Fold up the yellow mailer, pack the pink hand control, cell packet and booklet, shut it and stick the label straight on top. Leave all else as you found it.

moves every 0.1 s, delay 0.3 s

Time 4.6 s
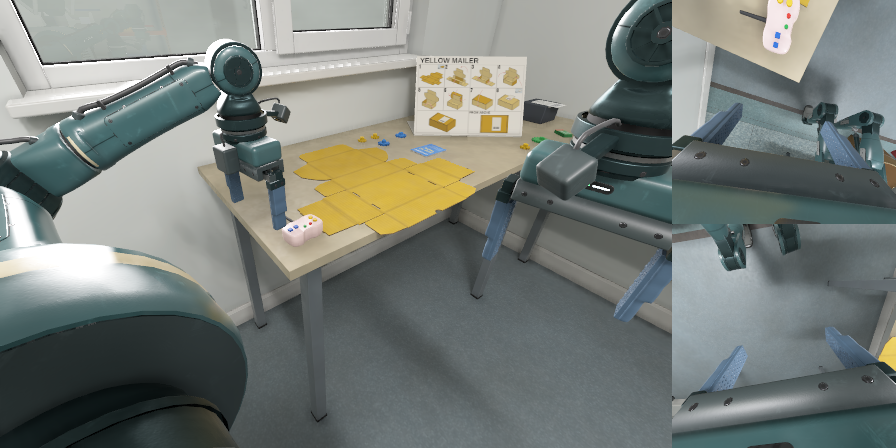C534 R554556307500600500429500570110e593510242 L468567360500600501572501430110e406540325 E544534

hold
B501499501
B503497504
B506495509
B509492514
B512489518
B516486522
B519484526
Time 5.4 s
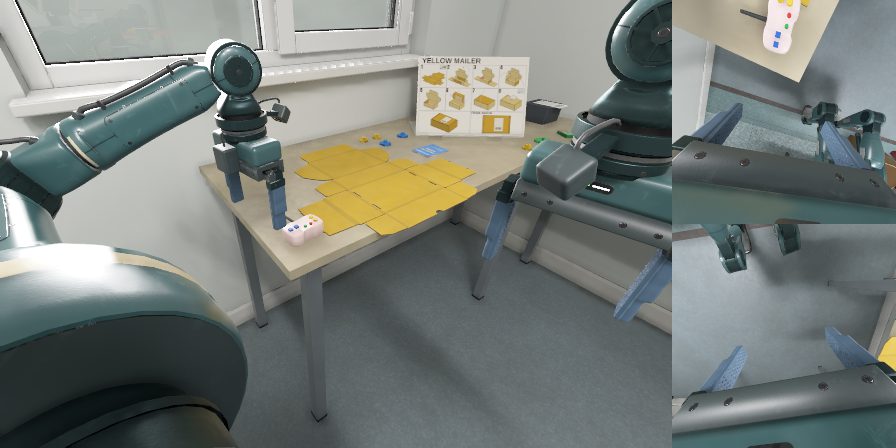C534 R554556307500600500429500570110e593510243 L468567360500600501572501430110e407540325 E544534

B522481531
B524479534
B527477539
B529475542
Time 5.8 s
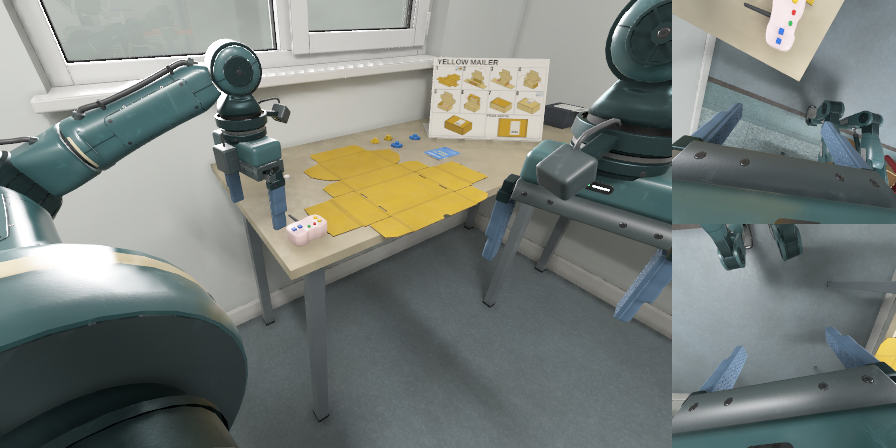C534 R554556307500600500429500570110e594510243 L468567360500600501572501430110e407540324 E544534

B532473546
B534471549
B537470552
B539468554
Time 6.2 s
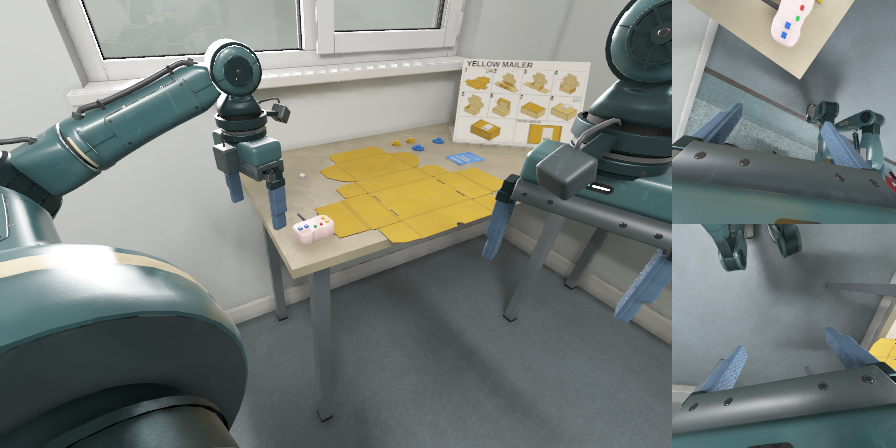C534 R554556307500600500429500570110e593510242 L468567360500600501572501430110e407540325 E544534

B541466557
B542465560
B543465561
B545464562
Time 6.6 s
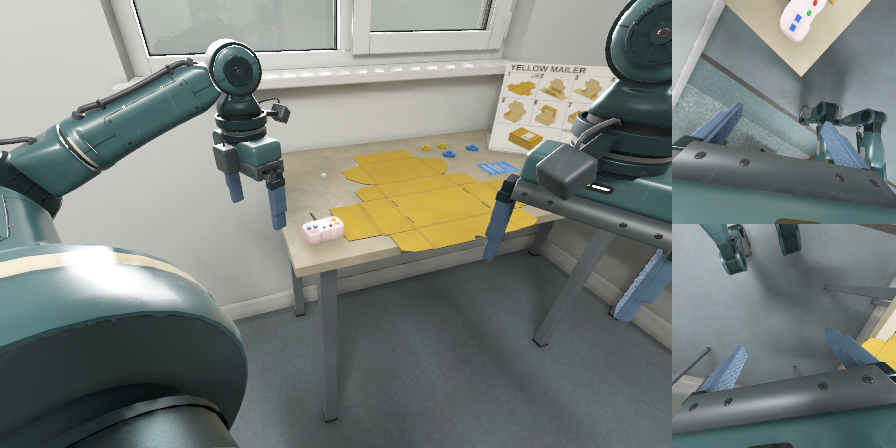C534 R554556307500600500429500570110e593510242 L468567360500600501572501430110e407540325 E544534

B546462564
B547462565
B547462566
B547462566
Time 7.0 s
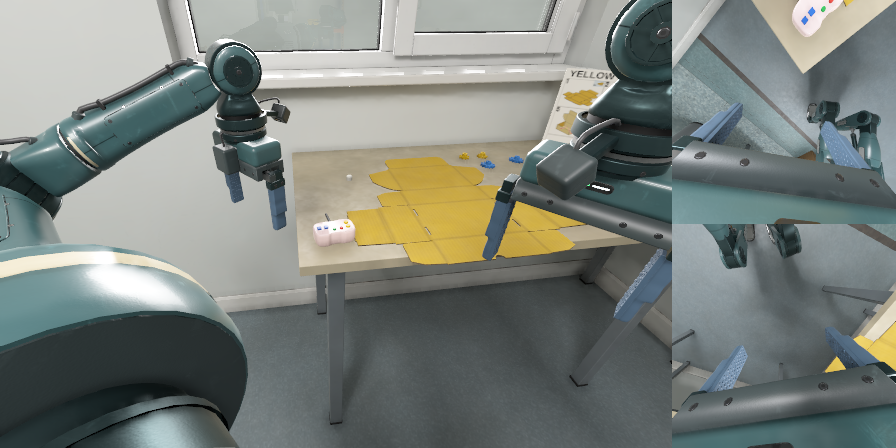C534 R554555307500600500429500570110e593510242 L468567360500600501572501430110e407540325 E544534

B547462566
B547462566
B547462566
B546462564
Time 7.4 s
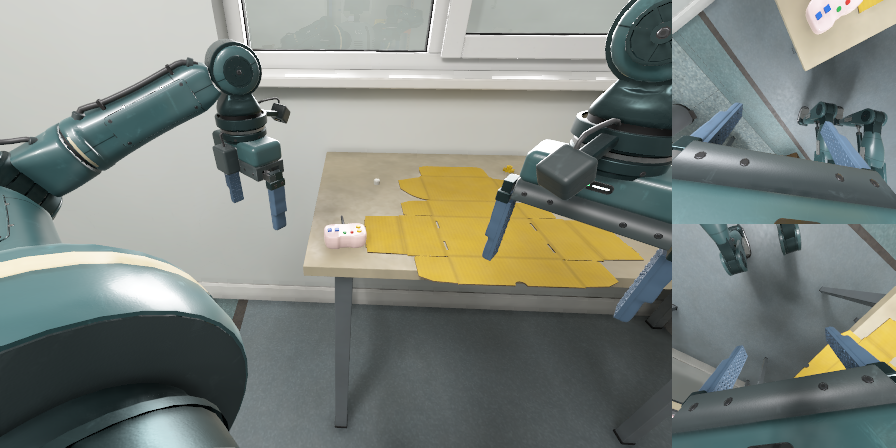C534 R554556307500600500429500570110e595510245 L468567360500600501572501430110e407540323 E544534

B546462564
B544464561
B542466560
B541466559
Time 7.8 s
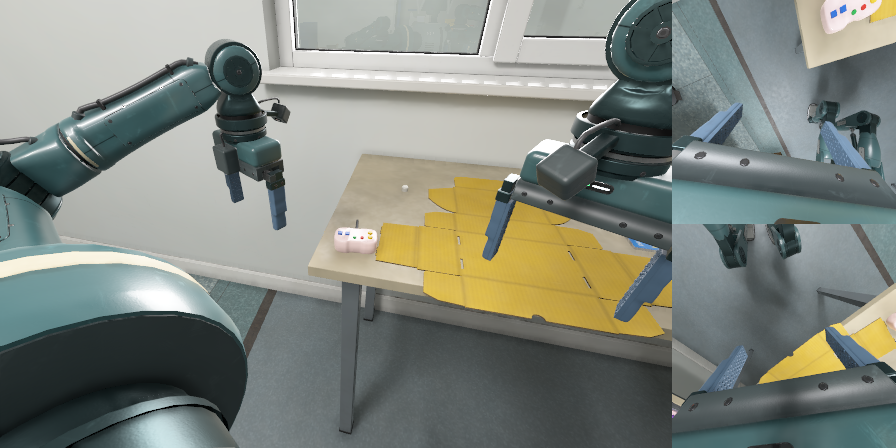C534 R554556307500600500429500570110e595510245 L468567360500600501572501430110e407540323 E544534

B540467556
B538468553
B536470551
B534472548
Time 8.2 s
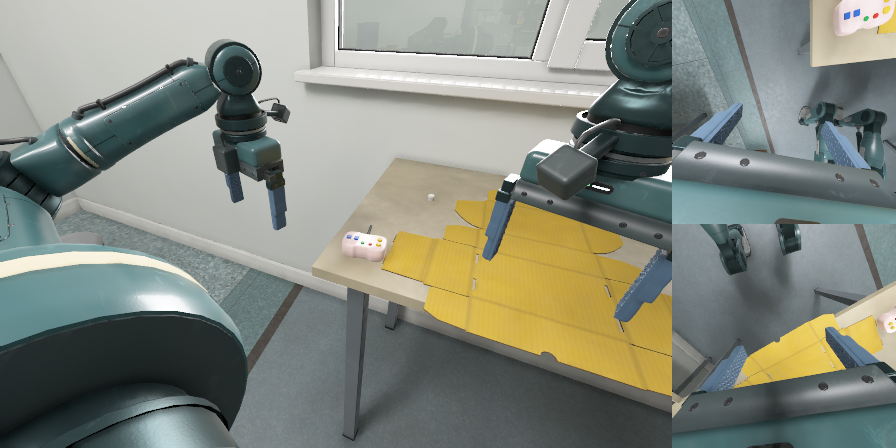C534 R554556307500600500429500570110e593510242 L468567360500600501572501430110e406540325 E544534

B532474545
B528476541
B525478536
B523480533
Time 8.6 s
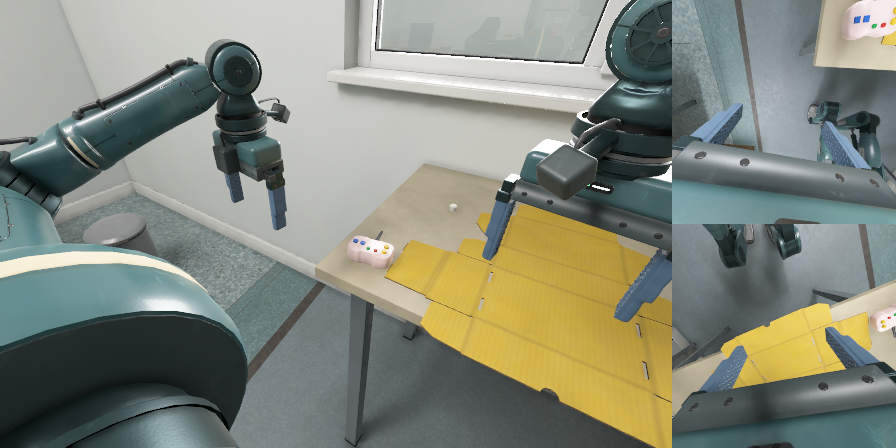C534 R554556307500600500429500570110e593510242 L468567360500600501572501430110e406540325 E544534

B520482528
B517485524
B514488520
B511491516
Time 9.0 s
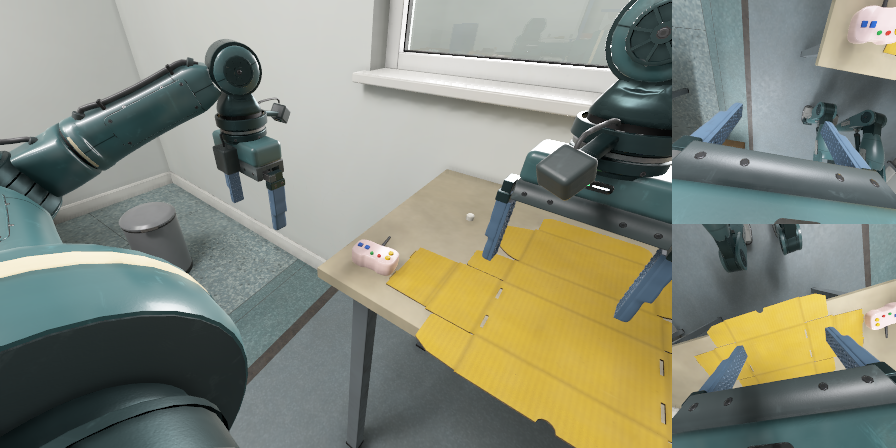C534 R554556307500600500429500570110e592510242 L468567360500600501572501430110e406540325 E544534

B508493512
B504495507
hold
hold
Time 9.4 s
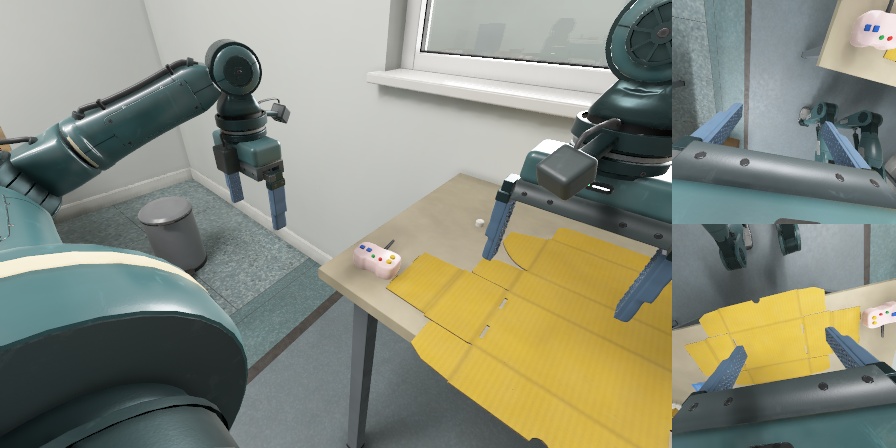C534 R554556307500600500429500570110e592510242 L468567360500600501572501430110e406540325 E544534

hold
hold
hold
E490502
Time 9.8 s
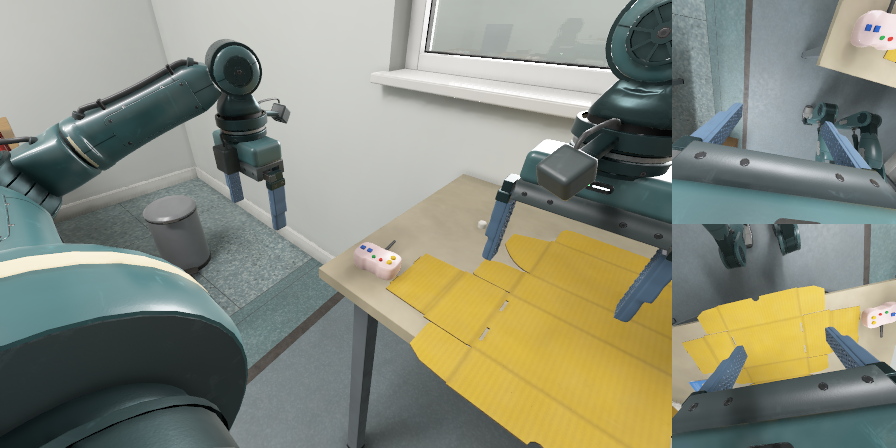C534 R554556307500600500429500570110e593510242 L468567360500600501572501430110e406540325 E544534

E466506
E432512
E400517
E380521
E377521
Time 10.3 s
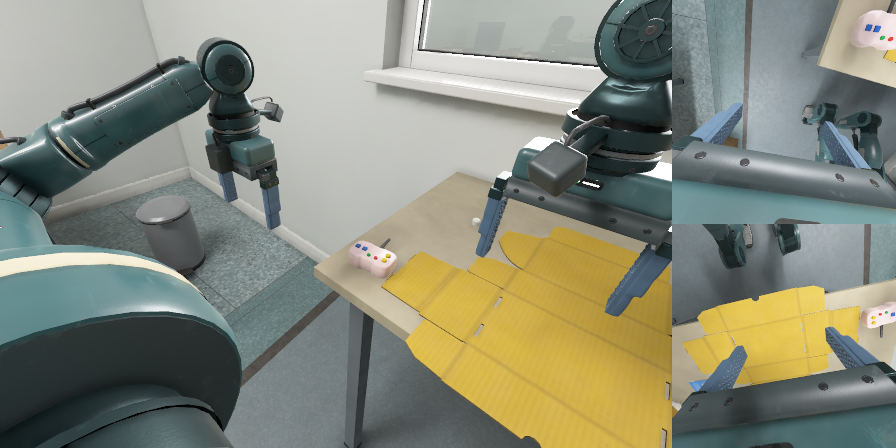C535 R548555311500600500424500565110e591510249 L458567358500600501576501435110e400540319 E540535

E391519
E422513
hold
hold
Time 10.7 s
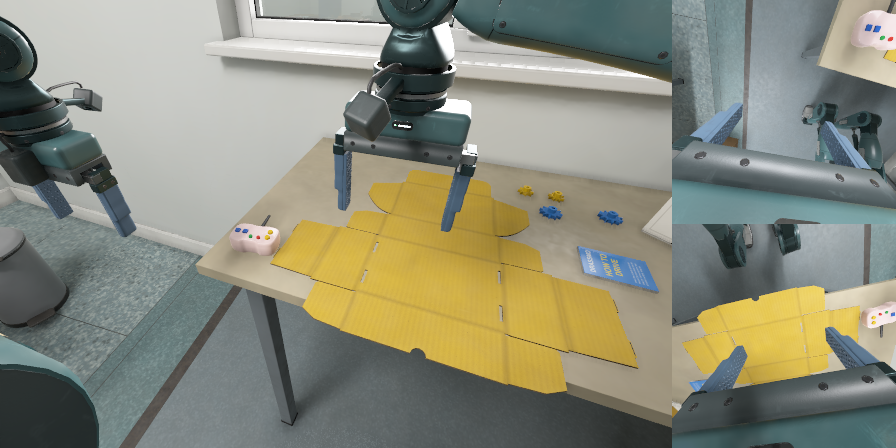C539 R510554324500600500404500529110e574508286 L408565331500600501596501472110e371538271 E516539

hold
hold
hold
hold
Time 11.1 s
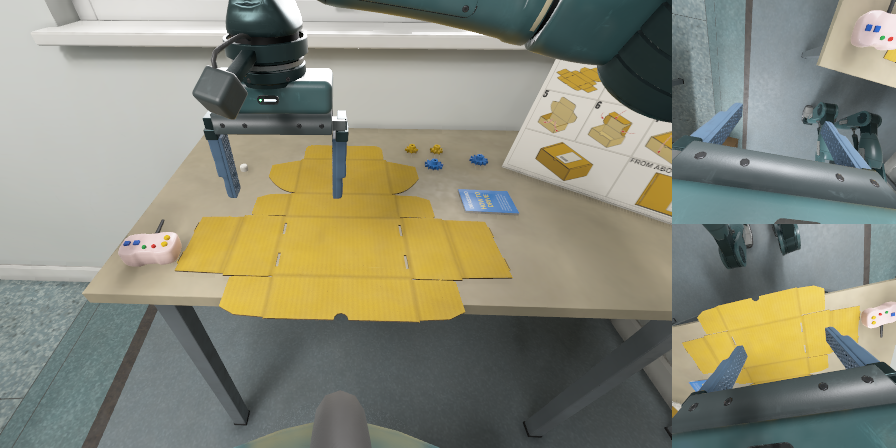C542 R483553324500600500400500502110e556507304 L384564304499600500600501499110e364537236 E500542

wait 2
R499500502501499501500
R496501505503498502500
R493502509504496504500
R490503513506494505500
R489502516509493507500e503500500
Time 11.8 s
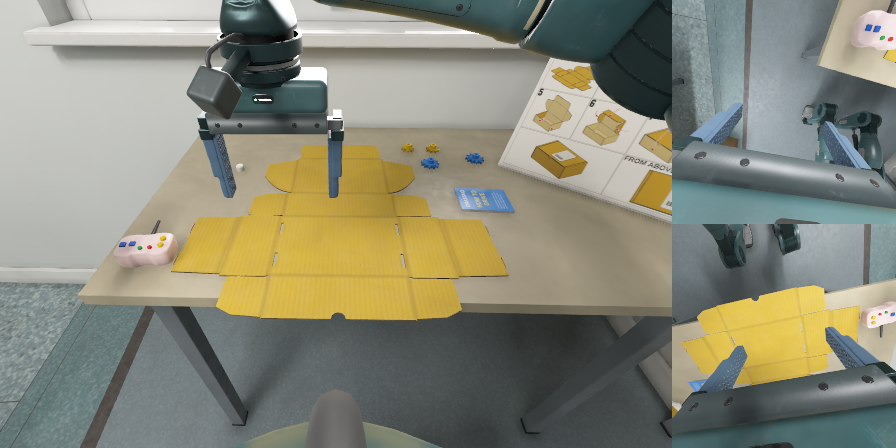C542 R483553325499600501400499501110e556507304 L384564303499600500600501499110e364537236 E500542

R486501520511491508500e504500500
R484499523513488509500e504500500
R481499526516486510500e504502501
R479496528519484510500e505502501
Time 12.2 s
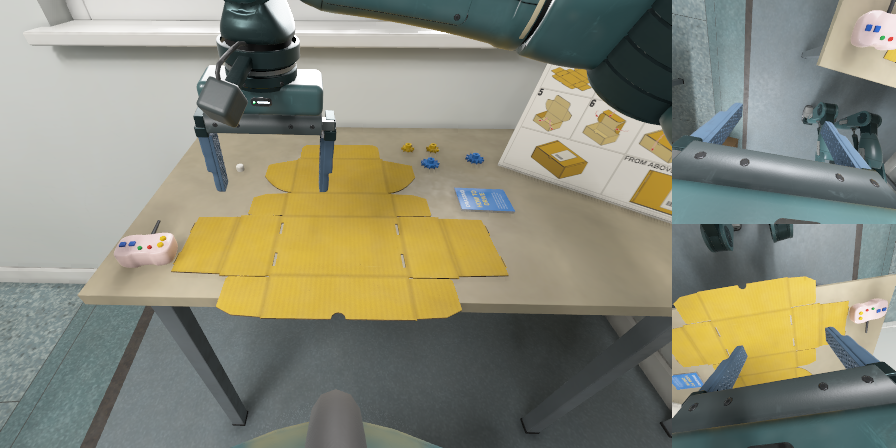C542 R479553330492599509401492493110e556508305 L384564303499600500600501499110e364537236 E500542

R477492529521482510500e505502501
R476487529523480510500e506503501
R475483528526478509500e506504501
R473479525530476508500e507503501
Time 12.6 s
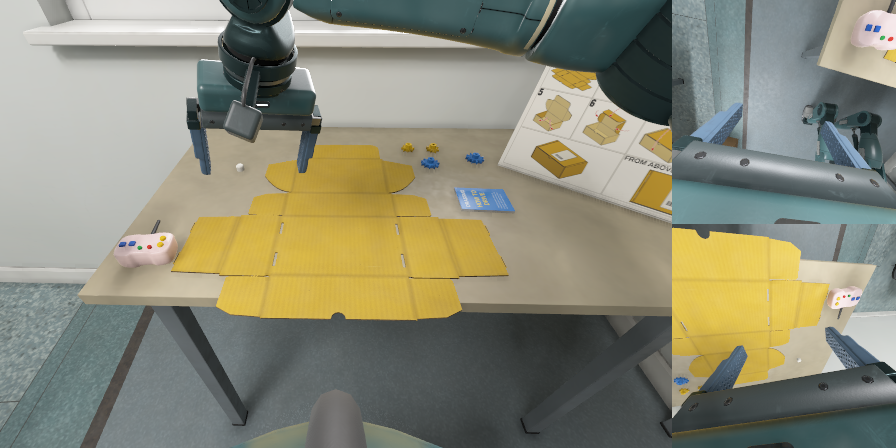C542 R470552342473591531407483467110e558509305 L384564303499600500600501499110e364537236 E500542

R472475521533474507500e507503501
R473471515535472506500e508504501
R476465511539472505500e511503500
R484455508543473505500e515501499
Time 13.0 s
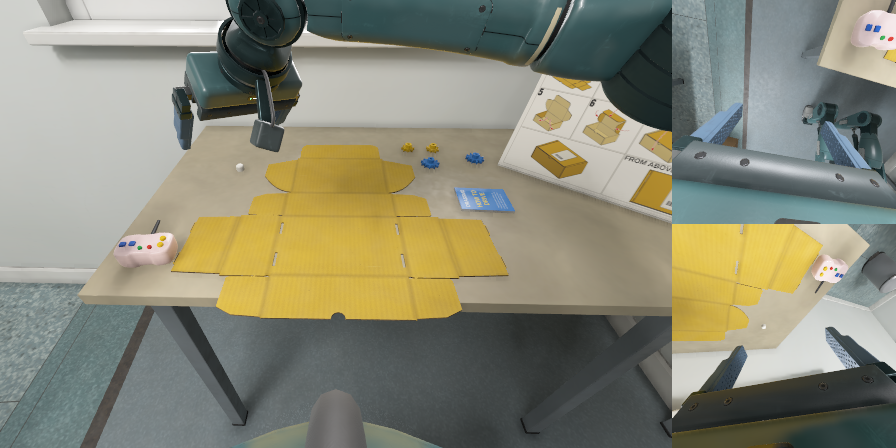C542 R461546352452574548423490437110e560510305 L384564303499600500600501499110e364537236 E500542

R495445504547475503500e521496496
R505440497551476501500e526492493
R509443486552476499500e527492492
R512454474551475496500e527493491
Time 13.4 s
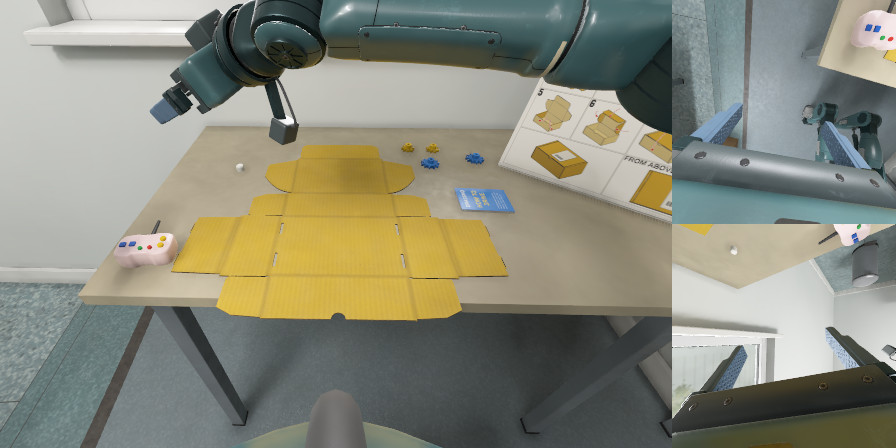C542 R451531357427540555453529417110e564510305 L384564303499600500600501499110e364537236 E500542

R515467464551474492500
R519482457550474489500
R522498454549474486500e527496488
R527513456547474484500e525498489
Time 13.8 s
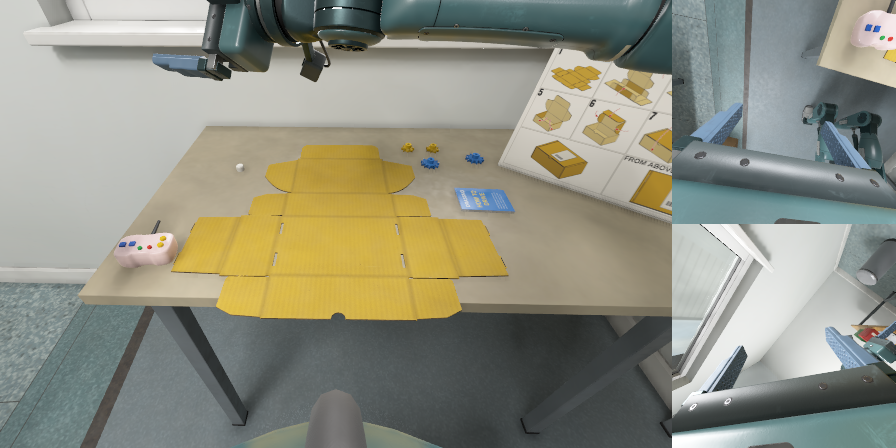C542 R454509352409504541480583448110e575507302 L384564303499600500600501499110e364537236 E500542

R533526460544474481500e525498487
R539536464541474478500e523497486
R545544471538475476500e521497486
R551548479534476475500e521498486
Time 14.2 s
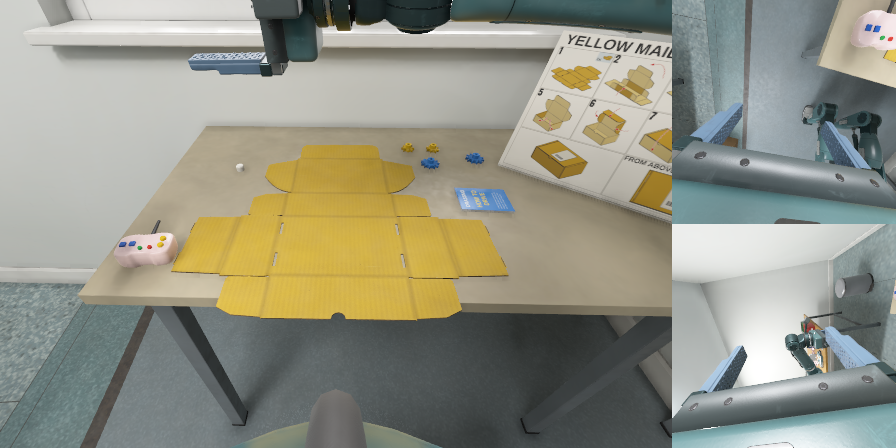C542 R464507334400507507508599514110e586504296 L384564303499600500600501499110e364537236 E500542

R557548487531478473500e520499486
R561546494527480472500e518499486
R564543498523481472500e516499486
R565538502520483472500e515499486
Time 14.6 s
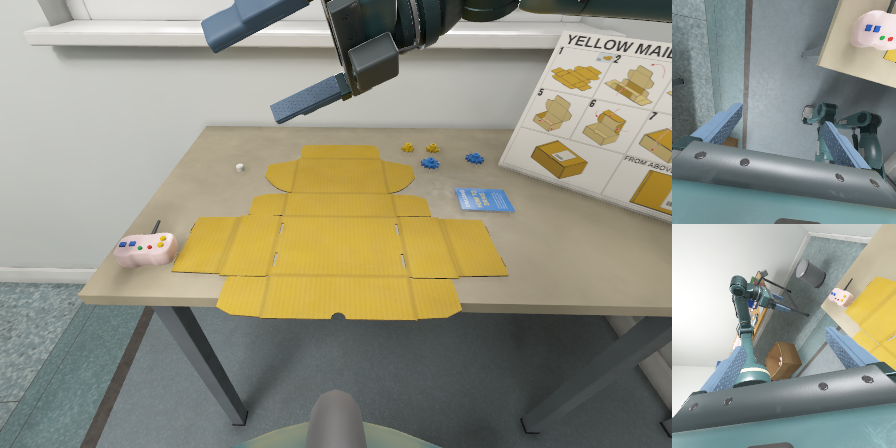C542 R483524321411543485521568570110e596503290 L384564303499600500600501499110e364537236 E500542

R564531505517485473500e513500488
R564525506514487474500e513501488
R560519507511490476500e511501489
R555514506509492478500e510501490
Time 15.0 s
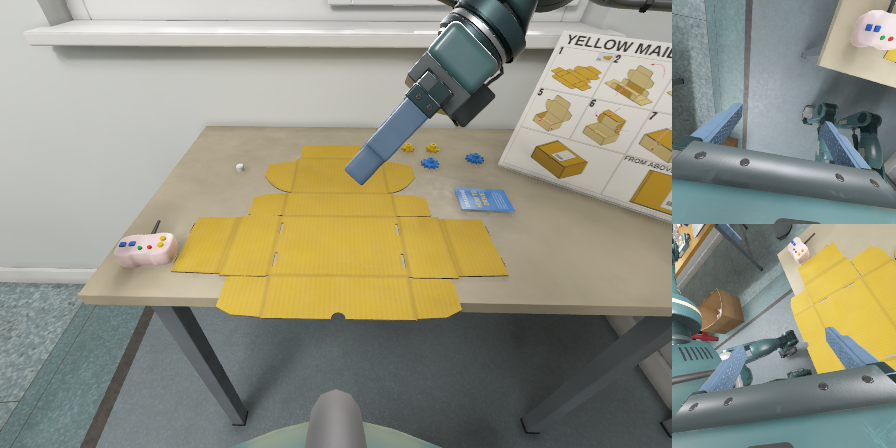C542 R509542320440579486519531593110e604503284 L384564303499600500600501499110e364537236 E500542

R549510505507493480500e508501492
R543506505505495482500e507501493
R536503504504496486500
R529502502503497488500
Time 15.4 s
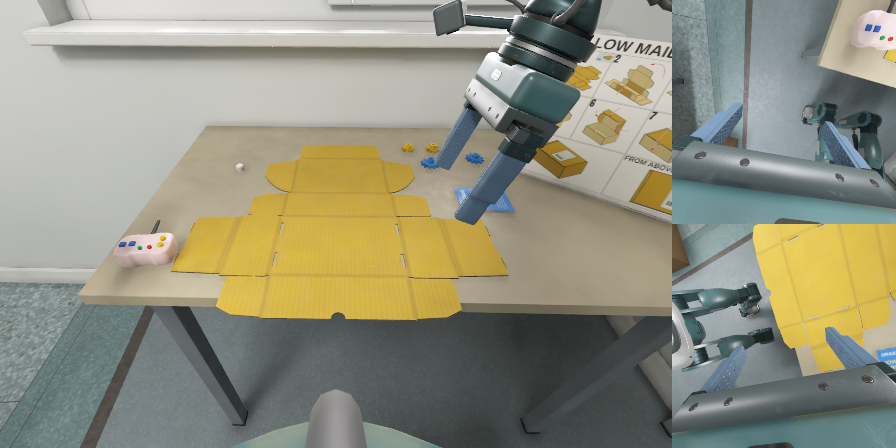C542 R535550322473596494510509599110e609504278 L384564303499600500600501499110e364537236 E500542

R521501501502498491500
R513500501501499494500
R507500501500500497500
hold
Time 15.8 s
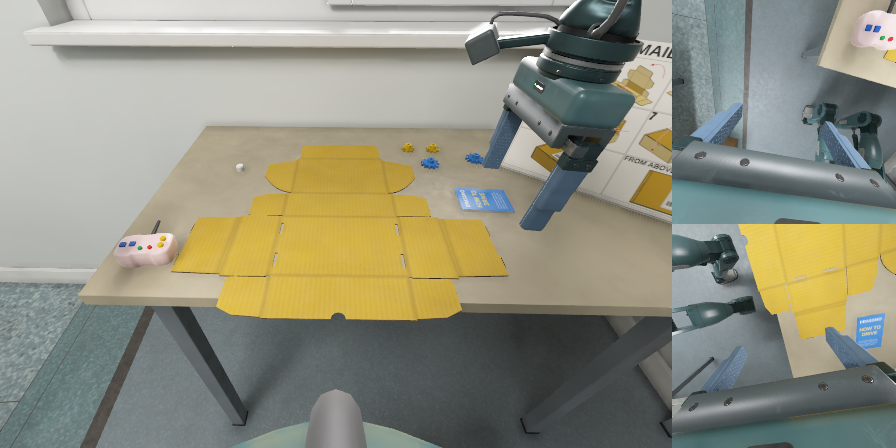C542 R551552323494600499504501600110e612505275 L384564303499600500600501499110e364537236 E500542

hold
hold
hold
hold
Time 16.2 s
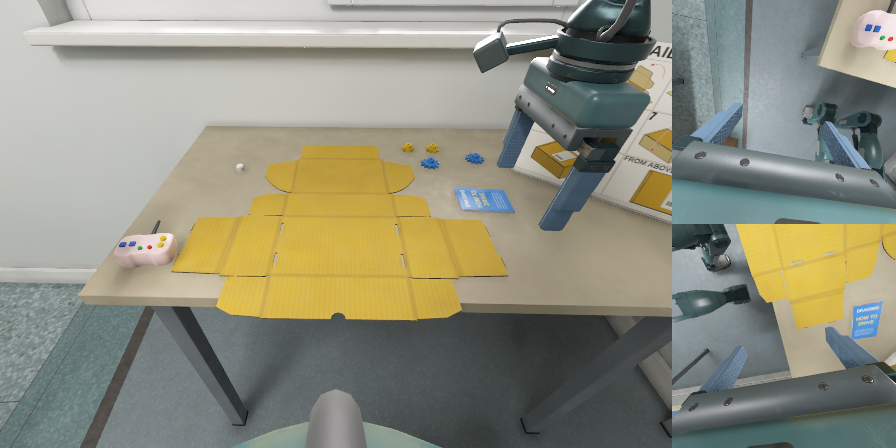C542 R555552324500600500504500600110e613505275 L384564303499600500600501499110e364537236 E500542

hold
L500501502501500500500
L499502504503500501500
L499504507504500501500
L499505509506500501500
L499506512507500502500
L499506514509501503500
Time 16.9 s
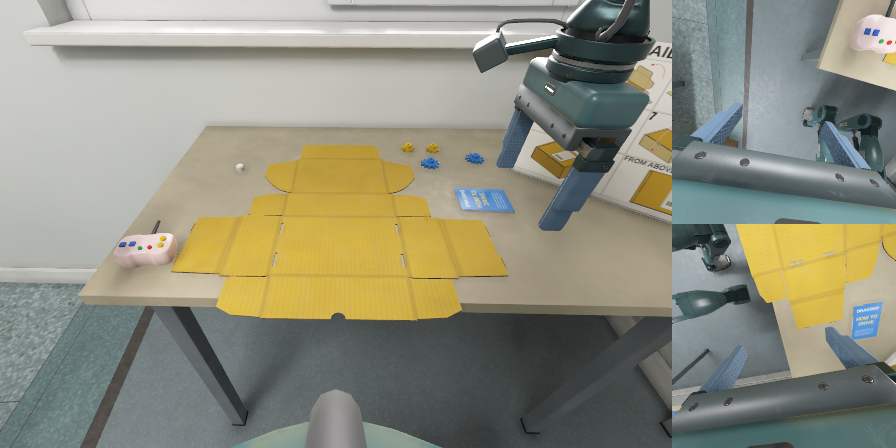C542 R555552324500600500504500600110e613505275 L384565304499600503600501499110e364537236 E500542

L500506517510501503500
Re500500500 L500507519511502502500e500507497
L500507522513503503500e501510497
L501505524515503503500e501510497
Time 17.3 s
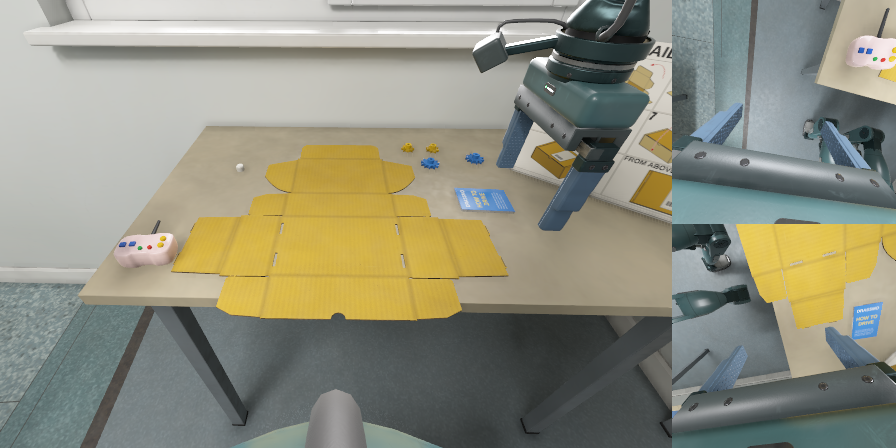C542 R555552324500600500504500600110e613505275 L383567310496599514600504498110e364538235 E500542

L504504526516504504500e501510497
L506502528518506504500
L509500529519507504500
L513498530520509504500e501514496
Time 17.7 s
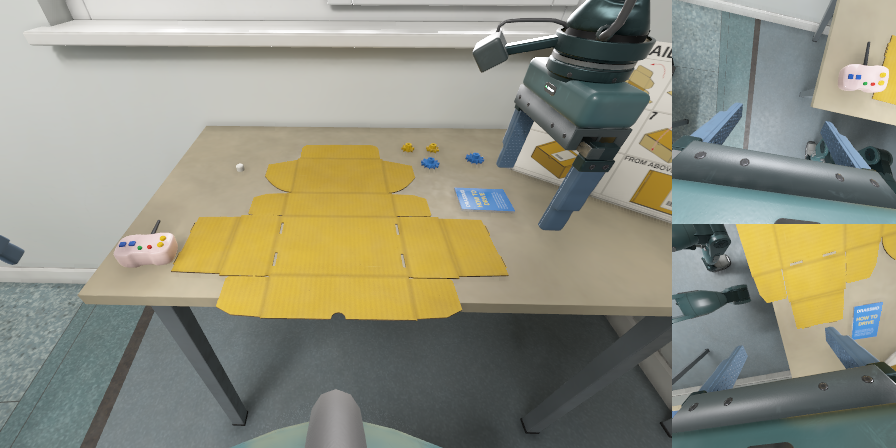C542 R555552324500600500504500600110e613505275 L384570319493594533600509496110e364541234 E500542

L519494531522511504500e502516499
L525490531524512504500e502515499
L530486529525514504500e503516500
L534480528526515504500e503519501
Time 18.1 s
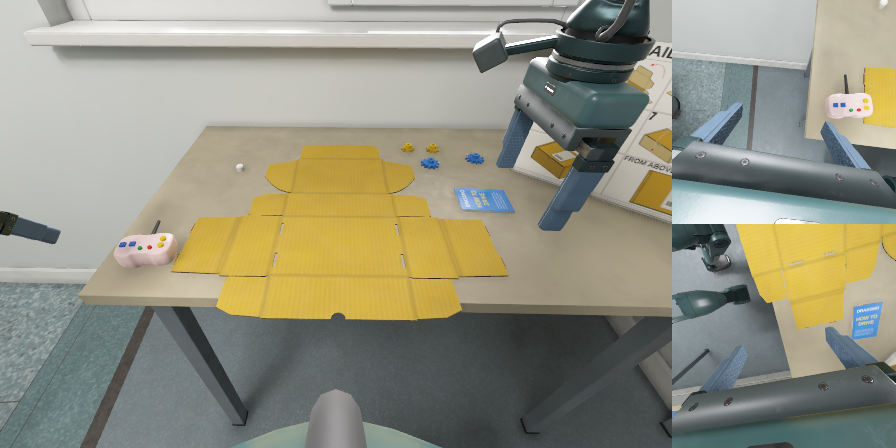C542 R555552324500600500504500600110e613505275 L389569332493581559598517488110e364545233 E500542

L535472528528516505500e504517506
L531466526528515506500e504517507
L525462524527514507500e504517509
L520459522527512508500e504516511
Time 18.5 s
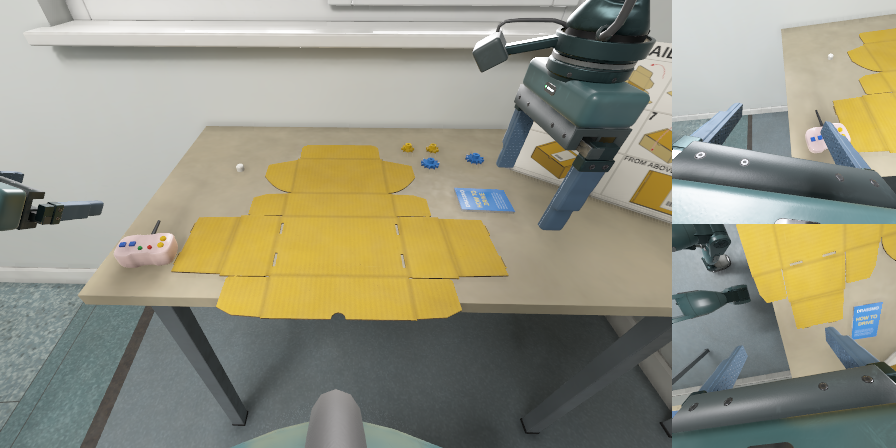C542 R555552324500600500504500600110e613505275 L402563344504554584593529477110e365551233 E500542

L520457520527511509500e505516515
L523456516528511511500e505514516
L528455511528512512500
L533456506528513513500
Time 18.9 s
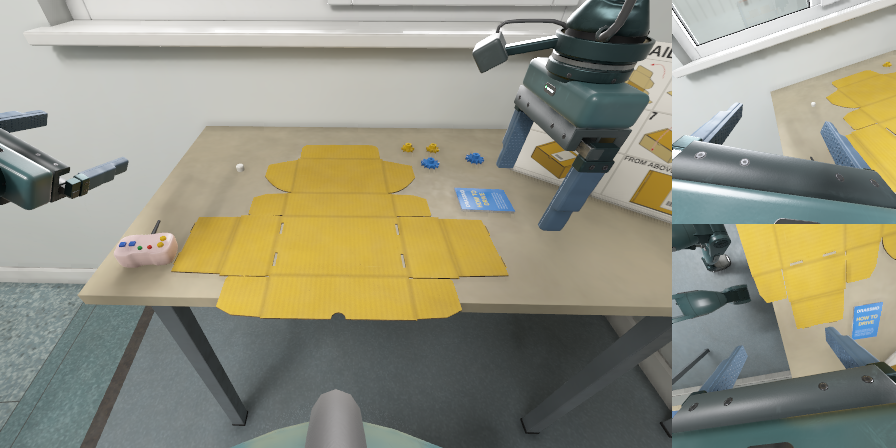C542 R555552324500600500504500600110e613505275 L412546353518520596584549475110e367557237 E500542

L538457501528513514500e506507522
L542460496528513515500e506504523
L547462490529514517500e506502525
L551467485529515518500
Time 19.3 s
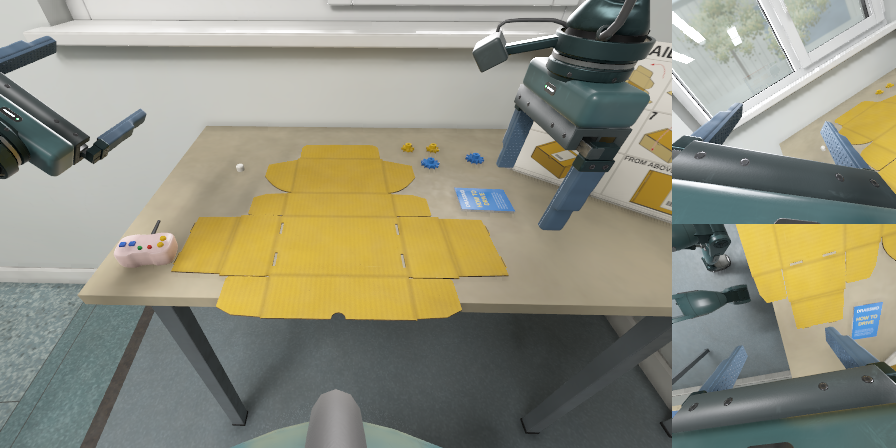C542 R555552324500600500504500600110e613504275 L425528357535485593569571485110e369562245 E500542

L554472480530516519500
L555478474530516520500
L555486471529516521500e507491526
L555493468528517522500
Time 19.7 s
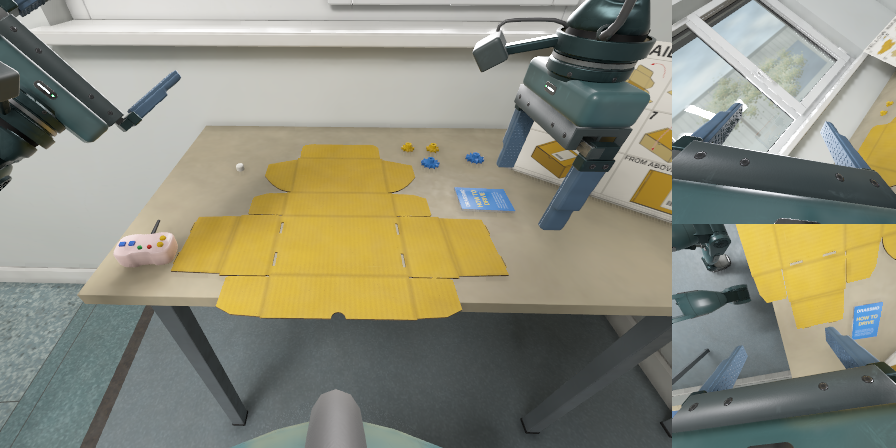C542 R555552324500600500504500600110e613504275 L445513352559462571548587507110e372563255 E500542

L552501467528517523500
L549508465528517524500
L544516465527516525500e507480522
L538523467526516525500e507477520
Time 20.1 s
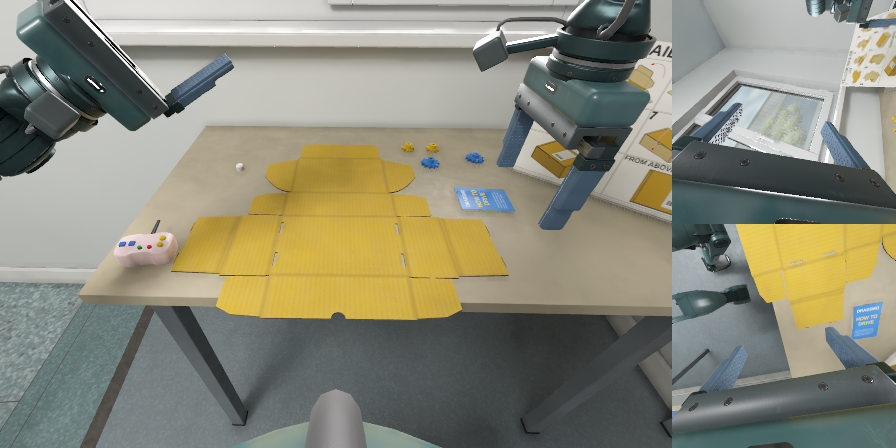C542 R555552324500600500504500600110e612504275 L468508340584460537526589536110e375559267 E500542

L530529471525516525500e507476518
L523534475524516526500e507473517
L516537479523515527500e508472516
L508538483521514527500e506472512
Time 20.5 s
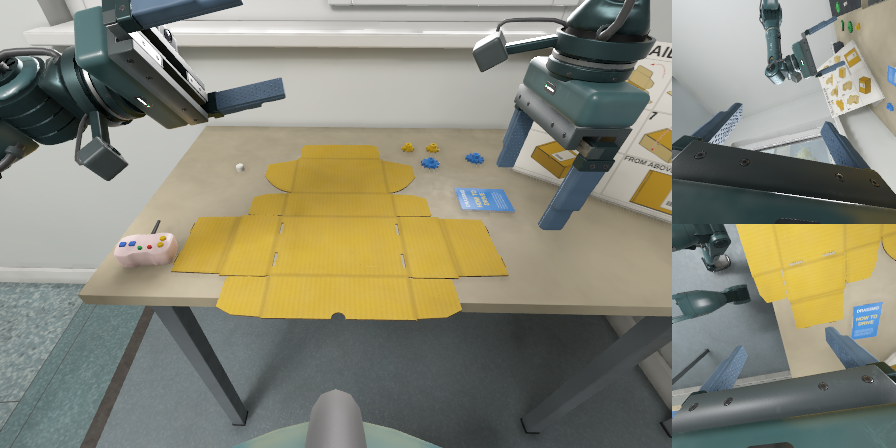C542 R555552324500600500504500600110e613505275 L486516325599486503509575566110e378552276 E500542

L500539488519514527500e506472511
L492539493519513528500e508470509
L486535498517512528500e507472507
L480532502515510527500e507473505
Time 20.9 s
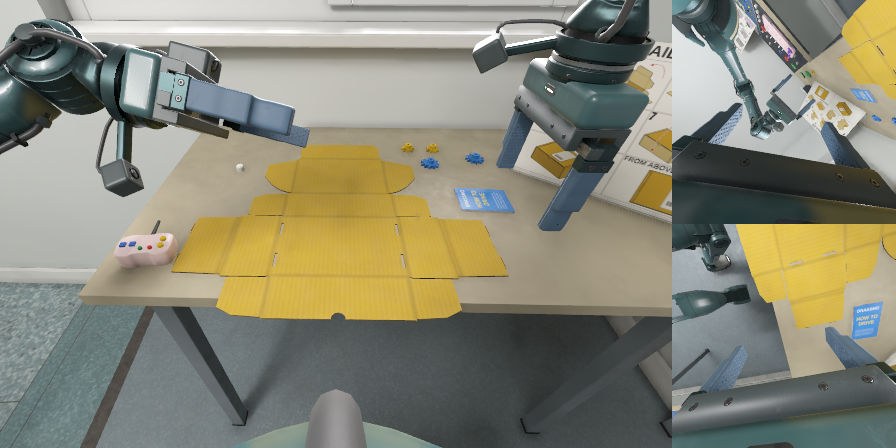C542 R555552324500600500504500600110e613505275 L491534316593532482501548588110e382538284 E500542

L476528505514509526500e506472502
L472524507513508526500e506474501
L469519509511507525500e506476500
L467514511510506524500e506476499
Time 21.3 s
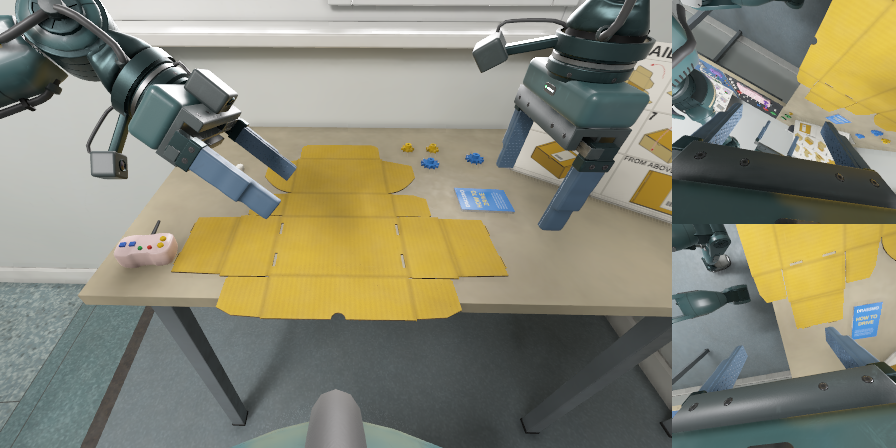C542 R555552324500600500504500600110e613505275 L484546317574565480500528596110e384529286 E500542

L467510511509504522500e505477497
L467506510508503520500e505478496
L468502510506503519500e504481496
L470499509505502518500e505483497
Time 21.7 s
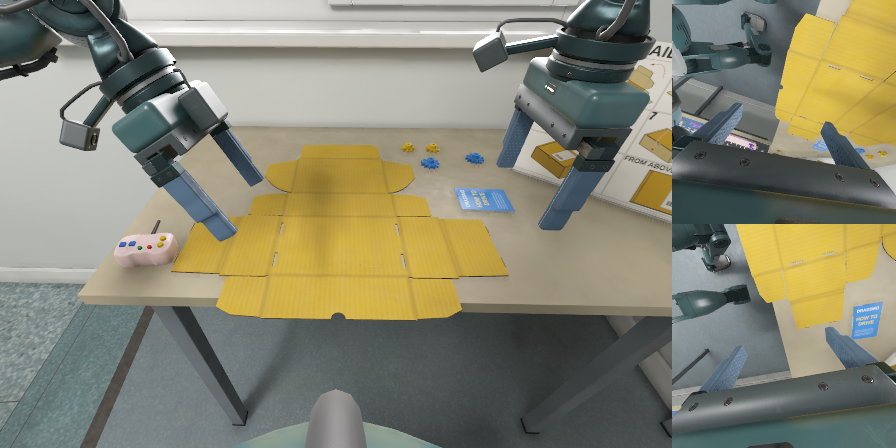C542 R555552324500600500504500600110e613505275 L471554321545588487503513599110e386518285 E500542

L473498508505501516500e504485496
L476497506504501513500e503487496
L479496505503500511500e503489496
L482496504502500510500e503490497
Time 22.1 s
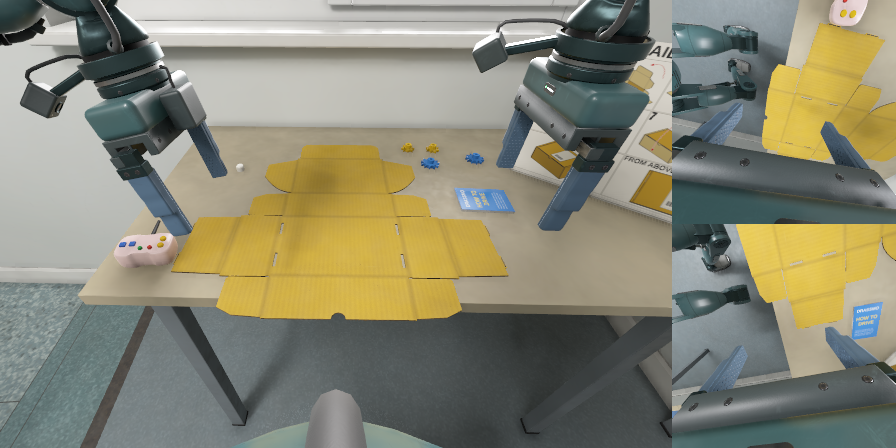C542 R555552324500600500504500600110e613504275 L458554325519598495504505600110e388510284 E500542

L486497503502500508500
L490497502502500506500
L494498501
hold
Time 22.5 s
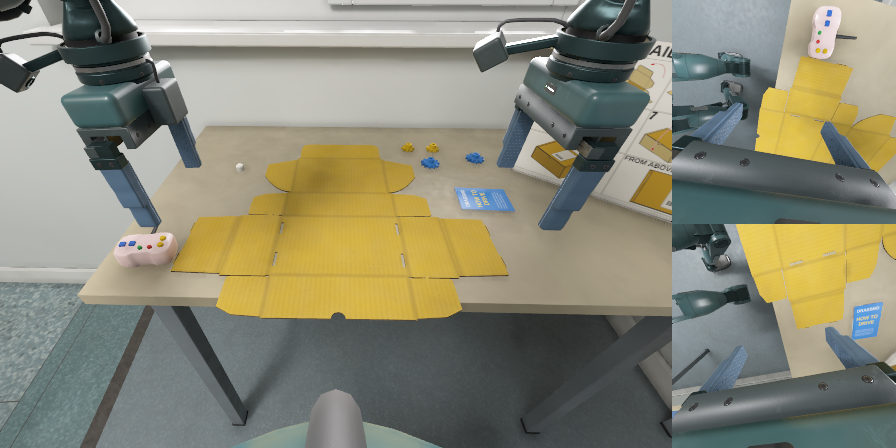C542 R555552324500600500504500600110e613505275 L450553327504600499504501600110e389506282 E500542

hold
hold
R498510518500500500460 L502511518500500500460
R496520536500500500460 L503521536500500500460
R496527546500500500460 L504528546499500500460e521508525
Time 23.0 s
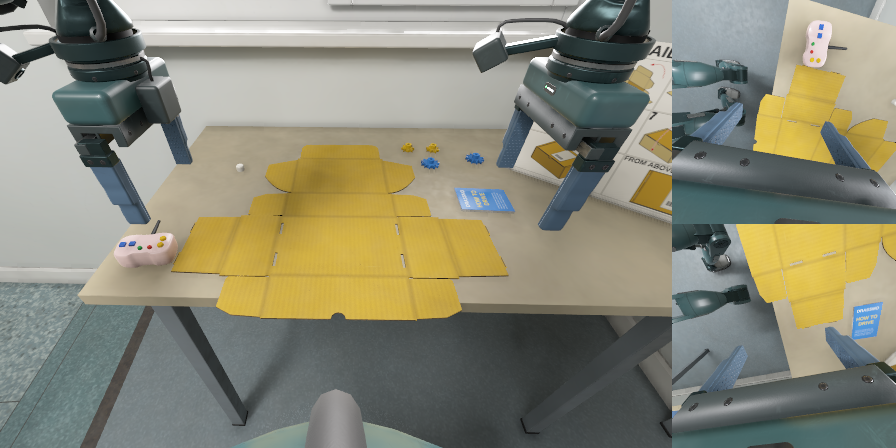C542 R555552324500600500504500600110e613505275 L448552327500600500504500600110e389505281 E500542

R496526545501500500460 L504527545500500500460e523509525
R496524544501500500460 L504525543501500500460e524511524
R496525545501500500460 L504526544501500500460e526513524
R495525545501500500460 L504526544500500500460
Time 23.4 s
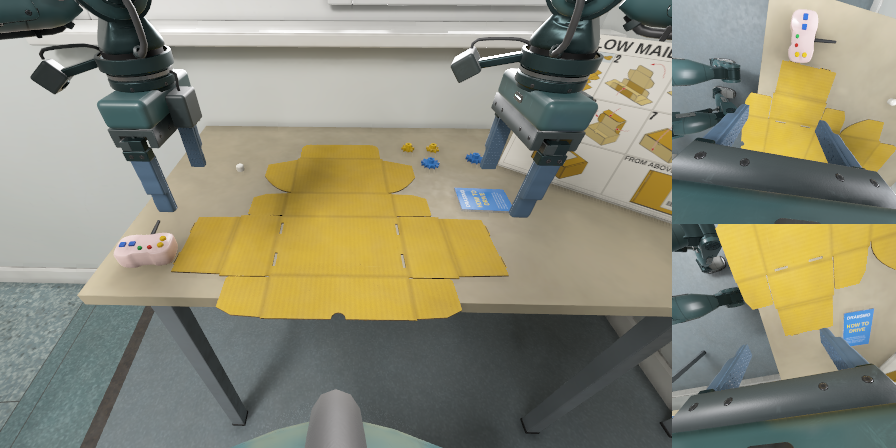C542 R554561338500600499504501600087e606508285 L449561342500600499504501600084e397508291 E500542

R496524545501500500460 L504526544500500500460
R496523544501500500460 L504525542501500500460
R496522540501500500460 L504523539501500500460
R496518532501500500462 L503518532501500500465
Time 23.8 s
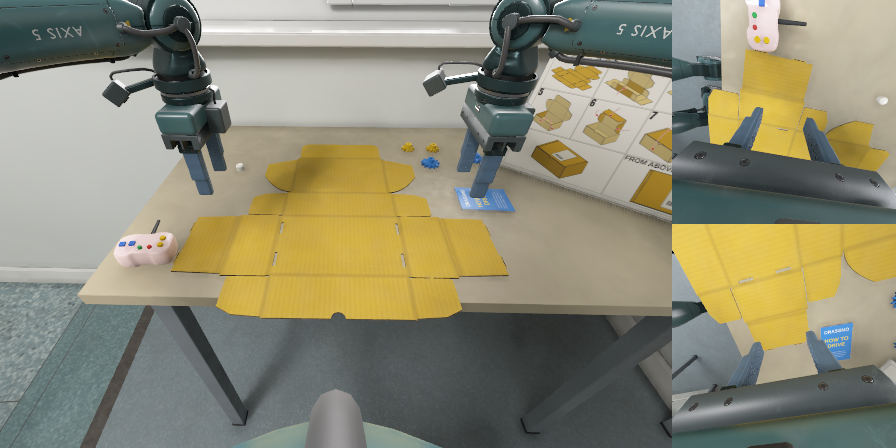C542 R552570354500600499504501600055e597512293 L450570358500600499504501600053e406512298 E500542

R497513524 L503513523
R499506513 L502507513
R500502505
hold
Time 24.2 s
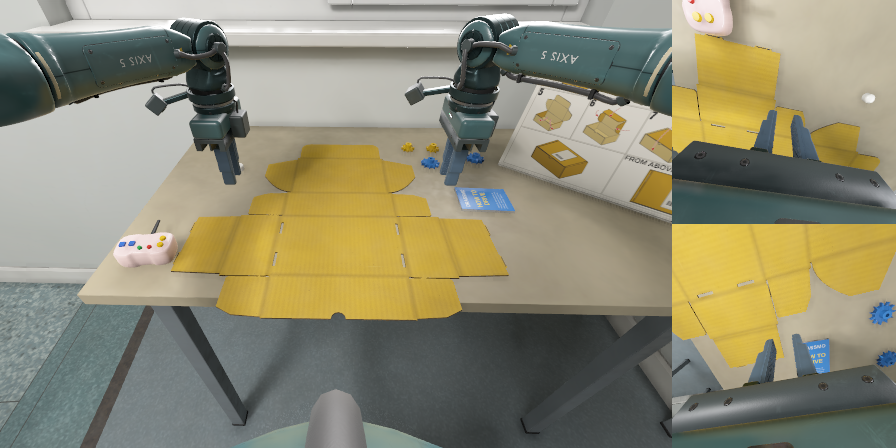C542 R551579370500600499504501600019e585519302 L452579373500600499503501600017e420521307 E500542

hold
R503510503 L498507500
R505522505500499500500 L497516500500499500500
R504533504 L497528500
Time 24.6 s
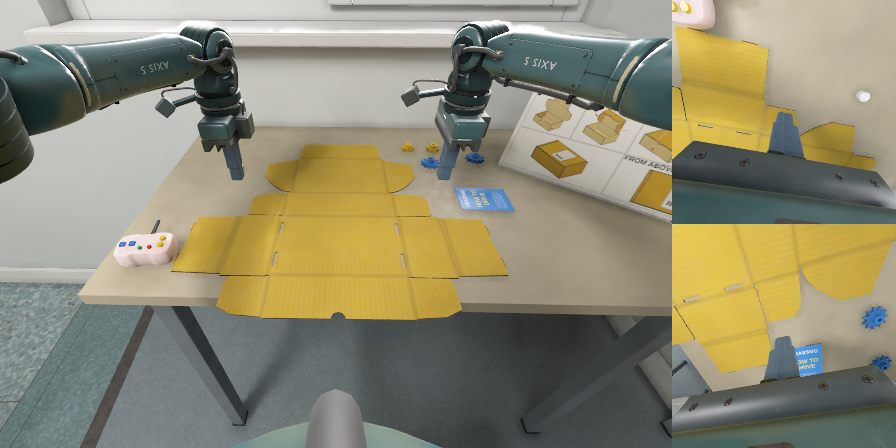C542 R551581373500600500504500600000e581521304 L453581377500600499504501600000e424523308 E500542

R501535502 L499533500
R500530501 L500529500
R499521500 L502521500
R499515500 L502515500
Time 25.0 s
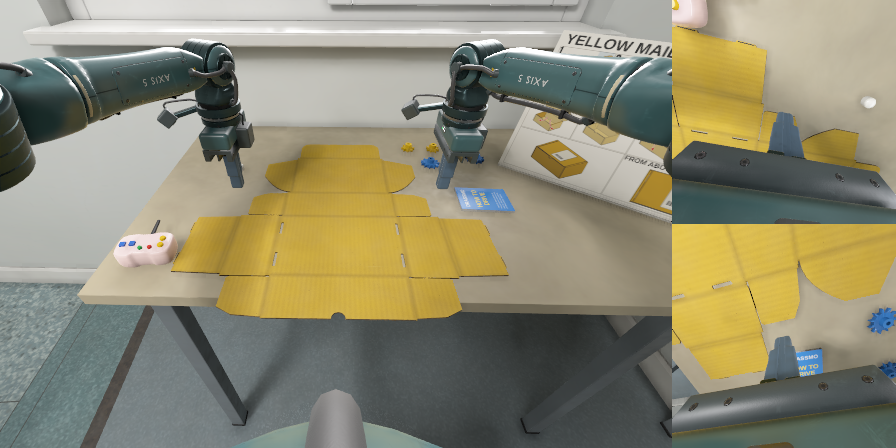C542 R552589375500600500503500600000e581525305 L452588377500600499503501600000e423526308 E500542

R498512500 L502512499
R496506500 L504507500
R492506500e495499501 L507506500
R489506500 L511506500
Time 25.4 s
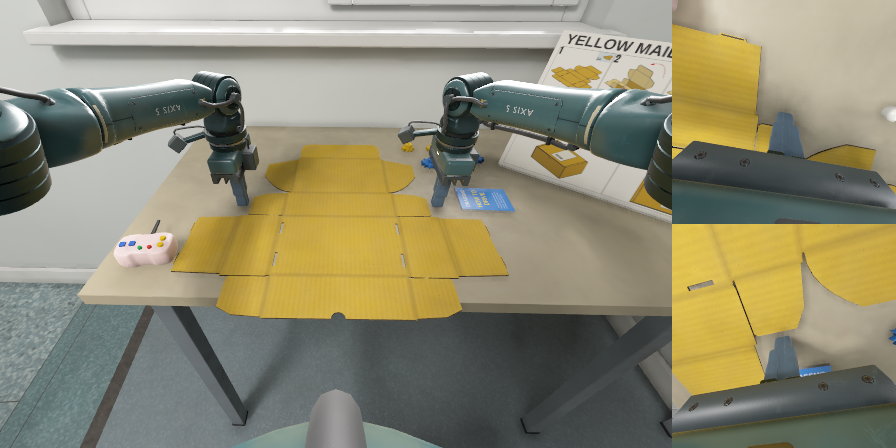C542 R552599375500600500503500600000e580530306 L452597377500600499503501600000e423531309 E500542

R487506500 L512506499
R489503500 L507503500
R491500500 L504500500
R496498500 L499499500
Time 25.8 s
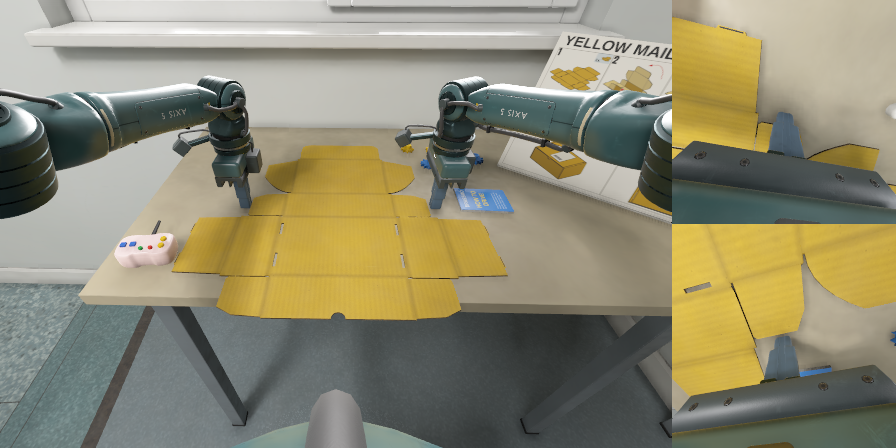C542 R551600375501600500503500600000e579530307 L454598377500600500502500600000e424532310 E500542

R502498500 L495498499500500499500
R504501500 L495501499
R502505500 L497505500
R495506500 L505506500
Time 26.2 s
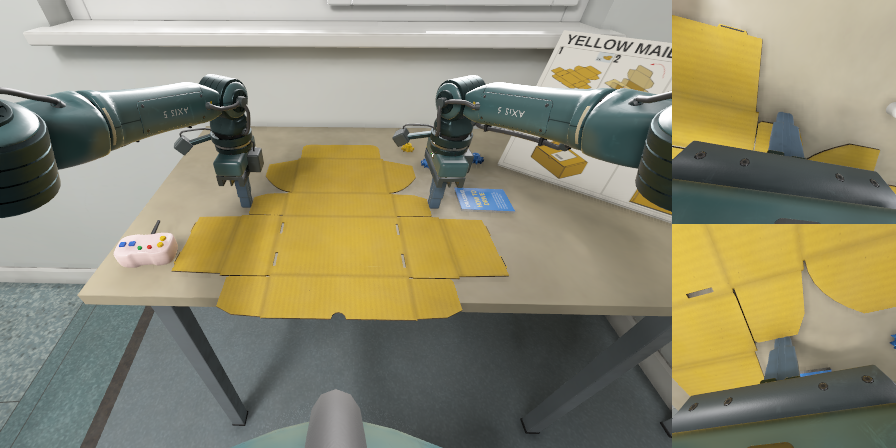C542 R550599375501600500503500600000e579530306 L454598377499600499502501600000e424531309 E500542

R490505500 L510505500
R489505500 L511505500
hold
hold
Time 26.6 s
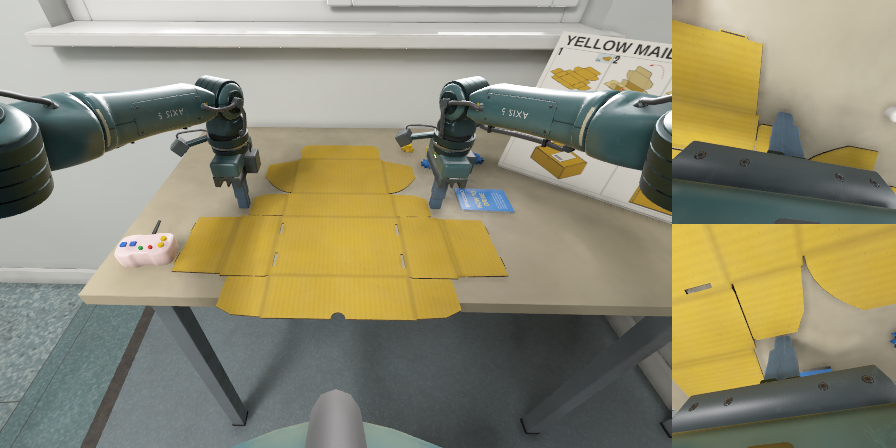C542 R551600375501600500503500600000e579530307 L453598377499600500502500600000e423531310 E500542

R491498500 L506499500
R491491500 L507492500
R489483500 L508484500
R488478499 L512479499
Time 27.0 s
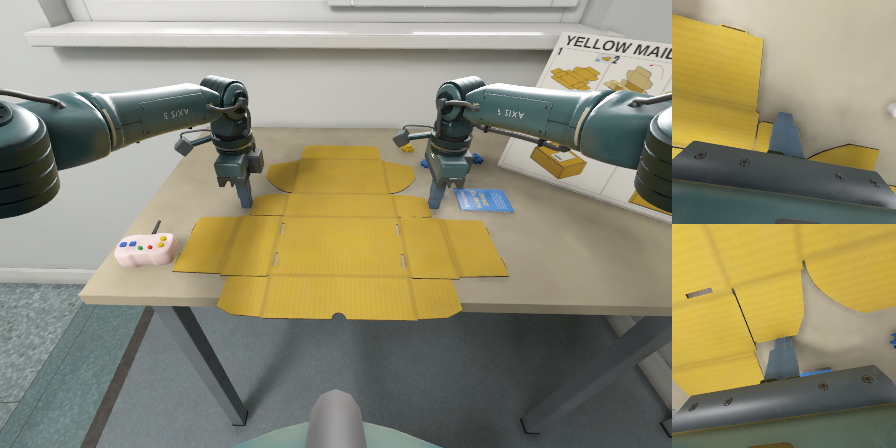C542 R550600375502600500503500600000e578530307 L454598377499600500502500600000e424531310 E500542

R485480499 L515479500
R490481500500500502500 L510481501500500499500
R487482500500500506500 L513482500500500495500
R484484500500500510500 L516485500500500490500
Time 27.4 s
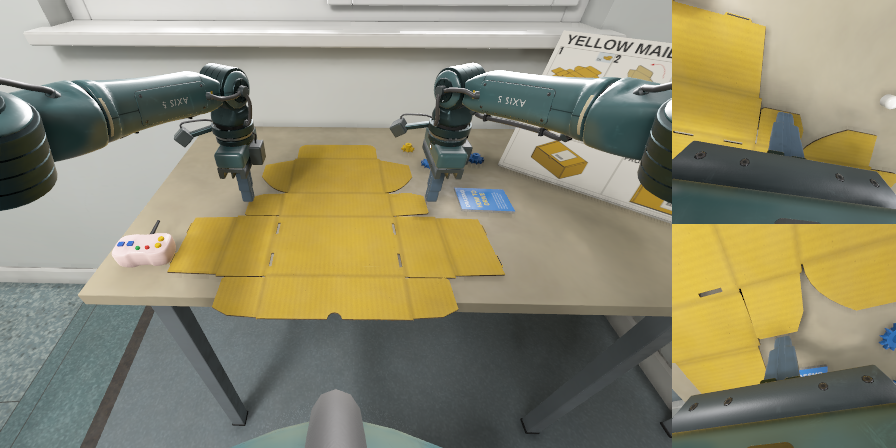C542 R547594375501600500502500600000e578527307 L456593377499600500502500600000e425529309 E500542

R481491500500500513500 L520491500500500486500
R477497501501500515500 L522498500500500484500
R475502501501500518500 L525503499499500482500
R474505500500500519500 L526506499499500481500
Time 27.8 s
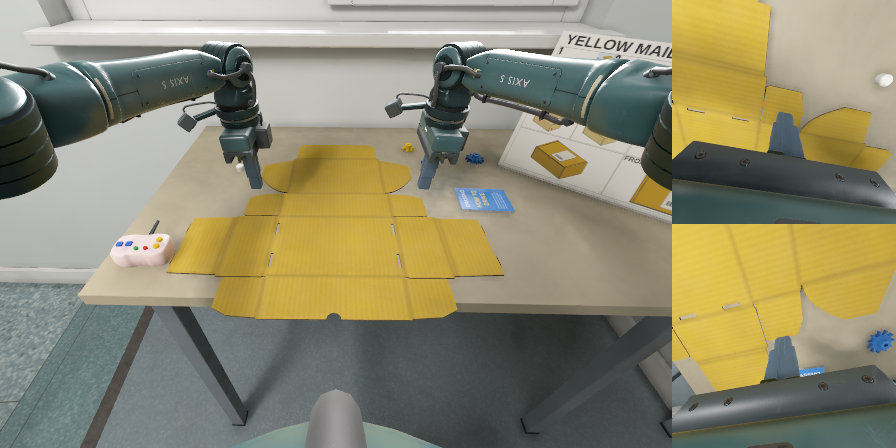C542 R542587375493600500503500600000e577525306 L462585377506600500502500600000e426526309 E500542

R475509501500500519500 L525509500500500481500e493515500
R474511501500500519500 L525511500500500481500e494515499
R472512501500500519500 L528512499500500482500
R472512501501500516500 L529513499500500484500
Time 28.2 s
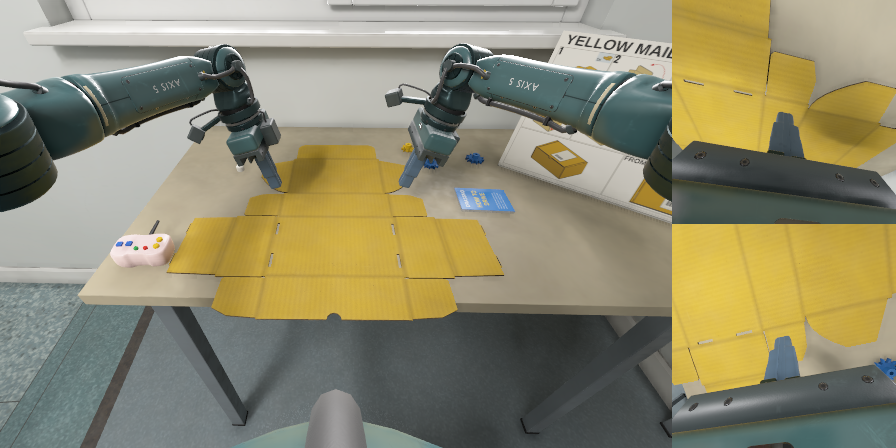C542 R532587375469595501503500600000e580529306 L472586376531595499502501600000e423530309 E500542

R480514500501500510500 L520515500500500490500
R491516500 L509516500
R498511500 L503510500
R499503500 L502502500
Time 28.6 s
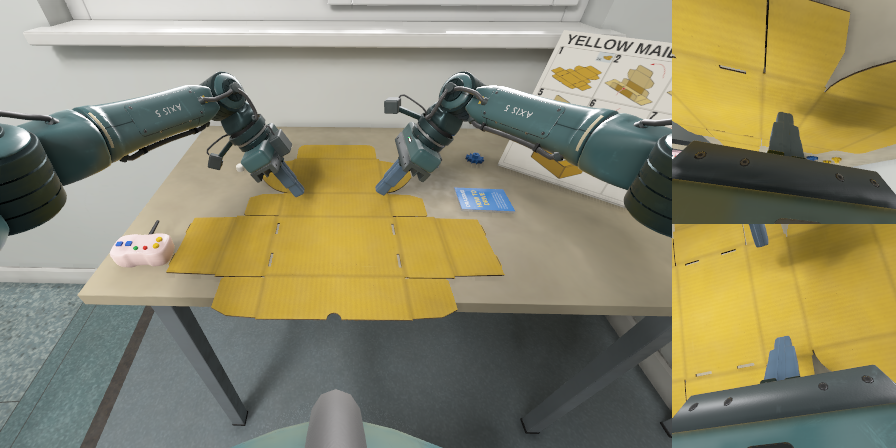C542 R520592376445584502503500600000e581538306 L483591376554584498503500600000e422538309 E500542

R495491500 L505491500
R490482500 L509483500
R490478498500500496500 L510479498500500503500
R493480493500500492500 L506480494500500508500
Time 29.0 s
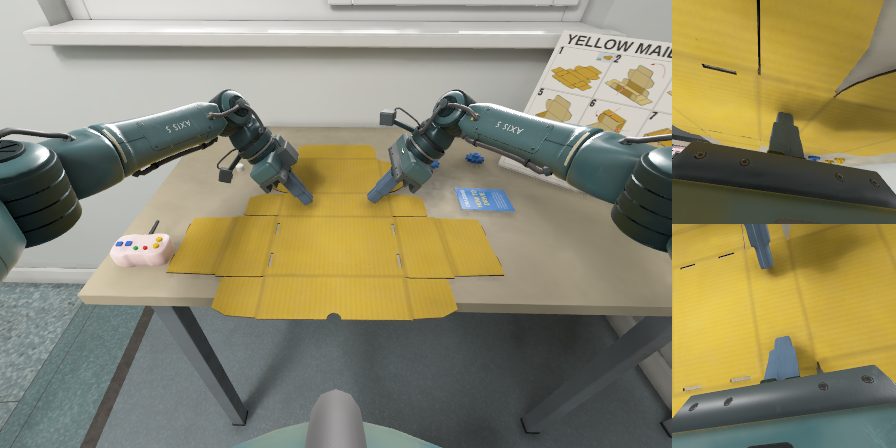C542 R518596375443582502503500600000e580541306 L486595376557582498503500600000e424541309 E500542

R501487478499500488500e510474496 L498486478500500512500
R510495461499500486500e526470489 L489493462500500514500
R520501452499500485500e534474484 L478500453500500515500
R527505450499500484500 L472504452500500516500
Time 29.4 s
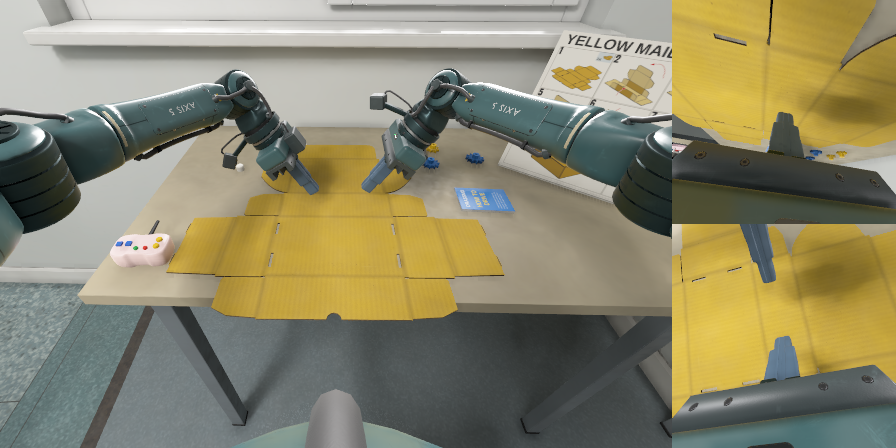C542 R514588375447585502503499600000e579536307 L489587375553585498502500600000e425535310 E500542

R531507451499500484500 L467506453500500516500
R534509451499500484500 L465507453499500516500
R535509452499500485500 L463508453499500515500
R536510454499500486500 L463509455499500514500
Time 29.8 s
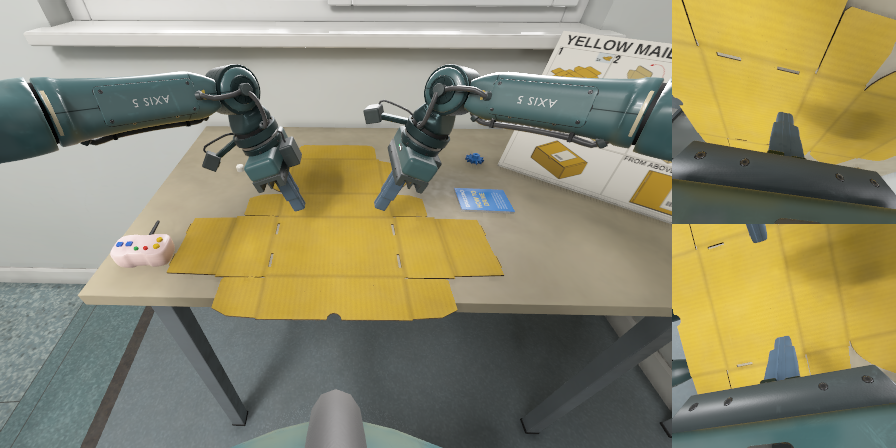C542 R521587357466594501503499600000e591525301 L482586357533594500502500600000e412525305 E500542

R532509461499500488500 L466509462499500512500
R527508471499500491500e515494486 L471508471500500509500
R524508477499500493500e513495487 L474507477500500507500
R523507478499500494500 L476506479499500506500
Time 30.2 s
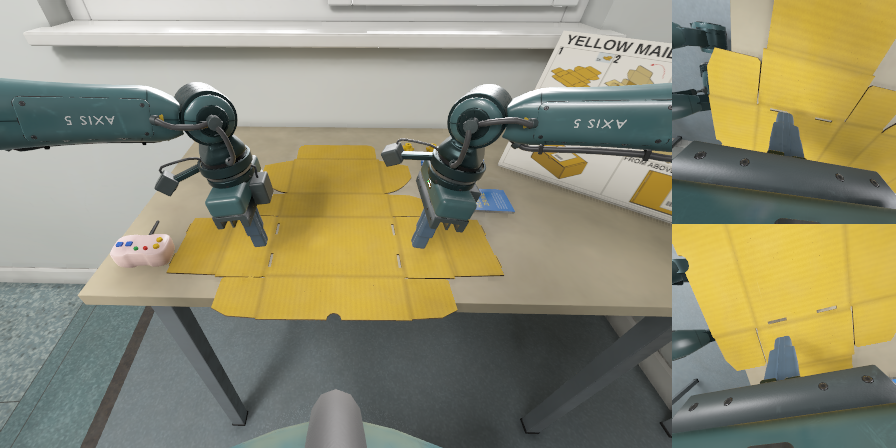C542 R535591337487599501503499600000e602519292 L467589338513599500502500600000e400519297 E500542

R521511480 L479510481499500504500e487499488
R518516483 L481515484
R511517490 L488517490
R503514496 L497515496
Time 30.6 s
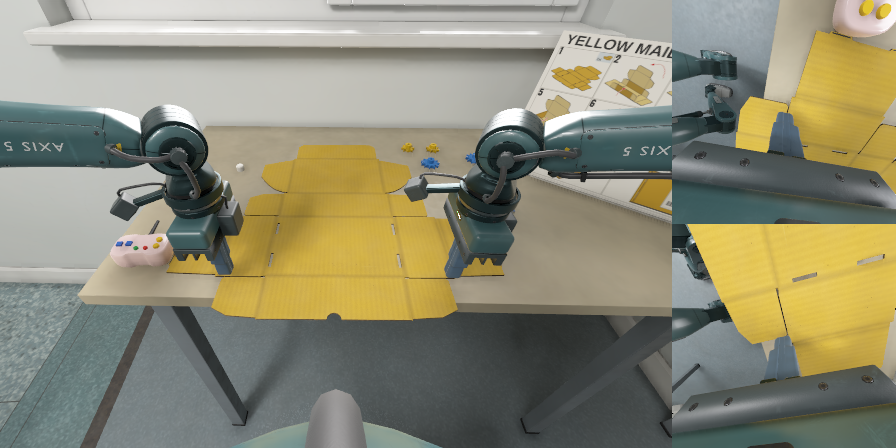C542 R546593325498600501503499600000e609517286 L455592327502600500502500600000e392518291 E500542

R496509500 L504509499
R492508500 L508506500
R489508500499499500500 L511506500
R486508500 L511506500
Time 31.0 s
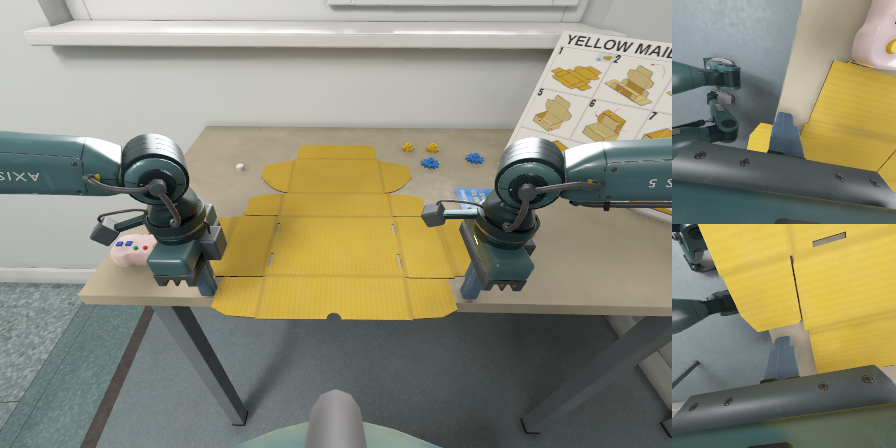C542 R551599321500600501503499600000e612520284 L450598323500600500502500600000e389519289 E500542

R486508500 L508506500
hold
hold
R490504500 L505504500
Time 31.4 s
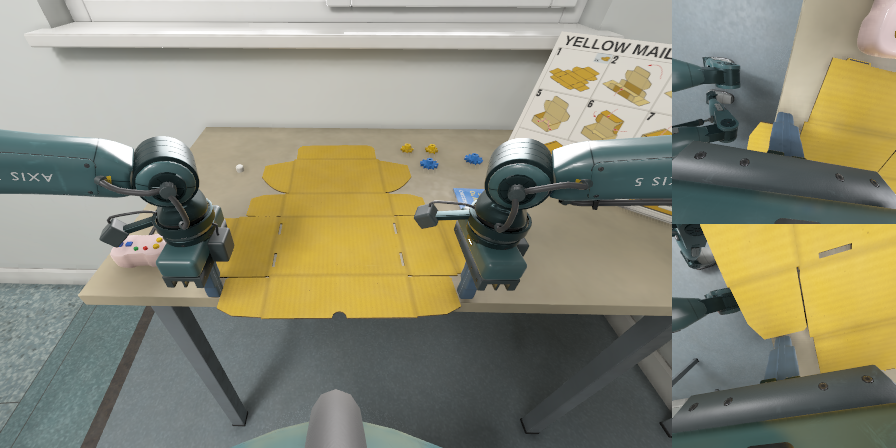C542 R549599321502600501502499600000e610520286 L453598323499600500502500600000e390519291 E500542

R490501500 L505501501
R490499500 L505500500
R491498500 L505499500
R492496500 L506497500500501498500
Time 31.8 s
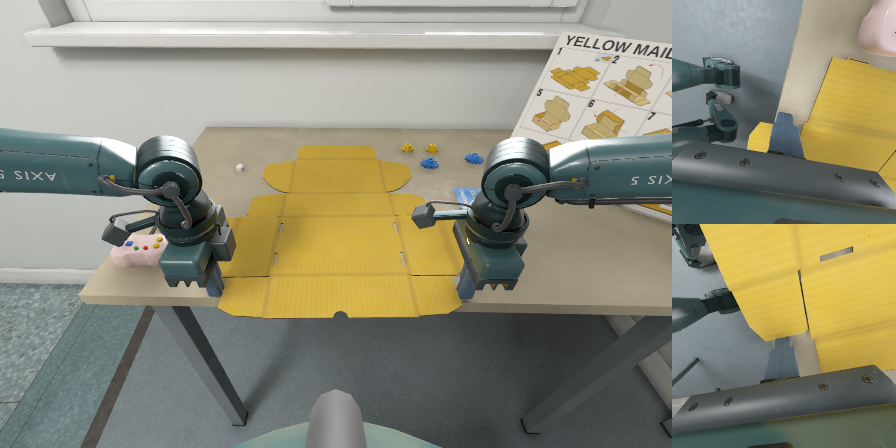C542 R549599321503600500503500600000e610519286 L453598323499600500502500600000e391519290 E500542

R494495501 L505495500
R499495501 L501495500
R504497500 L496498500
R505502500 L495503500
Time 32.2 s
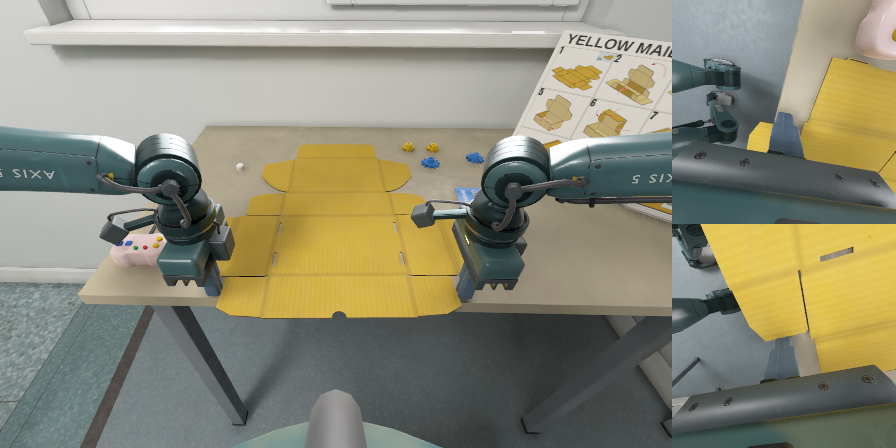C542 R549598321503600500503500600000e610519285 L452597323498600500502500600000e391519290 E500542

R502507500 L498507500
R494506501 L505506500
R490503500 L510502500
R491502500 L509502500
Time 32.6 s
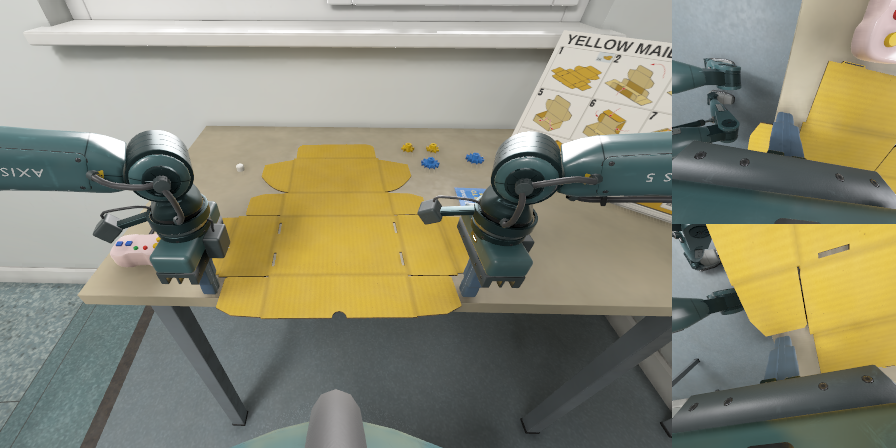C542 R550597321500600500502500600000e612519284 L451597323500600500502500600000e389519289 E500542

R494501500
R494501500500500502500
hold
hold
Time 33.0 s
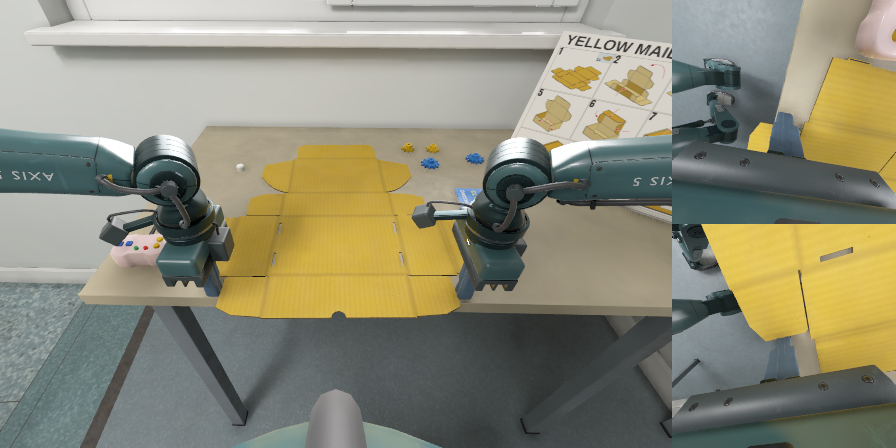C542 R549599321502600500502500600000e610520286 L452598323498600500502500600000e390519290 E500542

R494500500 L508501500
R494499500 L508500500
R493498500 L508498500
R493496500e499495500 L508497500
R493495500 L508496500
R493495500 L508495500
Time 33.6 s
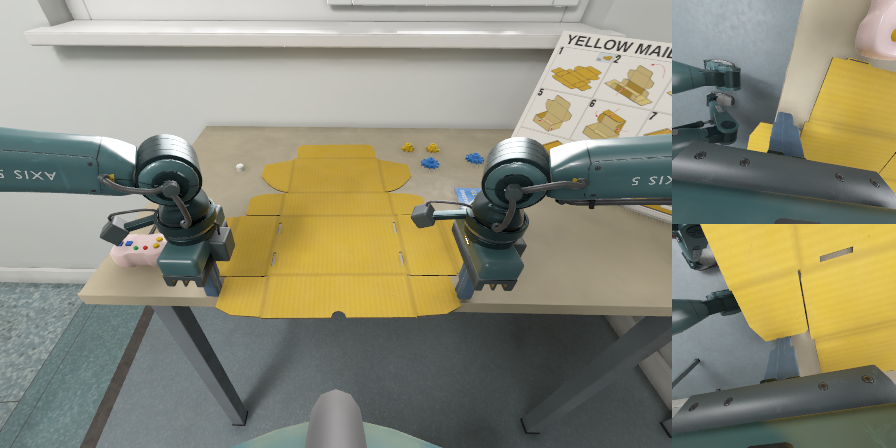C542 R549599321502600500503500600000e610520286 L452598323497600500502500600000e391519290 E500542

hold
hold
hold
R492496502500499503500 L507496500500500497500
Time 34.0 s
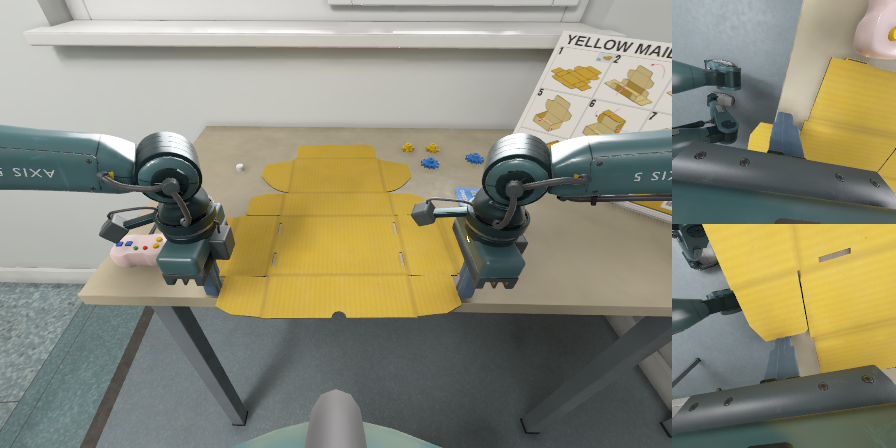C542 R549598321502600500503500600000e610518285 L452597323497600499502501600000e391519290 E500542

R490493504 L507493500500499497500
R489489503 L508489500
R489486502501499503500 L510486501
R486483501 L513483501e505490501
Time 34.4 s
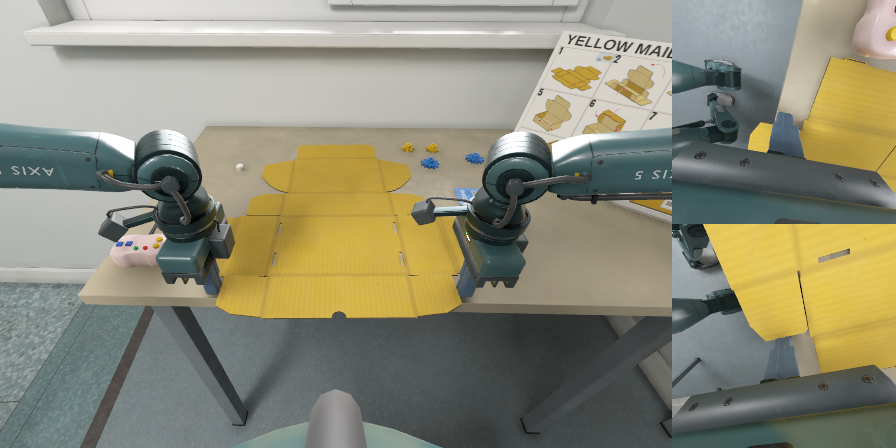C542 R549597321502600500503500600000e610518285 L453596323497600499502501600000e391518290 E500542

R484482500500499503500 L515482501500501497500
R481484500500499507500 L518484501500501493500
R480487500500500511500 L520487500500500489500
R478491501500500515500 L522492500500500485500
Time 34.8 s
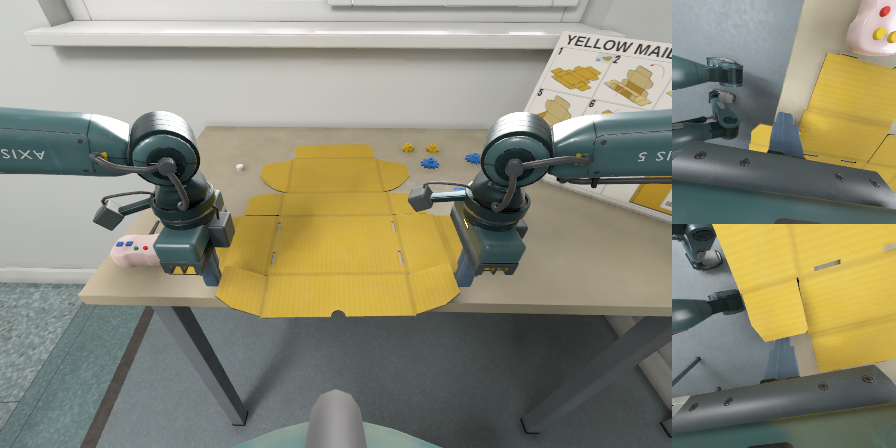C542 R546591322502600500502500600000e609516286 L454590323498600499501501600000e391516290 E500542

R476496501500500517500 L525497500500500483500
R475502501500500518500 L526502500500500482500
R474506500500500519500 L526506500500500481500
R474509500500500520500 L526509500500500480500
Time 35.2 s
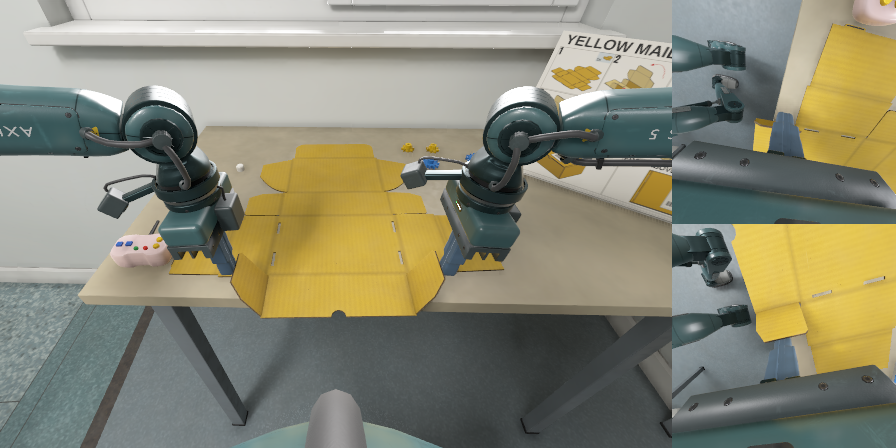C542 R538585322488599500501500600000e609516285 L462585323512599499501501600000e391516289 E500542

R474510500500500520500e506518498 L526511500500500481500
R472511501501500519500 L528512500500499482500
R472512501501501516500 L528512500500499483500e500517503
R480514500500501510500 L520514500500500489500
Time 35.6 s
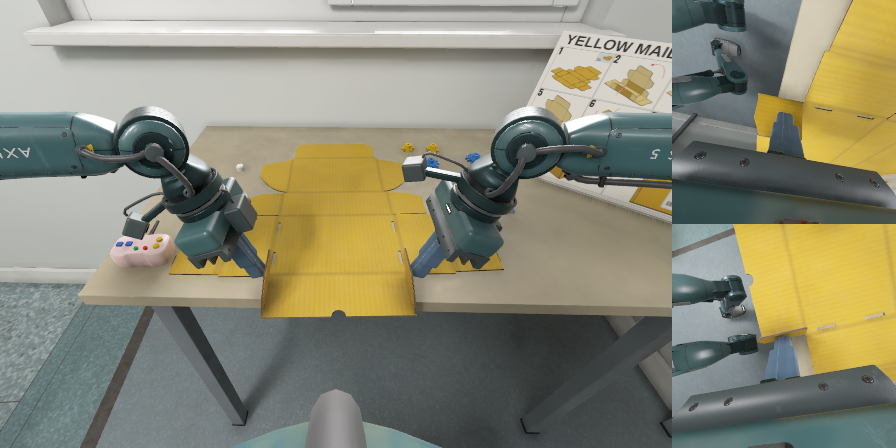C542 R527588322463593500501500600000e612523284 L473587322537593499502501600000e388523288 E500542

R491515500500500504500 L510516500
R497511500 L503511499
R499504500 L501503500
R495492500 L504493500
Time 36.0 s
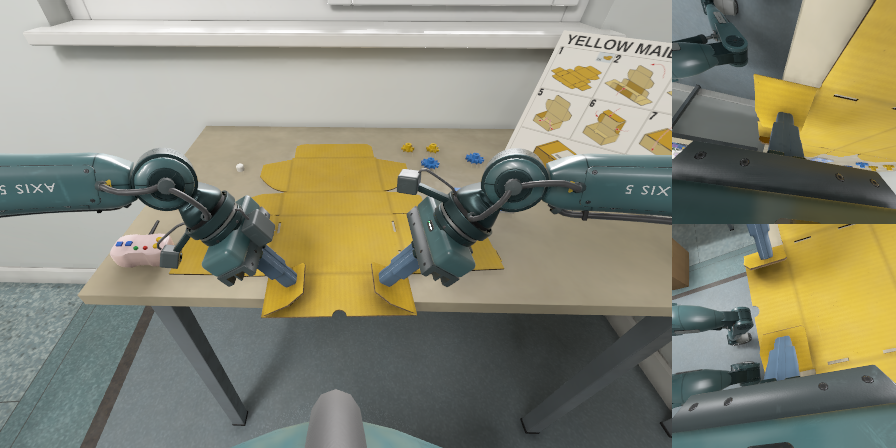C542 R517593322443582501502500600000e612530285 L483592322557582499501501600000e387530289 E500542

R491483500500500499500 L509484500500500501500
R490478501500500496500 L511478501500500504500
R493480506500500492500 L507479506500500508500
R502486524500500488500 L498486525500500512500
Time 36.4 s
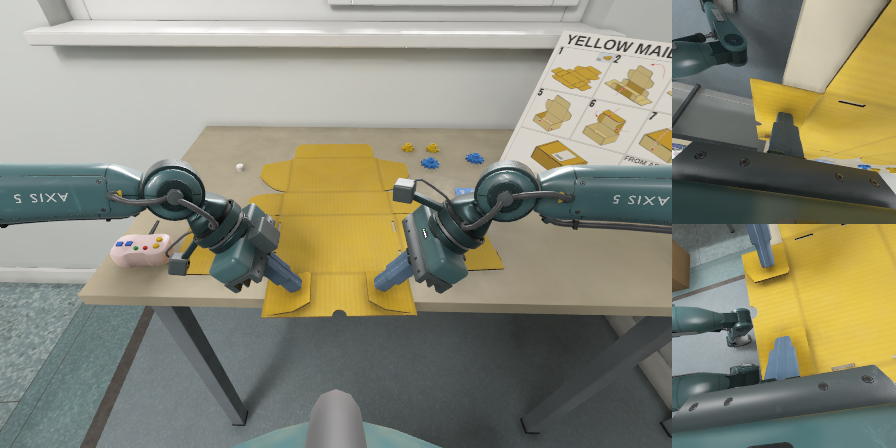C542 R515594322442582501502500600000e612531286 L485593322557582499501501600000e388531290 E500542

R512493543500500485500e474485518 L488494543500500515500
R522501550500500484500e474488517 L479501550500500516500
R528504549500500484500e476493515 L472505549500500517500
R532506547500500484500e477495513 L468507547501500516500
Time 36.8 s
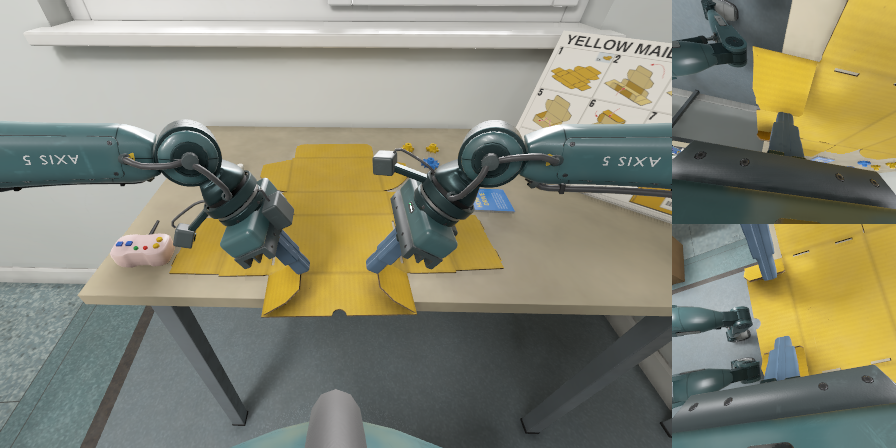C542 R513586327451587501502499600000e606524291 L487585327548588499501500600000e395524295 E500542

R535508548500500485500 L466507548501500515500
R536508547501500485500 L464509547501500515500
R536509544501500486500 L465509544501500514500
R532509536501500489500 L468509536501500511500
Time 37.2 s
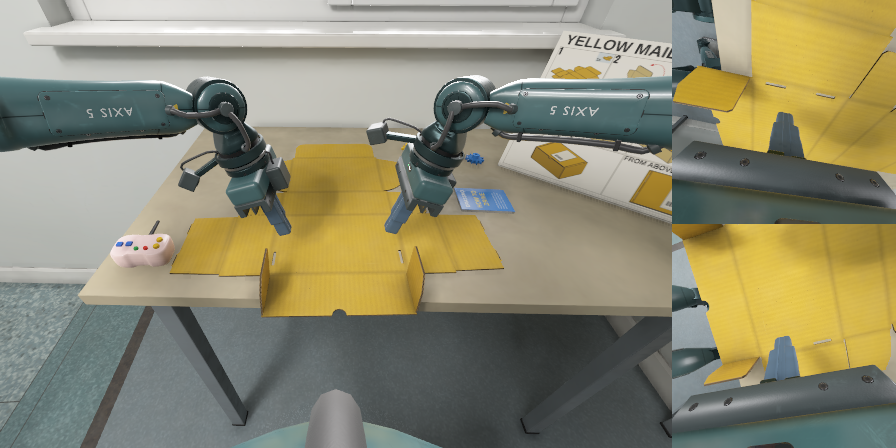C542 R524587347473596500501500600000e595521298 L477587347527596499501501600000e405522301 E500542

R527509528500500492500 L472508528500500508500
R525508523500500493500 L475507523500500507500
R524508523501500494500 L477508522501500506500
R521513520501500496500 L479512519501500504500
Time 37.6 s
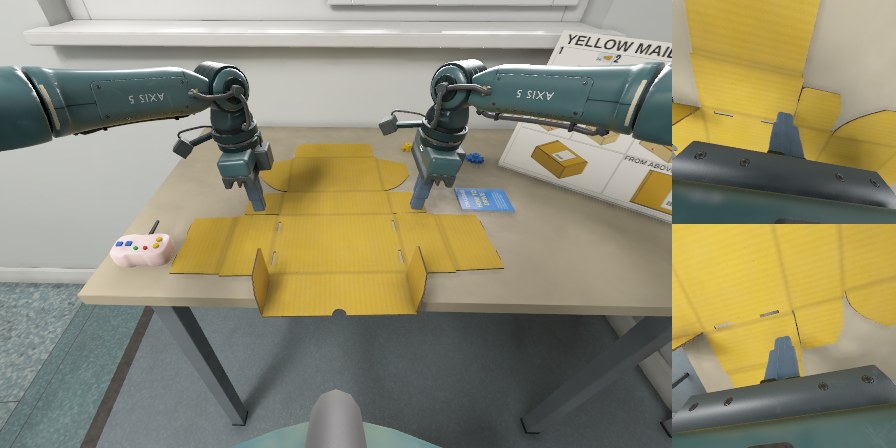C542 R539591364491600500501500600000e586522303 L463590365508600499501501600000e415524306 E500542

R517517515 L482516515
R509516509 L491516509
R502511504 L499511504
R495505500 L505504501
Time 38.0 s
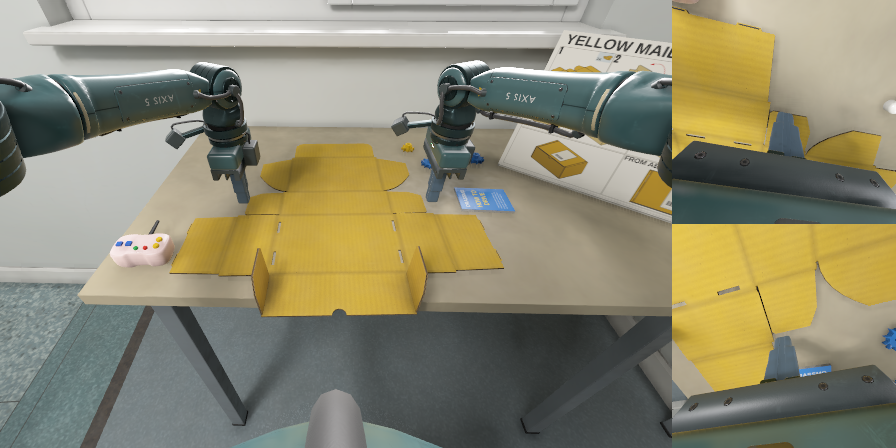C542 R549594374499600500501500600000e580527306 L453594374500600499501501600000e420527308 E500542

R492502500 L508502500
R491501500 L510502499
R491501500 L511502499
hold
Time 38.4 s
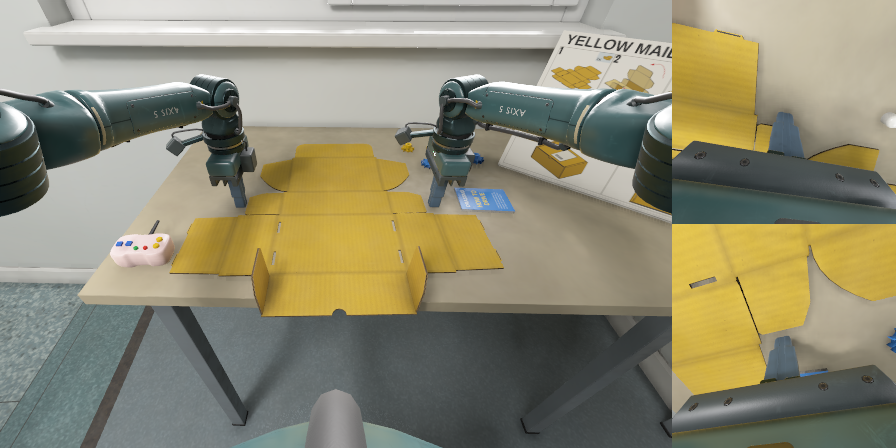C542 R550599376500600500501500600000e577530307 L451598377500600500501500600000e423531309 E500542

hold
R492500500 L509501499
R492499500 L510500499
R492498500 L510499499
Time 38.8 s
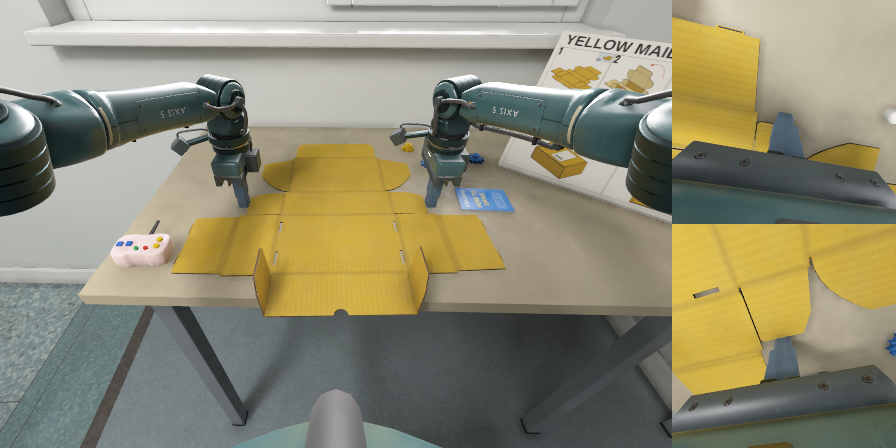C542 R549599376501600500502500600000e577530307 L452598377498600500500500600000e424531309 E500542

R491496500 L510498499
R491495500 L510496500
R491495499 L510495500
R491497499
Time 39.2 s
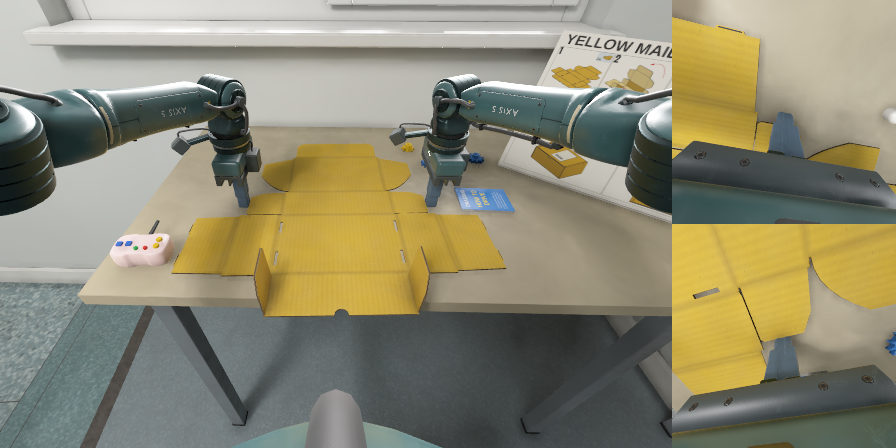C542 R549599376502600500502500600000e576530307 L452598377498600500500500600000e424531309 E500542

L509498499
hold
hold
R491497499 L509497499
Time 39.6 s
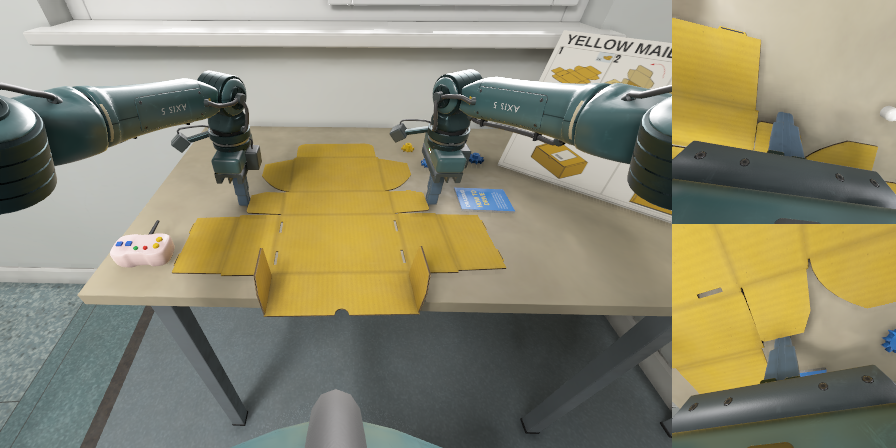C542 R549598376502600500502500600000e576529307 L453597377498600500500500600000e424530309 E500542

R490494499 L509493499
R489489499 L511488499e503491500
R488486499 L512485499
R490483500 L510483500500501499500
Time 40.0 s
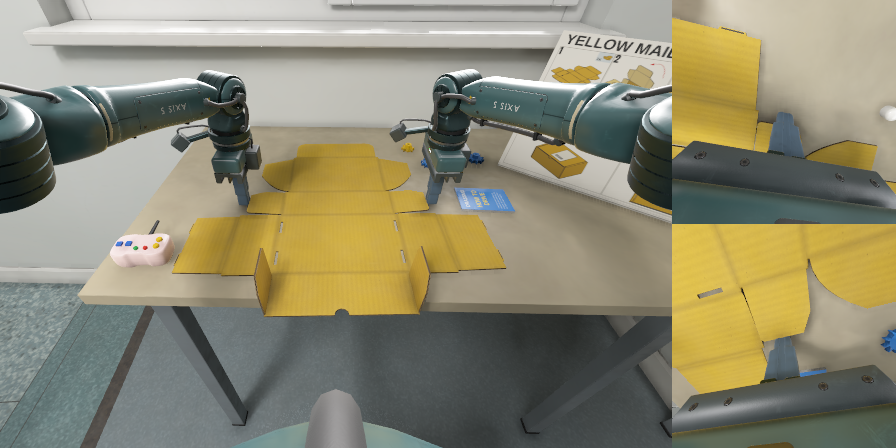C542 R549597376502600500502500600000e576529307 L453596377498600500500500600000e424530309 E500542

R491482500500500502500 L509482500500500499500
R487483500500500505500 L513483500500500495500
R485485500500500510500 L516486500500500490500
R481490500500500514500 L519491500500500486500
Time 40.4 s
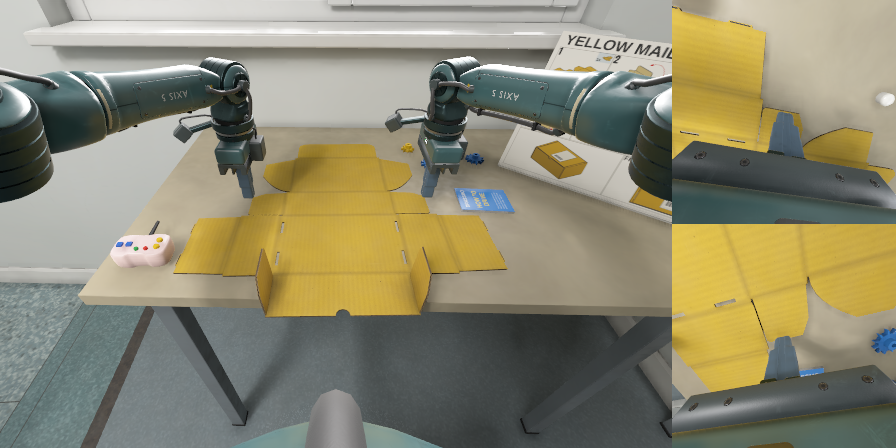C542 R545592376500600500501500600000e575527307 L456591377499600500501500600000e426527309 E500542

R478497500500500516500 L523497500500500484500
R474503500500500517500 L525503500500500482500
R474506500500500519500 L526506500500500481500
R474508501500500520500 L525509500500500480500
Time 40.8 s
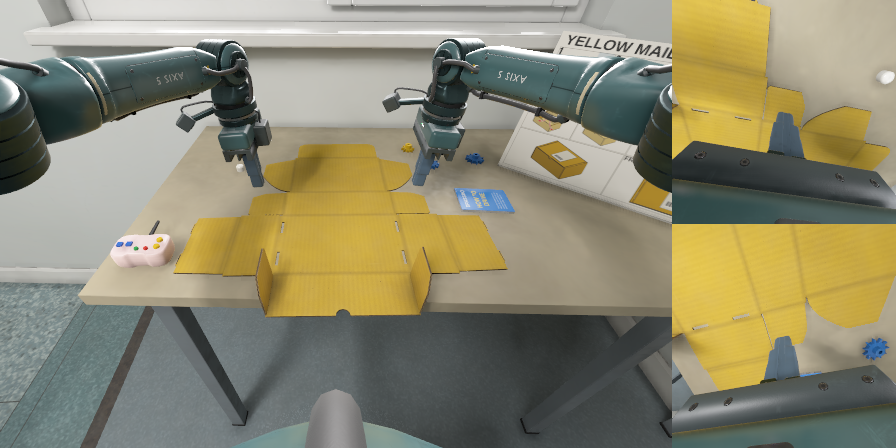C542 R539586376488599500501500600000e576525307 L463585377512599500501500600000e425525309 E500542

R475510501500500519500 L526511500500500481500
R473512501500500518500 L528512500500500482500
R472512500501500516500 L528512500500500484500
R480514500501500510500 L520515500500500490500
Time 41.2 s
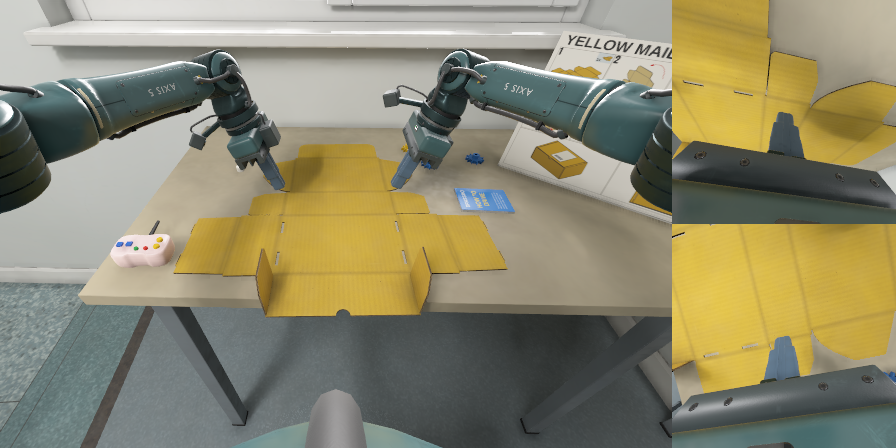C542 R527589376459591500501500600000e579534307 L475588376541591499501500600000e421533309 E500542

R490515500 L510516500500500496500
R498511501 L503510500500500499500
L500504500
hold
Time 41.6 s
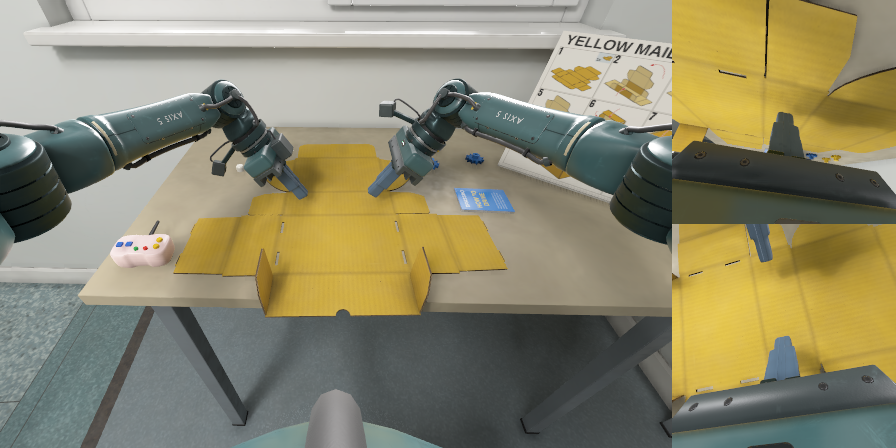C542 R517594376443582501501500600000e579541307 L484593376557582499501500600000e423541309 E500542

hold
hold
R511498500500500495500 L489498500500500506500
R522497501500500489500e502484500 L479496501500500511500
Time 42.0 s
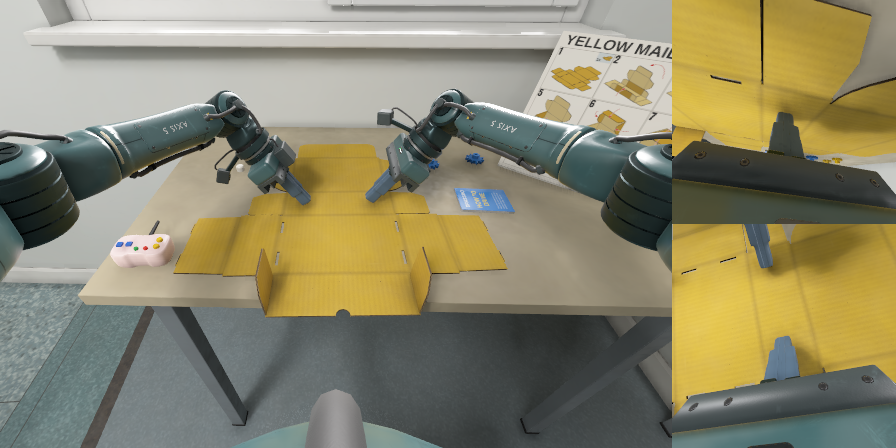C542 R517596376443582501501500600000e578541307 L485595376557582499501500600000e423541309 E500542

R528495502500500486500 L473494501500499514500
R528496501500500486500 L473496501500500514500
R528497501500500486500 L473497501500500514500
R528498501500500486500 L474497501500500514500
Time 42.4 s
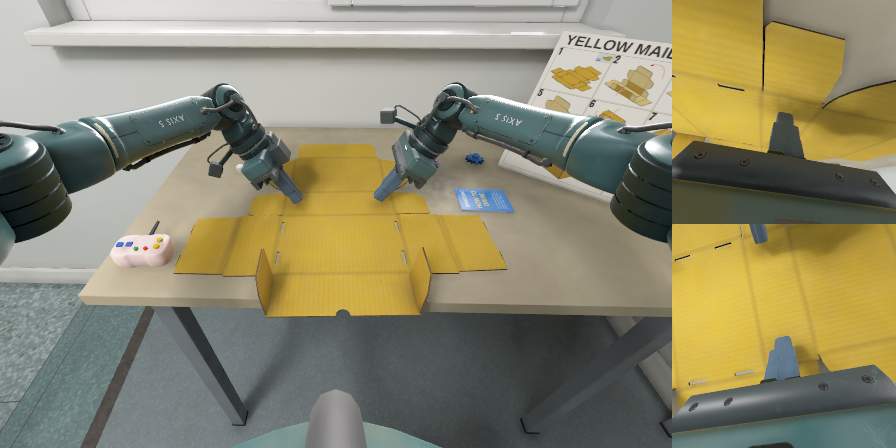C542 R523595377451587501501499600000e579539307 L479594377549587499501500600000e422539309 E500542

R528498502500500486500 L473497501500500514500
R528498501499500486500 L473498501500500514500
R528499501499500486500 L474499500500500514500
R528501501500500486500 L473501500500500515500
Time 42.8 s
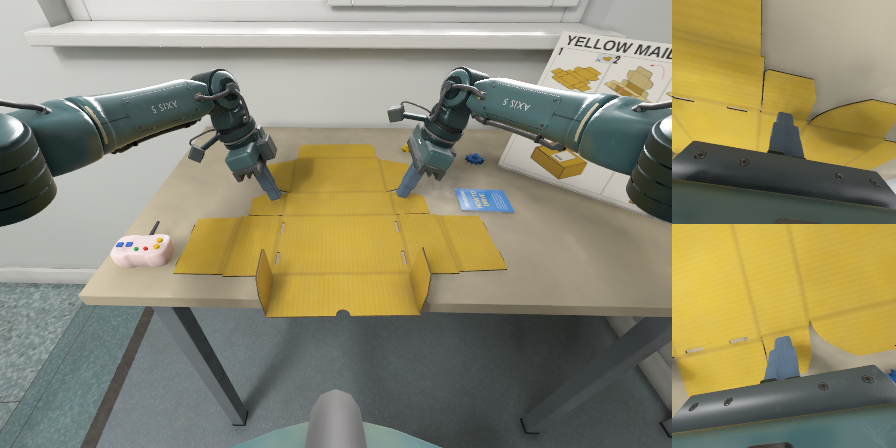C542 R535594377470595501501499600000e579533307 L468593377530595500501500600000e422534309 E500542

R528502500500500486500 L473501500500500514500
R527503500500500486500 L476503500500499513500
R517509500500500491500 L484508500500499509500
R506515500 L494514499
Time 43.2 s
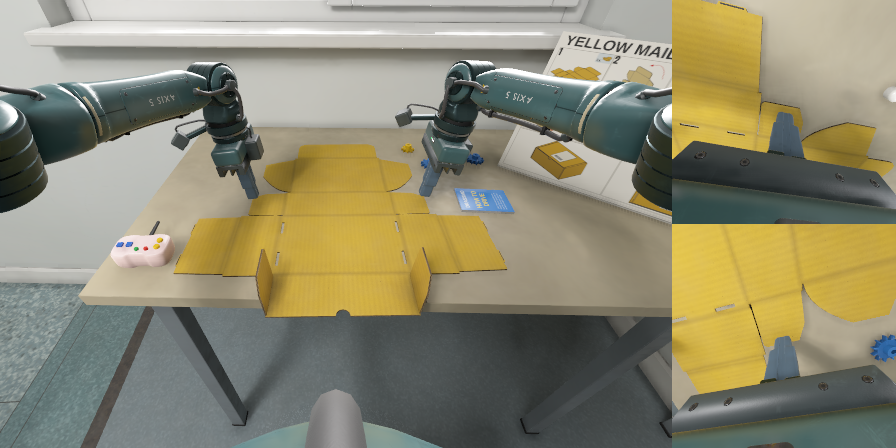C542 R547594377489599500501500600000e578530307 L456593377510600500501500600000e422530309 E500542

R500516500 L500515500
R497510500 L503511500e504502501
R494505500 L506506500
R492502500 L509502500
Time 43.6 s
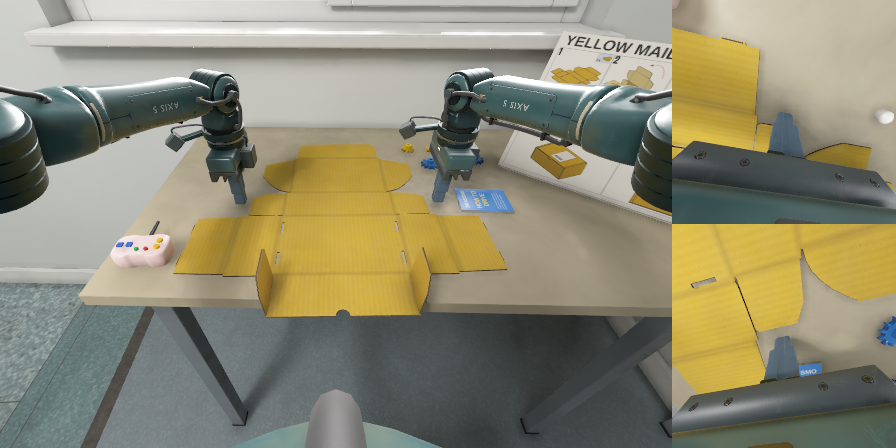C542 R553598377500600500501500600000e578530307 L451597377500600500500500600000e423530309 E500542

R490501500 L512502500
R490501500 L511502500
R491501500 L509502500
hold
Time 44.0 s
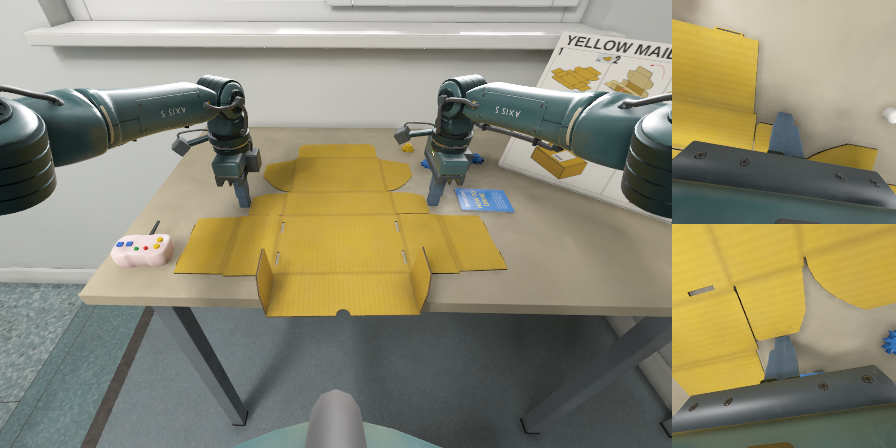C542 R550600377500600500501500600000e576531307 L453598377499600500500500600000e424530309 E500542

hold
R491499500500499502500 L510500500
R491498500 L510498500
R490496500 L510496500
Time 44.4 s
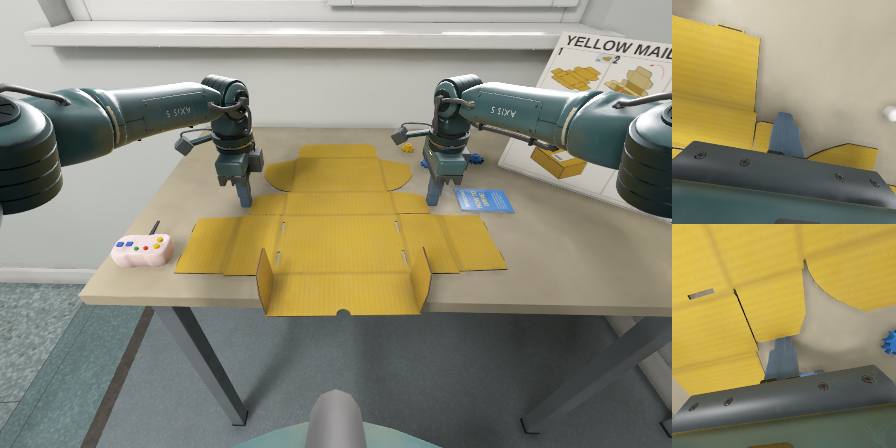C542 R550600377502600500501500600000e575531308 L453598378498600500499500600000e426530310 E500542

R491494499 L509493499
R494494499 L505494499
R498496499 L501496499
R502499500 L497499500
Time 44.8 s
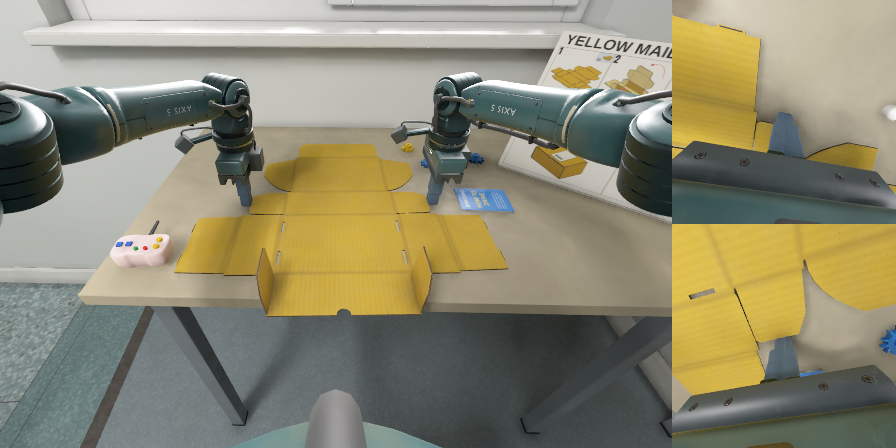C542 R550599377502600500501500600000e575531308 L454597377497600500499500600000e426530310 E500542

R505501500 L494500501
R505505500 L495505500
R501507500 L499509500
R493506500 L507507500
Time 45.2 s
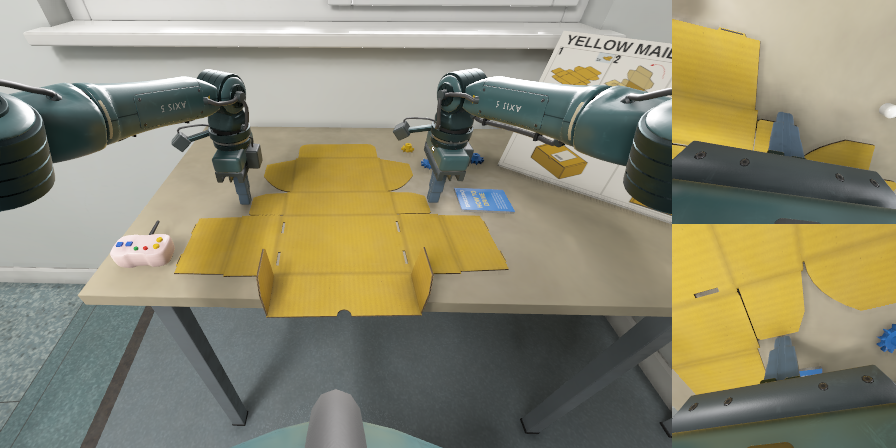C542 R551598377500600500501500600000e576530307 L453596377499600500500500600000e425529309 E500542

R486503500 L514502500
R488501500 L513502500
hold
hold
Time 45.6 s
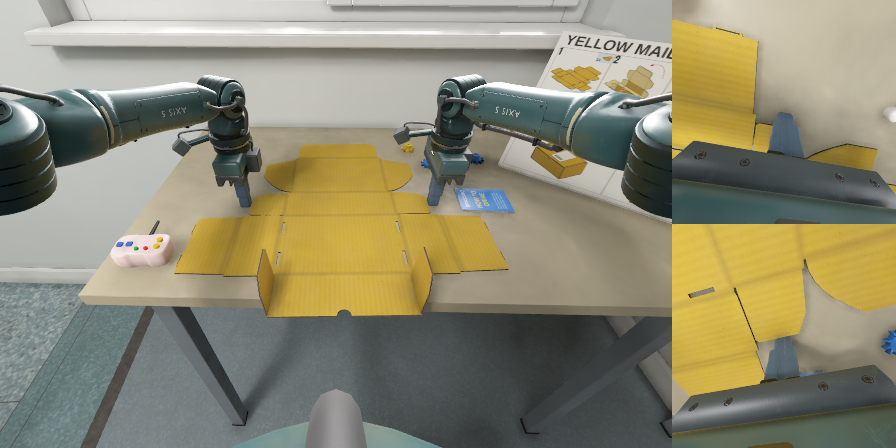C542 R550600377500600500501500600000e577531307 L453598377499600500500500600000e424531309 E500542

R489498500 L511500500
R488496500 L512498500
R488493500500499505500 L512494499500502495500
R487490499500499508500 L513490499500502492500
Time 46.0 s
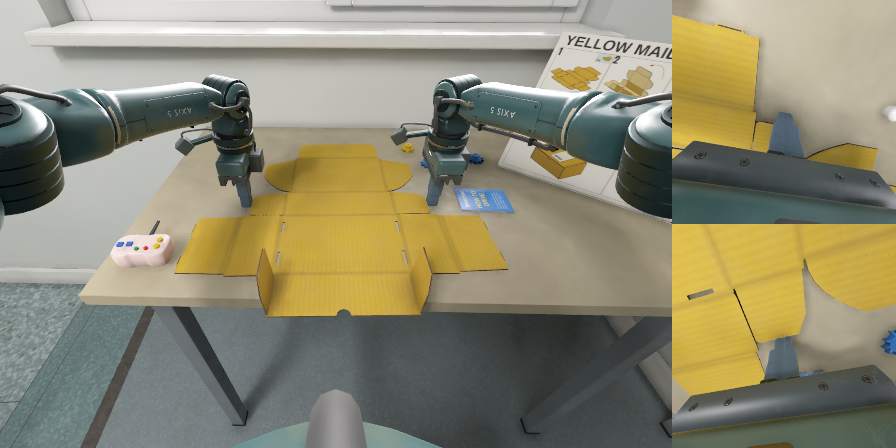C542 R550600377502600500501500600000e575531308 L454598378497600500499500600000e426531310 E500542

R485488499500499511500 L515488499500501489500
R483486499500499513500 L516486499500501487500
R481485499500499514500 L519486499500501486500
R479486499500498513500 L522486499500501487500
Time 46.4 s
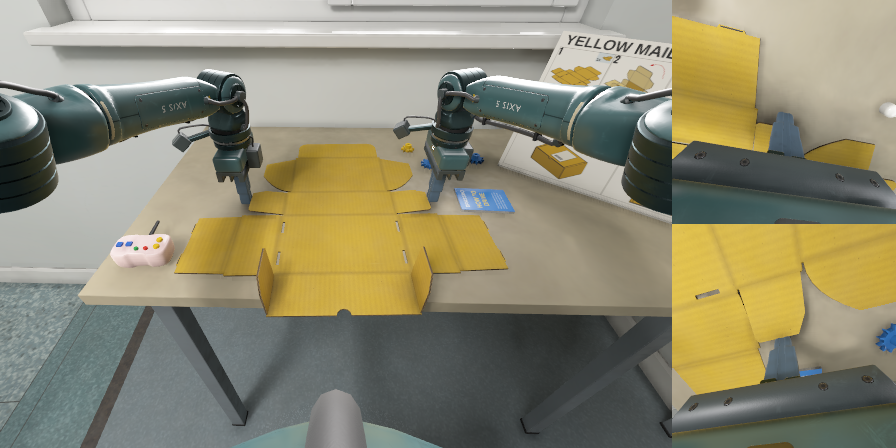C542 R550597377498600500502500600000e576530307 L454596377501600500499500600000e425530310 E500542

R479489499500499511500 L522488500500501489500
R482489500500500509500 L518489500500501491500
R482490500500500508500 L519491500500500492500
R480493500500500508500e496497501 L520494500500500492500
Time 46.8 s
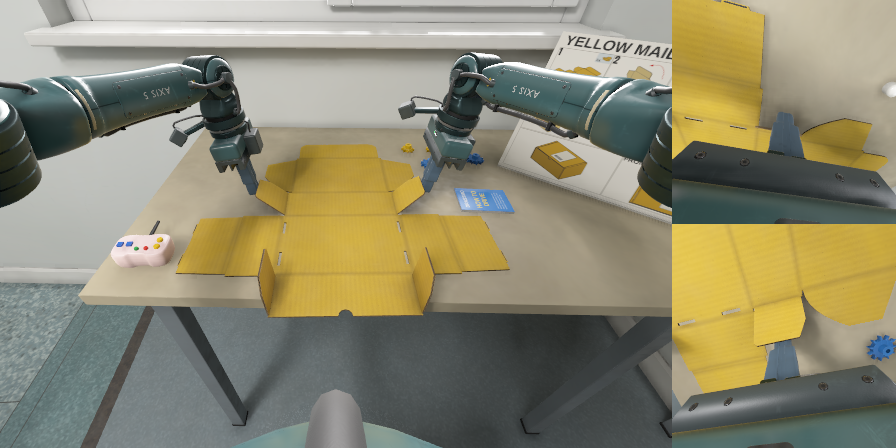C542 R544590377482598500500500600000e579529306 L460589377518598500500500600000e421529309 E500542

R478498500500500509500e497501501 L522498500500500491500
R477501500500500511500 L523502500500500489500
R475506500500500513500 L525506500500500487500
R475510501500500514500 L526510500500500485500
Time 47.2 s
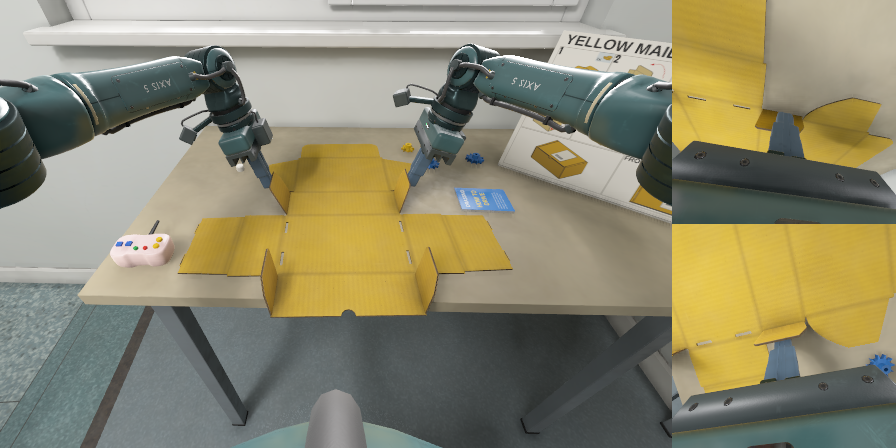C542 R536587377470595501501500600000e579529306 L468586377529596500500500600000e422529309 E500542

R472511500500500515500 L528512500500500484500
R471512500500500516500 L528512501500500485500
R480514500500500510500 L521514500500500490500
R491516500500500504500 L510515500
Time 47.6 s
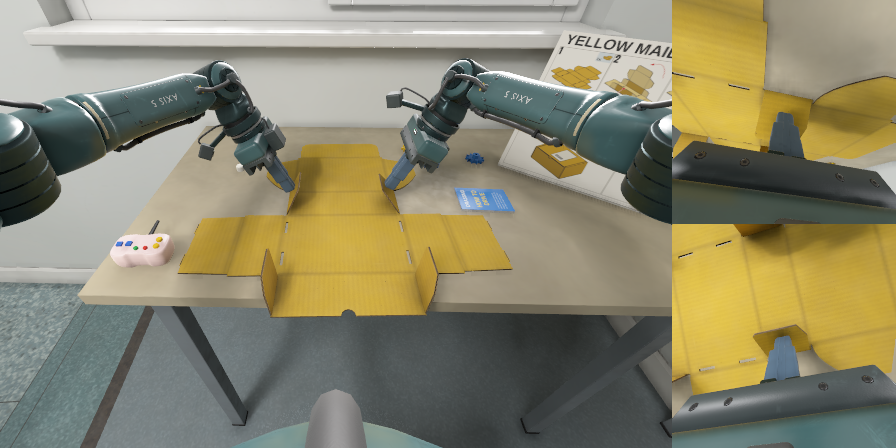C542 R525590377453588501501500600000e578533307 L479589377547588500500500600000e422534309 E500542

R497510500 L503512500
L500505500
hold
hold
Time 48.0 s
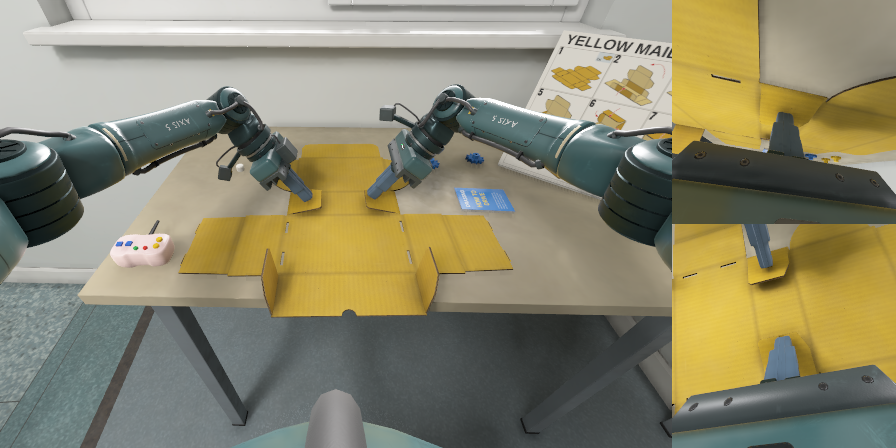C542 R518595377442582501501500600000e577540307 L486594377557582499500501600000e424541309 E500542

R499492500 L506493500500500502500
R497483499 L512485499500500505510
R495478494 L515480495500500509500
R496481487 L512483489500500512533e508474501
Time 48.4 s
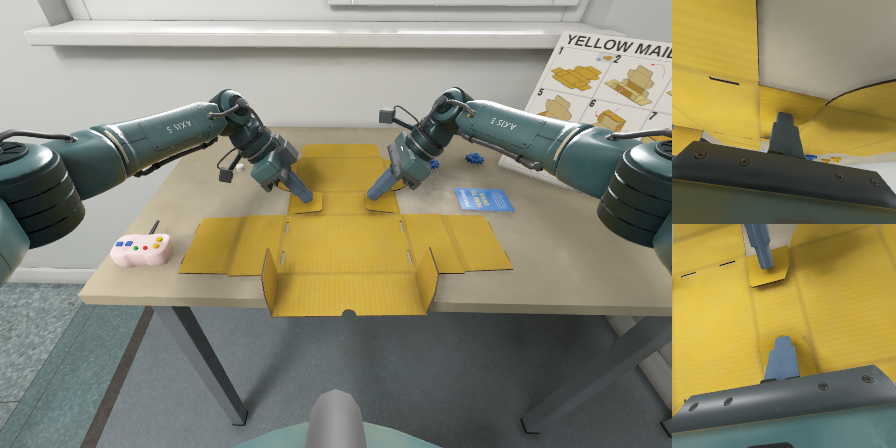C542 R518596377442582501501500600000e577541307 L486595377557582500500500600000e424541309 E500542

R498486473 L508491481503499515500
R501492458 L505498474505498516539
R502496448e544486479 L501504471504499516500
R501499446499500500500e539489478 L499508472501499516533
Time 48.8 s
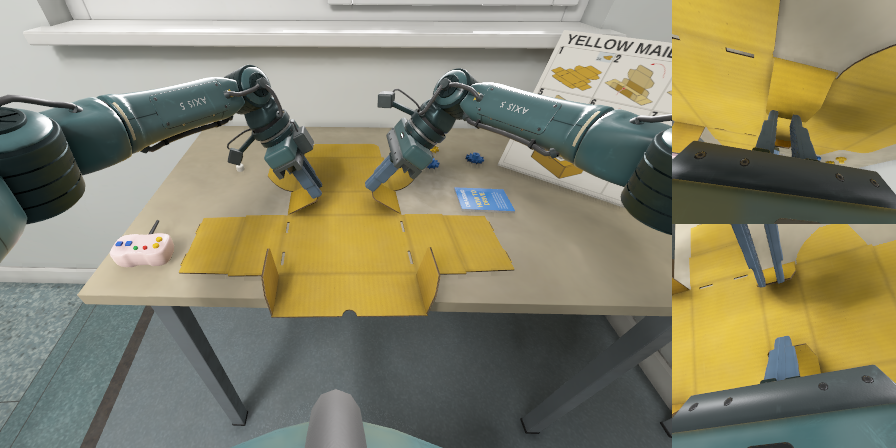C542 R516587374443582501501500600000e580536306 L491587374545589500500500600023e428534310 E500542

R500501444499499499500e533491479 L498511477499500513500
R500501444499499498510e527489480 L498510484499500509500
R499503446502500498500 L498512490500500505500
R497503448505500498520 L499511495
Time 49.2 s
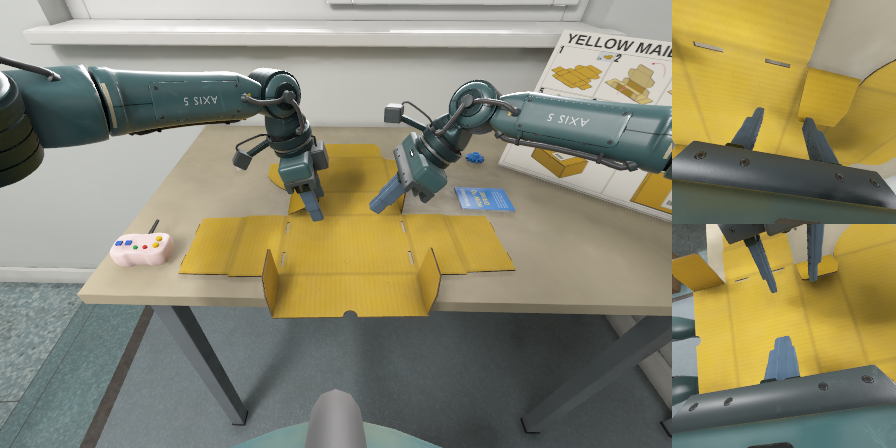C542 R516586353443582501501499600000e597532298 L492590362523597505499495600059e425524309 E500542

R494504452508500498500 L500509498
R489505456510500499540 L500509500
R481505467512500498500 L500508500
R473505477513500496500 L500507500
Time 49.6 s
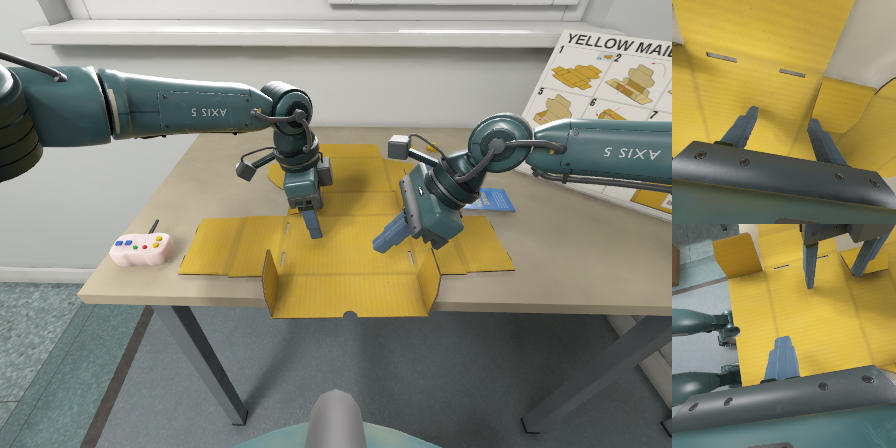C542 R515586330445583506501493600000e608527289 L491594359517598505499495600070e426522309 E500542

R466508484514501495500 L500510500
R466512488514501495523 L500513500
R474516492515502495500 L499514499
R485518496515502496500
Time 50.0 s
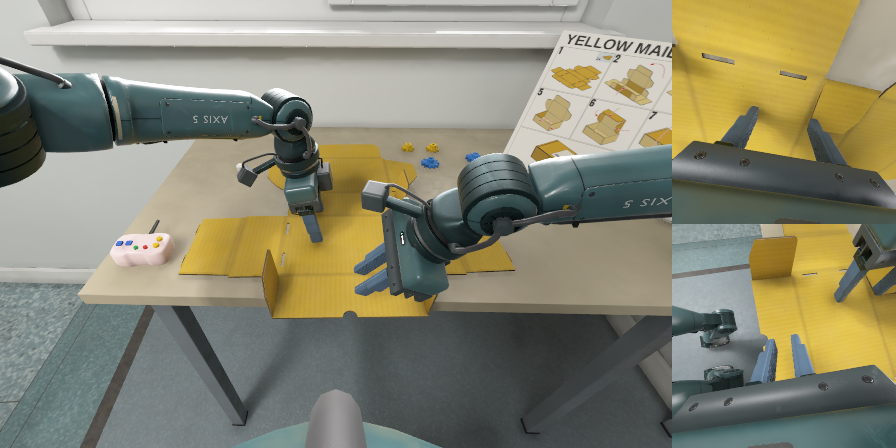C542 R506588318449583522500475597025e607522289 L491595359517598507499494600069e426523309 E500542

R491517502511502498500
R491516508
R492513510501500500500
R495510508
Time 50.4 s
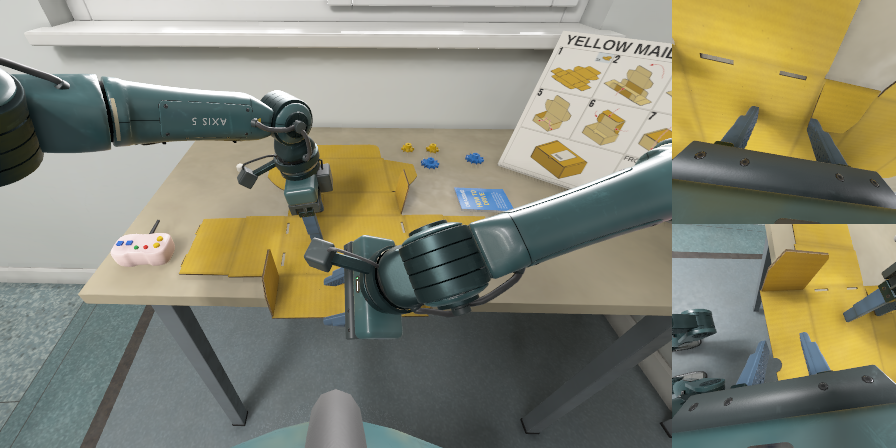C542 R496594314454580540500455589043e593524300 L491596359517598508499492600069e426523309 E500542

R497504507
R499499507
R500492508
R500486509501501500493e501486498
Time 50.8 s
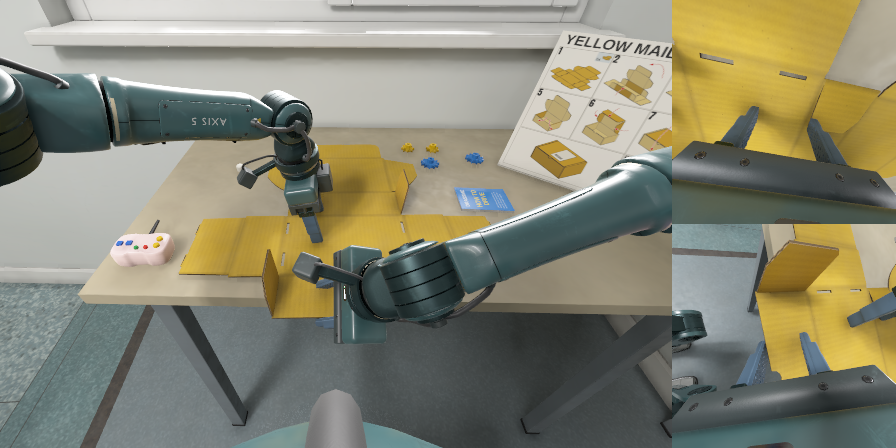C542 R493599318455579542500453588044e589529303 L491596359517598508499492600069e426523309 E500542

R500482510e501483498 L500513499
R500481509501500500486e502485497
R500481511499501500500e503484496
R500483513496501500492e502484495
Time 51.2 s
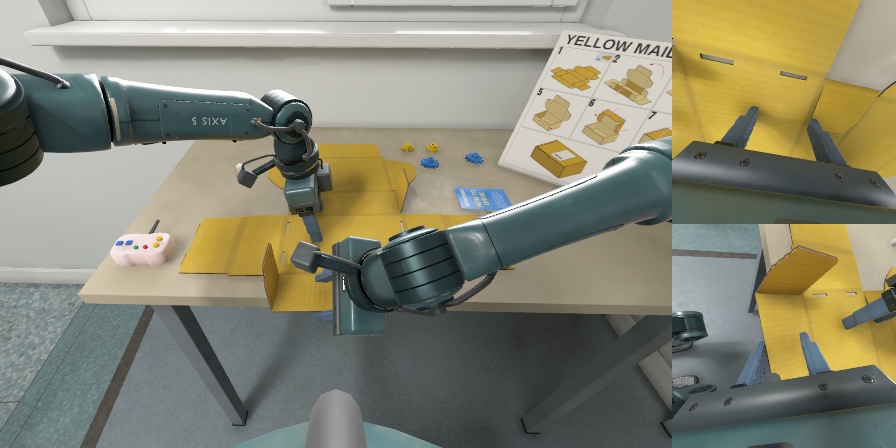C542 R493595318455579541500454589040e589527303 L491595360517598509499491600069e426523309 E500542

R499484515492501501500e501484495
R499485518489501501493
R499488520486501500500
R498492521483500500481
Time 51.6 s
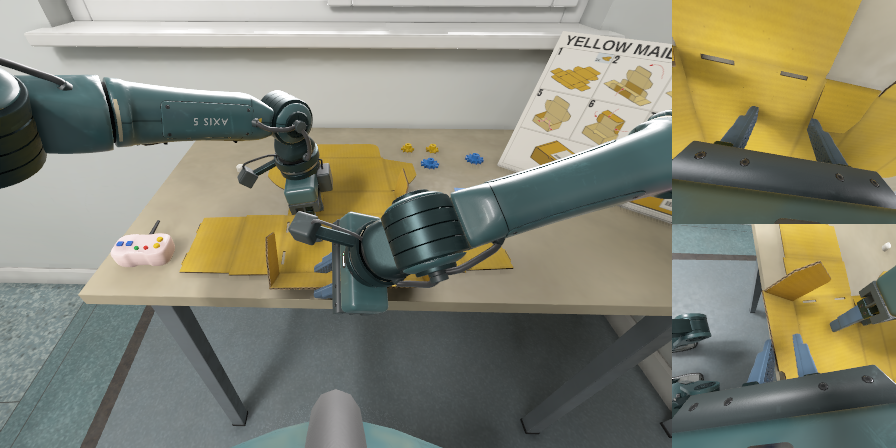C542 R493588321455581538500458591025e590520301 L491596360517598508499492600069e426523309 E500542

R497496520482500501500
R497499518481500501500
R497501513484500500500
R497502510488501500500
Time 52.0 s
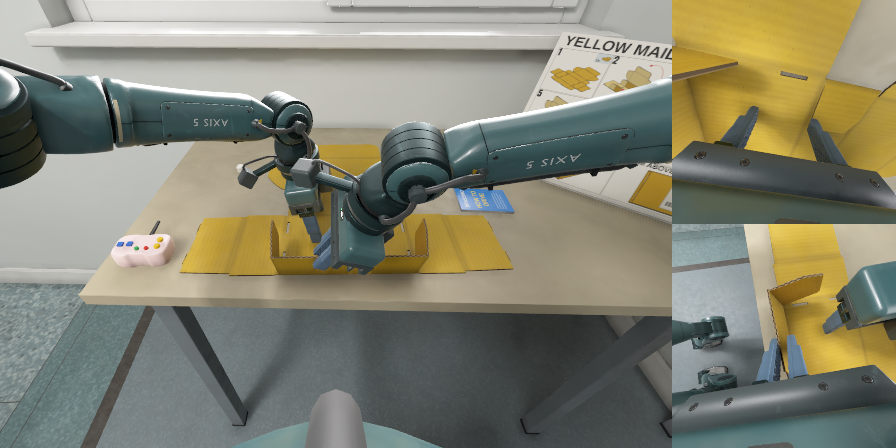C542 R493584328455587519500479598006e589517300 L491596360517598509499491600070e426523309 E500542

R497503506494501501500
R497503504
R497505503e499498500
R497508503
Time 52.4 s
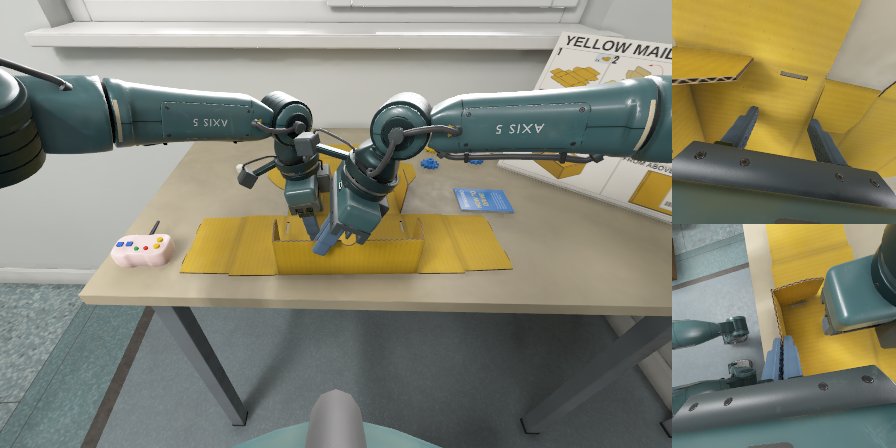C542 R493584332455589500500500600002e587522303 L491596360517598509499491600070e426523309 E500542

hold
R497509502
hold
hold
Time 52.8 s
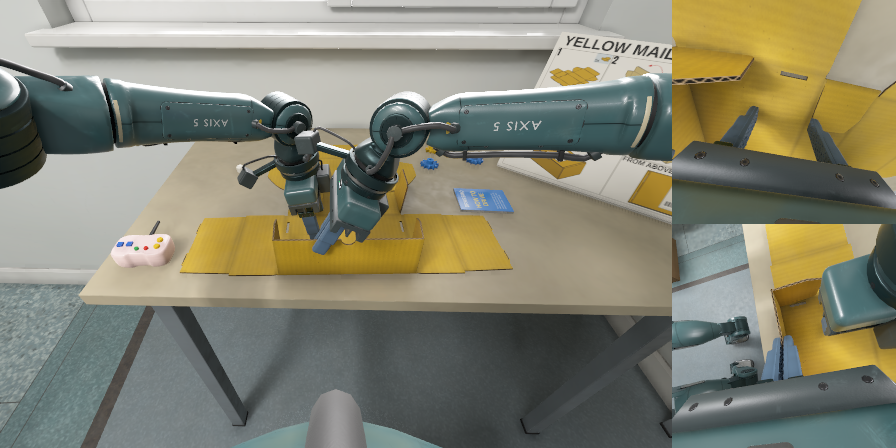C542 R493584332455589500500500600002e586522303 L491596360517598509499491600070e426524310 E500542

L502508500494501496520
R497509503 L503503504493501492500
L505499508493501490500
L505495513494502489527
L501491521496502486500
L494489529499500482500
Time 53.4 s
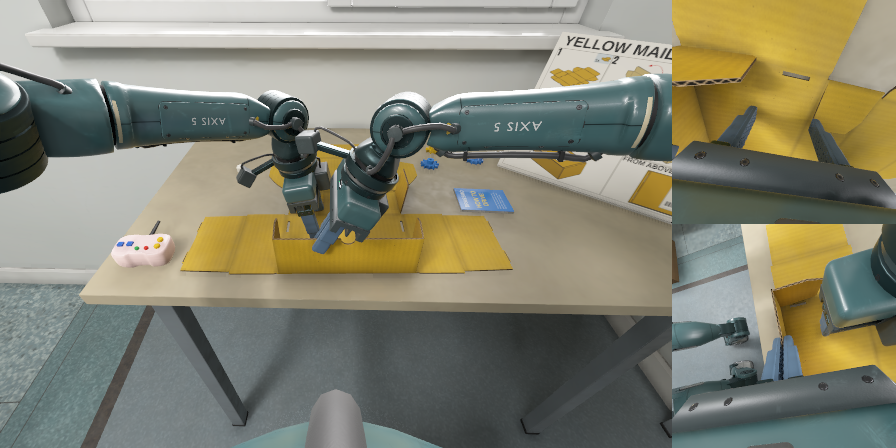C542 R492584333454589502502499600002e586522303 L491596360522597505499495600078e425525310 E500542

L489491530500500480500
L488494527500500480500
L488497518500500481500
L488499510500500481500
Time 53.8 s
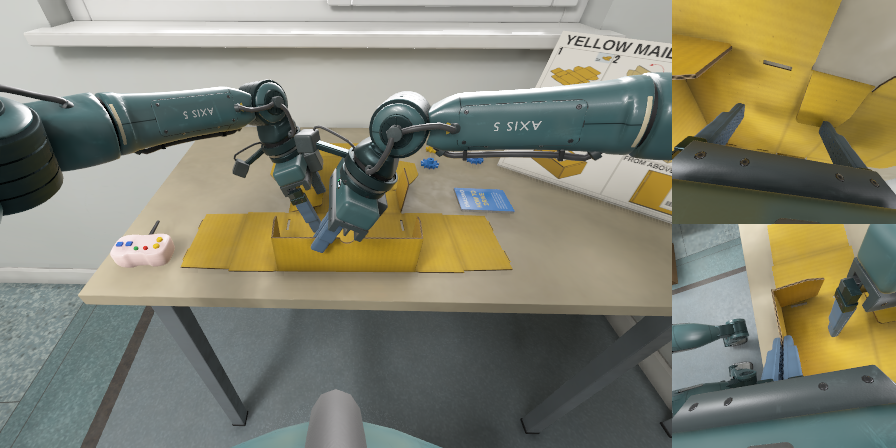C542 R492584333454589502502499600002e586521303 L491592368540592500500500600104e424532310 E500542

L487500504500500481500
L488500502500499481500
L488500501500499480500
L490500500500500481500
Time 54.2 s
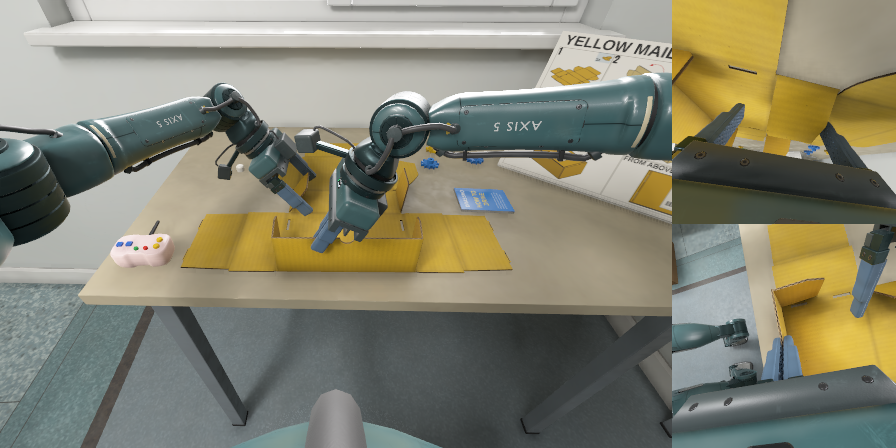C542 R492584333454589501502499600002e586522303 L486590376567574499501500600105e418543308 E500542

L492500498500500481500
L494499496500500482500
L496497494500500487500
L499494491499500493500
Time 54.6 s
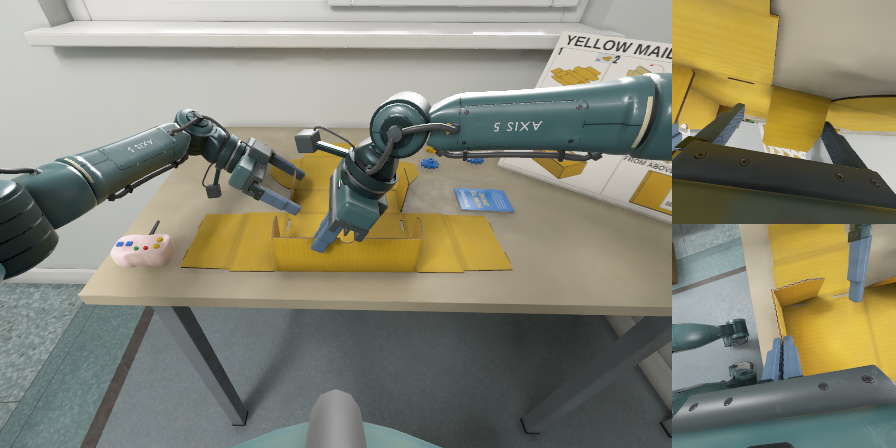C542 R492584333454589501502499600002e586522303 L482590376583556500500500600105e414550306 E500542

L501491487499501496500
L501488485499501497500
L501486482499501496500
L502486479498502496500
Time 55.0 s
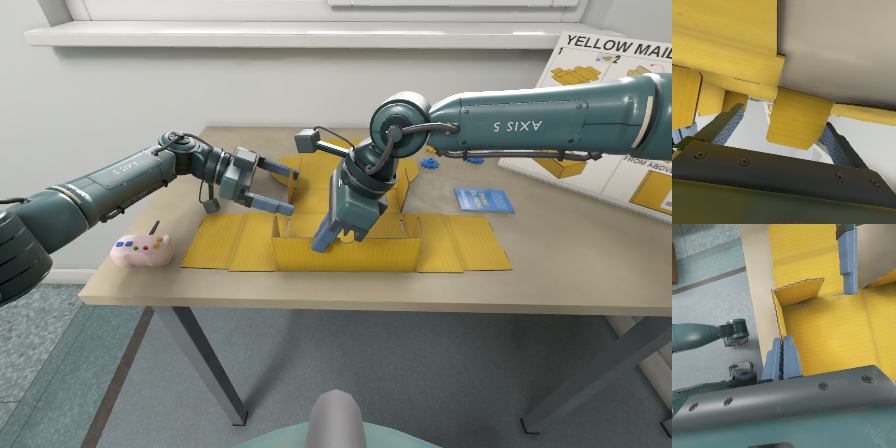C542 R492584332454589501501499600002e586522303 L480588374592539501499499600107e410556302 E500542

L502488475498502495500e479498487
L502491474498502496493
L501495473498502496500
L501499473498502496489
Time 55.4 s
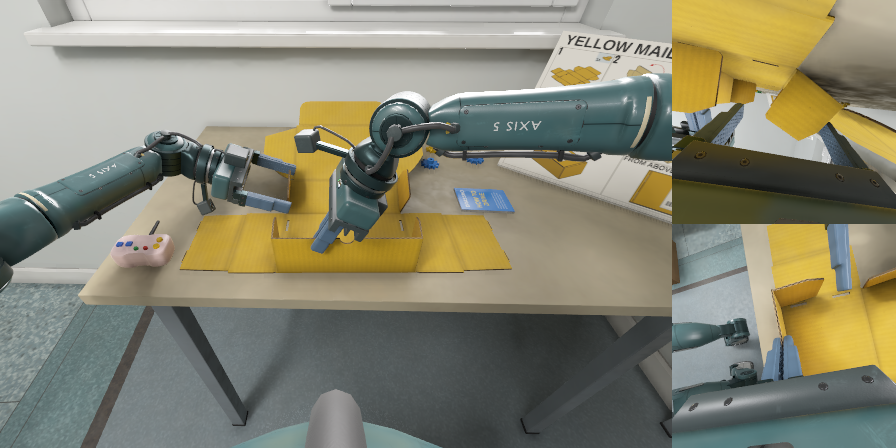C542 R492584332454589501501500600002e586522303 L479581368594533501499499600107e402556298 E500542

L501503475498501496500
L501506479498501496487
L501509483497501497500
L501511487497501498483
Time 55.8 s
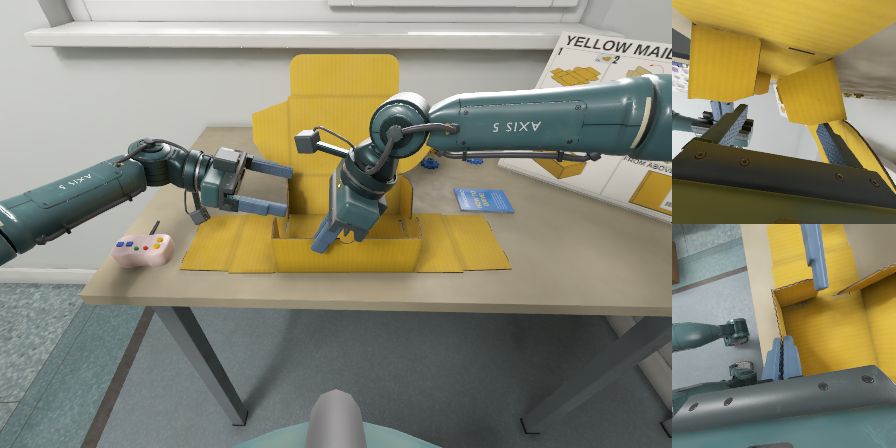C542 R492584332454589501501500600002e586522303 L479576359597526501499498600093e393557292 E500542

L501511491
L501511493498501501485
L501512494
L500513496
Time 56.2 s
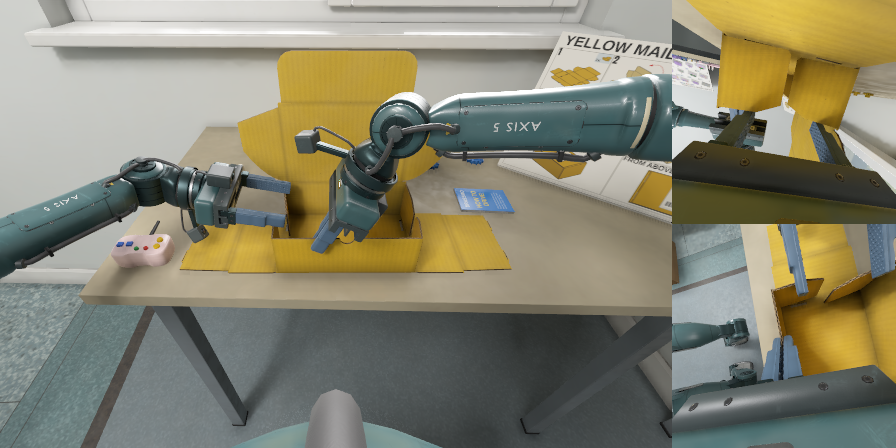C542 R492584332454589501501499600002e586522303 L479578352598520501499499600073e389559287 E500542

hold
hold
R499505500500500499515
R500501500
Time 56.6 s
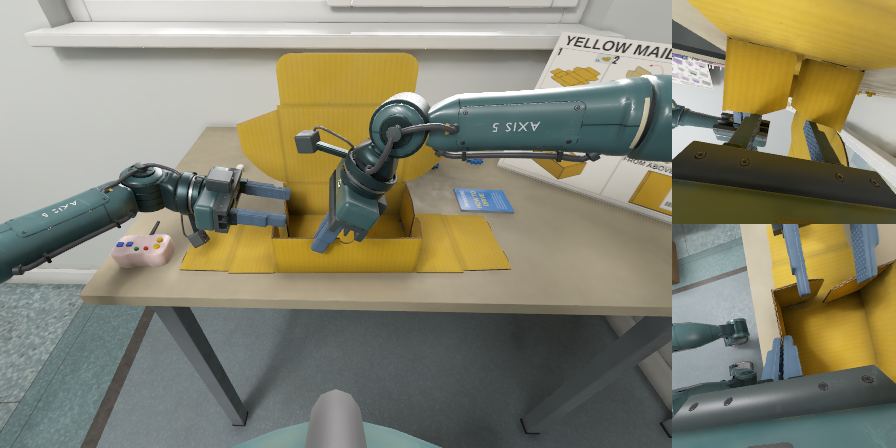C542 R492584333454589501501500600002e586522303 L479578351598519501499499600058e388560286 E500542

R501495500
R505486500
R510478500
R517472501501498500482
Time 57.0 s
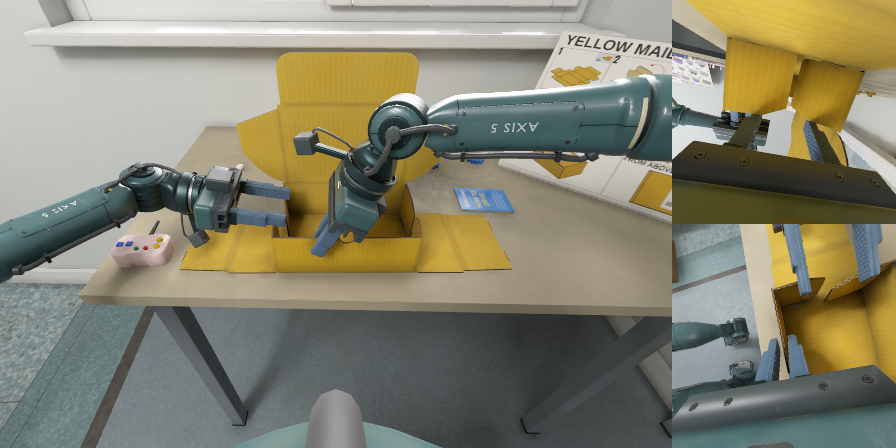C542 R492584332455589501501500600017e586522303 L480578351598519501499499600058e388560286 E500542

R533477503505488497500
R549486505509478493500 L500512497498501502503
R557493507511473491500 L500513497
R559495510512472491500e527499481 L500514497
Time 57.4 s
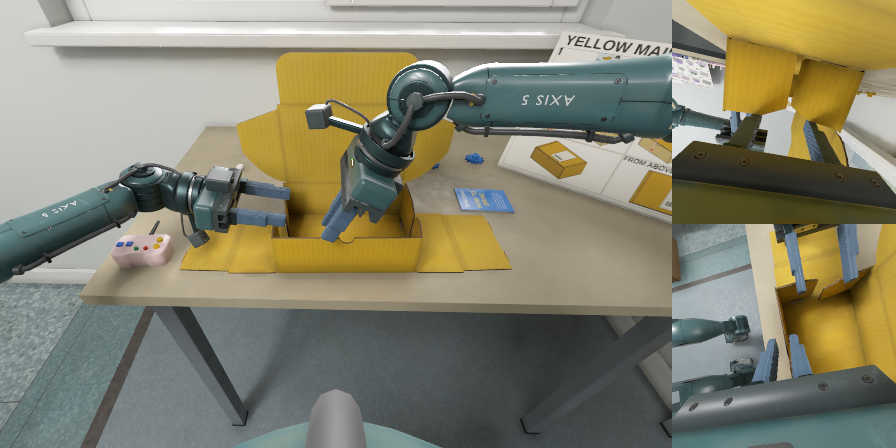C542 R498575332455589501498498600012e590519300 L479578351598519501499499600058e388560286 E500542

R558498512511472491500 L501516497499501503500
R558499514509471490500 L501517497
R558501516508470490500 L501518497
R558504517508470490500 L501519497
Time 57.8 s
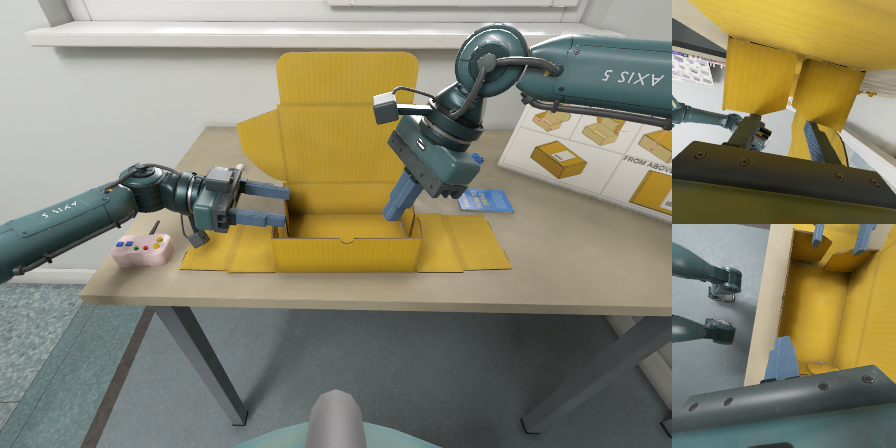C542 R525571336468595501455484588000e604518291 L479578351598518500500500600059e388560286 E500542

R557509517507471490500e513505489 L501520497
R555515517506471490500e510506492
R553524517504470490500e508508494 L501522497
R549530517503470491500e505510497
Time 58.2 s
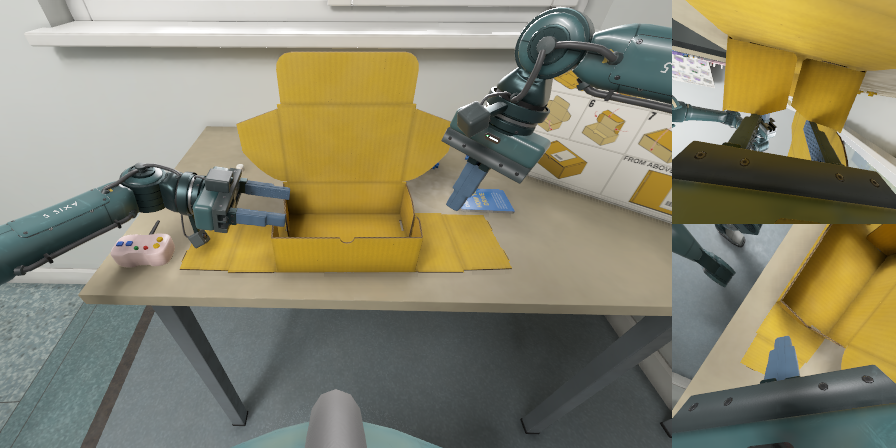C542 R547571341479598501424483563000e609521287 L479578351598518500500499600059e389561286 E500542

R546534517503470491500
R542535516502471491500
R527534510501481494500
R510530505
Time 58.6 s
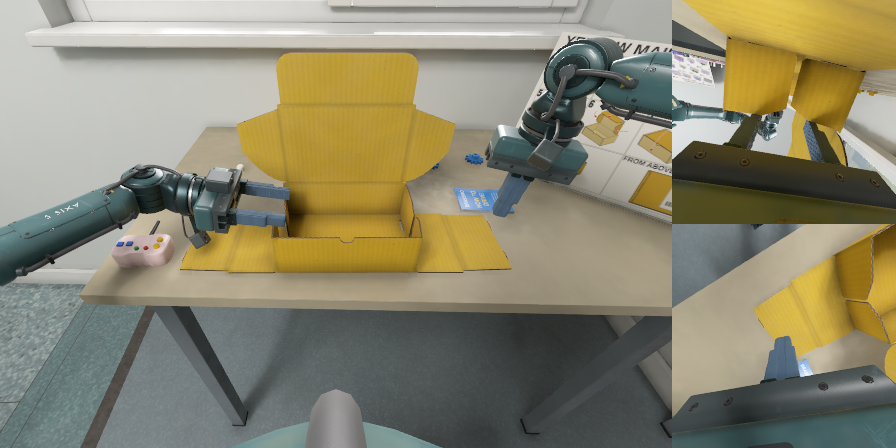C542 R569581348492600500403493524000e613524284 L479578351599517500500499600058e389561286 E500542

R501523502
R500517502
R498512501
R497510501
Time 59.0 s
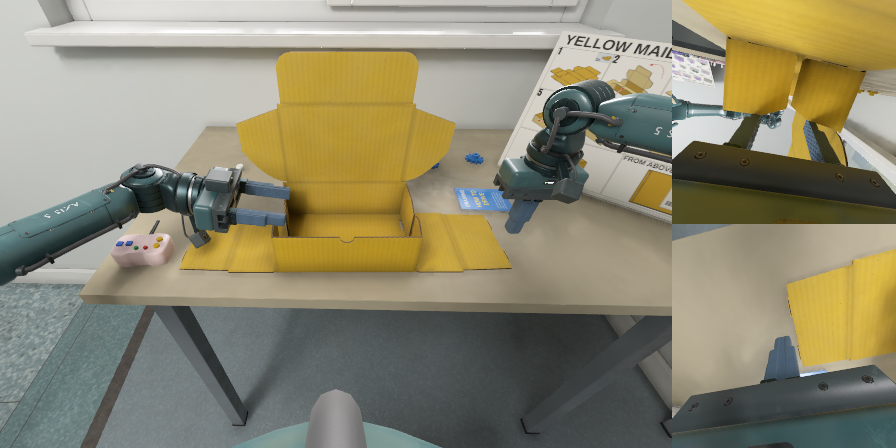C542 R578594351499600500400499501000e614529284 L479578351599517500500499600058e389561286 E500542

R493506501
R490504501
R489502502
R492502502
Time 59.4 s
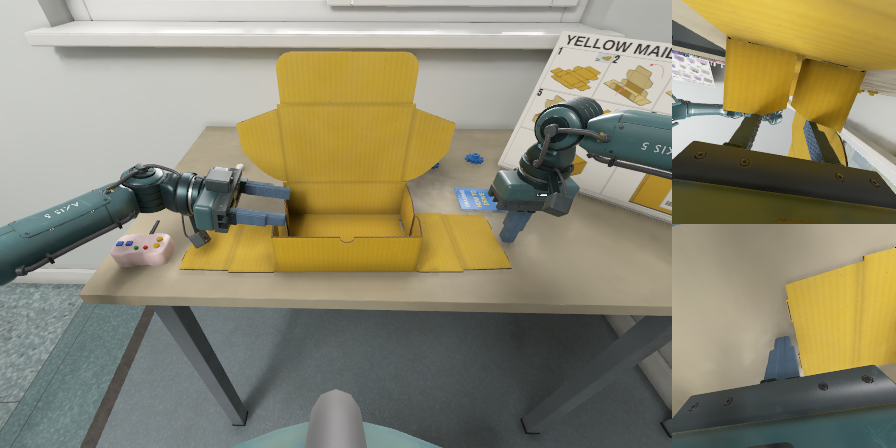C542 R578599351499600500400499502000e613531285 L479578351599517500500499600058e389561286 E500542

R494502501500500500500
hold
L500523497
hold
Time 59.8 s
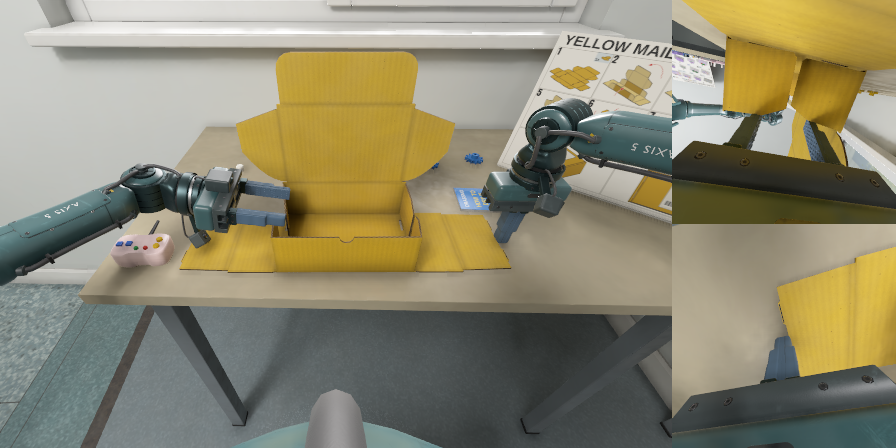C542 R575599351500600500400500502000e612531286 L479578351599517500500499600058e389561286 E500542

R494501501
R494500501
R494498501
R494494501
R494490501
R492486501500499505500
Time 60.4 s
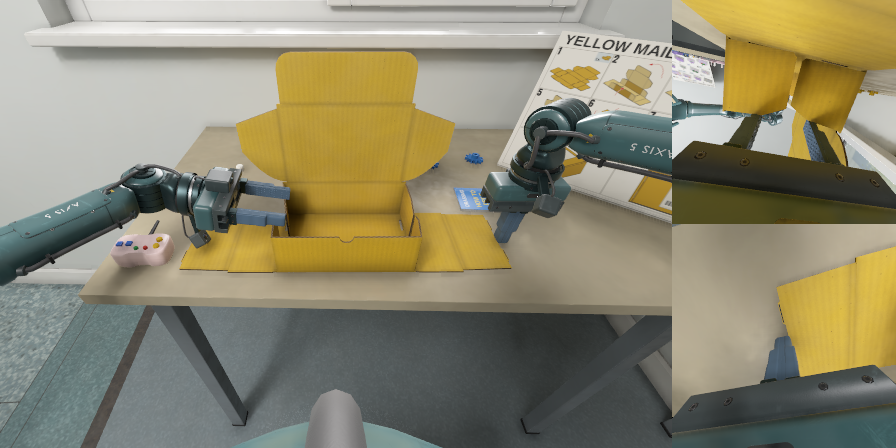C542 R575599351501600501400501502000e612531286 L479578351599517500500499600058e389561286 E500542

R491483501500499508500
R488482501500500512500
R486483501500500515500
R483486501500499518500e507500492
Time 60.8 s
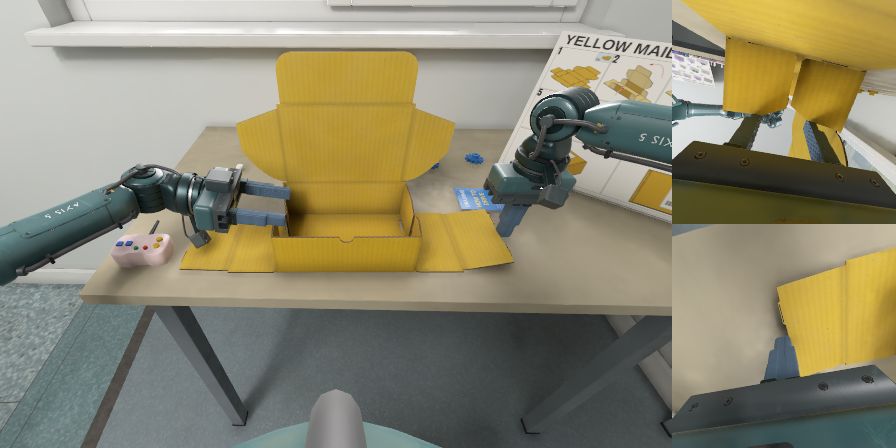C542 R575594351498600501400498502000e612530286 L479578351599517500500499600058e389561286 E500542

R482489502500499520510
R481492502500499521500
R482498502500500521524
R483506502500500520500
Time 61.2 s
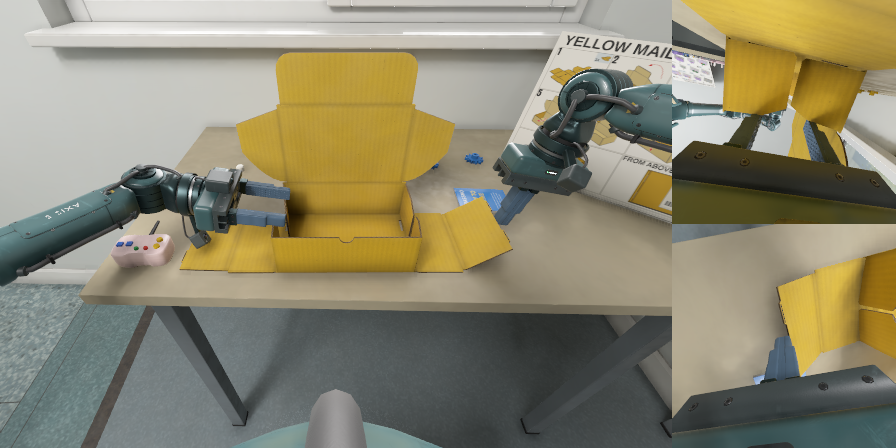C542 R571587351478597501403478502000e615530283 L479578351599517500500499600058e389561286 E500542

R484511502500500518521
R485512501500500512500
R487508501499500506520
R489500501499500503500
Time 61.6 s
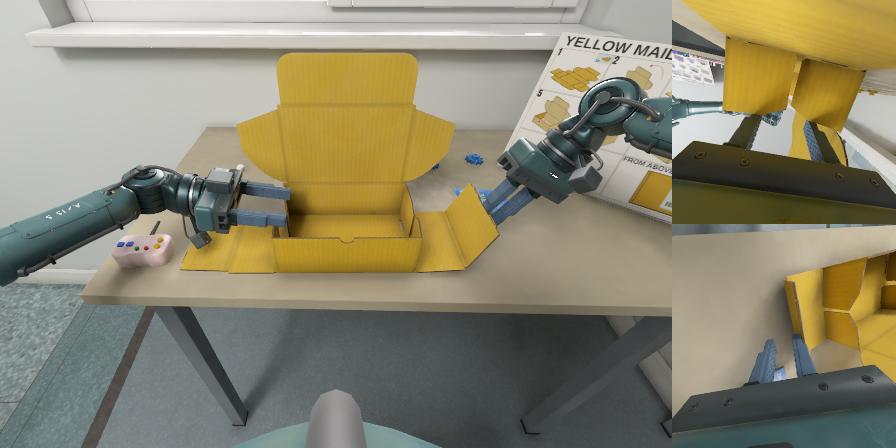C542 R564587351451587502413451501027e618534280 L479578351599517500500499600058e389561286 E500542

R489493501500499502518
R489490501500500502500
R487491501500500502506
R483491501500500503500
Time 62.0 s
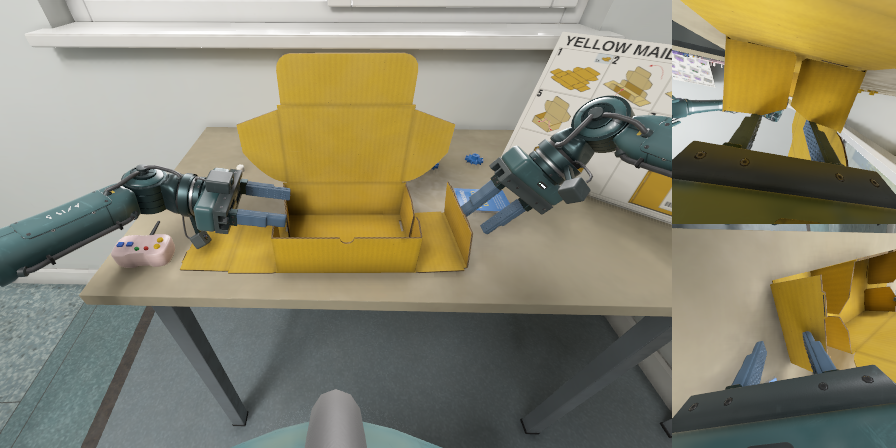C542 R559589351443582501418443502055e617538280 L479578351599517500500499600058e389561286 E500542

R480492501499499504500
R477496501499500505500
R477500502500500504500
R478502502e495498507
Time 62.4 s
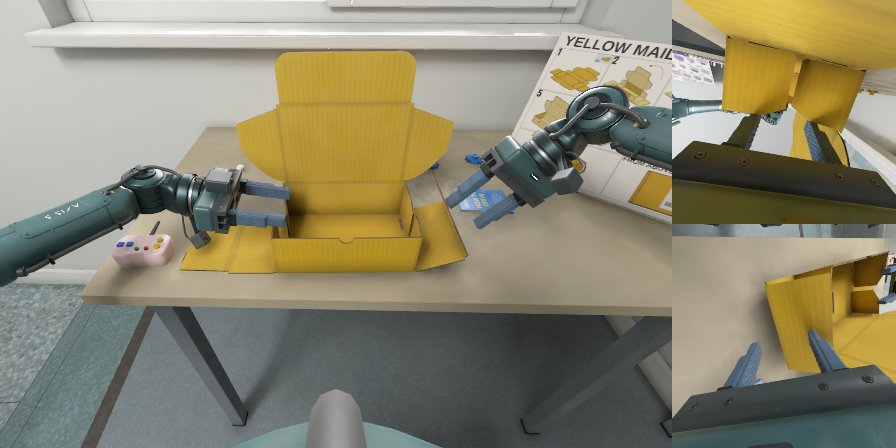C542 R553584351440580502420440501065e617537281 L479578351599517500500499600061e389561286 E500542

R479503502500500499496
R479499502499500493500
R477495501499500488491
R476494501500500483500
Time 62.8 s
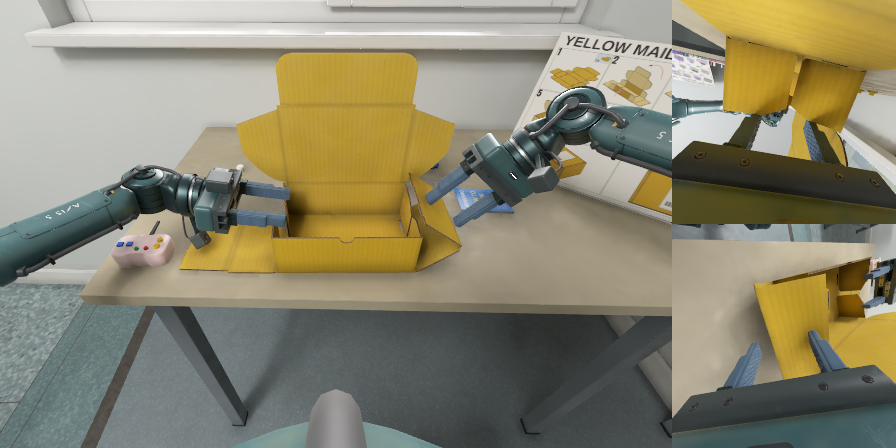C542 R544583351436577502423436501066e615537284 L479578351599517500500499600058e389561286 E500542

R478498501499500481495
R481500501499500481500
R484502501500500482497
R488504502504501485500
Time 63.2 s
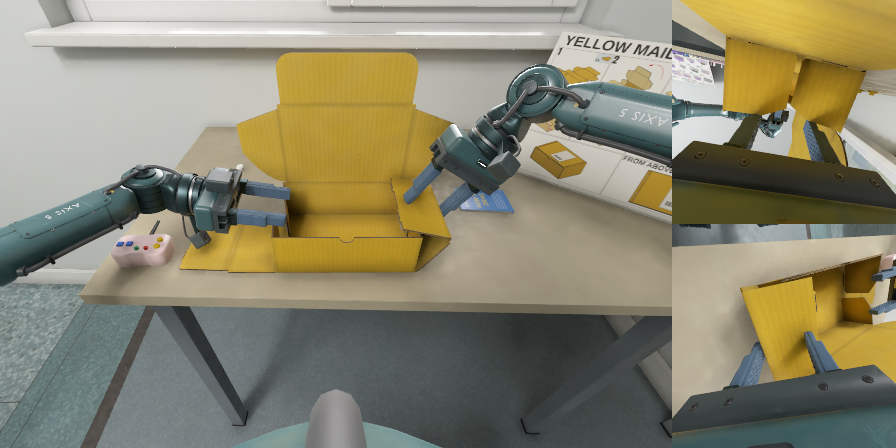C542 R535581351452588501412452501053e609532290 L479578351599517500500499600058e389561286 E500542

R492505504508502490500
R494506505510503493500
R495506505509503494500
R496505504506502496500
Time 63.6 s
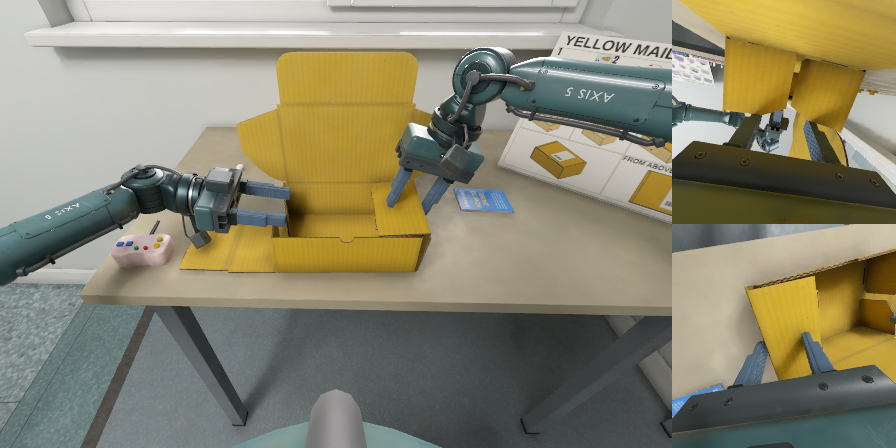C542 R529581352474596505404474501049e598524297 L479578351599517500500498600058e389561286 E500542

R498504503
hold
hold
R499509505503500493497e490492504 L500520496498501505506
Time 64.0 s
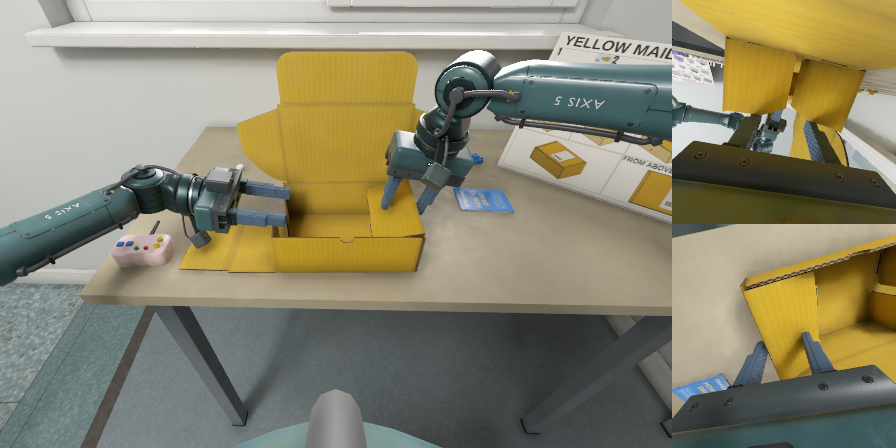C542 R527582353481597517402481502049e597521297 L479578351599517500500498600059e389561286 E500542

R499515509507501487495e482490508 L500518496
R501518511510501486500 L500516497
R502520513512500490495 L500514497
R503520513512500495500 L501512497
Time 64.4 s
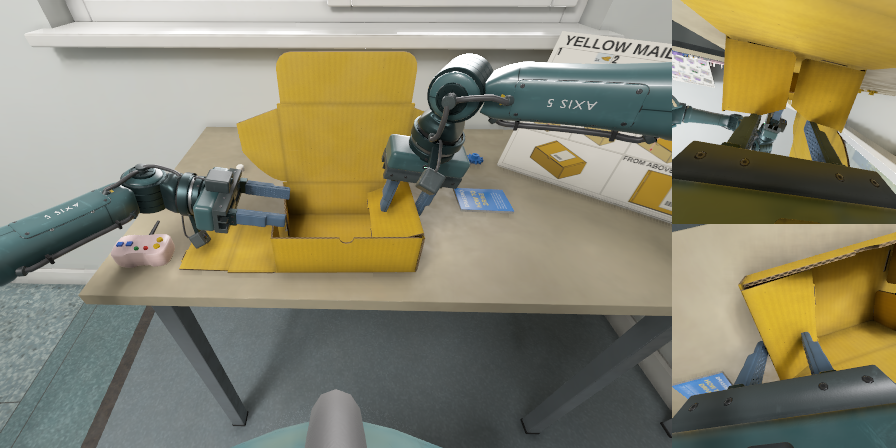C542 R527583353488597519401488501045e595520298 L479578351599517500500499600062e389561286 E500542

R504518511511500499487 L501510497
R506514507507500500500
R506511503503500500483 L501510498
R507511502500501500500
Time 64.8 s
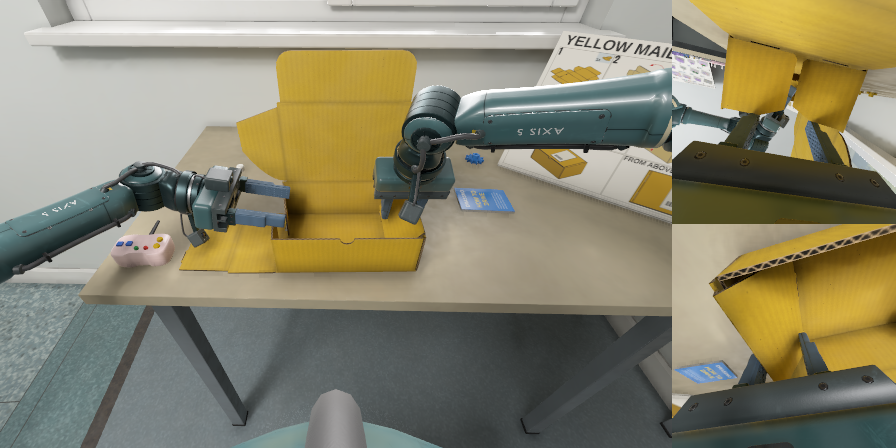C542 R528590358500593535400500501037e590519300 L479577350598519500500500600064e389560286 E500542

R507511502499501500490
R505509501
R505509501500500500497
R505506501
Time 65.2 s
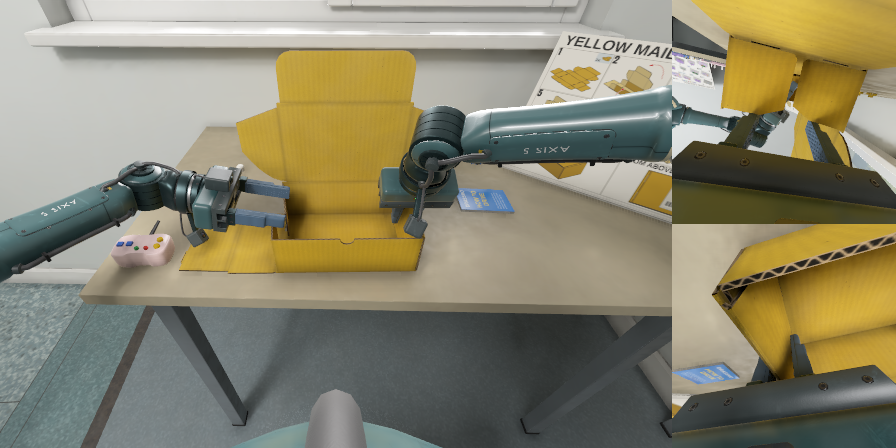C542 R531593359500592540400500501017e593521299 L479578350598519500500500600064e388560286 E500542

hold
hold
hold
hold
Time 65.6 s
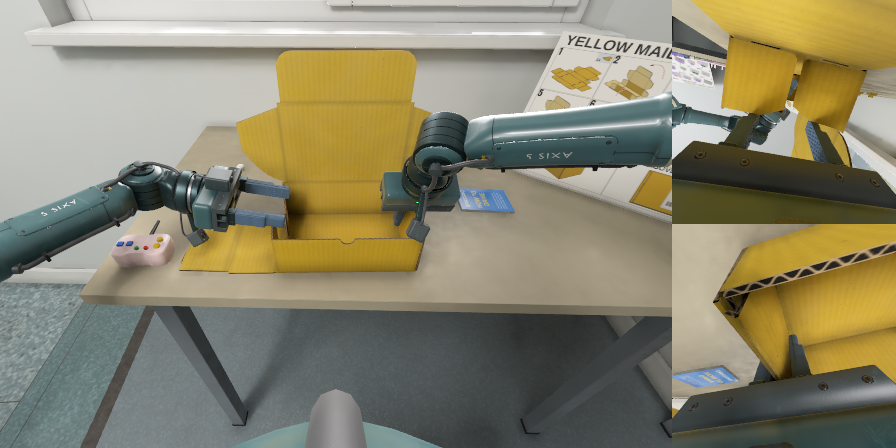C542 R531594359499592540400499500015e594521299 L479578350598519500500500600064e388560286 E500542

hold
hold
hold
hold
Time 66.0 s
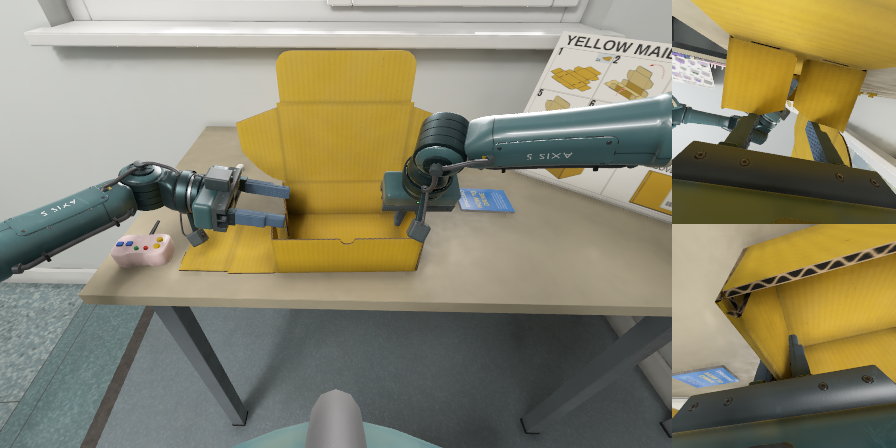C542 R531594359499592540400499501015e594521299 L479578350598519500500500600064e388560286 E500542

R503503501499501499494
hold
R503502501499501499496
hold
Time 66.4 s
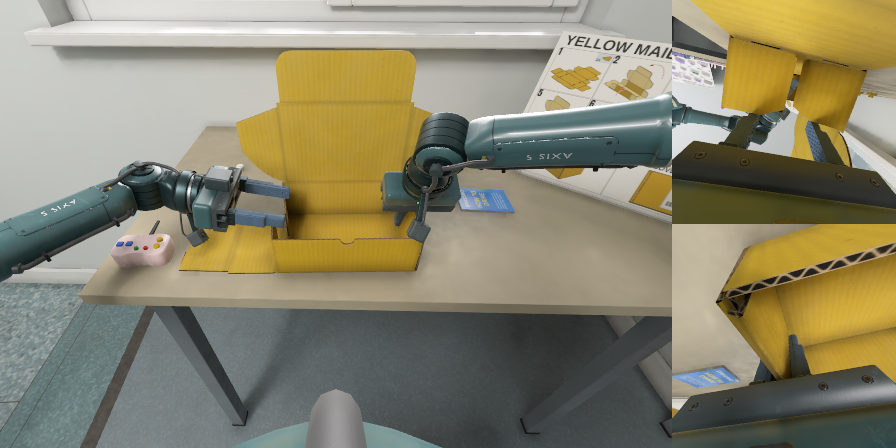C542 R531594359499592540400499501014e594521299 L479578350598519500500500600064e388560286 E500542

R502503500499500499497
R502506501499500499497
R500511501499501500497
R500516501499501500497
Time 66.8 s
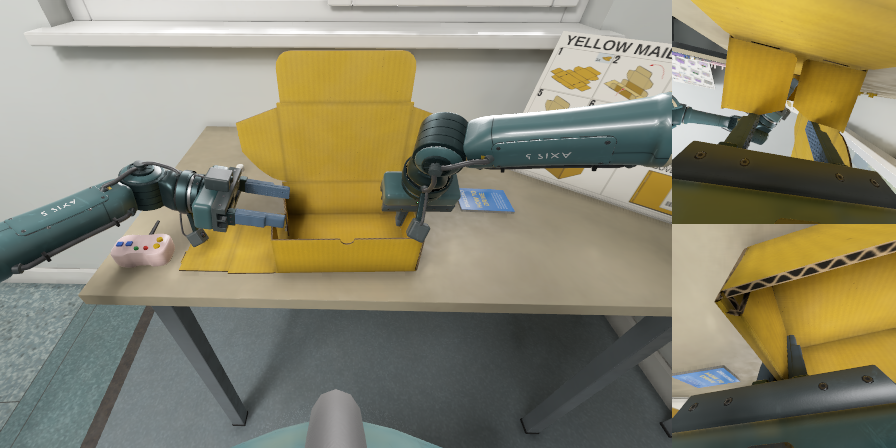C542 R532595359500592540400500501009e593521299 L479578350598519500500500600064e388560286 E500542

R500520500
R500522500
R500523500
R500523500
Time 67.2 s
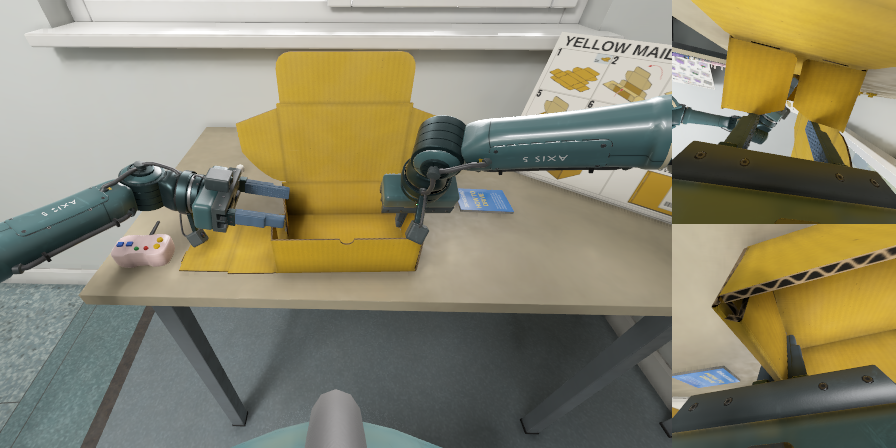C542 R532595359501591541400500501009e593522300 L479578351598519500500500600064e388560286 E500542

hold
R500521500499500501504
hold
R500520501
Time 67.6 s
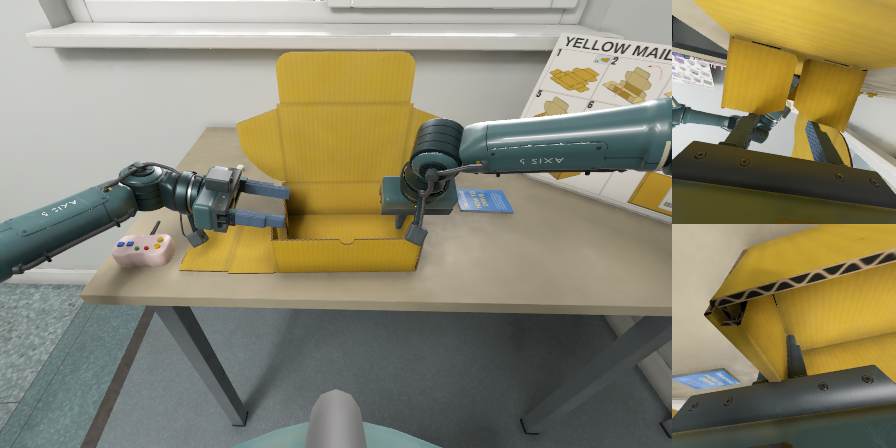C542 R532597359501592540400500501009e593523300 L479578351598519500500500600064e389560287 E500542

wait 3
R500518501500500500490 L500499499
R500516501 L496490499501501504460
R500514501 L484487502512504512460
R500513501 L472492505523508521460
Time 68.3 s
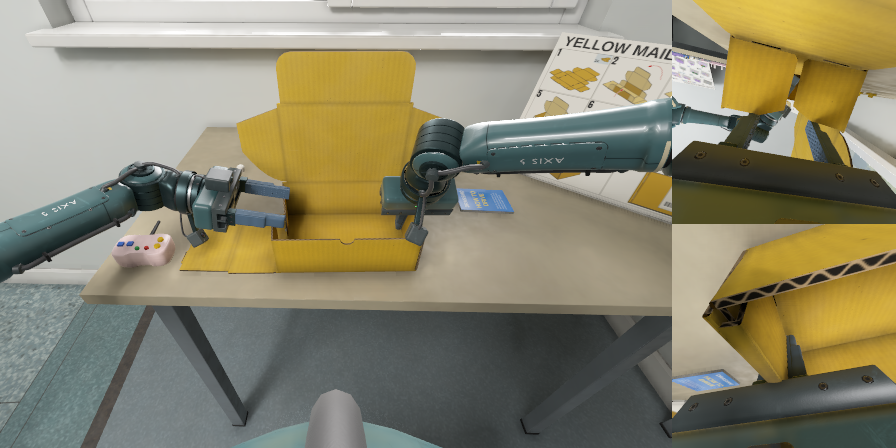C542 R532597359500592539400500501009e593523300 L479577350598520500500500600065e388560286 E500542

L466498506527512525460
L465500506526514527460e495471501
L464500506525516527463e497472502
R500512501 L465503505523519527500e500477503
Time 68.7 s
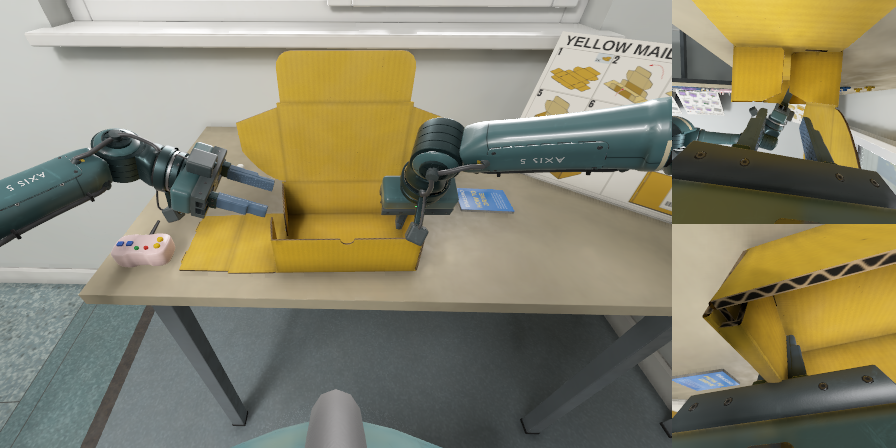C542 R532596359501592539400500501009e593523300 L471573351592539499510479597042e385553286 E500542

L465507504521522527500e502480504
L467509504519523526500
L467513504517525526500
L468516503515527527500
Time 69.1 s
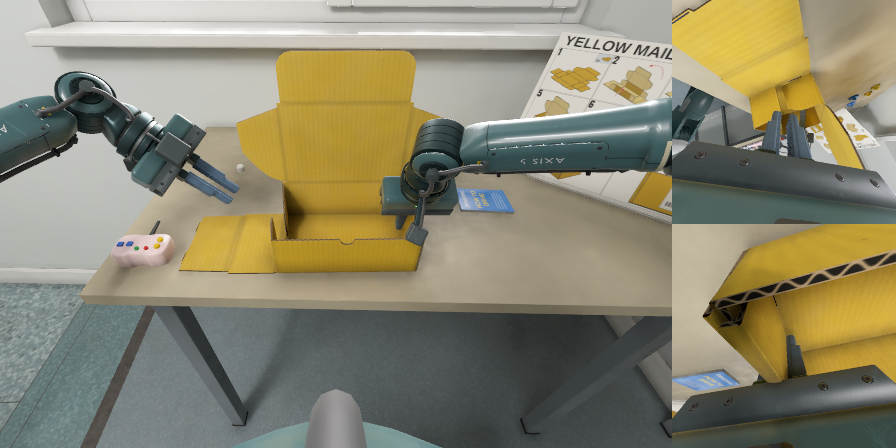C542 R532597359501592539400500501009e593523300 L456574352570572499545457578006e384542287 E500542

L470518503512528527500
L471520503509529526500
L470521502506530526500
L472521502504528525500
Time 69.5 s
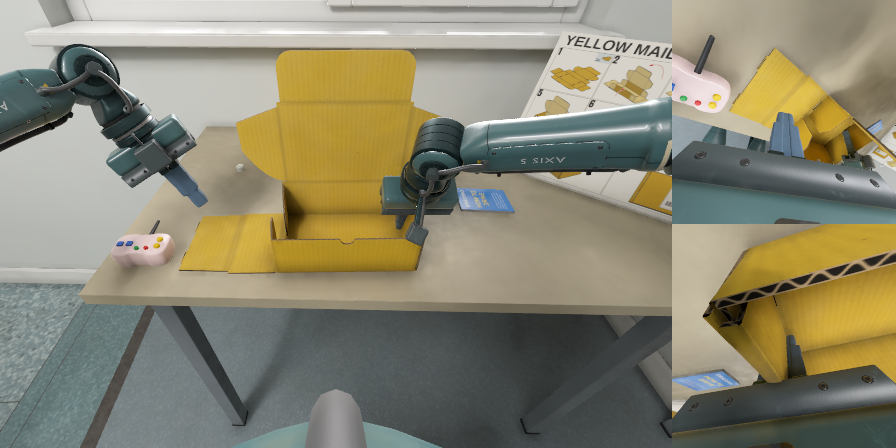C542 R532596359500592539400500501009e593522300 L442578354537593500584466543000e386536289 E500542

L482527502502518516500
L493532501500507506500
L499529500
L501519501
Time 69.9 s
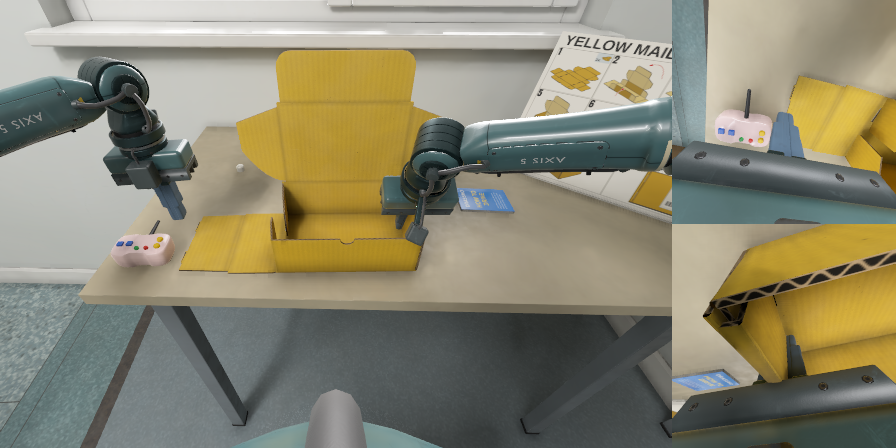C542 R532596359500592539400500501009e593522300 L430587354502600500600498503000e389534291 E500542

L502513501
L502510501
L506507501
L509504502
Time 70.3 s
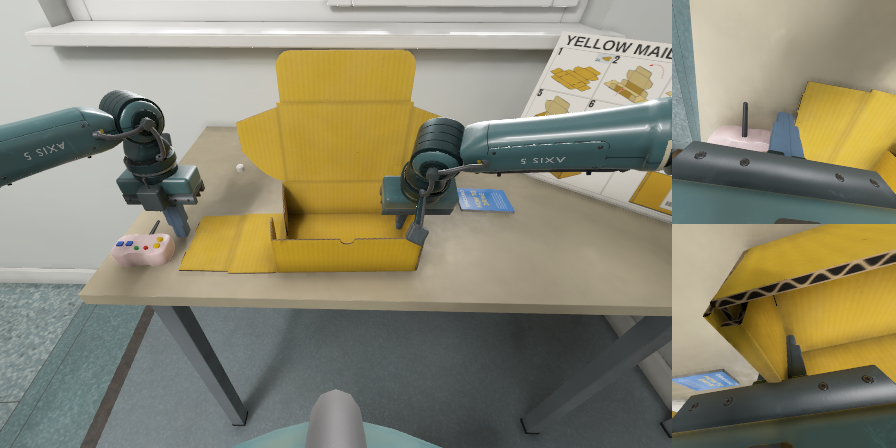C542 R532596359500592539400500501009e593522300 L430596354500600500600500500000e389538292 E500542

L511504501
R499512501 L510504501
hold
L507504501
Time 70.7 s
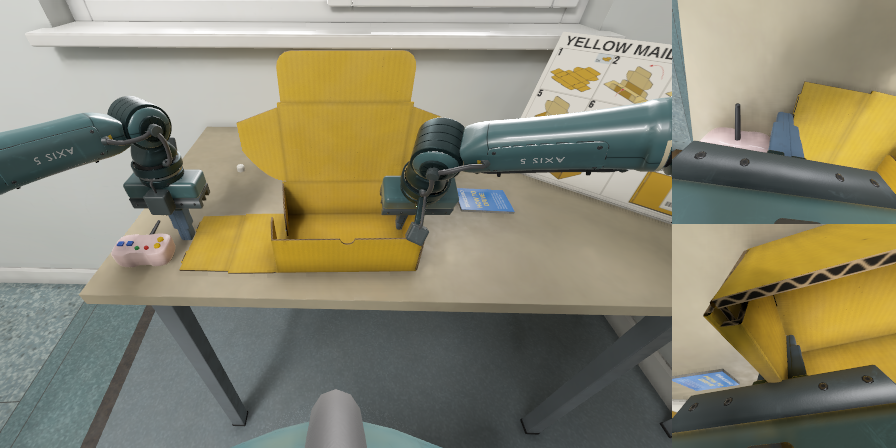C542 R532597359501592539400500501009e593523300 L431598354500600500600500501000e390539293 E500542

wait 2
L506501501
L505498501
L504494501
L505490501
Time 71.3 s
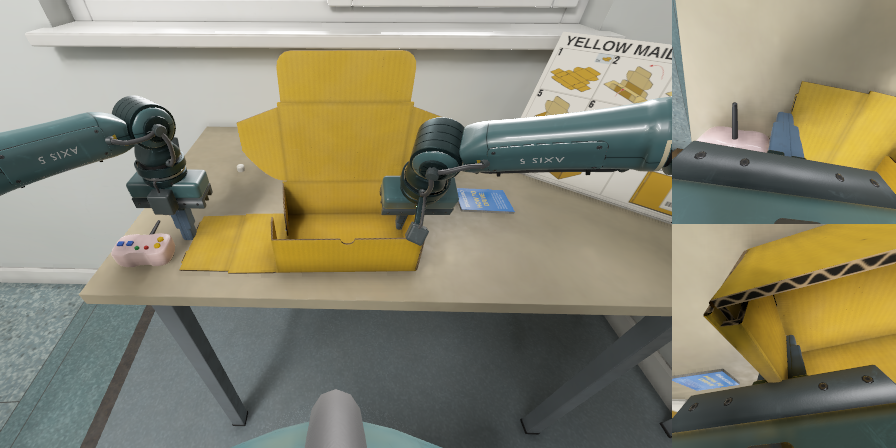C542 R532597359501592539400501501009e593523300 L432598354498600500600502501000e391539293 E500542

L507487501500500496500e498493500
L508485501500500493500e497494497
L511483501500500488500e495496495
L513484501500501485500
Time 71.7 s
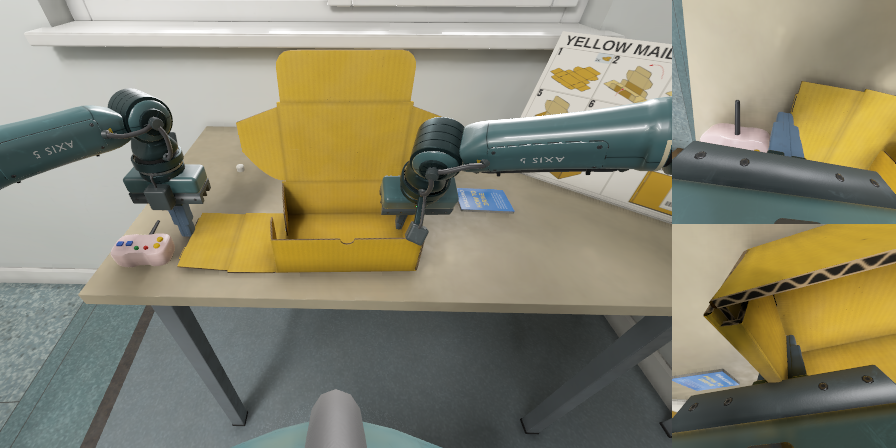C542 R532596359501592539400500501009e593523300 L432595354499600500600501501000e391538293 E500542

L515485501500501482500
L517488501500500480510
L518492501500500478500
L519497501500501478523
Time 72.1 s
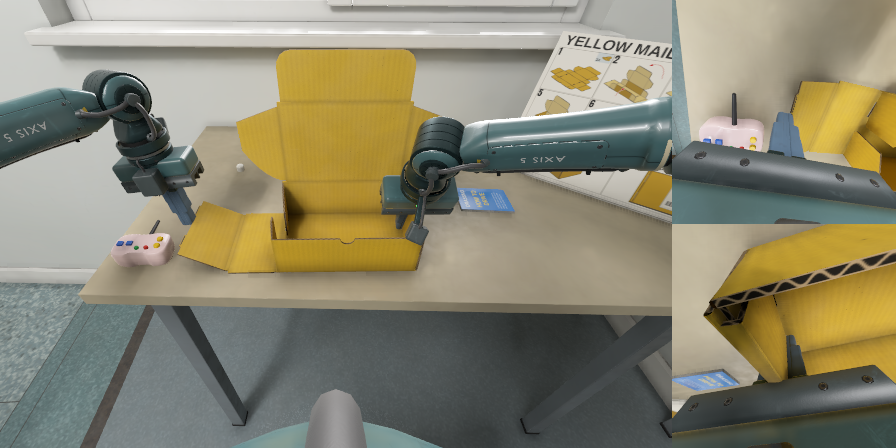C542 R532596359501592539400501501009e593522300 L435588354515599500599485501000e389536291 E500542

L517506502500500480500
L516512502500500483520
L514512501500500488500
L513508500500500494520
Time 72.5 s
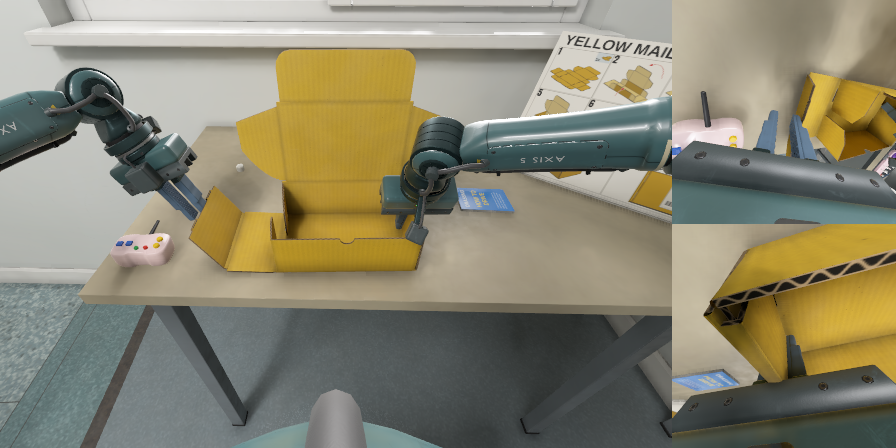C542 R532596359501592539400500500009e593522300 L441585354543590500590457500022e385539288 E500542

L512500499500500497500
L511494499499500498518
L511490499499501498500
L514490499500501497506
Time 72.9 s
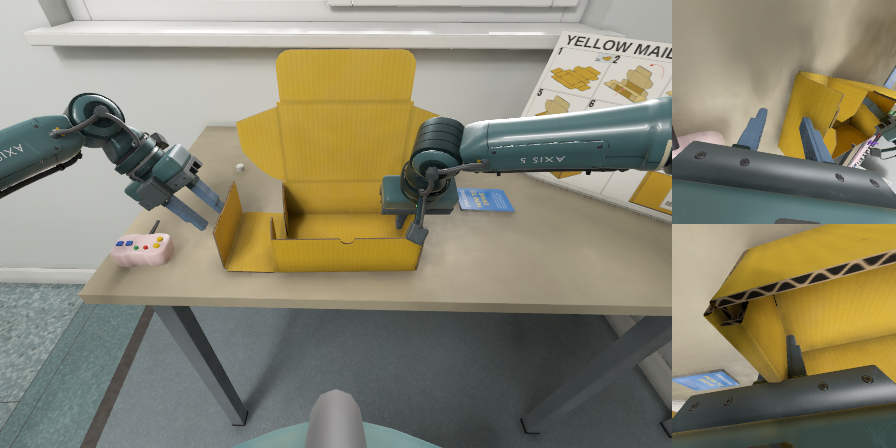C542 R532596359501592539400500500009e593522300 L447588354556583501583444501051e384544286 E500542

L518491499500501496500
L521492499500500496500
L523495499499500496500
L524499498499501496500
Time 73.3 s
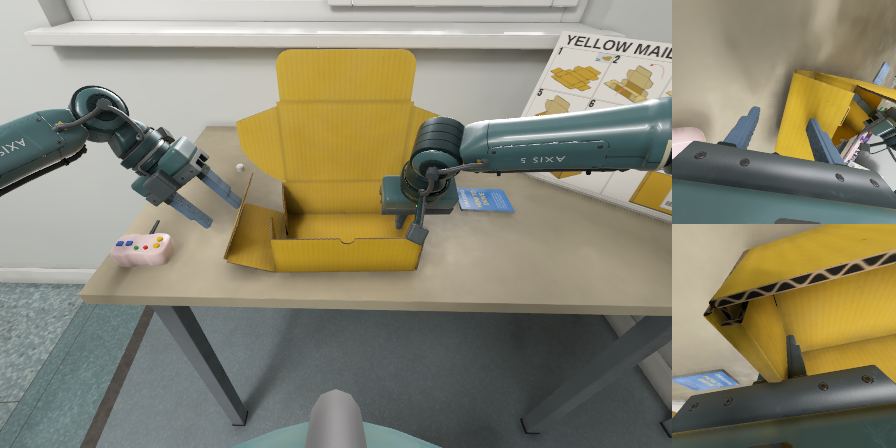C542 R532596359500592539400500500009e593522300 L452584354559581501581441501065e385544287 E500542

L523502498500501498500e506500506
L521503499500500502497e507497507
L522499499500500507500e512489513
L523495499500501512493e518485518
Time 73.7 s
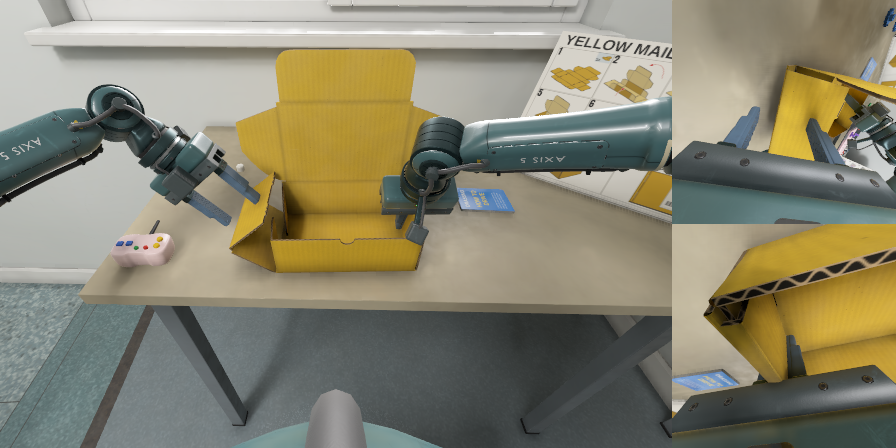C542 R532596359500592539400500500009e593522300 L461582353564577500577436501065e387545289 E500542

L523494500499501516500
L522496500499500519495
L519499500500500519500
L517500501500500519496
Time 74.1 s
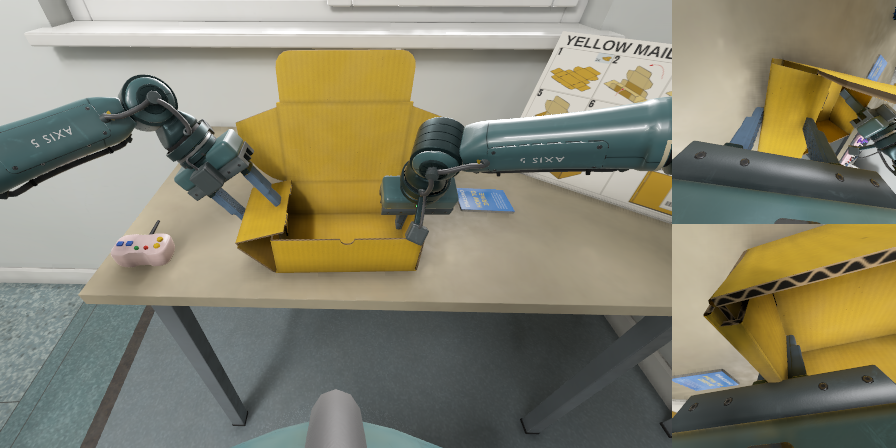C542 R532597359500592539400500500009e593523300 L470581352554584500584446500057e392541294 E500542

L511503502504499515500
L508504503508498510500
L504505505510497507500
L504505505509497507500
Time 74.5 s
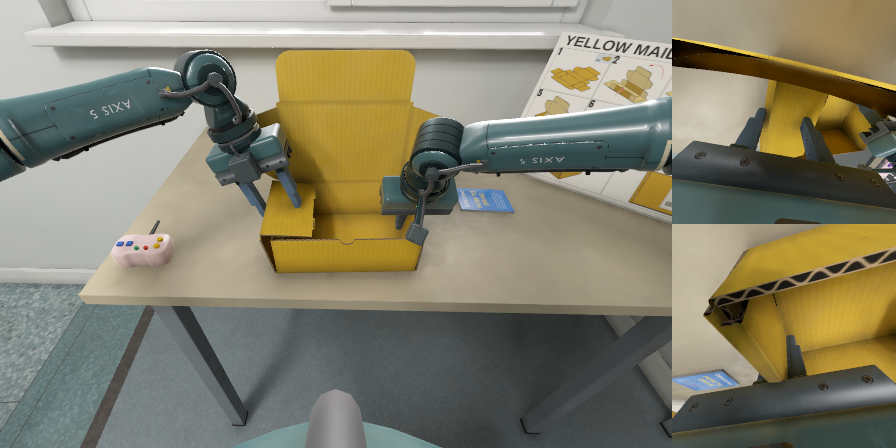C542 R532597359500592539400500500009e593523300 L478580352530595501595470500049e404534302 E500542

L503504504506499504500
hold
L500502502500500500500
hold
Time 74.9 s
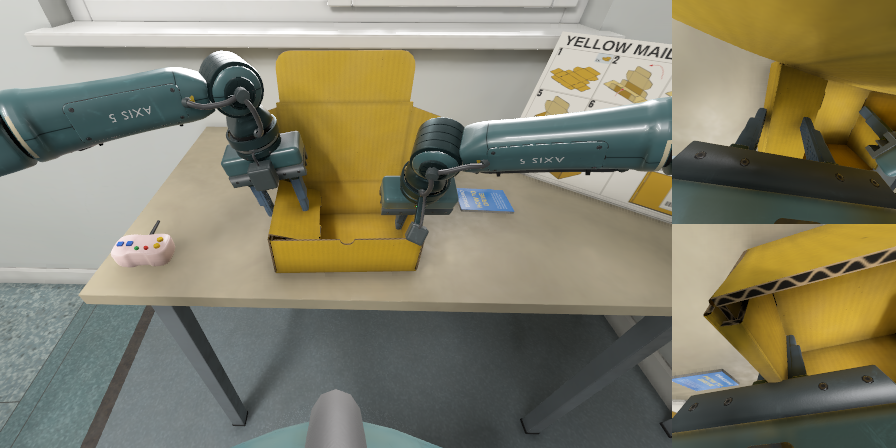C542 R532597359500592539400500500009e593523300 L480581353519597515598481501049e407530304 E500542

L500503502501500501497
L499508504504499507500
L498514507507499513496
L497518510510499514500
L496519512511499511495
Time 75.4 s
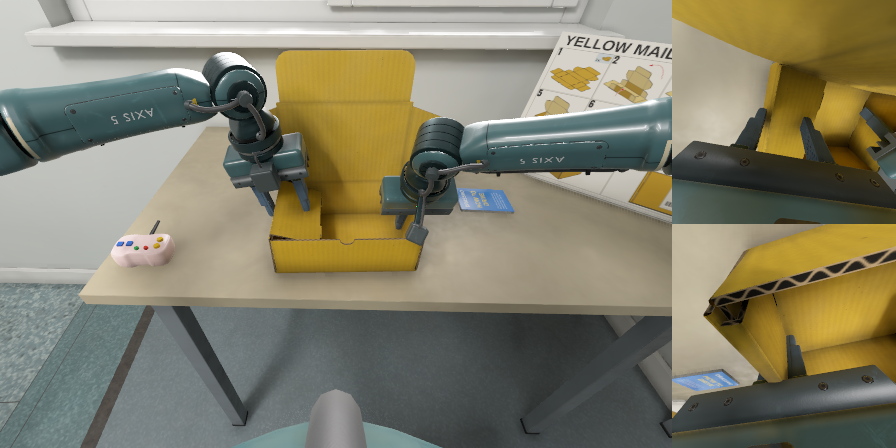C542 R532597359500592539400500500009e593523300 L480581353518597517598482500047e407530304 E500542

L495517512511500506500
L496515511511500502488
L493513507507500500500
L493511503503500500484
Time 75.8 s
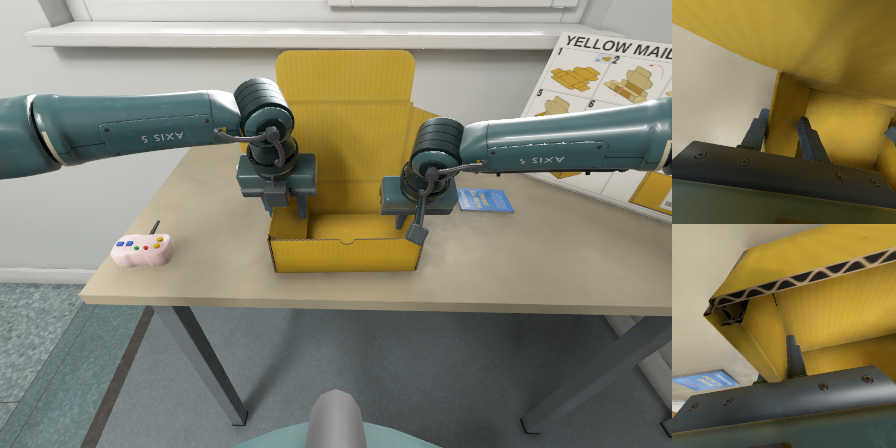C542 R532597359500592539400500500009e593523300 L478588357500594533600500500040e412529306 E500542

L492511502
L492511502499500501490
L493510502
L494509502
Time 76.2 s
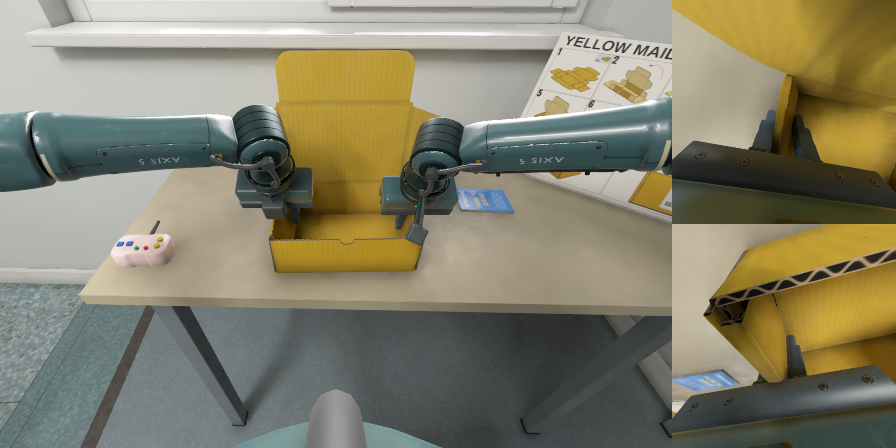C542 R532597359500592539400500500009e593523300 L476591359500592540600500500021e410531305 E500542

hold
hold
L496504501499499501500
hold
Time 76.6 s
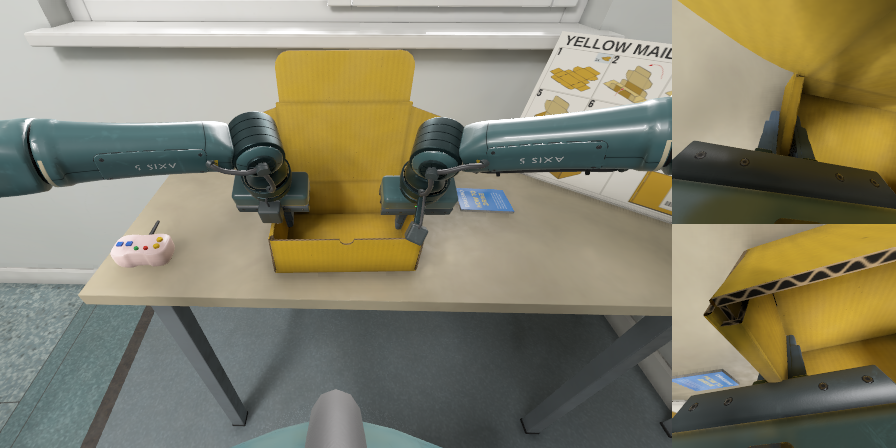C542 R531597359500592539400500500009e593523300 L475593359501592539600499500015e409532305 E500542

hold
hold
hold
hold
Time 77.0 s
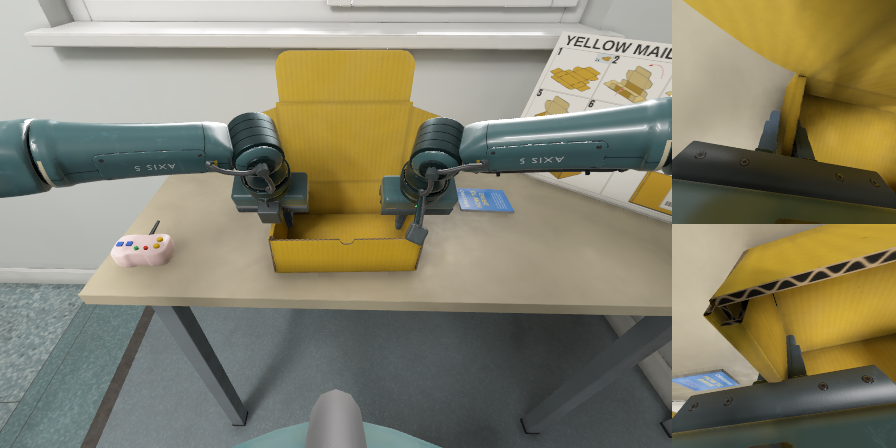C542 R531597359500592539400500500009e593523300 L475593359501592539600499500015e408532305 E500542

hold
L498503501499500501494
hold
L497503501499499501496
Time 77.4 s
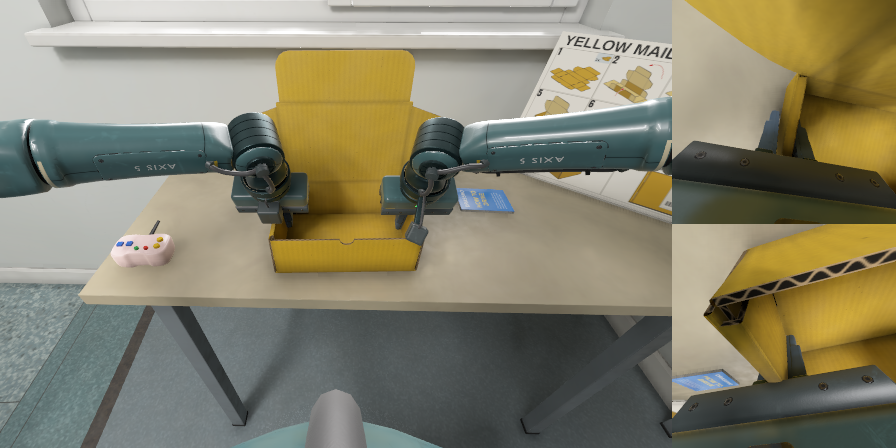C542 R531597359500592539400500500009e593523300 L475593359500592539600499500015e408532305 E500542

hold
L497503501499500501497
L498507501
L499512501
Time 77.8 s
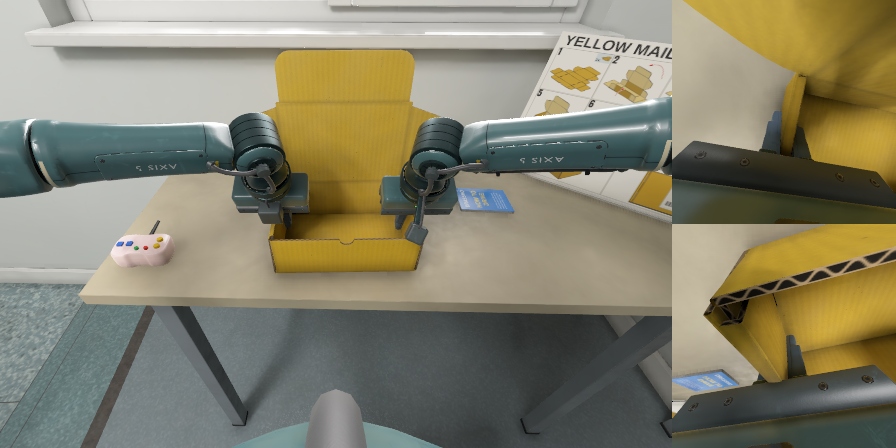C542 R531597359500592539400500500009e593523300 L475593359500592539600500501009e409532305 E500542

L499517501
L499522501
L499523501
L499525501498501500504
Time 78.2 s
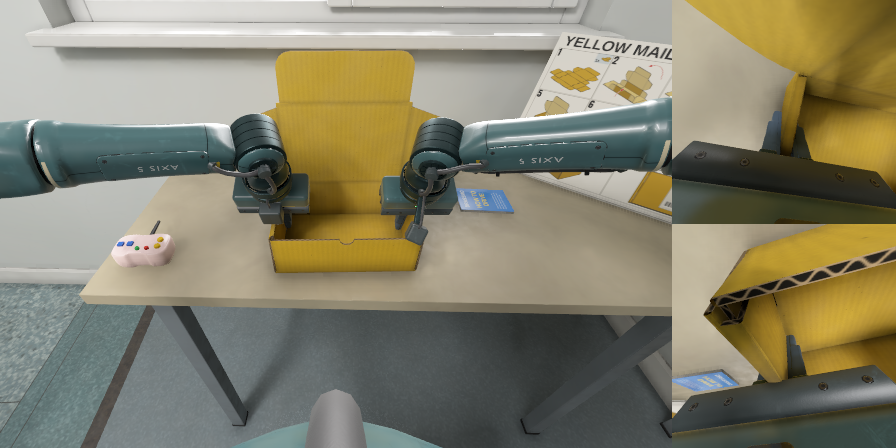C542 R531597359500592539400500500009e593523300 L475594359500592540600500501009e409532305 E500542

hold
hold
hold
L499521501
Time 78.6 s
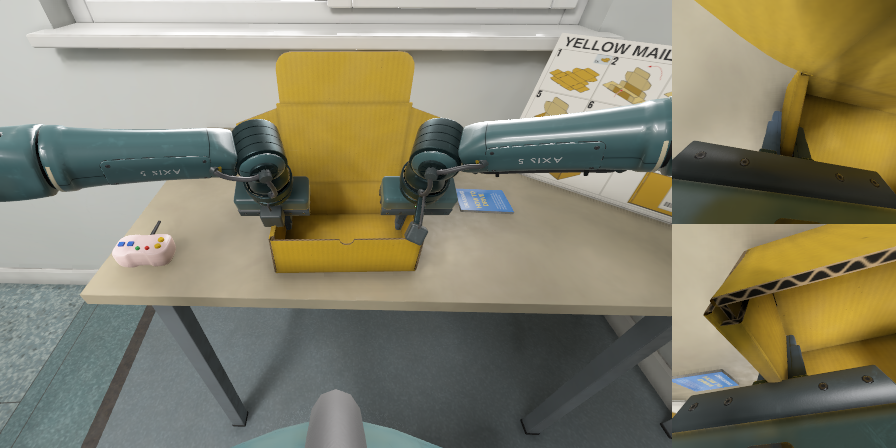C541 R531597359500592539400500500009e593523301 L475595359500592540600500502009e409533306 E500542

hold
hold
hold
R501504502501501500513 L498509502500501500513
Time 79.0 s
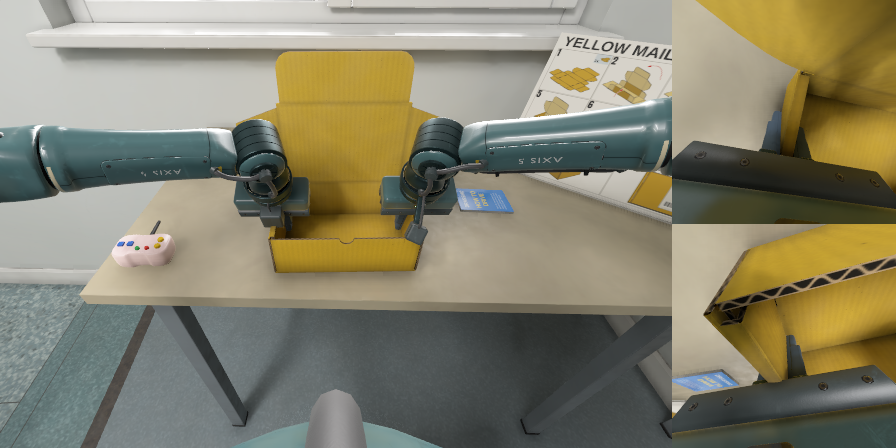C542 R531597359500592539400500500009e593523301 L475596359500592539600500501009e409533306 E500542

R502497503 L497499502
R502491502 L497492502e499492499
R502486500 L499486500
R501473493 L501473493
R500462488e507478490 L500462487500500500500
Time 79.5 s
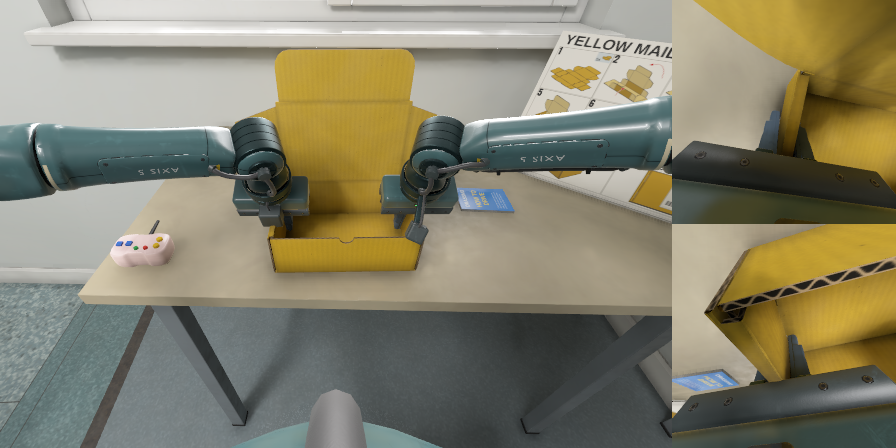C542 R531596359500592539400500501018e593522299 L474595358500592538600500501019e409532304 E500542

R500455484e508475488 L499455485
R505458484499502501540e510479486 L495459485499500500540
R522468489496513505540 L476476487495500500540
R540477496493525510540 L454492490491500500540
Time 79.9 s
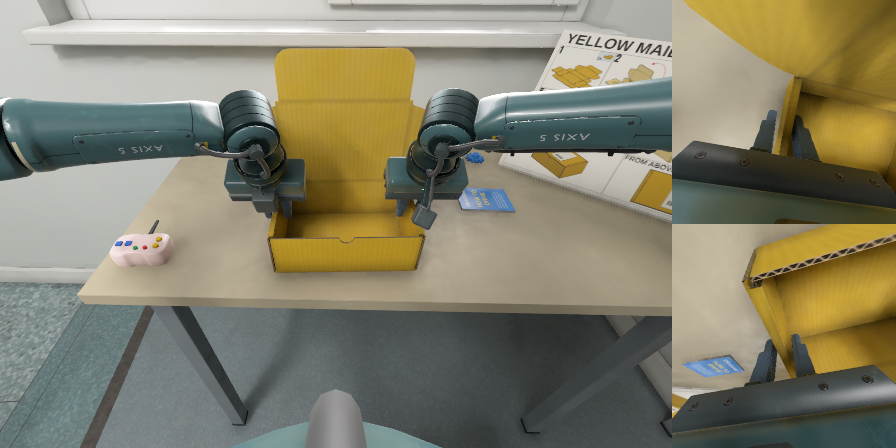C542 R532585356500592540400500501022e595517296 L474584356500592539600500501022e407526303 E500542

R548483503491531512540 L443501491488500500540
R549484507491532511540 L443502491488500500540
R549485513491533510540 L442502491488500500540
R548487519491534509537 L441502492488500500540e475503476
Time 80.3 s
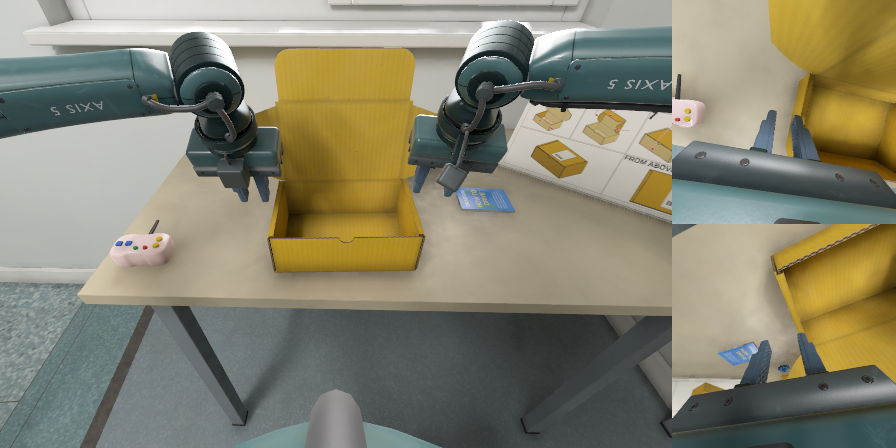C542 R541570352500594535402493520042e603511289 L464573350500594533600500501022e398522297 E500542

R544491523491534507500 L442502492488500500540
R540496525492534506500 L445503492488500500540
R530508529492533505500 L455508493490500500540
R520520534492533504500e472507526 L467511495492500501540
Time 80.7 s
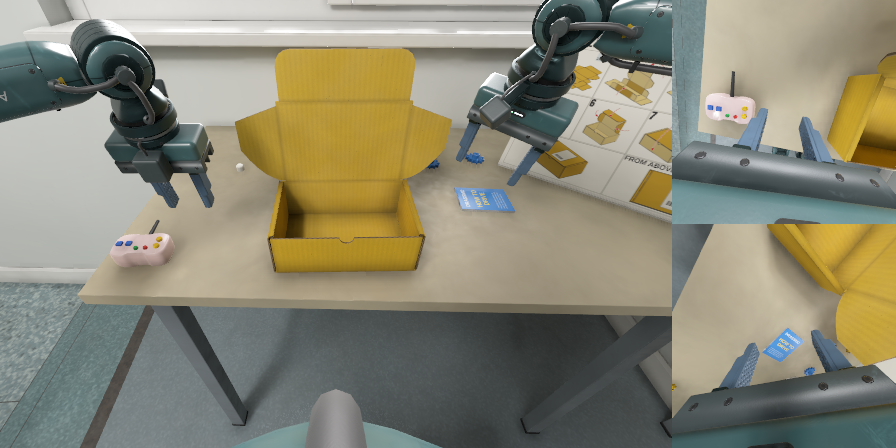C542 R562564357500597523425485564078e609513284 L440573347500599516600500500050e385524286 E500542

R511528535492532503500 L483508498495500501533
R507531534493531502500 L494504499
R504531528494527501500
R501526521496521500500
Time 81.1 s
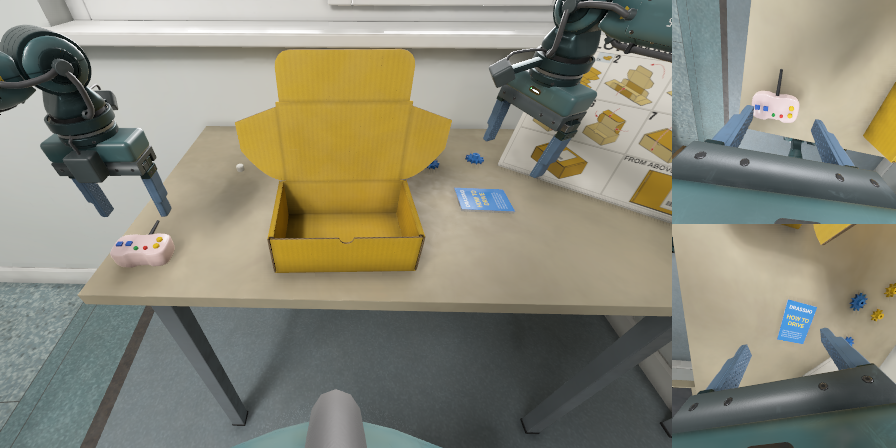C542 R576568370500600509472491596097e597516295 L419577344500600501600500500090e380527280 E500542

R500516512498513500500
R500507505
hold
hold
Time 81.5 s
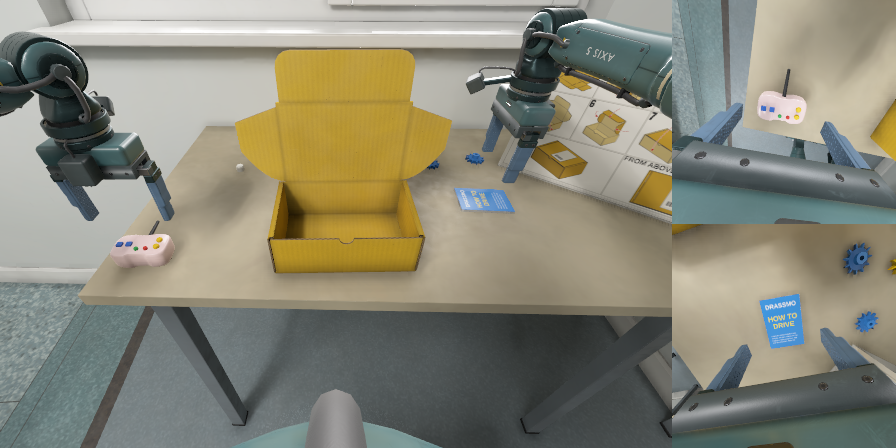C542 R577579379499600501505499600097e584524304 L419577344500600500600500500110e380527280 E500542

R501516498500502499500 L499515496500497500500
R501531497500505500500 L498530492500495500500
R501537497 L498536493500496500500
R500530499500501500500 L500530497
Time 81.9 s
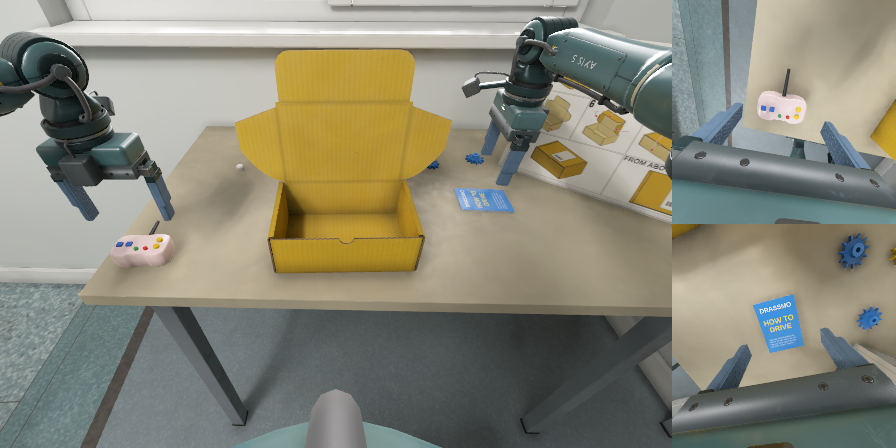C542 R577581380499600500510500599097e583526305 L419577344500600500600500501110e379528280 E500542

R500523500 L500524499
R500517501 L500517500
R500511500 L499510500
R500506500500500500460 L500507500500500500460
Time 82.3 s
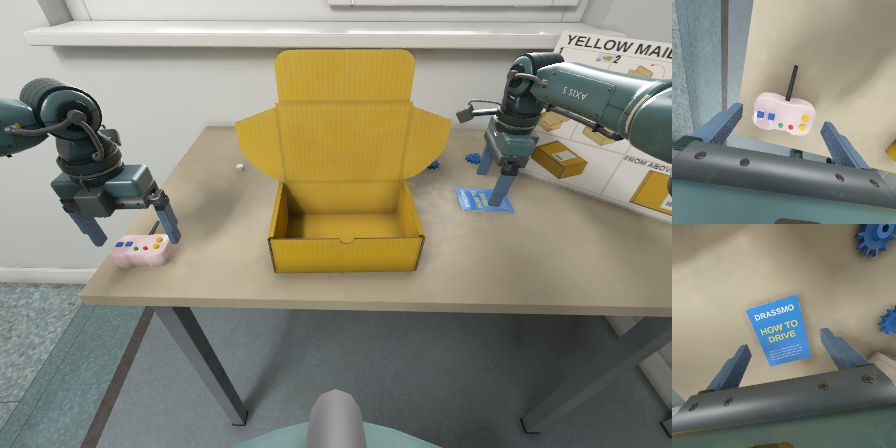C542 R578594379500600500514500599097e585531304 L418590341500600500600500505110e378532278 E500542

R500504500500500500460 L500504500500500500460
R500503500500500500460 L500503501500500500460
R500502500500500500460 L500501501500500500460
R500501500500500500460 L500500500500500500460
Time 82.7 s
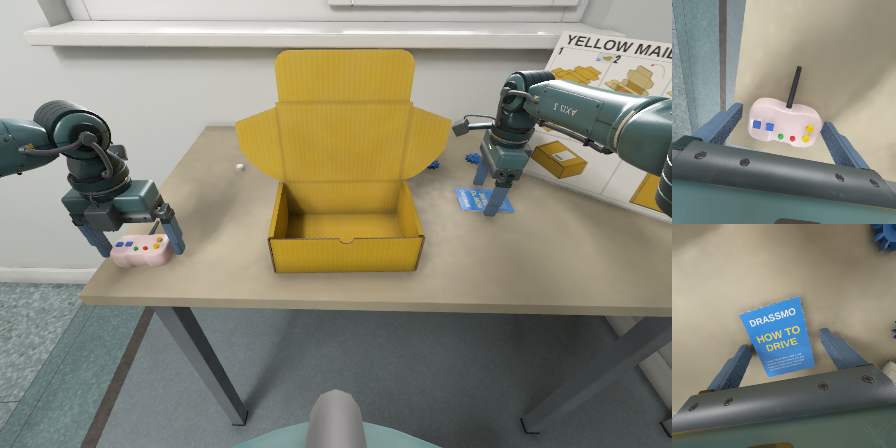C542 R578599379500600500514500599091e584533305 L418595341500600500600500505108e378533279 E500542

R500501500500500500490 L500500500500500500490
R500501500500500500490 L500500500500500500490
R500501500500500500490 L500500500500500500490
hold
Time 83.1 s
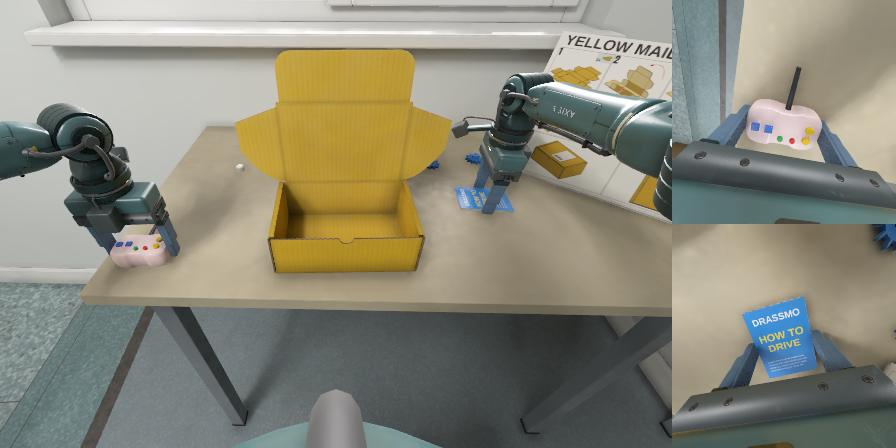C542 R578599379500600500514500599074e584534305 L418596341500600500600500505087e378534279 E500542

hold
R500476491
R500451482
R500438475
R497442471e526464478
R494445467499499501500e523466476
R489448464499498500500 Le501496501
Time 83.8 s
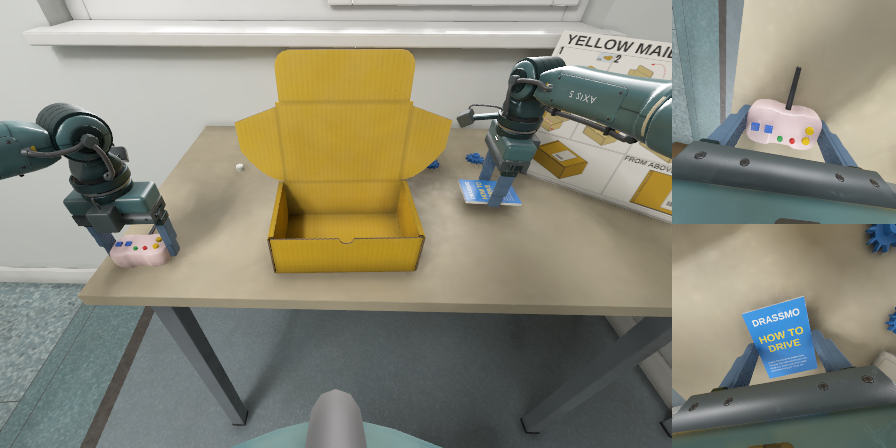C542 R578590376500600501514499599074e590527301 L418596341500600500600500505087e378534279 E500542

R476457463499498500500
R462468466499497500500
R449483471499497500500
R441494477499497500500
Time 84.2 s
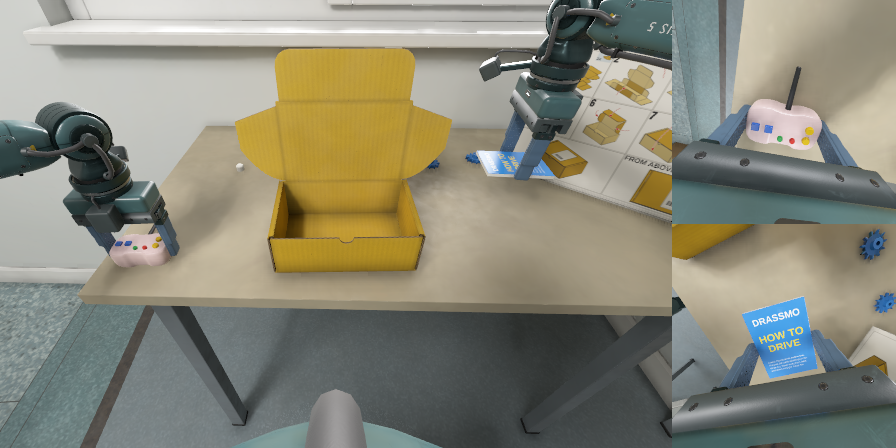C542 R575566363500600501513499599074e601513291 L418595341500600500600500505087e378533279 E500542

R438503482
R437507485499498500500
R438510487499497500500e468494516
R440513490500497501500
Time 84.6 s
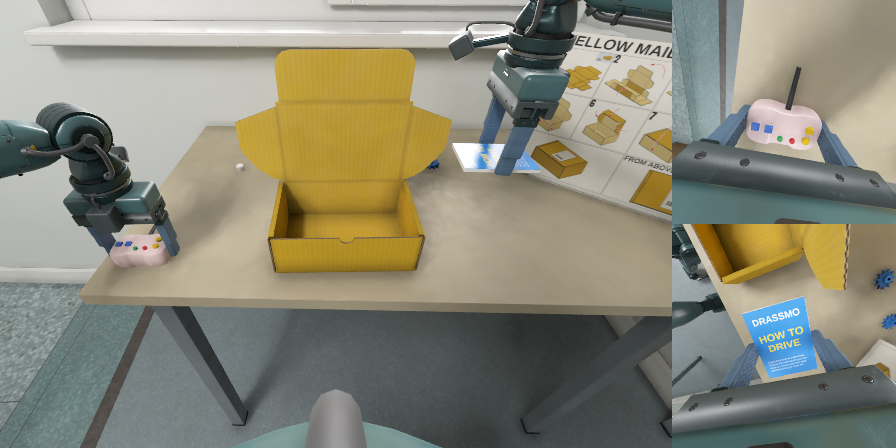C542 R556558352500600501509499600074e600507290 L418596341500600500600500505087e378532279 E500542

R443521496500497501500
R450531504500497500500
R465545511500497500500
R481553514
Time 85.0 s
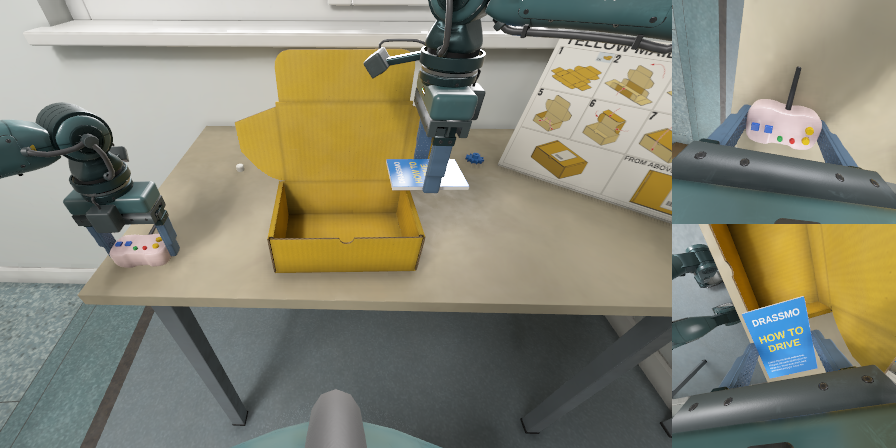C542 R529562346500600500505500600074e586505297 L418596341500600500600500505087e378532279 E500542

R493554512501498501500
R498548509e493522508
R500538506
R501527503
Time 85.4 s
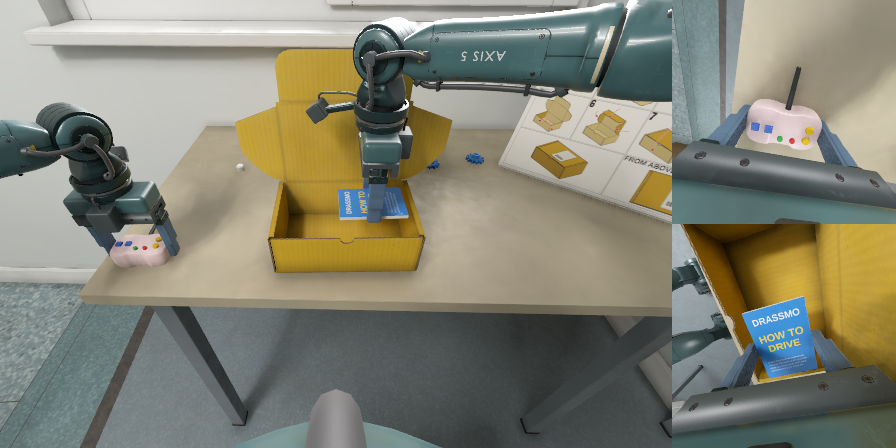C542 R514579349500600499502501600074e573513305 L418596341500600500600500505087e378532279 E500542

R501517501
R500509500500500500510
hold
hold
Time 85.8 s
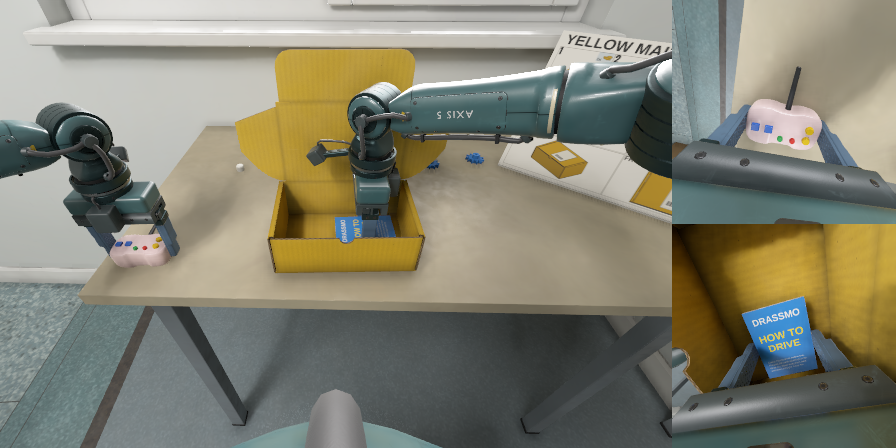C542 R513596352500600500500500600074e571521307 L418596341500600500600500505087e378532279 E500542

hold
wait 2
R500475500 L515478498
R501451500 L531458496
R504439498 L546455494500501500500
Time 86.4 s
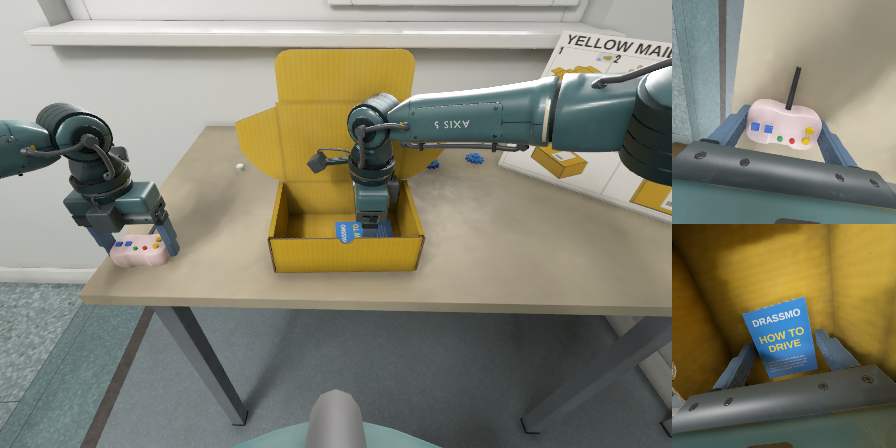C542 R513598352500600500500500600084e571523307 L418596341500600500600500505087e378533279 E500542

R511445495500500500460 L555467493
R528459490500500500460 L560476493499501500500
R545474484499500500460e542483480 L563480492e531484527
R555485481499500500461 L564482493500501500500
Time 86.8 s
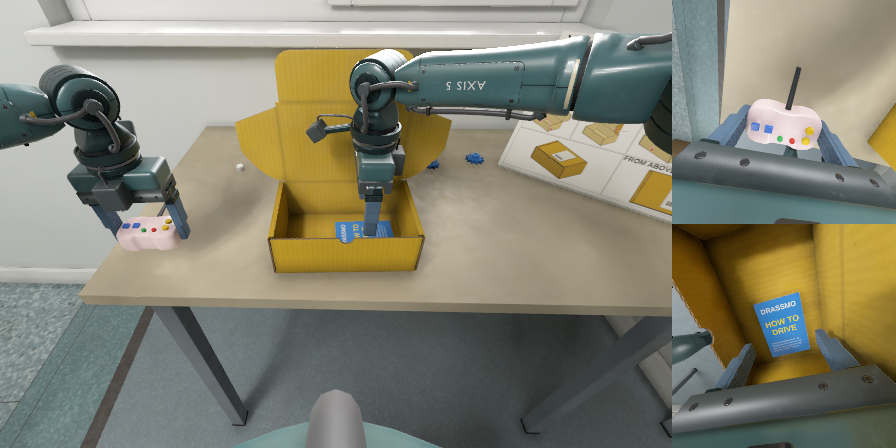C542 R513582352500600501500499600084e573515306 L429583340500600500600500505087e381528283 E500542

R556489481 L564484493
R557490481 L564484493500501499500
R556490481 L563485494
R556490480e542502465 L564485495500501500500e551486520
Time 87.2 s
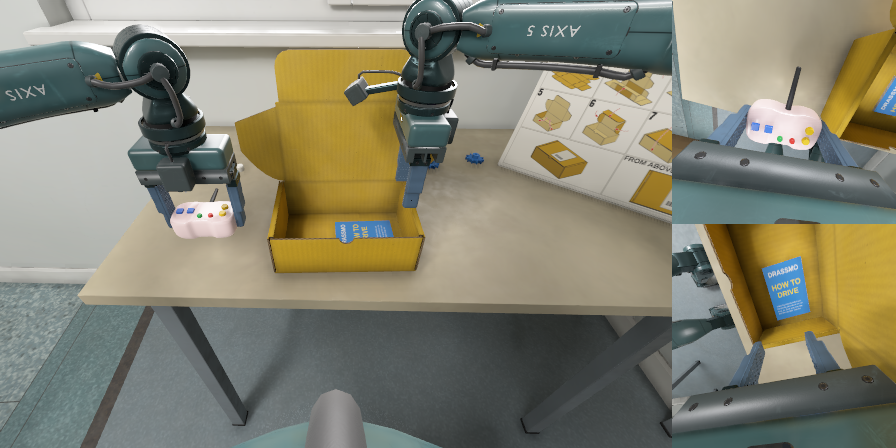C542 R529569346500600500500500600052e588508297 L455574337499600500600501504087e394522294 E500542

R556490480e539504463 L564488499500501500500e555487517
R556490481e535508463 L560495510
R552491483500499500500e531511465 L556506521500501499500
R532495489 L543524528
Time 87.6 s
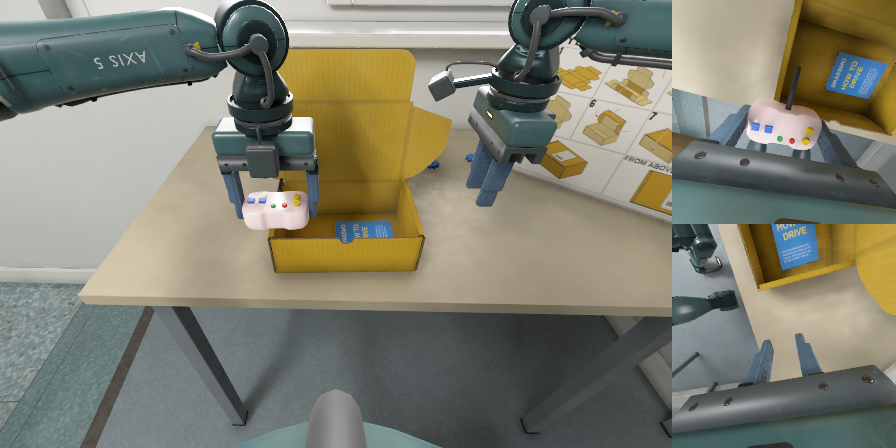C542 R554564338500600501500499600031e607509284 L482567334499600499600501503087e415517304 E500542

R512498496 L530540531501501499500
L515550524
L506549514501501500500
L501541506501501500500
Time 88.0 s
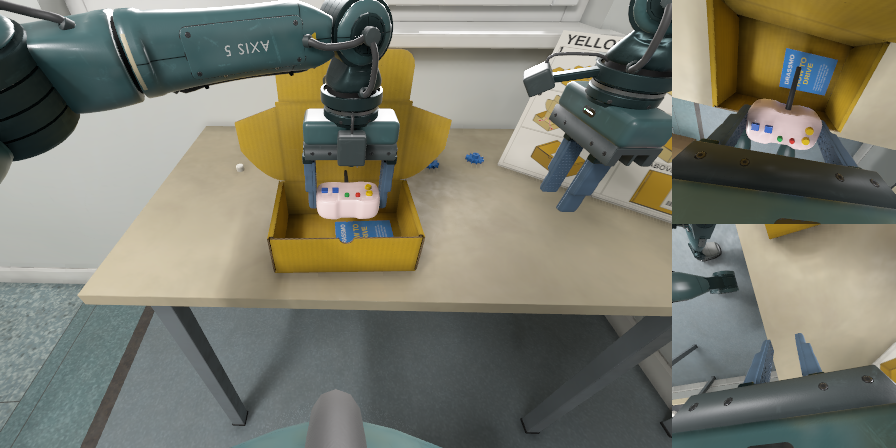C542 R573560331499600501500499600031e619512270 L505569341499600499600501501087e438518309 E500542

L499530503
L498518501
L499509500500500500510
L500503500
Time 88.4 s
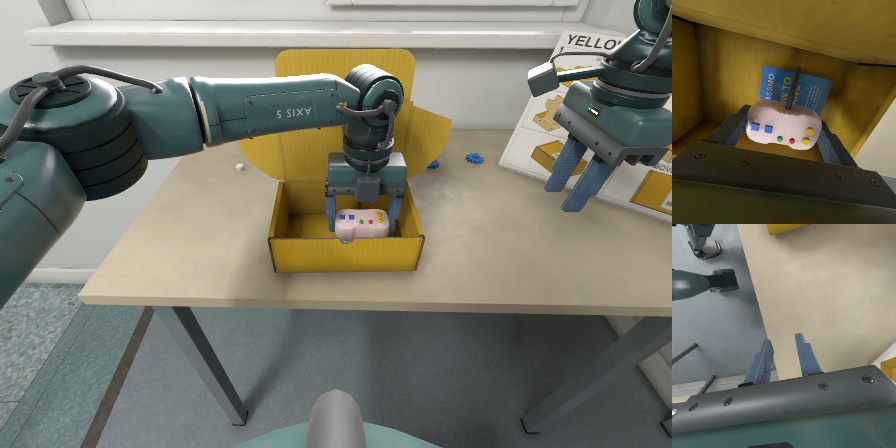C542 R574560331500600500500500600031e619512270 L510589347500600499600500500087e445528311 E500542

hold
hold
hold
hold
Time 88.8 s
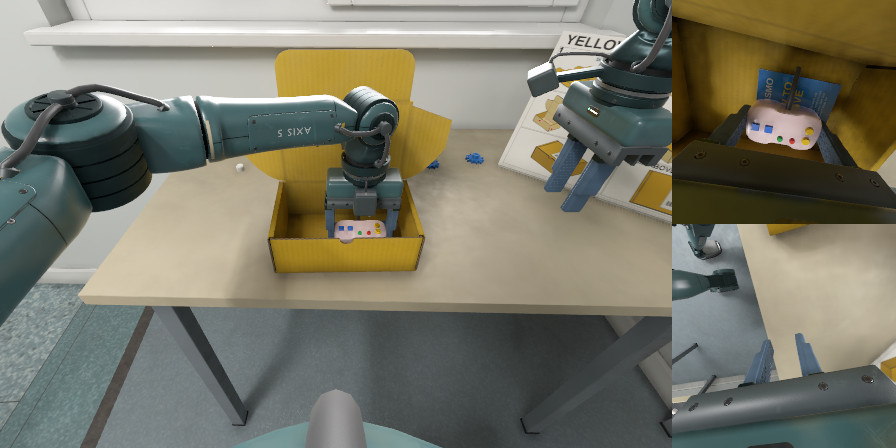C542 R574560331500600500500500600031e619512270 L510593347500600500600500500087e445531311 E500542

hold
hold
E491500
E468498
E436496
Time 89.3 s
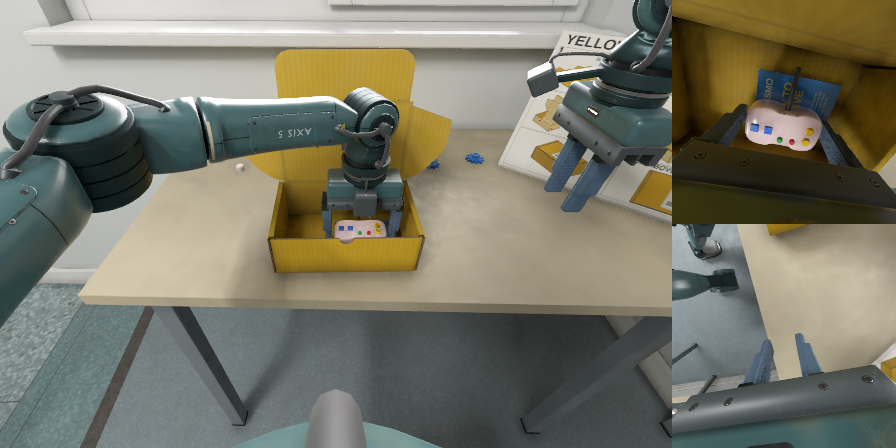C542 R574560331500600500500500600031e619512270 L510594347500600500600500500097e445531311 E500542

E409494
E399493
E411494
E441496
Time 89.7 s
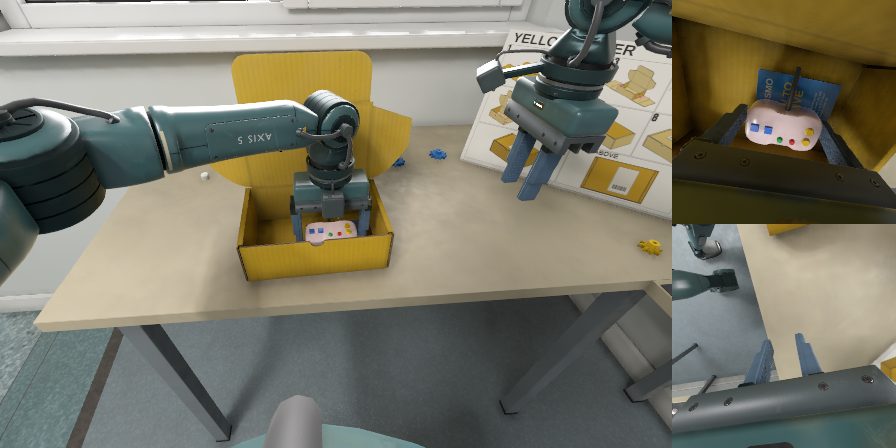C541 R557561341500600500485500599031e612512288 L492594348500600500599500515097e433531302 E491541

hold
hold
hold
hold
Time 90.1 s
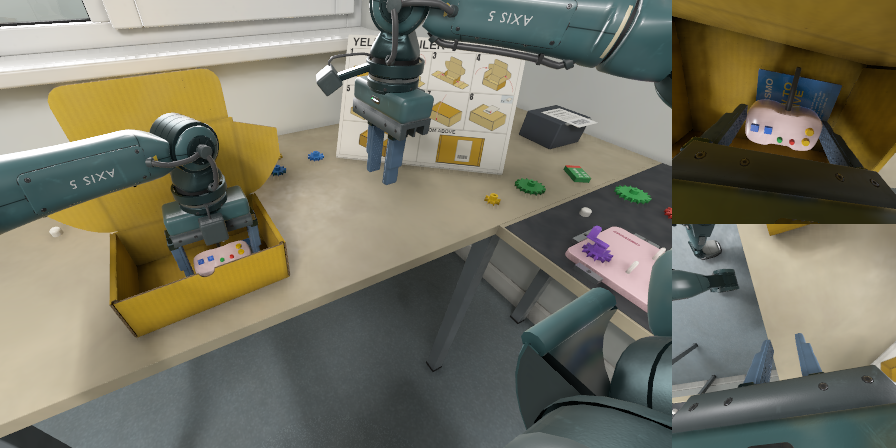C540 R515561354500600500452500588031e584513323 L451595338500600500588500548097e412532275 E471540

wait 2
R526504507501514500528 L500475500
R552507514502527500500 L498450500500499500460
R565509518503533501500 L492439496500495500460
R563509518504533501500 L483445490500489500460
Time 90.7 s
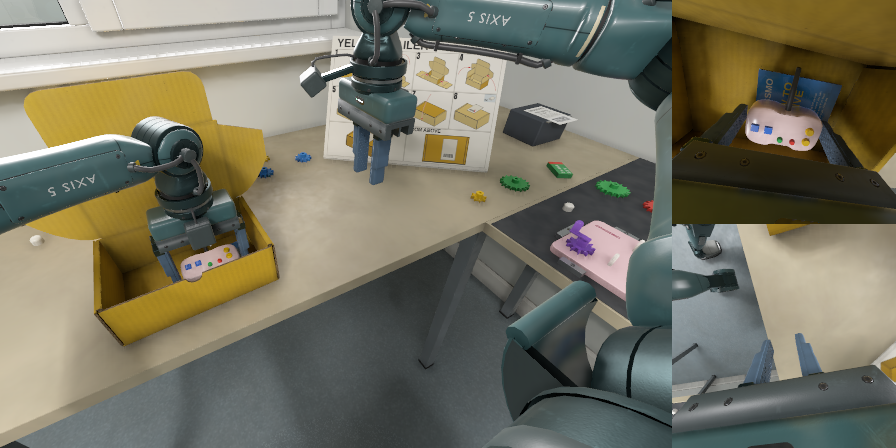C540 R512561354500600500450500586031e582513324 L449595337500600500587500550097e411532273 E470540

R562509518504533500500 L471452484500480500460
R563509518504533501500 L463458479500473500460
R563509518504533502500 L458461477499469500463
R563509518504533502500 L457462477499468500500e477478471
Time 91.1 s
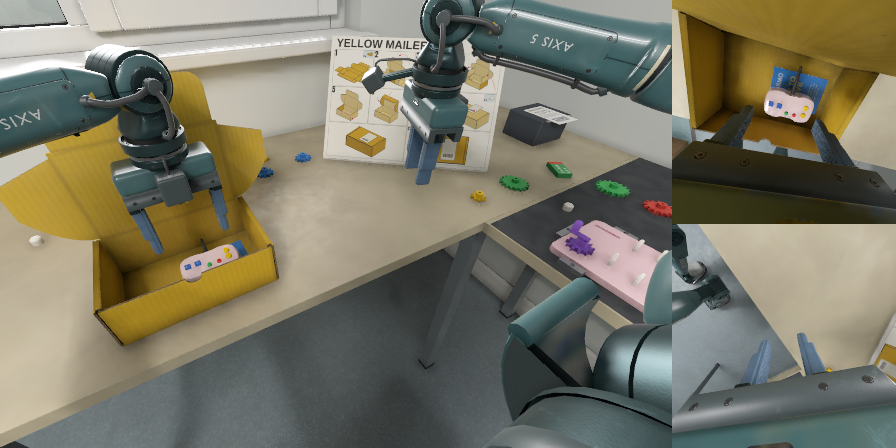C540 R536564360500600505491495599042e598522316 L445573335500600500582500557078e408521270 E470540

R563509518504533502500 L456464478499468500500
R564509519504533503500 L453467478500467501500
R563509519504533503500 L448475482500468501500
R562509519504532504500 L444483486499469500500
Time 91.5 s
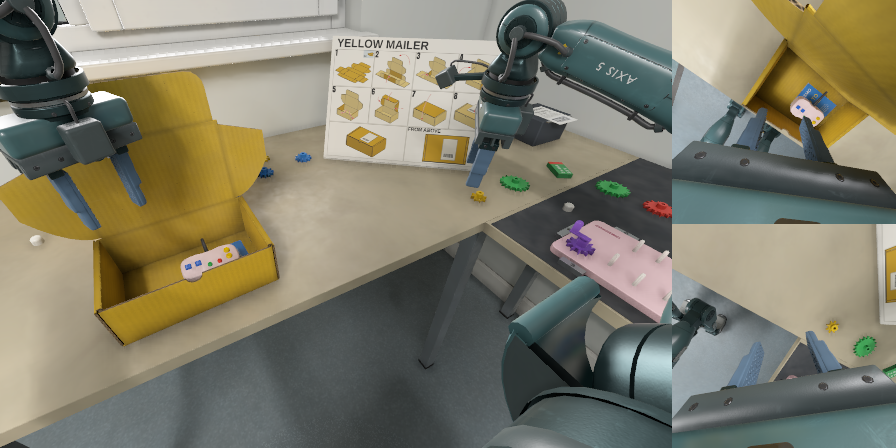C540 R563568367501599511538490592059e609533305 L428555326500600500552500586042e397512259 E470540

R563509519504533504500 L440488488499468500500
R563509519504532505500 L441490488500468500500
R564509519505533505500e500507499 L440492487500468501500e492500490
R563508519505532505500 L440494487500471501500e493498488
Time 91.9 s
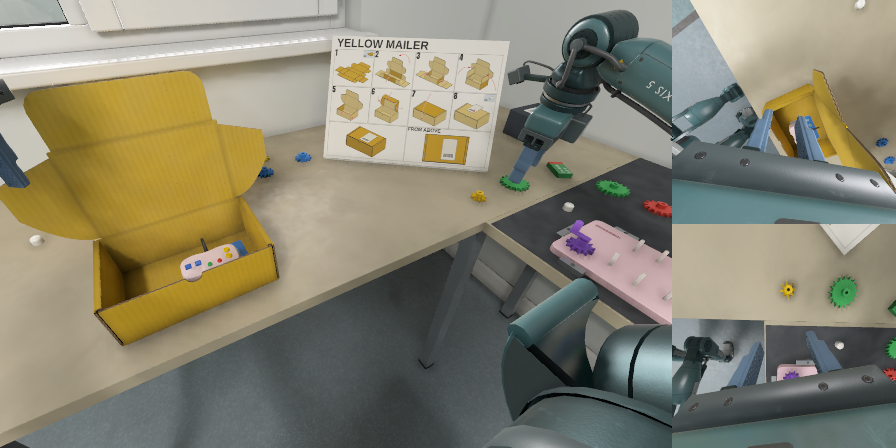C540 R590572375502599516577489563059e614540298 L407544318500600500507500600032e389507248 E470540

R561508519505531506500 L441495486500481501500
R557507517505529506500 L445495486500492500500
R545506514504523504500 L465498490
R533504512503517503500 L487499497
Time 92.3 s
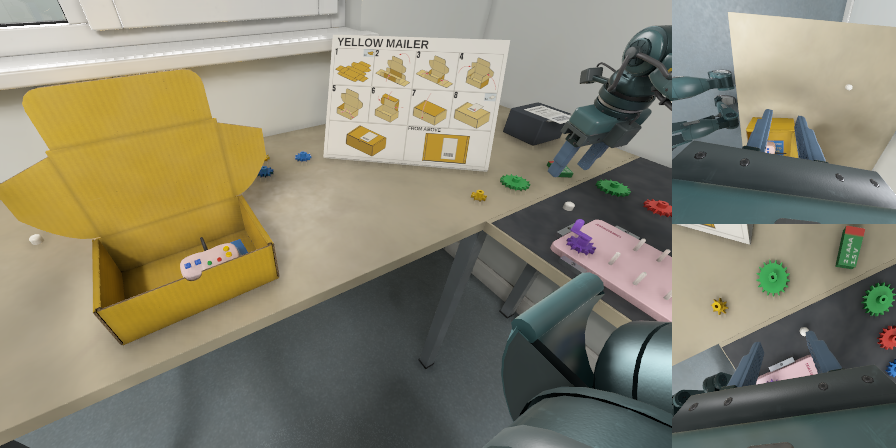C540 R617575382503598521598493520059e614541297 L381540313500600499462501592032e385507242 E470540

R518501507502509501500
hold
hold
L500500500
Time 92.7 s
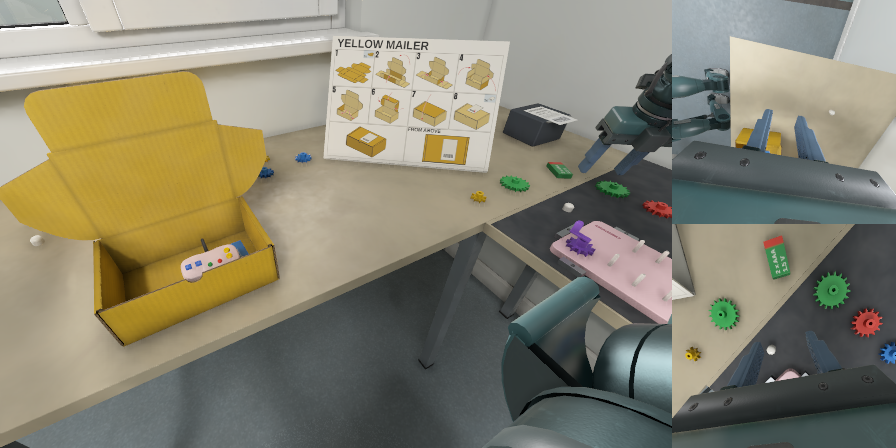C540 R636579387503597525599500486059e611537302 L366540309501600499455501589032e384508241 E470540

hold
B502495502
B506488505
B510479509
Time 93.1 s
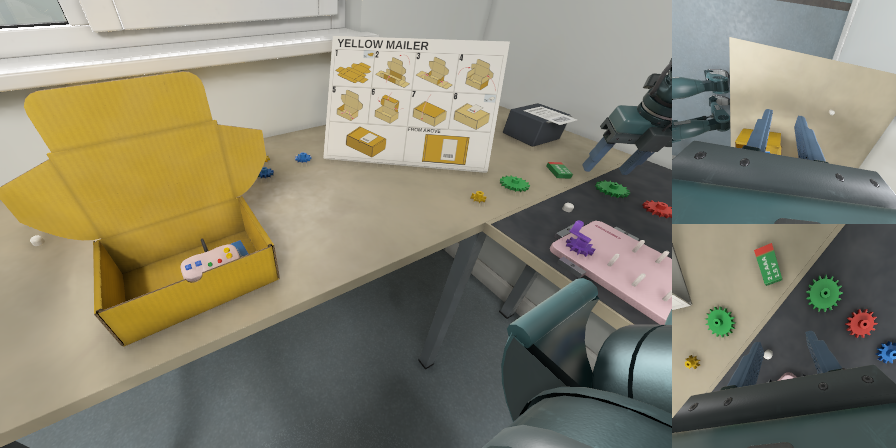C540 R638579387504597525599500483059e611536303 L366540309500600499455501589032e384508241 E470540

B513473512
B514470513
B513471512
B512475511
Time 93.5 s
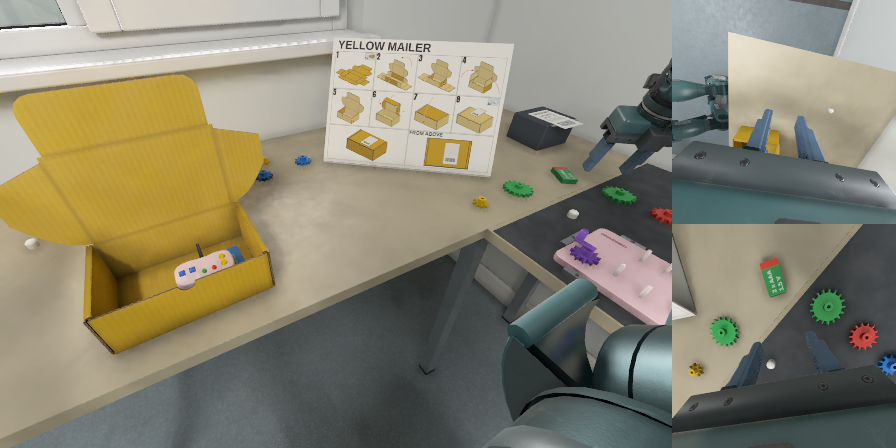C540 R638578387504597526599500483059e610536301 L366540309500600499455501590032e384508240 E470540

R500500500 B509481509
B505490504
hold
hold
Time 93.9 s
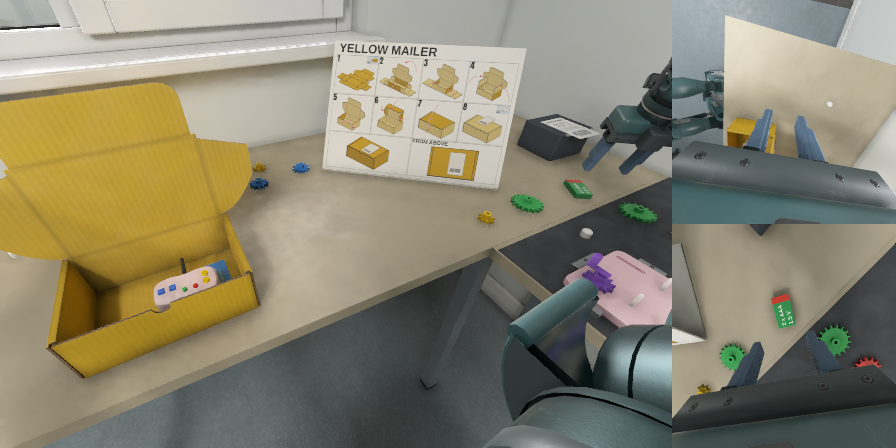C540 R638579387504597525599500483059e610536301 L366539309500600499455501590032e384508240 E470540

hold
hold
hold
hold
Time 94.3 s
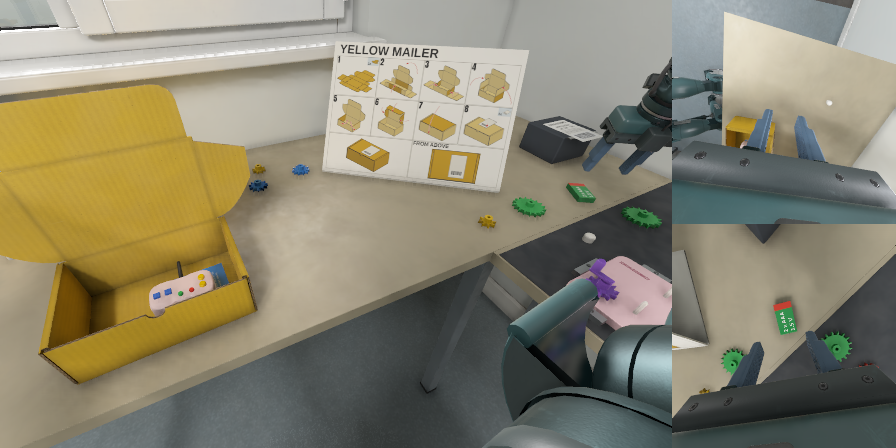C540 R638578387504597525599500483059e611536303 L366540309500600499455501590032e385508241 E470540

R502510504
R504519509500499500500
R505523511
R505523511
R504525510
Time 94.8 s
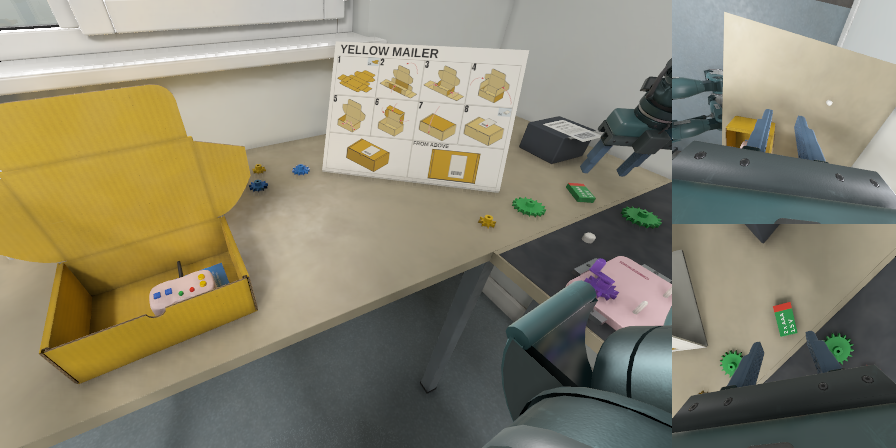C540 R638581388504597525599500484059e610536304 L366540309500600499455501590032e384508241 E470540

R503526509
R501522507
R501515504
R501509503
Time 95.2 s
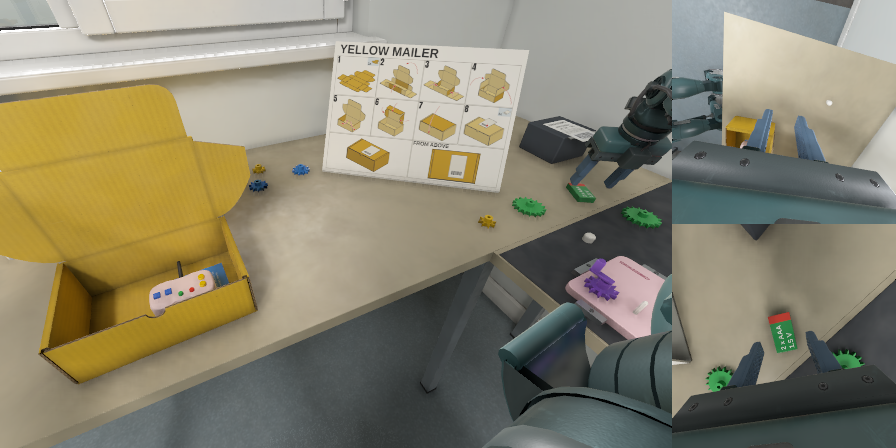C540 R640592393504597525599500485059e605534311 L366540309500600499455501590032e384508241 E470540

R501506502500500499460
R499504502500500499460
R500502500500500500460
R500501500500500500460
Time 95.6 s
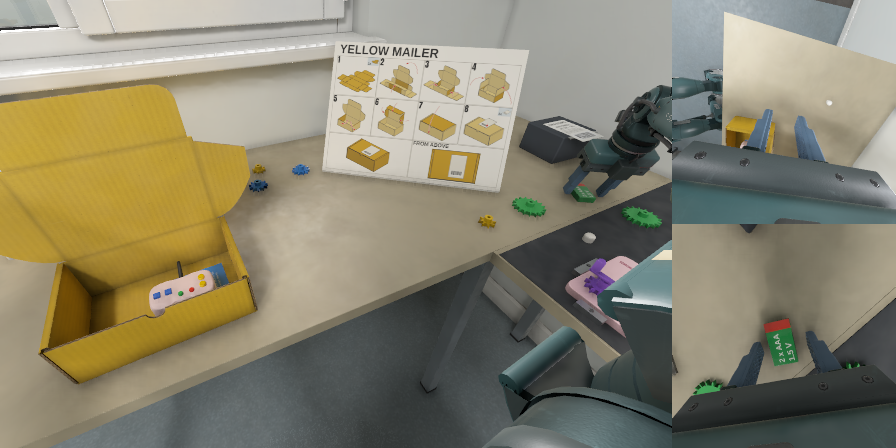C540 R640598394504597525599500485059e600537316 L366540309500600499455501590032e384508241 E470540

R500500500500500500461
R500500500
hold
hold
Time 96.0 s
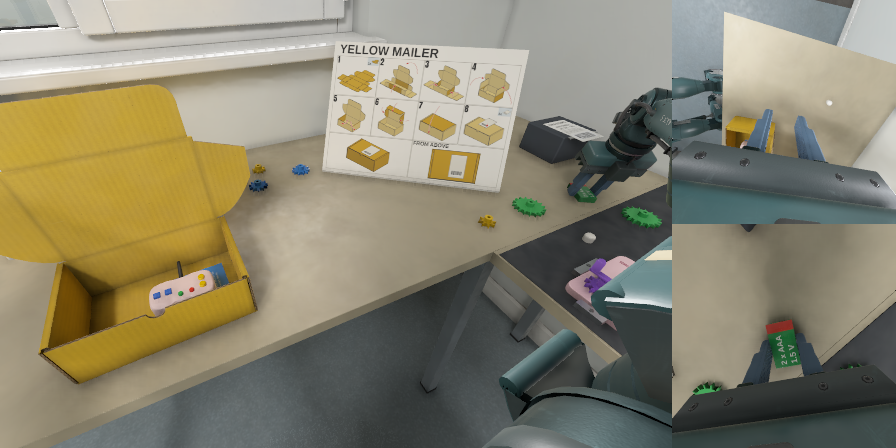C540 R640599395504597525599500485033e599538317 L366540309500600499455501590032e384508241 E470540

hold
R492490497
R484480494
R480474493500499501500
R476474492
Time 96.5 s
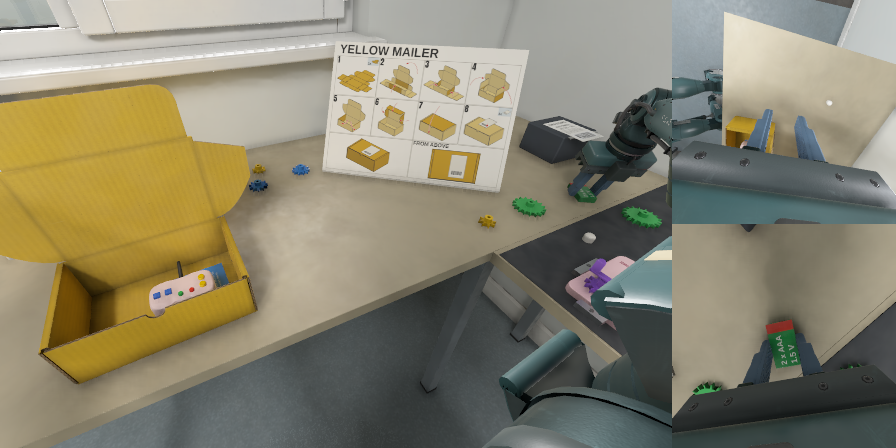C540 R640599394504597525599500485033e599538317 L366540309500600499455501590032e384508241 E470540

R464479488499495500500
R451483482498490499500
R441487479496483498500
R437490478495477498500
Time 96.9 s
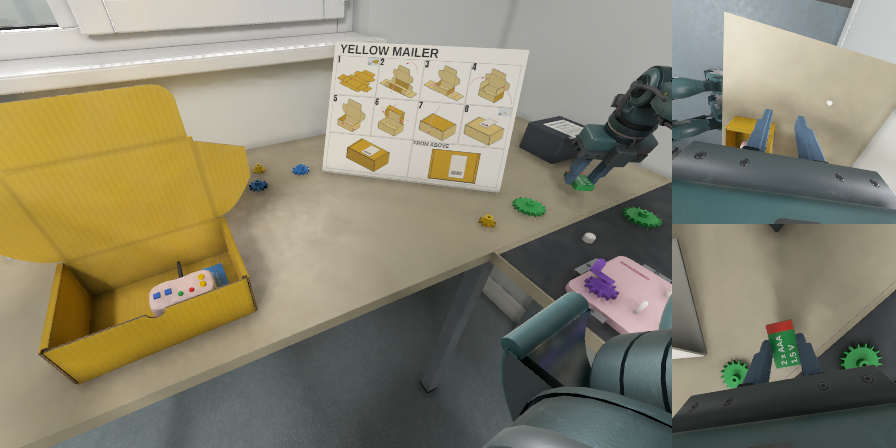C540 R631588392504597526599500486033e609535306 L366540309500600499455501590032e384508241 E470540

R436493477495474498500
R435494476495473498500
R434494476495473499500
R434495476495473499500
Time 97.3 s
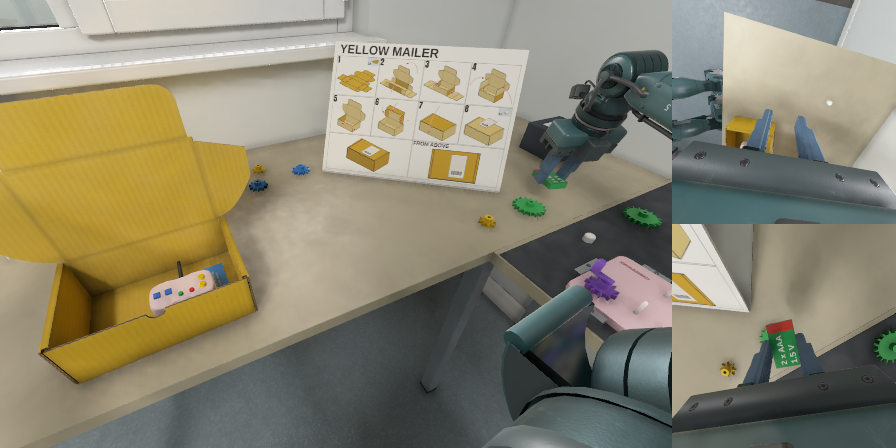C540 R607582384501598522599496512033e614540298 L366540309500600499455501590032e384508241 E470540

R434496475495472500500
R434497475496472500500
R434497475496472501500
R434497475496473501500
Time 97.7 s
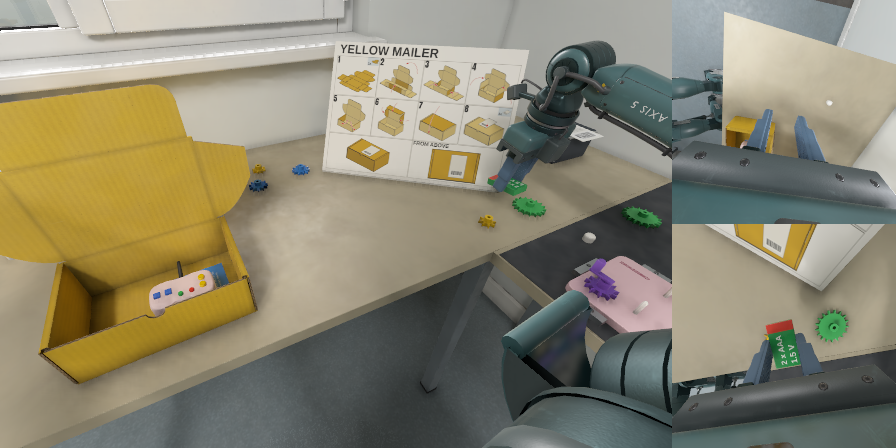C540 R579580374497599516588495548033e614539298 L366540309500600499455501590032e384508241 E470540

R435497475497473502500
R435497475497473502500
R436497476498473502500e475482526
R435497476498473503500
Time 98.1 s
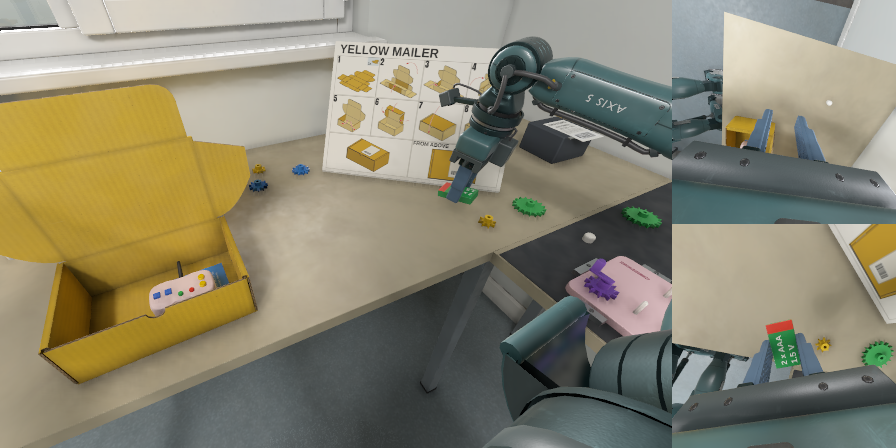C540 R552578365491599509563499578033e609535305 L366540309500600499455501590032e384508241 E470540

R436496476499474503500
R436497475499473504500
R436496476499473504500
R437496477499474505500e457486524
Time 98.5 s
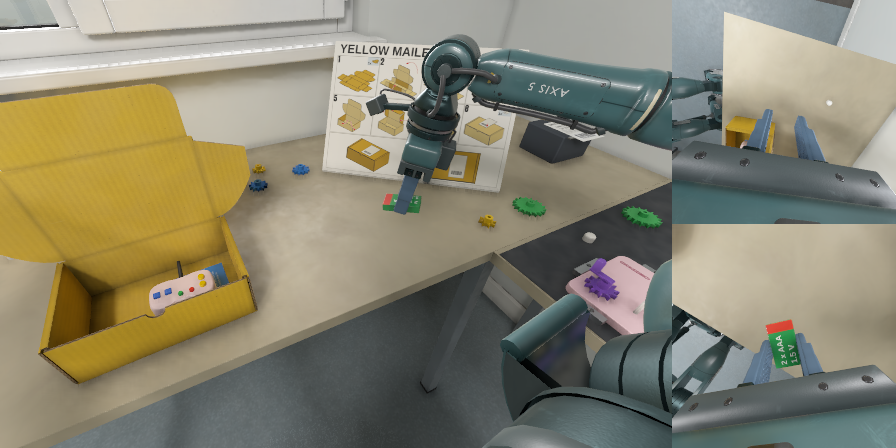C540 R525576355486599502528502596033e600528316 L366540309500600499455501590032e384508241 E470540

R435496476500474505500
R436496476501474506500
R437497477501476506500
R437497478501478506500e445495513
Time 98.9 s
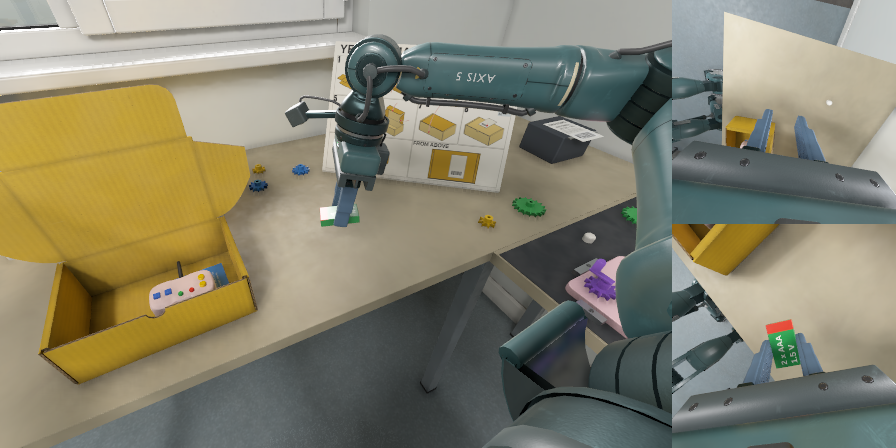C540 R498575345482598494489504599033e583523327 L366540309500600499456501590032e384508241 E470540

R436496477500486504500e443492508
R437496477
R436497477
R436499477
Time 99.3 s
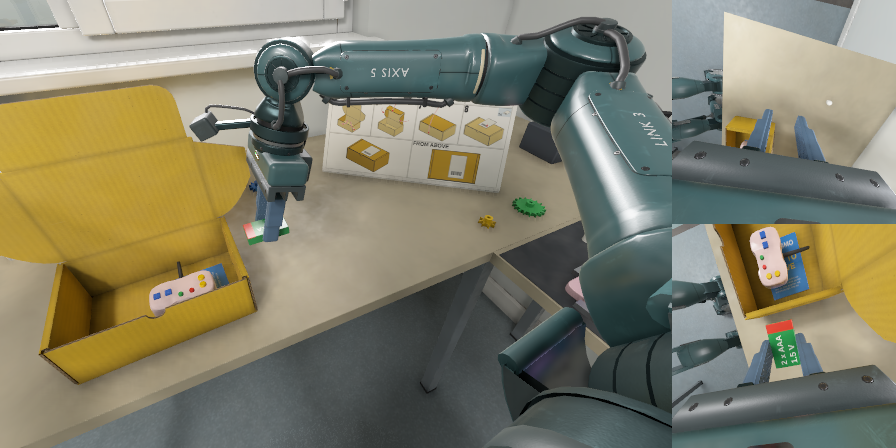C540 R471574335478597489456500590033e561520334 L366540309500600499455501590032e384508241 E470540

R437501478
R439505478
R447520481
R458536486e457516486
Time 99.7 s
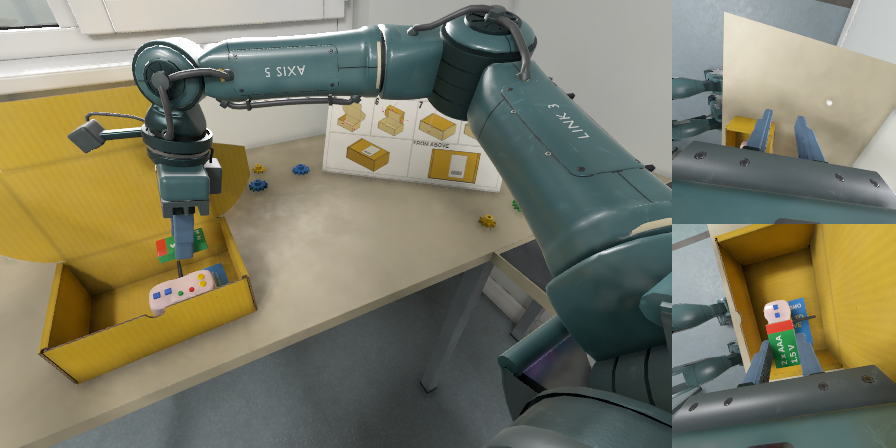C540 R444573325477597488455501589033e535517334 L366539309500600499455501590032e385508241 E470540

R474545493
R488543498
R497536501
R500528502
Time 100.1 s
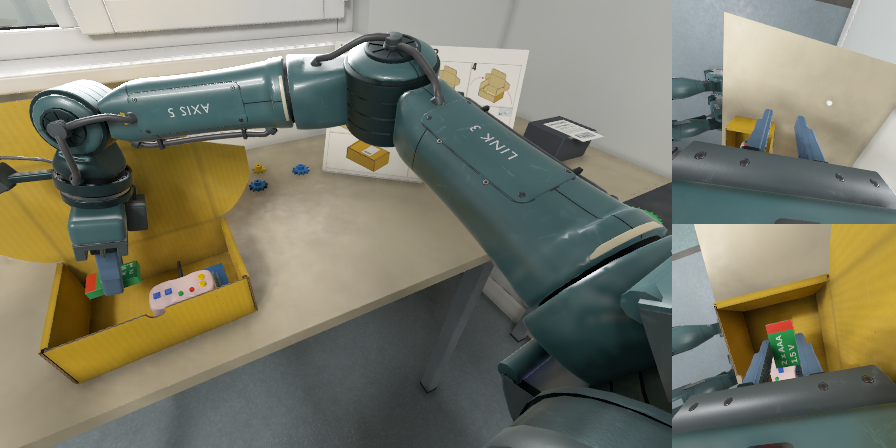C540 R422585317477597488455501589033e510524328 L366540309500600499455501590032e385508241 E470540

R500518501
R500510500501500500510
hold
hold
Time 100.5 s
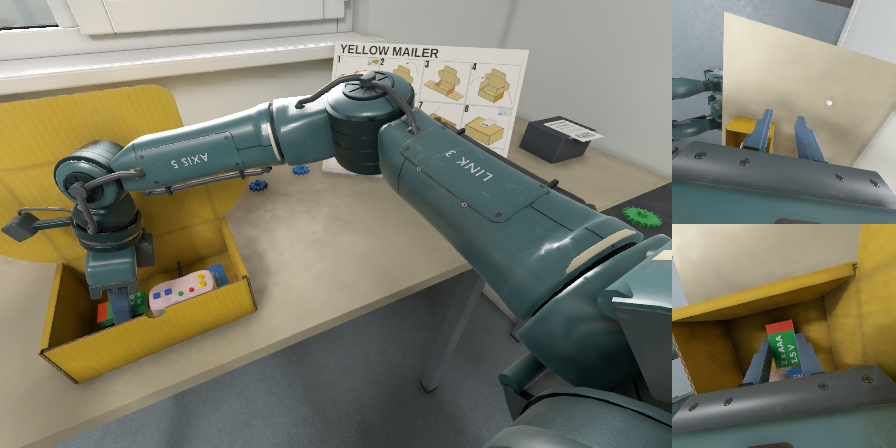C540 R421597317477596488455500589033e509529328 L366540309500600499455501590032e384508241 E470540

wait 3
E507501
E530502
E561504
E587506
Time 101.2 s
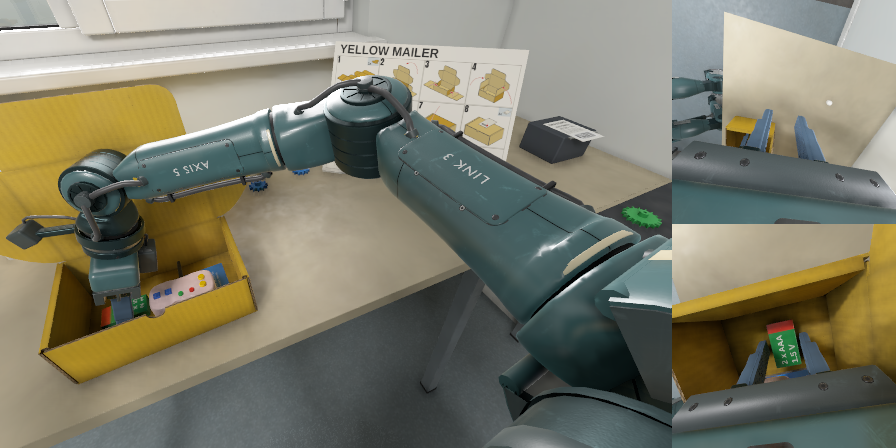C540 R421598317477597488455500589043e509530328 L366540309500600499456501590032e384508241 E470540

E595507
E579506
E549504
hold
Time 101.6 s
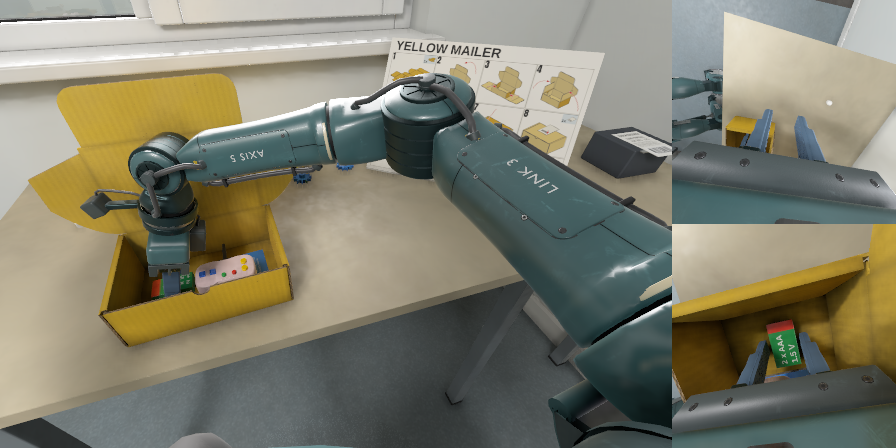C541 R440598331475597493473500596043e528530324 L384539333500600499474501596032e389507262 E481541

hold
hold
hold
hold
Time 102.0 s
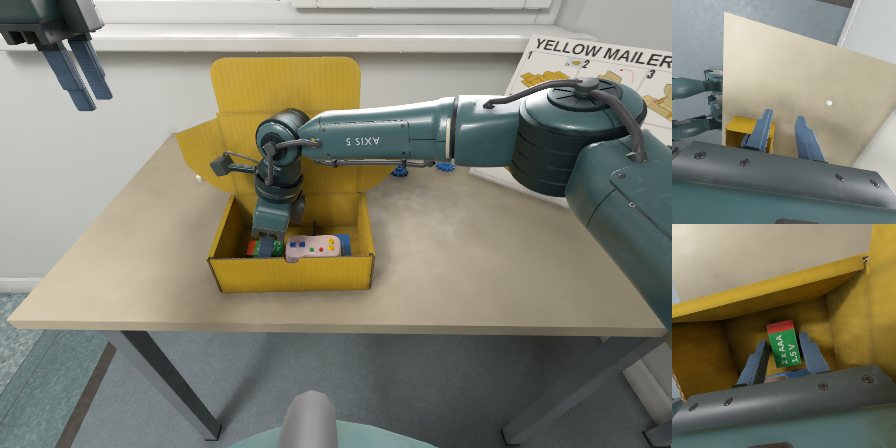C542 R470598343474597500500500600043e552530313 L417539360500600499500501600032e402507291 E497542

hold
R500473500
R501445500
R507431499500500500500
R515436496499500499487
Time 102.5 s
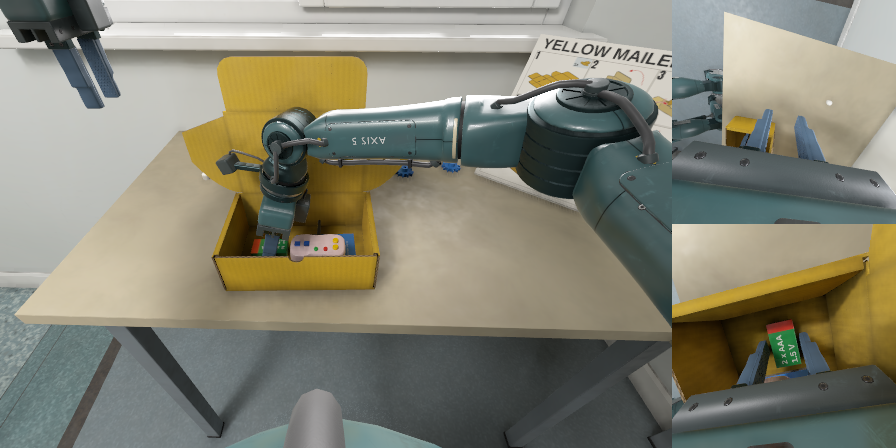C542 R471597343474597500500500600043e553530313 L418539361500600499501501600032e403507292 E497542

R527441495499500498500
R538447493
R544450492500500498500
R547452492499500497500e534475485
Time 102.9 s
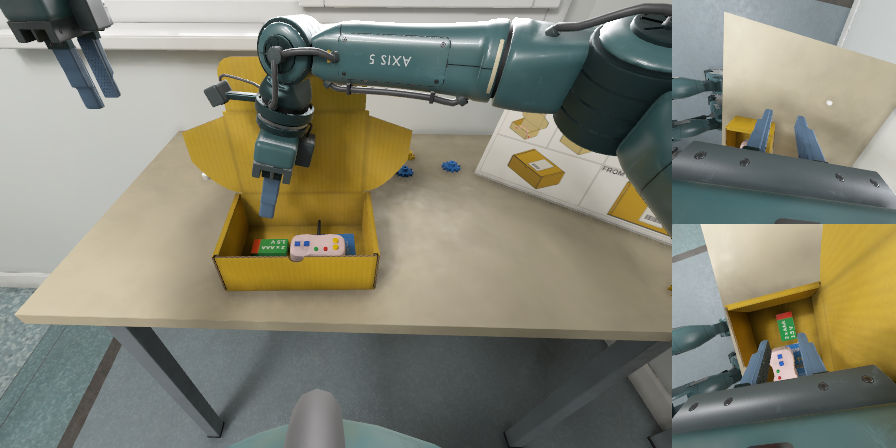C542 R475569343475597500501500600033e557517311 L418539361500600499501501600032e403507292 E497542

R551459494499499496500
R556468497499499497500 L504500500500500499497
R562478504499500497500 L527500501500500496500
R560488515499500497500 L552500502499500492500
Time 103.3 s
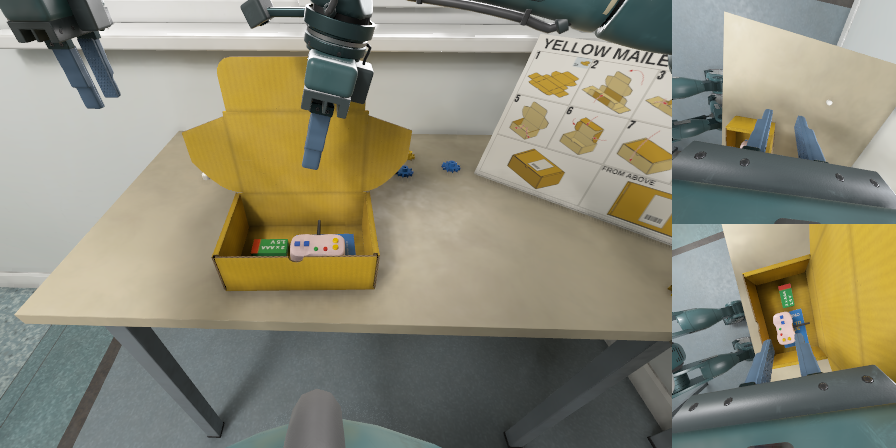C542 R497547339479598500501500600030e574505304 L418539361500600499501501600032e403507292 E497542

R541496537499500497500 L565501502499500490500
R518503554499500496500 L563503502499499491500
R502513552 L548512502
R498522537500500497500e472508512 L532522501
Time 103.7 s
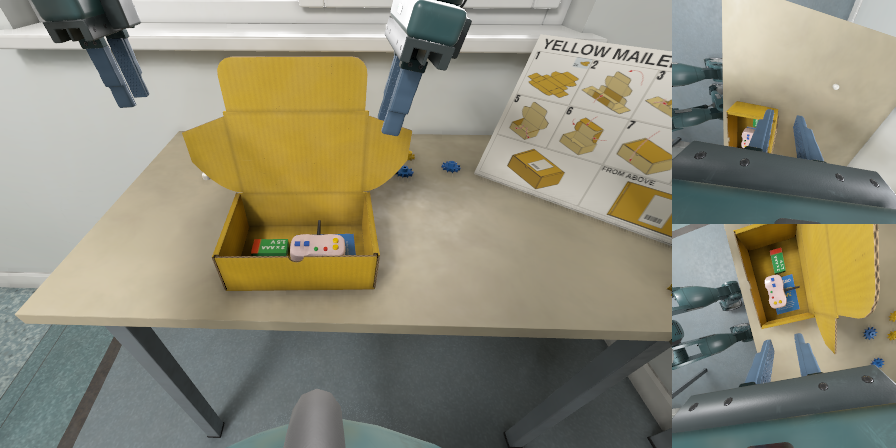C542 R518540343482598499501501600030e586504299 L432539361508600499501501600029e406507294 E497542

R498526520 L518525500
R496525508501500499470 L508523499500500499471
R497518502 L502516500
R498511500 L501510500
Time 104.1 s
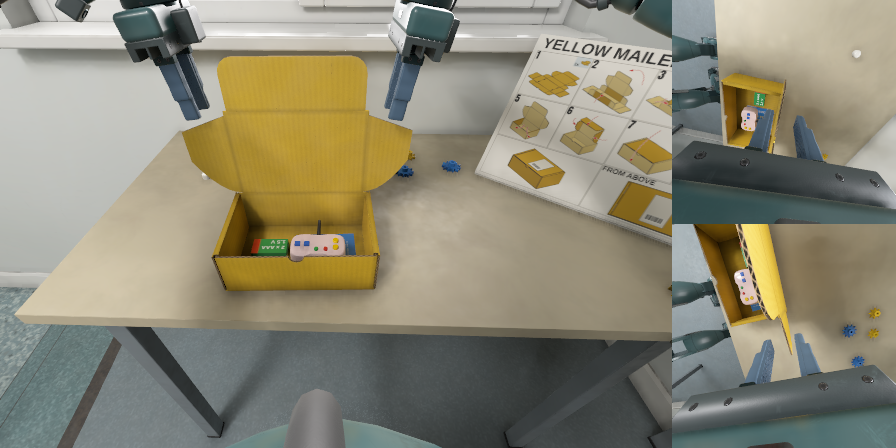C542 R520546361486599497501503600030e575507305 L450545362513599498501502600029e412509297 E497542

R499505500
L500502500
hold
hold
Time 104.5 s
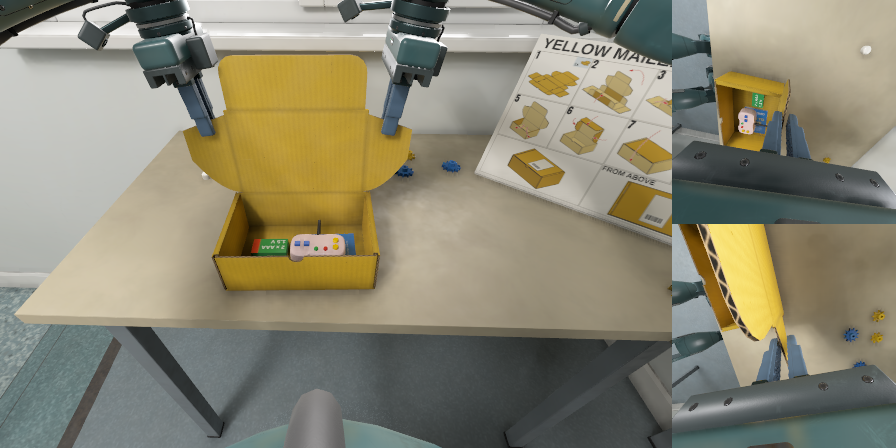C542 R519552362486599498501502600006e575510306 L452551361514599498500502600004e410513298 E497542

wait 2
R500500498500512500500 L500501498500489501500
R499501495500524500500 L500501495500476501500e490494493
R498502492500532499500 L501502493501468501500e487492491
R497502492500534499500 L502502492500466501500
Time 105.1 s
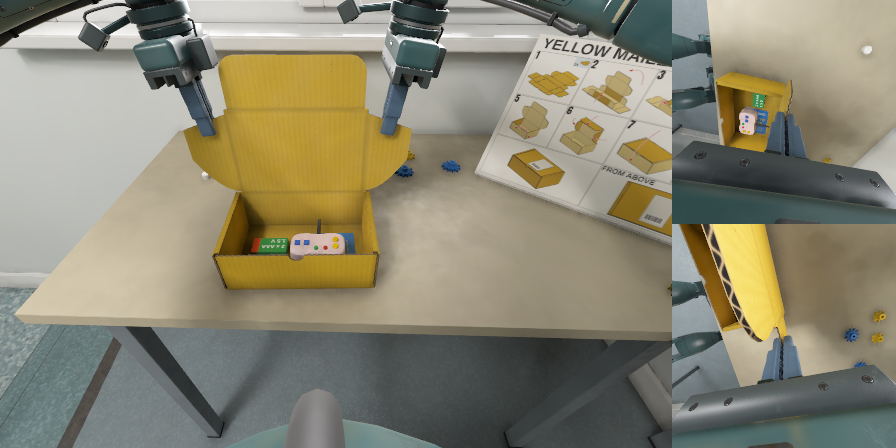C542 R519552362486599498502502600002e576510306 L452551361514599498499502600002e409513298 E497542

R496503493499536499500 L504503492500464501500
R495503493499538500500 L505503493500462501500
R494503493500540499500 L506503492500460501500
R493504493501541499500 L507503492501460500500
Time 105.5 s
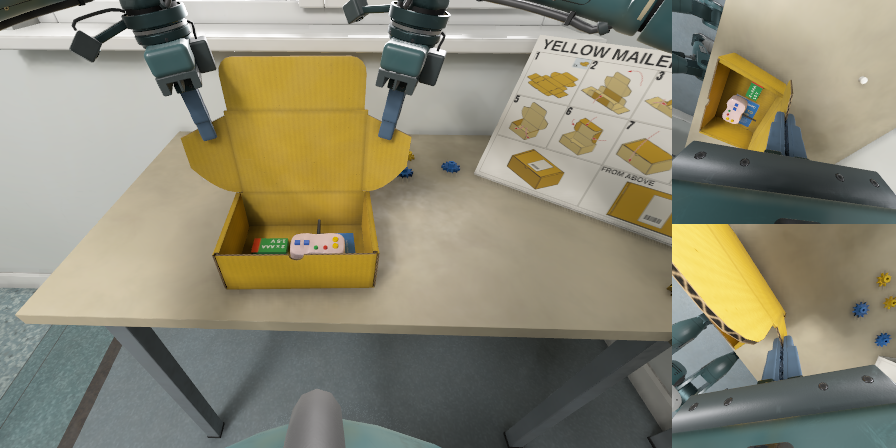C542 R519552359487599504541501591002e579508304 L452551359513599504461501592002e405511295 E497542

R492504494501541500500 L508503493501459500500
R492504494501541500500e490486496 L509503494502459500500e504488496
R492505495503540501500e490485495 L509504494504460499500e504487495
R493506494505537502500 L508505493506465499500
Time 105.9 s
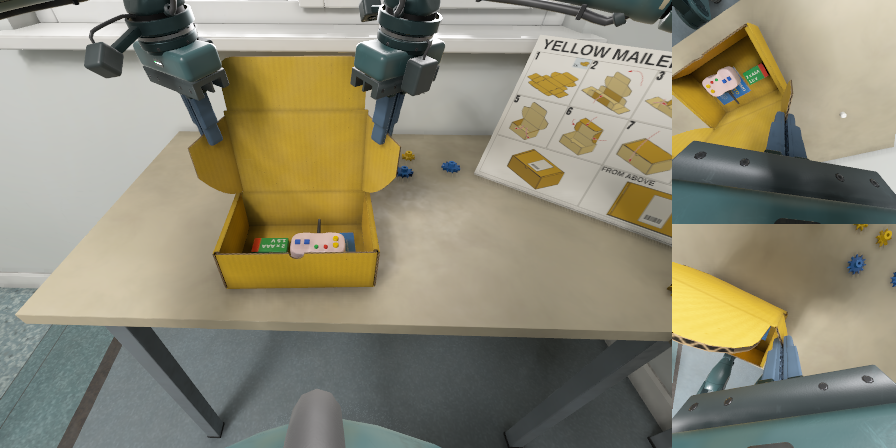C542 R516552356492599512583500556002e579504302 L455551355508599512418500557002e403507292 E497542

R495507492508528502500 L506506491509473498500
R498509490511520502500 L503508489512481498500
R501511487515511501500 L501510487516490499500
R503513486517505500500 L499511486517496500500
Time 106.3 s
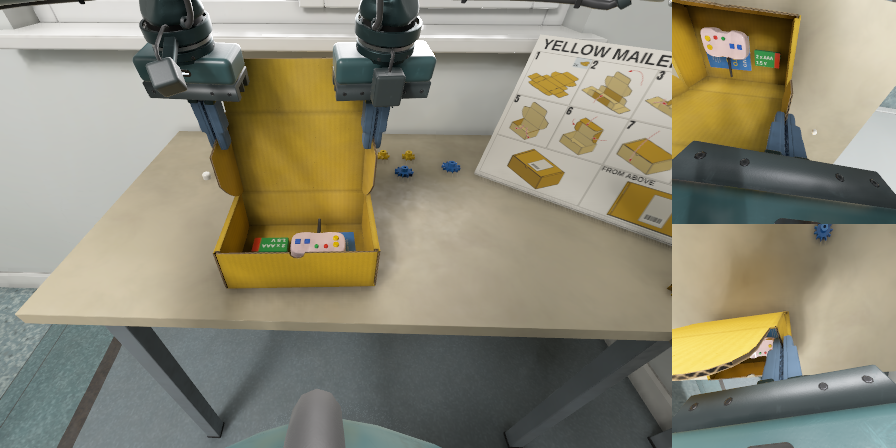C542 R512552353499598521600500504002e576498300 L459551353501598520400500504002e404502290 E497542

R503514486517502500500 L498513486518499500500
R504515486517501500500 L497514486518499500500
R504515487516501499500 L497514487516499500500
R504515489514502499500 L497513489514499500500e492502494
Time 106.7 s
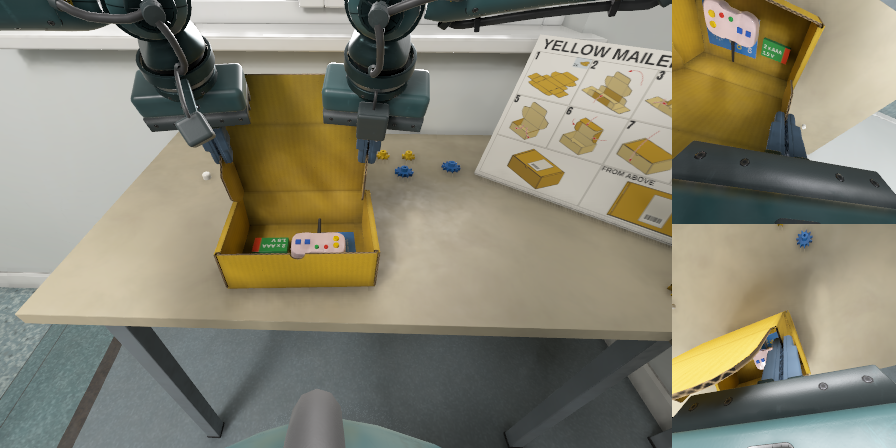C542 R511555347502591542599504487002e578492295 L460554347498591542401504488002e398500284 E497542

R504514491512502500500 L497512491512499500500e495503497
R504512493510502500500 L497511492510499500500e496504499
R504508496505502499500 L497507495506499500500
hold
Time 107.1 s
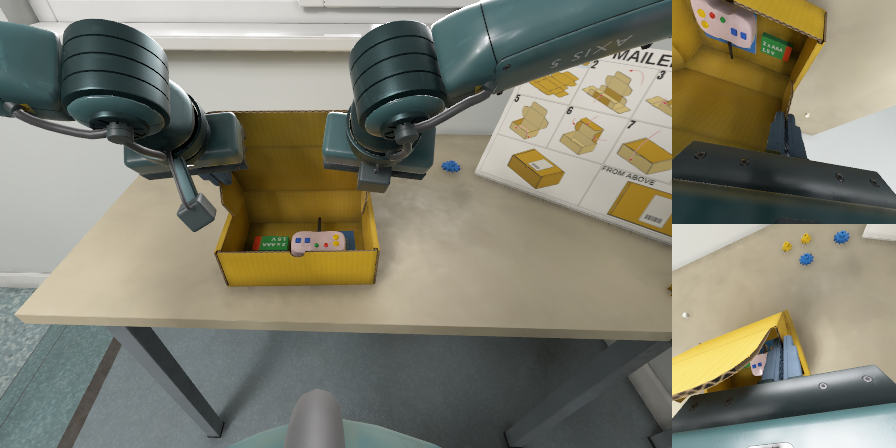C542 R510560342501576565599508489002e578489292 L460559341499576565401507490002e392501280 E497542

hold
hold
L500500500500500500500
hold
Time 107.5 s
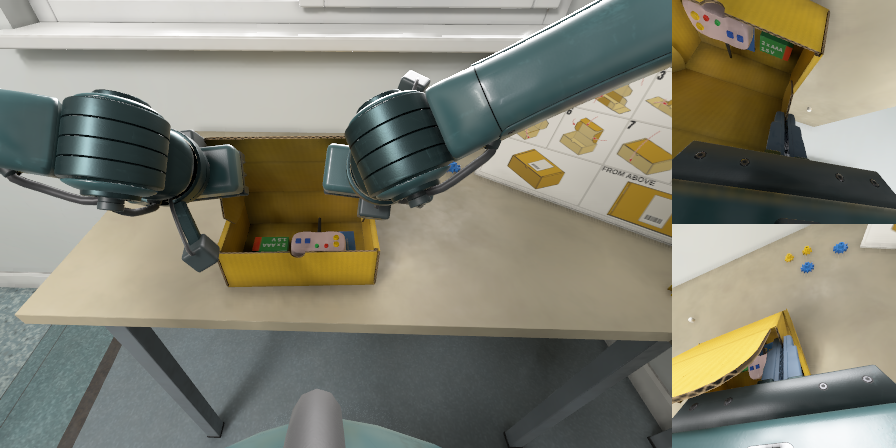C542 R510562339501569573599509490002e576488293 L460561339499569573401508491002e392502280 E497542

hold
hold
L500500500500500500500
hold
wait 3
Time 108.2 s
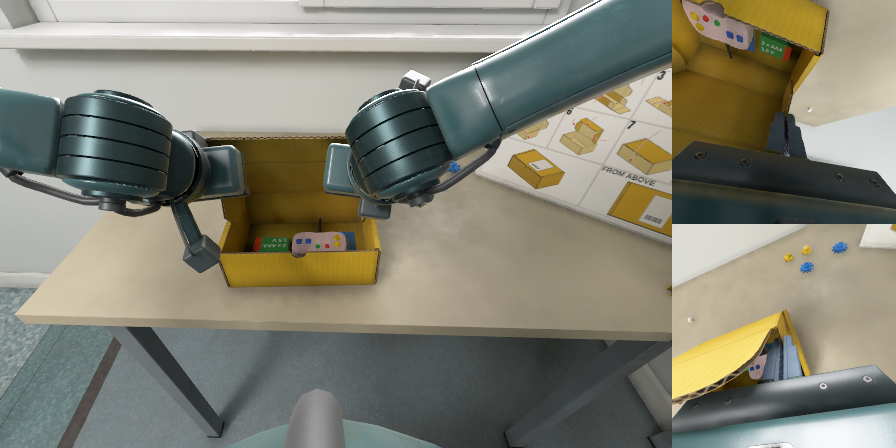C542 R511562339501569572599509489002e576488293 L461561339499569573401508491002e392502280 E497542

L499500501500500500514
hold
L500500501
hold
L500494494499499499500
L499482484499498499500
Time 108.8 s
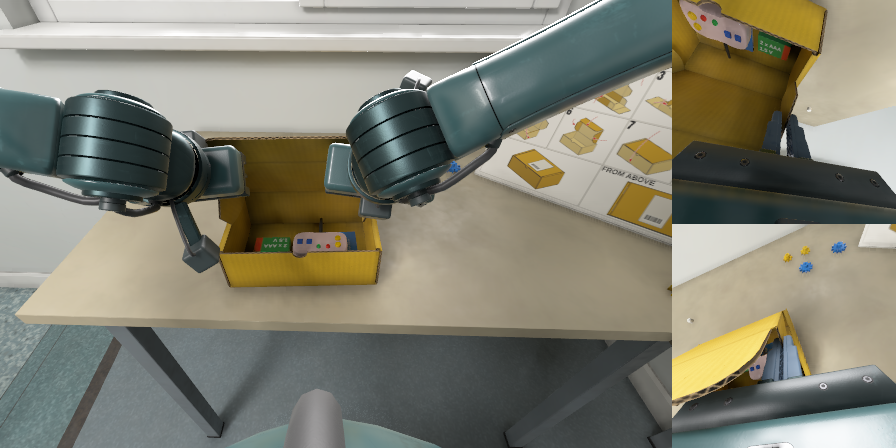C542 R511562339502569572599509489002e576488293 L460561339499569573401508491016e392502280 E497542

L496479482496498491534
L492487490491498477500
L489496498487498467500e458532464
L488498501485498464500e462536463
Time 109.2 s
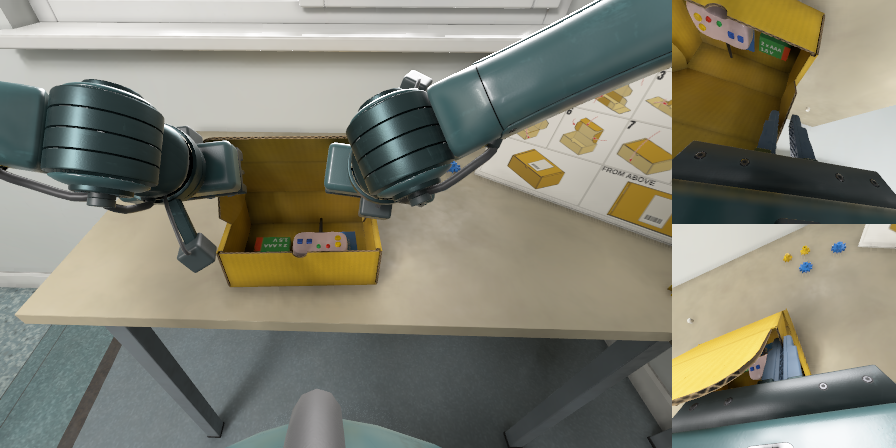C542 R511562339502569572599509489002e576488293 L460557334499570572401510490016e389501276 E497542

R501503500499500500500 L489497501484499463500e470535465
L488496502483499464500
L488497503482499465500
L490499504480499465500
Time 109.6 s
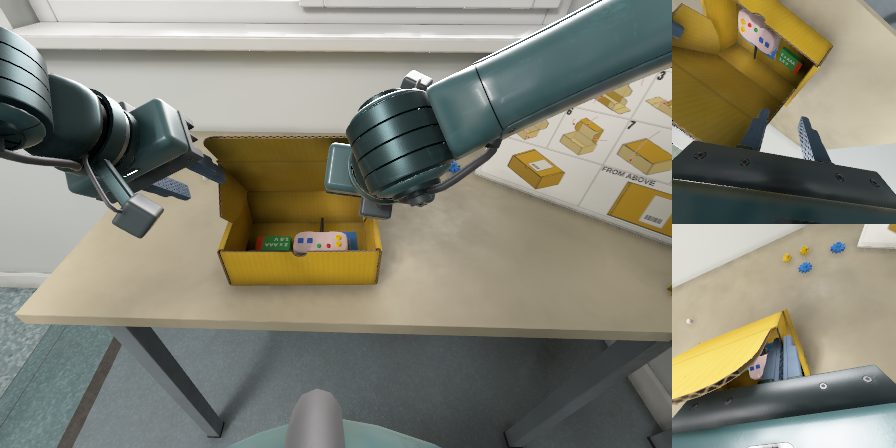C542 R511562339502569572599509488002e576488293 L456555333527576560412545482046e376511265 E497542

L494501506479500466500
L499503509479501467500
L503505510478502468500
L505506510477503467500
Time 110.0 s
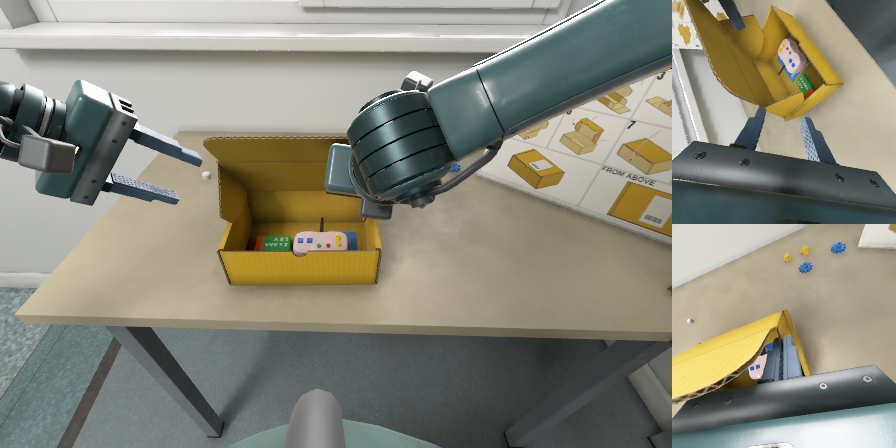C542 R511562339502569573599509489002e576488293 L451553334563566541445575464050e368524255 E497542

L506505509476504468500
L507505509476505469500
L514505508481505475500
L524505505491502487500e510509520
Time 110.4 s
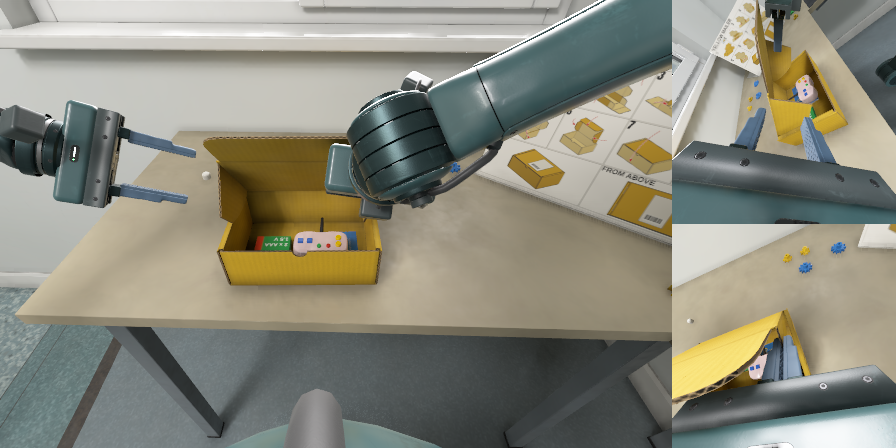C542 R511562339502569573599509489002e576488293 L452556339592535519485575436050e370534262 E497542

L532504503
L532503503500500500500
R500502501 L528502504500500501460
L523500506500500501460
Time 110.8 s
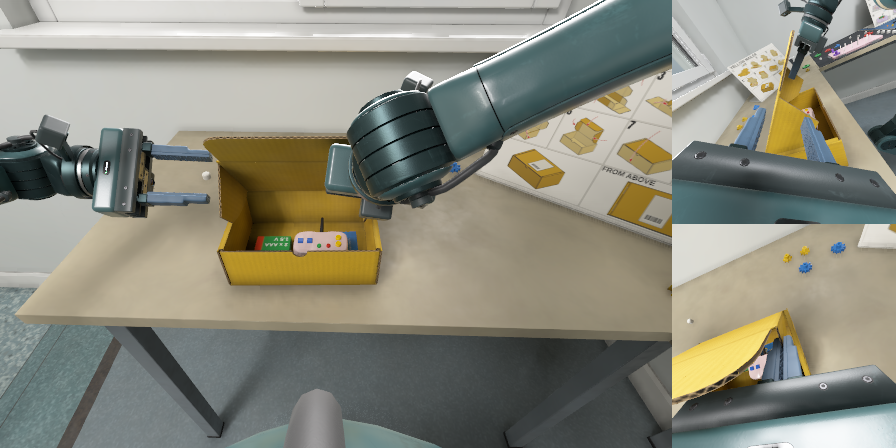C542 R511562339502569573599509489002e576488293 L457558341599511509500562421050e374539269 E497542

L518498506500500500460
L514498506500500500460
L508499505
hold
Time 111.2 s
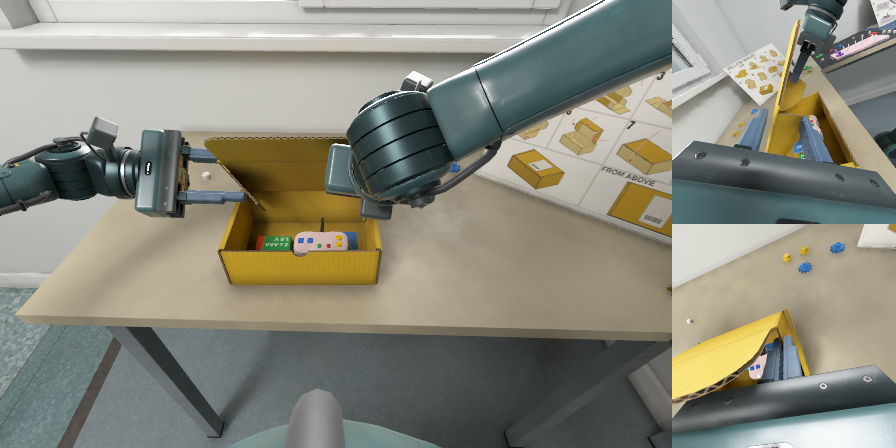C542 R511563339502569572599509488002e576488293 L469558343599511509500562421040e377539275 E497542

L501501500
hold
hold
R500500500500500500500
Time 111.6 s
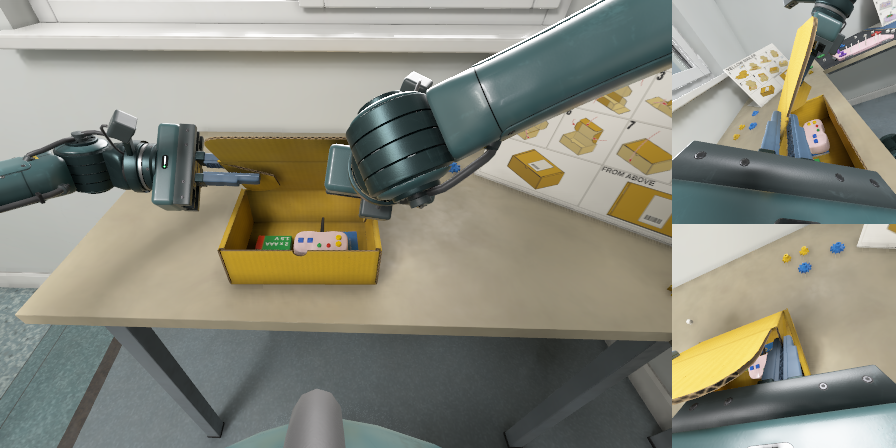C542 R511563339502569573599509488002e576488293 L472557345599511509500562422010e379539277 E497542

hold
hold
hold
R500500500500500500514 L501502500499499499500
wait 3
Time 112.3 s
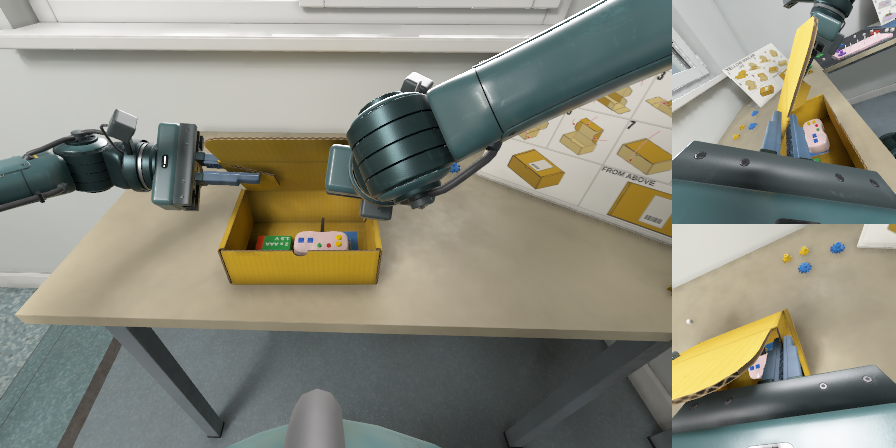C542 R511563339502569573599509488002e576488293 L472557344599512508499562422009e379539277 E497542

R500496497499500500500
R501485488
R507475482499500499484
R522469483498499499500
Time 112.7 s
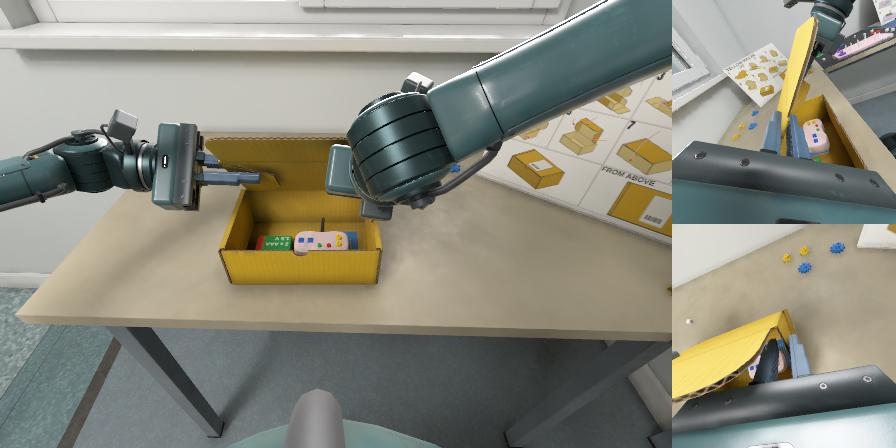C542 R511563339502569572599509488016e576488293 L473557345599512508499562422009e379539277 E497542

R530468491496498499500e540493471 L500503498501499499500
R525466498496497498500 L500506495505500499500
R507467501496497497500 L499509492509500499500
R485475500496497498500 L499512491512500499500
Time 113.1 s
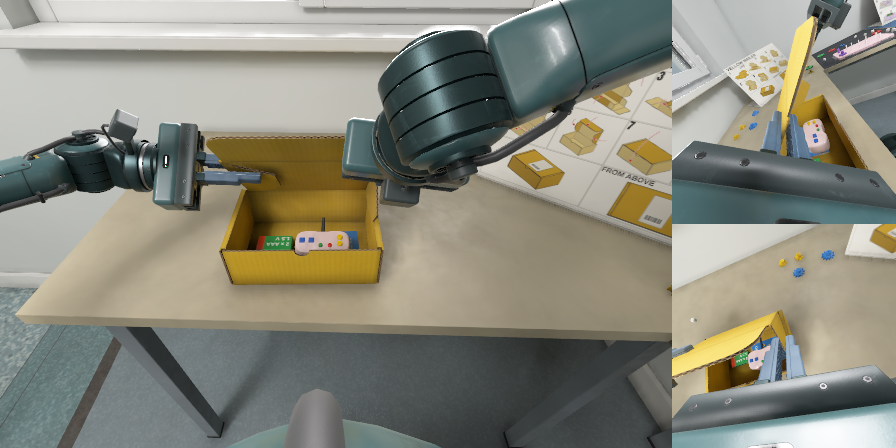C542 R518552333503571571599508489003e583485286 L473557345599512509500562422009e379539278 E497542

R467489496496497498500 L499513491513500499500
R455504490496497497500e456488512 L498513492512500499500
R450512488496497497500e448490513 L498511494509500499500
R447515490496497498500e447495514 L499507497505500499500
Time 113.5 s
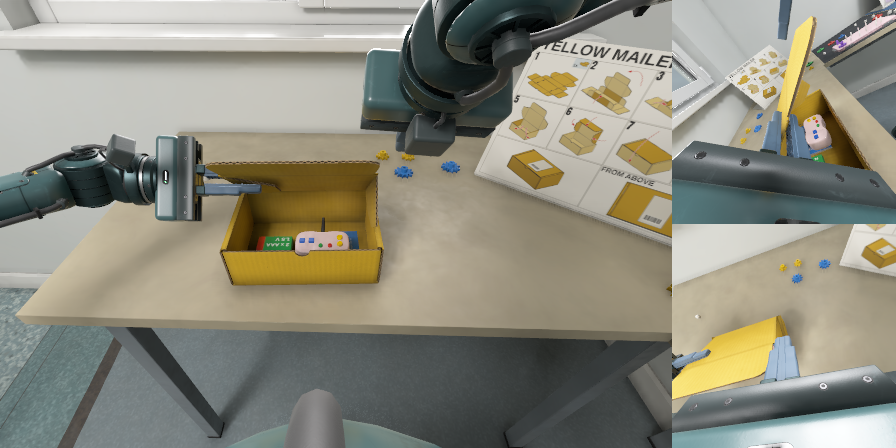C542 R517540333502575567600504493000e590482279 L473561342599510511500574432009e377542275 E497542

R450513494497497499500 L499504499
R454511496
R463510496
R480510494500500500500
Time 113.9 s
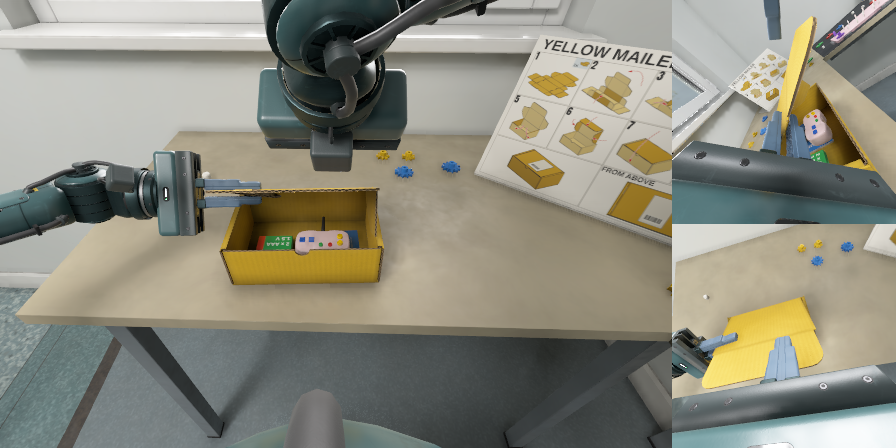C542 R494545328502579562600500498000e565479286 L473563340599508512500582442009e376545273 E497542

R494512491
R500517490
R500523492
R500528497
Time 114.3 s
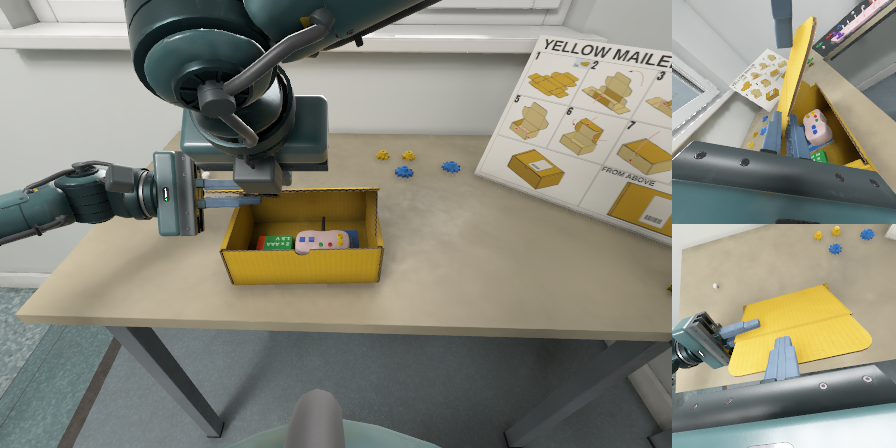C542 R484549326502579561600500498000e554480288 L473563340599508512500582442009e376545273 E497542

R501531500
R501533501e489509508
R501532502e488509507 L499499501
R501528505 L499500500
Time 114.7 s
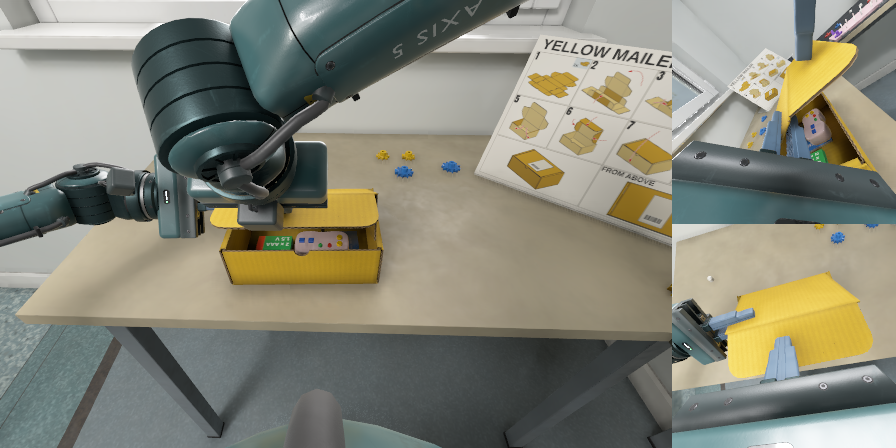C542 R483558324501578562600500498000e551481290 L473564339599509511499582443009e376545273 E497542

R501522508 L499500500500500498500
R502515511
R502509512
R501505512 L500500498499500499500
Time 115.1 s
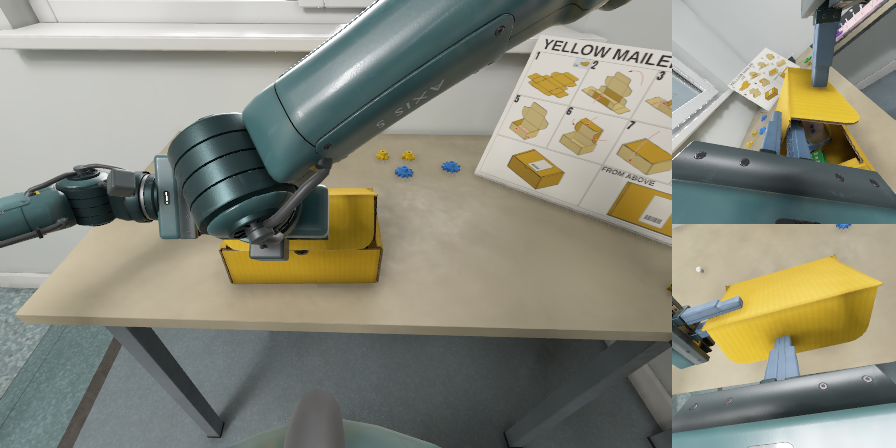C542 R483569325501578562600500498000e547485293 L473564339599509512500582443009e376545273 E497542

R500503510 L500503496502501499500
R501503506 L500506495504501499500
R501504503 L500507494505501499500
R500503502 L501508494506501499500
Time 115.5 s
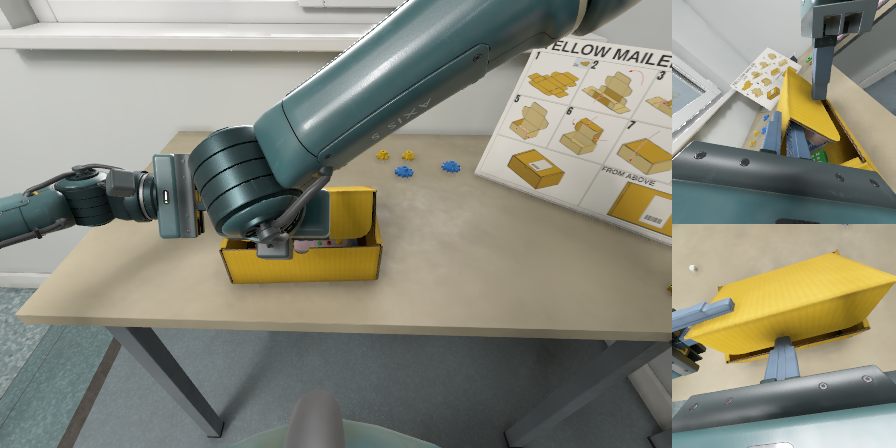C542 R483572329501579561600500499000e547488295 L472564340599508513501583444009e376545272 E497542

R500503500 L501508494506502499500
R501504499 L501509494507502499500
R501505497 L501510494507502499500
R500504495 L500510494507501499500
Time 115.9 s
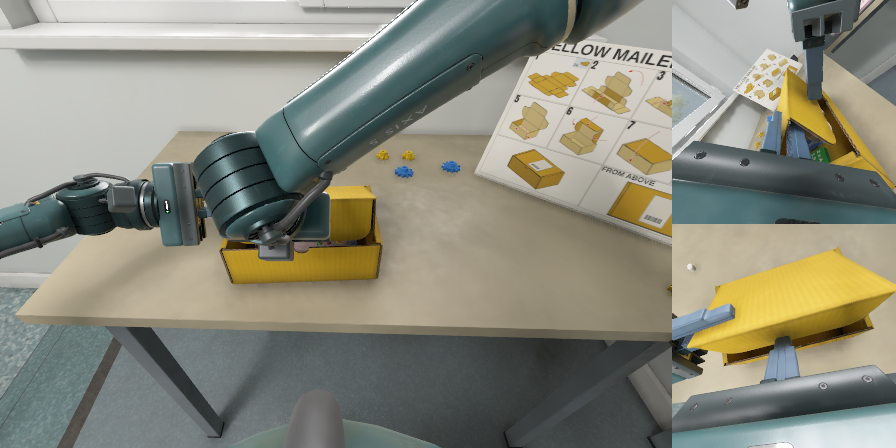C542 R483574329501579561600500499000e547489296 L472566339599506514501588452009e376547271 E497542

R500502496 L500509494506501499500
R501501499
R501500500
hold
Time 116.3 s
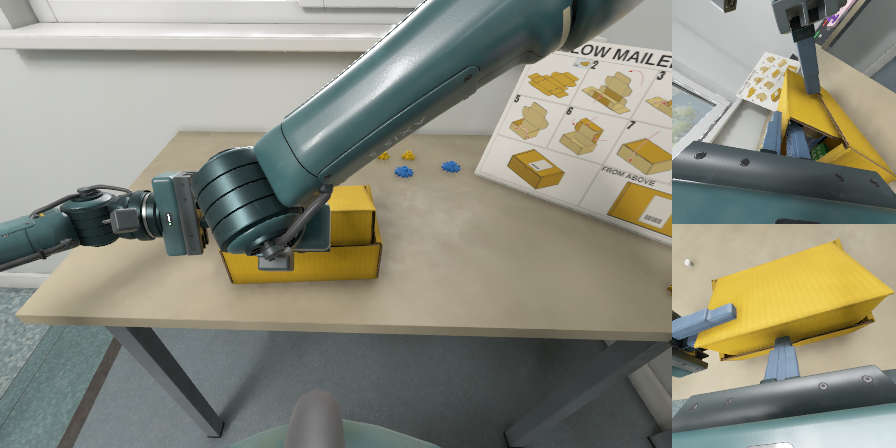C542 R483576327501579561600500499000e546489296 L472569337599504514501593463009e375550270 E497542

hold
R500490495
R500480491
R499470492
R500468501e511486489
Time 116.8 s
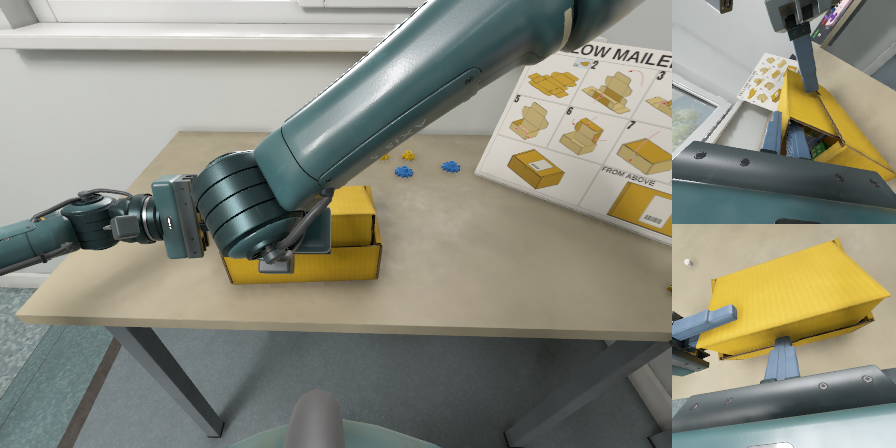C542 R484576326501579561600500499000e545489296 L472569337599504514501594465009e375551270 E497542

R503481524
R505499542 L501503499499501500511
R505509532 L502502501499503504500
R502510510 L502500501499506510521
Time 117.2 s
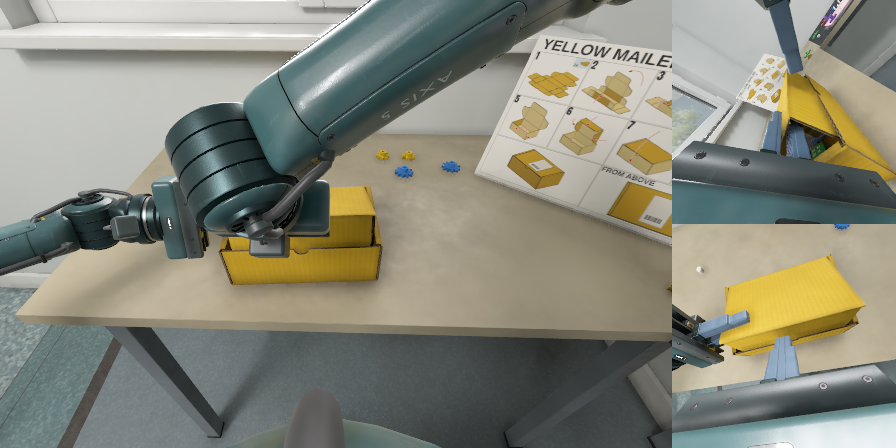C542 R484563325501579562600500498000e550484292 L472570337599504514501593465009e375551270 E497542

R500507498 L502501499498509518500
L501504498496510523519
L498505498496510526500
L496505498496510527511e513463518
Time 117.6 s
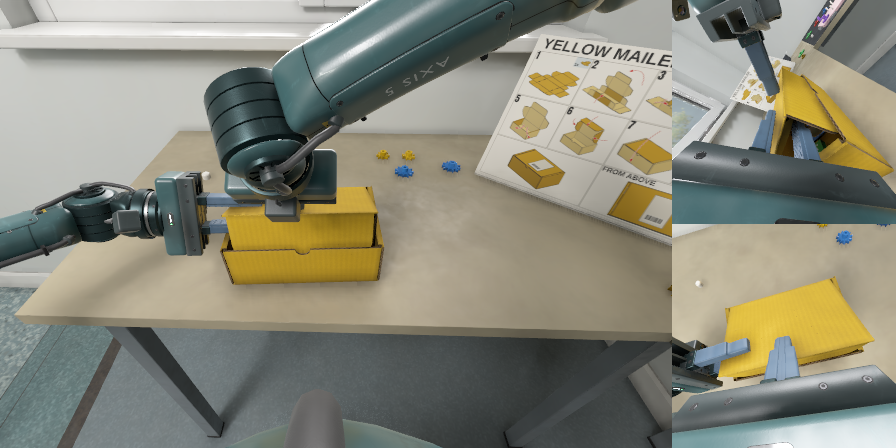C542 R486566336501579561600500498000e552487295 L473570337599511509493593464029e376548272 E497542

R500502498 L493503499497509524500
L489500499497507521500
R500502499 L483494500498504512500
L478487501
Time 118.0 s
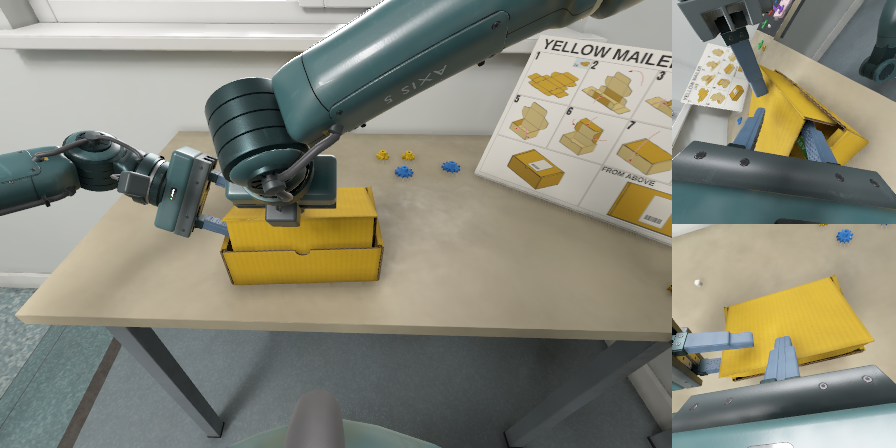C542 R485567336501579562600500498000e551487296 L472572336589545494456582463054e380535279 E497542

L474483503
L474481504
L479483504
L486488503
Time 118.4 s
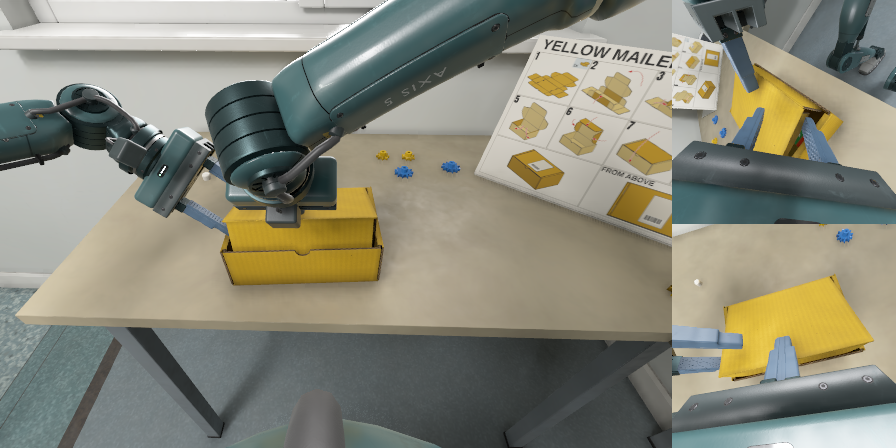C542 R485567335501579562600500498000e551487296 L466570336578561487439570464054e382527281 E497542

L493494501
hold
hold
hold
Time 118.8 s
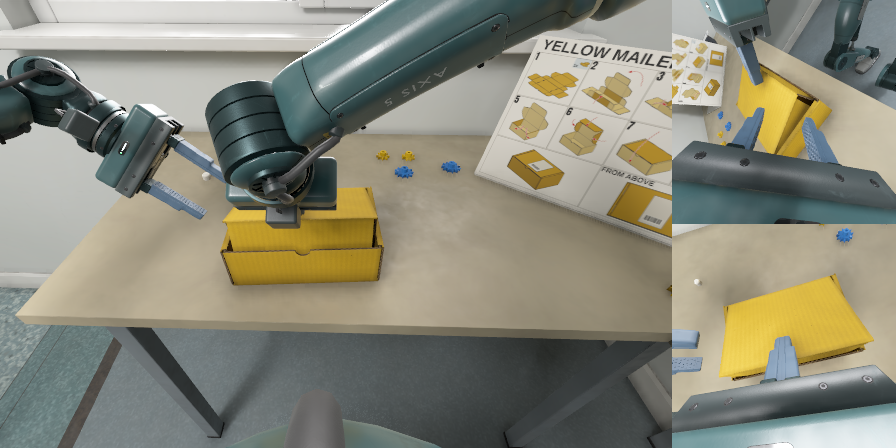C542 R485567335501579562600500498000e551487296 L457563337578561487439571465054e380526278 E497542

R501509499500498500500
R502516498500496500500
R502519498
R501519498
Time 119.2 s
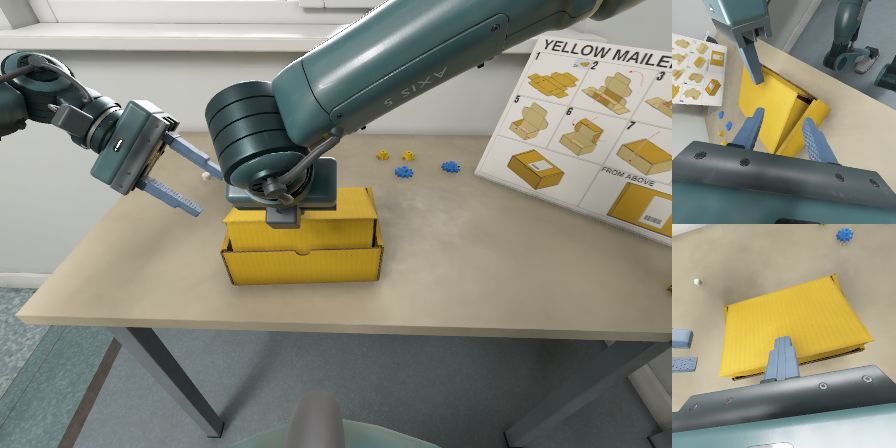C542 R485567335501579562600500499000e551487296 L456562337578561487439571465054e380526278 E497542

R500517498
R500514499
R500512499e496503501
R500509500
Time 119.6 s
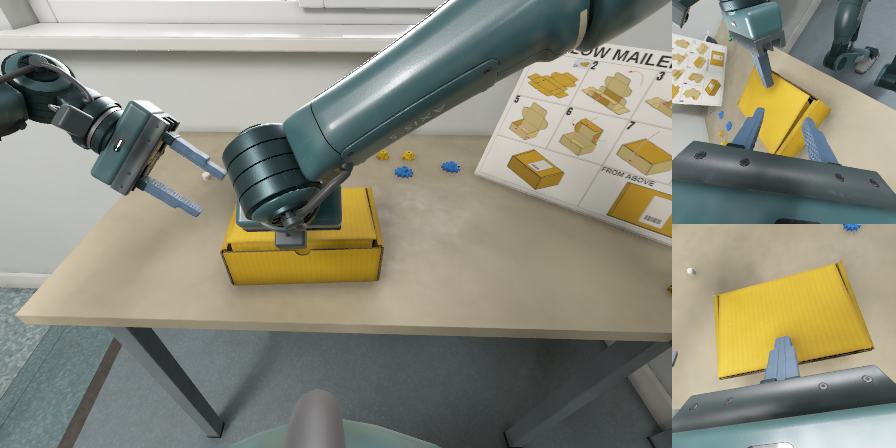C542 R486576334499579562600500502000e550491298 L456562337578561487439571464054e380526278 E497542

R500506500
R500507500
hold
hold
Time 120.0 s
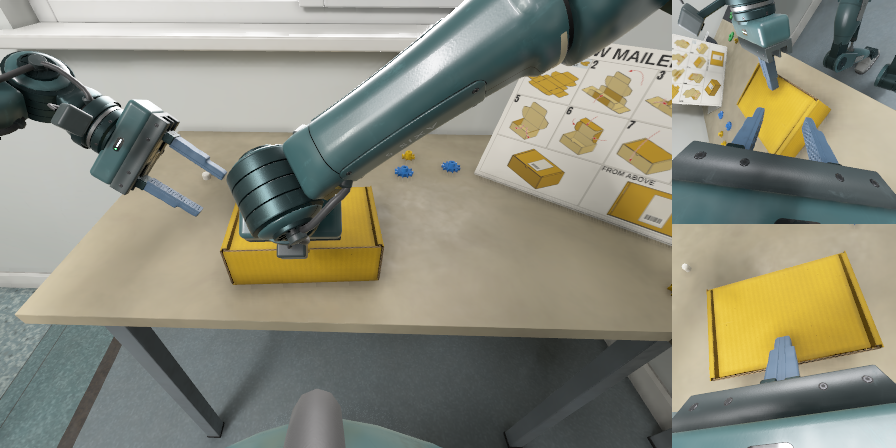C542 R486578334499578562600500502000e549491299 L456562337578561487439571465054e380526278 E497542

R500499498 L504502509512510503460e508494509
R503490500498499500540 L508503517524520506460
R514476515 L512502521528525507460
R527467533 L511502520527526507460
R536466545 L511502521527527507500
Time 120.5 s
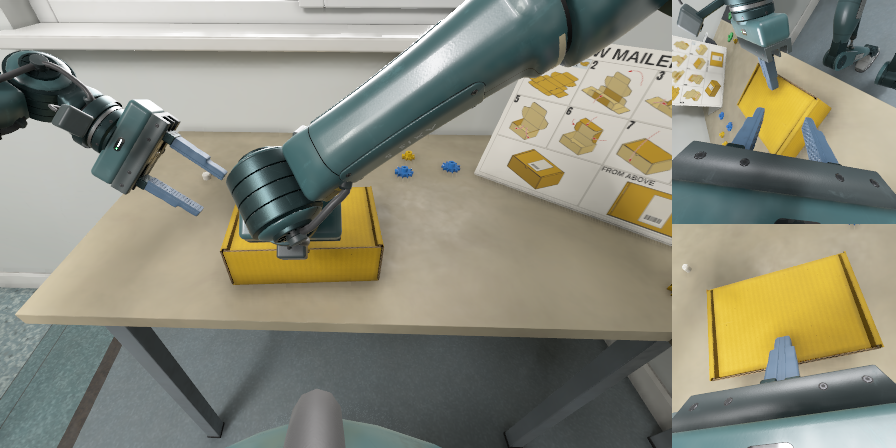C542 R486578334499578562600500502000e549491299 L457563339577563487436572472050e381525279 E497542

R539471548e541499494 L511502521526528507500
R539473548e536502494 L511502520524529507500
R540474546e533504495 L511502520523529507500
R546476535e537504492 L511503520521530507500
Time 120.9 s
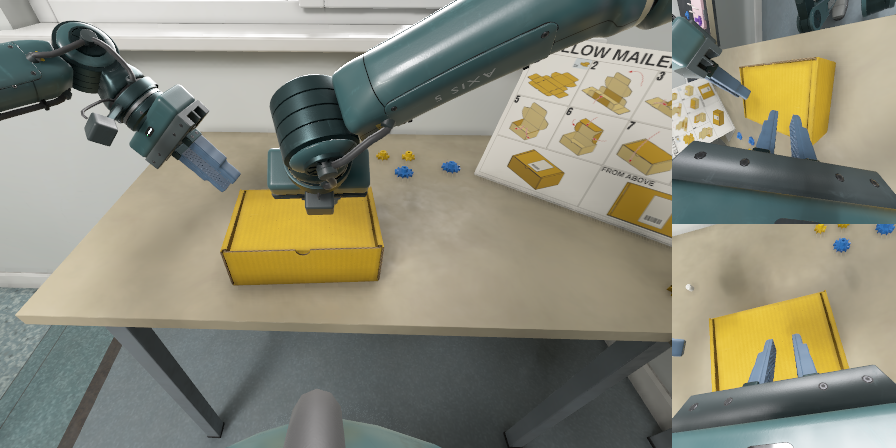C542 R496567345499579561600500503029e563489297 L461564347565575488429565527014e390523288 E497542

R553479521501500501500e542503486 L511503520520531508500
R559481503e550502476 L511502520519532508500
R561485488e555506470 L511501520518532508500
R562488481e559518469 L511502520516533508500
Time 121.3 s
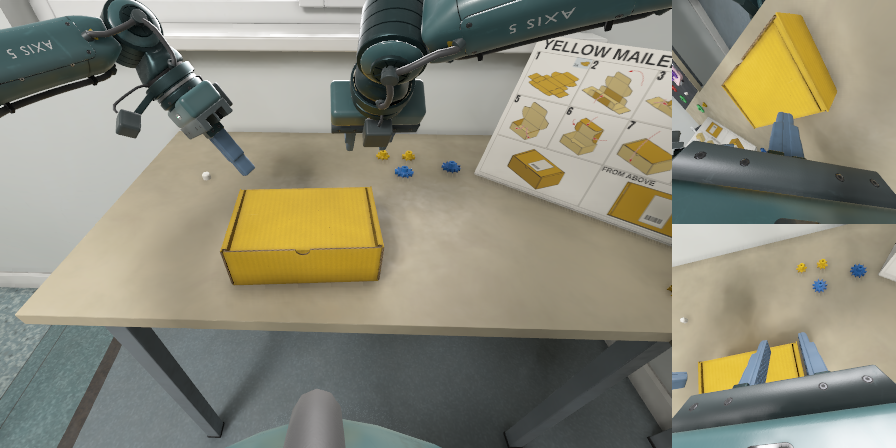C542 R514556363499579561600500502040e578490294 L466564356552585489446542573000e402522296 E497542

R562492479 L511503520515534508500
R561497476e554533463 L511503520513535508500
R560502471500499499500e551540459 L510502518512533508500
R559507470500498497500 L507501511507520505500
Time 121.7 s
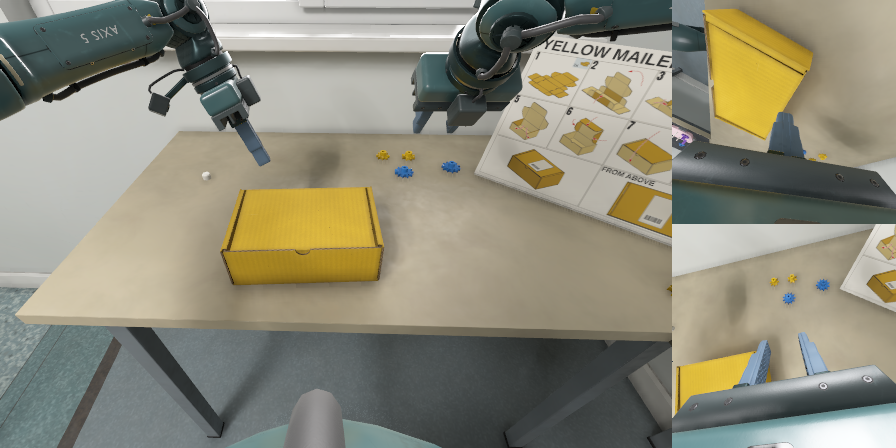C542 R540549361498579562600501502040e601494282 L471565364537593491485515598000e416521303 E497542

R558509468501497495500 L502500505503508502500
R558510467503495491500
R558509467504493488500
R559510468504492486500
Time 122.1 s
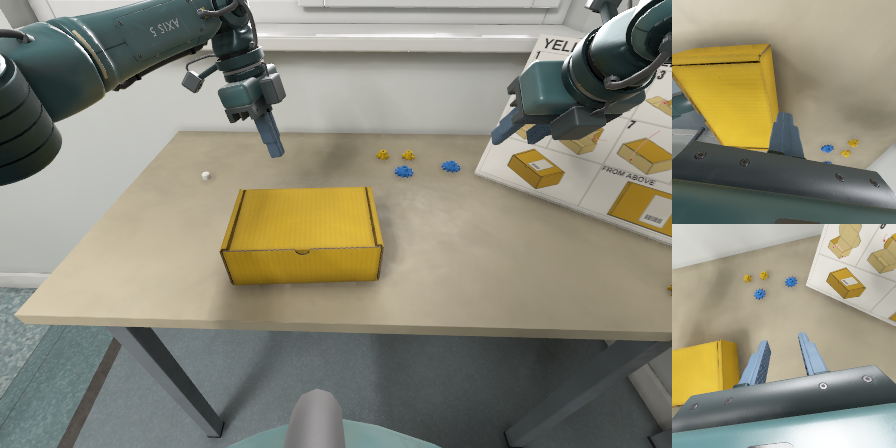C542 R565549349498579562600499504040e622509264 L475566371524597493526501597000e432521306 E497542

R559510468504491486500
R559509468503492485500
R560509468503492485500
R560509469503492485500
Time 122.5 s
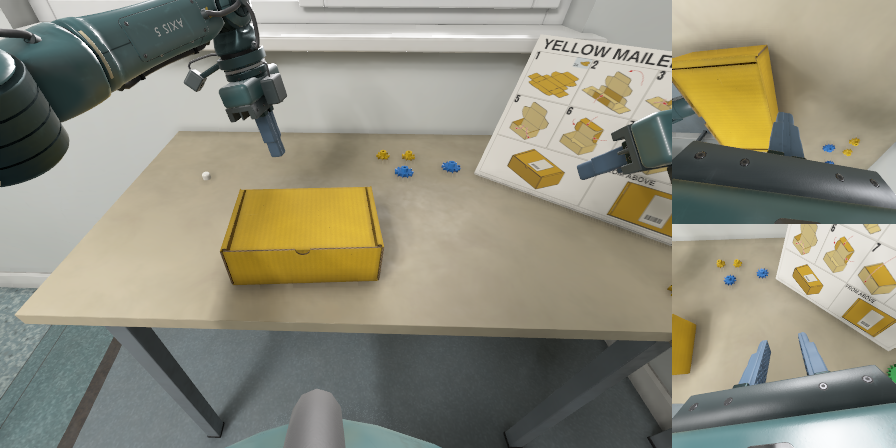C542 R590553335504575566598484513040e633535243 L475566371524597493527500596000e433521307 E497542

R561509468503493485500e479545461
R560509468503493484500e477538466
R560509468503493484500e477530469
R560509468502494484500e479522473
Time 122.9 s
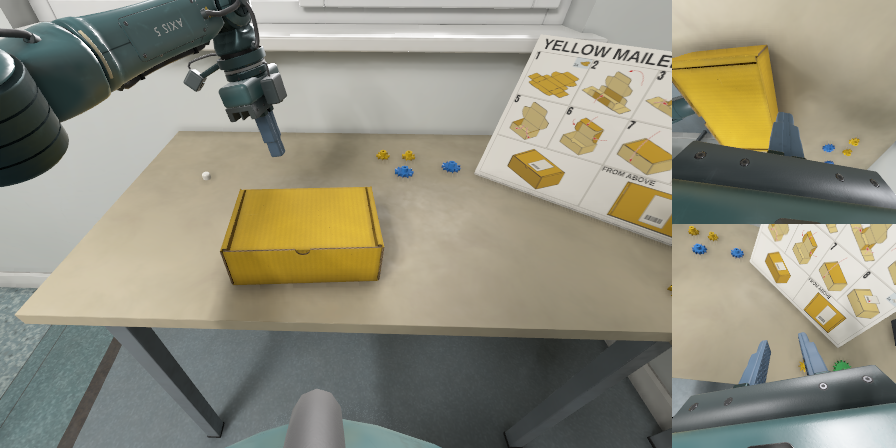C542 R615557321510571570590464523040e628560223 L475566371524597493527500596000e433521307 E497542

R561509468502494484500e481517478
R561509468502494484500e484513483
R559508468502494485500e488509487
R559508468502494484500e492506491
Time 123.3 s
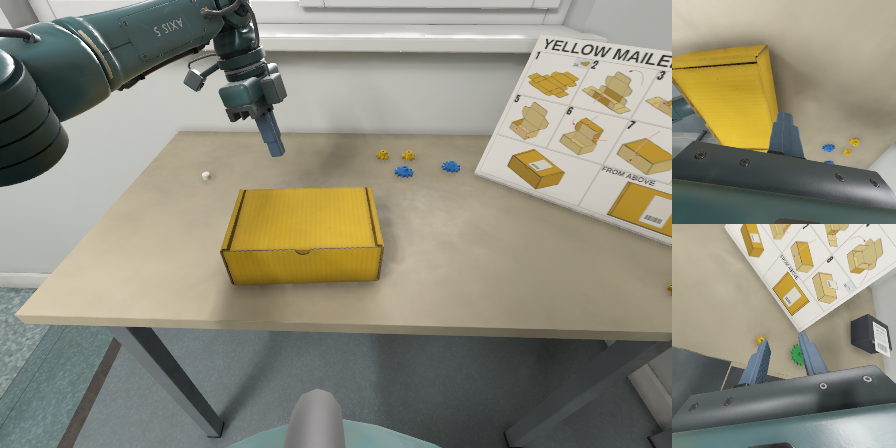C542 R640561307518565574577444531040e619574210 L475566371524597493527500596000e433521307 E497542

R560509468501494484500e496503495
R560509468501495484500e500500499
R561509468501495483500e503497503
R559509468501495483500e507494506
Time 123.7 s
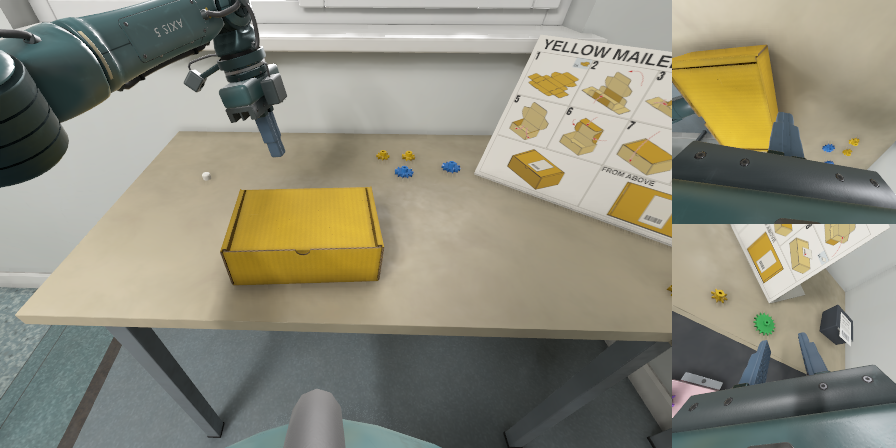C542 R665564293524559577560429536040e613578204 L475566371524597493527500596000e433521307 E497542

R558508469500495484500e511490509
R554507471500496485500e514487512
R547506475500497487500e514485513
R536504481500498490500
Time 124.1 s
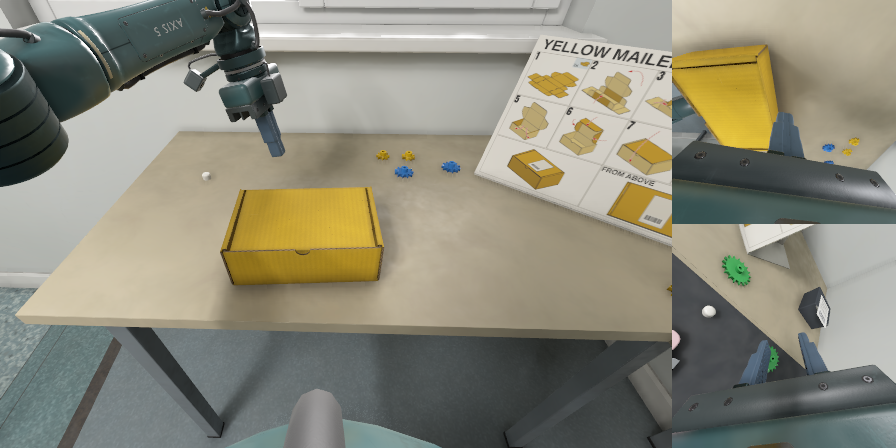C542 R690568279530552580539417540040e615577205 L475566371524597493527500596000e432521307 E497542

R525503488500499492500
R513501495
hold
R501499500
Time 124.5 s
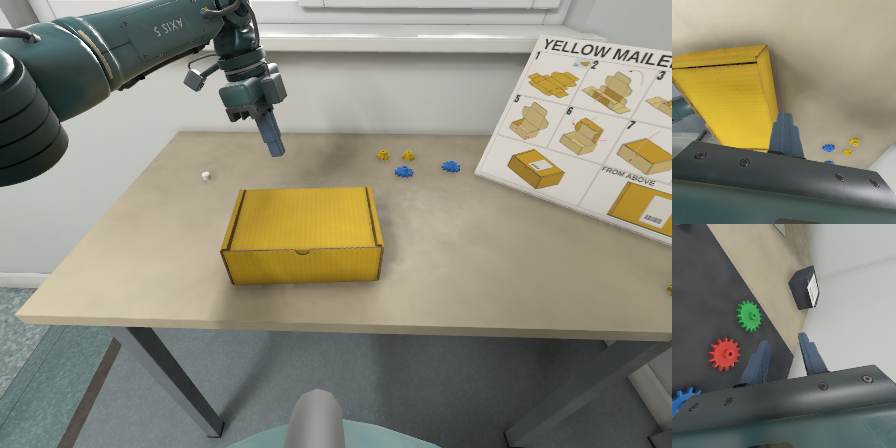C542 R709571267533546582521411541040e620571210 L475566371524597493527500596000e432521307 E497542

hold
hold
B499497504
B497491510
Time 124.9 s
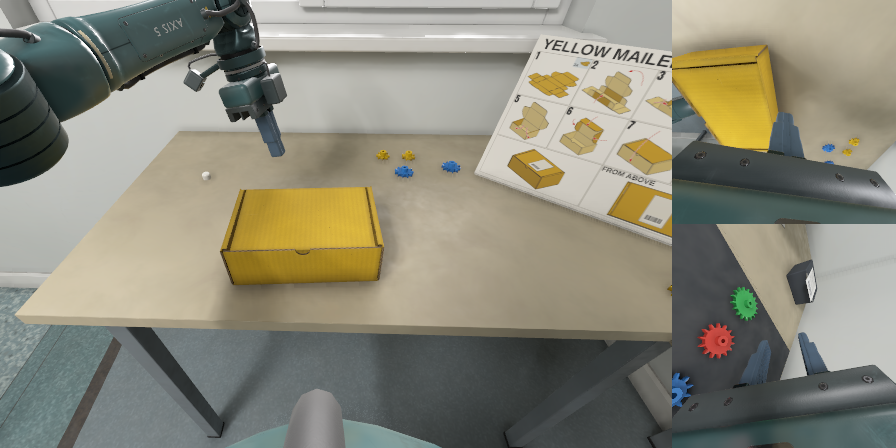C542 R712572266535545582518411541040e622569211 L475566371524597493527500596000e433521307 E497542

B495484518
B494478524
B493472530
B492468535
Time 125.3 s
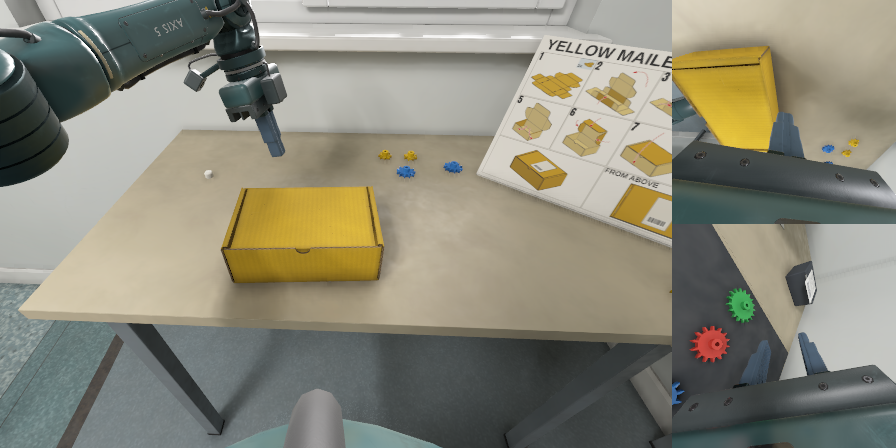C542 R712571266535545582518411541040e621569211 L475566371524597493527500596000e432521307 E497542

B490465538
B490465539
B490464539
B491465538
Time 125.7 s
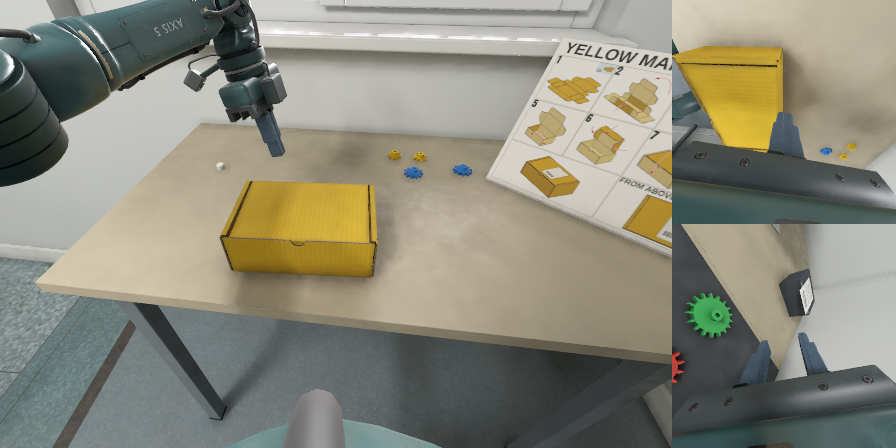C542 R712572266535545582518411541040e620569210 L475566371524597493527500596000e432521308 E497542

B492468536
B493472531
B494477526
B495483519
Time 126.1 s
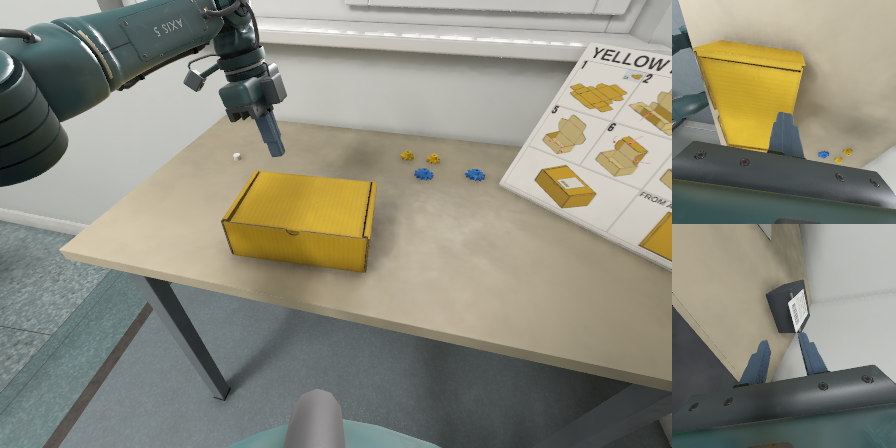C542 R712572266535545582518411541040e621569211 L475566371524597493527500596000e432521307 E497542

B496489513
hold
hold
hold
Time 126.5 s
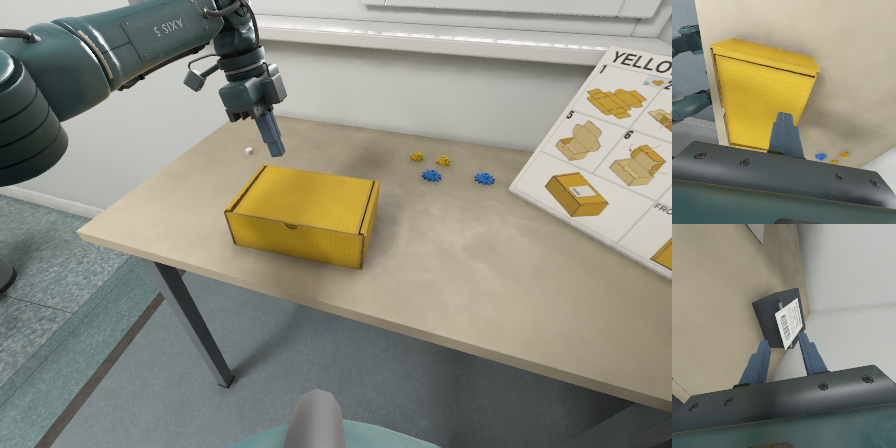C542 R712572266535545582518411542040e621569211 L475566371524597493527500596000e432521307 E497542

hold
hold
R508512506
R515522513500499500500
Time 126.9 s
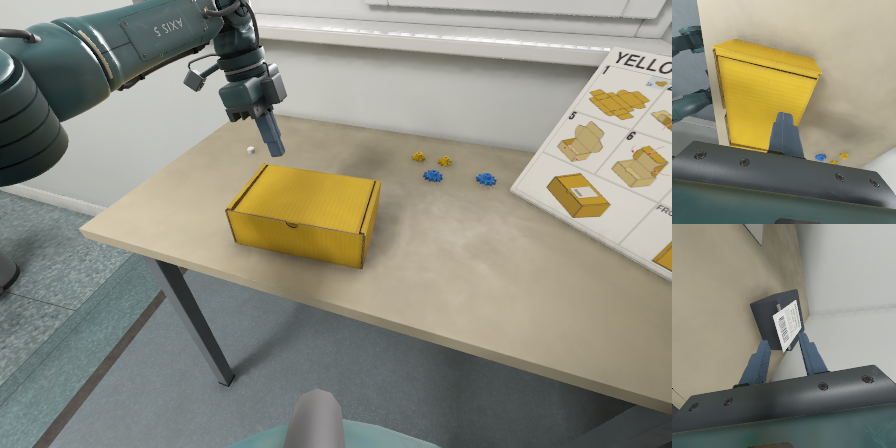C542 R712572266535545582518411542040e622569211 L475566371524597493527500596000e433521306 E497542

R515521516
R509513513
R503506507
hold
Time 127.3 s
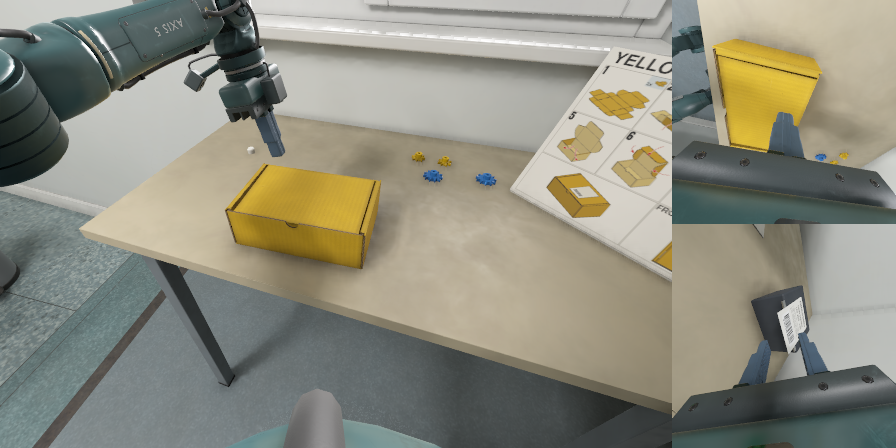C542 R716578269534545583518411542040e623568215 L475566371524597493527500596000e432521307 E497542

R500500500
hold
hold
R504501508
R507502515
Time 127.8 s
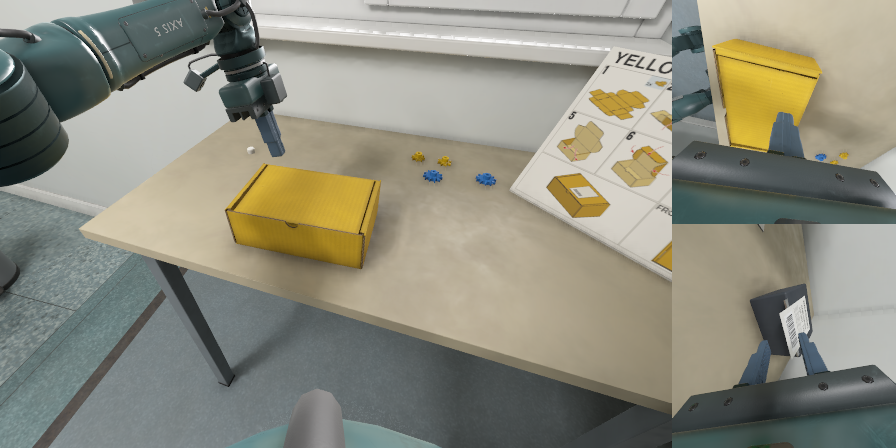C542 R718580272534545583517411542040e625567218 L475566371524597493527500596000e433521307 E497542

R507501516
R504500511
R502498505
hold
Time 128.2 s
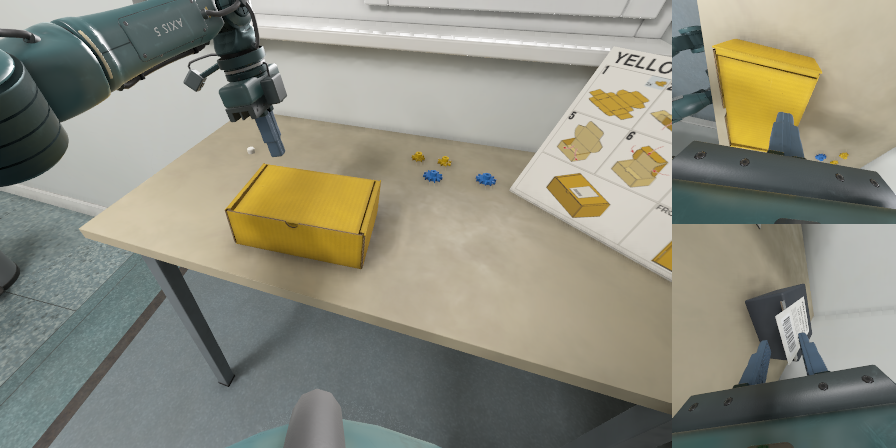C542 R720581276534545583518411542040e627564222 L475566371524597493527500596000e433521306 E497542

hold
R500500500500499500460
hold
R500500501500500500500
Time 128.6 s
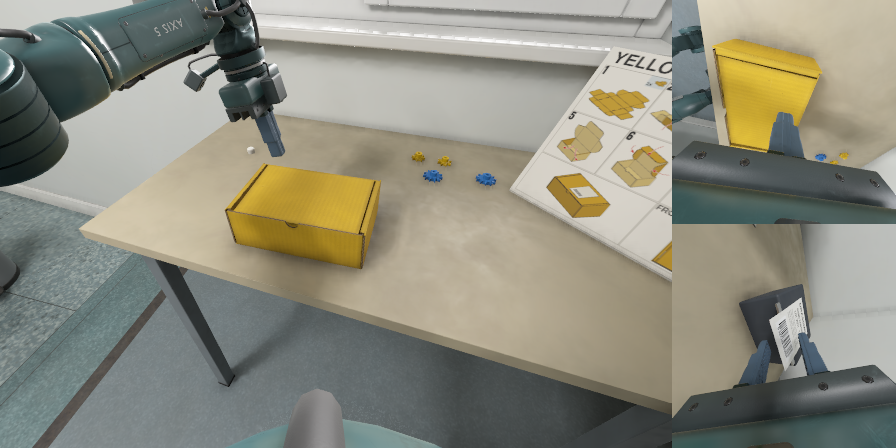C542 R720580278534545583517411542040e627563223 L475566371524597493527500596000e433521307 E497542

hold
hold
hold
hold
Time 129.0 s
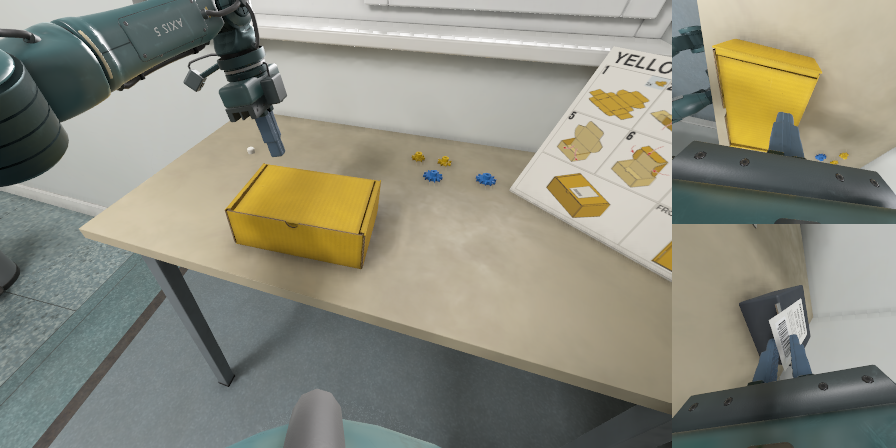C542 R720580278533545583517411542012e628563223 L475566371524597493527500596000e433521307 E497542

hold
hold
hold
R499505497
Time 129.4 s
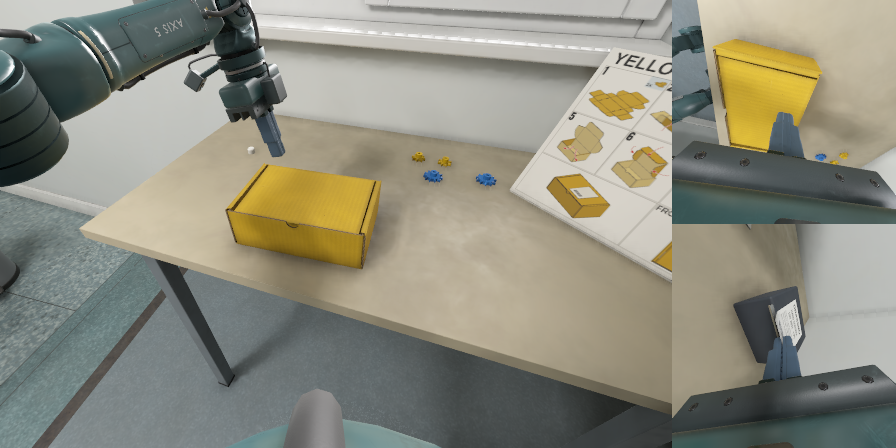C542 R721578279534543584516410540000e628563223 L475566371524597493527500596000e433521307 E497542

R499500497
R498490495
R497478493
R497468492e501492495
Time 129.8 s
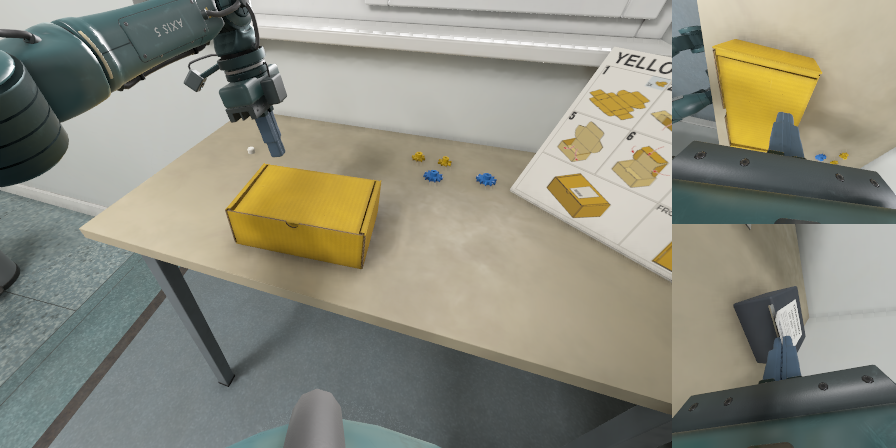C542 R721578278534544583516410541000e628563223 L475566371524597493527500596000e432521306 E497542

R495465494e502492496
R484462498499500500500e498501489
R470462503498500501500
R456471506497499501500
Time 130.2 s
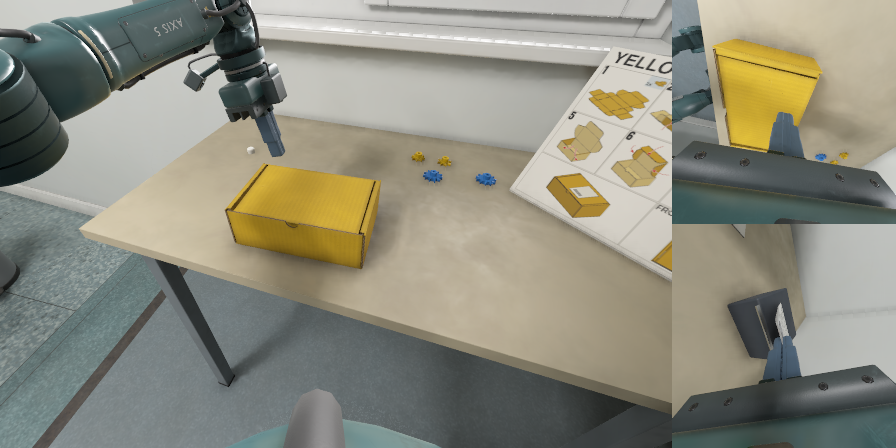C542 R719568276534545583517411542000e628560221 L475566371524597493527500596000e433521307 E497542

R447480508496499502500e485519476
R443487508495499502500e485518479
R442487509494499503500e488511483
R441487509492498504500e493502486
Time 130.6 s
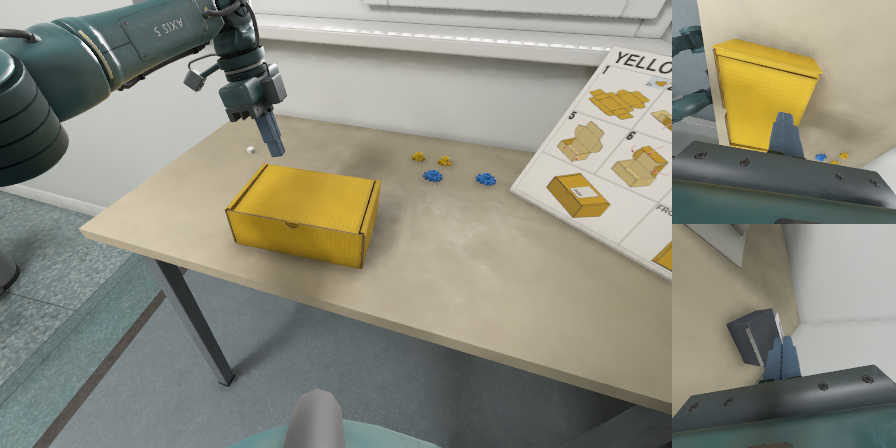C542 R706554277533548581518412545000e625563214 L475566371524597493527500596000e433521307 E497542

R442487509491497504500e498496490
R441489511489496504500e502491495
R442491513489496505500e505489500
R443494516489496505500e507487504
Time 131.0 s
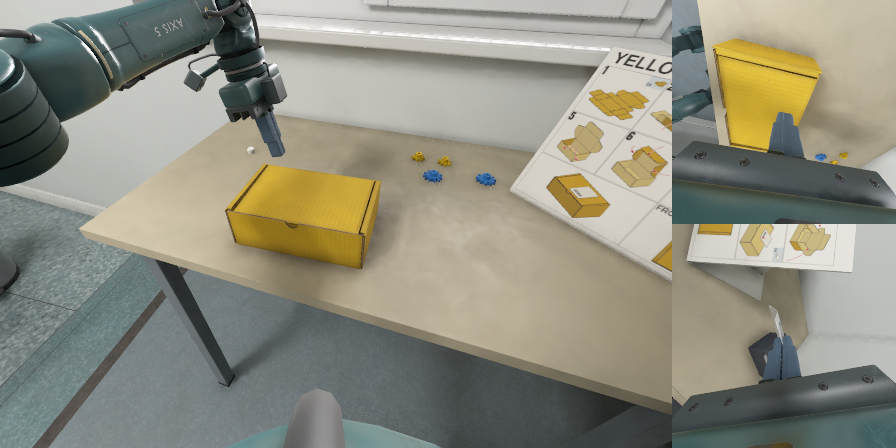C542 R681548281531557576521418553000e620568206 L475566371524597493527500596000e433521307 E497542

R443498519489496504500e509486508
R443500521490496504500e511483513
R444501521490496504500e512483515
R444500522491496503500e513481519
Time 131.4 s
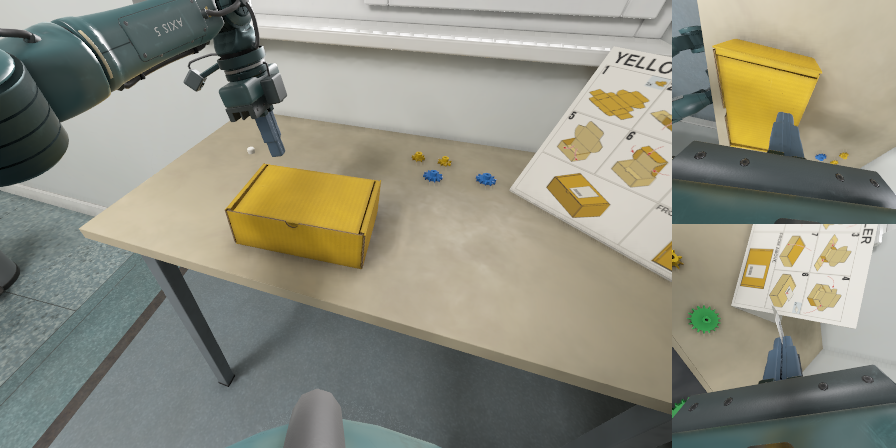C542 R658545287524570567523429566000e622564205 L475566371524597493527500596000e433521307 E497542

R443500522492497503500e513479523
R444500521494498502500e512478527
R449500519496499502500e511480525
R467500513498499501500e507487517
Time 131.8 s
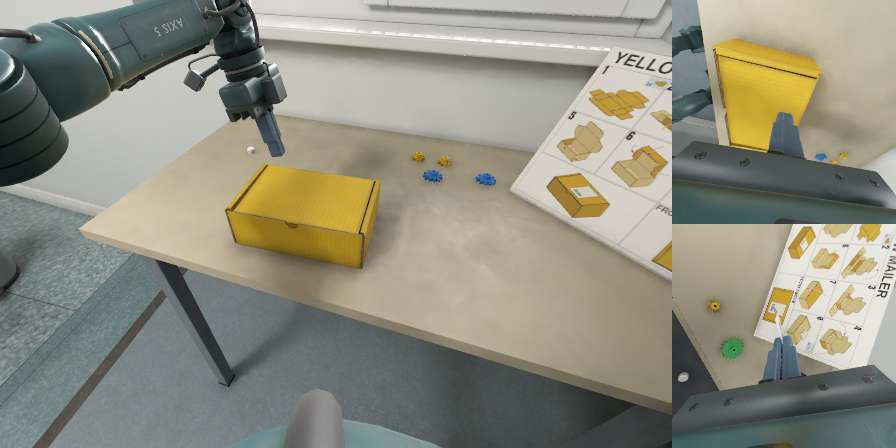C542 R631545298518580557523440577000e628555213 L475566371524597493527500596000e433521307 E497542

R487500505
hold
hold
R478500509499500501500
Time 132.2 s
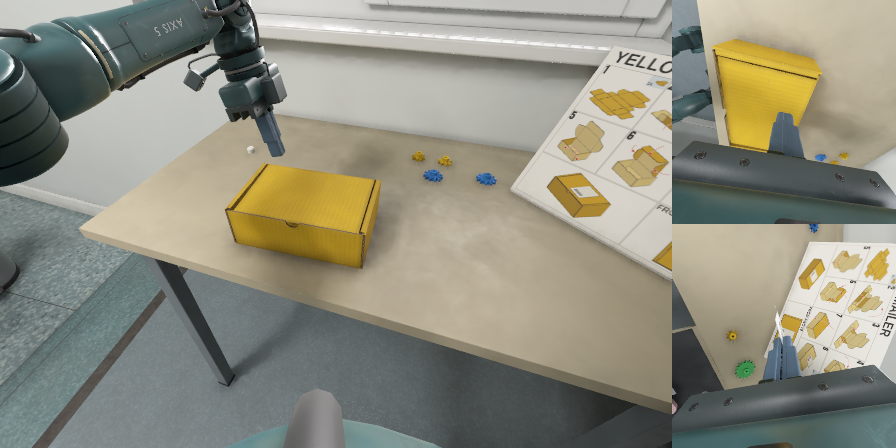C542 R617545303517582554523443579000e631549220 L475566371524597493527500596000e433521306 E497542

R455500517
R445500521
R445500521501500499500
R446500521502500499500
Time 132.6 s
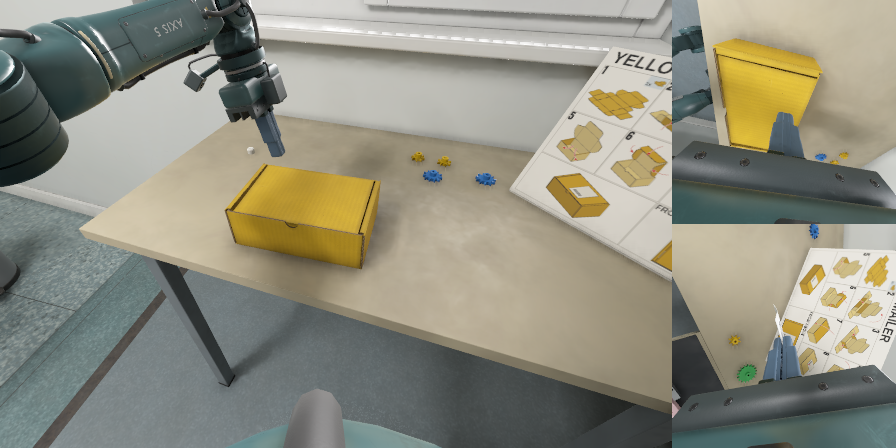C542 R611545306515583554523444579000e631547223 L475566371524597493527500596000e432521307 E497542

R445500521503500499500
R446500521504500499500
R445500521506500499500e482467554
R446500521506500499500
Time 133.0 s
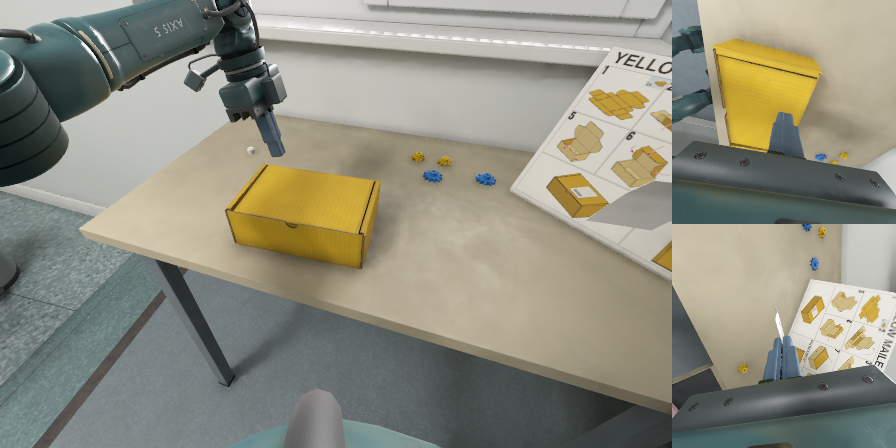C542 R587545315517582555523442578000e633534241 L475566371524597493527500596000e433521307 E497542

R447499521507500498500
R446500521507500498500
R446500521508500498500
R445502521508499498500e451480546
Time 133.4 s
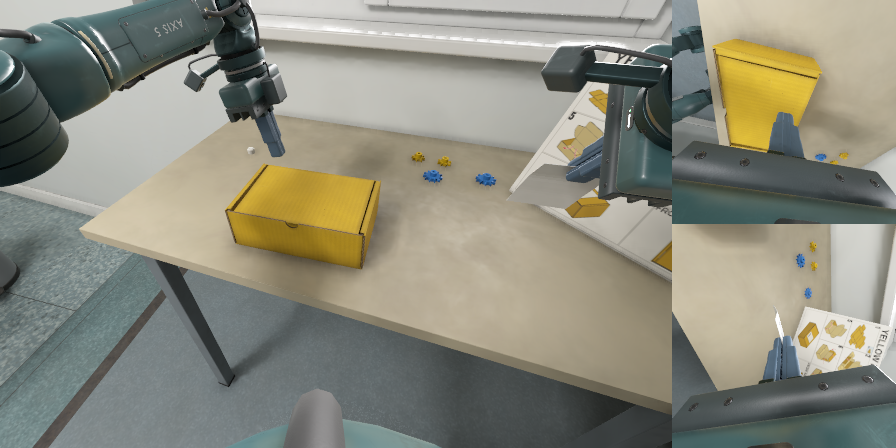C542 R564545324519577562521436573000e626521265 L475566371524597493527500596000e433521307 E497542

R446505521508499498500e448484541
R446509521508500498500e444489538
R447512520507500498500e443485529
R447512520507500499500e442487523
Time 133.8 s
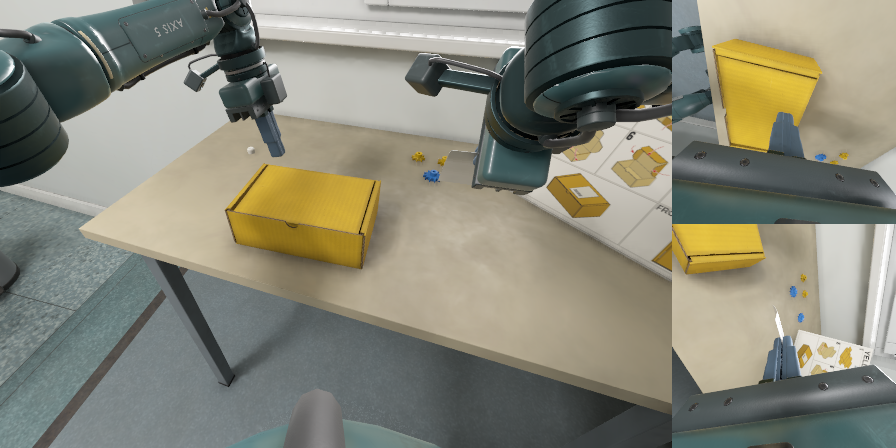C542 R541545334521568570519427566000e607511287 L475566371524597493527500596000e433521307 E497542

R447511521506500499500e442495520
R447513521505499499500
R448513520504499499500
R453511518
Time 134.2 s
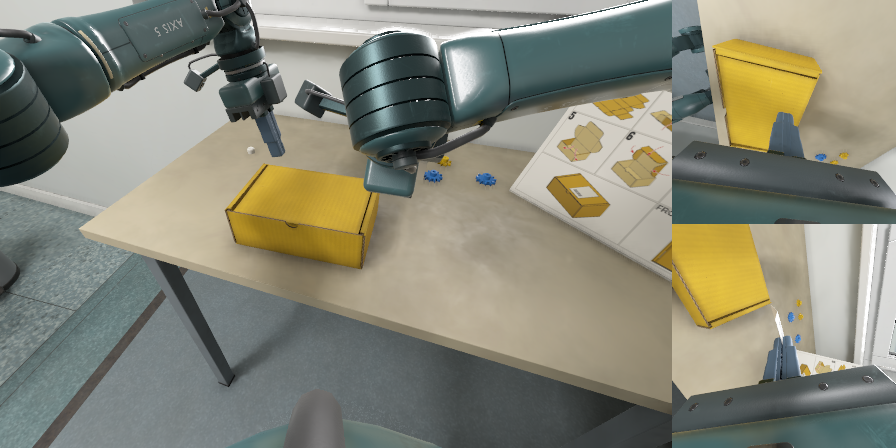C542 R518551342523560576517420558000e583505301 L475566371524597493527500596000e433521307 E497542

R460509515502500500500
R471506512
R480504509
R490502505500499500500
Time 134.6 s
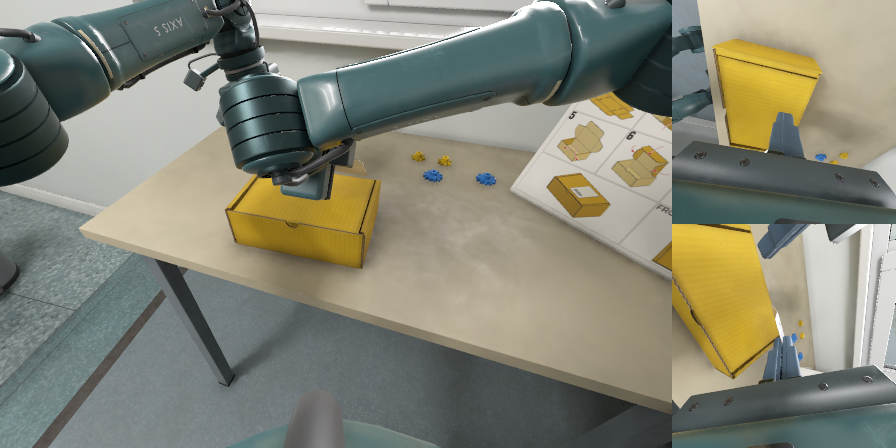C542 R497556350523557579516418554000e560508308 L475566371524597493527500596000e433521307 E497542

R496501502
hold
hold
R499507503 L507501501
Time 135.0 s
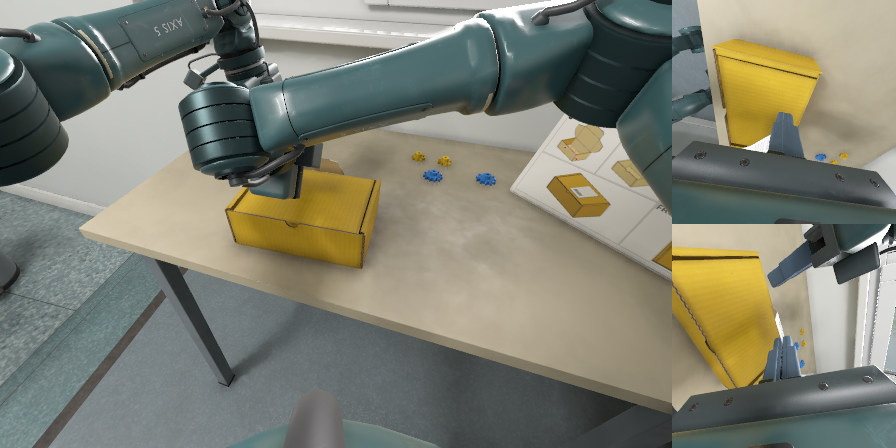C542 R489557353523556580516417553000e551510308 L475566371524597493527500596000e433521307 E497542

R497513504 L515502501500501500500
R497517500 L520504499
R498517494 L520504496
R498517491 L524506493
R498518491 L528508492
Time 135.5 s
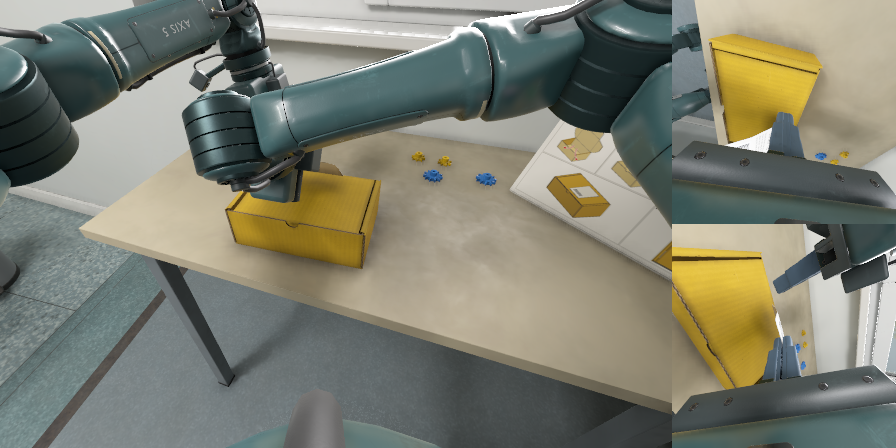C542 R489560354523556580516417554000e550512309 L478566372524597493528500596000e436521307 E497542

R498519492 L529511491
R497519492 L527512492
R498517493 L521514494
R499512495 L514513497
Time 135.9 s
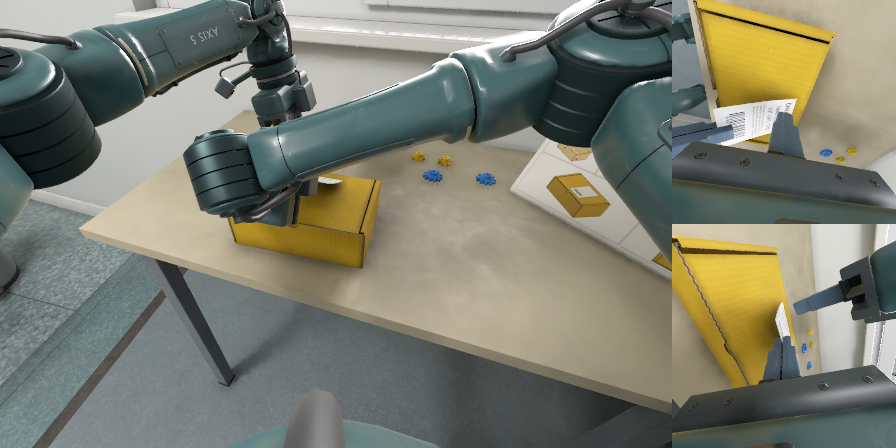C542 R488567351523556580516417554000e548515310 L488569369523597493528500596000e439522307 E497542

R499507498 L507512498
L503511499
L500509500
L499507500
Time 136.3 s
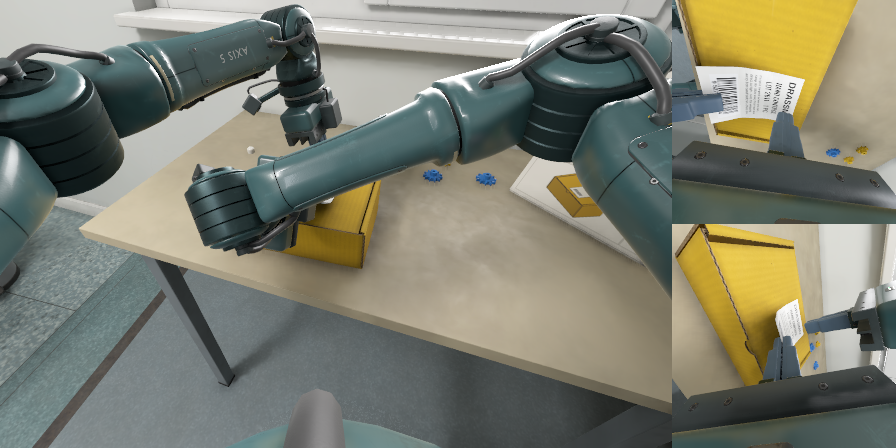C542 R487574348523556580516417553000e546519310 L496574367523597493528500596000e443525308 E497542

L499504500
hold
hold
R500500500500500499512
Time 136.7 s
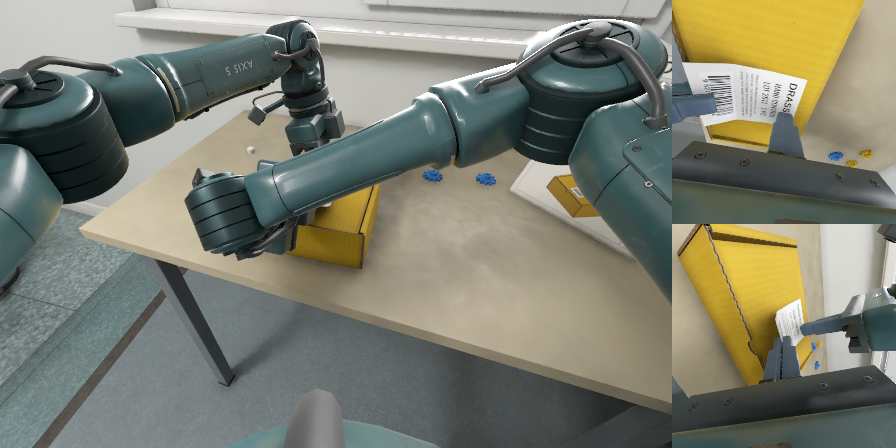C542 R487575348523556580516417553000e546519311 L497577366524597493528500596000e443526308 E497542

hold
hold
hold
R499500497
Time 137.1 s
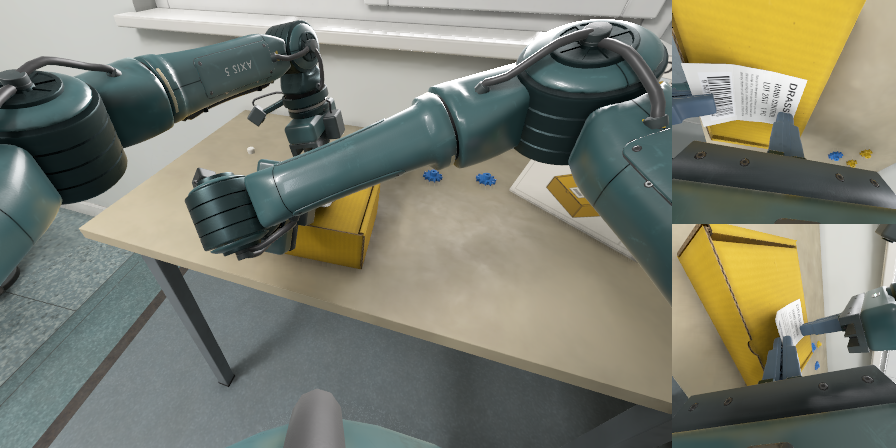C542 R487575348523556580516417553005e545519311 L497577366524597493528500596000e442526308 E497542

R498500492
R496500485
R494500480e490495497
R506496479500500500518e497480494
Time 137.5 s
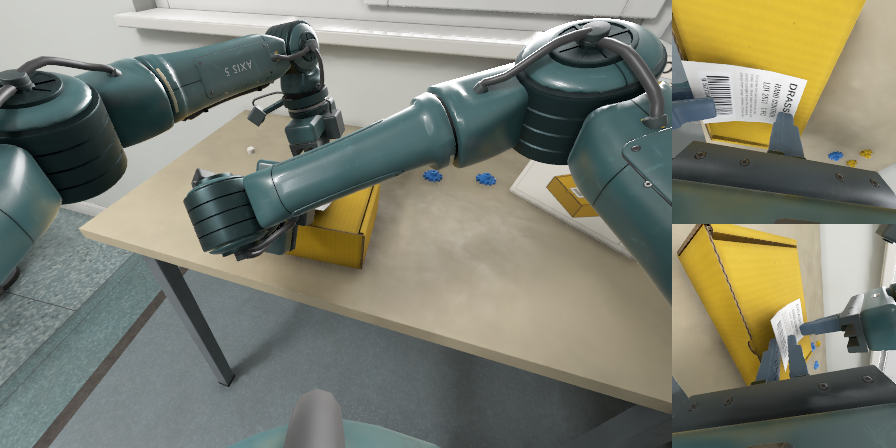C542 R487575348523555580515417553012e545519311 L497577366524597493528500596000e442526308 E497542

R528489483e518469494
R546483490499501500500e540470495 L499501499
R552483497497501501500 L498497495
R553484501493501502500 L496495489
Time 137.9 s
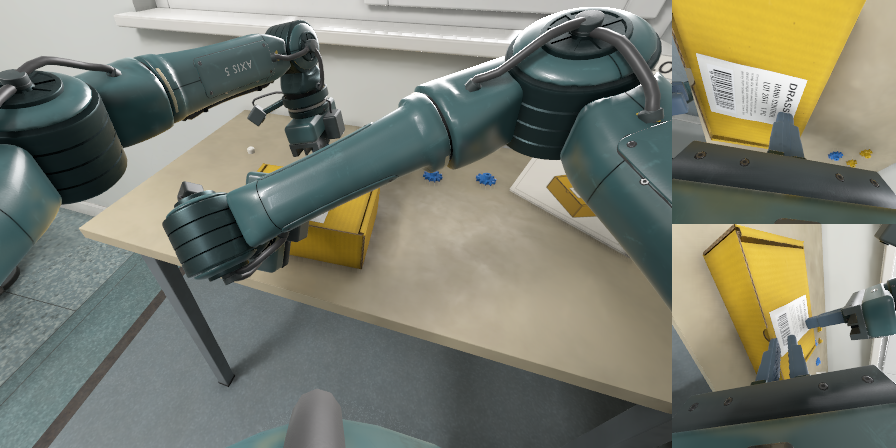C542 R488573339523555580515417553017e546512309 L497577366524597493528500596000e442526308 E497542

R551484502487500504500 L495496484
R549485502483500505500 L495502484
R547486503482500505500 L497508491
R540488502484500504500 L499509497
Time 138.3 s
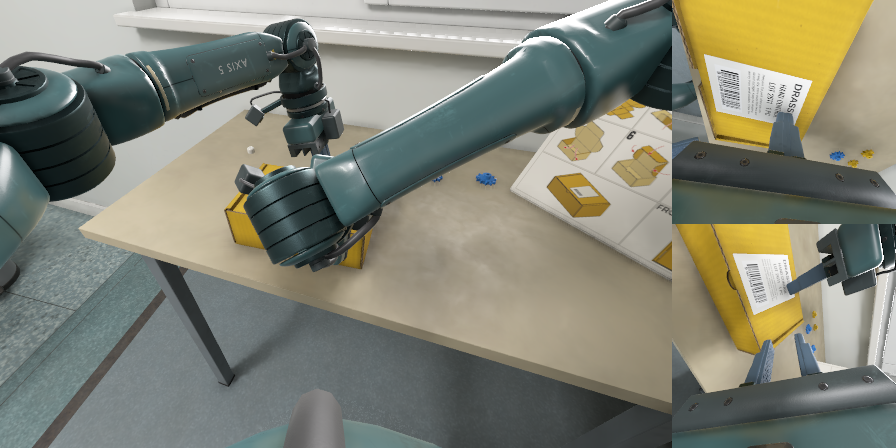C542 R506567337522559578517419557030e563506306 L497576364524597493528500596000e439525308 E497542

R531490502486500504500
R520493502490500503500 L500503498
R509497502 L499497495
L497495488
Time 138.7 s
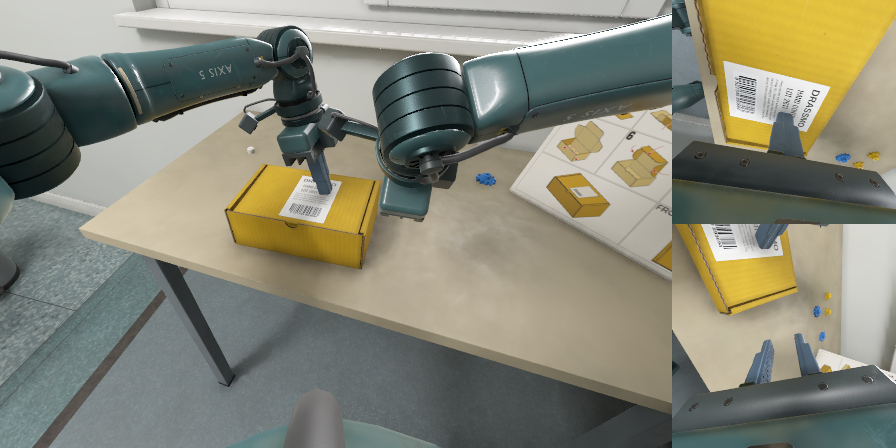C542 R526561338517577561521436574030e590506298 L495578360524597494528499596000e433525307 E497542

L495496482
L495502483
L497508492
L499509498
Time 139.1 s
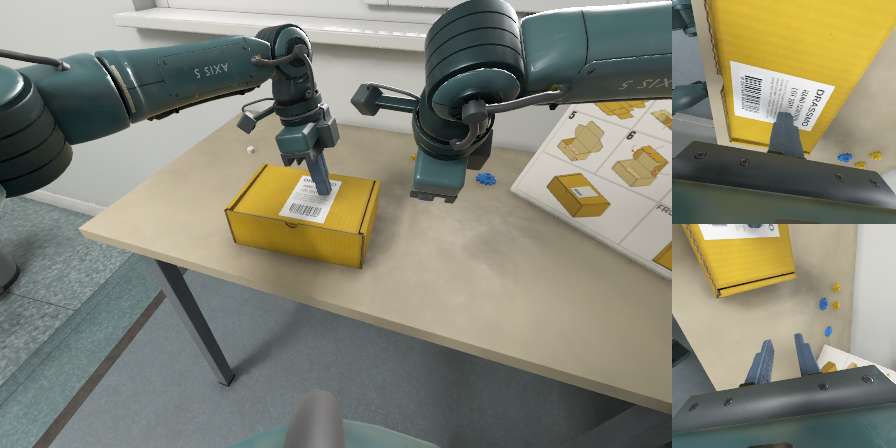C542 R531559339515583554523444580030e597507294 L495577358523597493528500596000e431524307 E497542

hold
L500503498
L499498495
L497495489
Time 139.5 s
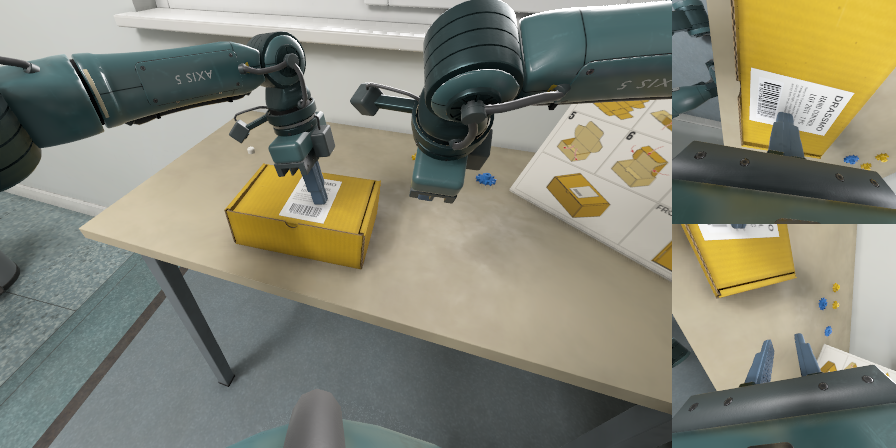C542 R531559339515583554523444579030e597507295 L493578354524597494528499596000e425524306 E497542

L495496483e486491495
L495502484
L497509491
L500509498
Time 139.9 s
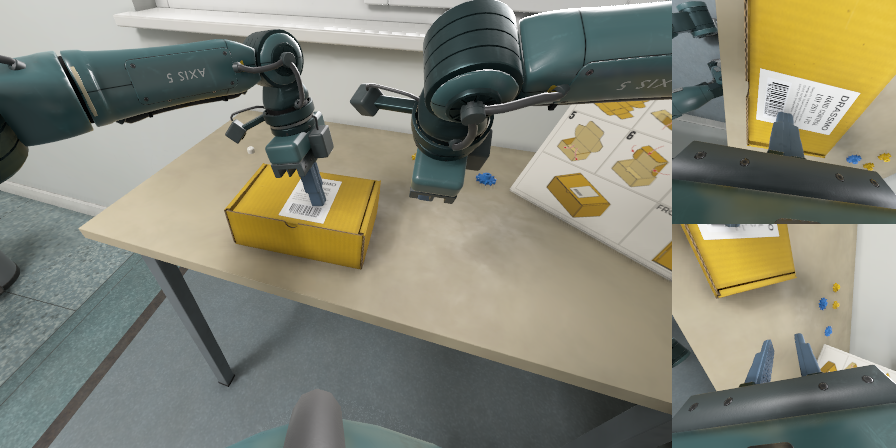C542 R531559339515583554523444579030e597507294 L492577350524597494528500596000e424523305 E497542

L500506500
hold
hold
hold
hold
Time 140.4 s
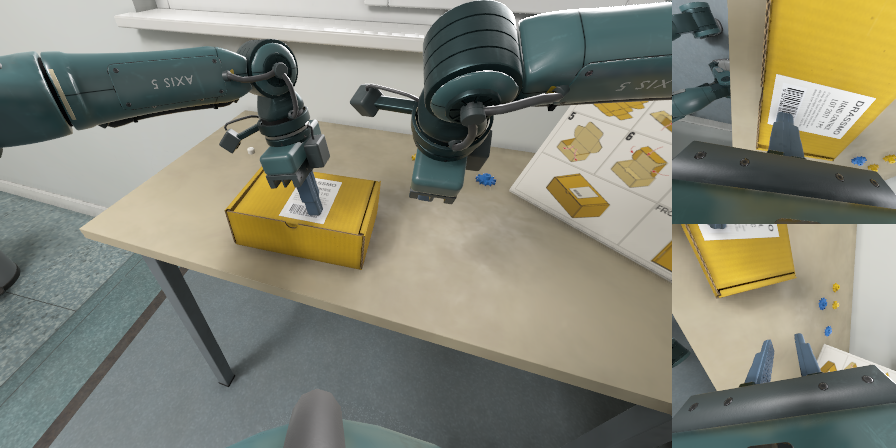C542 R531559339515583554523444579030e597507295 L491578347524597494528499596000e420522304 E497542

R500501502
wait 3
L494485502499500501530
L485467505
L470463511
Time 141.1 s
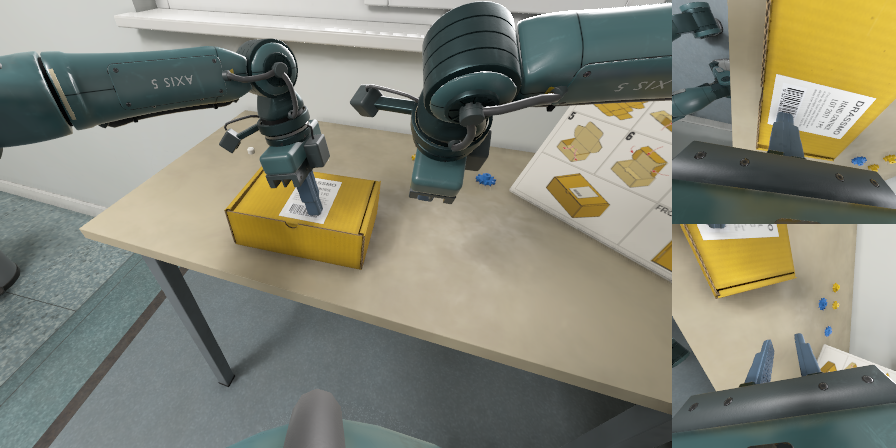C542 R531559339515583554523444579030e597507295 L491578347524597494528499596000e420522304 E497542

L457475515
L450482518
L449483518
L449484517
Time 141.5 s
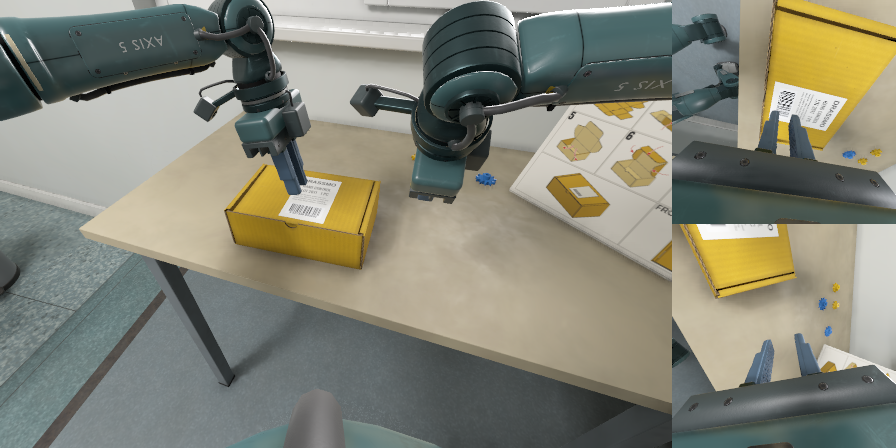C542 R531559339515583554523444579030e596507295 L482567350523597493528500596020e417518303 E497542

L450485517
L455486516
L462488513
L469491511
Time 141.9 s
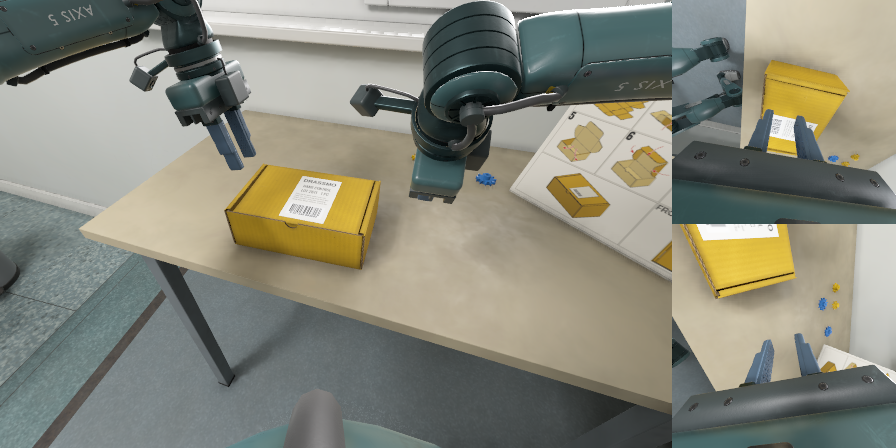C542 R531559339515583554523444579030e597507295 L461560358523597493528500596030e409517299 E497542

L476493508
L487496505
hold
hold
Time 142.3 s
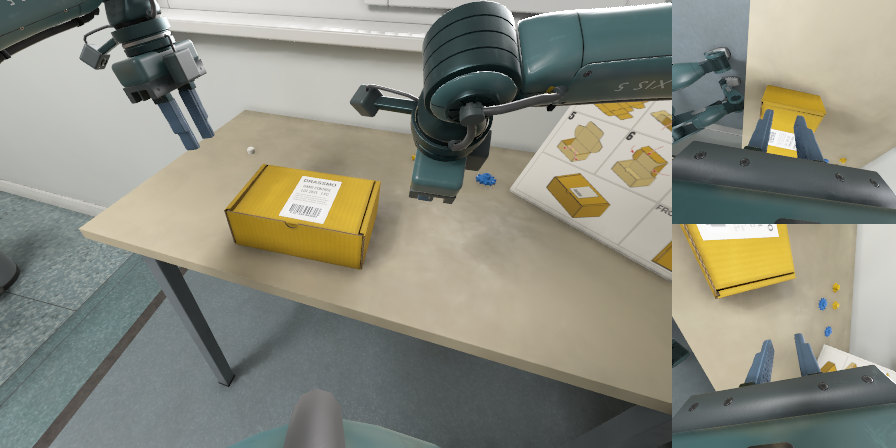C542 R531559339515583554523444579030e597507295 L445555363523597493528500596030e407516298 E497542

hold
hold
hold
hold
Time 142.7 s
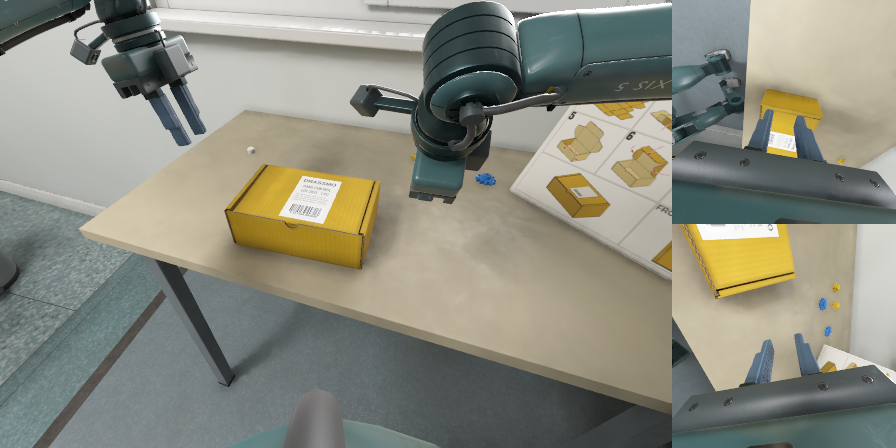C542 R531560339515583554523444579030e597507295 L443555364523597493528500596030e408516298 E497542

hold
hold
hold
hold
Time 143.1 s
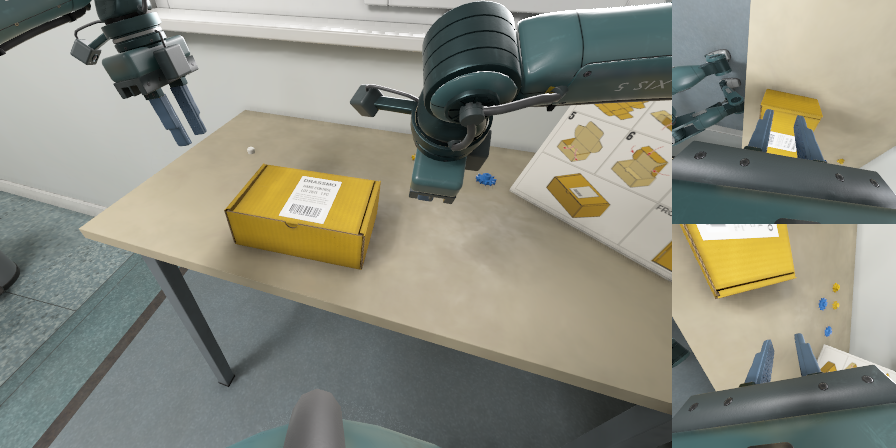C542 R531560339515583554523444579030e597507295 L443555364523597493528500596030e408516298 E497542

hold
hold
hold
hold
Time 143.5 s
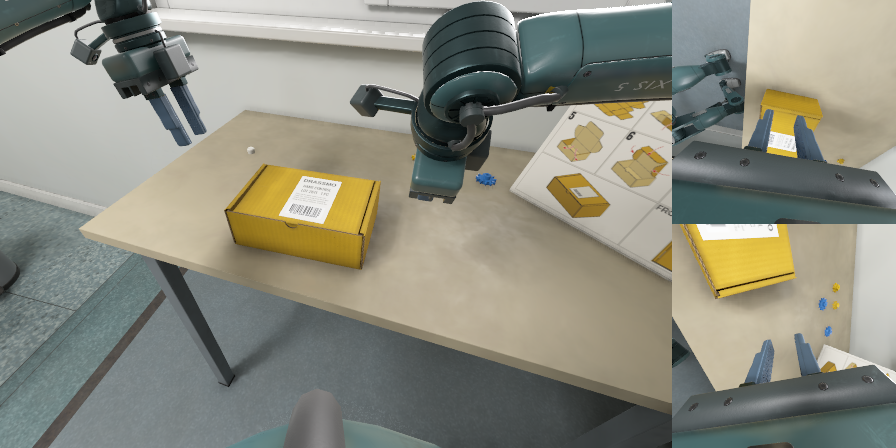C542 R531560339515583554523444579030e597507295 L443555364523597493528500596030e408516298 E497542

done
